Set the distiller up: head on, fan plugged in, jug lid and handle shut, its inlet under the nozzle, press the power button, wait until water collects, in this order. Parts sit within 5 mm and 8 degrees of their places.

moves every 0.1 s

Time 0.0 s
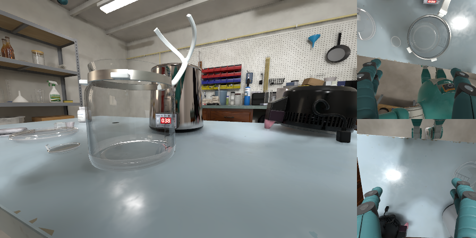C507 R550461281501600499403501525126t500425646i512574647m488574647e613438264 L469450308501600500597499475126t500575645i512426647m488426647e405428293 E514507

hold
R500498500 L500497500
R500492499e500491497 L500491499e500493499
R500484498501500500500e500482495 L500484498501500500500e499485498
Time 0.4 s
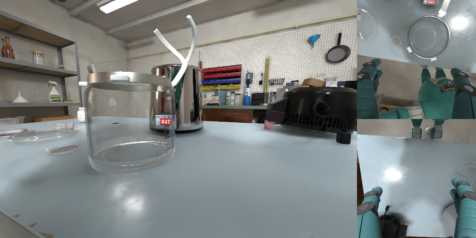C507 R550460280501600500403501525126t500425646i512574647m488574647e613438264 L469449307501600501597499475126t500575645i512426647m488426647e405429292 E514507

R499477498e499476494 L500478498e499478496
R499473499e497475495 L499474499501500500500e501477496
R500473500501500500500e496476496 L499472499e501476495
R500474499e497476495 L500474499e501475494
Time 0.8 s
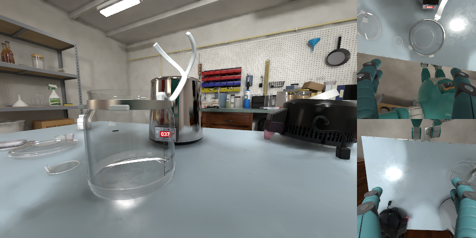C507 R550459278501600501403500525126t500425646i512574647m488574647e612438260 L468448305501600502597499475126t500575645i512426647m488426647e405429289 E514507

R500477499e497477493 L500477499e500477495
R500479499500500499500e498477492 L500479498501500500500e500479495
R500480499e497478492 L500479499e500480494
R500482499e498482492 L499482499e500482495
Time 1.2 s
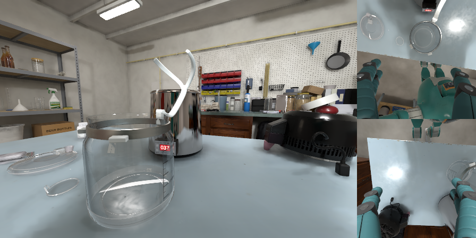C507 R549460277501600501403501525126t500425646i512574647m488574647e610439255 L468449303501600503597499475126t500575645i512426647m488426647e405430285 E514507

R500480500501500500500e497480490 L500481499e500481494
R500479500e496478487 L500479500e501478492
R500482501e496479486 L500481501e502480491
R500487502499500500500e496484487 L500487503499500500500e503485492
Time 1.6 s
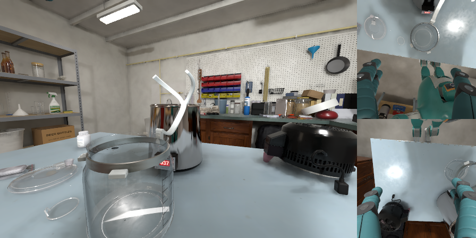C507 R549464276501600502403501525126t500425646i512574647m488574647e608442249 L467453302501600503597499475126t500575645i512426647m488426647e405434281 E514507

R501496504498500501500e496490487 L501497505498500500500e503490493
R501501505498500501500 L502502505498500500500e502494495
R501504503 L501504504e502500500
hold
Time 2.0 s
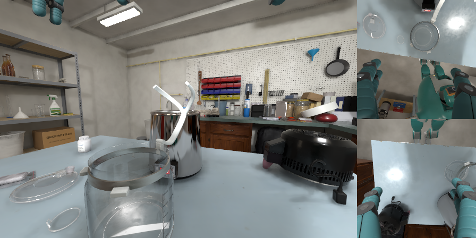C507 R549471277500600498403501525126t500425646i512574647m488574647e607447246 L468460304501600499597499475126t500575645i512426647m488426647e406437280 E514507

hold
hold
E499503
E492521
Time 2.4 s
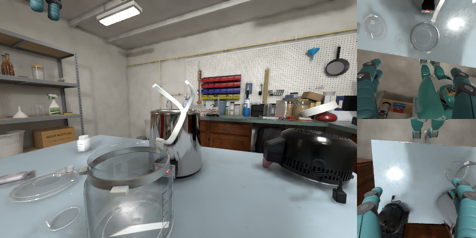C508 R549470277500600499403501524126t500425646i512574647m488574647e607446246 L468459304501600500597499476126t500575645i512426647m488426647e406437279 E514507

E482549
E473574
L500499499 E470581
E475567
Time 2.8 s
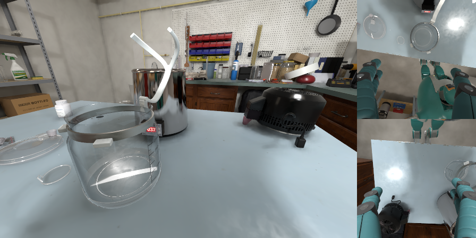C525 R543463281501600499401501514126t500425646i512574647m488574647e604438257 L459452299501600500599499486126t500575645i512426647m488426647e401430268 E508524

hold
hold
hold
hold
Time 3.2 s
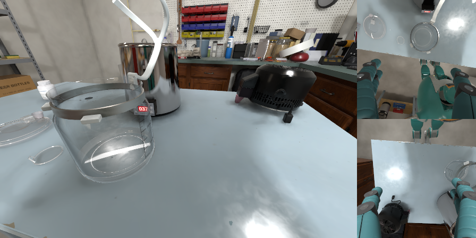C530 R541460283501600499401501510126t500425646i512574647m488574647e603436261 L457449297501600500599499490126t500575645i512426647m488426647e399427264 E506530

hold
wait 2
Lt500501499i500499499m500499499
Lt500508496i500492496m500492496
Lt500517489i500482490m500482490
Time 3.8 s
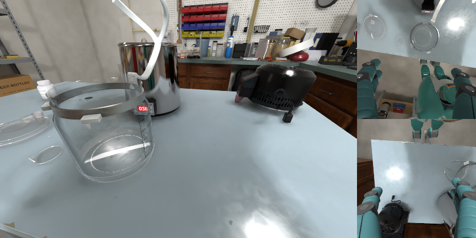C530 R541460283501600499401501510126t500425646i512574647m488574647e603436261 L457449297501600500599499490126t500577644i512424646m488424646e399427264 E506530

Lt500523483i500476485m500476485
Lt500520484i500479486m500479486
hold
Lt500505495
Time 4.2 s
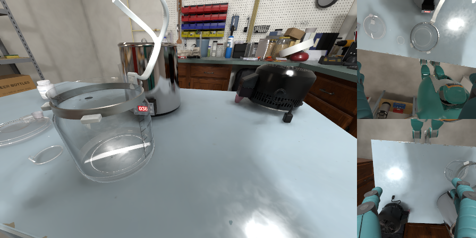C530 R541460283501600500401501510126t500425646i512574647m488574647e603436261 L457449297501600501599499490126t500601627i512399630m488399630e399427264 E506530

hold
hold
L501502500500496500500e499496497
L501505501500491500500e499492494
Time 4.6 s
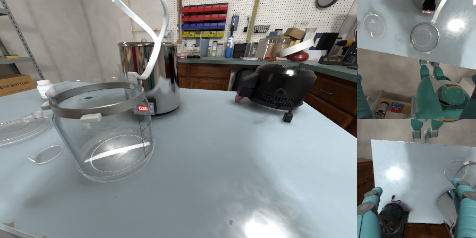C530 R541460283501600499401501510126t500425646i512574647m488574647e603435261 L457450298501600500600499494126t500602626i512398629m488398629e399426263 E506530

L502508502500487500500e499492493
L502508502501484500500e499493493
L503510502500483500500e500495496
L503512503500482500500
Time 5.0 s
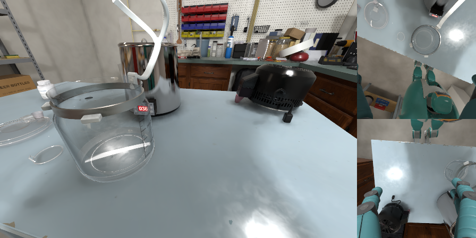C530 R541460283501600499401501510126t500425646i512574647m488574647e603435261 L458454299501600500598499519126t500602626i512398629m488398629e399423261 E506530

L503511504500482500500
L503509503500482500500
L503510502500481500500
L503511502500481500500
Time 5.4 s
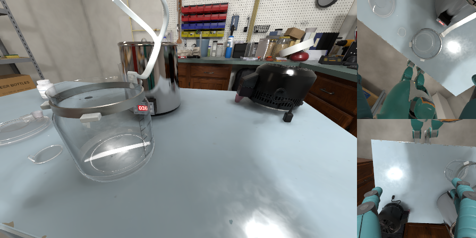C530 R541460283501600500401501510126t500425646i512574647m488574647e603435261 L459458300501600500589499546126t500602626i512398629m488398629e399423262 E506530

L503511503501482500500
L503511503500482500500
L503511503500482500500
L504511503500482500500
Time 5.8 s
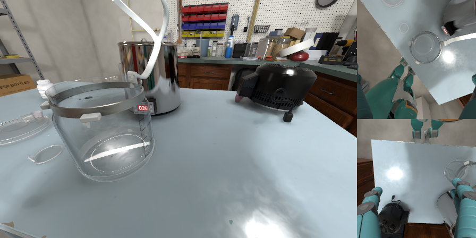C530 R541460283501600500401501510126t500425646i512574647m488574647e603435261 L461463301500600501572499569126t500602626i512398629m488398629e399424262 E506530

L504510503500482500500e502498500
L503510503500482500500e502497499
L503510502501482500500
L503512502500482500500
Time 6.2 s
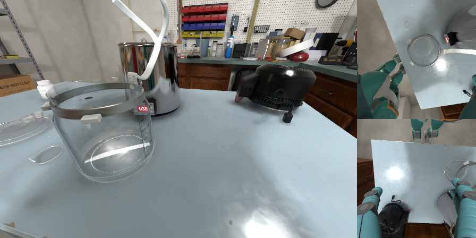C530 R541460283501600500401501510126t500425646i512574647m488574647e603436261 L462469302500600501550499586126t500602626i512398629m488398629e400424262 E506530

L503511503500482500500
L503510504500482500500
L503510503500482500500
L503511502500481500500
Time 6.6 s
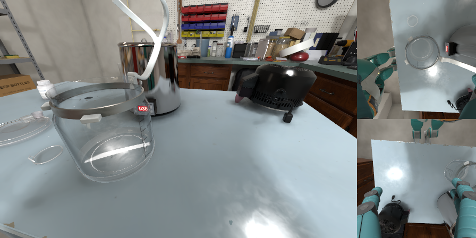C530 R541460283501600500401501510126t500425646i512574647m488574647e603436261 L464473304500600500524500597126t500602626i512398629m488398629e401425264 E506530

L503511502500482500500
L503511503500482500500
L503511503500482501500
L503511503501482500500
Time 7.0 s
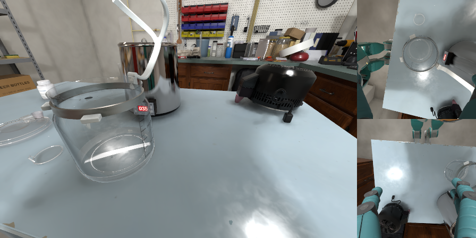C530 R541460283501600500401501510126t500425646i512574647m488574647e603436261 L465478305500600500496500600126t500602626i512398629m488398629e402425265 E506530

L503510503501482500500
L503510503500481500500
L504511503500481500500
L503511503500482500500
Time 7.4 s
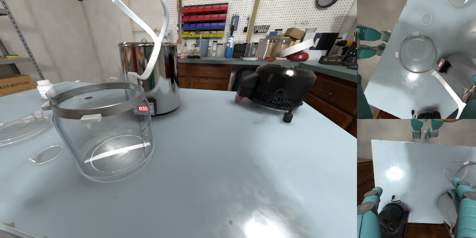C530 R541460283501600500401501510126t500425646i512574647m488574647e603436261 L467483306500600501468499595126t500602626i512398629m488398629e403426266 E506530

L503511503500482500500
L503510503500482500500
L503510503500482500500
L503511503500482500500
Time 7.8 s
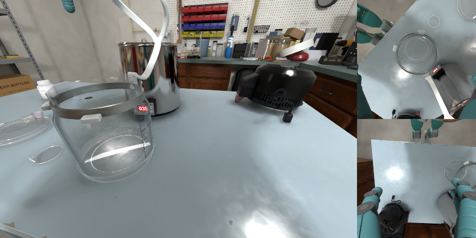C530 R541460283501600500401501510126t500425646i512574647m488574647e603436261 L468488308499600500443500582126t500602626i512398629m488398629e405426268 E506530

L503511503501482500500
L503511503501482500500
L503516502500483500500
L503521502500486500500
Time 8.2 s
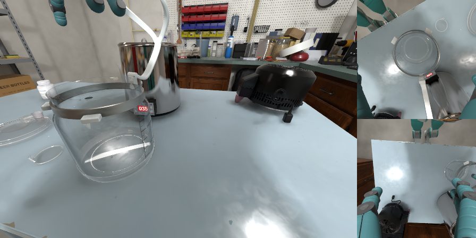C530 R541460283501600500401501510126t500425646i512574647m488574647e603436261 L469494309499600500423500564126t500602626i512398629m488398629e406427269 E506530

L501526501500491500500
L500529500e501507505
L500525500
L500518500
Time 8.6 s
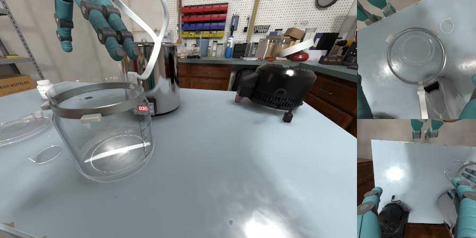C530 R541460283501600500401501510126t500425646i512574647m488574647e603436261 L469505309499600500420500560126t500602626i512398629m488398629e407430272 E506530

L500510500
hold
hold
hold
L500509500
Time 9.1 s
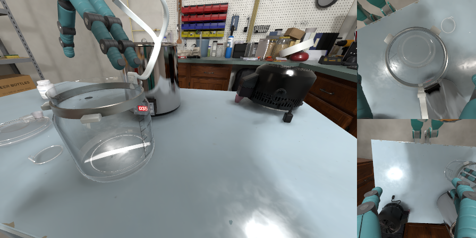C530 R541460283501600500401501510126t500425646i512574647m488574647e603436261 L469507309500600500420500560126t500602626i512398629m488398629e407431272 E506530

L501519500
L501524500
L500522500
L500518500
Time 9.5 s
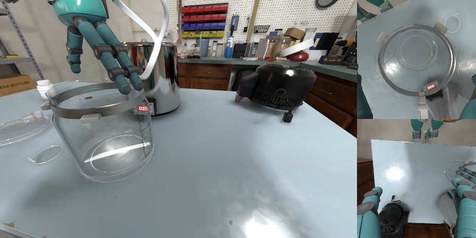C530 R541460283501600500401501510126t500425646i512574647m488574647e603436261 L470516309499600500420500560126t500602626i512398629m488398629e407435275 E506530

L501514500
L501508500
L500502500
hold
hold
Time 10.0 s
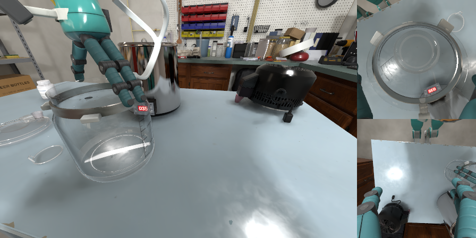C530 R541460283501600500401501510126t500425646i512574647m488574647e603436261 L470520309500600500420500560126t500602626i512398629m488398629e408437276 E506530

Lt500495504i500506503m500506503
hold
Lt500495504
Lt500496504i500505503m500505503
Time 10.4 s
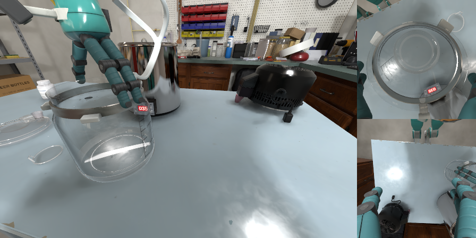C530 R541460283501600500401501510126t500425646i512574647m488574647e603436261 L470520309500600500420500560126t500597630i512405633m488405633e408437276 E506530

Li500505503m500505503
Lt500497503i500505503m500505503
Lt500496504i500505503m500505503
Lt500495504i500506504m500506504
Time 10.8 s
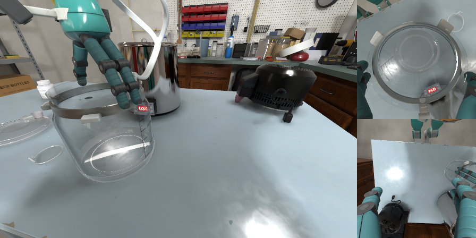C530 R541460283501600500401501510126t500425646i512574647m488574647e603436261 L470520309500600500420500560126t500593634i512410636m488410636e408437276 E506530

Lt500495504
Lt500494504i500504503m500504503
Lt500499500i500504503m500504503
Lt500498501i500499500m500499500
Lt500493504i500504502m500504502
Lt500486507i500509504m500509504
Lt500482509i500514506m500513506
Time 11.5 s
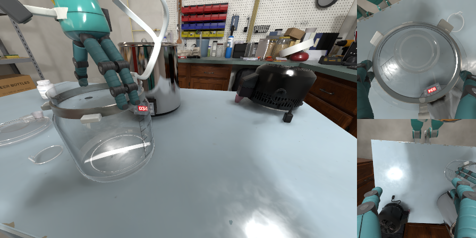C530 R541460283501600500401501510126t500425646i512574647m488574647e603436261 L470520309500600500420500560126t500587637i512415640m488415640e408437276 E506530

Li500512505m500512505
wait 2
L500501500500504500500
L500501500500508500500
L500501500499512500500
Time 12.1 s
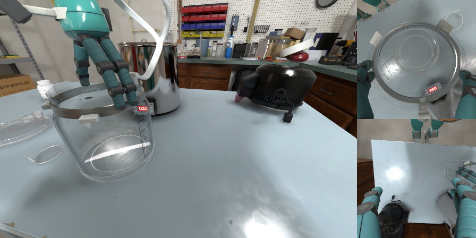C530 R541460283501600500401501510126t500425646i512574647m488574647e603436261 L470519309499600500423499564126t500587637i512416639m488416640e408437276 E506530

L500500500499515500500
L500500500500517500500
L501500499500518499500
L501500499499518499500e500499500
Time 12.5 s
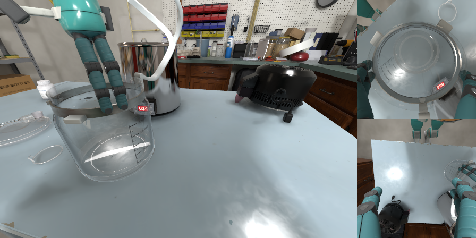C530 R541460283501600500401501510126t500425646i512574647m488574647e603436261 L470519309499600501440499580126t500587637i512416639m488416640e407438276 E506530

L500500500499518500500
L500500500499518500500
L501500500499517499500
L500500500499517499500
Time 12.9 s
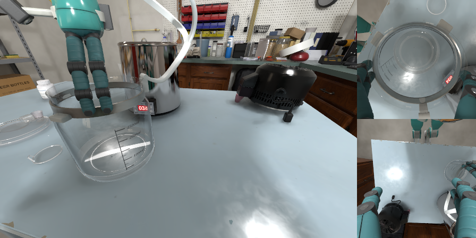C530 R541460283501600500401501510126t500425646i512574647m488574647e603435261 L470519309499600501463499593126t500587637i512416639m488416640e407438276 E506530

L500500500499518500500
L501500500499518500500
L501500500499517499500
L500500499499517500500
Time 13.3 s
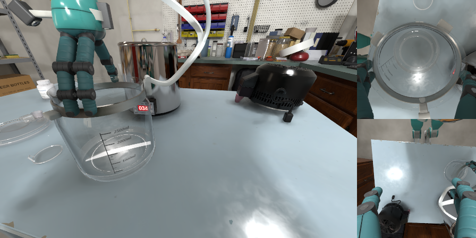C530 R541460283501600500401501510126t500425646i512574647m488574647e603435261 L470519310499600501485499599126t500587637i512416639m488416640e406439276 E506530

L500500499499517500500
L500500500498518500500
L500500500498518500500
L500500499499516500500
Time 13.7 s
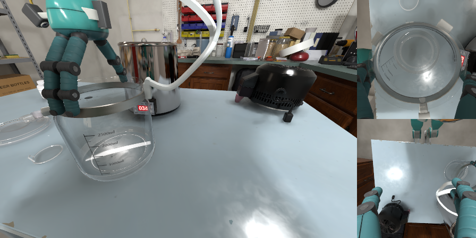C530 R541460283501600500401501510126t500425646i512574647m488574647e603435261 L470519310500600501514499599126t500587637i512416640m488416640e406440276 E506530

L500500499499515500500
L500500499498514500500
L500500500498512500500
L500500500498510500500
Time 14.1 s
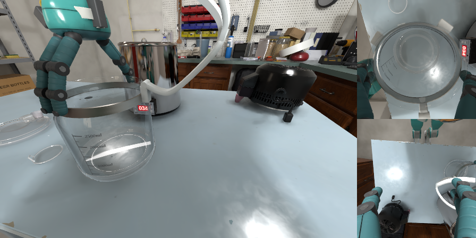C530 R541460283501600500401501510126t500425646i512574647m488574647e603435261 L470519310500600501534499594126t500587637i512416640m488416640e405441276 E506530

L500500499499507501500
L501500499499504501500
hold
hold
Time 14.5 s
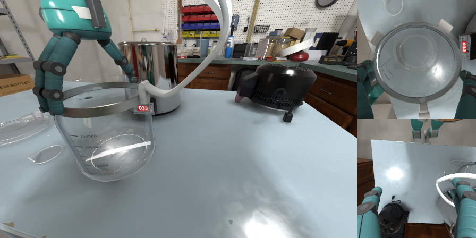C530 R541460283501600500401501510126t500425646i512574647m488574647e603435261 L470519310500600501540499592126t500587637i512416640m488416640e405441276 E506530

L500500499t500488506i500508504m500507504
Lt500496502i500503501m500502501
Lt500501499i500499499m500499499
Lt500502498i500498498m500498498
Lt500503498i500496497m500497497
Lt500503497i500495497m500495497
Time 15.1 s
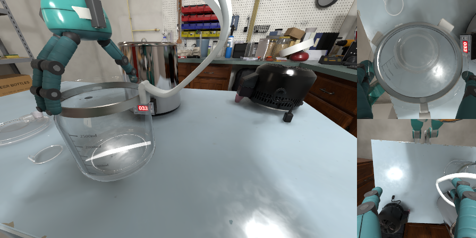C530 R541460283501600500401501510126t500425646i512574647m488574647e603435261 L470519309500600500540500591126t500591635i512414638m488414638e405442276 E506530

Lt500512490i500486492m500485492
Li500486492m500486492
Lt500508494m500490494
Lt500502498m500496497
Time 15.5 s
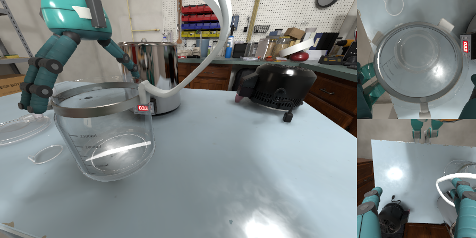C530 R541460283501600500401501510126t500425646i512574647m488574647e603435261 L470519309500600500541500591126t500602626i512399629m488399629e405442276 E506530

hold
hold
L500499500e502496499
L500490500
L500478500
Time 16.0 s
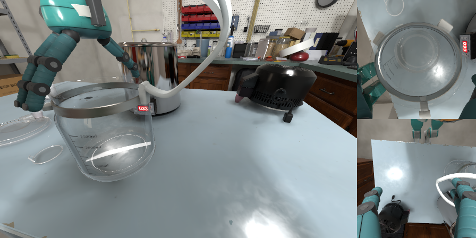C530 R541460283501600500401501510126t500425646i512574647m488574647e603435260 L470519309500600500541500591126t500601626i512398629m488398629e406440276 E506530

L500468500
L500461501500499500500
L498460501500495499500
L495465501501490497500
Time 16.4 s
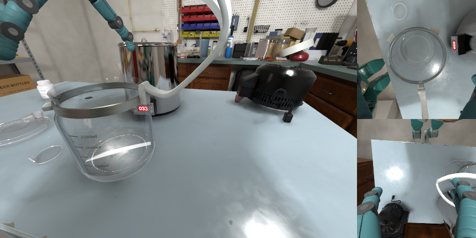C530 R541460283501600500401501510126t500425646i512574647m488574647e603436261 L470504309500600501539500592126t500601626i512398629m488398629e404434272 E506530

L493478501502486496500
L491490501502484496500
L491495502502484496500
L491496502502484495500
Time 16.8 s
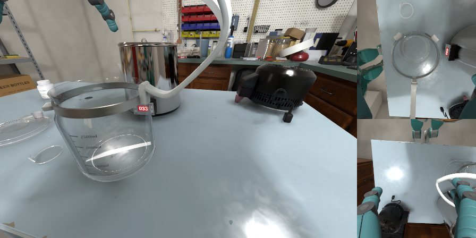C530 R541460283501600500401501510126t500425646i512574647m488574647e603436261 L466495310506600504515495599126t500601626i512398629m488398629e399432268 E506530

L492496501502484495500e488497488
L492496501502484496500e490496489
L491496501502484496500e489497488
L491497501502484495500e489500489
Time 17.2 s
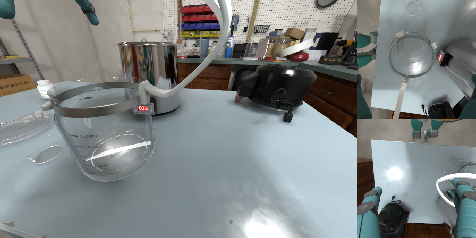C530 R541460283501600499401501510126t500425646i512574647m488574647e603436261 L462493311512599509490492599126t500601626i512398629m488398629e394431263 E506530

L492496502502484495500
L491497502502484496500
L491495501502484496500
L492496501502484496500
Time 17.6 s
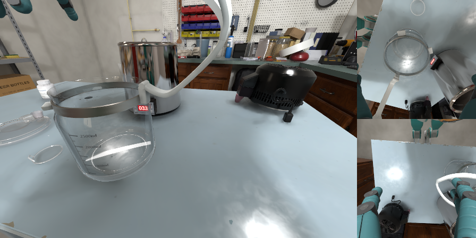C530 R541460283501600500401501510126t500425646i512574647m488574647e603435261 L458491312515598516465490593126t500601626i512398629m488398629e389431258 E506530

L492496501502483495500
L492496501502483495500
L491496501502484496500
L492496501502485496500
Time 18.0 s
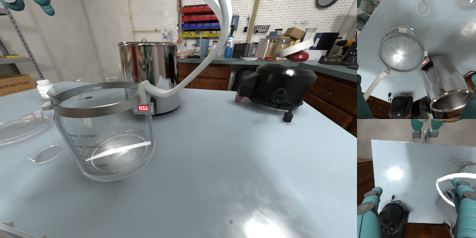C530 R541460283501600500401501510126t500425646i512574647m488574647e603435261 L455489312517596523442491581126t500601626i512398629m488398629e385432253 E506530

L492496502502484496500
L492496502502484496500
L491497501502484496500
L492496501502484495500
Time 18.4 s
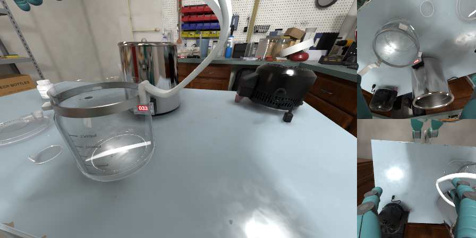C530 R541460283501600500401501510126t500425646i512574647m488574647e603435261 L451488313517594530423494564126t500601626i512398629m488398629e382433249 E506530

L492496501503484495500
L493496501502485496500
L493497501502486497500
L494497501502488497500e498497494
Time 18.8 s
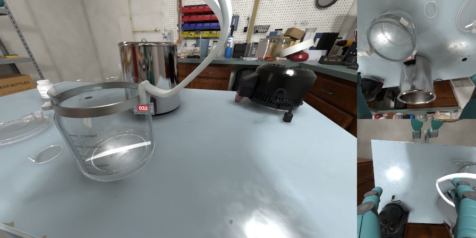C530 R541460283501600500401501510126t500425646i512574647m488574647e603435261 L448486314515592537410497544126t500601626i512398629m488398629e380433246 E506530

L496498501501491497500
L497498501501493498500
L497500500
L499500500500499500500
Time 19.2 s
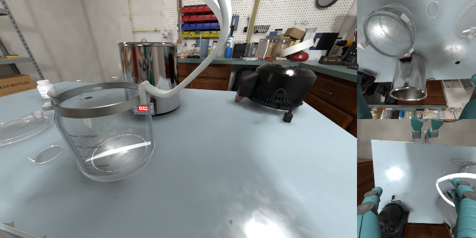C530 R541460283501600500401501510126t500425646i512574647m488574647e603436261 L446485314514591540406500534126t500601626i512398629m488398629e379433244 E506530

L500500500
hold
hold
Lt500497503i500503503m500504503
Lt500489510i500512509m500513509
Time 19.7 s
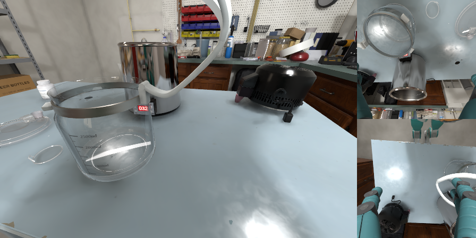C530 R541460283501600500401501510126t500425646i512574647m488574647e603436261 L446485314514591540406500534126t500600627i512400630m488400630e380433244 E506530

Lt500480516i500522514m500522514
Lt500477516i500524514m500523514
Lm500517510
Li500509505
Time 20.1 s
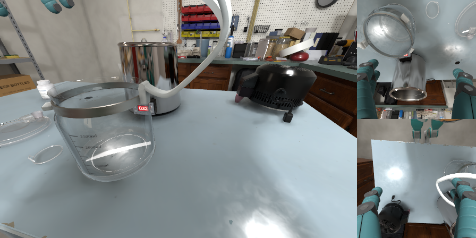C530 R541460283501600500401501510126t500425646i512574647m488574647e603435261 L446485314514591540406500534126t500577644i512424645m488423645e380433244 E506530

Lm500504502
hold
E502499
E518492
E543481
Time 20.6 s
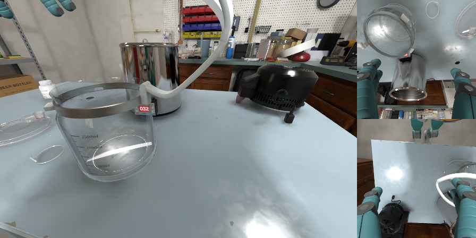C530 R542460282501600500401501512126t500425646i512574647m488574647e604436259 L448485315515591539407500536126t500575645i512426647m488426647e380433246 E507529

E565471
E570470
E552478
hold
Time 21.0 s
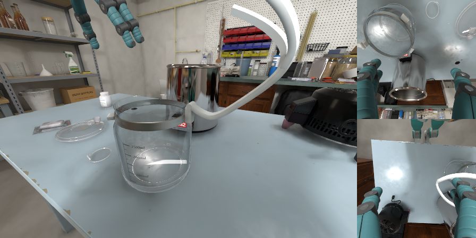C523 R556463270500600499407501538126t500425646i512574647m488574647e609439231 L474488327525591534420500560126t500575645i512426647m488426647e390436278 E522523

hold
hold
hold
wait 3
B500502499
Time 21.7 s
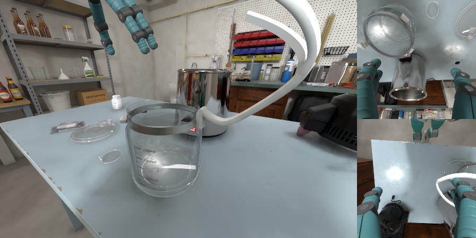C522 R558463268500600499409501542126t500425646i512574647m488574647e609439227 L478489328526591533422500563126t500575645i512426647m488426647e392436283 E524522

B499505498
B498509496
B496513494
B495517492
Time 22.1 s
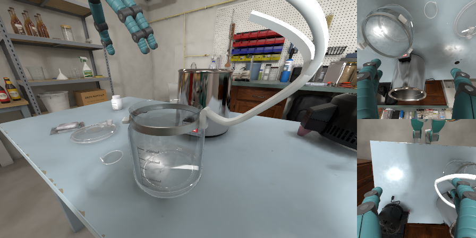C522 R558463268500600499409500542126t500425646i512574647m488574647e609439227 L478489328526591533422500563126t500575645i512426647m488426647e392436283 E524522

B495521491
B495524490
B494527488
B493530487
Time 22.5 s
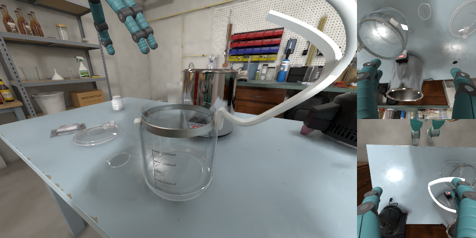C522 R558463268500600499409500542126t500425646i512574647m488574647e608439227 L478489328526591533422500563126t500575645i512426647m488426647e391436284 E524522

B492532486
B492534485
B492535484
B492536483
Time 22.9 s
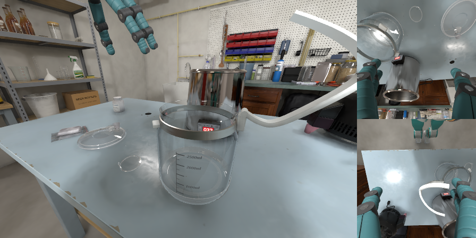C522 R558463268500600500409501542126t500425646i512574647m488574647e610439227 L478489328526591533422500563126t500575645i512426647m488426647e392436283 E524522

B491538483
B491538483
B491537484
B492537484
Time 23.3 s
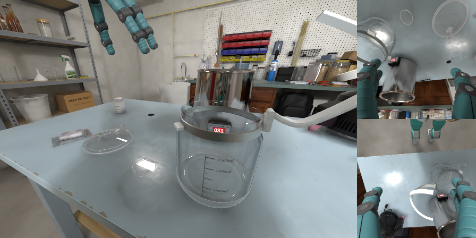C522 R558463268500600499409501542126t500425646i512574647m488574647e610439227 L478489328526591533422500563126t500575645i512426647m488426647e392436283 E524522

B492536484
B492534484
B492532486
B493529487
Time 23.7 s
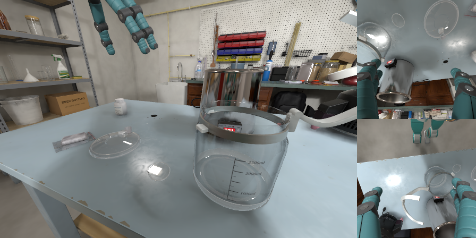C522 R558463268500600499409501542126t500425646i512574647m488574647e610439227 L478489328526591533422500563126t500575645i512426647m488426647e392436283 E524522

B494526488
B495523489
B495520491
R501500500 B496517493
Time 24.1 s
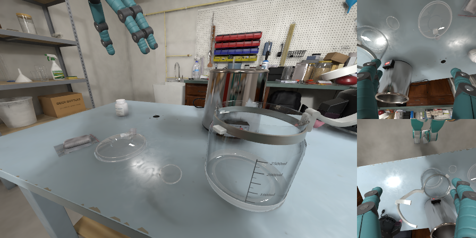C522 R558463268500600499409501542126t500425646i512574647m488574647e609439227 L478489328526591533422500563126t500575645i512426647m488426647e392436283 E524522

B497513494
B498509496
B499505498
hold
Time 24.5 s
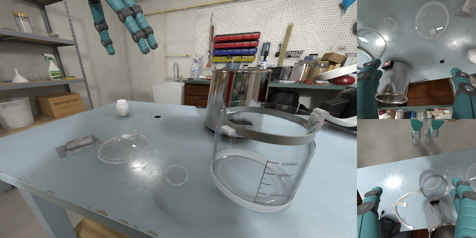C522 R558463268501600499409501542126t500425646i512574647m488574647e610439227 L478489328526591533422500563126t500575645i512426647m488426647e392436283 E524522

B499501500
B499502500
B499504499
B499506499
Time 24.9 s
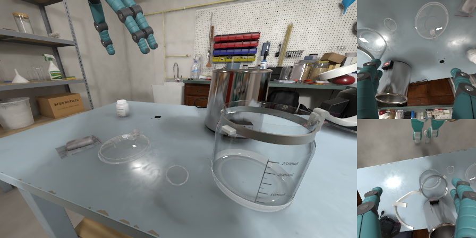C522 R558463268500600499409501542126t500425646i512574647m488574647e609439227 L478489328526591533422500563126t500575645i512426647m488426647e392436283 E524522

B498507499
B498508498
B498510498
B498511498
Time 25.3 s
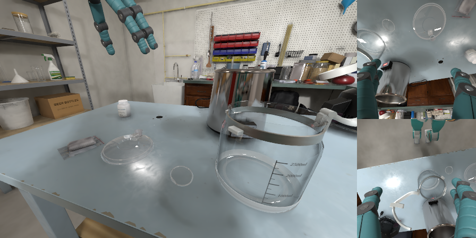C522 R558463268500600499409501542126t500425646i512574647m488574647e609439227 L478489328526591533422500563126t500575645i512426647m488426647e392436283 E524522

B497512498
B497513498
B496515497
B496516497
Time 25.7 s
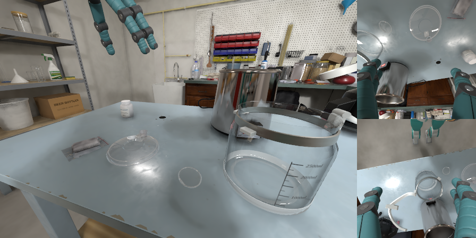C522 R558463268500600499409501542126t500425646i512574647m488574647e608439227 L478489328526591533422500563126t500575645i512426647m488426647e391436283 E524522

B496517497
B496518497
B495520496
B495521496
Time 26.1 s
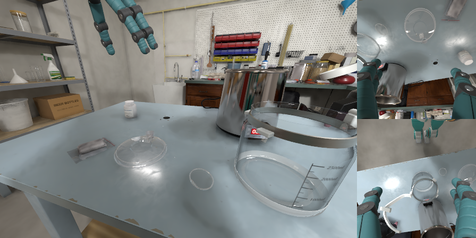C522 R558463268500600499409501542126t500425646i512574647m488574647e609439227 L478489328526591533422500563126t500575645i512426647m488426647e392436283 E524522

B495522496
B495523496
B494525496
B494526495
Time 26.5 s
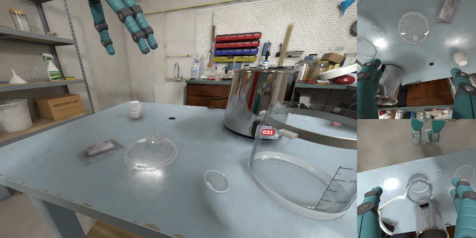C522 R558463268500600499409501542126t500425646i512574647m488574647e609439227 L478489328526591533422500563126t500575645i512426647m488426647e392436283 E524522

B494526495
B494527495
B493529495
B493530494
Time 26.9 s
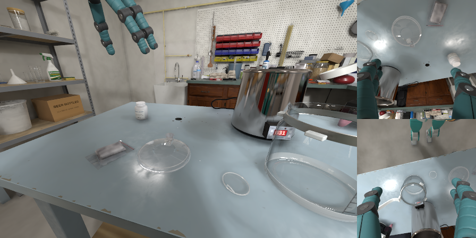C522 R558463268500600499409501542126t500425646i512574647m488574647e608439227 L478489328526591533422500563126t500575645i512426647m488426647e391436284 E524522

B493531494
B493531495
B493532495
B492533494
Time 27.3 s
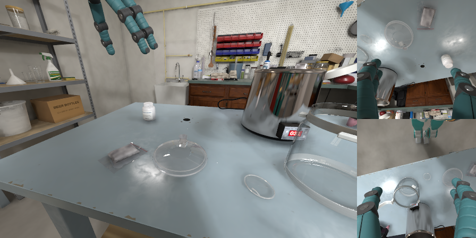C522 R558463268500600499409501542126t500425646i512574647m488574647e609439227 L478489328526591533422500563126t500575645i512426647m488426647e392436283 E524522

B492534493
B492535493
B492535494
B492536494
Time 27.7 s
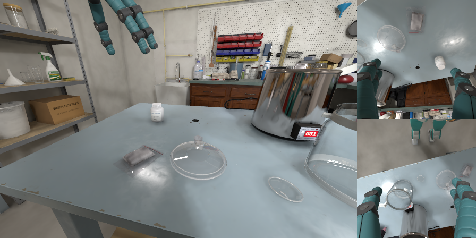C522 R558463268500600499409501542126t500425646i512574647m488574647e609439227 L478489328526591533422500563126t500575645i512426647m488426647e392436283 E524522

B492537493
B491537493
B491538493
B491538493
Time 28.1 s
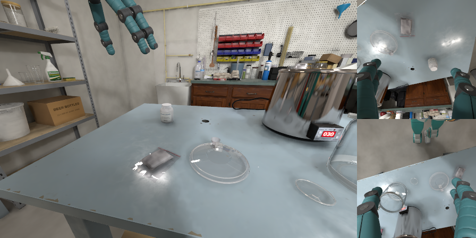C522 R558463268500600499409501542126t500425646i512574647m488574647e610439227 L478489328526591533422500563126t500575645i512426647m488426647e392436283 E524522

B491539493
B491539493
B491539493
B491540493
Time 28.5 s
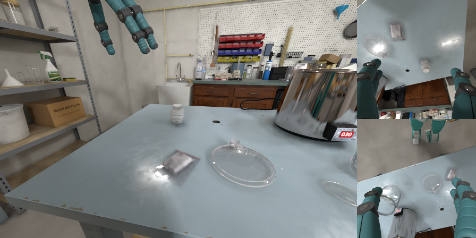C522 R558463268500600499409501542126t500425646i512574647m488574647e610439227 L478489328526591533422500563126t500575645i512426647m488426647e392436283 E524522

B491541493
B491541493
B491540493
B491540492
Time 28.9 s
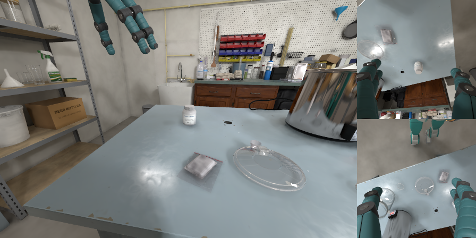C522 R558463268500600499409501542126t500425646i512574647m488574647e610439227 L478489328526591533422500563126t500575645i512426647m488426647e392436283 E524522

B490541492
B490541493
B491541493
B491541492
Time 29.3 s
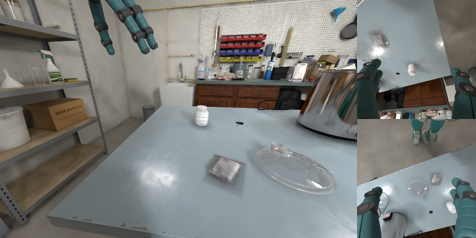C522 R558463268500600500409501542126t500425646i512574647m488574647e610439227 L478489328526591533422500563126t500575645i512426647m488426647e392436283 E524522

B491541492
B491540493
B491540493
B490540493
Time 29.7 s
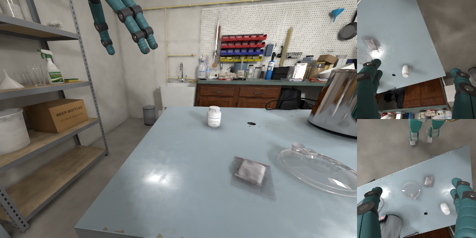C522 R558463268500600499409501542126t500425646i512574647m488574647e609439227 L478489328526591533422500563126t500575645i512426647m488426647e392436283 E524522

B490540493
B491540493
B491539493
B491538493
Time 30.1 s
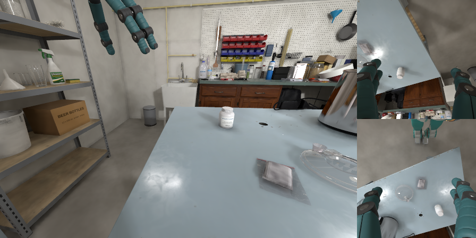C522 R558463268500600499409501542126t500425646i512574647m488574647e610439227 L478489328526591533422500563126t500575645i512426647m488426647e392436283 E524522

B492538493
B492538493
B491537493
B491537493
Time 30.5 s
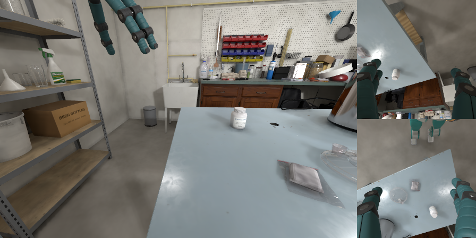C522 R558463268500600499409501542126t500425646i512574647m488574647e609439227 L478489328526591533422500563126t500575645i512426647m488426647e392436283 E524522

B492536493
B492535494
B492534494
B492533494
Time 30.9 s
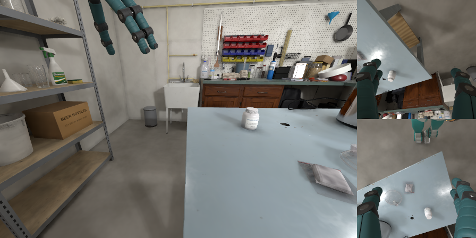C522 R558463268500600499409501542126t500425646i512574647m488574647e610439227 L478489328526591533422500563126t500575645i512426647m488426647e392436283 E524522

B493533494
B493532494
B493531494
B493530495
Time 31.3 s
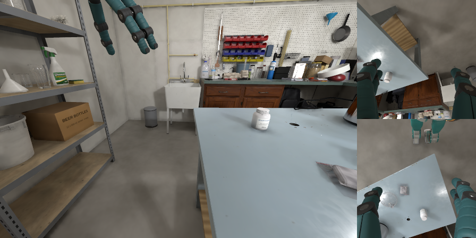C522 R558463268500600499409501542126t500425646i512574647m488574647e610439227 L478489328526591533422500563126t500575645i512426647m488426647e392436283 E524522

B493529495
B493528495
B494527495
B494526495
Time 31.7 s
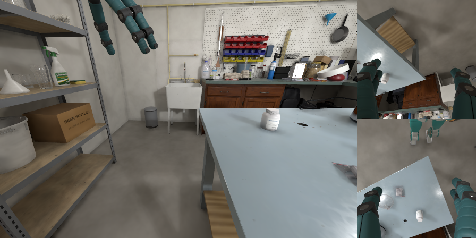C522 R558463268500600499409501542126t500425646i512574647m488574647e610439227 L478489328526591533422500563126t500575645i512426647m488426647e392436283 E524522

B494525495
B494524496
B495523496
B495522496
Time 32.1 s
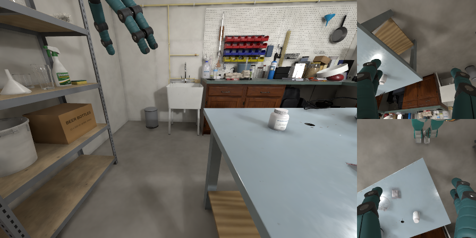C522 R558463268500600499409501542126t500425646i512574647m488574647e610439227 L478489328526591533422500563126t500575645i512426647m488426647e392436283 E524522

B495520496
B496519497
B496518497
B496517497
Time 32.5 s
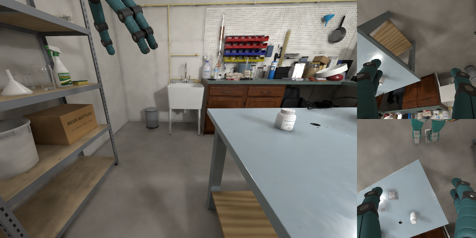C522 R558463268500600499409501542126t500425646i512574647m488574647e609439227 L478489328526591533422500563126t500575645i512426647m488426647e392436283 E524522

B496515497
B497514497
B497513498
B497511498
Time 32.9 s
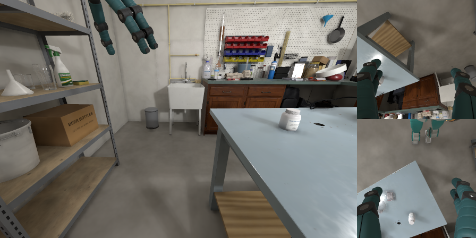C522 R558463268500600499409501542126t500425646i512574647m488574647e609439227 L478489328526591533422500563126t500575645i512426647m488426647e392436283 E524522

B498510498
B498509498
B498508499
B499506499
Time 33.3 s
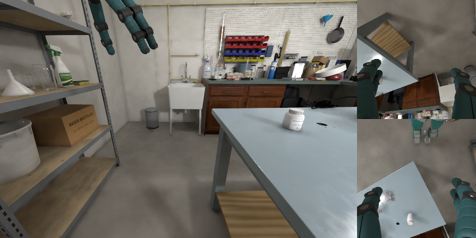C522 R558463268500600499409501542126t500425646i512574647m488574647e609439227 L478489328526591533422500563126t500575645i512426647m488426647e392436283 E524522

B499504499
B499503499
hold
hold
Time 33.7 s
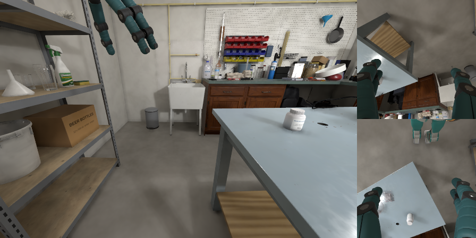C522 R558463268500600499409501542126t500425646i512574647m488574647e609439227 L478489328526591533422500563126t500575645i512426647m488426647e392436283 E524522

B503502500
B506505499
B510508498
B515510496
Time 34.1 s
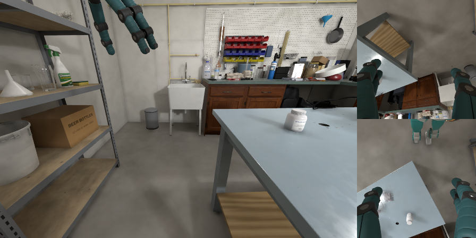C522 R558463268500600500409500542126t500425646i512574647m488574647e609439227 L478489328526591533422500563126t500575645i512426647m488426647e392436283 E524522

B519512495
B522515495
B525517495
B529520494
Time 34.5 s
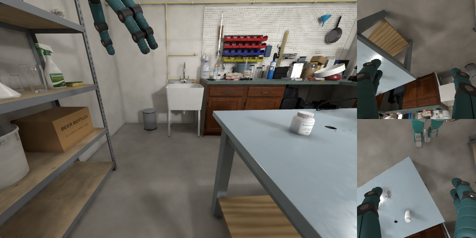C522 R558463268500600500409500542126t500425646i512574647m488574647e609439227 L478489328526591533422500563126t500575645i512426647m488426647e392436283 E524522

B532522492
B535524491
B539526491
B542528491
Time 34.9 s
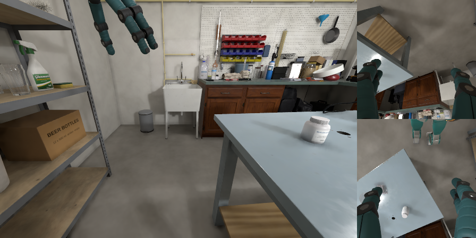C522 R558463268500600500409501542126t500425646i512574647m488574647e609439227 L478489328526591533422500563126t500575645i512426647m488426647e392436283 E524522

B545530490
B547531489
B549533489
B551534488
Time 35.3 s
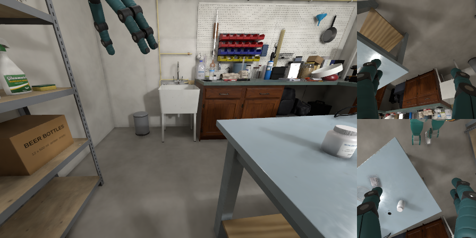C522 R558463268500600500409501542126t500425646i512574647m488574647e609439227 L478489328526591533422500563126t500575645i512426647m488426647e392436283 E524522

B553535488
B554536487
B555537487
B557538487
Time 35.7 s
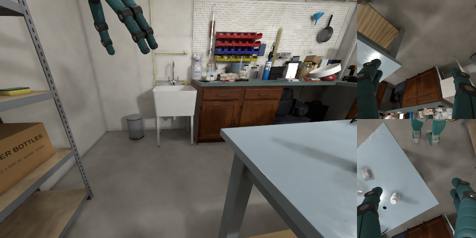C522 R558463268500600499409501542126t500425646i512574647m488574647e609439227 L478489328526591533422500563126t500575645i512426647m488426647e392436283 E524522

B557539487
B558539487
B558538487
B558538487
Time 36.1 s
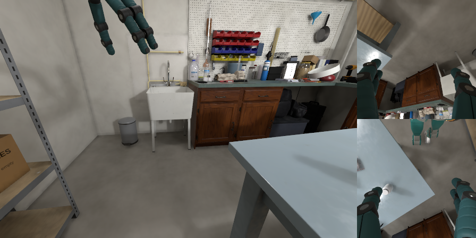C522 R558463268500600499409501542126t500425646i512574647m488574647e610439227 L478489328526591533422500563126t500575645i512426647m488426647e392436283 E524522

B557538487
B557538487
B556537487
B555537487
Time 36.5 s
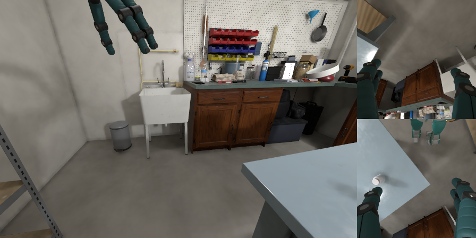C522 R558463268500600499409501542126t500425646i512574647m488574647e610439227 L478489328526591533422500563126t500575645i512426647m488426647e392436283 E524522

B553536488
B551534488
B549533489
B547532489
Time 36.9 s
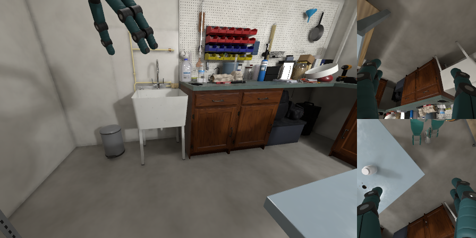C522 R558463268500600499409501542126t500425646i512574647m488574647e610439227 L478489328526591533422500563126t500575645i512426647m488426647e392436283 E524522

B544530490
B542528490
B539526491
B536524492
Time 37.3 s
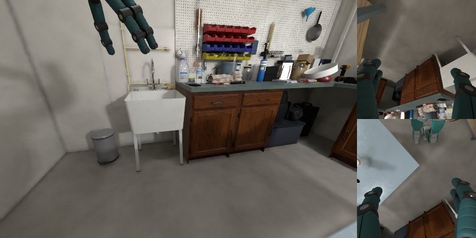C522 R558463268500600499409501542126t500425646i512574647m488574647e609439229 L478489328526591533422500563126t500575645i512426647m488426647e392436285 E524522

B532522492
B529519493
B526517494
B522515495
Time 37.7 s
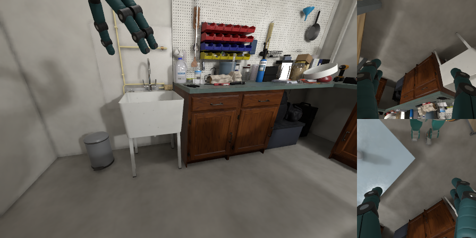C522 R558463268500600499409501542126t500425646i512574647m488574647e610439227 L478489328526591533422500563126t500575645i512426647m488426647e392436283 E524522

B518513496
B514510497
B511507498
B507504498
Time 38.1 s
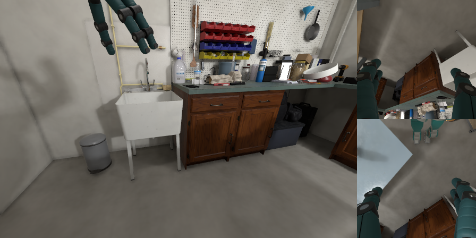C522 R558463268500600499409501542126t500425646i512574647m488574647e610439227 L478489328526591533422500563126t500575645i512426647m488426647e392436283 E524522

hold
B502502498
B504504494
B508507489
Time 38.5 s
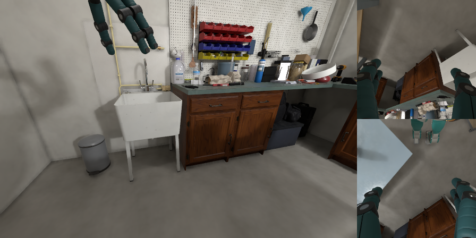C522 R558463268500600500409500542126t500425646i512574647m488574647e609439227 L478488328526591533422500563126t500575645i512426647m488426647e392436283 E524522

B512511484
B516514479
B519516475
B522518471
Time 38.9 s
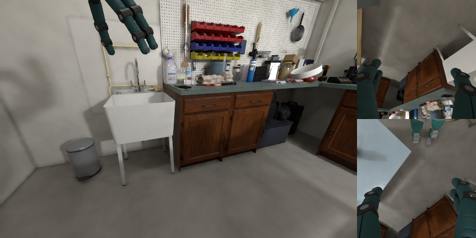C522 R558463268500600499409501542126t500425646i512574647m488574647e610439227 L478489328526591533422500563126t500575645i512426647m488426647e392436283 E524522

B525521466
B528523462
B531525459
B533528455
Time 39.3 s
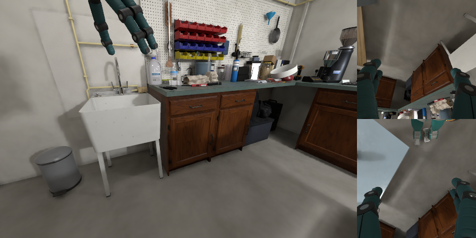C522 R558463268500600500409501542126t500425646i512574647m488574647e610439227 L478489328526591533422500563126t500575645i512426647m488426647e392436283 E524522

B535529452
B538531450
B540532447
B542533445
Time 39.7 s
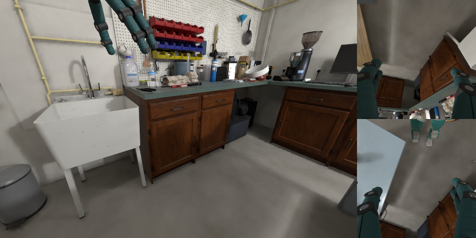C522 R558463268500600500409501542126t500425646i512574647m488574647e610439227 L478489328526591533422500563126t500575645i512426647m488426647e392436283 E524522

B543535443
B544535442
B545536440
B545536440
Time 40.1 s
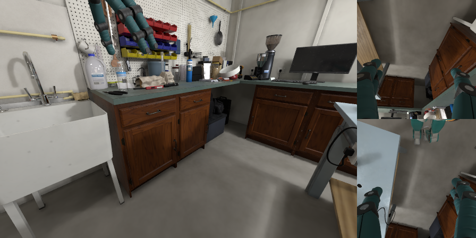C522 R558463268500600500409501542126t500425646i512574647m488574647e610439227 L478489328526591533422500563126t500575645i512426647m488426647e392436283 E524522

B546536439
B546536440
B545536440
B544536441
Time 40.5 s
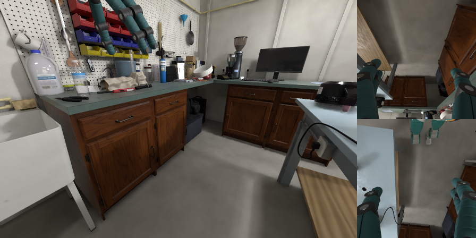C522 R558463268500600500409501542126t500425646i512574647m488574647e610439227 L478489328526591533422500563126t500575645i512426647m488426647e392436283 E524522

B543535442
B542533445
B541532447
B538531449
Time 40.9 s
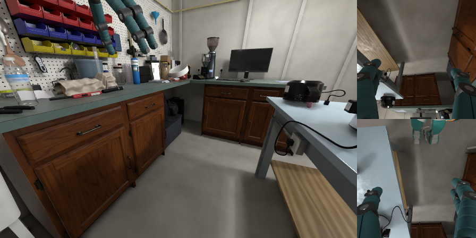C522 R558463268500600500409501542126t500425646i512574647m488574647e610439227 L478489328526591533422500563126t500575645i512426647m488426647e392436283 E524522

B536530451
B534528454
B532526458
B529524461
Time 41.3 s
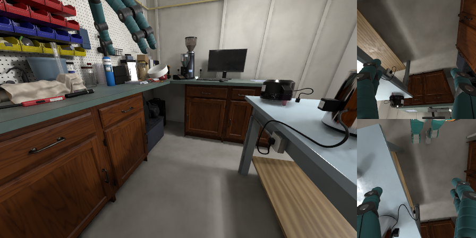C522 R558463268500600500409501542126t500425646i512574647m488574647e610439227 L478489328526591533422500563126t500575645i512426647m488426647e393436283 E524522

B526522465
B522519469
B519516474
B516513478
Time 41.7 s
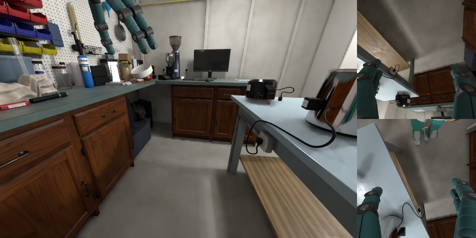C522 R558463268500600499409501542126t500425646i512574647m488574647e610439227 L478489328526591533422500563126t500575645i512426647m488426647e392436283 E524522

B513511483
B509508488
B505505492
B502502497
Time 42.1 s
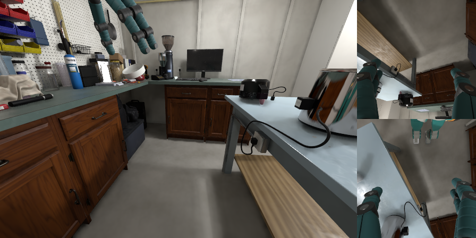C522 R558463268500600499409501542126t500425646i512574647m488574647e610439227 L478489328526591533422500563126t500575645i512426647m488426647e392436283 E524522

B503502499
B507503499
B513505499
B518508498
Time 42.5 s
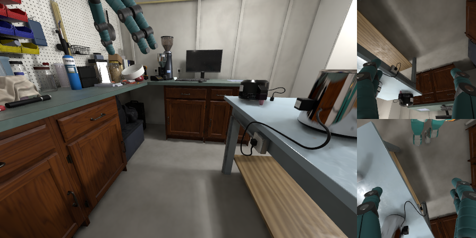C522 R558463268500600500409500542126t500425646i512574647m488574647e610439227 L478489328526591533422500563126t500575645i512426647m488426647e392436284 E524522

B523511497
B528513496
B533514496
B537516496
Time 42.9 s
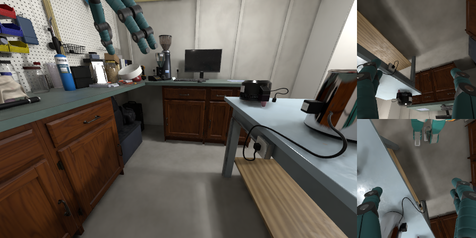C522 R558463268500600500409501542126t500425646i512574647m488574647e610439229 L478489328526591533422500563126t500575645i512426647m488426647e393436286 E524522

B541518495
B545520494
B549522494
B553523494
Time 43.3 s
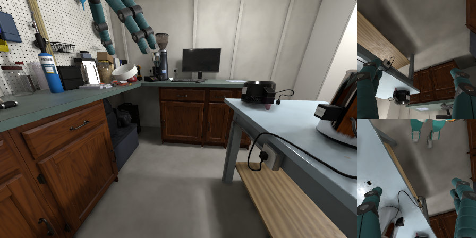C522 R558463268500600500409501542126t500425646i512574647m488574647e610439227 L478489328526591533422500563126t500575645i512426647m488426647e392436283 E524522

B556524494
B558525493
B560526492
B562527492
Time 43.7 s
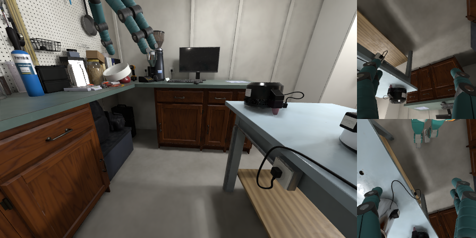C522 R558463268500600499409501542126t500425646i512574647m488574647e609439227 L478489328526591533422500563126t500575645i512426647m488426647e392436283 E524522

B565528493
B565528493
B567529492
B567529492
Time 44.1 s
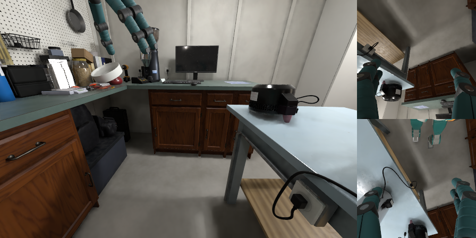C522 R558463268500600499409501542126t500425646i512574647m488574647e609439227 L478489328526591533422500563126t500575645i512426647m488426647e392436283 E524522

B566529492
B566529492
B565528492
B564528492
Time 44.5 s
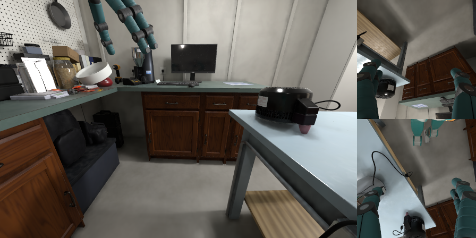C522 R558463268500600499409501542126t500425646i512574647m488574647e610439227 L478489328526591533422500563126t500575645i512426647m488426647e392436283 E524522

B563527492
B561526493
B558525493
B555524493
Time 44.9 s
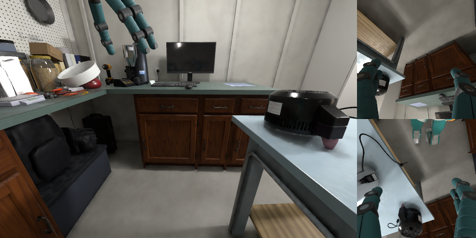C522 R558463268500600499409501542126t500425646i512574647m488574647e609439227 L478489328526591533422500563126t500575645i512426647m488426647e392436283 E524522

B552523494
B548521494
B544520494
B541518495
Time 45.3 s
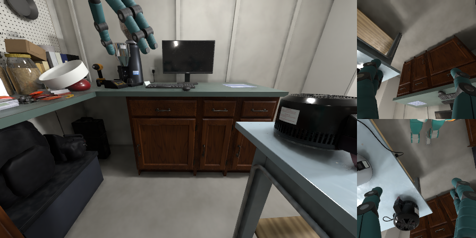C522 R558463268500600499409501542126t500425646i512574647m488574647e609439227 L478489328526591533422500563126t500575645i512426647m488426647e392436283 E524522

B537516496
B532514496
B526512497
B522510498
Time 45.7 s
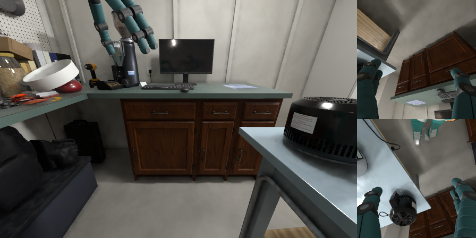C522 R558463268500600499409501542126t500425646i512574647m488574647e609439227 L478489328526591533422500563126t500575645i512426647m488426647e392436283 E524522

B517507498
B512505498
B507503499
B503502498
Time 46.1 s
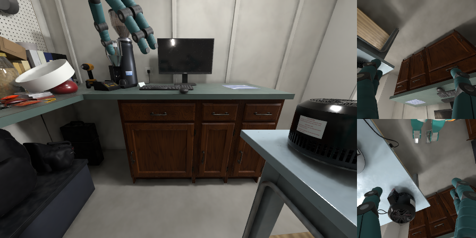C522 R558463268500600499409501542126t500425646i512574647m488574647e609439227 L478489328526591533422500563126t500575645i512426647m488426647e392436283 E524522

B502503493
B505506483
B509510472
B513515462
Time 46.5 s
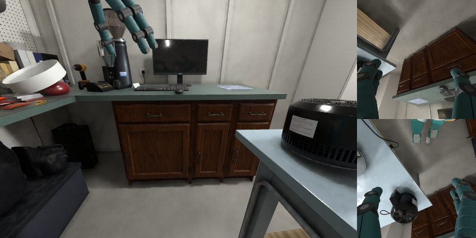C522 R558463268500600500409500542126t500425646i512574647m488574647e609439227 L478489328526591533422500563126t500575645i512426647m488426647e392436283 E524522

B517518453
B520521445
B521523439
B523525433
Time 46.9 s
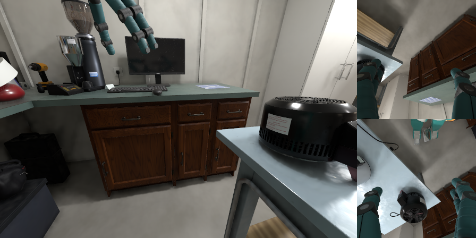C522 R558463268500600500409501542126t500425646i512574647m488574647e610439227 L478489328526591533422500563126t500575645i512426647m488426647e392436283 E524522

B525526428
B527527425
B528528422
B528529421
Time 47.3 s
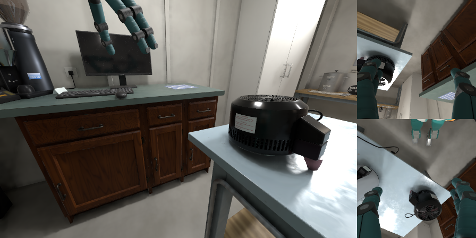C522 R558463268500600500409501542126t500425646i512574647m488574647e610439227 L478489328526591533422500563126t500575645i512426647m488426647e392436283 E524522

B527528422
B526527424
B525526428
B524525432
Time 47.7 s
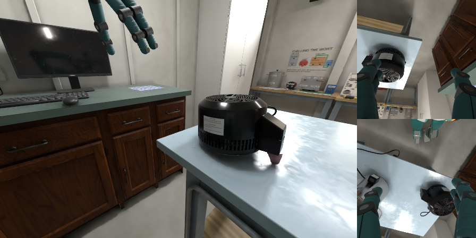C522 R558463268500600500409501542126t500425646i512574647m488574647e610439227 L478489328526591533422500563126t500575645i512426647m488426647e392436283 E524522

B521523438
B519520445
B516517454
B513514463
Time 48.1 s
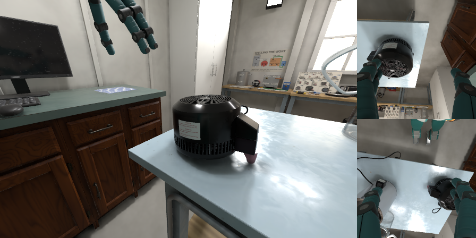C522 R558463268500600499409501542126t500425646i512574647m488574647e610439227 L478489328526591533422500563126t500575645i512426647m488426647e392436283 E524522

B509511472
B506507481
B502503491
hold
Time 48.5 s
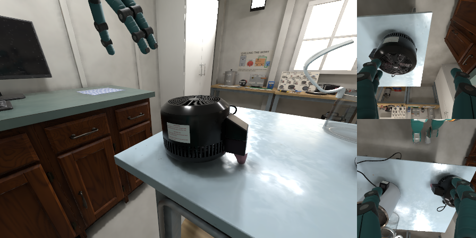C522 R558463268500600499409501542126t500425646i512574647m488574647e610439227 L478489328526591533422500563126t500575645i512426647m488426647e392436283 E524522

hold
hold
hold
R499503504504500500500e503497494 L500503502499502499500
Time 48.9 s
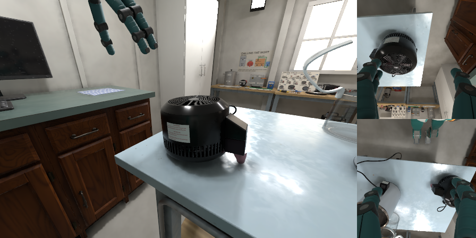C522 R558463268500600499409501542126t500425646i512574647m488574647e609439227 L478489328526591533422500563126t500575645i512426647m488426647e392436283 E524522

R498506507509500501500e506499491 L501505503499505498500
R498510509513500501500 L501508503499507497500
R498514512515499502500 L500511504498508496500
R498515515517498502500 L500513506498509496500
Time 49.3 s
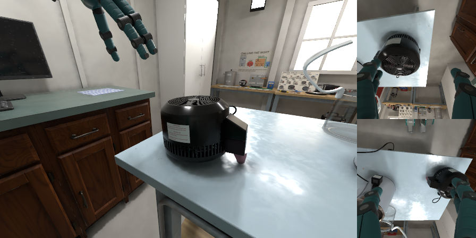C522 R557468272499599517409492541126t500425646i512574647m488574647e613441223 L478492330533590528429504570126t500575645i512426647m488426647e391438283 E524522

R498516517517496502500 L500513507498510496500
R497517517517495502500 L500513507499510495500
R496518518517494502500 L500513506499509495500
R496520519516492502500 L500512505499509495500
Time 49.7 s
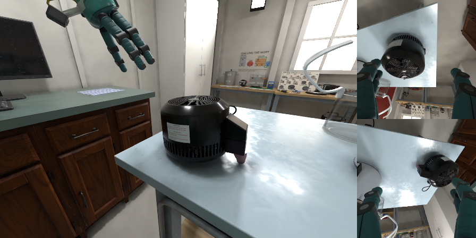C522 R555475281494591542407480530126t500425646i512574647m488574647e618448219 L479498332543588521440510579126t500575645i512426647m488426647e389442283 E524522

R496521520516491502500 L501512505499509494500
R496522521516491502500 L501513506500509494500
R495522522515491502500 L501514506500509495500
R496523522515490502500 L502514505500509494500
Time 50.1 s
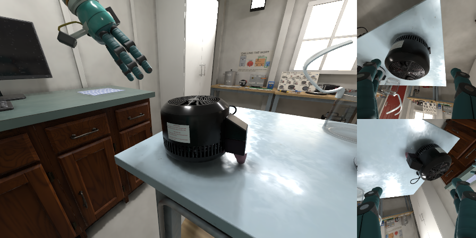C522 R553485291484578560405472511126t500425646i512574647m488574647e622460217 L479504335552584513453515587126t500575645i512426647m488426647e388445284 E524522

R497523522515490502500 L502514505500509494500
R499522520515491502500 L501514504500508494500
R500521518515491502500 L501515504500508494500
R501518516515490502500 L500515504501508494500
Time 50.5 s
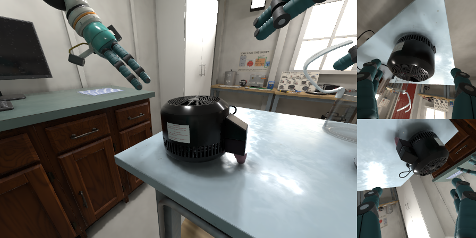C522 R552494300472563573405469490126t500425646i512574647m488574647e625473212 L480510337561579506466519592126t500575645i512426647m488426647e389448285 E524522

R502516513515490502500e506523483 L500515503501508493500
R503514509514489502500 L499515503501508493500
R503512505513488502500 L499515503501508493500
R503510501511487501500 L499515503502508493500
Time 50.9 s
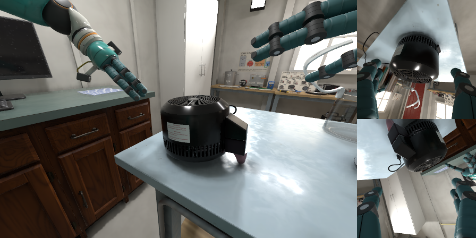C522 R552499304459548578409470471126t500425646i512574647m488574647e628481204 L480515338568573500478520595126t500575645i512426647m488426647e389453288 E524522

R503509498509485500500 L498516503502507493500
R502508497506485498500 L497514503502506493500
R503508498504486496500 L497513503502506492500
R504509501503486493500 L499513503503506492500
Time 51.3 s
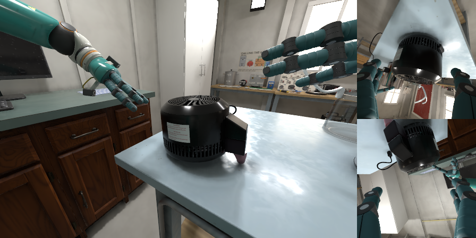C522 R553504303442539571419477446126t500425646i512574647m488574647e629476200 L479522339576564494492519598126t500575645i512426647m488426647e389458289 E524522

R504511505502486490500 L500515503503506492500
R501513509502486489500 L501516503503506491500
R499515513502487488500 L503515503503505490500
R496518518502487488500 L505514503503505490500
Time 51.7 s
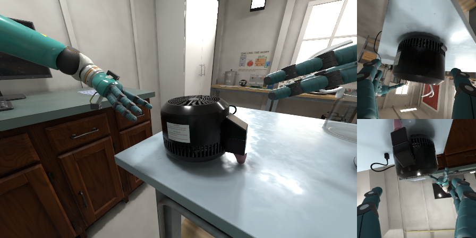C522 R554509307435547560429491430126t500425646i512574647m488574647e627481206 L480529340584554490503515599126t500575645i512426647m488426647e390466292 E524522

R493520523502487488500 L507514503504504491500
R491525526503487491500 L509515502504504491500
R489529527503487494500e478521533 L510514501503504491500e509519507
R490533522501489498500e478523527 L511513500503503492500
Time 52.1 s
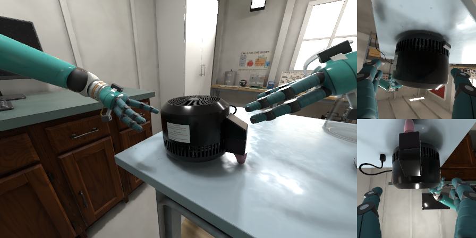C522 R550520317430554548445502417126t500425646i512574647m488574647e619489221 L484535341590542486511509599126t500575645i512426647m488426647e394476295 E524522

R492531515500493502500e481524518 L510510500503502493500
R495527508499495504500 L508508499502502495500
R497521504499497504500 L506506500501502496500
R498513502499499502500 L503503501
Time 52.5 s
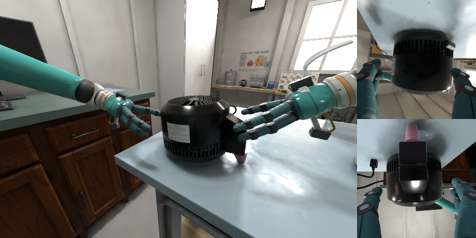C522 R547532322424550541453499412126t500425646i512574647m488574647e612499226 L488538341592535485515504599126t500575645i512426647m488426647e397482296 E524522

L501502499
R500500500500500500500
hold
hold
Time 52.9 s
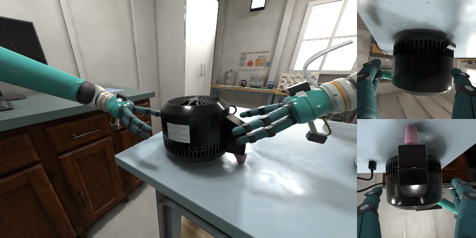C522 R547533322423550540453499412126t500425646i512574647m488574647e612500227 L488539341593535484515504599126t500575645i512426647m488426647e397482296 E524522

R500501500
hold
R500501499 L500500500
R500501500
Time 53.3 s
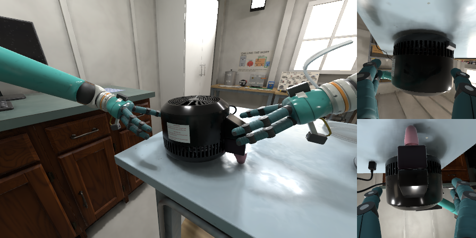C522 R547534322423550540453499412126t500425646i512574647m488574647e612500227 L488539341592535484515504599126t500575645i512426647m488426647e397482296 E524522

hold
R500500500
hold
R499501501 L501501501
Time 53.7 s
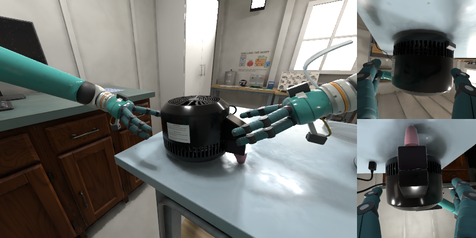C522 R547534322423550540453499412126t500425646i512574647m488574647e612500227 L488539341592535484515504599126t500575645i512426647m488426647e397482296 E524522

R496505504 L504504503
R493509507 L508507504
R490511509500499500500 L510509506500499500500
R489512509 L511510506
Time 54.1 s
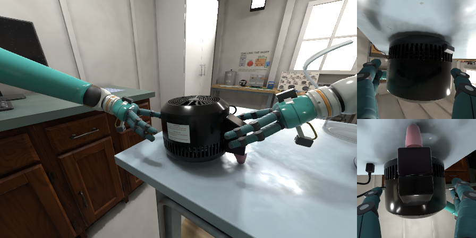C522 R543538325423550539454498411126t500425646i512574647m488574647e608503229 L491542343593535485514504599126t500575645i512426647m488426647e400485298 E524522

R489511508 L511508503
R490509507 L511506501
R491506506 L510504500
R493505504 L507503500
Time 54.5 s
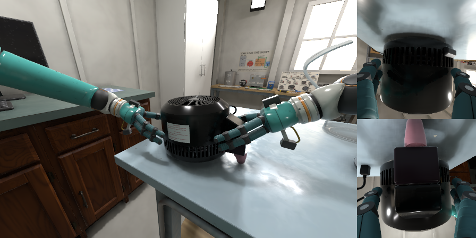C522 R539541328423550539454499411126t500425646i512574647m488574647e604505233 L496545344593535485514504599126t500575645i512426647m488426647e403488299 E524522

L503502500
R499501500
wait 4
R500499500
hold
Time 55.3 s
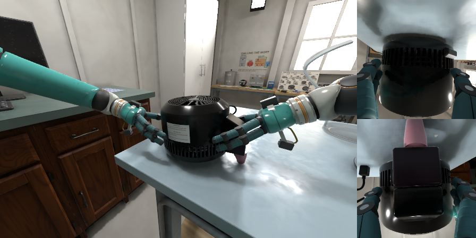C522 R539542328423550539454499411126t500425646i512574647m488574647e603505233 L496545344593535485514504599126t500575645i512426647m488426647e404488300 E524522

R500499500 L500500500501500500500
hold
hold
hold
R498500500 L502499499
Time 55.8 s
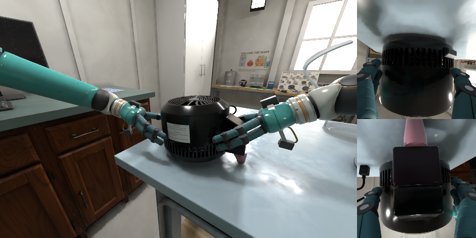C522 R539541328423550540454499411126t500425646i512574647m488574647e603505233 L497545344593535485514504599126t500575645i512426647m488426647e404488300 E524522

R495500501 L505499498
R493500502 L506500498
R494501503 L507500498
R493501503 L508499497t500499501
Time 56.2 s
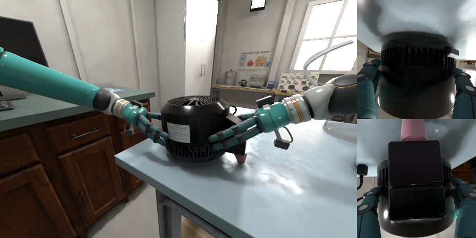C522 R537542329423550540453499412126t500423645i512574647m488574646e602505234 L498545343593535486513504599126t500577644i512426647m488425646e404488300 E524522

R492501502t500502501 L509499496
R492500502 L509499497t500496502m500502501
Rt500505502 Lt500494503
Rt500506503 Lt500493503
Rt500507503m500497501 Lt500492504m500504502
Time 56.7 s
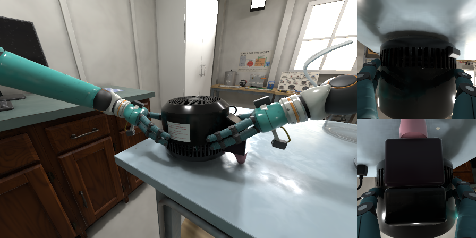C522 R536542330424551541452499412126t500421644i512574647m488576646e602505235 L499545343593535488512504599126t500580644i512426647m488423646e404488300 E524522

Ri500499500 Li500502500
R492499501t500505502i500495500m500497501 L508498496500502499500t500495502i500505500m500503501
R489500502501499500500t500504502 L512498495500501499500
R486500503501500500500i500496500 L514498494500501499500t500495502i500504500
R485499503t500513505i500498501m500491503 L515498494500501499500t500487506i500503502m500508503
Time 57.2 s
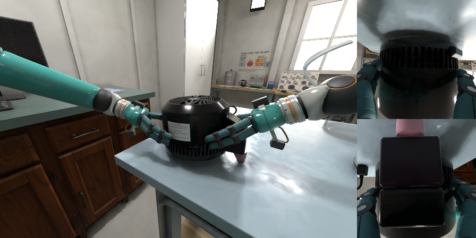C522 R535542330425551543450499413126t500418642i512570646m488578645e601505235 L500545343593536490510504599126t500584641i512430646m488423645e403488299 E524522

R485499503500499501500m500492503 L515497494500501499500t500484507i500502502m500507503
R483499503500499501500t500514506i500497502m500491504 L516497494t500484507i500504502m500508503
R481500503501500501500m500491504 L517497493500502498500
R481499503 L517497492500501498500
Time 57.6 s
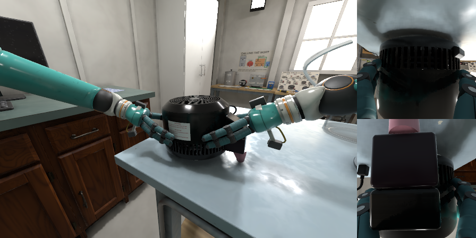C522 R534542331427551545447499415126t500415641i512573646m488580644e601505235 L502545343593536493506504600126t500587640i512428647m488422645e403488299 E524522

R483499502500498501500 L516497492
R483499502500498501500
hold
hold
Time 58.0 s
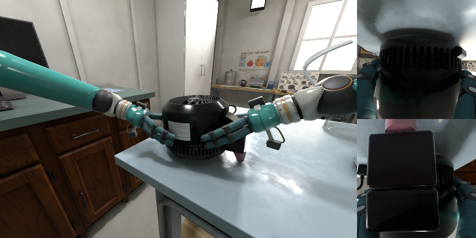C522 R534542331427551545447499415126t500415640i512573646m488580644e601505235 L502545343593536493506504600126t500588638i512428646m488421644e402488299 E524522

R484498502 L515495493500503499500
R484495502501498502500 L515492493501503500500
R483492502502498504500 L515487494502503500500
R484487502503498505500 L515480493503503501500
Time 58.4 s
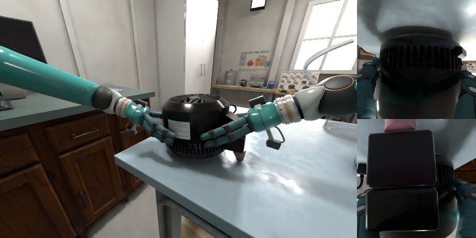C522 R533542331426550546447499415126t500415640i512573646m488580644e602506234 L502544342592538494505503600126t500589638i512428646m488421644e402486299 E524522

R483479501504498505500 L515472493503503502500
R481470502503498505500 L513464494503503501500
R480463504503498504500 L511459496502504500500
R479458505 L510457497
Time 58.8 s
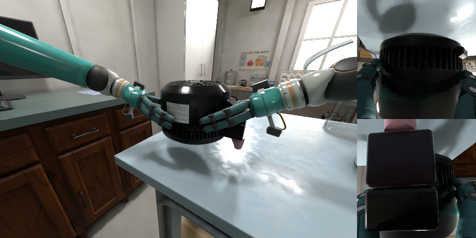C522 R532530333424544548447500415126t500414640i512573646m488579644e603504234 L501530344591542495505500600126t500590638i512428646m488421644e399476298 E524522

R478457505501498502500 L509457497501504499500
R478457504 L508457497
R478456505 L508457497
R478457506 L508458498
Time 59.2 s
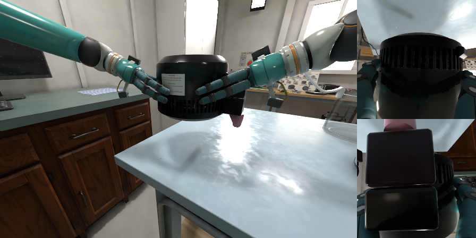C522 R529513335424544548446499416126t500414640i512573646m488579644e603495238 L498513346590542495505500600126t500590637i512427646m488421644e397466296 E524522

R477457506 L506459499
R475458507 L504460501
R473459508502498501500 L501460503
R471460510 L498461505
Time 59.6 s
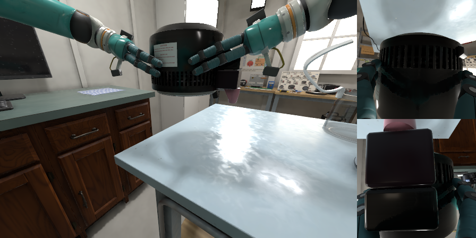C522 R525498338425544549445500416126t500414640i512573646m488579644e601487242 L494498349590542495506500600126t500590637i512427646m488420644e395460294 E524522

R470461511 L495462507501504499500
R470462511501498501500 L493464509501505499500
R471463511 L492465510
R473465510502498501500 L492467509
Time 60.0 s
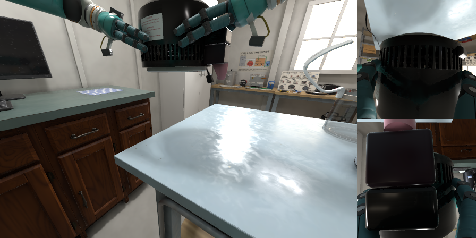C522 R517484343425544549445499417126t500414640i512572646m488579644e594478249 L486484355590542493508500600126t500589638i512427646m488420644e396456294 E524522

R475468509 L493470508
R478472508 L495473507
R480476506 L497477505
R482480504 L500482502
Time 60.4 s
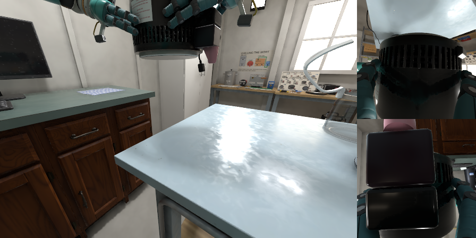C522 R512475347425544550444499417126t500414640i512572647m488578645e587471253 L481475360590542493508500600126t500589638i512427646m488420644e398454295 E524522

R483484502502498501500 L504486500
R485489501 L508490497
R486493500 L512493495
R486495499 L514495493
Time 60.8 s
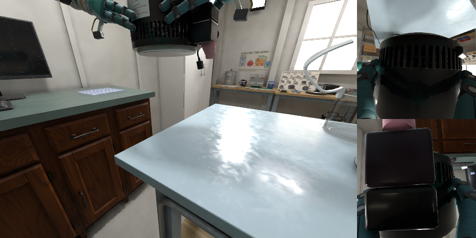C522 R511473349426544550444499417126t500414640i512572647m488579644e584469254 L480473361590543493508500600126t500589638i512426646m488420644e399454295 E524522

R485495499 L514495493501504498500
hold
hold
hold
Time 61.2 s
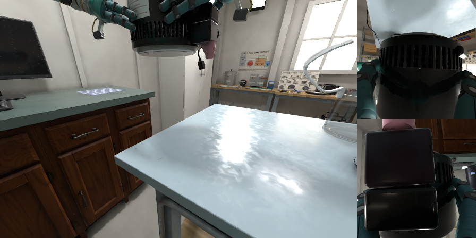C522 R511473349426544550444500417126t500414640i512572647m488579644e584469254 L480473361590542493508500600126t500589638i512426646m488420644e399454295 E524522

hold
hold
hold
hold
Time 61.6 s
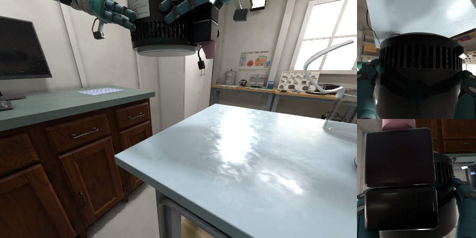C522 R511473349426544550444500417126t500414640i512572647m488579644e584469254 L480473361590542493508500600126t500589638i512426646m488420644e399454295 E524522

hold
R485493498 L514493493
R485487498 L514488493
R485481499 L514482492
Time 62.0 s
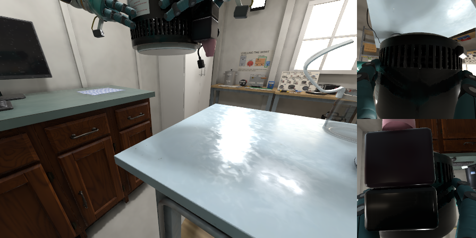C522 R511471349426544550444500417126t500414640i512572646m488579644e584469254 L480471361590542493508500600126t500589638i512426646m488420644e399454295 E524522

R484480499 L514480492
R484483498 L514482492
R485488498
hold
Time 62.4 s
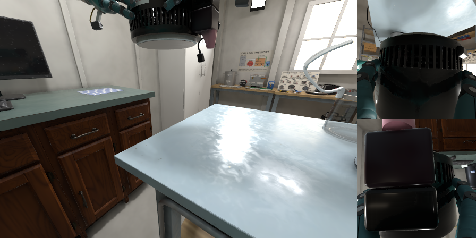C522 R511467349426544550444500417126t500414640i512573646m488579644e583466255 L480467361590542493508500600126t500590638i512427646m488420644e399452295 E524522

hold
hold
R484494498 L514494492
E500498
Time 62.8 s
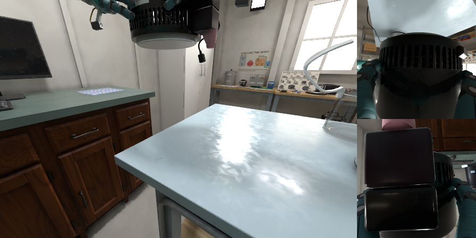C522 R511466349426544550444500417126t500414640i512573646m488579644e583466255 L480467361590542493508500600126t500590638i512427646m488420644e400452296 E524522

E504481
E510455
E516431
E518425
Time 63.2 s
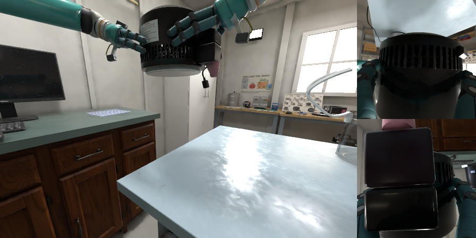C511 R516471349428544554440500420126t500414640i512573646m488579644e584471252 L486472362590542489512500599126t500590638i512427646m488420644e403457300 E527510

E514441
hold
hold
hold
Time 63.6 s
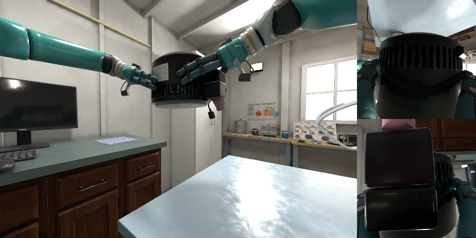C502 R521475349430544556437500422126t500414640i512573646m488579644e585475249 L491476363590542485516500599126t500590638i512427646m488420644e406461305 E529501

hold
hold
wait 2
B500500498
B500501491
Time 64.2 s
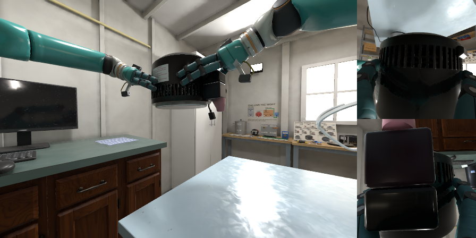C502 R521475349430544556437500422126t500414640i512573646m488579644e585475249 L491476363590542485516500599126t500590638i512427646m488420644e406461305 E529501

B501502482
B502503473
B503505465
B503506457
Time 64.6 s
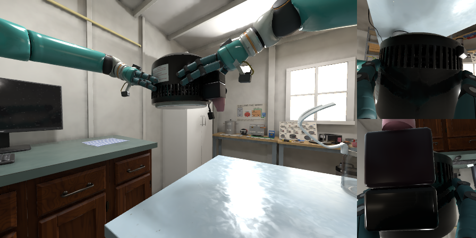C502 R521475349430544556437500422126t500414640i512573646m488579644e585475249 L491476363590542485516500599126t500590637i512427646m488420644e406461305 E529501

B503506449
B504507442
B505508436
B505509431
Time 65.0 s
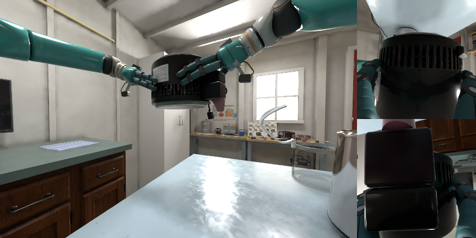C502 R521475349430544556437500422126t500414640i512573646m488579644e585475249 L491476363590542485516500599126t500590637i512427646m488420644e406461305 E529501

R485495501501497501500 B505509428
B506509424
B506510422
B506510420
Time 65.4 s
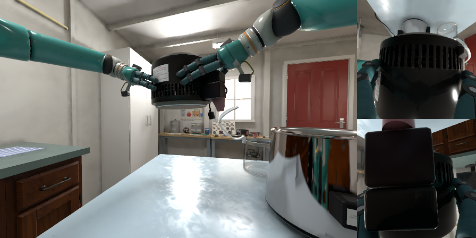C502 R521475349430544556437499422126t500414640i512573646m488579644e585475249 L491476363590542485516500599126t500590637i512427646m488420644e406461305 E529501

B506510420
R484495499 B506510420
B506510421
B506509424
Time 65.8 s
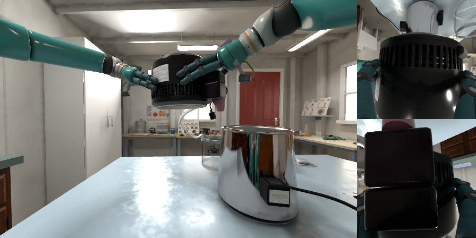C502 R521475349430544556437499422126t500414640i512573646m488579644e585475249 L491476363590542485516500599126t500590637i512427646m488420644e406461305 E529501

B505509427
B505508432
B505508438
B504507444
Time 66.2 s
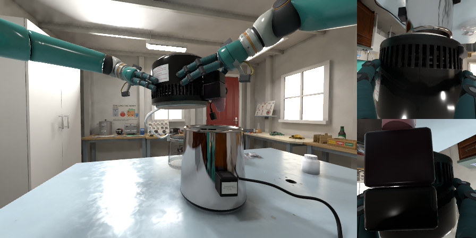C502 R521475349430544556437499422126t500414640i512573646m488579644e585475249 L491476363590542485516500599126t500590637i512427646m488420644e406461305 E529501

B503506450
B503505458
B503505466
B502504474
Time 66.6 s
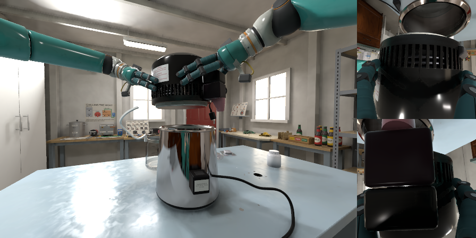C502 R521475349430544556437499422126t500414640i512573646m488579644e585475249 L491476363590542485516500599126t500590637i512427646m488420644e406461305 E529501

B501502483
B500501492
hold
hold
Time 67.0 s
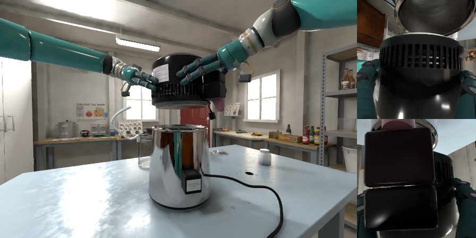C502 R521475349430544556437499422126t500414640i512573646m488579644e585475249 L491476363590542485516500599126t500590637i512427646m488420644e406461305 E529501

hold
hold
hold
hold
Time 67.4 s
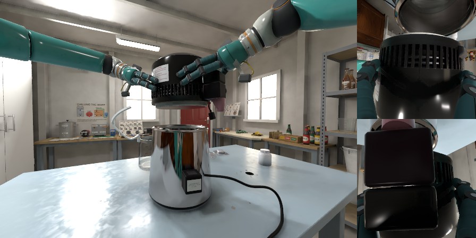C502 R521475349430544556437499422126t500414640i512573646m488579644e585475249 L491476363590542485516500599126t500590637i512427646m488420644e406461305 E529501

hold
hold
hold
hold
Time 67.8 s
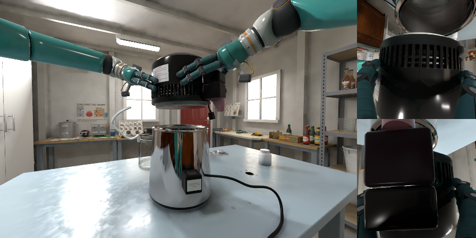C502 R521475349430544556437499422126t500414640i512573646m488579644e585475249 L491476363590542485516500599126t500590637i512427646m488420644e406461305 E529501

hold
hold
hold
hold
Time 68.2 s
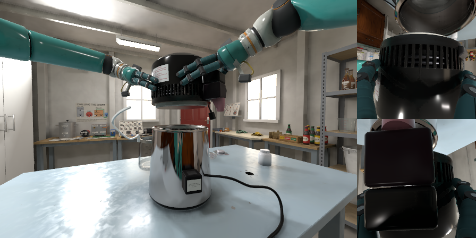C502 R521475349430544556437499422126t500414640i512573646m488579644e585475249 L491476363590542485516500599126t500590637i512427646m488420644e406461305 E529501

hold
hold
hold
R484499503502496502500 L514498494502503499500
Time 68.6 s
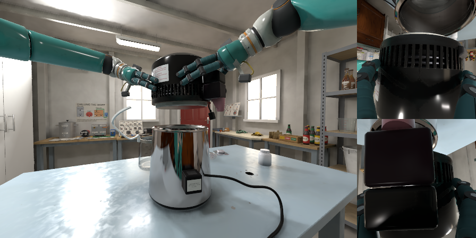C502 R521475349430544556437499422126t500414640i512573646m488579644e585475249 L491476363590542485516500599126t500590637i512427646m488420644e406461305 E529501

R484503506 L514502497
R483509509502496502500 L513507500502503500500
R482512511503496502500 L513510502
R483513511503495502500 L513512502502503499500
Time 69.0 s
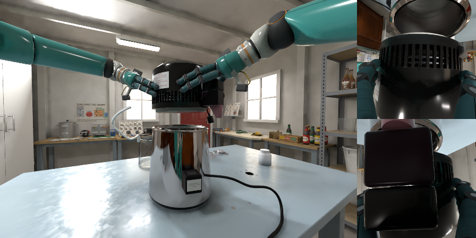C502 R520481353429542556438500421126t500413640i512573646m488579644e581478251 L491481367589544487514499599126t500590637i512427646m488420644e407463306 E529501

R483512510 L514511500502502499500
R483510506 L514510497
R483509502502496502500 L514508494502504499500
R483507501 L515506493
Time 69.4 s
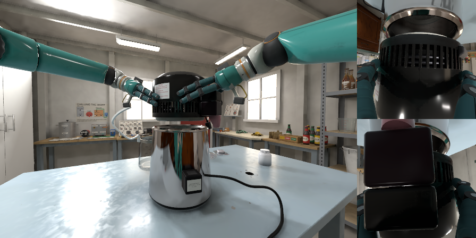C502 R520488356427541555440500420126t500413640i512573646m488579644e577482253 L491487370589545490513498599126t500590637i512426646m488420644e408465307 E529501

R483504500 L516503492501504499500
L516499491
hold
R482494498
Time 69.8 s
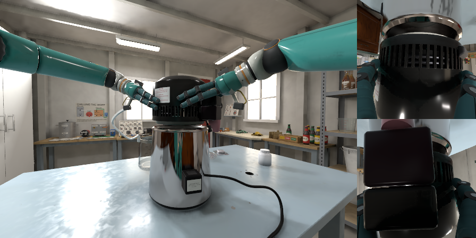C502 R520490357427540555440499420126t500413640i512573646m488579644e577484253 L491490370589545490512498599126t500590637i512426646m488420644e408466307 E529501

hold
hold
hold
L515495491
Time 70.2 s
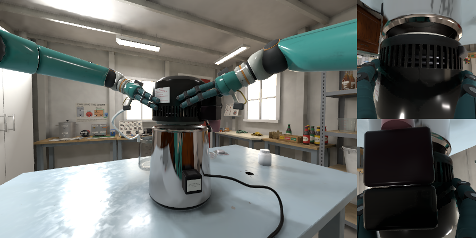C502 R520490357427540555439499420126t500413639i512573646m488579644e577484253 L491490370589545490512498599126t500590637i512426646m488420644e408466307 E529501

hold
hold
hold
hold
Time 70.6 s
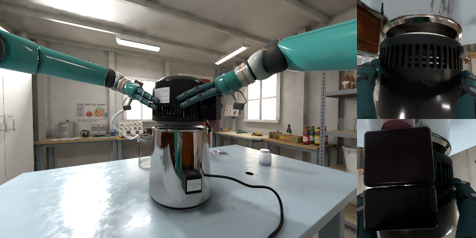C502 R520490357427540555439499420126t500413639i512573646m488579644e577484253 L491490370589545490512498599126t500590637i512426646m488420644e408466307 E529501

hold
hold
hold
hold
R482495500501497500500 L515497492
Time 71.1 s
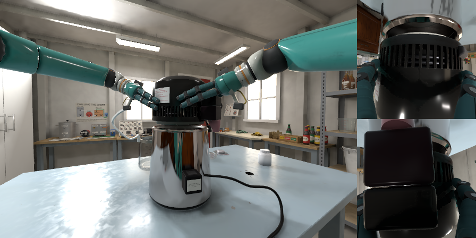C502 R520490357427540555439499420126t500413639i512573646m488579644e577484253 L491490370589545490512498599126t500590637i512426646m488420644e408466307 E529501

R482498502500496499500 L515501493500504497500
R482501502 L515503494
R482502501 L515503493500504497500
R482501499 L516502491
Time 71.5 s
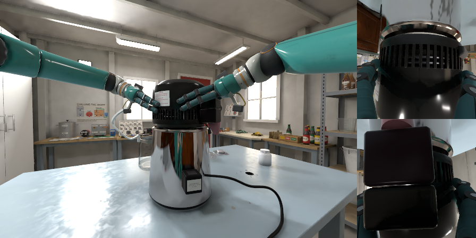C502 R520492358427542554440499420126t500413639i512573646m488579644e575484254 L491492371589544490512499599126t500590637i512426646m488420644e408468308 E529501

R482501498 L516501491
R482501499 L516501491
R482501499 L516501491
R482501499 L516501491
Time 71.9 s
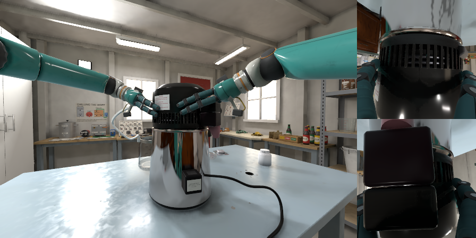C502 R520496358427542554440499420126t500413639i512573646m488579644e575486254 L491496371589544490512500599126t500590637i512426646m488420644e408469308 E529501

R482501499 L515501491
R482499499 L515500492
hold
hold
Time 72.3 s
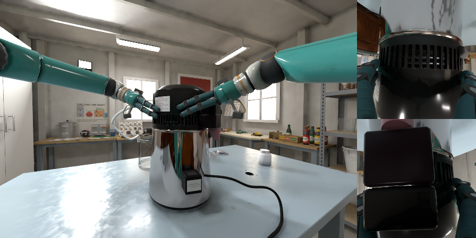C501 R520497358427542554440499420126t500413639i512573646m488579644e575487254 L491497371590543490512499599126t500590637i512426646m488420644e408470308 E529501

hold
hold
R483498498t500509505i500497501m500495502 L513499492t500490506i500504501m500505502
R484498497t500501500i500500501m500500501 L511499492t500499500i500501500m500500501
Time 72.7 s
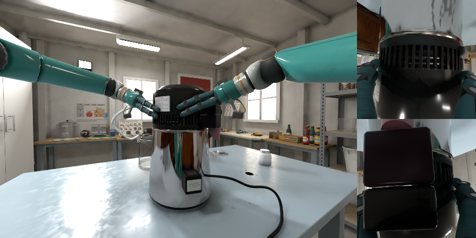C501 R520497358427542554440499420126t500413639i512573646m488579644e575487254 L491497371590543489512499599126t500591637i512426646m488420644e408470308 E529501

R486498495t500501500i500501500m500501500 L508499492t500499500i500499500m500499500
R490498494t500502501m500500499 L504498494m500501500
R495497493m500500499 L499496496t500495504i500501501m500501500
R499496492 L494494496
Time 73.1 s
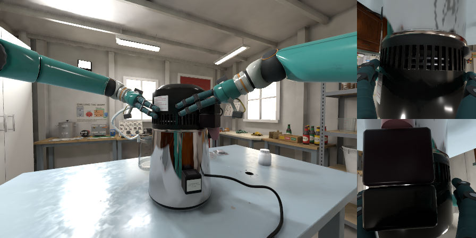C502 R519496355426542553441499419126t500408636i512573646m488579644e577488253 L491497369590542488514499599126t500595634i512425645m488420644e408470308 E529501

R504492488t500506504 L488491497t500494505
R508488485t500507505 L483488497t500494504
R511486485t500507505 L481486499t500495503
R512486487t500506504 L483487500i500499500
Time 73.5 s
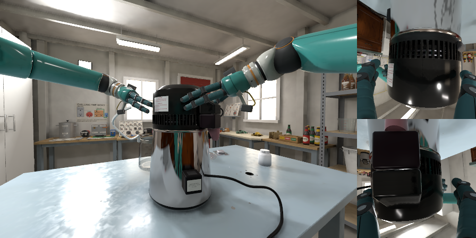C501 R523491350426541553442500419126t500415641i512574646m488579644e584488250 L484492369590542487515499599126t500588638i512425646m488420644e405469307 E529501

R508492493t500504502i500501500m500499501 L490492501t500494504m500503502
Rt500505503m500497502 Lt500491505i500500501m500505502
R500499500t500506503m500496502 L499499500t500490505i500501501m500505502
Rt500506503m500496502 Lt500493504
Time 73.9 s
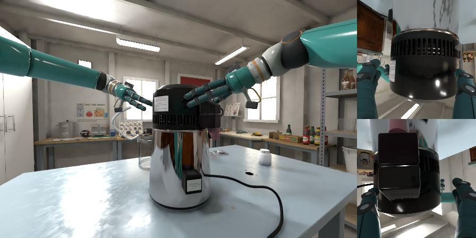C502 R525490349425541552442500418126t500421644i512575646m488576646e586488249 L482490369590542486516499599126t500579643i512425646m488424646e405468306 E529501

Ri500499500 Lt500495502m500502501
Rt500503501 Li500501500
R500499501 Lt500498501
Rm500499500
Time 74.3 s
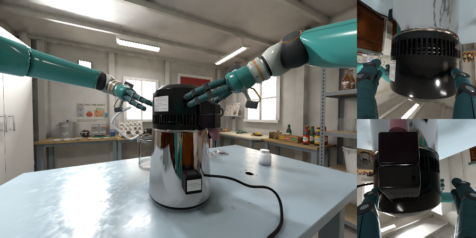C501 R525490349425541552442500418126t500425645i512574646m488575646e586488249 L482490369590542486516498599126t500575645i512426647m488426646e405468306 E529501

hold
hold
R508496491 L494498500
R515493482500501499500 L488496500
R522492482502506499500e531498479 L482494499500499501500
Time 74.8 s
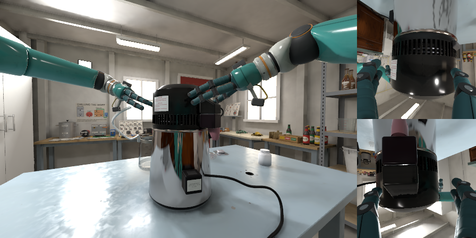C502 R528488345426542553442500419126t500425645i512574646m488574646e591488246 L479490369590542487515498599126t500575646i512426646m488426646e404468306 E529501

R524493486504511499500 L479494498500498501500
R523496488505514499500 L481496498500496502500
R520499488506515500500 L486499497499495503500
R517502485508515502500 L490499495499494504500
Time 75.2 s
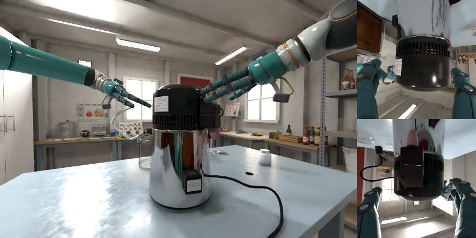C501 R538487340439538570426506433126t500425645i512574646m488574646e605487235 L471488368589545491510499599126t500575646i512426646m488426646e398466302 E529501

R516506481510513504500 L493499493499493505500
R517510476512509506500 L495500491499493505500
R519513472512505507500e521528463 L497501489499493505500
R519511474509500506500e520513465 L500500490499495505500
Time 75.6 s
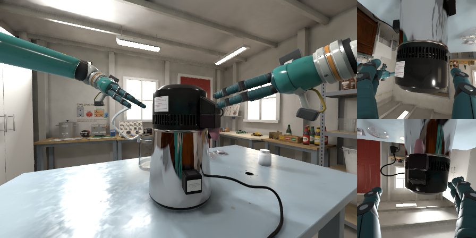C501 R546491330448521583417510446126t500425645i512574646m488574646e615495220 L469489365586551500499501600126t500575646i512426646m488426646e391462295 E529501

R519506478505495504500e517496471 L502499491499496504500
R521505481503493502500e513501474 L502501491499496503500
R523505481500492500500e507514477 L502501490499496504500
R526505478495490498500e505516480 L503501487499496505500
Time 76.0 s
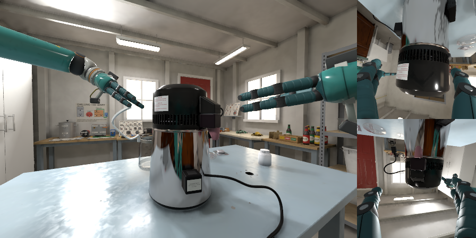C501 R555493321441515579421509439126t500425645i512574646m488574646e621497207 L470489361582557504493503600126t500575646i512426646m488426646e388459291 E529501

R526501476491489495500 L504501486500495504500
R521501478488491493500 L503502486500494504500
R515499481486494491500 L501501486500494504500
R511499483485496490500 L500502486500494503500
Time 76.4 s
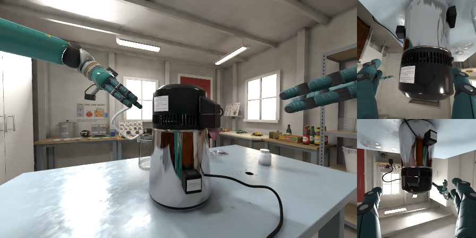C501 R564494310433533567431505428126t500425645i512574646m488574646e623494202 L471490354578562511484502599126t500575646i512426646m488426646e384457286 E529501

R509499484486498490500 L500502487500494503500
R508499485487500490500 L500502487500494503500
R508499487488502490500 L500502486500494503500
R508498488489504491500 L501502486500494503500
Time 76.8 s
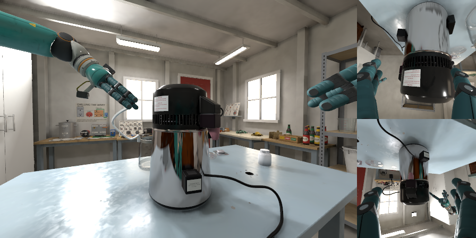C501 R568494304440555558431501427126t500425645i512574646m488574646e625483201 L471491349574565519475501597126t500575646i512426646m488426646e380456280 E529501

R508498490491504492500 L501502488500495502500
R507498493494503494500e500483498 L502502489500496501500
R505500496496503496500 L502501491500497501500
R502500498
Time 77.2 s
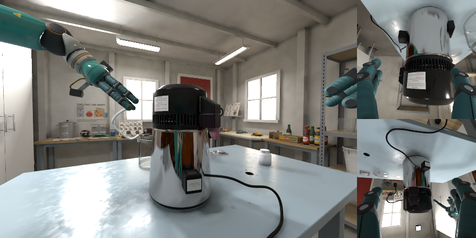C501 R572494300449566554427500431126t500425645i512574646m488574646e625475200 L471491344571567524468500595126t500575646i512426646m488426646e378455276 E529501

hold
R500499500
hold
E493499
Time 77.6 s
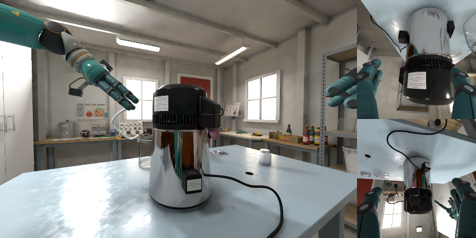C501 R572494300449567554427500431126t500425645i512574646m488574646e625475200 L471491344571567524468500595126t500575646i512426646m488426646e378455276 E529501

E472498
E446497
E429496
E433496
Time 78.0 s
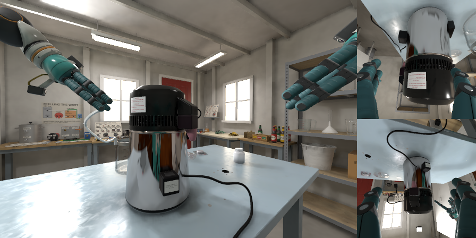C501 R557494311440567544441500419126t500425645i512574646m488574646e628475222 L451492336565567536451500587126t500575646i512426646m488426646e371455252 E519501

E455497
hold
hold
hold
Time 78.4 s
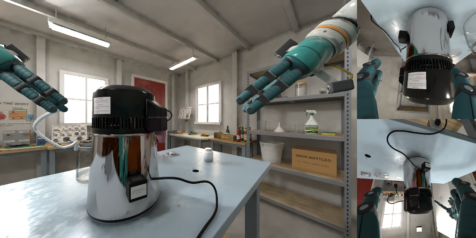C500 R544494318434567534454500411126t500425645i512574646m488574646e627476241 L434492326559567546439500579126t500575646i512426646m488426646e368456231 E510500

hold
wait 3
B502497503
B505493508
B508489514
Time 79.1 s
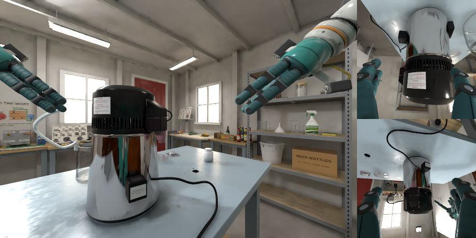C500 R543494318434567534454501411126t500425645i512574646m488574646e627476242 L434492326559567546438500579126t500575646i512426646m488426646e369456231 E510500

B512485519
B515480523
B517477527
B520474532
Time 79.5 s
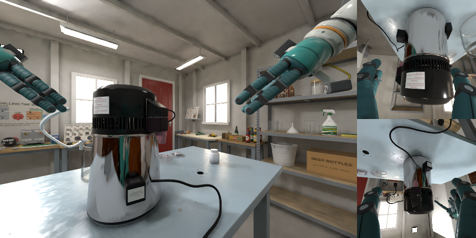C500 R543494318434567534454500411126t500425645i512574646m488574646e627476241 L434492326559567546438500579126t500575646i512426646m488426646e369456231 E510500

B523471535
B525468538
L501501501 B526466541
B527465543
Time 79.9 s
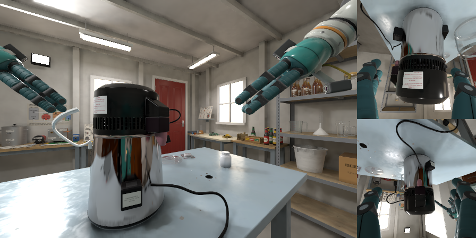C500 R543494318434567534454500411126t500425645i512574646m488574646e627476241 L434492326559567546438500579126t500575646i512426646m488426646e368456231 E510500

B527465543
B528465544
B528465544
B528465543
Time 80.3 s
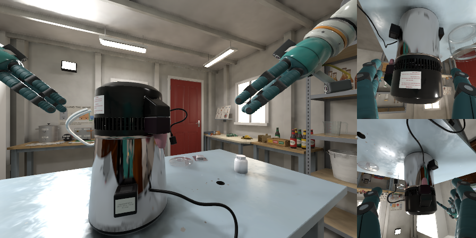C500 R543494318434567534454500411126t500425645i512574646m488574646e627476241 L434492326559567546438500579126t500575646i512426646m488426646e368456231 E510500

B527466541
B525467539
B523470537
B521473534
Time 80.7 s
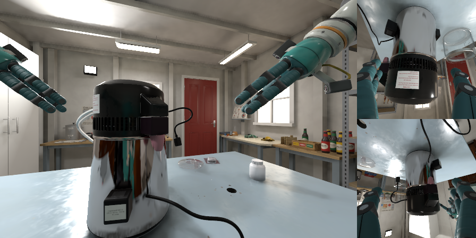C500 R543494318434567534454500411126t500425645i512574646m488574646e626476241 L434492326559567546438500579126t500575646i512426646m488426646e368456231 E510500

B519475529
B516478525
B513482521
B510487516
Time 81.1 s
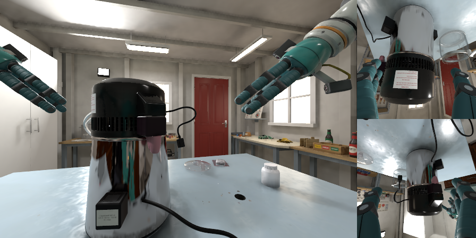C500 R543494318434567534454500411126t500425645i512574646m488574646e626476241 L434492326559567546438500579126t500575646i512426646m488426646e368456231 E510500

B507491511
B503495506
B500498503
B499496505
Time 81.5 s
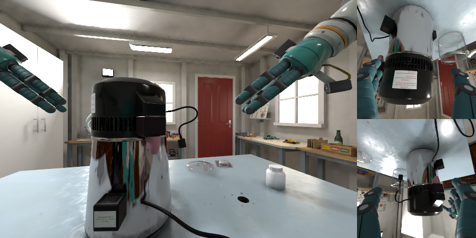C500 R543494318434567534454500411126t500425645i512574646m488574646e626476241 L434492326559567546438500579126t500575646i512426646m488426646e368455231 E510500

B497491511
B496486517
B494482523
B493478527
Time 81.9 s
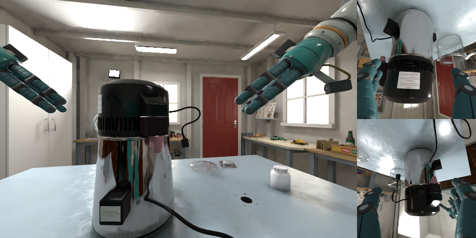C500 R543494318434567534454500411126t500425645i512574646m488574646e627476241 L434492326559567546438500579126t500575646i512426646m488426646e368456231 E510500

B492474532
B491471536
B491468539
B490466541
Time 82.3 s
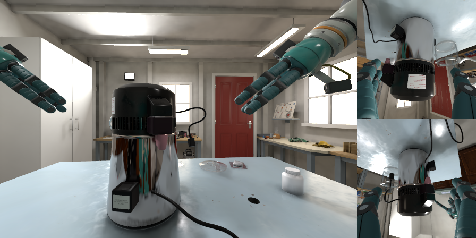C500 R543494318434567534454500411126t500425645i512574646m488574646e627476241 L434492326559567546438500579126t500575646i512426646m488426646e369456231 E510500

B489464544
B489463546
B490463546
B489463546
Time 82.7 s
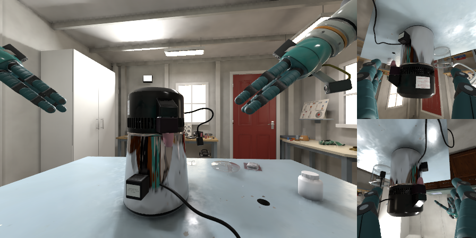C500 R543494318434567534454500411126t500425645i512574646m488574646e627476242 L434492326559567546438500579126t500575646i512426646m488426646e368456231 E510500

B489464545
B490465543
B490467541
B491469538
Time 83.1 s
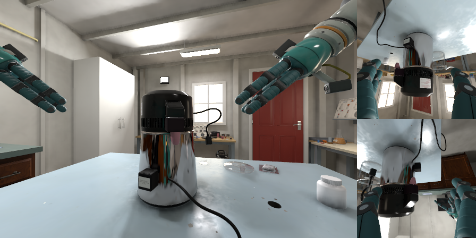C500 R543494318434567534454500411126t500425645i512574646m488574646e626476242 L434492326559567546438500579126t500575646i512426646m488426646e368456231 E510500

B492472534
B493476530
B493480526
B494484521
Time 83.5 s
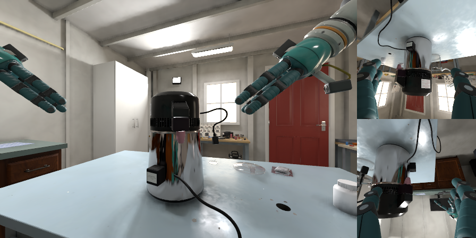C500 R543494318434567534454500411126t500425645i512574646m488574646e626476241 L434492326559567546438500579126t500575646i512426646m488426646e368456231 E510500

B496488515
B498492509
hold
hold
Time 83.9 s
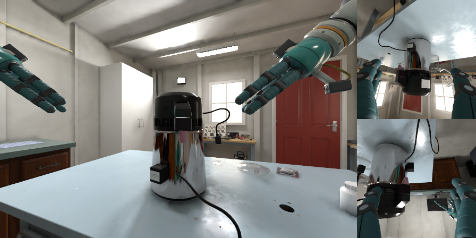C500 R543494318434567534454500411126t500425645i512574646m488574646e626476241 L434492326559567546438500579126t500575646i512426646m488426646e368456231 E510500

hold
hold
hold
hold
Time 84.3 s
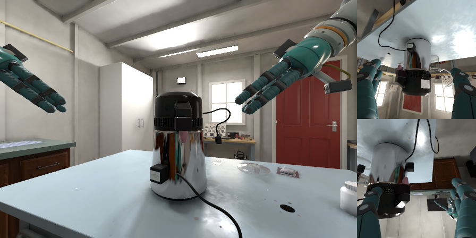C500 R543494318434567534454500411126t500425645i512574646m488574646e627476241 L434492326559567546438500579126t500575646i512426646m488426646e368456231 E510500

hold
hold
R497502502503503501500t500505500i500494500m500494500
R495503504505506502500
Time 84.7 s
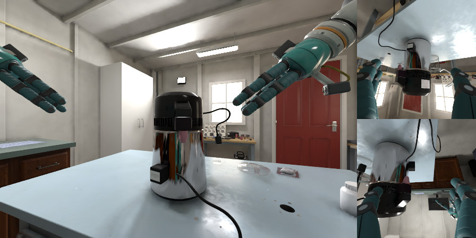C500 R542495318434565538452502413125t500428646i512570647m488570647e627476241 L434492326559567546438500579126t500575646i512426646m488426646e368456231 E510500

R493505505508508503500t500505500i500495500m500495500
R491505506510510505500t500504500i500495500m500495500
R489505505511509507500t500504500i500495500m500495500
R488504505512508508500t500503500i500495500m500495500
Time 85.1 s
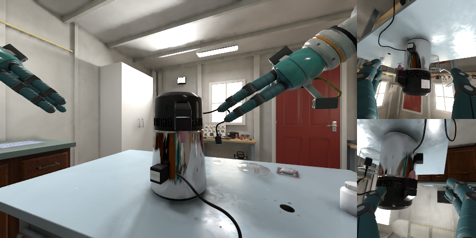C500 R539496321436555554441510420114t500433646i512564647m488564647e629478238 L434492326559567546438500579126t500575646i512426646m488426646e368456231 E510500

R488504506513506509500t500503500i500495500m500496500
R489504507513503510500t500503500i500495500m500495500
R491504511513498511500t500503500i500495500m500495500
R493504514511494510500t500504500i500495500m500495500
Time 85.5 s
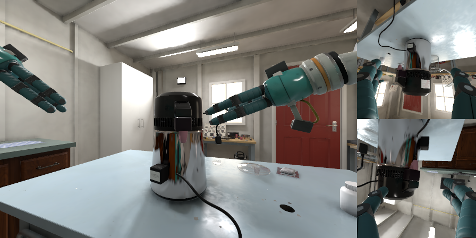C500 R533498326430531565437515424103t500437646i512558647m488558647e629486238 L434492326559567546438500579126t500575646i512426646m488426646e368456231 E510500

R497504513507492506500t500504500i500495500m500495500
R499501511503492504500t500504500i500495500m500495500
R500499509501492503500t500504500i500495500m500495500
R500499508498489501500t500504500i500495500m500495500
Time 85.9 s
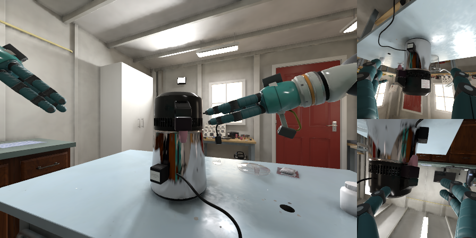C500 R533498330421524556446515417092t500442646i512552647m488552647e627491240 L434492326559567546438500579126t500575646i512426646m488426646e368456231 E510500

R499499506495486498500t500504500i500495500m500495500
R498496506494486495500t500504500i500495500m500495500
R499494508493488493500t500504500i500495500m500495500
R499493512492490490500t500504500i500495500m500495500
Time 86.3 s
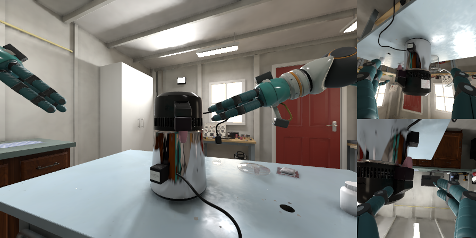C500 R532496333414535537464509407082t500447646i512546647m488546647e620495248 L434492326559567546438500579126t500575646i512426646m488426646e368456231 E510500

R500493518492494487500t500504500i500495500m500495500
R500493525492499486500t500505500i500495500m500495500e475466526
R501496530492504486500t500505500i500495500m500495500e473465525
R502500530492507487500t500505500i500495500m500495500
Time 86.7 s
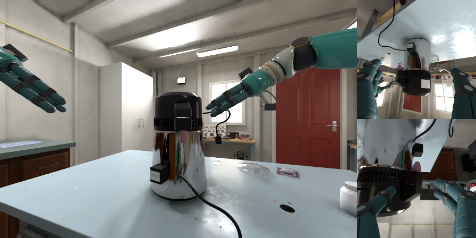C500 R533494344423556530466505406071t500452646i512540647m488541647e609482259 L434492326559567546438500579126t500575646i512426646m488426646e368456231 E510500

R502505526492509489500t500504500i500495500m500495500
R497504520494509492500t500504500i500495500m500495500
R492505514495507495500t500504500i500495500m500495500
R487504507497505497500t500504500i500495500m500495500
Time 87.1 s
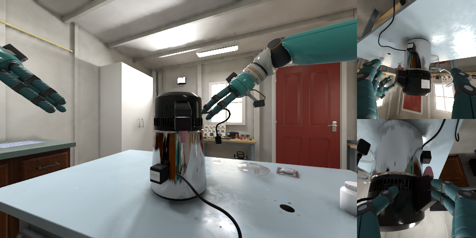C500 R531497352433566533456500410060t500457646i512535647m488535647e599475266 L434492326559567546438500579126t500575646i512426646m488426646e368456231 E510500

R485501501t500505500i500495500m500495500
R489500499t500505500i500495500m500495500
Rt500505500i500495500m500495500
R499500500t500505500i500495500m500495500
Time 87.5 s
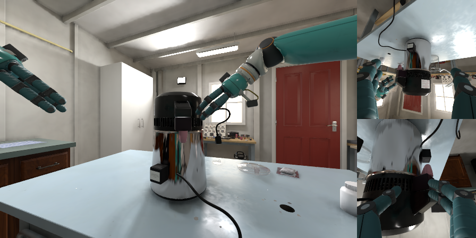C500 R527497352434567533455500411049t500463646i512529647m488529647e597475267 L434492326559567546438500579126t500575646i512426646m488426646e368456231 E510500

Rt500505500i500495500m500495500
Rt500505500i500495500m500495500
Rt500506500i500495500m500495500
Rt500506500i500495500m500495500
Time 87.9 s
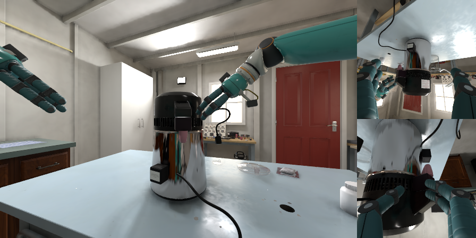C500 R527497352434567534455500411037t500469646i512523647m488524647e597475267 L434492326559567546438500579126t500575646i512426646m488426646e368456231 E510500

Rt500506500i500495500m500495500
Rt500506500i500495500m500495500
Rt500506500i500495500m500495500
Rt500506500i500495500m500495500
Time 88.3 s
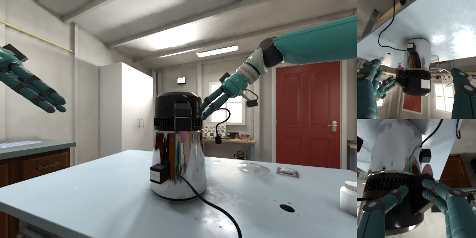C500 R527497352434567533455500411024t500477646i512517647m488518647e597475267 L434492326559567546438500579126t500575646i512426646m488426646e368456231 E510500

Rt500506500i500495500m500495500
Rt500506500i500495500m500495500
Rt500506500i500495500m500495500
Rt500506500i500495500m500495500
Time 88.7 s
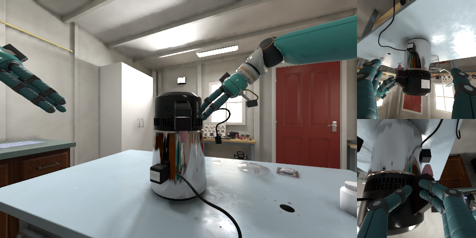C500 R527497352434567533455500411011t500484646i512512647m488512647e597475267 L434492326559567546438500579126t500575646i512426646m488426646e368456231 E510500

Rt500506500i500495500m500495500
Rt500506500i500495500m500495500
Rt500506500i500495500m500494500
R498500500t500506500i500496500
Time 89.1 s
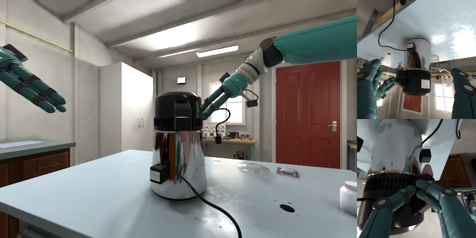C500 R527497352434567534455500411000t500491646i512506647m488506647e597475267 L434492326559567546438500579126t500575646i512426646m488426646e368456231 E510500

R493500500t500504499i500497499m500497499
R488500500500499500500t500512494i500490496m500491496
R484500501t500519489i500484492m500484492
R482500500500501500500t500528481i500477487m500477487
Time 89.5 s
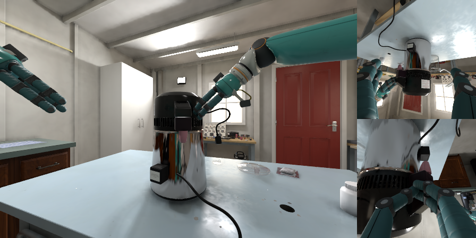C500 R521497352434567533456500410000t500497644i512501645m488501645e595475268 L434492326559567546438500579126t500575646i512426646m488426646e368456231 E510500

R480500497500507500500e499492500
R479499495500512500500t500524484i500481488m500482489
R476499494500515501500t500517489i500485492m500488493
R474499496500516501500t500518488i500485491
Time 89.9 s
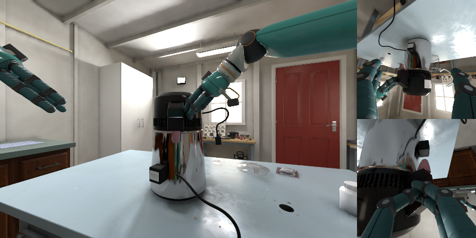C500 R513497351441567545440500420000t500500642i512499644m488497643e595471268 L434492326559567546438500579126t500575646i512426646m488426646e368456231 E510500

R475499497500517500500m500487493
R476500498500517500500m500487493
R475500499500517500500t500518489i500485492m500488493
R475500500500517500500t500517489i500486492e477480504
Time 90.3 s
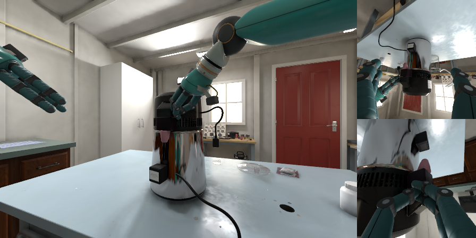C500 R504497350454567558422500438000t500500642i512499645m488497643e590463269 L434492326559567546438500579126t500575646i512426646m488426646e368456231 E510500

R476500501500517500500t500515491i500487493m500490494e473482505
R477500503500517500500t500515491i500488493e469487506
R477500505500517500500e466490506
R478500507500517500500t500515491
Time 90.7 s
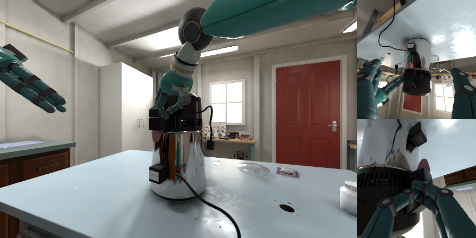C500 R495497351470567568409500460000t500500643i512500645m488497643e577457271 L434492326559567546438500579126t500575646i512426646m488426646e368456231 E510500

R479500508500517500500
R479500510500518500500
R480500511500518500500i500487493
R482500512500517500500t500516490
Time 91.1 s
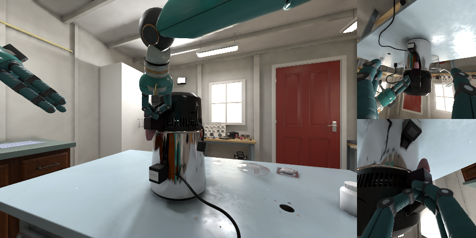C500 R487497356489567573401500485000t500500642i512500645m488497643e559456273 L434492326559567546438500579126t500575646i512426646m488426646e368456231 E510500

R483501513500516500500
R485501512500515500500
R488501512500513500500
R490501511500511500500
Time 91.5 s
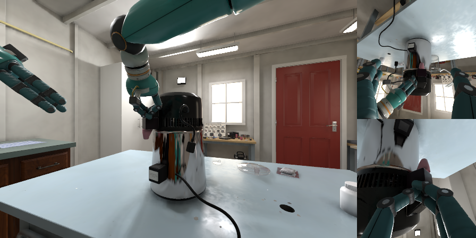C500 R481497360504567574400500506000t500500642i512500645m488498643e539459271 L434492326559567546438500579126t500575646i512426646m488426646e368456231 E510500

R493501509500509500500m500489494
R496501506500507500500
R499501503
hold
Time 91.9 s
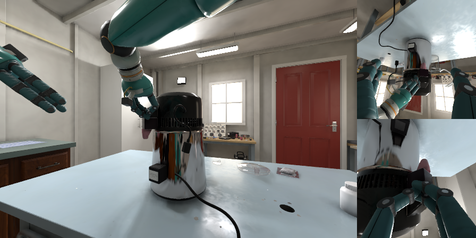C500 R479497362510567574401500514000t500500642i512500645m488498643e527462267 L434492326559567546438500579126t500575646i512426646m488426646e369456231 E510500

hold
hold
hold
hold
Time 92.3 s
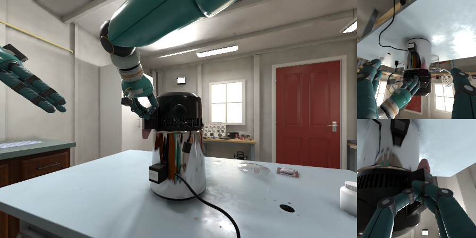C500 R479497362510567574401500514000t500500642i512500645m488498644e527462267 L434492326559567546438500579126t500575646i512426646m488426646e368456231 E510500

hold
hold
hold
hold
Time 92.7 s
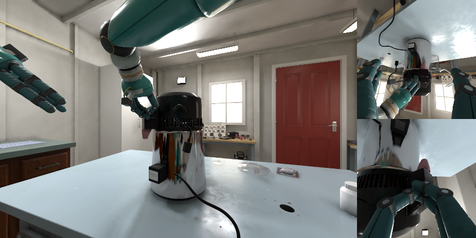C500 R479497362510567574401500514000t500500642i512500645m488498644e527462267 L434492326559567546438500579126t500575646i512426646m488426646e368456231 E510500

hold
hold
hold
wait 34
R505500491 L503501502499499500500t500497500i500504500m500504500
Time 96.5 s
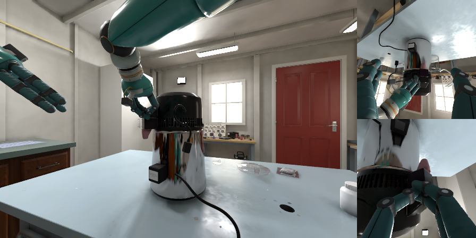C500 R479497362510567574401500514000t500500642i512500645m488498644e527462267 L434492326559567546438500579126t500575646i512426646m488426646e368456231 E510500

R510497481501499500500 L507501504499497501500t500495500i500505500m500505500
R511484477504496501500t500515491m500489494e543472506 L511500506498496502500i500505500m500505500
R509470476508494502500 L514500506498496501500t500496500i500505500m500505500
R511462475510492503500i500488493m500490494 L515500507498495501500t500496500i500505500m500505500
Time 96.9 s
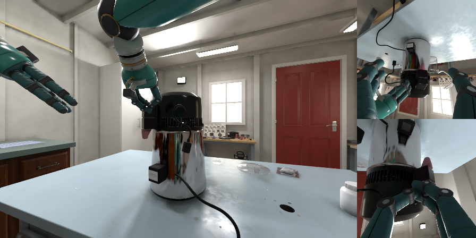C500 R483490353506561579400498509000t500500642i512500645m488498644e544451269 L438492328555569547434501575120t500570646i512433647m488432647e369456235 E510500

R517464476510490504500 L515502509498494502500i500505500m500505500
R529470480509489506500 L517501510499494502500t500497500i500504500m500504500
R540480482508490508500i500487493m500489494e569489490 L518501510500495501500t500497500i500504500m500504500
R546490486506490510500t500516490e573500487 L519501510499494501500t500497500i500504500m500504500
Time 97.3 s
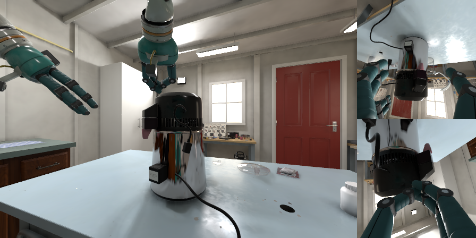C500 R495477343488549587401489493000t500500642i512500645m488498644e571443266 L446493332550571550428502570110t500565646i512439647m488438647e372457243 E510500

R547498490505489511500e573511484 L518501510499494501500t500497500i500504500m500504500
R544504494504488512500t500515491 L517502510500494501500t500497500i500504500m500505500
R539506495502488512500 L516502509500494501500t500496500i500504500m500505500
R536506494502487511500 L516501507500494501500i500505500m500505500
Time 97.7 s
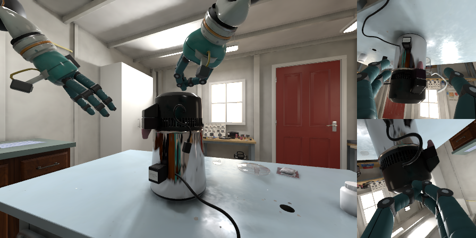C500 R511477340468540586406474477000t500500642i512500645m488498644e601450258 L452494336545572553423501564102t500562646i512443647m488443647e375457251 E510500

R534508492502486510500 L515501506500493501500t500497500i500505500m500505500
R535510489501486509500 L513502505500493501500t500497500i500505500m500505500
R534511487499486507500i500488493 L512502505500494501500t500496500i500505500m500505500
R524507489499489504500 L508501503t500496500i500505500m500505500
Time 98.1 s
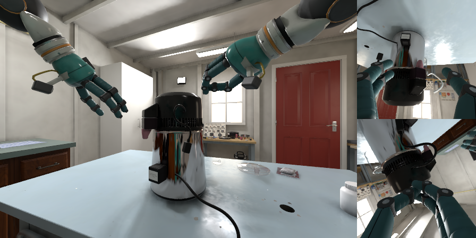C500 R528481335444532576419461457000t500500642i512500645m488498644e620457245 L459494339538573557416500555091t500557646i512449647m488449647e379457258 E510500

R513503493499494502500 L504501501500498500500t500496500i500505500m500505500
R508503495499497501500i500487493 L501501501t500496500i500505500m500505500
R508503496499497500500 L501501501500499500500t500496500i500505500m500505500
R508503495499497500500 L502500501500499500500t500495500i500505500m500505500
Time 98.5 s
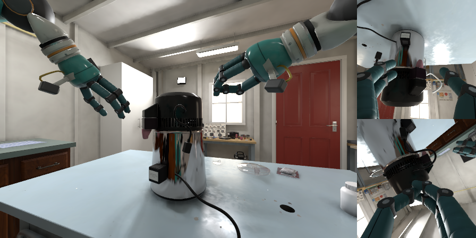C500 R532482332438532571423458452000t500500642i512500645m488498644e623454239 L460495339536573558415500553080t500552646i512455647m488455647e380457259 E510500

R509503495499497500500 L503500501500499500500t500495500i500505500m500505500
R508504495499497500500 L503501501500498500500t500495500i500505500m500505500
R505504495498496500500 L502501501t500496500i500505500m500505500
R504505494498496500500 L502500501500499500500t500496500i500505500m500505500
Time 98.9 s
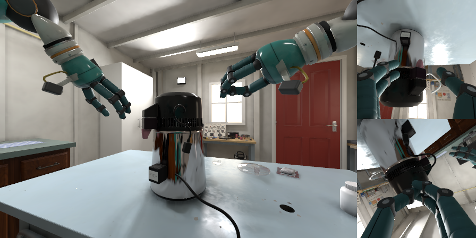C500 R536484329434533567426457449000t500500642i512500645m488498644e621446235 L462495339535573559414500551069t500547646i512460647m488461647e381457261 E510500

R512501495499498499500 L502500502500498500500t500496500i500505500m500505500
R520504491497498498500 L505501502500498500500t500496500i500505500m500505500
R524505488495496497500 L507501502500497500500t500496500i500505500m500505500
R525507487494496496500e488475486 L508501503501497500500t500496500i500505500m500505500
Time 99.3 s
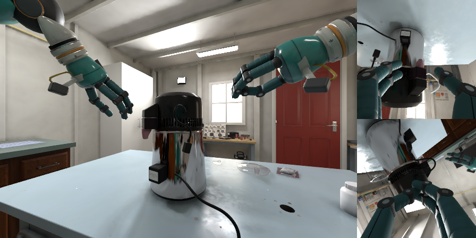C500 R543485326432536563428456447000t500500642i512500645m488498644e613429230 L464495340533573560412500548059t500542646i512466647m488466647e383457263 E510500

R525507486493498494500e496486485 L508501504501497500500t500495500i500505500m500505500e507498508
R525506486492499493500e505494483 L509501504501496500500t500495500i500505500m500505500
R525502486492500493500e510499481 L510498504501496500500t500495500i500505500m500505500
R525504486492502492500e511503483 L510502504500496500500t500495500i500505500m500505500
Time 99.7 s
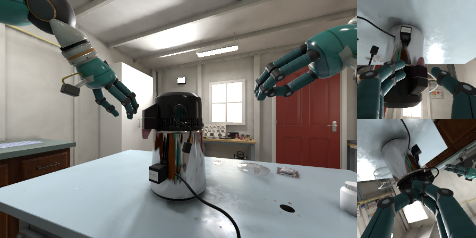C500 R554487319434549557425458450000t500500642i512500645m488498644e615426222 L467495342530572562410500543048t500537646i512472647m488472647e386457266 E510500

R524504486491503491500e510502482 L511503505501497500500t500494500i500505500m500505500
R523503486491504490500e507500483 L512502506501497500500t500494500i500505500m500505500
R522501485491505489500e505498483 L513500506502496499500t500494500i500505500m500505500
R522502484490506487500e503498486 L516501507502496499500t500494500i500505500m500505500
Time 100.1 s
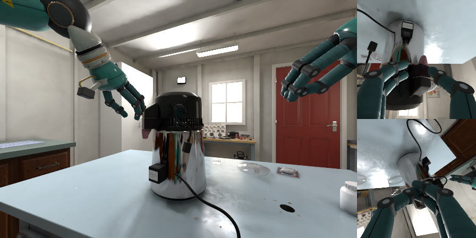C500 R564488312445565553417463459000t500500642i512500645m488498644e619427214 L473496345527571565408500538035t500530646i512478647m488478647e391457271 E510500

R521505484490507486500e502497487 L517503507502497500500t500494500i500505500m500505500
R520506484491508486500e501498490 L517503508502497500500t500494500i500505500m500505500
R520505484492509486500e501497489 L518500507502497499500t500494500i500505500m500505500
R520507483493509486500e500497491 L517502506502497499500t500494500i500505500m500505500
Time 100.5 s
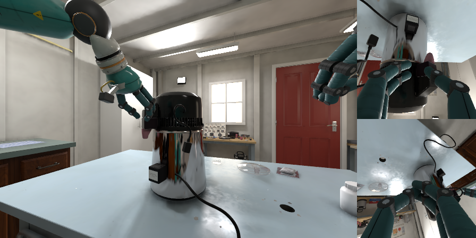C500 R574491305466581548406477473000t500500642i512500645m488498644e620426209 L480497348524569568406500534022t500522646i512483647m488484647e398458278 E510500

R519505484494508487500e499497493 L515500507503498499500t500494500i500505500m500505500
R519506486494508488500e499498496 L511502507502498499500t500494500i500505500m500505500
R517504488496507490500e501500495 L505501507t500494500i500505500m500505500
R515502490497507491500e502502497 L500500508t500494500i500506500m500505500
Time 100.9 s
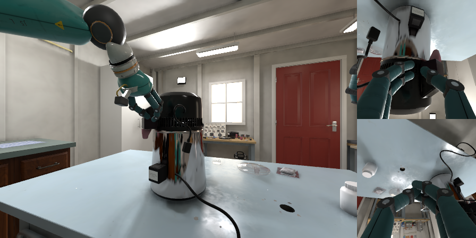C500 R582494298486589544401492486000t500500642i512500645m488498644e620426206 L485497351523567571405500531009t500515646i512489647m488489647e402458281 E510500

R512501492498506493500e502502498 L498501507t500494500i500506500m500506500
R509502494498504495500e502502499 L497501506t500494500i500506500m500505500
R505501496499502497500 Lt500494500
L499501501t500492497i500506498m500506498
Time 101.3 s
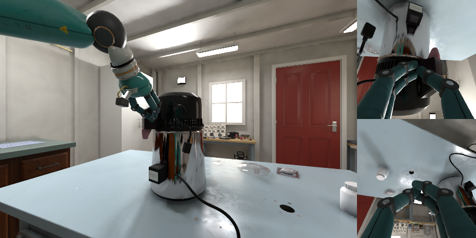C500 R587494295497591542400500492000t500500642i512500645m488498644e621427205 L484497354523567570405500531000t500508646i512495647m488495647e402459281 E510500

R500500500 Lt500485492i500512494m500512494
Lt500484492i500512494m500512494
Lt500477486i500518490m500518490
Lt500477485i500518490m500518490
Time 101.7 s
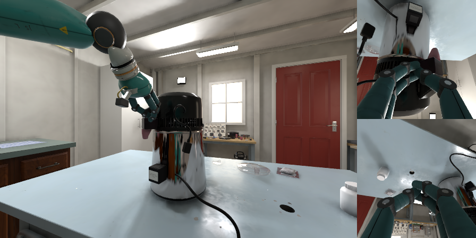C500 R587494295497591542400500492000t500500642i512500645m488498644e621426205 L484497354523567571405500531000t500502644i512499645m488499645e402459281 E510500

L500499500t500483489i500514492m500514492
Lt500485491i500513493m500513493
Lt500483489i500514492m500514492
Lt500482489i500515492m500515492
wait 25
L498500504
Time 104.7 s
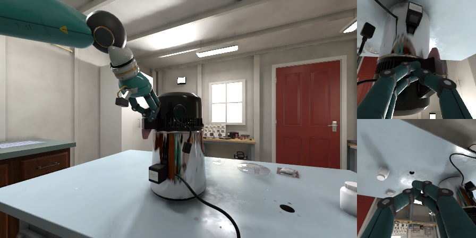C500 R587494295497591542400500492000t500500642i512500645m488498644e621426205 L484497354523567571405500531000t500502643i512499645m488499645e402459281 E510500

L496499508
L494499512
L493498514
L492499515
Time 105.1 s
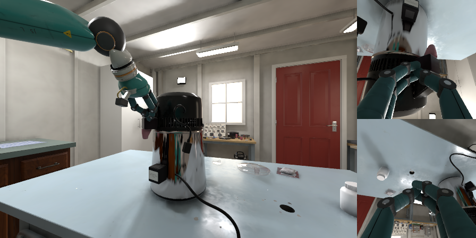C500 R587494295497591542400500492000t500500642i512500645m488498644e621426205 L482497359523567571405500531000t500502643i512499645m488499645e402460281 E510500

L491499516500501500500
L490500516500505500500
L489500515500509500500
L486500518500511500500t500479486i500518490m500519490
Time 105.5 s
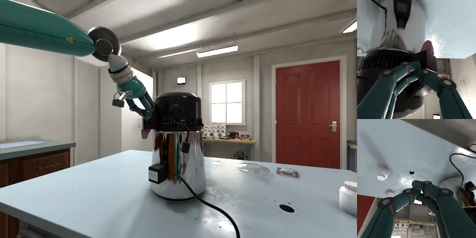C500 R587494295497590542400500492000t500500642i512500645m488498644e621427205 L478496365529567568408500538000t500502643i512499645m488498645e401461281 E510500

L486501519500511500500t500483489i500516492m500516492
L488501519500511500500t500486492i500512494m500513494
L490500519500511500500t500490495i500509496m500510496
L492500520500511500500t500494497i500506497m500507497
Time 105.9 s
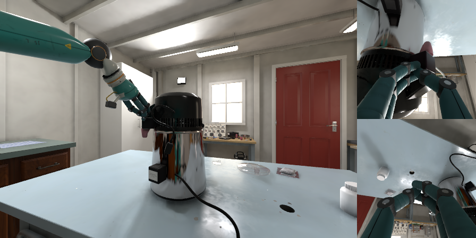C500 R587494295497591542400500492000t500500642i512500645m488498644e621426205 L474496372540567562416500554000t500502644i512499646m488498646e400464281 E510500

L493500520500511500500t500498499i500503499m500504499
L495500519500512500500t500498499i500503499m500503499
L496500520501511500500
L497501520500510500500
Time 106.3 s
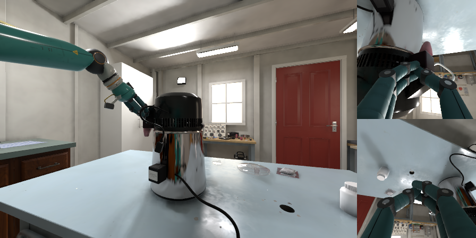C500 R587494295497591542400500492000t500500642i512500645m488498644e621426205 L471496380550567555426500568000t500504645i512498646m488497647e404468285 E510500

L498501517500509500500m500504498
L500500515500508500500
L501500513500507500500
L501500512500505500500
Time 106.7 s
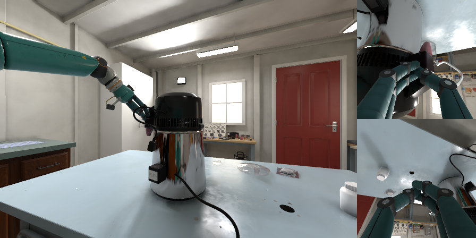C500 R587494295497591542400500492000t500500642i512500645m488498644e621426205 L471496386557567547436500577000t500504644i512498646m488497647e413471290 E510500

L501501509500503500500
L501500504500502500500
hold
hold
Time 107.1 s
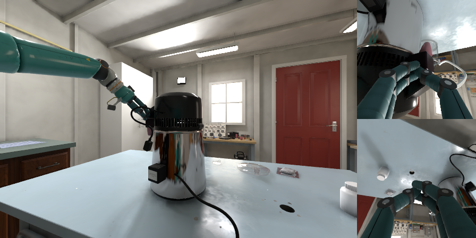C500 R587494295497591542400500492000t500500642i512500645m488498644e621426205 L471496388559567545439500579000t500504645i512498646m488497646e417472291 E510500

hold
hold
hold
hold
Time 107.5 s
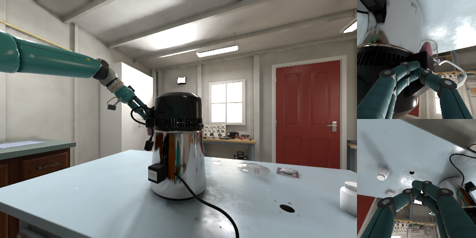C500 R587494295497591542400500492000t500500642i512500645m488498644e621426205 L471496388559567545439500579000t500504645i512498646m488497646e417472291 E510500

hold
hold
hold
hold
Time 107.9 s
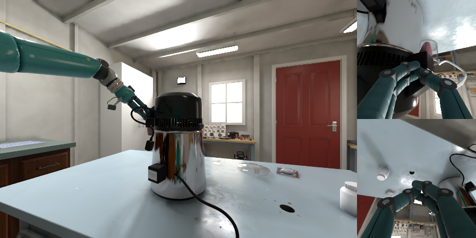C500 R587494295497591542400500492000t500500642i512500645m488498644e621426205 L471496388559567545439500579000t500504645i512498646m488498646e417472291 E510500

hold
hold
hold
Lt500499499i500500499m500501499
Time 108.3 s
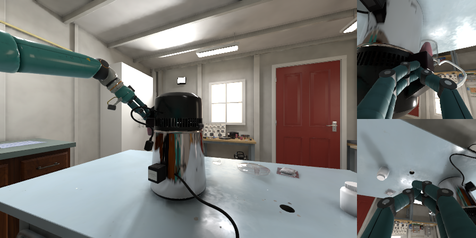C500 R587494295497591542400500492000t500500642i512500645m488498644e621426205 L471496388559567545439500579000t500504645i512498646m488498646e417472291 E510500

Li500501499
Lt500498499
Lt500495498i500504498m500504498
Lt500494498i500505498m500505498
Lt500494498
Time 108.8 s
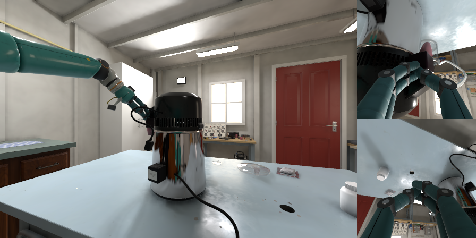C500 R587494295497591542400500492000t500500642i512500645m488498644e621426205 L471496388559567545439500579000t500503644i512498646m488497646e417472291 E510500

hold
Lt500496498i500504498m500504498
Lt500497498i500503498m500503498
Lt500496498i500504498m500504498
Lt500493496i500506497m500506497
Lt500491495i500508496m500508496
Lt500490495
Lt500488494i500510495m500510495
Lt500488493i500510495m500511495
Lt500488494m500510495
hold
Lt500490495i500509496m500509496
Lt500491495i500508496m500508496
hold
Lt500490495i500509496m500509496
Lt500489494
Li500510495m500510495
Lt500490494i500509495m500509495
hold
Lt500488493i500511495m500511495
Lt500484491i500513493m500513493
Lt500481488i500517491m500517491
Lt500485491i500514493m500514493
Lt500488493i500512494m500512494
Lt500492496i500508497m500508497
Lt500496498i500505498m500505498
Lt500499500i500503499m500503499
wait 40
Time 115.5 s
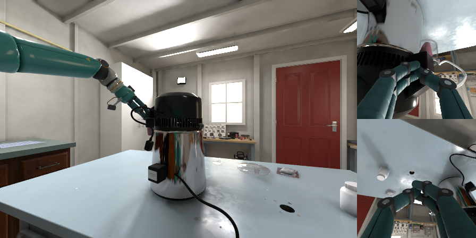C500 R587494295497591542400500492000t500500642i512500645m488498644e621426205 L471496388559567545439500579000t500504645i512498646m488498646e417472291 E510500

L493495492t500498499i500502499m500502499
L486489483t500507501i500493501m500493501
L476490476500500499500t500522502i500482501m500482501
L469497472500501498500t500530501i500469500m500470500
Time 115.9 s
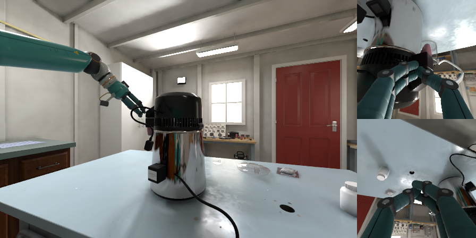C500 R587494295497590542400500492000t500500642i512500645m488498644e621426205 L465493382559567546438500579002t500511646i512492647m488492647e406470286 E510500

L466510470501502498500t500526500i500473500m500473500
L468520470502503497500
L478527467502503497500i500492500
L490530464502503497500t500502500
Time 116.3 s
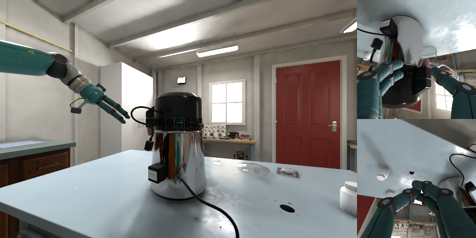C500 R587494295497591542400500492000t500500642i512500645m488498644e621427205 L452500368562563546441500581053t500536646i512466647m488466647e387474273 E510500

L504528461501503496500
L516524461501503495500m500499500e480499476
L525515464502503495500e486495481
L529508468503503495500e491498487
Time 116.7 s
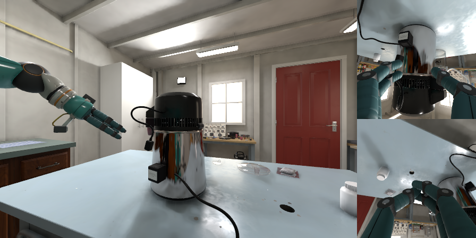C500 R587494295497591542400500492000t500500642i512500645m488498644e621426205 L458510352568558545444501583054t500537646i512465647m488465647e378474262 E510500

L528503475504503495500
L525501483504502496500
L519504494502501498500
L515506502
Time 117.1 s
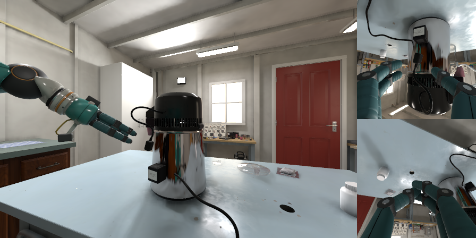C500 R587494295497591542400500492000t500500642i512500645m488498644e621426205 L469511344572552546446500584054t500537646i512465647m488465647e377475261 E510500

L508505504
hold
hold
L500500500
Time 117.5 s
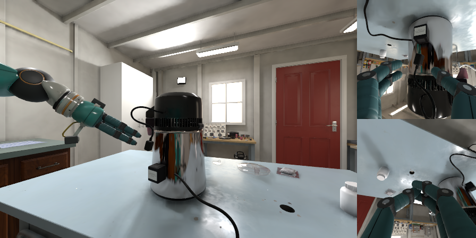C500 R587494295497591542400500492000t500500642i512500645m488498644e621426205 L471513345572552546446500584054t500537646i512465647m488465647e378475263 E510500

hold
hold
hold
hold
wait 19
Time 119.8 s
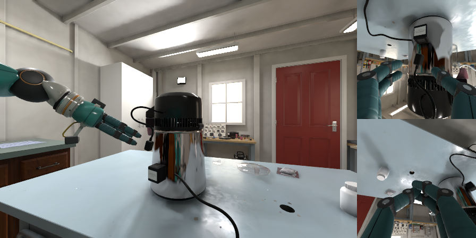C500 R587494295497591542400500492000t500500642i512500645m488498644e621426205 L471513345572552546446500584054t500537646i512465647m488465647e378475263 E510500

L502500500501497502500
L504501499501493505500
L506500499501489506500
L507500499501487507500
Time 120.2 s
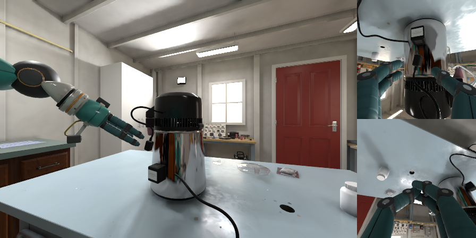C500 R587494295497591542400500492000t500500642i512500645m488498644e621426205 L473513344563556555437495578054t500537646i512465647m488465647e380471264 E510500

L508500499502486508500
L508499500502485508500
L509498500502484507500
L509499500503485507500
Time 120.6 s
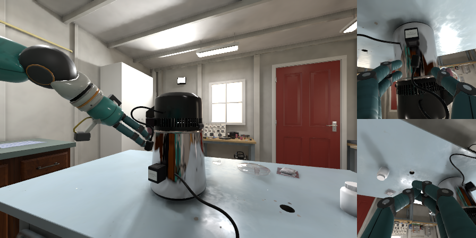C500 R587494295497591542400500492000t500500642i512500645m488498644e621426205 L476513344542560568423485562054t500537646i512465647m488465647e384471269 E510500

L509502504502488506500e518503519
L508506508501492505500
L506508510501495503500
L504509509
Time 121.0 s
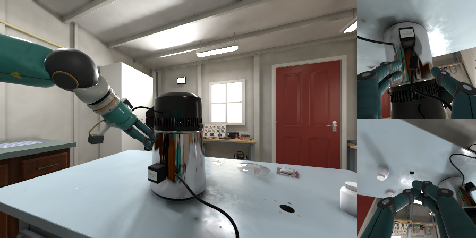C500 R587495295497591542400500492000t500500642i512500645m488498644e621426205 L479516348531561573417479552054t500537646i512465647m488465647e391474277 E510500

L502506505
L501502502
hold
hold
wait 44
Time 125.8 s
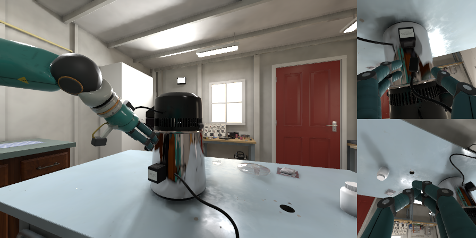C500 R587494295497591542400500492000t500500642i512500645m488498644e621426205 L479517349531561573417479552054t500537646i512465647m488465647e392475278 E510500

L502502502500498501500
L504504504500495502500
L506505506500493502500
L506505506500493502500
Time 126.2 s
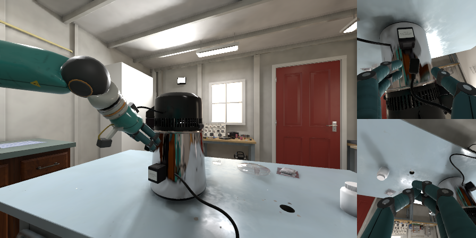C500 R587494295497591542400500492000t500500642i512500645m488498644e621426205 L481518350525562575415477547055t500537646i512465647m488465647e396476281 E510500

L505505505500494502500
L504503504501495501500
L503502502
L501501500
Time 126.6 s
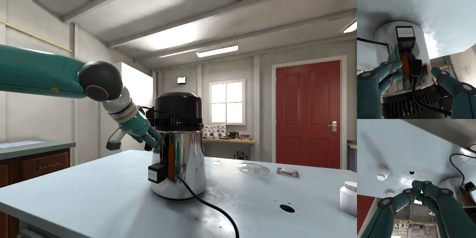C500 R587494295497591542400500492000t500500642i512500645m488498644e621426205 L483520352519562577412476541054t500537646i512465647m488465647e401478284 E510500

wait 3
Lt500498500i500502500m500502500
Lt500495500i500505500m500505500
Lt500495500i500505500
Lt500495500i500505500m500505500
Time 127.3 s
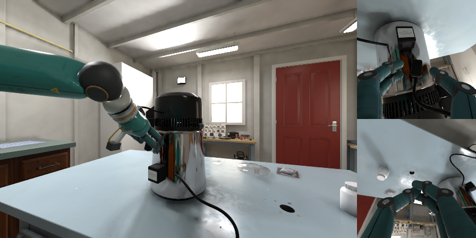C500 R587494295497591542400500492000t500500642i512500645m488498644e621426205 L483520352519562577412476541049t500534646i512468647m488468647e401478284 E510500

Lt500494500i500506500m500505500
Lt500494500i500506500m500505500
Lt500494500i500506500m500505500
Lt500494500i500506500m500505500
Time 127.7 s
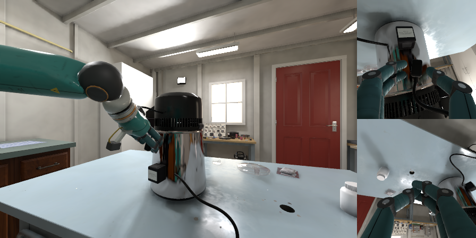C500 R587495295497591542400500492000t500500642i512500645m488498644e621426205 L483520352519562577412476541035t500526646i512475647m488474647e401478284 E510500

Lt500494500i500506500m500505500
Lt500494500i500506500m500505500
Lt500494500i500506500m500505500
Lt500494500i500506500m500505500
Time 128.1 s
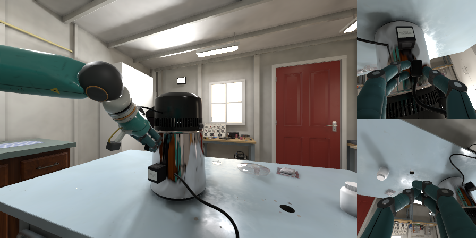C500 R587494295497591542400500492000t500500642i512500645m488498644e621426205 L483520352519562577412476541021t500519646i512482647m488480647e401478284 E510500

Lt500494500i500506500m500505500
Lt500500499i500501500m500505500
Lt500496498i500504498m500502499
Lt500484493i500513495m500511496
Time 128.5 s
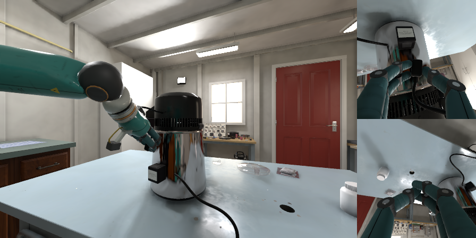C500 R587494295497591542400500492000t500500642i512500645m488498644e621426205 L483520352519562577412476541017t500518646i512484647m488483647e401478284 E510500

Lt500472486i500521490m500518491
Lt500468482i500525488m500523489
Lt500470483
hold
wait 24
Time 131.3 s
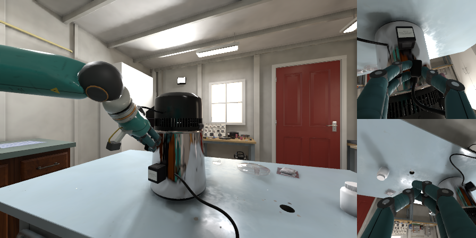C500 R587494295497591542400500492000t500500642i512500645m488498644e621426205 L483520352519562577412476541014t500515645i512485647m488484646e401478284 E510500

L501502502498501498500
L502504504497502496500
L502505505496502494500
L503506505495503492500e495501497
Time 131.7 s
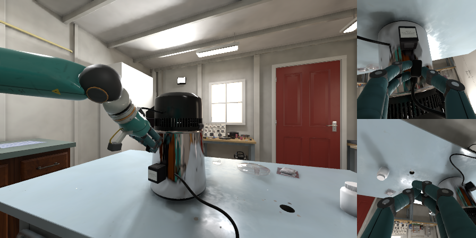C500 R587495295497591542400500492000t500500642i512500645m488498644e621426205 L483521353524563574412482544014t500515645i512485647m488484646e400479283 E510500

L504508506494504490500e494501497
L504508506494504490500
L503507506495504491500t500471484i500526487
L503505506496504492500
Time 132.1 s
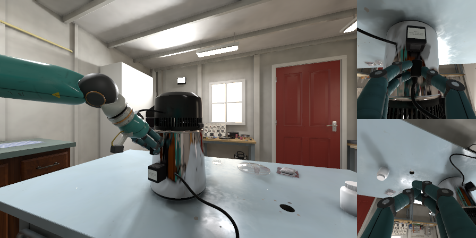C500 R587494295497591542400500492000t500500642i512500645m488498644e621426205 L486524356537565566413499550014t500515645i512485647m488484646e398480282 E510500

L502509504496503493500
L502511503497502495500
L502511501
L501510500
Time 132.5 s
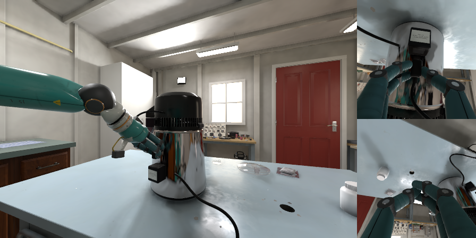C500 R587494295497591542400500492000t500500642i512500645m488498644e621427205 L487528357544565562415507552014t500515645i512485647m488484646e397483282 E510500

L500506500
hold
hold
L500501500499500500500
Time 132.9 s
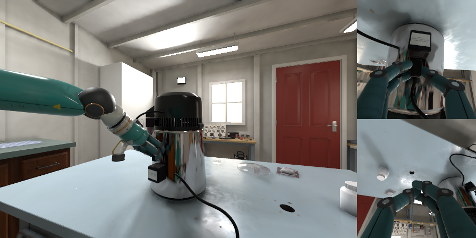C500 R587494295497591542400500492000t500500642i512500645m488498644e621426205 L487530357544565562415507552014t500515645i512485647m488484646e397484282 E510500

hold
hold
L500502501501500499500
L500504501
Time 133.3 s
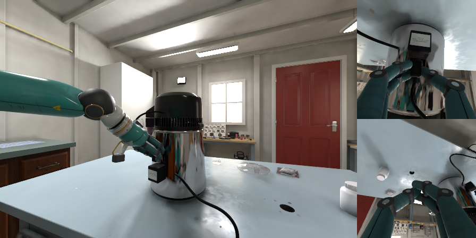C500 R587494295497591542400500492000t500500642i512500645m488498644e621426205 L487530357544564562415508552014t500515645i512485647m488484646e397484282 E510500

L500506501501500499500
L500505501
L500505500
L500505500
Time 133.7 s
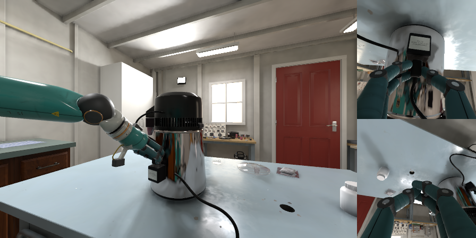C500 R587494295497591542400500492000t500500642i512500645m488498644e621426205 L487532358545564563415508552014t500515645i512485647m488484646e397486282 E510500

L500505500
L500504500
L500503500
L500503500
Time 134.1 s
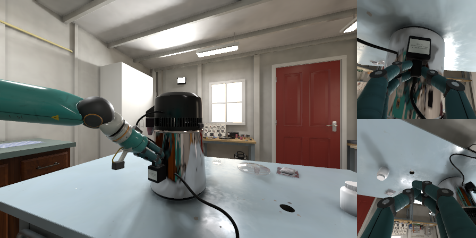C500 R587494295497591542400500492000t500500642i512500645m488498644e621426205 L486534357545564563415508552014t500515645i512485647m488484646e397487282 E510500

L500503500
L500504500
hold
L500504500
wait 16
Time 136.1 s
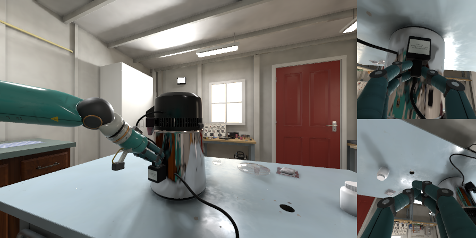C500 R587494295497590542400500492000t500500642i512500645m488498644e621427205 L486534358545563563415508553014t500515645i512485647m488484646e397488282 E510500

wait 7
Lt500472485m500524489
L500505500
L500506500
L500507500
hold
hold
hold
hold
hold
L500501500e502495501
L500497501
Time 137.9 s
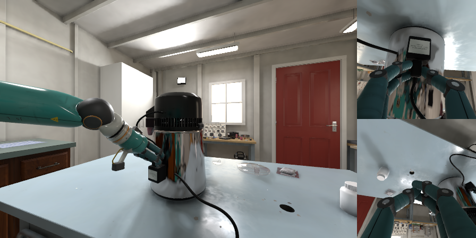C500 R587494295497591542400500492000t500500642i512500645m488498644e621426205 L486534358545563563415508552014t500515645i512485647m488484646e397487282 E510500

L501496502
L501498503
L500502502
L500505501
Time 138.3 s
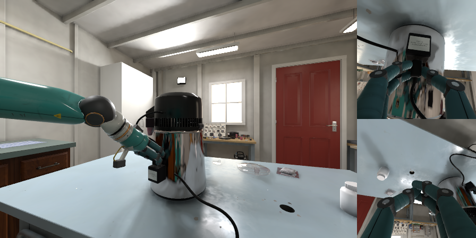C500 R587494295497590542400500492000t500500642i512500645m488498644e621426205 L487534358545563563415508552014t500515645i512485647m488484646e398486282 E510500

L500506500
L500506500
hold
hold
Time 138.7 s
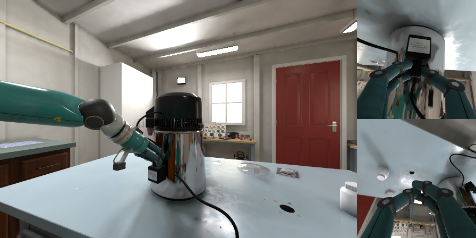C500 R587494295497590542400500492000t500500642i512500645m488498644e621426205 L487535358545563563415508553014t500515645i512485647m488484646e398487282 E510500

hold
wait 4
R500499501 L500500501500500500500
hold
R500499500
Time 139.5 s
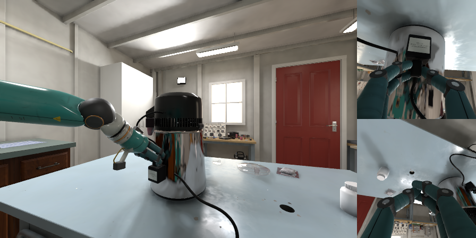C500 R587494295497591542400500492000t500500642i512500645m488498644e621426205 L487534358545563563415508553014t500515645i512485647m488484646e398487282 E510500

hold
L500500500
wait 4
Lt500485494i500514494m500513495
Lt500499500i500501500m500501500
Lt500501500i500499500m500499500
Lt500502500i500498500m500498500
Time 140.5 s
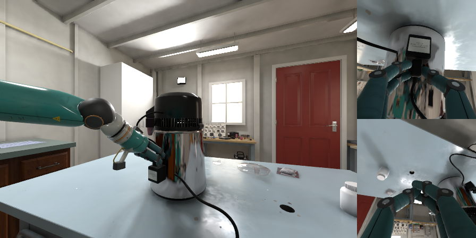C500 R587494295497590542400500492000t500500642i512500645m488498644e621426205 L487534358545563563415508553017t500517646i512483647m488482647e398487282 E510500

Lt500503499i500497499m500497499
Lt500508500i500492500m500492500
Lt500513500i500487500m500487500
Li500490500m500491500
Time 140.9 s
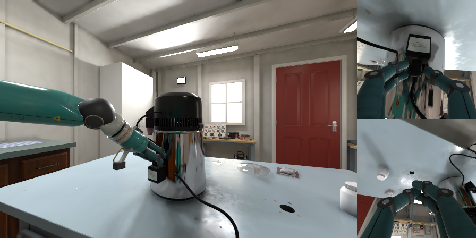C500 R587494295497591542400500492000t500500642i512500645m488498644e621426205 L487534358545563563415508553032t500524645i512476647m488475646e398487282 E510500

Lm500495500
hold
hold
hold
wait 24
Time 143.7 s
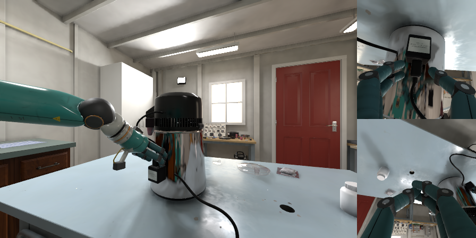C500 R587494295497591542400500492000t500500642i512500645m488498644e621426205 L487534358545563563415508553044t500531645i512470647m488470646e398487282 E510500

L493499491499499500500
L485498480
L479495470
L475491464e471485475
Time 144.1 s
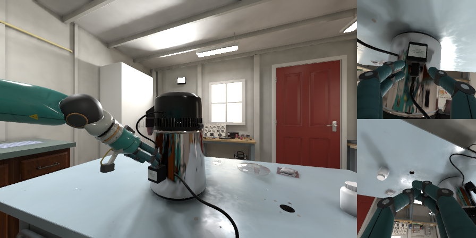C500 R587494295497591542400500492000t500500642i512500645m488498644e621426205 L481533350544563563415508552044t500531645i512470647m488470646e391486276 E510500

L473488461499502502500
L474486462498505503500
L482486473497508506500
L490486485497512509500
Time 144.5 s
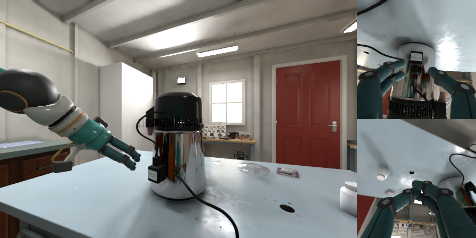C500 R587494295497590542400500492000t500500642i512500645m488498644e621427205 L471528335545567559418505557044t500531645i512470647m488470646e380476265 E510500

L494486491496514510500
L495486492496515510500
L495485491496515510500
L494485490496515510500
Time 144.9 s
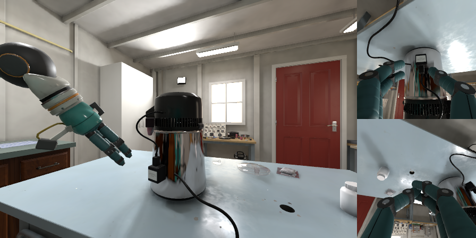C500 R587494295497591542400500492000t500500642i512500645m488498644e621426205 L468521331545577546432496573044t500531645i512470647m488470646e379469263 E510500

L494485491496515509500
L494486491496515508500
L494486491496516508500
L493485491497516508500e503491501
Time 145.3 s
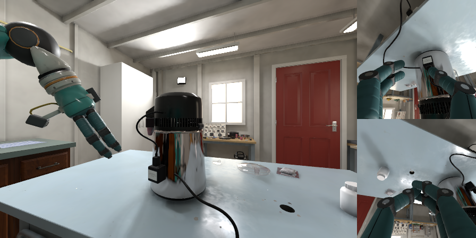C500 R587494295497591542400500492000t500500642i512500645m488498644e621426205 L465515326544585531452493587044t500531645i512470647m488470646e380465263 E510500

L494484491497516507500
L493485491497516507500
L493485492497517506500
L493484492497517506500
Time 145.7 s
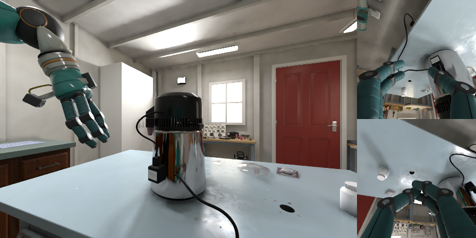C500 R587494295497591542400500492000t500500642i512500645m488498644e621426205 L462508322541590517476493597044t500531645i512470647m488470646e381462263 E510500

L493485491496517506500
L494485491496517505500
L494486492497516504500
L493487492497515504500
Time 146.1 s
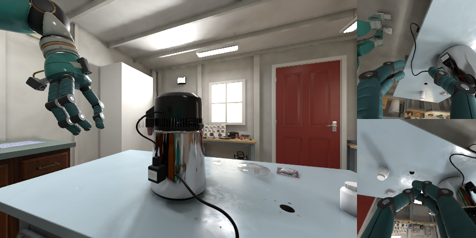C500 R587494295497591542400500492000t500500642i512500645m488498644e621426205 L459503318537593504499496600044t500531645i512470647m488470646e384461266 E510500

L494488493497514504500
L495489494498512503500
L495491495498510503500
L496493496498508502500
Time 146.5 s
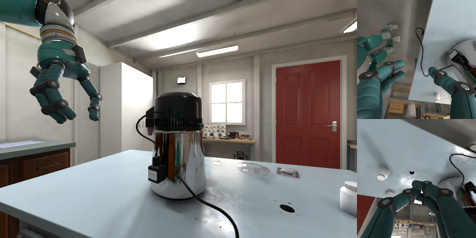C500 R587494295497591542400500492000t500500642i512500645m488498644e621426205 L456497314531595493521500598044t500531645i512470647m488470646e386460268 E510500

L498496498
L500499499500501500500
L500500500
hold
hold
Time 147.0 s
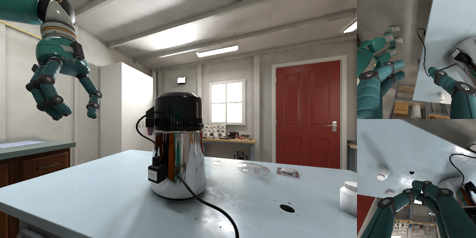C500 R587494295497591542400500492000t500500642i512500645m488498644e621426205 L456496314530595491524501597044t500531645i512470647m488470646e386460268 E510500

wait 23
E505504
E524521
E554546
E581570
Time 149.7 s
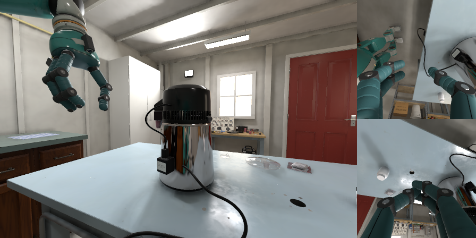C505 R593492287501591542400500501000t500500642i512500645m488498644e619425194 L464494318529595489533501594044t500531645i512470647m488470646e391458278 E515504

E593581
E584573
E556549
hold
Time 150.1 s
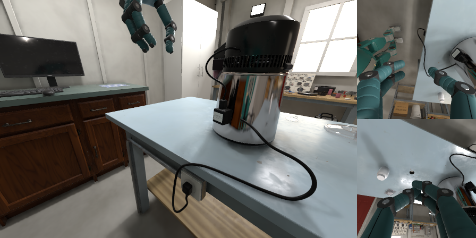C523 R609484252516591540407500537000t500500642i512500645m488498644e601417155 L499486326523595479564501577044t500531645i512470647m488470646e417450315 E536522

hold
hold
hold
hold
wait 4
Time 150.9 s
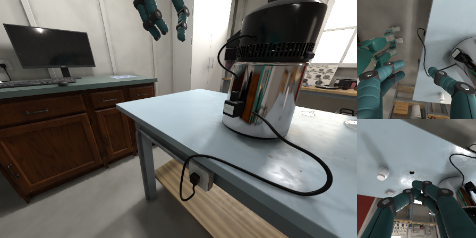C525 R610483248517591539408500540000t500500642i512500645m488498644e598416152 L503486326522595478567501574044t500531645i512470647m488470646e420449318 E538524

B500498500
B500496501
B500495501
B500494501
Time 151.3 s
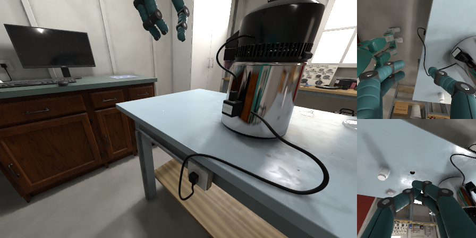C525 R610484248517591539408500540000t500500642i512500645m488498644e597416152 L503485326522595478567501574044t500531645i512470647m488470646e420449319 E538524

B499492501
B499491501
B499489502
B500488502
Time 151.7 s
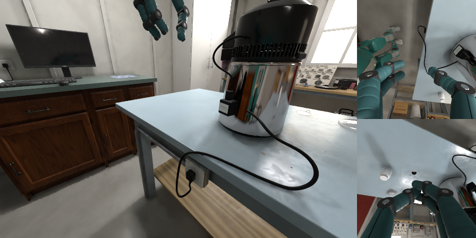C525 R610483248517591539408500540000t500500642i512500645m488498644e597416152 L503485326523595478567501574044t500531645i512470647m488470646e420449319 E538524

B500487502
B499485502
B499484503
B499483503
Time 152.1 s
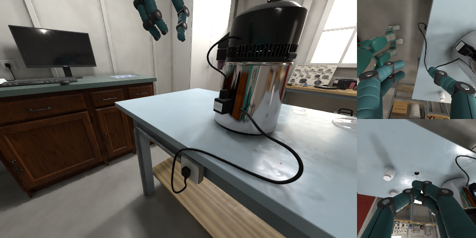C525 R610483248517591539408500540000t500500642i512500645m488498644e597416153 L503485326522595478567501574044t500531645i512470647m488470646e420449319 E538524

B499481503
B499480503
B499479503
B499477504
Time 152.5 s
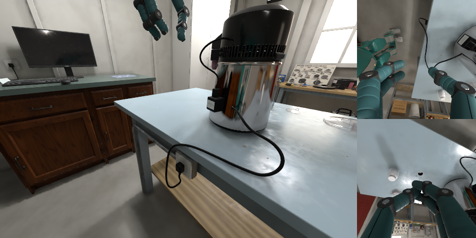C525 R610483248517591539408500540000t500500642i512500645m488498644e597416153 L503486326522595478567501574044t500531645i512470647m488470646e419449319 E538524

B499476504
B499475504
B499474504
B499473504
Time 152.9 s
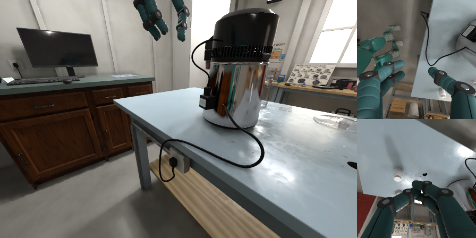C525 R610483248517591539408500540000t500500642i512500645m488498644e597416153 L503486326522595478567501574044t500531645i512470647m488470646e419449319 E538524

B499472504
B498471505
B498470505
B499469505
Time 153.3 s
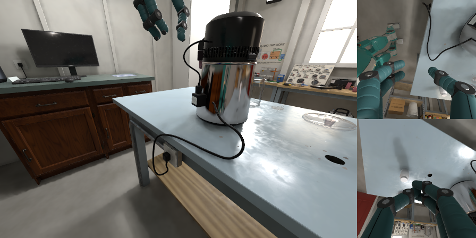C525 R610483248517591539408500540000t500500642i512500645m488498644e597416153 L503486326523595478567501574044t500531645i512470647m488470646e419449320 E538524

B499468505
B498467506
B498466506
B499465505
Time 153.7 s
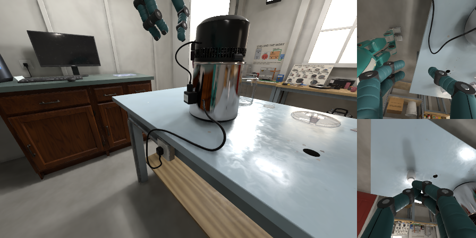C525 R610483248517591539408500540000t500500642i512500645m488498644e596416153 L503485326522595478567501574044t500531645i512470647m488470646e419449320 E538524

B499465505
B498464506
B498463506
B498463506
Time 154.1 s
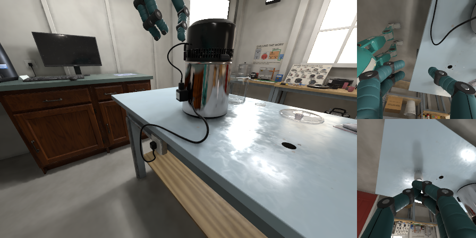C525 R610483248517591539408500540000t500500642i512500645m488498644e596416153 L503486326522595478567501574044t500531645i512470647m488470646e419449320 E538524

B498462506
B498461506
B499461506
B499461506
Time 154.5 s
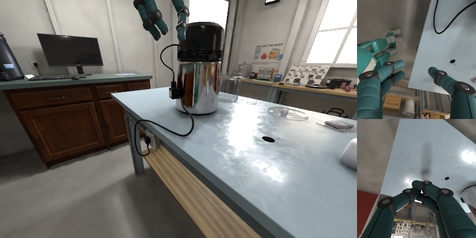C525 R610484248517591539408500540000t500500642i512500645m488498644e596416153 L503485326522595478567501574044t500531645i512470647m488470646e419449320 E538524

B498460507
B498460507
B498460506
B498460506
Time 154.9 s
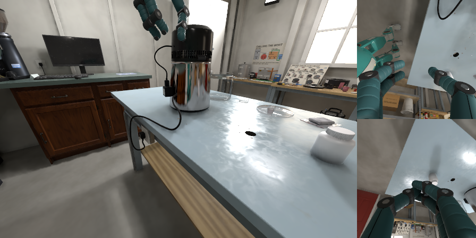C525 R610483248517591539408500540000t500500642i512500645m488498644e596416153 L503485326522595478567501574044t500531645i512470647m488470646e419449320 E538524

B498459507
B498459507
B498459506
B498459506
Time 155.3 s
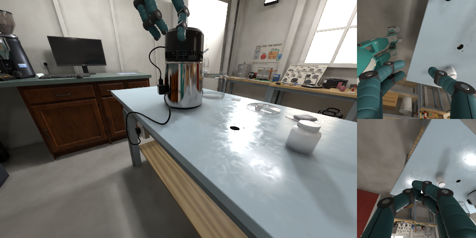C525 R610483248517591539408500540000t500500642i512500645m488498644e596416153 L503485326522595478567501574044t500531645i512470647m488470646e419449320 E538524

B498459507
B499459507
B499460506
B498460506
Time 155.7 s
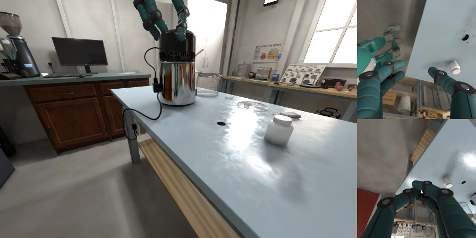C525 R610484248517591539408500540000t500500642i512500645m488498644e596416153 L503486326522595478567501574044t500531645i512470647m488470646e419449320 E538524

B498460506
B498461507
B498461507
B498462506
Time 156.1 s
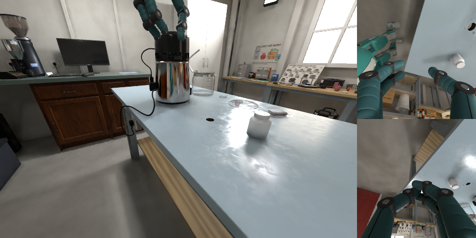C525 R610483248517591539408500540000t500500642i512500645m488498644e596416153 L503485326522595478567501574044t500531645i512470647m488470646e419449320 E538524

B498462506
B498462506
B499463506
B499463506
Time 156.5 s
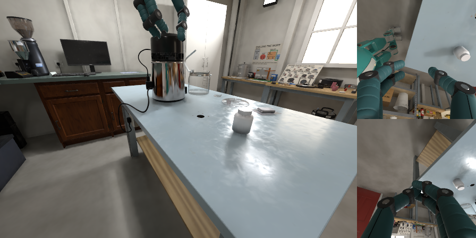C525 R610483248517591539408500540000t500500642i512500645m488498644e596416153 L503485326522595478567501574044t500531645i512470647m488470646e419449320 E538524

B498464506
B498465505
B498466505
B499467505
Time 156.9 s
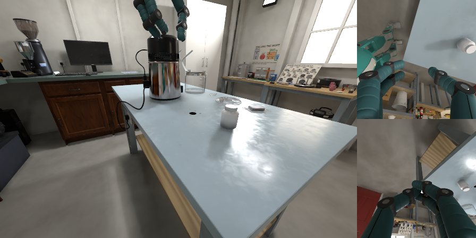C525 R610483248517591539408500540000t500500642i512500645m488498644e596416153 L503485326522595478567501574044t500531645i512470647m488470646e419449320 E538524

B499467505
B499468505
B498469505
B498470505
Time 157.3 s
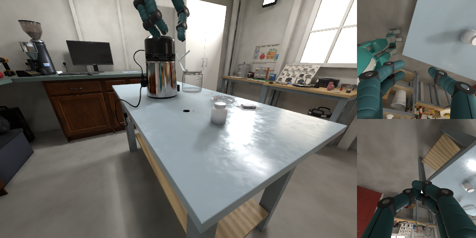C525 R610484248517591539408500540000t500500642i512500645m488498644e596416153 L503486326522595478567501574044t500531645i512470647m488470646e419449320 E538524

B499471505
B499472505
B499473504
B499474504
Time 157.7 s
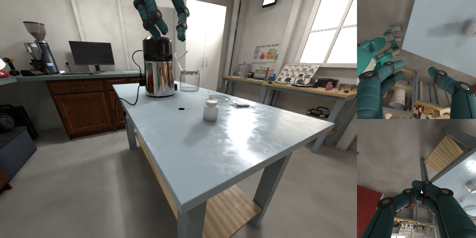C525 R610484248517591539408500540000t500500642i512500645m488498644e597416153 L503486326522595478567501574044t500531645i512470647m488470646e419449319 E538524

B499475504
B498477504
B499478504
B499479503
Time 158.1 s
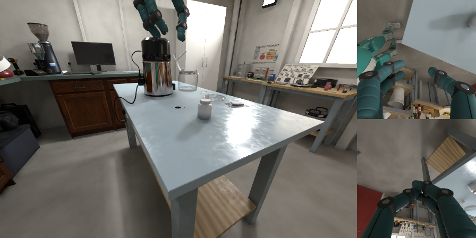C525 R610483248517591539408500540000t500500642i512500645m488498644e597416153 L503485326522595478567501574044t500531645i512470647m488470646e419449319 E538524

B499480503
B499482503
B499483503
B499484502
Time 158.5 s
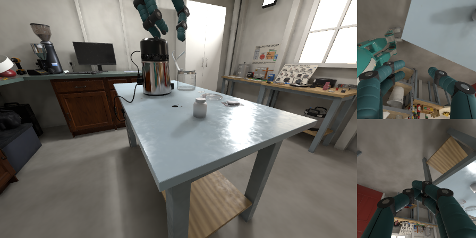C525 R610483248517591539408500540000t500500642i512500645m488498644e597416153 L503486326522595478567501574044t500531645i512470647m488470646e420449319 E538524

B499485502
B500487502
B500489502
B499490502
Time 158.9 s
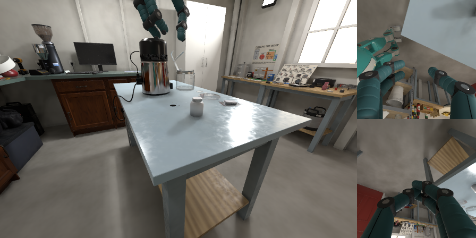C525 R610484248517591539408500540000t500500642i512500645m488498644e597416152 L503486326522595478567501574044t500531645i512470647m488470646e420449319 E538524

B499491502
B500493501
B500494501
B500495501
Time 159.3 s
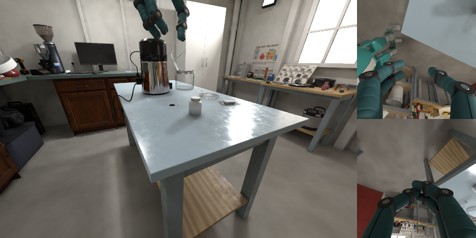C525 R610484248517591539408500540000t500500642i512500645m488498644e598416152 L503485326522595478567501574044t500531645i512470647m488470646e420449318 E538524

B500497500
hold
B501499500
B503497501
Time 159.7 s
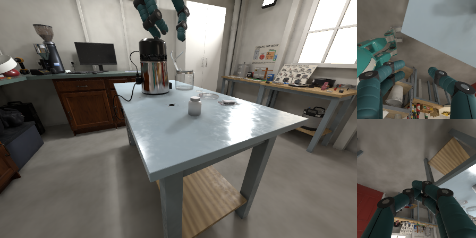C525 R610483248517591539408500540000t500500642i512500645m488498644e598416152 L503485326523595478567501574044t500531645i512470647m488470646e420449318 E538524

B507495501
B512493501
B516491501
B520488502
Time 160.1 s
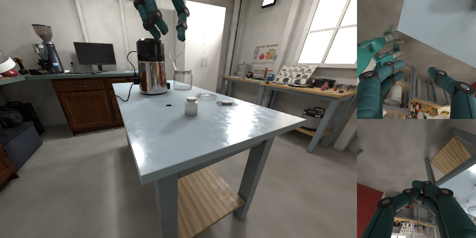C525 R610483248517591539408500540000t500500642i512500645m488498644e597416151 L503486326523595478567501574044t500531645i512470647m488470646e419449318 E538524

B524486503
B527484503
B531482503
B534479503
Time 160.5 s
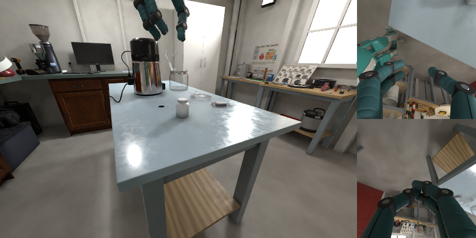C525 R610483248517590539408500540000t500500642i512500645m488498644e596416151 L503485326523595478567501574044t500531645i512470647m488470646e418449318 E538524

B538477503
B541476504
B544474504
B546473504
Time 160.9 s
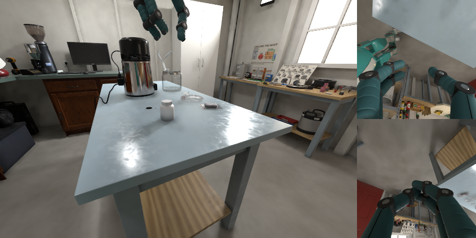C525 R610483248517591539408500540000t500500642i512500645m488498644e595416151 L503486326523595478567501574044t500531645i512470647m488470646e418449317 E538524

B549471505
B552470505
B554468505
B556467505
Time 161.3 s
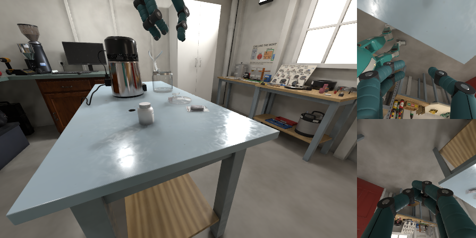C525 R610483248517591539408500540000t500500642i512500645m488498644e594416150 L503486326523595478567501574044t500531645i512470647m488470646e417449317 E538524

B558466506
B560465506
B561464506
B562463506
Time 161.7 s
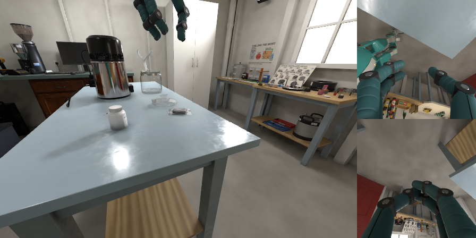C525 R610483248517591539408500540000t500500642i512500645m488498644e594416150 L503486326522595478567501574044t500531645i512470647m488470646e417449317 E538524

B563463506
B563463506
B563463506
B564462506
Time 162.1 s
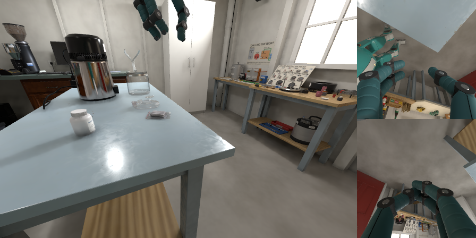C525 R610483248517591539408500540000t500500642i512500645m488498644e594416150 L503485326523595478567501574044t500531645i512470647m488470646e417449317 E538524

B564462506
B563463506
B562464506
B561464506
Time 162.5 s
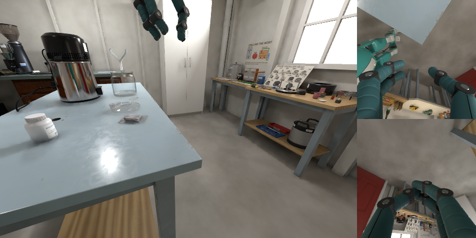C525 R610483248517591539408500540000t500500642i512500645m488498644e594416150 L503485326522595478567501574044t500531645i512470647m488470646e417449317 E538524

B560465506
B558466506
B557466505
B555467505
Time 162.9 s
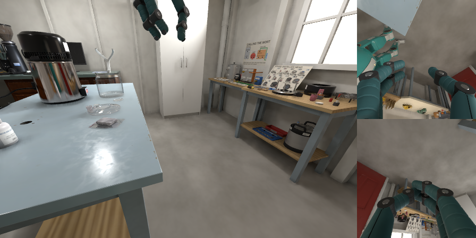C525 R610484248517591539408500540000t500500642i512500645m488498644e594416150 L503486326522595478567501574044t500531645i512470647m488470646e417449317 E538524

B553469505
B550471505
B547472505
B545473504
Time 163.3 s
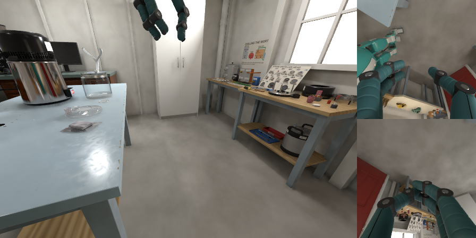C525 R610484248517591539408500540000t500500642i512500645m488498644e595416151 L503486326522595478567501574044t500531645i512470647m488470646e417449317 E538524

B542475504
B539477504
B536479503
B532481503
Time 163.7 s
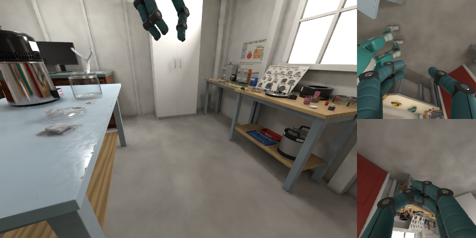C525 R610484248517591539408500540000t500500642i512500645m488498644e596416151 L503486326522595478567501574044t500531645i512470647m488470646e418449317 E538524

B528483503
B524485502
B521488502
B517490502
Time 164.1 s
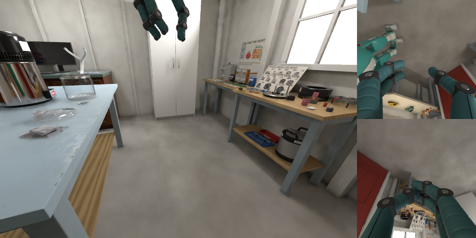C525 R610484248517591539408500540000t500500642i512500645m488498644e597416151 L503485326522595478567501574044t500531645i512470647m488470646e419449318 E538524

B513492501
B509495501
B506497501
hold
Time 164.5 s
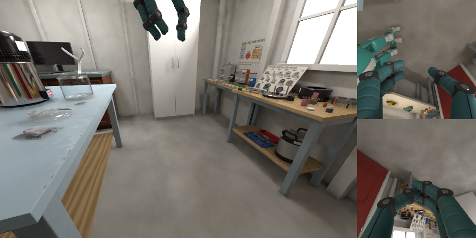C525 R610484248517591539408500540000t500500642i512500645m488498644e598416152 L503485326522595478567501574044t500531645i512470647m488470646e420449318 E538524

B503500502
B508500506
B513500510
B518500514
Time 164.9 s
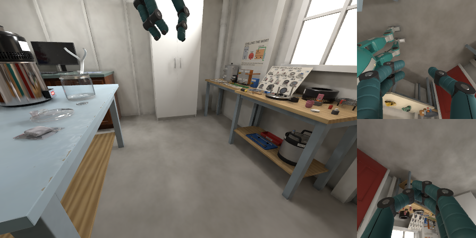C525 R610484248517590539408500540000t500500642i512500645m488498644e597416151 L503485326523595479567501574044t500531645i512470647m488470646e420449318 E538524

B523500517
B527500520
B531500524
B535501527
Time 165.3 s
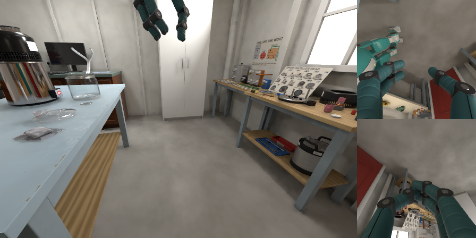C525 R610483248517590539408500540000t500500642i512500645m488498644e596416150 L503485326523595479567501574044t500531645i512470647m488470646e420449318 E538524

B539501530
B543501533
B547501537
B551501539
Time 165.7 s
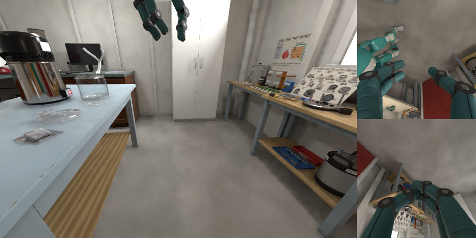C525 R610483248517591539408500540000t500500642i512500645m488498644e598416152 L503485326523595479567501574044t500531645i512470647m488470646e420449319 E538524

B554502541
B557502544
B559502547
B562502549
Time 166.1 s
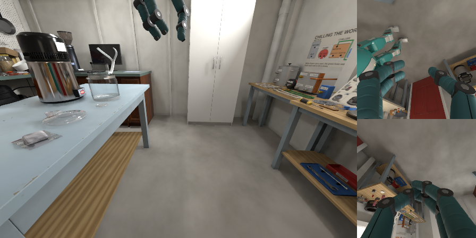C525 R610484248517591539408500540000t500500642i512500645m488498644e595416147 L503485326523595479567501574044t500531645i512470647m488470646e420449317 E538524

B565503550
B567503551
B569503553
B571503555
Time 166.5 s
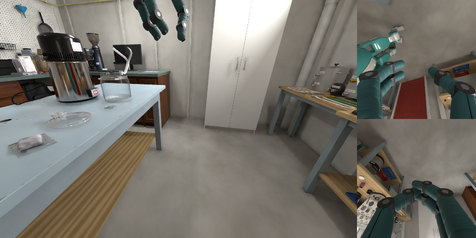C525 R610484248517591539408500540000t500500642i512500645m488498644e594416147 L503486326522595479567501574044t500531645i512470647m488470646e420449317 E538524

B572503556
B573503556
B573503556
B573503557
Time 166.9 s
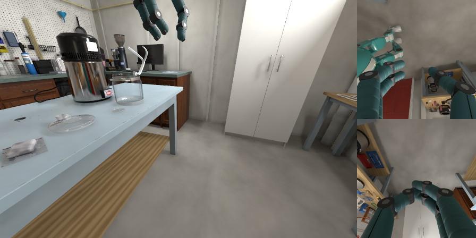C525 R610484248517591539408500540000t500500642i512500645m488498644e594416147 L503485326522595479567501574044t500531645i512470647m488470646e420449317 E538524

B574503557
B574504557
B573504557
B572503556
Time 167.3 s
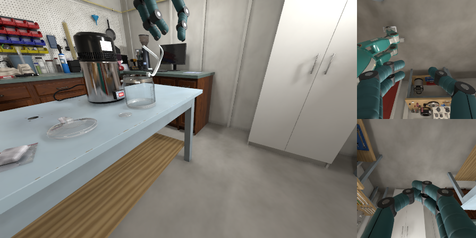C525 R610484248517591539408500540000t500500642i512500645m488498644e594416147 L503486326522595478567501574044t500531645i512470647m488470646e420449317 E538524

B572503556
B570503554
B568503552
B566502551
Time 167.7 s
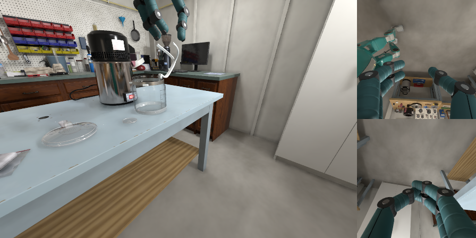C525 R610484248517591539408500540000t500500642i512500645m488498644e594416147 L503486326522595478567501574044t500531645i512470647m488470646e420449317 E538524

B564502550
B562502548
B559502546
B556502543
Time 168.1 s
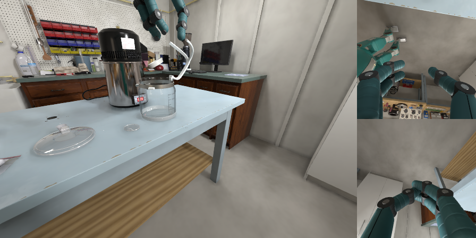C525 R610484248517591539408500540000t500500642i512500645m488498644e598416152 L503485326522595478567501574044t500531645i512470647m488470646e420449318 E538524

B552502541
B549501538
B546501535
B542501532
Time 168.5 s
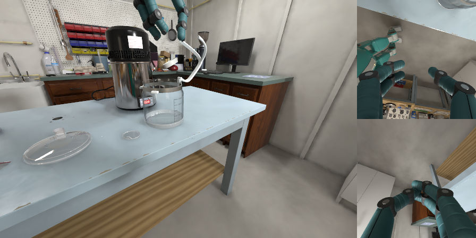C525 R610484248517591539408500540000t500500642i512500645m488498644e595416149 L503485326522595478567501574044t500531645i512470647m488470646e420449317 E538524

B537501529
B533501526
B529500523
B525500520
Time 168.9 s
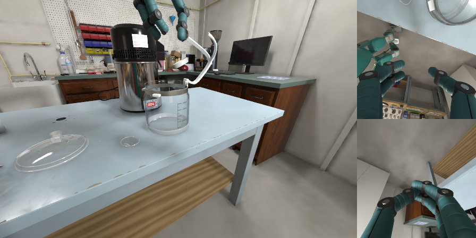C525 R610483248517591539408500540000t500500642i512500645m488498644e596416150 L503486326523595478567501574044t500531645i512470647m488470646e420449318 E538524

B521500516
B516500512
B511500508
B507500505
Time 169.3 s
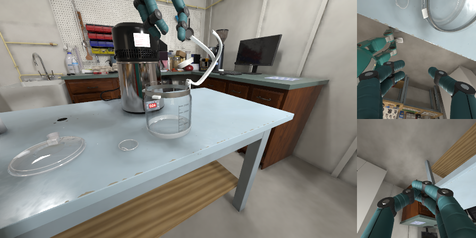C525 R610484248517591539408500540000t500500642i512500645m488498644e597416151 L503486326522595478567501574044t500531645i512470647m488470646e420449318 E538524

B503499503
B503497506
B506494514
B511490523
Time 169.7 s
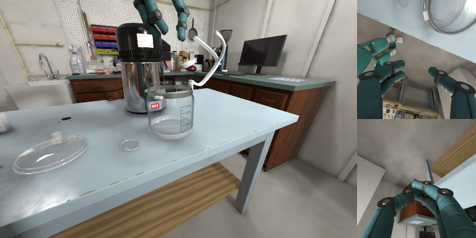C525 R610483248517590539408500540000t500500642i512500645m488498644e597416151 L503485326523595478567501574044t500531645i512470647m488470646e421449319 E538524

B515486532
B519483540
B523480547
B527477554
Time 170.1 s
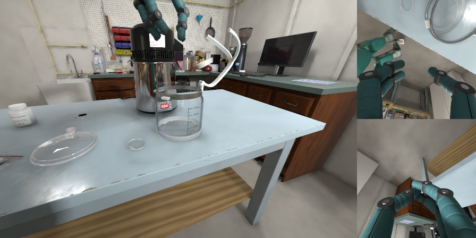C525 R610483248517591539408500540000t500500642i512500645m488498644e595416150 L503485326523595479567501574044t500531645i512470647m488470646e421449320 E538524

B530475561
B532473566
B534471571
B536470574
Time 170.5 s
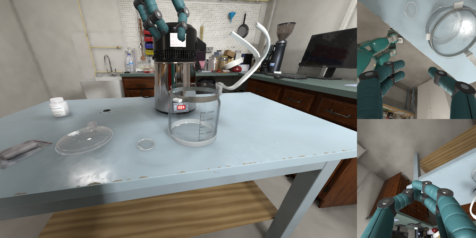C525 R610484248517591539408500540000t500500642i512500645m488498644e594416149 L503485326523595479567501574044t500531645i512470647m488470646e421449320 E538524

B538469577
B539468580
B539468581
B539468580
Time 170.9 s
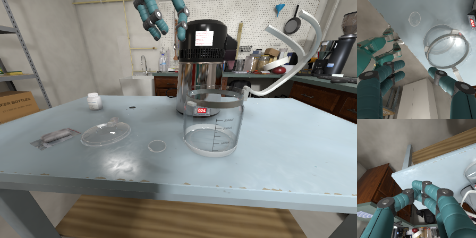C525 R610484248517591539408500540000t500500642i512500645m488498644e593416149 L503486326522595478567501574044t500531645i512470647m488470646e421449320 E538524

B539468580
B538468578
B537469575
B534471570
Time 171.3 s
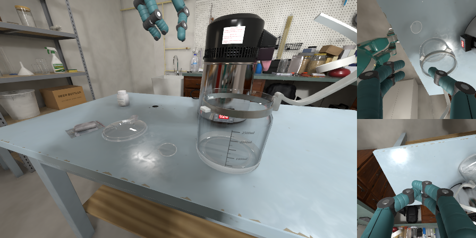C525 R610484248517591539408500540000t500500642i512500645m488498644e594416149 L503485326522595479567501574044t500531645i512470647m488470646e420449320 E538524

B532473565
B529476560
L499500500 B526478554
B522481547
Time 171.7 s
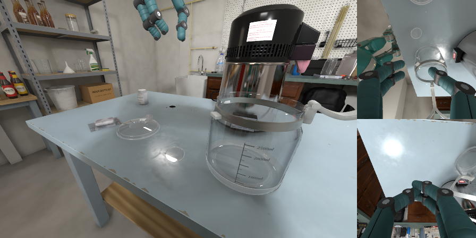C525 R610484248517591539408500540000t500500642i512500645m488498644e595416150 L503486326522595478567501574044t500531645i512470647m488470646e420449319 E538524

B518483539
B515486532
B511490523
B506494514
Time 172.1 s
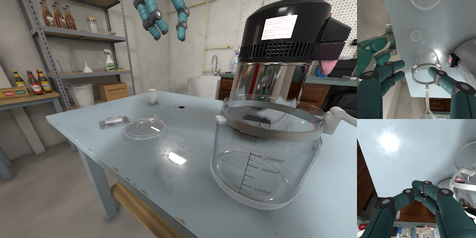C525 R610484248517591539408500540000t500500642i512500645m488498644e597416151 L503485326522595478567501574044t500531645i512470647m488470646e420449318 E538524

hold
hold
hold
hold
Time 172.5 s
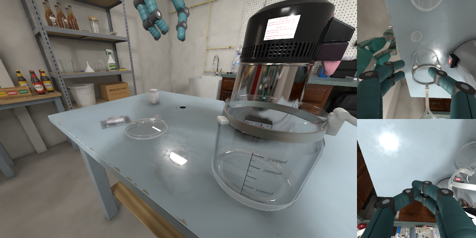C525 R610483248517590539408500540000t500500642i512500645m488498644e598416152 L503485326523595478567501574044t500531645i512470647m488470646e420449318 E538524

hold
hold
hold
hold
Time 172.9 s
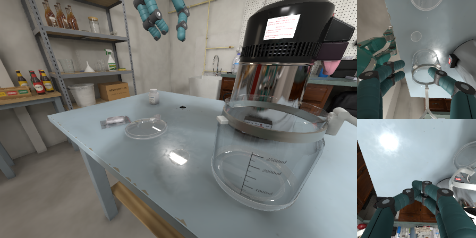C525 R610483248517591539408500540000t500500642i512500645m488498644e598416152 L503486326522595478567501574044t500531645i512470647m488470646e420449318 E538524

hold
hold
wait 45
L498504504501504500500t500498500i500502500m500502500
L496508508502508500500t500497500
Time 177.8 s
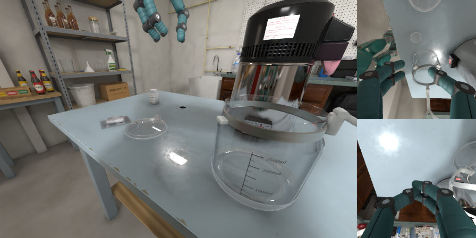C525 R610483248517591539408500540000t500500642i512500645m488498644e598416152 L502487327522595479570500571042t500530645i512471647m488471646e420449318 E538524

L495512511503512500500t500491498i500507498m500506499
L493515513504514500500t500497500i500503500m500502500
L492516514504515500500t500501500i500500501
L492517514504516500500t500504501i500498501m500499501
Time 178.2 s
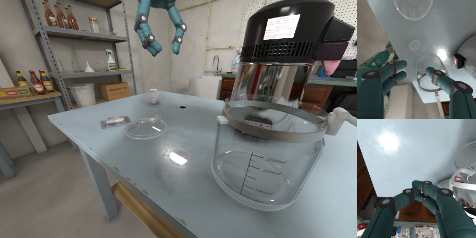C525 R610484248517591539408500540000t500500642i512500645m488498644e598416152 L499493333517596480584497555036t500527645i512473647m488474646e420452319 E538524

L492517515504517500500
L492518515504517500500m500499500
L493517514505516500500
L493517515505516500500
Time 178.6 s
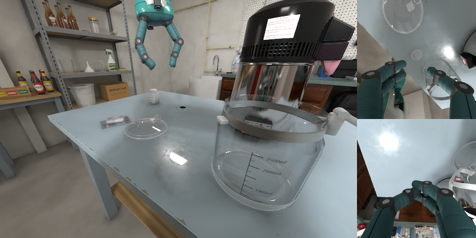C525 R610483248517591539408500540000t500500642i512500645m488498644e598416152 L496501340513598483595493531039t500529645i512473647m488473646e421455320 E538524

L493517515504517500500
L492517515504517500500
L492516515504516500500
L492517515504516501500
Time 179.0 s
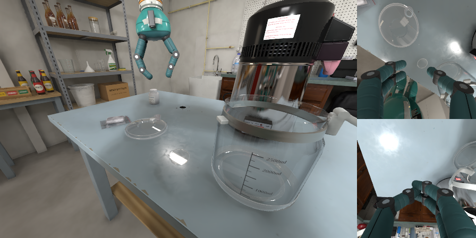C525 R610483248517591539408500540000t500500642i512500645m488498644e598416152 L492509347508599486600493506039t500529645i512473647m488472646e421458321 E538524

L492517515504517501500
L492517515504517500500
L492516515504517500500
L492516514504517501500
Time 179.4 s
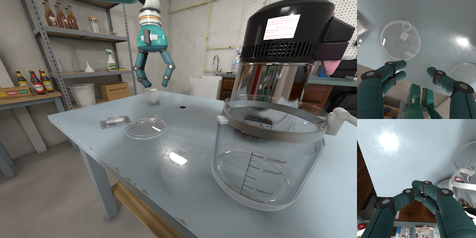C525 R610483248517591539408500540000t500500642i512500645m488498644e598416152 L489516353504599490598494479039t500529645i512473647m488472646e421461321 E538524

L492517515504516501500
L492517515504516500500
L492516514504517500500
L492516515504517501500
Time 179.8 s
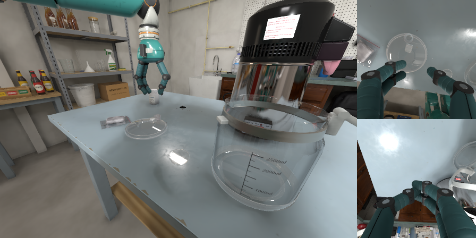C525 R610483248517591539408500540000t500500642i512500645m488498644e598416152 L485523360502600496589496455039t500529645i512473647m488472646e421464322 E538524

L493516514503516501500
L494517512503514501500
L496520509503510500500
L497523506502506500500
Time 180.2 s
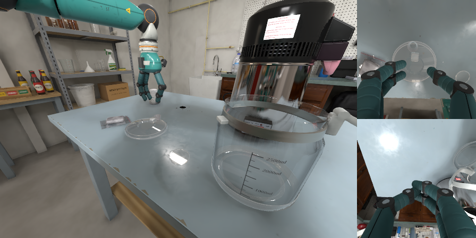C525 R610484248517591539408500540000t500500642i512500645m488498644e598416152 L483530365500600499580499440039t500529645i512473647m488472646e422468322 E538524

L498522503501503500500e501505501
L499517501
L500509500
L500503499
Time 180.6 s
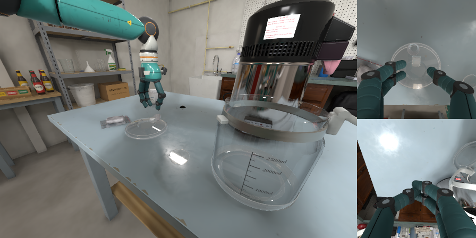C525 R610483248517591539408500540000t500500642i512500645m488498644e598416152 L483538366500600500578500438039t500529645i512473647m488472646e422469322 E538524

hold
hold
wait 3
L500510500
L500521501500501500500
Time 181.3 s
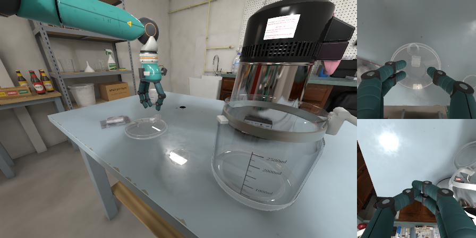C525 R610483248517591539408500540000t500500642i512500645m488498644e598416152 L483539366500600500579500438039t500529645i512473647m488472646e422470322 E538524

L500525501
L500522500500501500500
L499518500
L500514500
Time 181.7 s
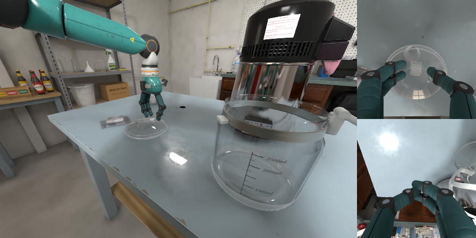C525 R610483248517591539408500540000t500500642i512500645m488498644e598416152 L482549366500600500578500437039t500529645i512473647m488472646e423475322 E538524

L500508500
hold
hold
hold
Lt500496500i500505500m500504500
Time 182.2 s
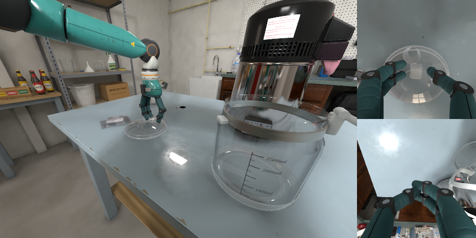C525 R610483248517591539408500540000t500500642i512500645m488498644e598416152 L482551366500600500578500437039t500529645i512473647m488472646e423476322 E538524

Lt500495500m500505500
Li500505500
Lt500495500i500505500m500504500
Lt500496500i500506500m500504500
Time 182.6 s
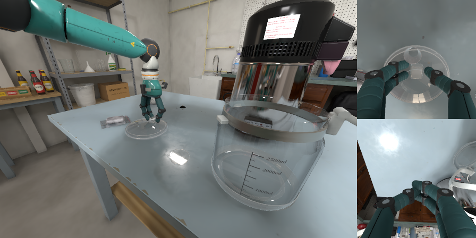C525 R610483248517591539408500540000t500500642i512500645m488498644e598416152 L482551366500600500578500437029t500523645i512478647m488477646e423476322 E538524

Lt500495500i500506500m500504500
Lt500495500i500506499m500504500
Lt500501500i500506499m500504500
Li500502499m500505500
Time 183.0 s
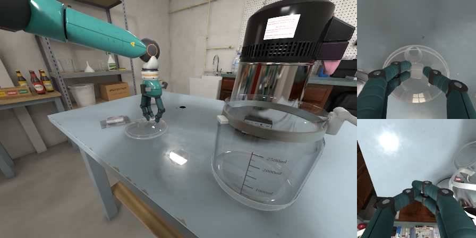C525 R610483248517591539408500540000t500500642i512500645m488498644e598416152 L482551366500600500578500437022t500521646i512483647m488482647e423476322 E538524

Lt500494498i500504498m500502499
Lt500485495i500508497m500506498
Lt500478492i500513496m500511496
Lt500480492i500515495m500513495
Li500516494m500514495
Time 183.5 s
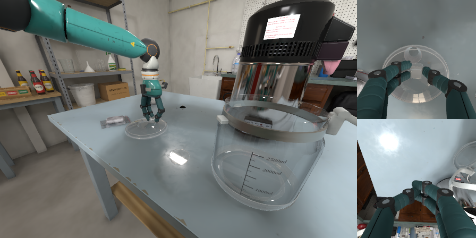C525 R610483248517591539408500540000t500500642i512500645m488498644e598416152 L482551366500600500578500437019t500518645i512483647m488482646e423476322 E538524

Lt500487495i500511496m500510496
hold
hold
hold
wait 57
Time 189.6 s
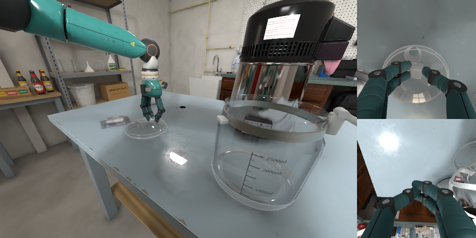C525 R610483248517591539408500540000t500500642i512500645m488498644e598416152 L482551366500600500578500437019t500518645i512483647m488482646e423476322 E538524

L500487500
L501474499
L506464496500495500500
L512462491500489500500
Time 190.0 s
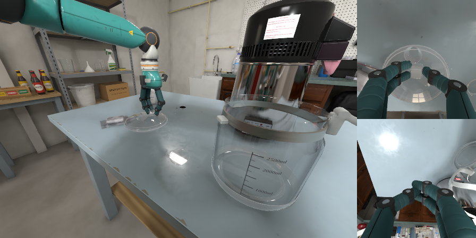C525 R610483248517591539408500540000t500500642i512500645m488498644e598416152 L483544365500600500578500438019t500518645i512483647m488482646e423471322 E538524

L516462488500484500500t500485494i500513495m500512495
L518465486500482500500t500483493i500514495m500514495
L518466485500482500500t500481492i500515494m500515494
L517465483500482501500
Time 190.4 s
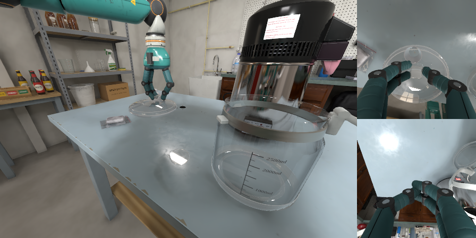C525 R610483248517591539408500540000t500500642i512500645m488498644e598416152 L491525359501600501592500462019t500518645i512483647m488482646e424465323 E538524

L517466482500482501500
L517466483500482500500
L517466482499482500500
L517467481499482500500e512484500
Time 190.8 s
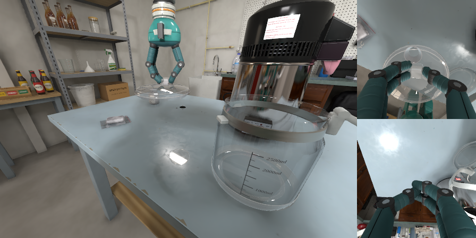C525 R610483248517591539408500540000t500500642i512500645m488498644e598416152 L498510351500600500599500488019t500518645i512483647m488482646e429460323 E538524

L518468481500482500500
L520468480500482500500
L521471480500482500500
L522472480500482500500
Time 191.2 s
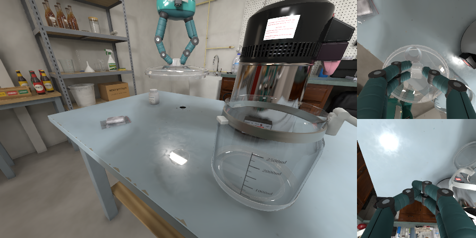C525 R610484248517591539408500540000t500500642i512500645m488498644e598416152 L506497342500600500599500516019t500518645i512483647m488482646e435454323 E538524

R500500500 L522476479500482500500
L524480479500481500500
L525485479500482500500
L526489479500482500500
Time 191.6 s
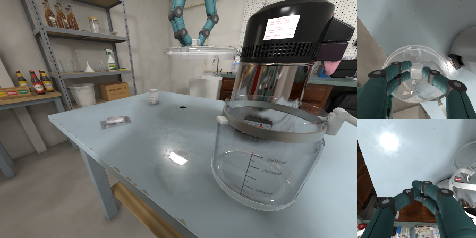C525 R610484248517591539408500540000t500500642i512500645m488498644e598416152 L517488333500600500591500542019t500518645i512483647m488482646e445449323 E538524

L528495478500482500500
L529500477500482500500
L529505477500482499500
L528509477500482499500
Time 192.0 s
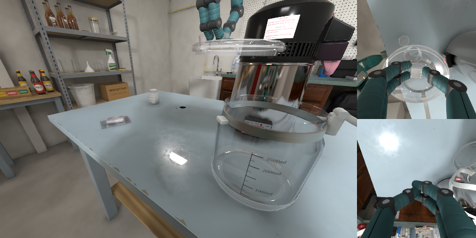C525 R610484248517591539408500540000t500500642i512500645m488498644e598416152 L529487322500600500576500566019t500518645i512483647m488482646e457448322 E538524

L527514477500483500500
L526516479500484500500e523501496
L521519483500487499500
L514521487500491499500
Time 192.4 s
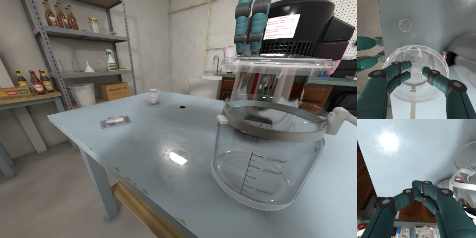C525 R610483248517591539408500540000t500500642i512500645m488498644e598416152 L540494313500600500558500582019t500518645i512483647m488482646e466449320 E538524

L507521493500495500500
L502518498
L500510500
L499503500
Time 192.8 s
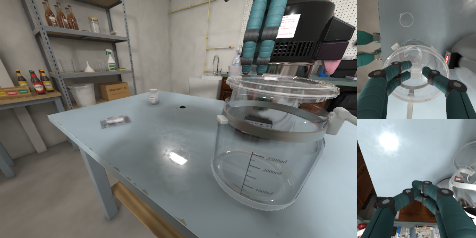C525 R610483248517591539408500540000t500500642i512500645m488498644e598416152 L542501311500600500554500584019t500518645i512483647m488482646e468452321 E538524

hold
L500500500
hold
hold
hold
L500500500
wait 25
L500503498500499499500
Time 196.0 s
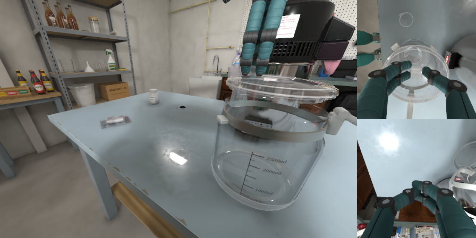C525 R610483248517591539408500540000t500500642i512500645m488498644e598416152 L542502311500600500554500584019t500518645i512483647m488482646e468452321 E538524

L500506496499499499500
L500508495499500499500
L500509495499500499500
L500509496
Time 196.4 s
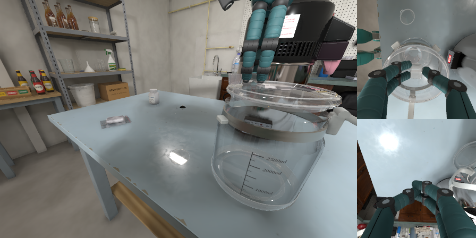C525 R610483248517591539408500540000t500500642i512500645m488498644e598416152 L542505309502600499554500584019t500518645i512483647m488482646e467454321 E538524

L500509498
L500508500
L500507500
L500506500
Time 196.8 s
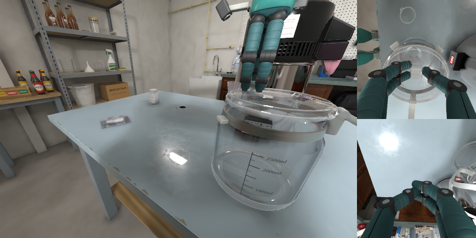C525 R610483248517591539408500540000t500500642i512500645m488498644e598416152 L542509309501600499553500585018t500518645i512483647m488482646e467456322 E538524

L500506500
L501505499
L501506499
L501506499499500500500
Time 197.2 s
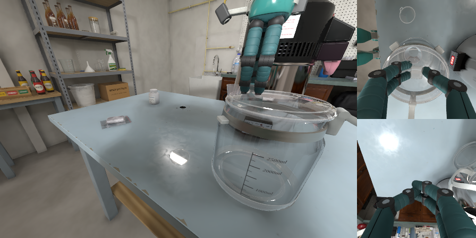C525 R610484248517591539408500540000t500500642i512500645m488498644e598416152 L542510309502600499553500585018t500518645i512484646m488483646e467457322 E538524

hold
hold
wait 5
L501500500500500500500
hold
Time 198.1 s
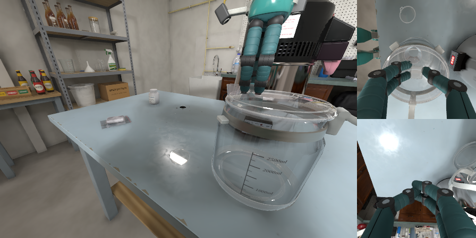C525 R610484248517591539408500540000t500500642i512500645m488498644e598416152 L542509309502600498553500585018t500518645i512483646m488482646e467457322 E538524

hold
hold
L500500500
hold
hold
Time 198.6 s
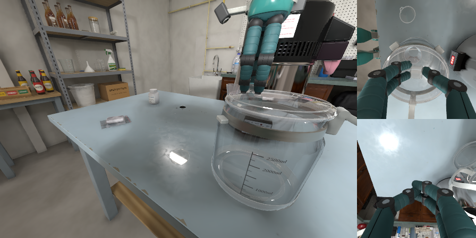C525 R610483248517590539408500540000t500500642i512500645m488498644e598416152 L542509309502600498553500585019t500519645i512483647m488482646e467456322 E538524

hold
Lt500487495i500510497m500511496
Lt500496499i500503499m500503499
Lt500501500i500499500m500499500
Lt500502500i500498500m500498500
Lt500503500i500497500m500497500
Lt500504500i500495500m500496500
Lt500510500i500489500m500490500
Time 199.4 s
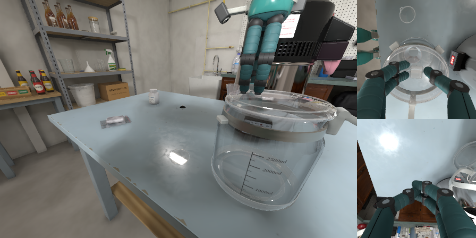C525 R610483248517591539408500540000t500500642i512500645m488498644e598416152 L542509309502600498553500585026t500522646i512479647m488479646e467456322 E538524

Lm500492501
hold
hold
Lm500499500
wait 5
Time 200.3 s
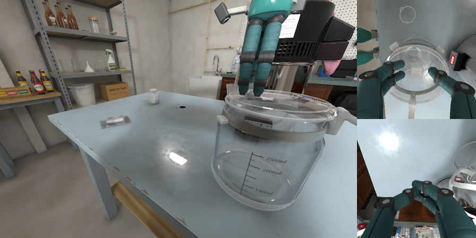C525 R610483248517591539408500540000t500500642i512500645m488498644e598416152 L542509309502600498553500585044t500531646i512470647m488470647e467456322 E538524

E488498
E463494
E430488
E398482
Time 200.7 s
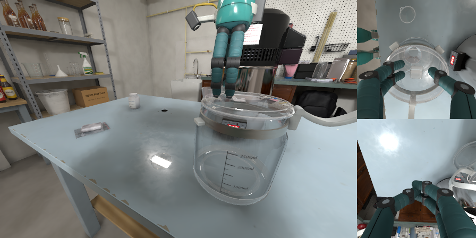C523 R604484267510591541403500522000t500500642i512500645m488498644e610417170 L525510314502600499537500593044t500531646i512470647m488470647e449457313 E527523

E374478
E361476
E360477
E373479
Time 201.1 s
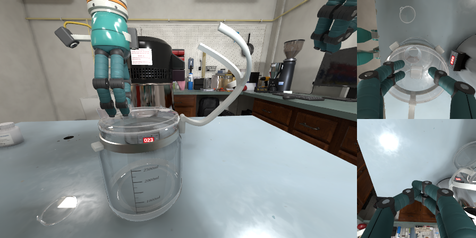C517 R564487314485591540407500464000t500500642i512500645m488498644e623419238 L472513310503600500479500598044t500531646i512470647m488470647e410460266 E493517

E398483
E433488
hold
hold
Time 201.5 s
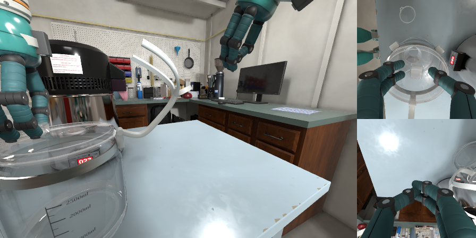C514 R535488327474591534421500439000t500500642i512500645m488498644e614420271 L449514297503600501451500587044t500531646i512470647m488470647e402461237 E476514

hold
hold
hold
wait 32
R497505500500498501500t500514492i500489494m500490495 L501491500
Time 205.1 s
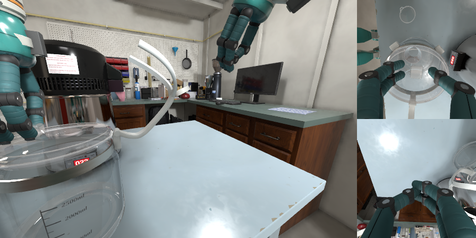C514 R534488328473590533422500438000t500500642i512500645m488498644e613421272 L448514296503600501450501587044t500531646i512470647m488470647e402461236 E476514

R494511500501496502500t500505496i500496497m500498498e504509506 L501480500
R492516500502494504500t500493501i500507500m500508501e507514508 L497470498501497499500
R490520500503492506500t500488503i500511502m500513503e507518510 L492467493501493498500
R488519499504491506500t500488503i500510502m500512503e508518509 L486477487502488498500
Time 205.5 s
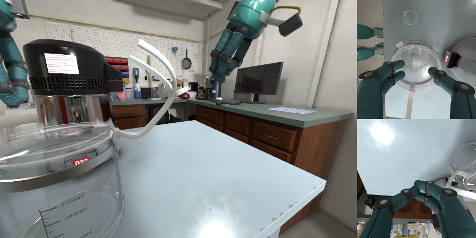C514 R530496328464587533429497430000t500495643i512506645m488504645e615426275 L446501294504600503444500583044t500531646i512470647m488470647e401456233 E476514

R489520498503492505500e507517509 L481493482503484497500
R490519499503492505500e507518509 L479500480504483497500
R490517499504492506500e507517507 L480499481505483497500
R491518499504493506500e503514507 L481500481505483497500
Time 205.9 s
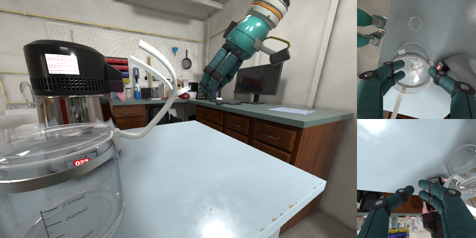C514 R525504327453582533438496422007t500487645i512511647m488511647e618433279 L437501286507599511425498566044t500531646i512470647m488470647e392455220 E476514

R491520498503493506500e503515508 L481502480504483497500
R490518498504492506500e504515507 L480499480505483497500
R491519498504492506500e503514508 L480499480505483497500
R491519498504493506500e501513508 L481500481504484497500
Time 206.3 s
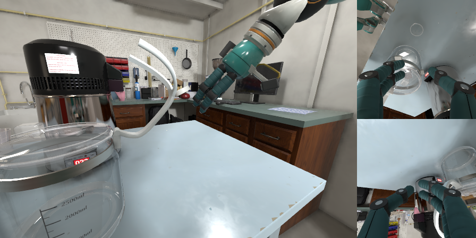C514 R521512326443576531447495415007t500487645i512512647m488512647e619439282 L428500278507598520410498544044t500531646i512470647m488470647e385454205 E476514

R492518498504493506500e500511506 L482499482504483497500
R491518497504493505500 L482500481504483498500
R490516497504493505500 L482499481504483498500
R490516497504493506500 L482500481504483498500
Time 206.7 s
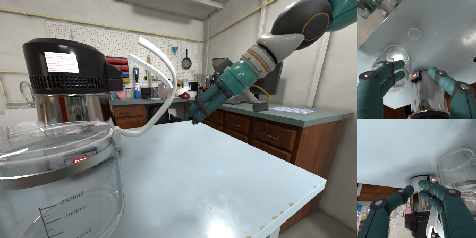C514 R516518325434569529457497410007t500487645i512512647m488512647e618443286 L420499269505596528402499518044t500531646i512470647m488470647e382453189 E476514

R490515497503493506500 L482501481505484498500
R490514496503494505500 L484500481506484499500
R490512497504495505500 L487500481506485500500
R491509497503495505500 L490501483505488500500
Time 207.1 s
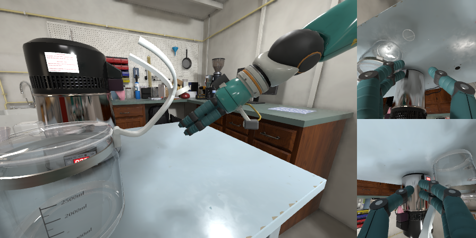C514 R512524323426562526466499406007t500487645i512512647m488512647e617450290 L414499261498593537400500495044t500531646i512470647m488470647e383451174 E476514

R493507498503496504500 L492501485504490500500
R495505498502497503500 L493501488504492501500
R496504499501498503500 L496500491503494501500
L498500495
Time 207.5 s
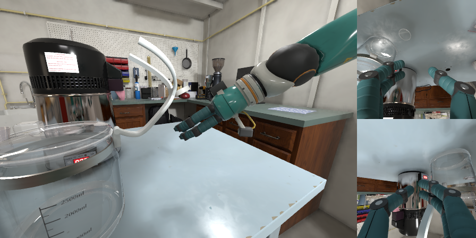C514 R509526323422558525470500405007t500487645i512512647m488512647e618456291 L411499257493591542401500484044t500531646i512470647m488470647e385450164 E476514

R500501500
hold
hold
R493504501
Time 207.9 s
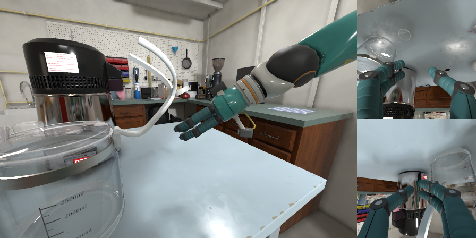C514 R509526323422557525470500405007t500487645i512512647m488512647e618457291 L411500257493591541401500484044t500531646i512470647m488470647e385450164 E476514

R486509502e493519509
R480513503e491527512
R477511504e487527513
R481499502e488514510
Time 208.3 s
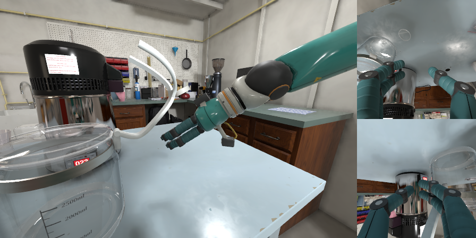C514 R500532324422558524470499405007t500487645i512512647m488512647e613467296 L411501257493591541401500484044t500531646i512470647m488470647e385450164 E476514

R487480501e493494504
R492471500e496481500
R496469499e498477497
R494467497e498477496
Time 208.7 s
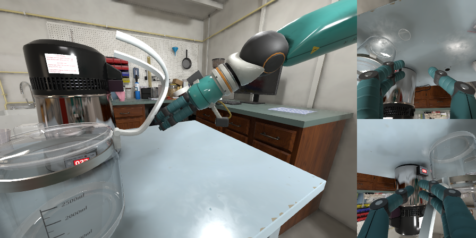C514 R497519324422557525470500405007t500487645i512512647m488511647e612461297 L411500257493591541401500484044t500531646i512470647m488470647e385450164 E476514

R491469496e496481498
R486471494e492485501
R483474492500500500500e489488504
R479475490m500501500e486490506
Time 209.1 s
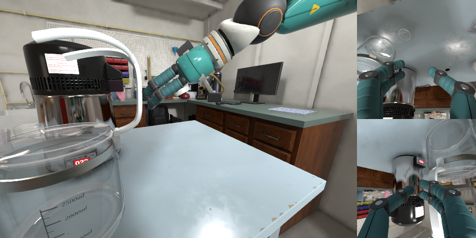C514 R491507321422557525470500405007t500487645i512512647m488511647e608454297 L411500257493591541401500484044t500531646i512470647m488470647e385450164 E476514

R476479489e482493508
R474480489e479493508
R473486489e477495510
R473491489e475499511
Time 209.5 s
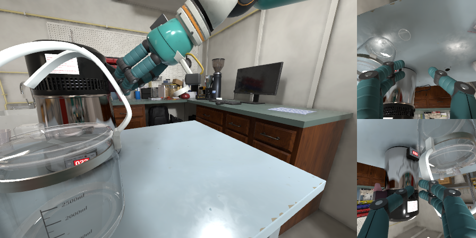C514 R479500316422558524470500405007t500487645i512511646m488512647e599451301 L411501257493591541401500484044t500531646i512470647m488470647e385450164 E476514

R475494489m500502500e476501510
R478495490m500501500e479500507
R482499492m500499500e481501506
R486500494m500499500e485502505
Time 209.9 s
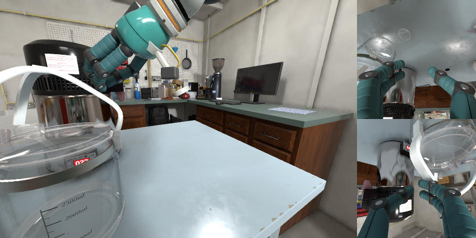C514 R470498312422558525470500405008t500487645i512511646m488512647e590451304 L411500257493591541401500484044t500531646i512470647m488470647e385450164 E476514

R490501496e489502504
R494500498e494502502
R498499499e498500500
Re500499499
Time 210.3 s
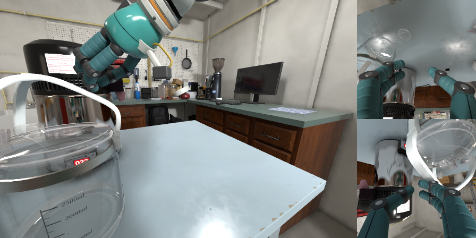C514 R468498311422558525470500405007t500487645i512511647m488512647e587452305 L411500257493591541401500484044t500531646i512470647m488470647e385450164 E476514

hold
R500501500
R498502499
R497503498
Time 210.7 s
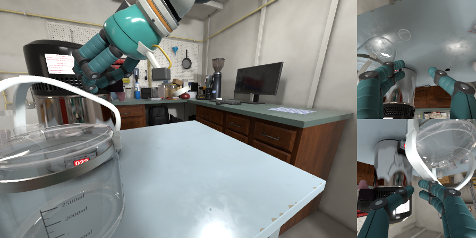C514 R467499311422558525470500405007t500487645i512511647m488512647e586452305 L411501257493591541401500484044t500531646i512470647m488470647e385450164 E476514

R496503498
R496503498
R497503499
R498504499
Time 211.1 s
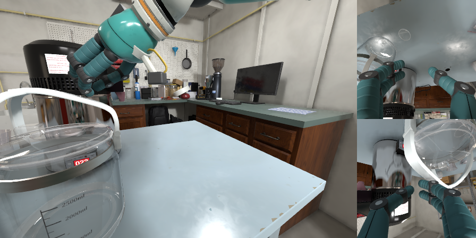C514 R466500310422558525470500405008t500487645i512511647m488512647e584454306 L411501257493591541401500484044t500531646i512470647m488470647e385450164 E476514

R498504499
R498504499
R499505500
R501500501
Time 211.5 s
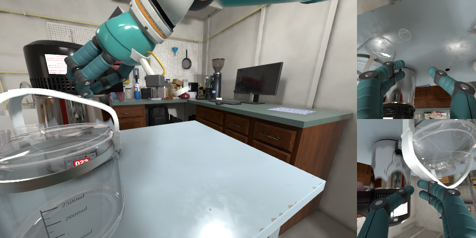C514 R465501310422557525470500405006t500487645i512509645m488512647e584455307 L411501257493591541401500484044t500531646i512470647m488470647e385450164 E476514

Ri500503501
Ri500503501
Ri500503501
hold
hold
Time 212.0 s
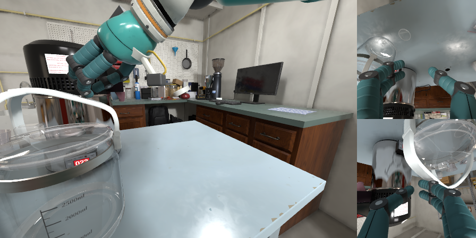C514 R466501310422558525470500405007t500487645i512511646m488512647e584454306 L411501257493591541401500484044t500531646i512470647m488470647e385450164 E476514

R504489499t500493500i500511501m500507500
R509476497t500484500i500522500m500516500
R518467497500500498500t500478500i500523500m500522500
R526466499499501494500i500515499e521467482
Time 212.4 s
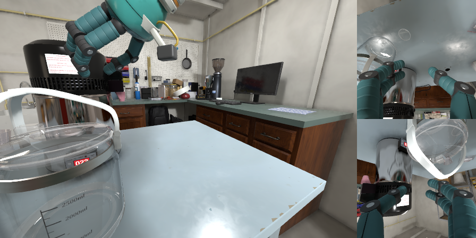C514 R472490309423559525470501405043t500469645i512532647m488528647e589449304 L411501257493591541401500484044t500531646i512470647m488470647e385450164 E476514

R532473501498500488500t500491500e520469481
R534484503497500484500i500502500
R531494506496499482500
R527501508495498482500
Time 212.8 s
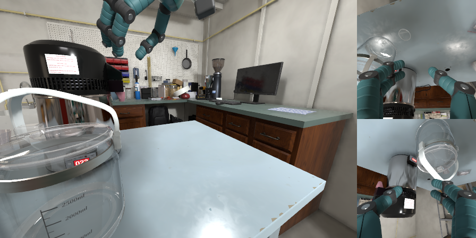C514 R486484311439577521471503404054t500464645i512536647m488535647e596439297 L411501257493591541401500484044t500531646i512470647m488470647e385450164 E476514

R526503509495498482500
R527502509495498482500
R529500507495497483500
R530500506495497483500
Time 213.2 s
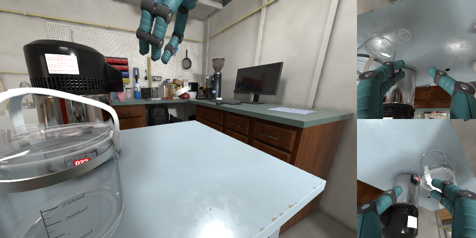C514 R499485314460591512476503403054t500464645i512536647m488535647e596437296 L411501257493591541401500484044t500531646i512470647m488470647e385450164 E476514

R527500506495497485500
R522501506496498487500
R517501506497498489500
R513501504497499492500
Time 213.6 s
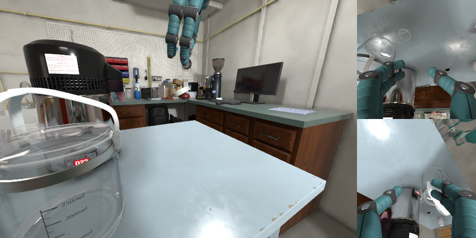C514 R509485316477597505480501402054t500464645i512536647m488535647e595436296 L411501257493591541401500484044t500531646i512470647m488470647e385450164 E476514

R507501502498500496500
R502500501
R500500500500500499500
R500500500
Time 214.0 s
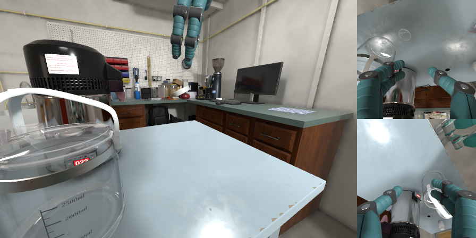C514 R510485316480598504480500402054t500464645i512536647m488535647e594436297 L411501257493591541401500484044t500531646i512470647m488470647e385450164 E476514

hold
hold
B500499506
B500496518
B499493531
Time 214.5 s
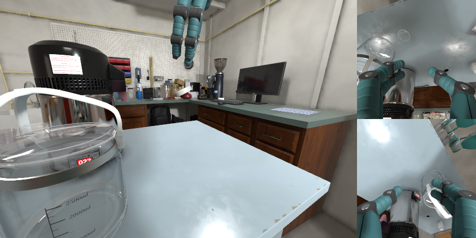C514 R510485317480598504480500402054t500464645i512536647m488535647e593436298 L411501257493591541401500484044t500531646i512470647m488470647e386450163 E476514

B499491542
B499489552
B499487560
B500485567
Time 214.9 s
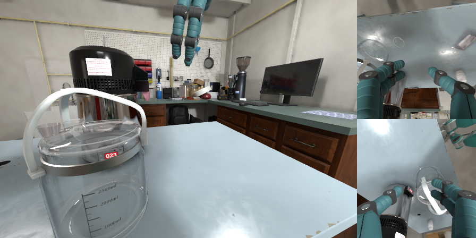C514 R510485317480598504480500402054t500464645i512536647m488535647e594436297 L411501257493591541401500484044t500531646i512470647m488470647e385450164 E476514

B500484572
B499483576
B499484575
B500484573
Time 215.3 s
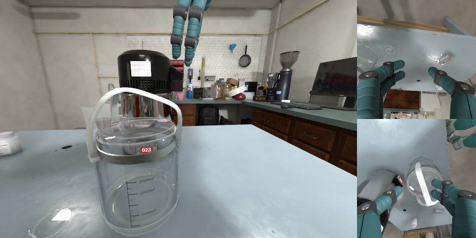C514 R510485317480598504480500402054t500464645i512536647m488535647e594436297 L411501257493591542401500484044t500531646i512470647m488470647e385450164 E476514

B500485569
B499487563
B499488555
B499490545
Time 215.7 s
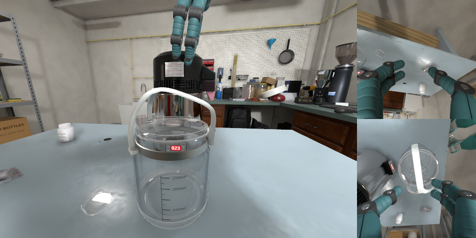C514 R510485317480598504480500402054t500464645i512536647m488535647e594436297 L411501257493591542401500484044t500531646i512470647m488470647e385450164 E476514

B500493535
B500495523
B500498510
hold
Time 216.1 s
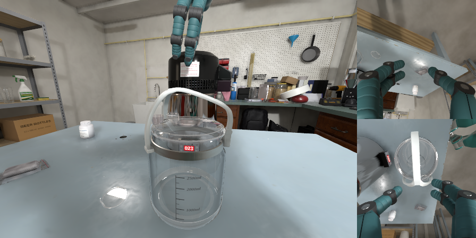C514 R510485317480598504480500402054t500464645i512536647m488535647e594436297 L411501257493591541401500484044t500531646i512470647m488470647e385450164 E476514

hold
hold
hold
R501510500
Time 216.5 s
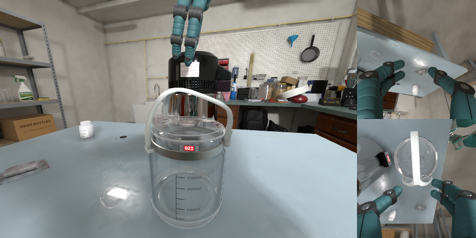C514 R510485316480598504480500402054t500464645i512536647m488535647e594436297 L411501257493591541401500484044t500531646i512470647m488470647e385450164 E476514

R502520500
R502526500500501500500
R502527499
R502526499500501500500
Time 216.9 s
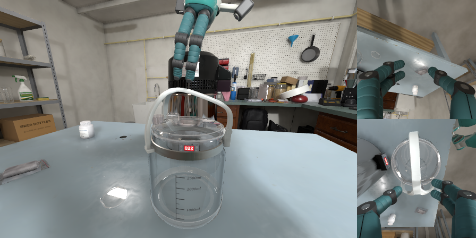C514 R511496316480598504479500402054t500464645i512536647m488535647e595440298 L411501257493591541401500484044t500531646i512470647m488470647e385450164 E476514

R502523500
R502518500
R501513500500501500500
R500507500
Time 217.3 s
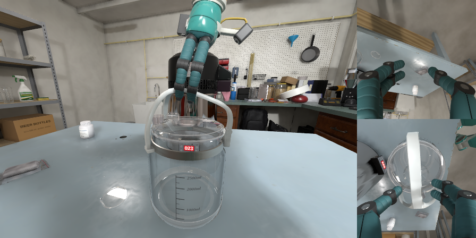C514 R511504316480598505478500403054t500464645i512536647m488535647e596443299 L411501257493591541401500484044t500531646i512470647m488470647e385450164 E476514

hold
hold
Rt500504500i500496500m500496500
R500500500t500505500i500495500m500495500
Rt500505500i500495500m500495500
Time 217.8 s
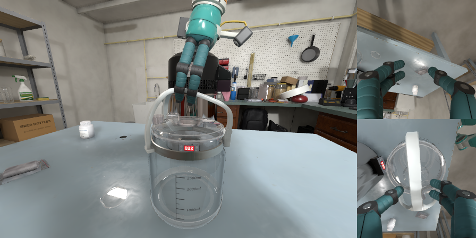C514 R511505316480598505478500403047t500468645i512532647m488532647e596443299 L411501257493591541401500484044t500531646i512470647m488470647e385450164 E476514

Rt500505500i500495500m500495500
Rt500505500i500495500m500495500
Rt500505500i500495500m500495500
Rt500505500i500495500m500495500
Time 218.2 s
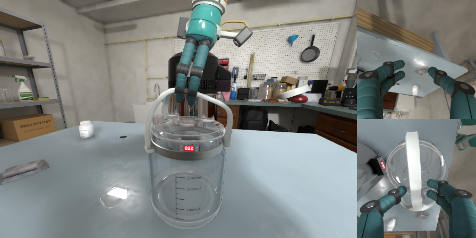C514 R511505316480598505478500403036t500473645i512527647m488526647e596443299 L411501257493591541401500484044t500531646i512470647m488470647e385450164 E476514

Rt500505500i500495500m500495500
Rt500505500i500495500m500495500
Rt500505500i500495500m500495500
Rt500505500i500495500m500495500
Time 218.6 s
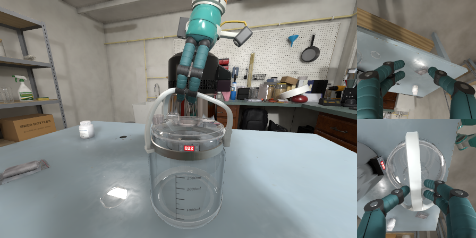C514 R511505316480598505478500403024t500480645i512521647m488520647e596443299 L411501257493591541401500484044t500531646i512470647m488470647e385450164 E476514

Rt500505500i500495500m500495500
Rt500505500i500495500m500495500
Rt500505500i500495500m500495500
Rt500505500i500495500m500495500
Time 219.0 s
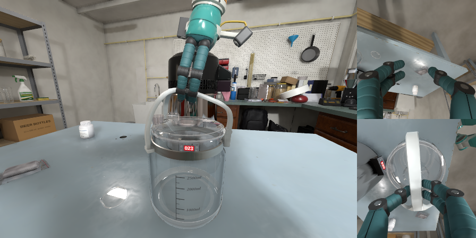C514 R511505316480598505478500403012t500485645i512515647m488514647e596443299 L411501257493591541401500484044t500531646i512470647m488470647e385450164 E476514

Rt500505500i500495500m500495500
Rt500499500i500495500m500495500
Rt500499500i500495500m500495500
R500500499i500494500m500495500
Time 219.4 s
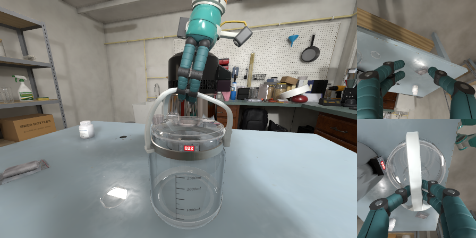C514 R511505316480598505478500403007t500485646i512510647m488509647e596443299 L411501257493591541401500484044t500531646i512470647m488470647e385450164 E476514

Ri500494500m500494500
Rt500506498i500496498m500496498
Rt500518492i500489494m500488494
Rt500528484i500481489m500481489
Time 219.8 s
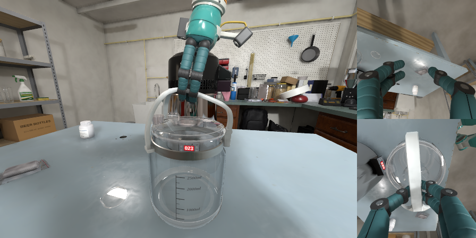C514 R511505316480598505478500403000t500490644i512506646m488505646e596443299 L411501257493591541401500484044t500531646i512470647m488470647e385450164 E476514

Rt500529482i500479488m500479488
Rt500524485i500479488
Rt500520489i500479489m500481490
Rm500481490
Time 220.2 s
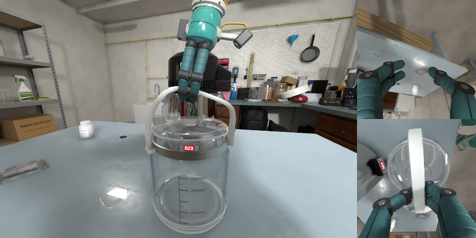C514 R511505316480598505478500403000t500496641i512503644m488502644e596443299 L411500257493591541401500484044t500531646i512470647m488470647e385450164 E476514

Ri500482490
hold
hold
R500494500
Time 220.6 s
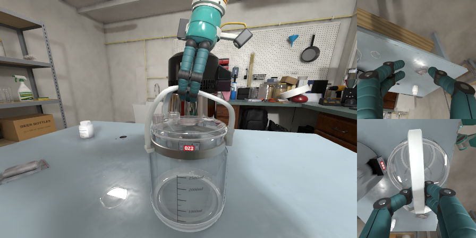C514 R511505316480598505478500403000t500496642i512502644m488501644e596443299 L411500257493591541401500484044t500531646i512470647m488470647e385450164 E476514

R501491500
R503489500t500520488i500481490
R506487501
R511485504
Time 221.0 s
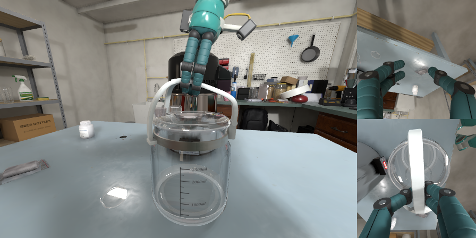C514 R513501317480598505478500403000t500496642i512502644m488501644e597443298 L411501257493591541401500484044t500531646i512470647m488470647e385450164 E476514

R516480506m500481489
R522480508i500481489
R526482510
R531484513500501500500e520497487
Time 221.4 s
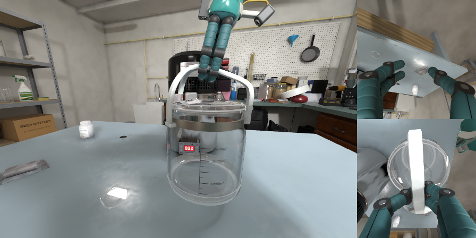C514 R521495320480598505478500403000t500496642i512502644m488501644e604442294 L411501257493591541401500484044t500531646i512470647m488470647e385450164 E476514

R535485515
R538488518499501500500
R541493520499501499500
R542495522500501499500
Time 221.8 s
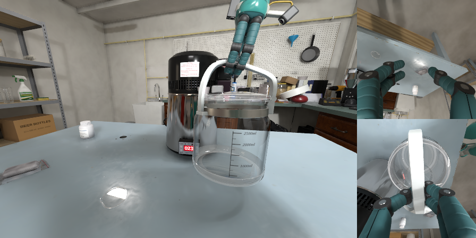C514 R540491329480598505476500403000t500496642i512502644m488501644e614443288 L411501257493591541401500484044t500531646i512470647m488470647e385450164 E476514

R542496524500502500500
R540498526500502500500
R539499527500502499500
R538499528500502499500
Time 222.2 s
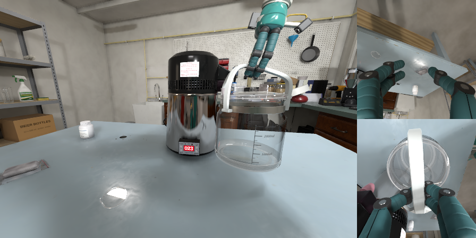C514 R558491341480598505473500404000t500496642i512502644m488501644e620446285 L411501257493591541401500484044t500531646i512470647m488470647e385450164 E476514

R537500529500502500500
R536501531500502500500e498500502
R535501532500503499500
R532501532500503499500
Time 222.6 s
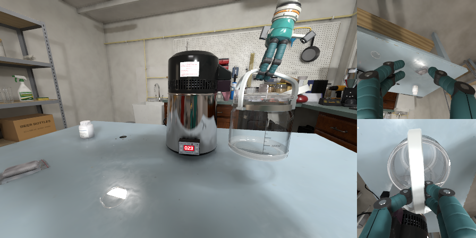C514 R574493356480598506470500405000t500496642i512501644m488501644e619447286 L411500257493591541401500484044t500531646i512470647m488470647e385450164 E476514

R528503530500503500500
R523505529500503500500
R518506527501503499500t500521487m500482490
R513507523501503499500
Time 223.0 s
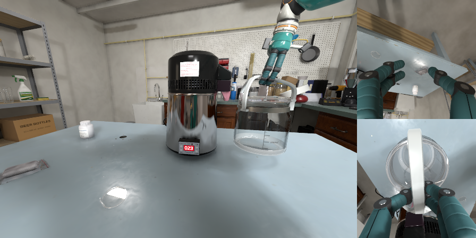C514 R584496368481598507466500406000t500496642i512501644m488501644e614449292 L411500257493591541401500484044t500531646i512470647m488470647e385450164 E476514

R510507520
R506507516500502500500
R502506512
R499505508t500521486
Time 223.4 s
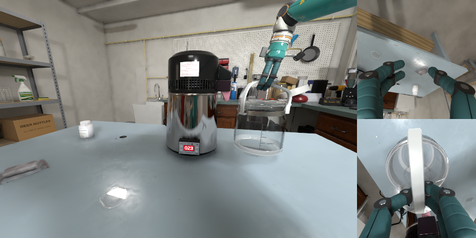C514 R586501375480598507464500407000t500496642i512501644m488501644e607453297 L411500257493591541401500484044t500531646i512470647m488470647e385450164 E476514

R497504505
R498503502
R498501500
hold
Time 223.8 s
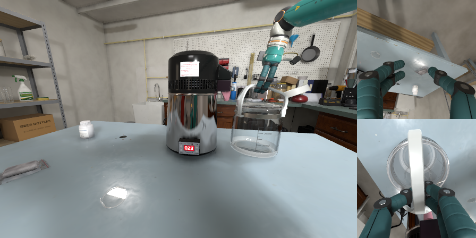C514 R585503377481598508464500407000t500496642i512501644m488501644e606454298 L411500257493591541401500484044t500531646i512470647m488470647e385450164 E476514

hold
Ri500482490
hold
Rt500522486
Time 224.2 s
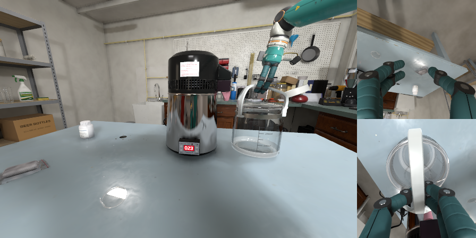C514 R585503377481598508463500407000t500496642i512501644m488501644e606454298 L411500257493591541401500484044t500531646i512470647m488470647e385450164 E476514

hold
Rt500521486
R499496498
hold
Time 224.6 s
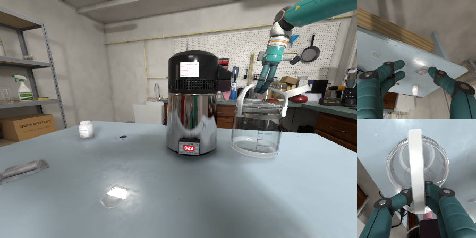C514 R585503376481598508463500407000t500497642i512502644m488501644e606454298 L411500257493591541401500484044t500531646i512470647m488470647e385450164 E476514

R500496498
Rm500483490
R500496499t500522486
Rm500483491
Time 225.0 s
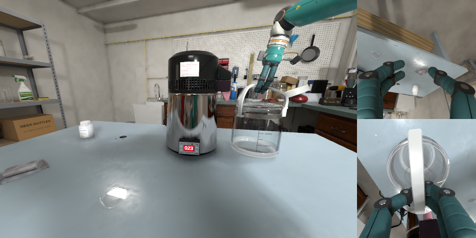C514 R585503376481598508463500407000t500497642i512502644m488501644e606454298 L411500257493591541401500484044t500531646i512470647m488470647e385450164 E476514

R500498499i500483491
R500499499
R500499499
R500498499
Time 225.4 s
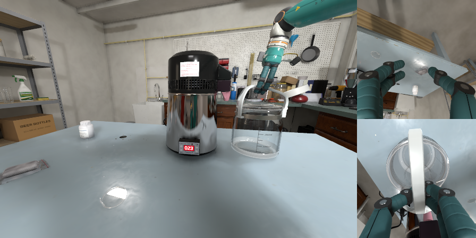C514 R585504376481598508463500407000t500497642i512502644m488501644e606454298 L411500257493591541401500484044t500531646i512470647m488470647e385450164 E476514

R500499499
R500499499
R500499499t500522484
R500498499
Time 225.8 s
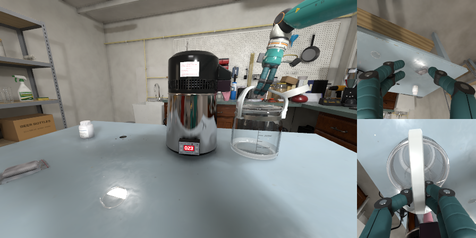C514 R585505376481598508463500407000t500497642i512502645m488501644e606454298 L411500257493591541401500484044t500531646i512470647m488470647e385450164 E476514

R500499499
hold
R500499499
hold
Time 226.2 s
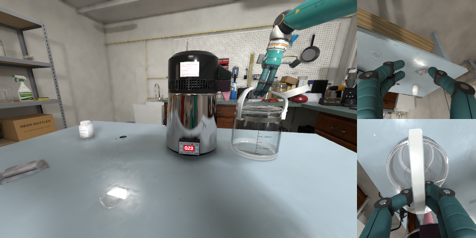C514 R585506376481598508463500407000t500497641i512502645m488501644e607455298 L411500257493591541401500484044t500531646i512470647m488470647e385450164 E476514

R499499499
R499499499
R500496499t500522485
hold
Rt500522484m500483491
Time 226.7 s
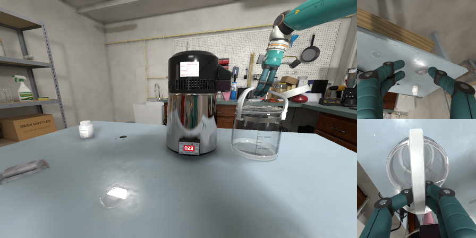C514 R585506376481598507463500407000t500498641i512502645m488501645e607455298 L411501257493591541401500484044t500531646i512470647m488470647e385450164 E476514

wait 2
Ri500483491
hold
R499496499t500523484
R497495499
R495495499
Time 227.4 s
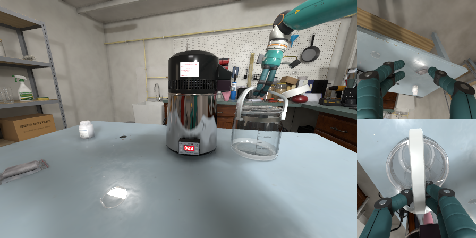C514 R585506376481598508463500407000t500498641i512502645m488501645e606455298 L411500257493591541401500484044t500531646i512470647m488470647e385450164 E476514

R493495500
R491496501
R489496501
R489496501t500523483
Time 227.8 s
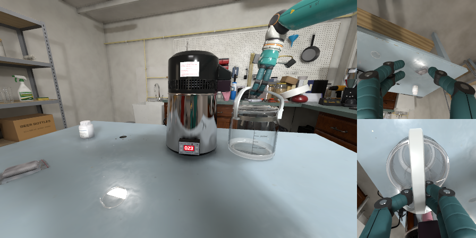C514 R581505377481598508463500407000t500498641i512502645m488501645e605455299 L411500257493591541401500484044t500531646i512470647m488470647e385450164 E476514

R488496501
R488497500i500484492m500483492
R488497500
R490496501
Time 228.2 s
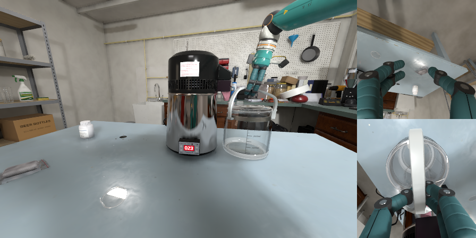C514 R576506378481598508463500407000t500498641i512502645m488502645e602455300 L411500257493591541401500484044t500531646i512470647m488470647e385450164 E476514

R492496501m500483491
R494496500
R496496499
R498498499
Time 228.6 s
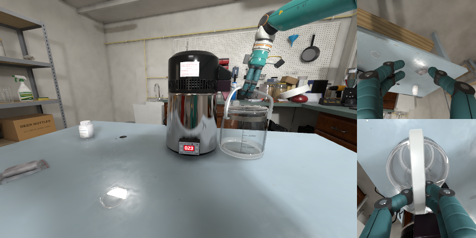C514 R573505378481598508463500407000t500498641i512502645m488501645e601455301 L411500257493591541401500484044t500531646i512470647m488470647e385450164 E476514

R500500499
R500501499
R500501499
Rt500523483
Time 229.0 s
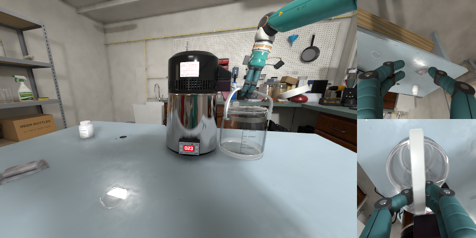C514 R573506378481598508463500407000t500498641i512502645m488501645e601455301 L411500257493591541401500484044t500531646i512470647m488470647e385450164 E476514

hold
Rt500523483
R499500499
hold
R500497500
hold
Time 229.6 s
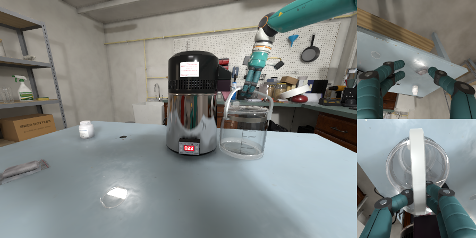C514 R573507378481598507463500407000t500499640i512502645m488501645e601455301 L411501257493591541401500484044t500531646i512470647m488470647e385450164 E476514

hold
hold
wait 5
R500500499t500513492i500491496m500491496
Rt500501500i500499500m500499500
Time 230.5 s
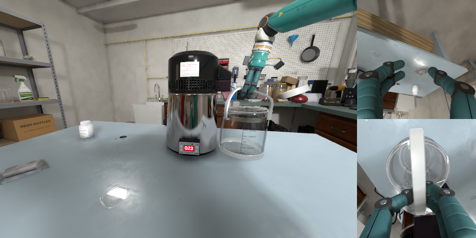C514 R573507378481598508463500407000t500499640i512502645m488501645e601455301 L411500257493591541401500484044t500531646i512470647m488470647e385450164 E476514

Rt500499500i500501500m500501500
R499499500t500498500i500502500m500502500
Rt500498499i500503499m500503499
Rt500492501i500510500m500511500
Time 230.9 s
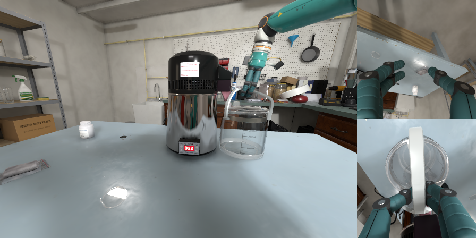C514 R573507378481598507464500407000t500496641i512504645m488504645e601455301 L411501257493591541401500484044t500531646i512470647m488470647e385450164 E476514

Rt500480503i500519501m500518501
Rt500474504i500524502m500525502
Rt500481503i500519501
Rt500489502
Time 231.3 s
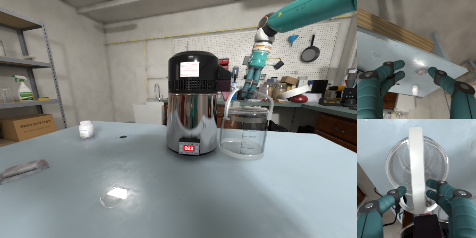C514 R573507378481598507463500407040t500471645i512528646m488528647e601455301 L411501257493591541401500484044t500531646i512470647m488470647e385450164 E476514

Ri500505500m500505500
hold
Rt500499500
Rm500501500
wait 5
R500500501
hold
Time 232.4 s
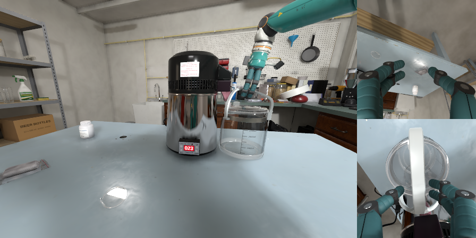C514 R573507379481598508463500407046t500468646i512531646m488531647e600455302 L411501257493591541401500484044t500531646i512470647m488470647e385450164 E476514

R500500500
hold
Rt500497500i500504500m500503500 L501500501t500503500i500497500m500497500
R501496498t500488500i500512500m500512500 L507503508500503498500t500512500i500489500m500488500
R501490497t500480500i500520500m500519500 L514507518499506497500t500519500i500481500m500480500
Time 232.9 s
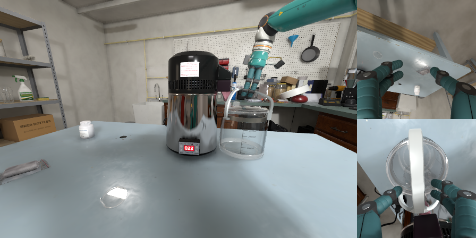C514 R573505378481598508463500407059t500461646i512538647m488538647e601455301 L413501259496591541401502487057t500538646i512464647m488464647e384451166 E476514

R502483497t500475500i500525500m500525500 L521511526498509495500t500525500i500475500m500475500
R503478497t500473500i500527500m500525500 L528514531498511494500t500527500i500474500m500474500
R505475496t500478500i500521500m500525499 L532516532499511494500t500524500i500475499m500478500
R506475495t500487500i500513500 L535517532501511495500i500483499m500486500
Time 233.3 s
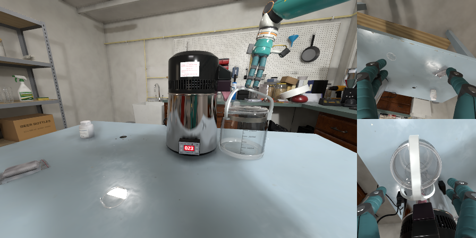C514 R575496376481598508463500407121t500430646i512568647m488569647e601452300 L426508272510592538401510503120t500569646i512432647m488433647e381456183 E476514

R506477491t500494500i500508499 L537518531502511495500t500507500i500490499m500490499
R505480487t500495499 L538519530503511496500t500505499e503514540
R505484483t500497499 L539519528505511496500t500502499e506514538
R504488479 L540518526506511497500
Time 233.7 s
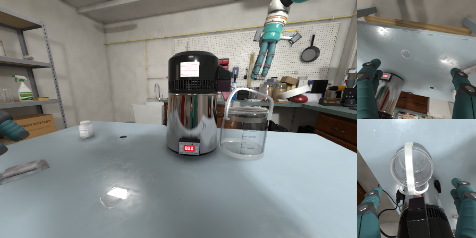C514 R577488370481598508463500407126t500425645i512573646m488574646e606448296 L443516285522589540403515520126t500575645i512426646m488426647e383463202 E476514

R503492477i500501500 L540519525507511497500
R503493477 L541518525508510497500
R503495477499499501500 L541518524508510497500
R502496476 L542518523509510497500e514520530
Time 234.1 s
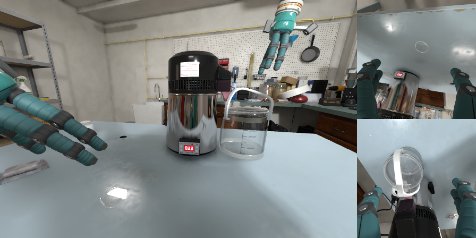C514 R578485360480598507464500407126t500425645i512574646m488574646e616446289 L462524296533583545409516537126t500575645i512426646m488426647e387472217 E476514

R502497474 L542519523509510497500
R502497473499500500500 L542518524508509497500
R502498473 L541518523508509498500
R502498474 L541518524508508498500e523522527
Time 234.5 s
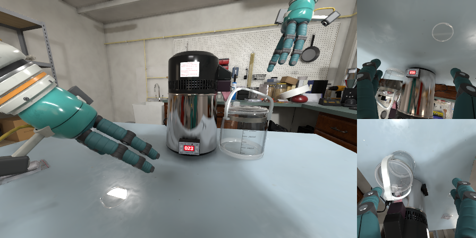C514 R579484348480598507464499407126t500425645i512574646m488574646e624446281 L481532307543576549416514552126t500575645i512426646m488426647e396483230 E476514

R502498473 L541519524508508498500e525521527
R502498473 L541520524508507498500e527522525
R502498473 L541520524508506498500
R501497473500500500500 L540518524508506498500
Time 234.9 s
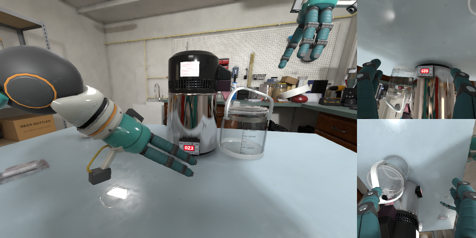C514 R580483336480598507464499407126t500425645i512574646m488574646e630447273 L500540318551568553422510562126t500575645i512426646m488426647e408492242 E476514

R501498474500501500500 L539518523508506498500
R502498476 L537517521509505499500e532519515
R502499479500500500500 L533515517508504499500e529516512
R501499483 L529511514507504499500e525515508
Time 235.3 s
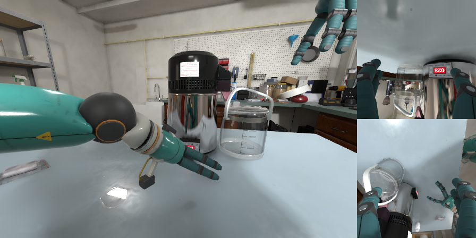C514 R580482326481598508463500407126t500425645i512574646m488574646e635448266 L516547326556561556427504569126t500575645i512426646m488426647e422501248 E476514

R500500487500500500500 L522509510506503499500e520513506
R500499490 L516507508505502500500e515509504
R500500494 L509505504e509506502
L503501501501500500500e503503500
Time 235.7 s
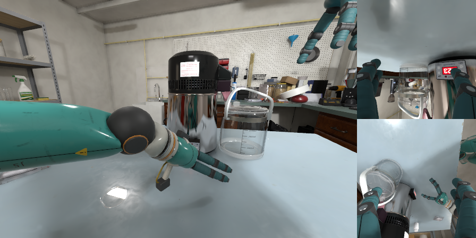C514 R581482322481598508463500407126t500425645i512574646m488574646e637449263 L522550329558558558429500571126t500575645i512426646m488426647e429505250 E476514

Le500501499
hold
R500500500 L500500500
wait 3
L500499500
hold
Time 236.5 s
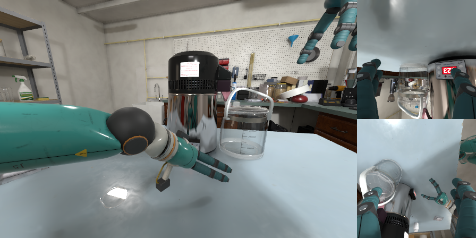C514 R581482322481598508463500407126t500425645i512574646m488574646e637449263 L522550329558558558429500571126t500575645i512426646m488426647e429505250 E476514

hold
hold
L499502506
L497503512
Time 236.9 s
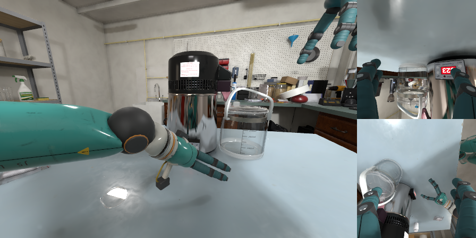C514 R581482322481598508463500407126t500425645i512574646m488574646e637449263 L522550331558557558429500571126t500575645i512426646m488426647e429505251 E476514

L497503516
L498503518500499500500e509491508
L499502517
L501501513
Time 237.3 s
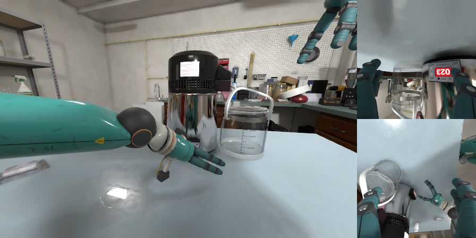C514 R581482322481598508463500407126t500425645i512574646m488574646e637448263 L521551338557557558429500570126t500575645i512426646m488426647e433501254 E476514

L501499507
L500500502
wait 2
L500500501
L500500503
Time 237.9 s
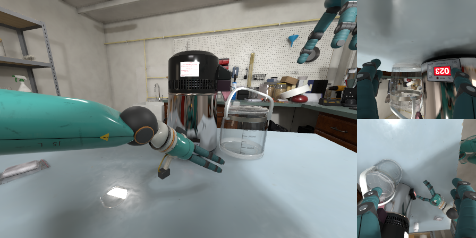C514 R581482322481598508463500407126t500425645i512574646m488574646e637449263 L521551339557558558429500570126t500575645i512426646m488426647e435500254 E476514

L501500504
L501500504
L500500500
Lt500501500
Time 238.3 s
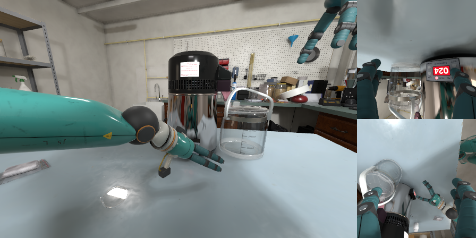C514 R581482322481598508463500407126t500425645i512574646m488574646e637449263 L521551340557558559428500570126t500574645i512426646m488426647e436500255 E476514

Lt500502500
hold
hold
hold
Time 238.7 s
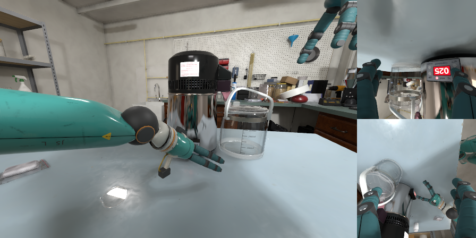C514 R581482322481598508463500407126t500425645i512574646m488574646e637449263 L521551340557558559428500570126t500574646i512426646m488426647e435500255 E476514

L499500491
L497500481
L496500477
L496500479
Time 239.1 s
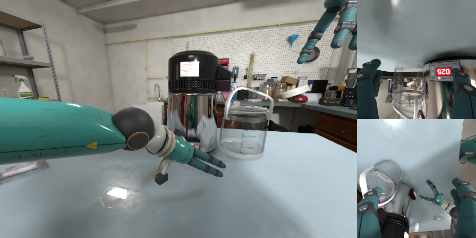C514 R581482322481598508463500407126t500425645i512574646m488574646e637449263 L520551333557558559429500570126t500576645i512426646m488426647e430503252 E476514

L498500487t500499500
hold
hold
hold
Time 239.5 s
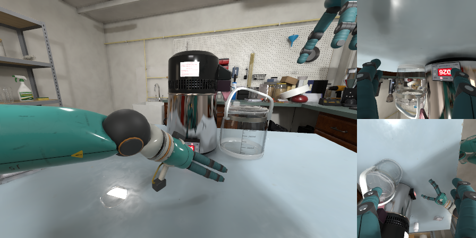C514 R581482322481598508463500407126t500425645i512574646m488574646e637449263 L520551330557557559429500570126t500575646i512426646m488426647e428505250 E476514

hold
hold
hold
hold
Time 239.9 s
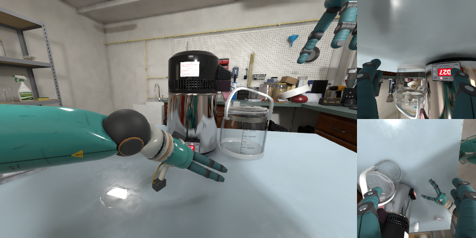C514 R581482322481598508463500407126t500425645i512574646m488574646e637449263 L520551330557558558429500570126t500575646i512426646m488426647e428505250 E476514

hold
hold
hold
L494494493
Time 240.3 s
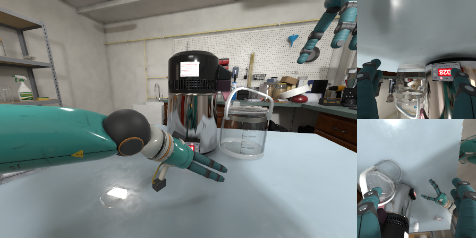C514 R581482322481598508463500407126t500425645i512574646m488574646e637449263 L520551330557558558429500570126t500575646i512426646m488426647e428505250 E476514

L486487486e479493492
L475482483498498500500e472487489
L468480482496497500500e468484487
L463480482494495500500e467481485
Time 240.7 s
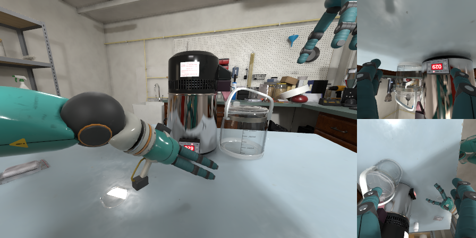C514 R581482322481598508463500407126t500425645i512574646m488574646e637449263 L510543323556559558427502568126t500575646i512426646m488426647e417501245 E476514

L460482482492493501500e469479484
L459481482492493502500e471477482
L459481482492493502500e472476481
L459481482492492502500e474476480
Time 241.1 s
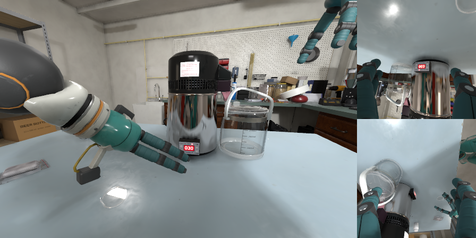C514 R581482322481598508463500407126t500425645i512574646m488574646e637449263 L491535315548567557420507559126t500575646i512426646m488426647e403491237 E476514

L459482482492491502500e476476478
L459481482493491502500e478476477
L459481481493490502500e479476475
L459482481493490503500e481477475
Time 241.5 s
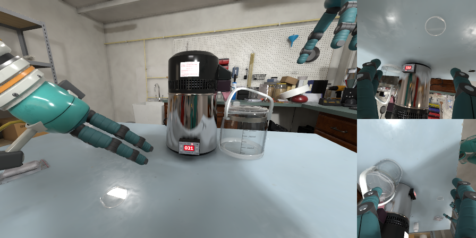C514 R581482322481598508463500407126t500425645i512574646m488574646e637449263 L473528307538574555412510546126t500575645i512426646m488426647e393481227 E476514

L459481481494490503500e483476474
L459481481494489503500e485477472
L460480480494489503500e487478471
L461480480494489503500e489478471
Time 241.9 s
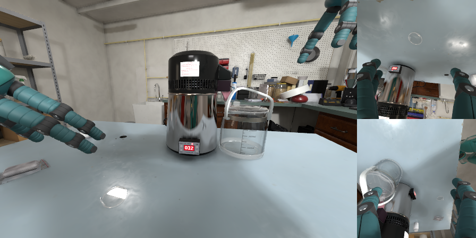C514 R581482322480598508463500407126t500425645i512574646m488574646e637449263 L454519298525580554405509530126t500575645i512426646m488426647e386471214 E476514

L460483479493489503500e491480471
L460482480494489503500e493481471
L461482480495488503500e494482471
L461483479494487503500
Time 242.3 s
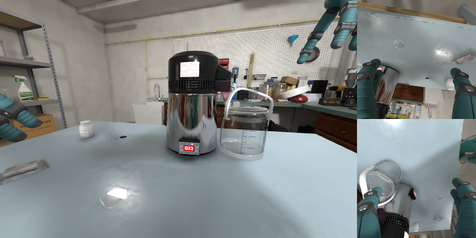C514 R581482322481598508463500407126t500425645i512574646m488574646e637449263 L436511289513586550401507513126t500575645i512426646m488426647e382462201 E476514

L461481479495488503500
L462482480496489503500
L466485481496489503500
L471486484496490503500
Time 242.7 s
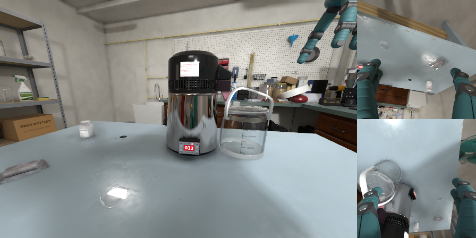C514 R581482322481598508463500407126t500425645i512574646m488574646e637449263 L420504280501589545400504494126t500575645i512426646m488426647e381457189 E476514

L476488487497492502500
L481491489498494502500
L486493491498495501500
L493496496
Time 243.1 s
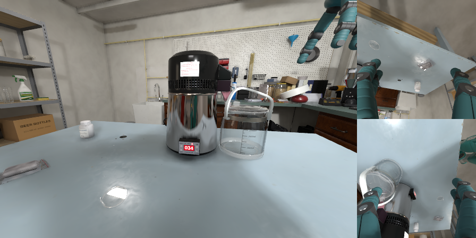C514 R581482322481598508463500407126t500425645i512574646m488574646e637449263 L411499274494591542401501484126t500575645i512426646m488426647e382454183 E476514

L498499499
hold
hold
hold
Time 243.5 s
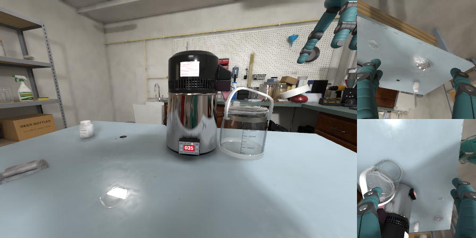C514 R581482322481598508463500407126t500425645i512574646m488574646e637449263 L410499274494591542401501484126t500575645i512426646m488426647e382454183 E476514

hold
hold
hold
hold
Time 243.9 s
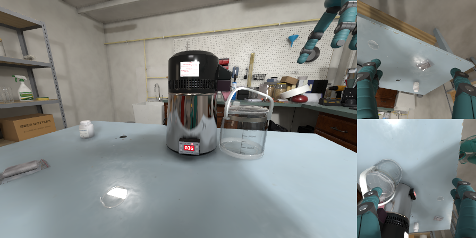C514 R581482322481598508463500407126t500425645i512574646m488574646e637449263 L410499274494591542401501484126t500575645i512426646m488426647e382454183 E476514

hold
hold
hold
hold
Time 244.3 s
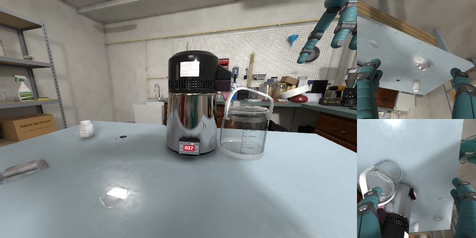C514 R581482322481598508463500407126t500425645i512574646m488574646e637449263 L410499274494591542401501484126t500575645i512426646m488426647e382454183 E476514

hold
hold
hold
hold
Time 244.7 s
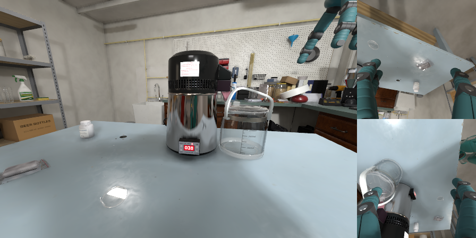C514 R581482322481598508463500407126t500425645i512574646m488574646e637449263 L410499274494591542401501484126t500575645i512426646m488426647e382454183 E476514

hold
hold
hold
hold
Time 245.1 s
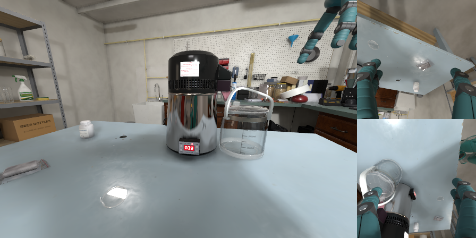C514 R581482322481598508463500407126t500425645i512574646m488574646e637449263 L410499274494591542401501484126t500575645i512426646m488426647e382454183 E476514

hold
hold
hold
hold
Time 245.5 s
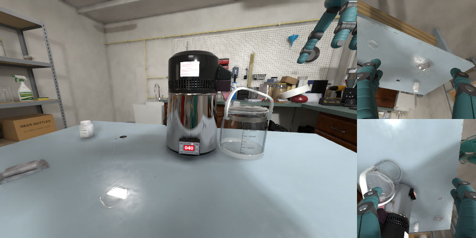C514 R581482322481598508463500407126t500425645i512574646m488574646e637449263 L410499274494591542401501484126t500575645i512426646m488426647e382454183 E476514

hold
hold
hold
hold
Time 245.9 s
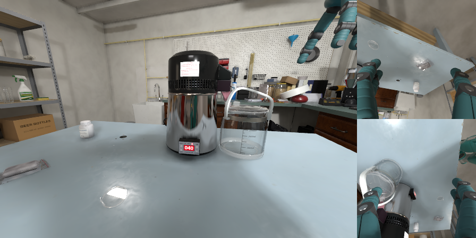C514 R581482322481598508463500407126t500425645i512574646m488574646e637449263 L410499274494591542401501484126t500575645i512426646m488426647e382454183 E476514

hold
hold
hold
hold
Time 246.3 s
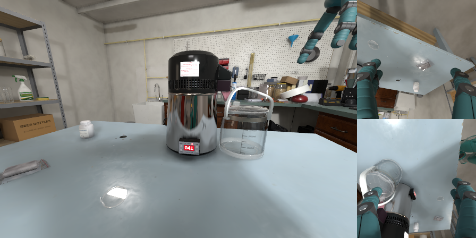C514 R581482322481598508463500407126t500425645i512574646m488574646e637449263 L410499274494591542401501484126t500575645i512426646m488426647e382454183 E476514

hold
hold
hold
hold
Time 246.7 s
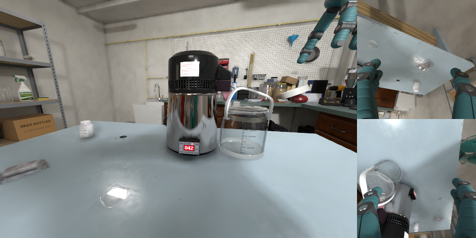C514 R581482322481598508463500407126t500425645i512574646m488574646e637449263 L410499274494591542401501484126t500575645i512426646m488426647e382454183 E476514

hold
hold
hold
hold
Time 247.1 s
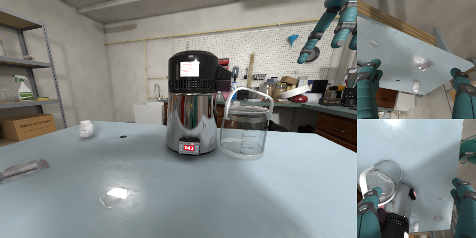C514 R581482322481598508463500407126t500425645i512574646m488574646e637449263 L410499274494591542401501484126t500575645i512426646m488426647e382454183 E476514

hold
hold
hold
hold
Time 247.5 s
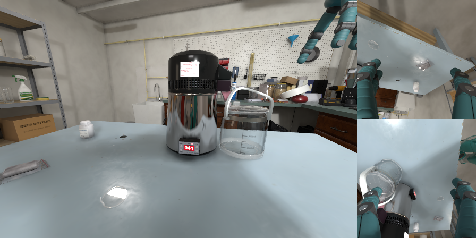C514 R581482322481598508463500407126t500425645i512574646m488574646e637449263 L410499274494591542401501484126t500575645i512426646m488426647e382454183 E476514

hold
hold
hold
hold
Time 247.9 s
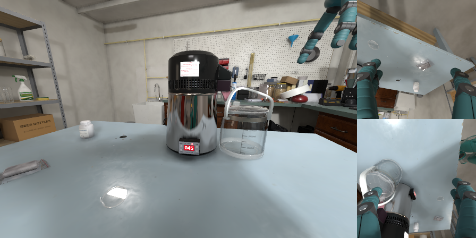C514 R581482322481598508463500407126t500425645i512574646m488574646e637449263 L410499274494591542401501484126t500575645i512426646m488426647e382454183 E476514

hold
hold
hold
hold
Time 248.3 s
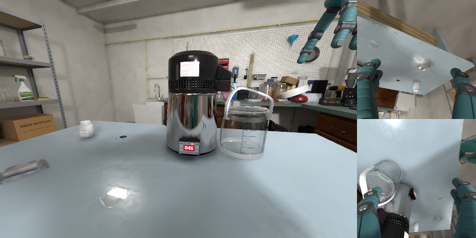C514 R581482322481598508463500407126t500425645i512574646m488574646e637449263 L410499274494591542401501484126t500575645i512426646m488426647e382454183 E476514

hold
hold
hold
hold
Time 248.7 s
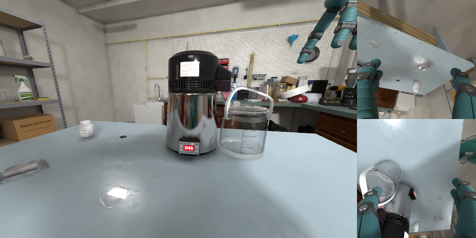C514 R581482322481598508463500407126t500425645i512574646m488574646e637449263 L410499274494591542401501484126t500575645i512426646m488426647e382454183 E476514

hold
hold
hold
hold
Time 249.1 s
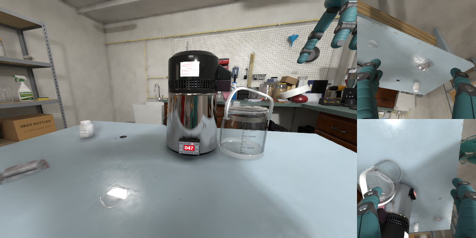C514 R581482322481598508463500407126t500425645i512574646m488574646e637449263 L410499274494591542401501484126t500575645i512426646m488426647e382454183 E476514

hold
hold
hold
hold
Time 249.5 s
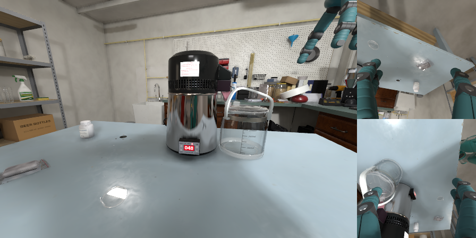C514 R581482322481598508463500407126t500425645i512574646m488574646e637449263 L410499274494591542401501484126t500575645i512426646m488426647e382454183 E476514

hold
hold
hold
hold
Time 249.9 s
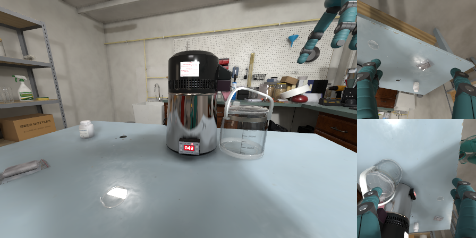C514 R581482322481598508463500407126t500425645i512574646m488574646e637449263 L410499274494591542401501484126t500575645i512426646m488426647e382454183 E476514

hold
hold
hold
hold
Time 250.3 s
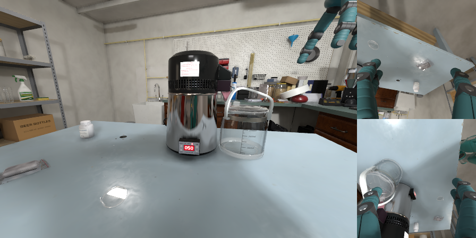C514 R581482322481598508463500407126t500425645i512574646m488574646e637449263 L410499274494591542401501484126t500575645i512426646m488426647e382454183 E476514

hold
hold
hold
hold
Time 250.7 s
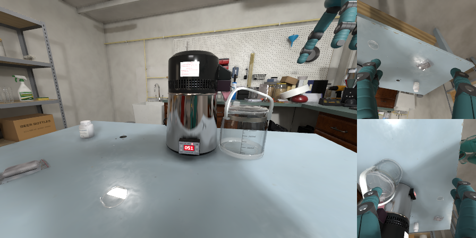C514 R581482322481598508463500407126t500425645i512574646m488574646e637449263 L410499274494591542401501484126t500575645i512426646m488426647e382454183 E476514

hold
hold
hold
hold
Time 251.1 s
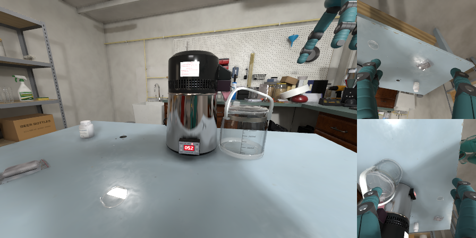C514 R581482322481598508463500407126t500425645i512574646m488574646e637449263 L410499274494591542401501484126t500575645i512426646m488426647e382454183 E476514

hold
hold
hold
hold
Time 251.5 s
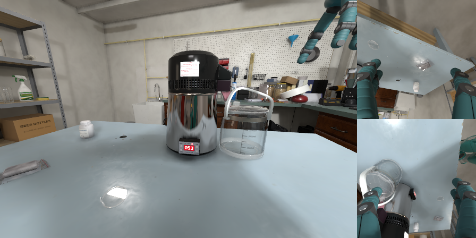C514 R581482322481598508463500407126t500425645i512574646m488574646e637449263 L410499274494591542401501484126t500575645i512426646m488426647e382454183 E476514

hold
hold
hold
hold
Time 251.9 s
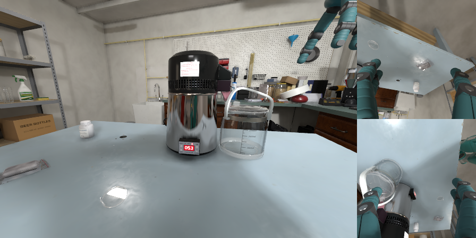C514 R581482322481598508463500407126t500425645i512574646m488574646e637449263 L410499274494591542401501484126t500575645i512426646m488426647e382454183 E476514

hold
hold
hold
hold
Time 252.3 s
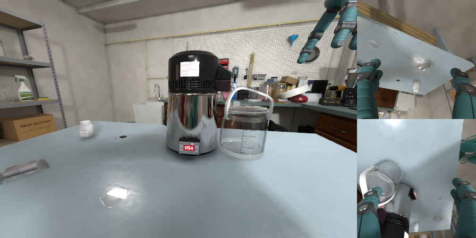C514 R581482322481598508463500407126t500425645i512574646m488574646e637449263 L410499274494591542401501484126t500575645i512426646m488426647e382454183 E476514

hold
hold
hold
hold
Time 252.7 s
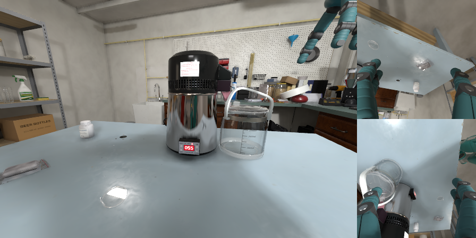C514 R581482322481598508463500407126t500425645i512574646m488574646e637449263 L410499274494591542401501484126t500575645i512426646m488426647e382454183 E476514

hold
hold
hold
hold
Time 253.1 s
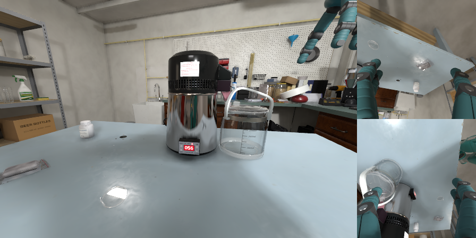C514 R581482322481598508463500407126t500425645i512574646m488574646e637449263 L410499274494591542401501484126t500575645i512426646m488426647e382454183 E476514

hold
hold
hold
hold
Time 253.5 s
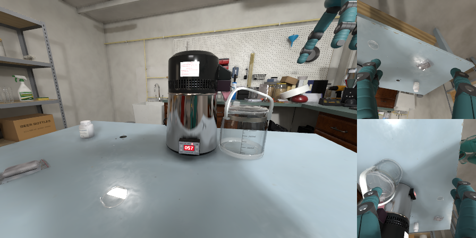C514 R581482322481598508463500407126t500425645i512574646m488574646e637449263 L410499274494591542401501484126t500575645i512426646m488426647e382454183 E476514

hold
hold
hold
hold
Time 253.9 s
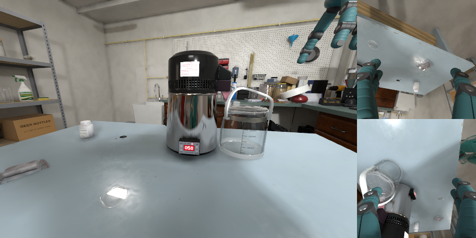C514 R581482322481598508463500407126t500425645i512574646m488574646e637449263 L410499274494591542401501484126t500575645i512426646m488426647e382454183 E476514

hold
hold
hold
hold
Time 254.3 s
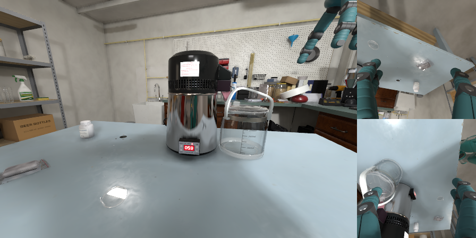C514 R581482322481598508463500407126t500425645i512574646m488574646e637449263 L410499274494591542401501484126t500575645i512426646m488426647e382454183 E476514

hold
hold
hold
hold
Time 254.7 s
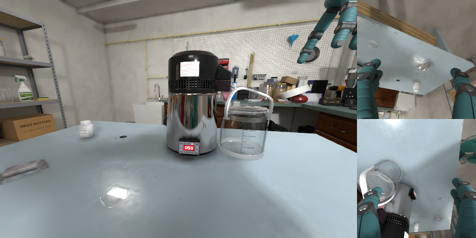C514 R581482322481598508463500407126t500425645i512574646m488574646e637449263 L410499274494591542401501484126t500575645i512426646m488426647e382454183 E476514

hold
hold
hold
hold
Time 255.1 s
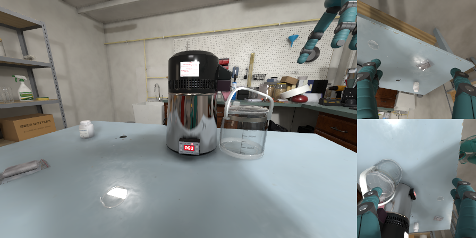C514 R581482322481598508463500407126t500425645i512574646m488574646e637449263 L410499274494591542401501484126t500575645i512426646m488426647e382454183 E476514

hold
hold
hold
hold
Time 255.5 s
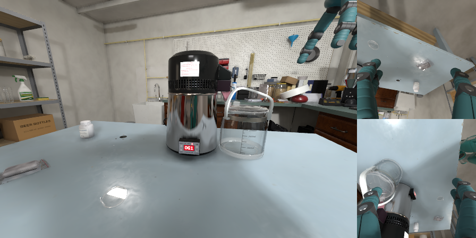C514 R581482322481598508463500407126t500425645i512574646m488574646e637449263 L410499274494591542401501484126t500575645i512426646m488426647e382454183 E476514

hold
hold
hold
hold
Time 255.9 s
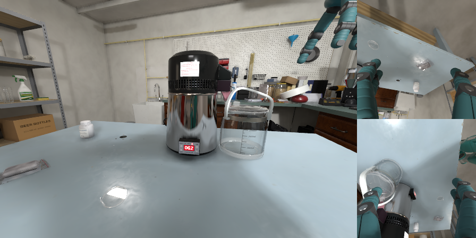C514 R581482322481598508463500407126t500425645i512574646m488574646e637449263 L410499274494591542401501484126t500575645i512426646m488426647e382454183 E476514

hold
hold
hold
hold
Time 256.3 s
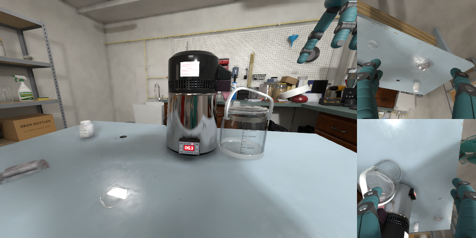C514 R581482322481598508463500407126t500425645i512574646m488574646e637449263 L410499274494591542401501484126t500575645i512426646m488426647e382454183 E476514

hold
hold
hold
hold
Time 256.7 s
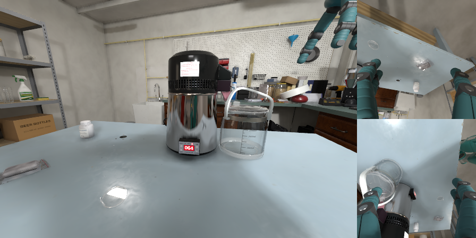C514 R581482322481598508463500407126t500425645i512574646m488574646e637449263 L410499274494591542401501484126t500575645i512426646m488426647e382454183 E476514

hold
hold
hold
hold
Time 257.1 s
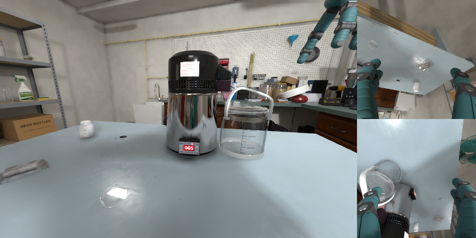C514 R581482322481598508463500407126t500425645i512574646m488574646e637449263 L410499274494591542401501484126t500575645i512426646m488426647e382454183 E476514

hold
hold
hold
hold
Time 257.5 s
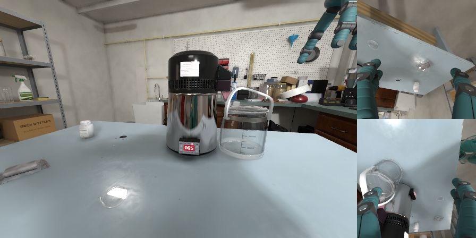C514 R581482322481598508463500407126t500425645i512574646m488574646e637449263 L410499274494591542401501484126t500575645i512426646m488426647e382454183 E476514

hold
hold
hold
hold
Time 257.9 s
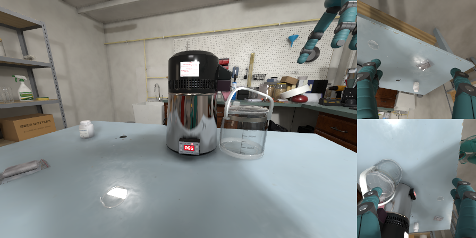C514 R581482322481598508463500407126t500425645i512574646m488574646e637449263 L410499274494591542401501484126t500575645i512426646m488426647e382454183 E476514

hold
hold
hold
hold
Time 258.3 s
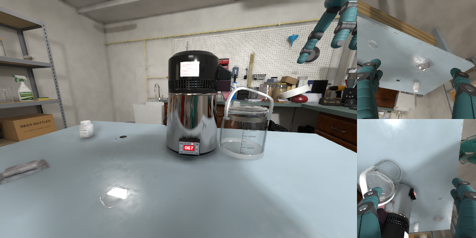C514 R581482322481598508463500407126t500425645i512574646m488574646e637449263 L410499274494591542401501484126t500575645i512426646m488426647e382454183 E476514

hold
hold
hold
hold
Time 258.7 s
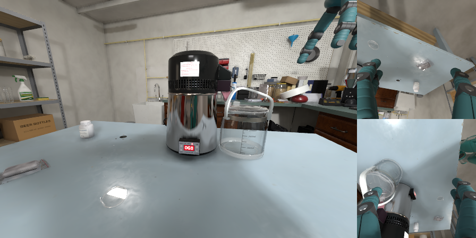C514 R581482322481598508463500407126t500425645i512574646m488574646e637449263 L410499274494591542401501484126t500575645i512426646m488426647e382454183 E476514

hold
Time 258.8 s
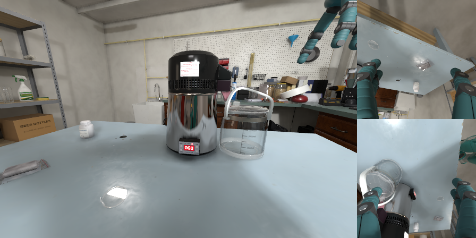C514 R581482322481598508463500407126t500425645i512574646m488574646e637449263 L410499274494591542401501484126t500575645i512426646m488426647e382454183 E476514

hold
hold
hold
hold
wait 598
done
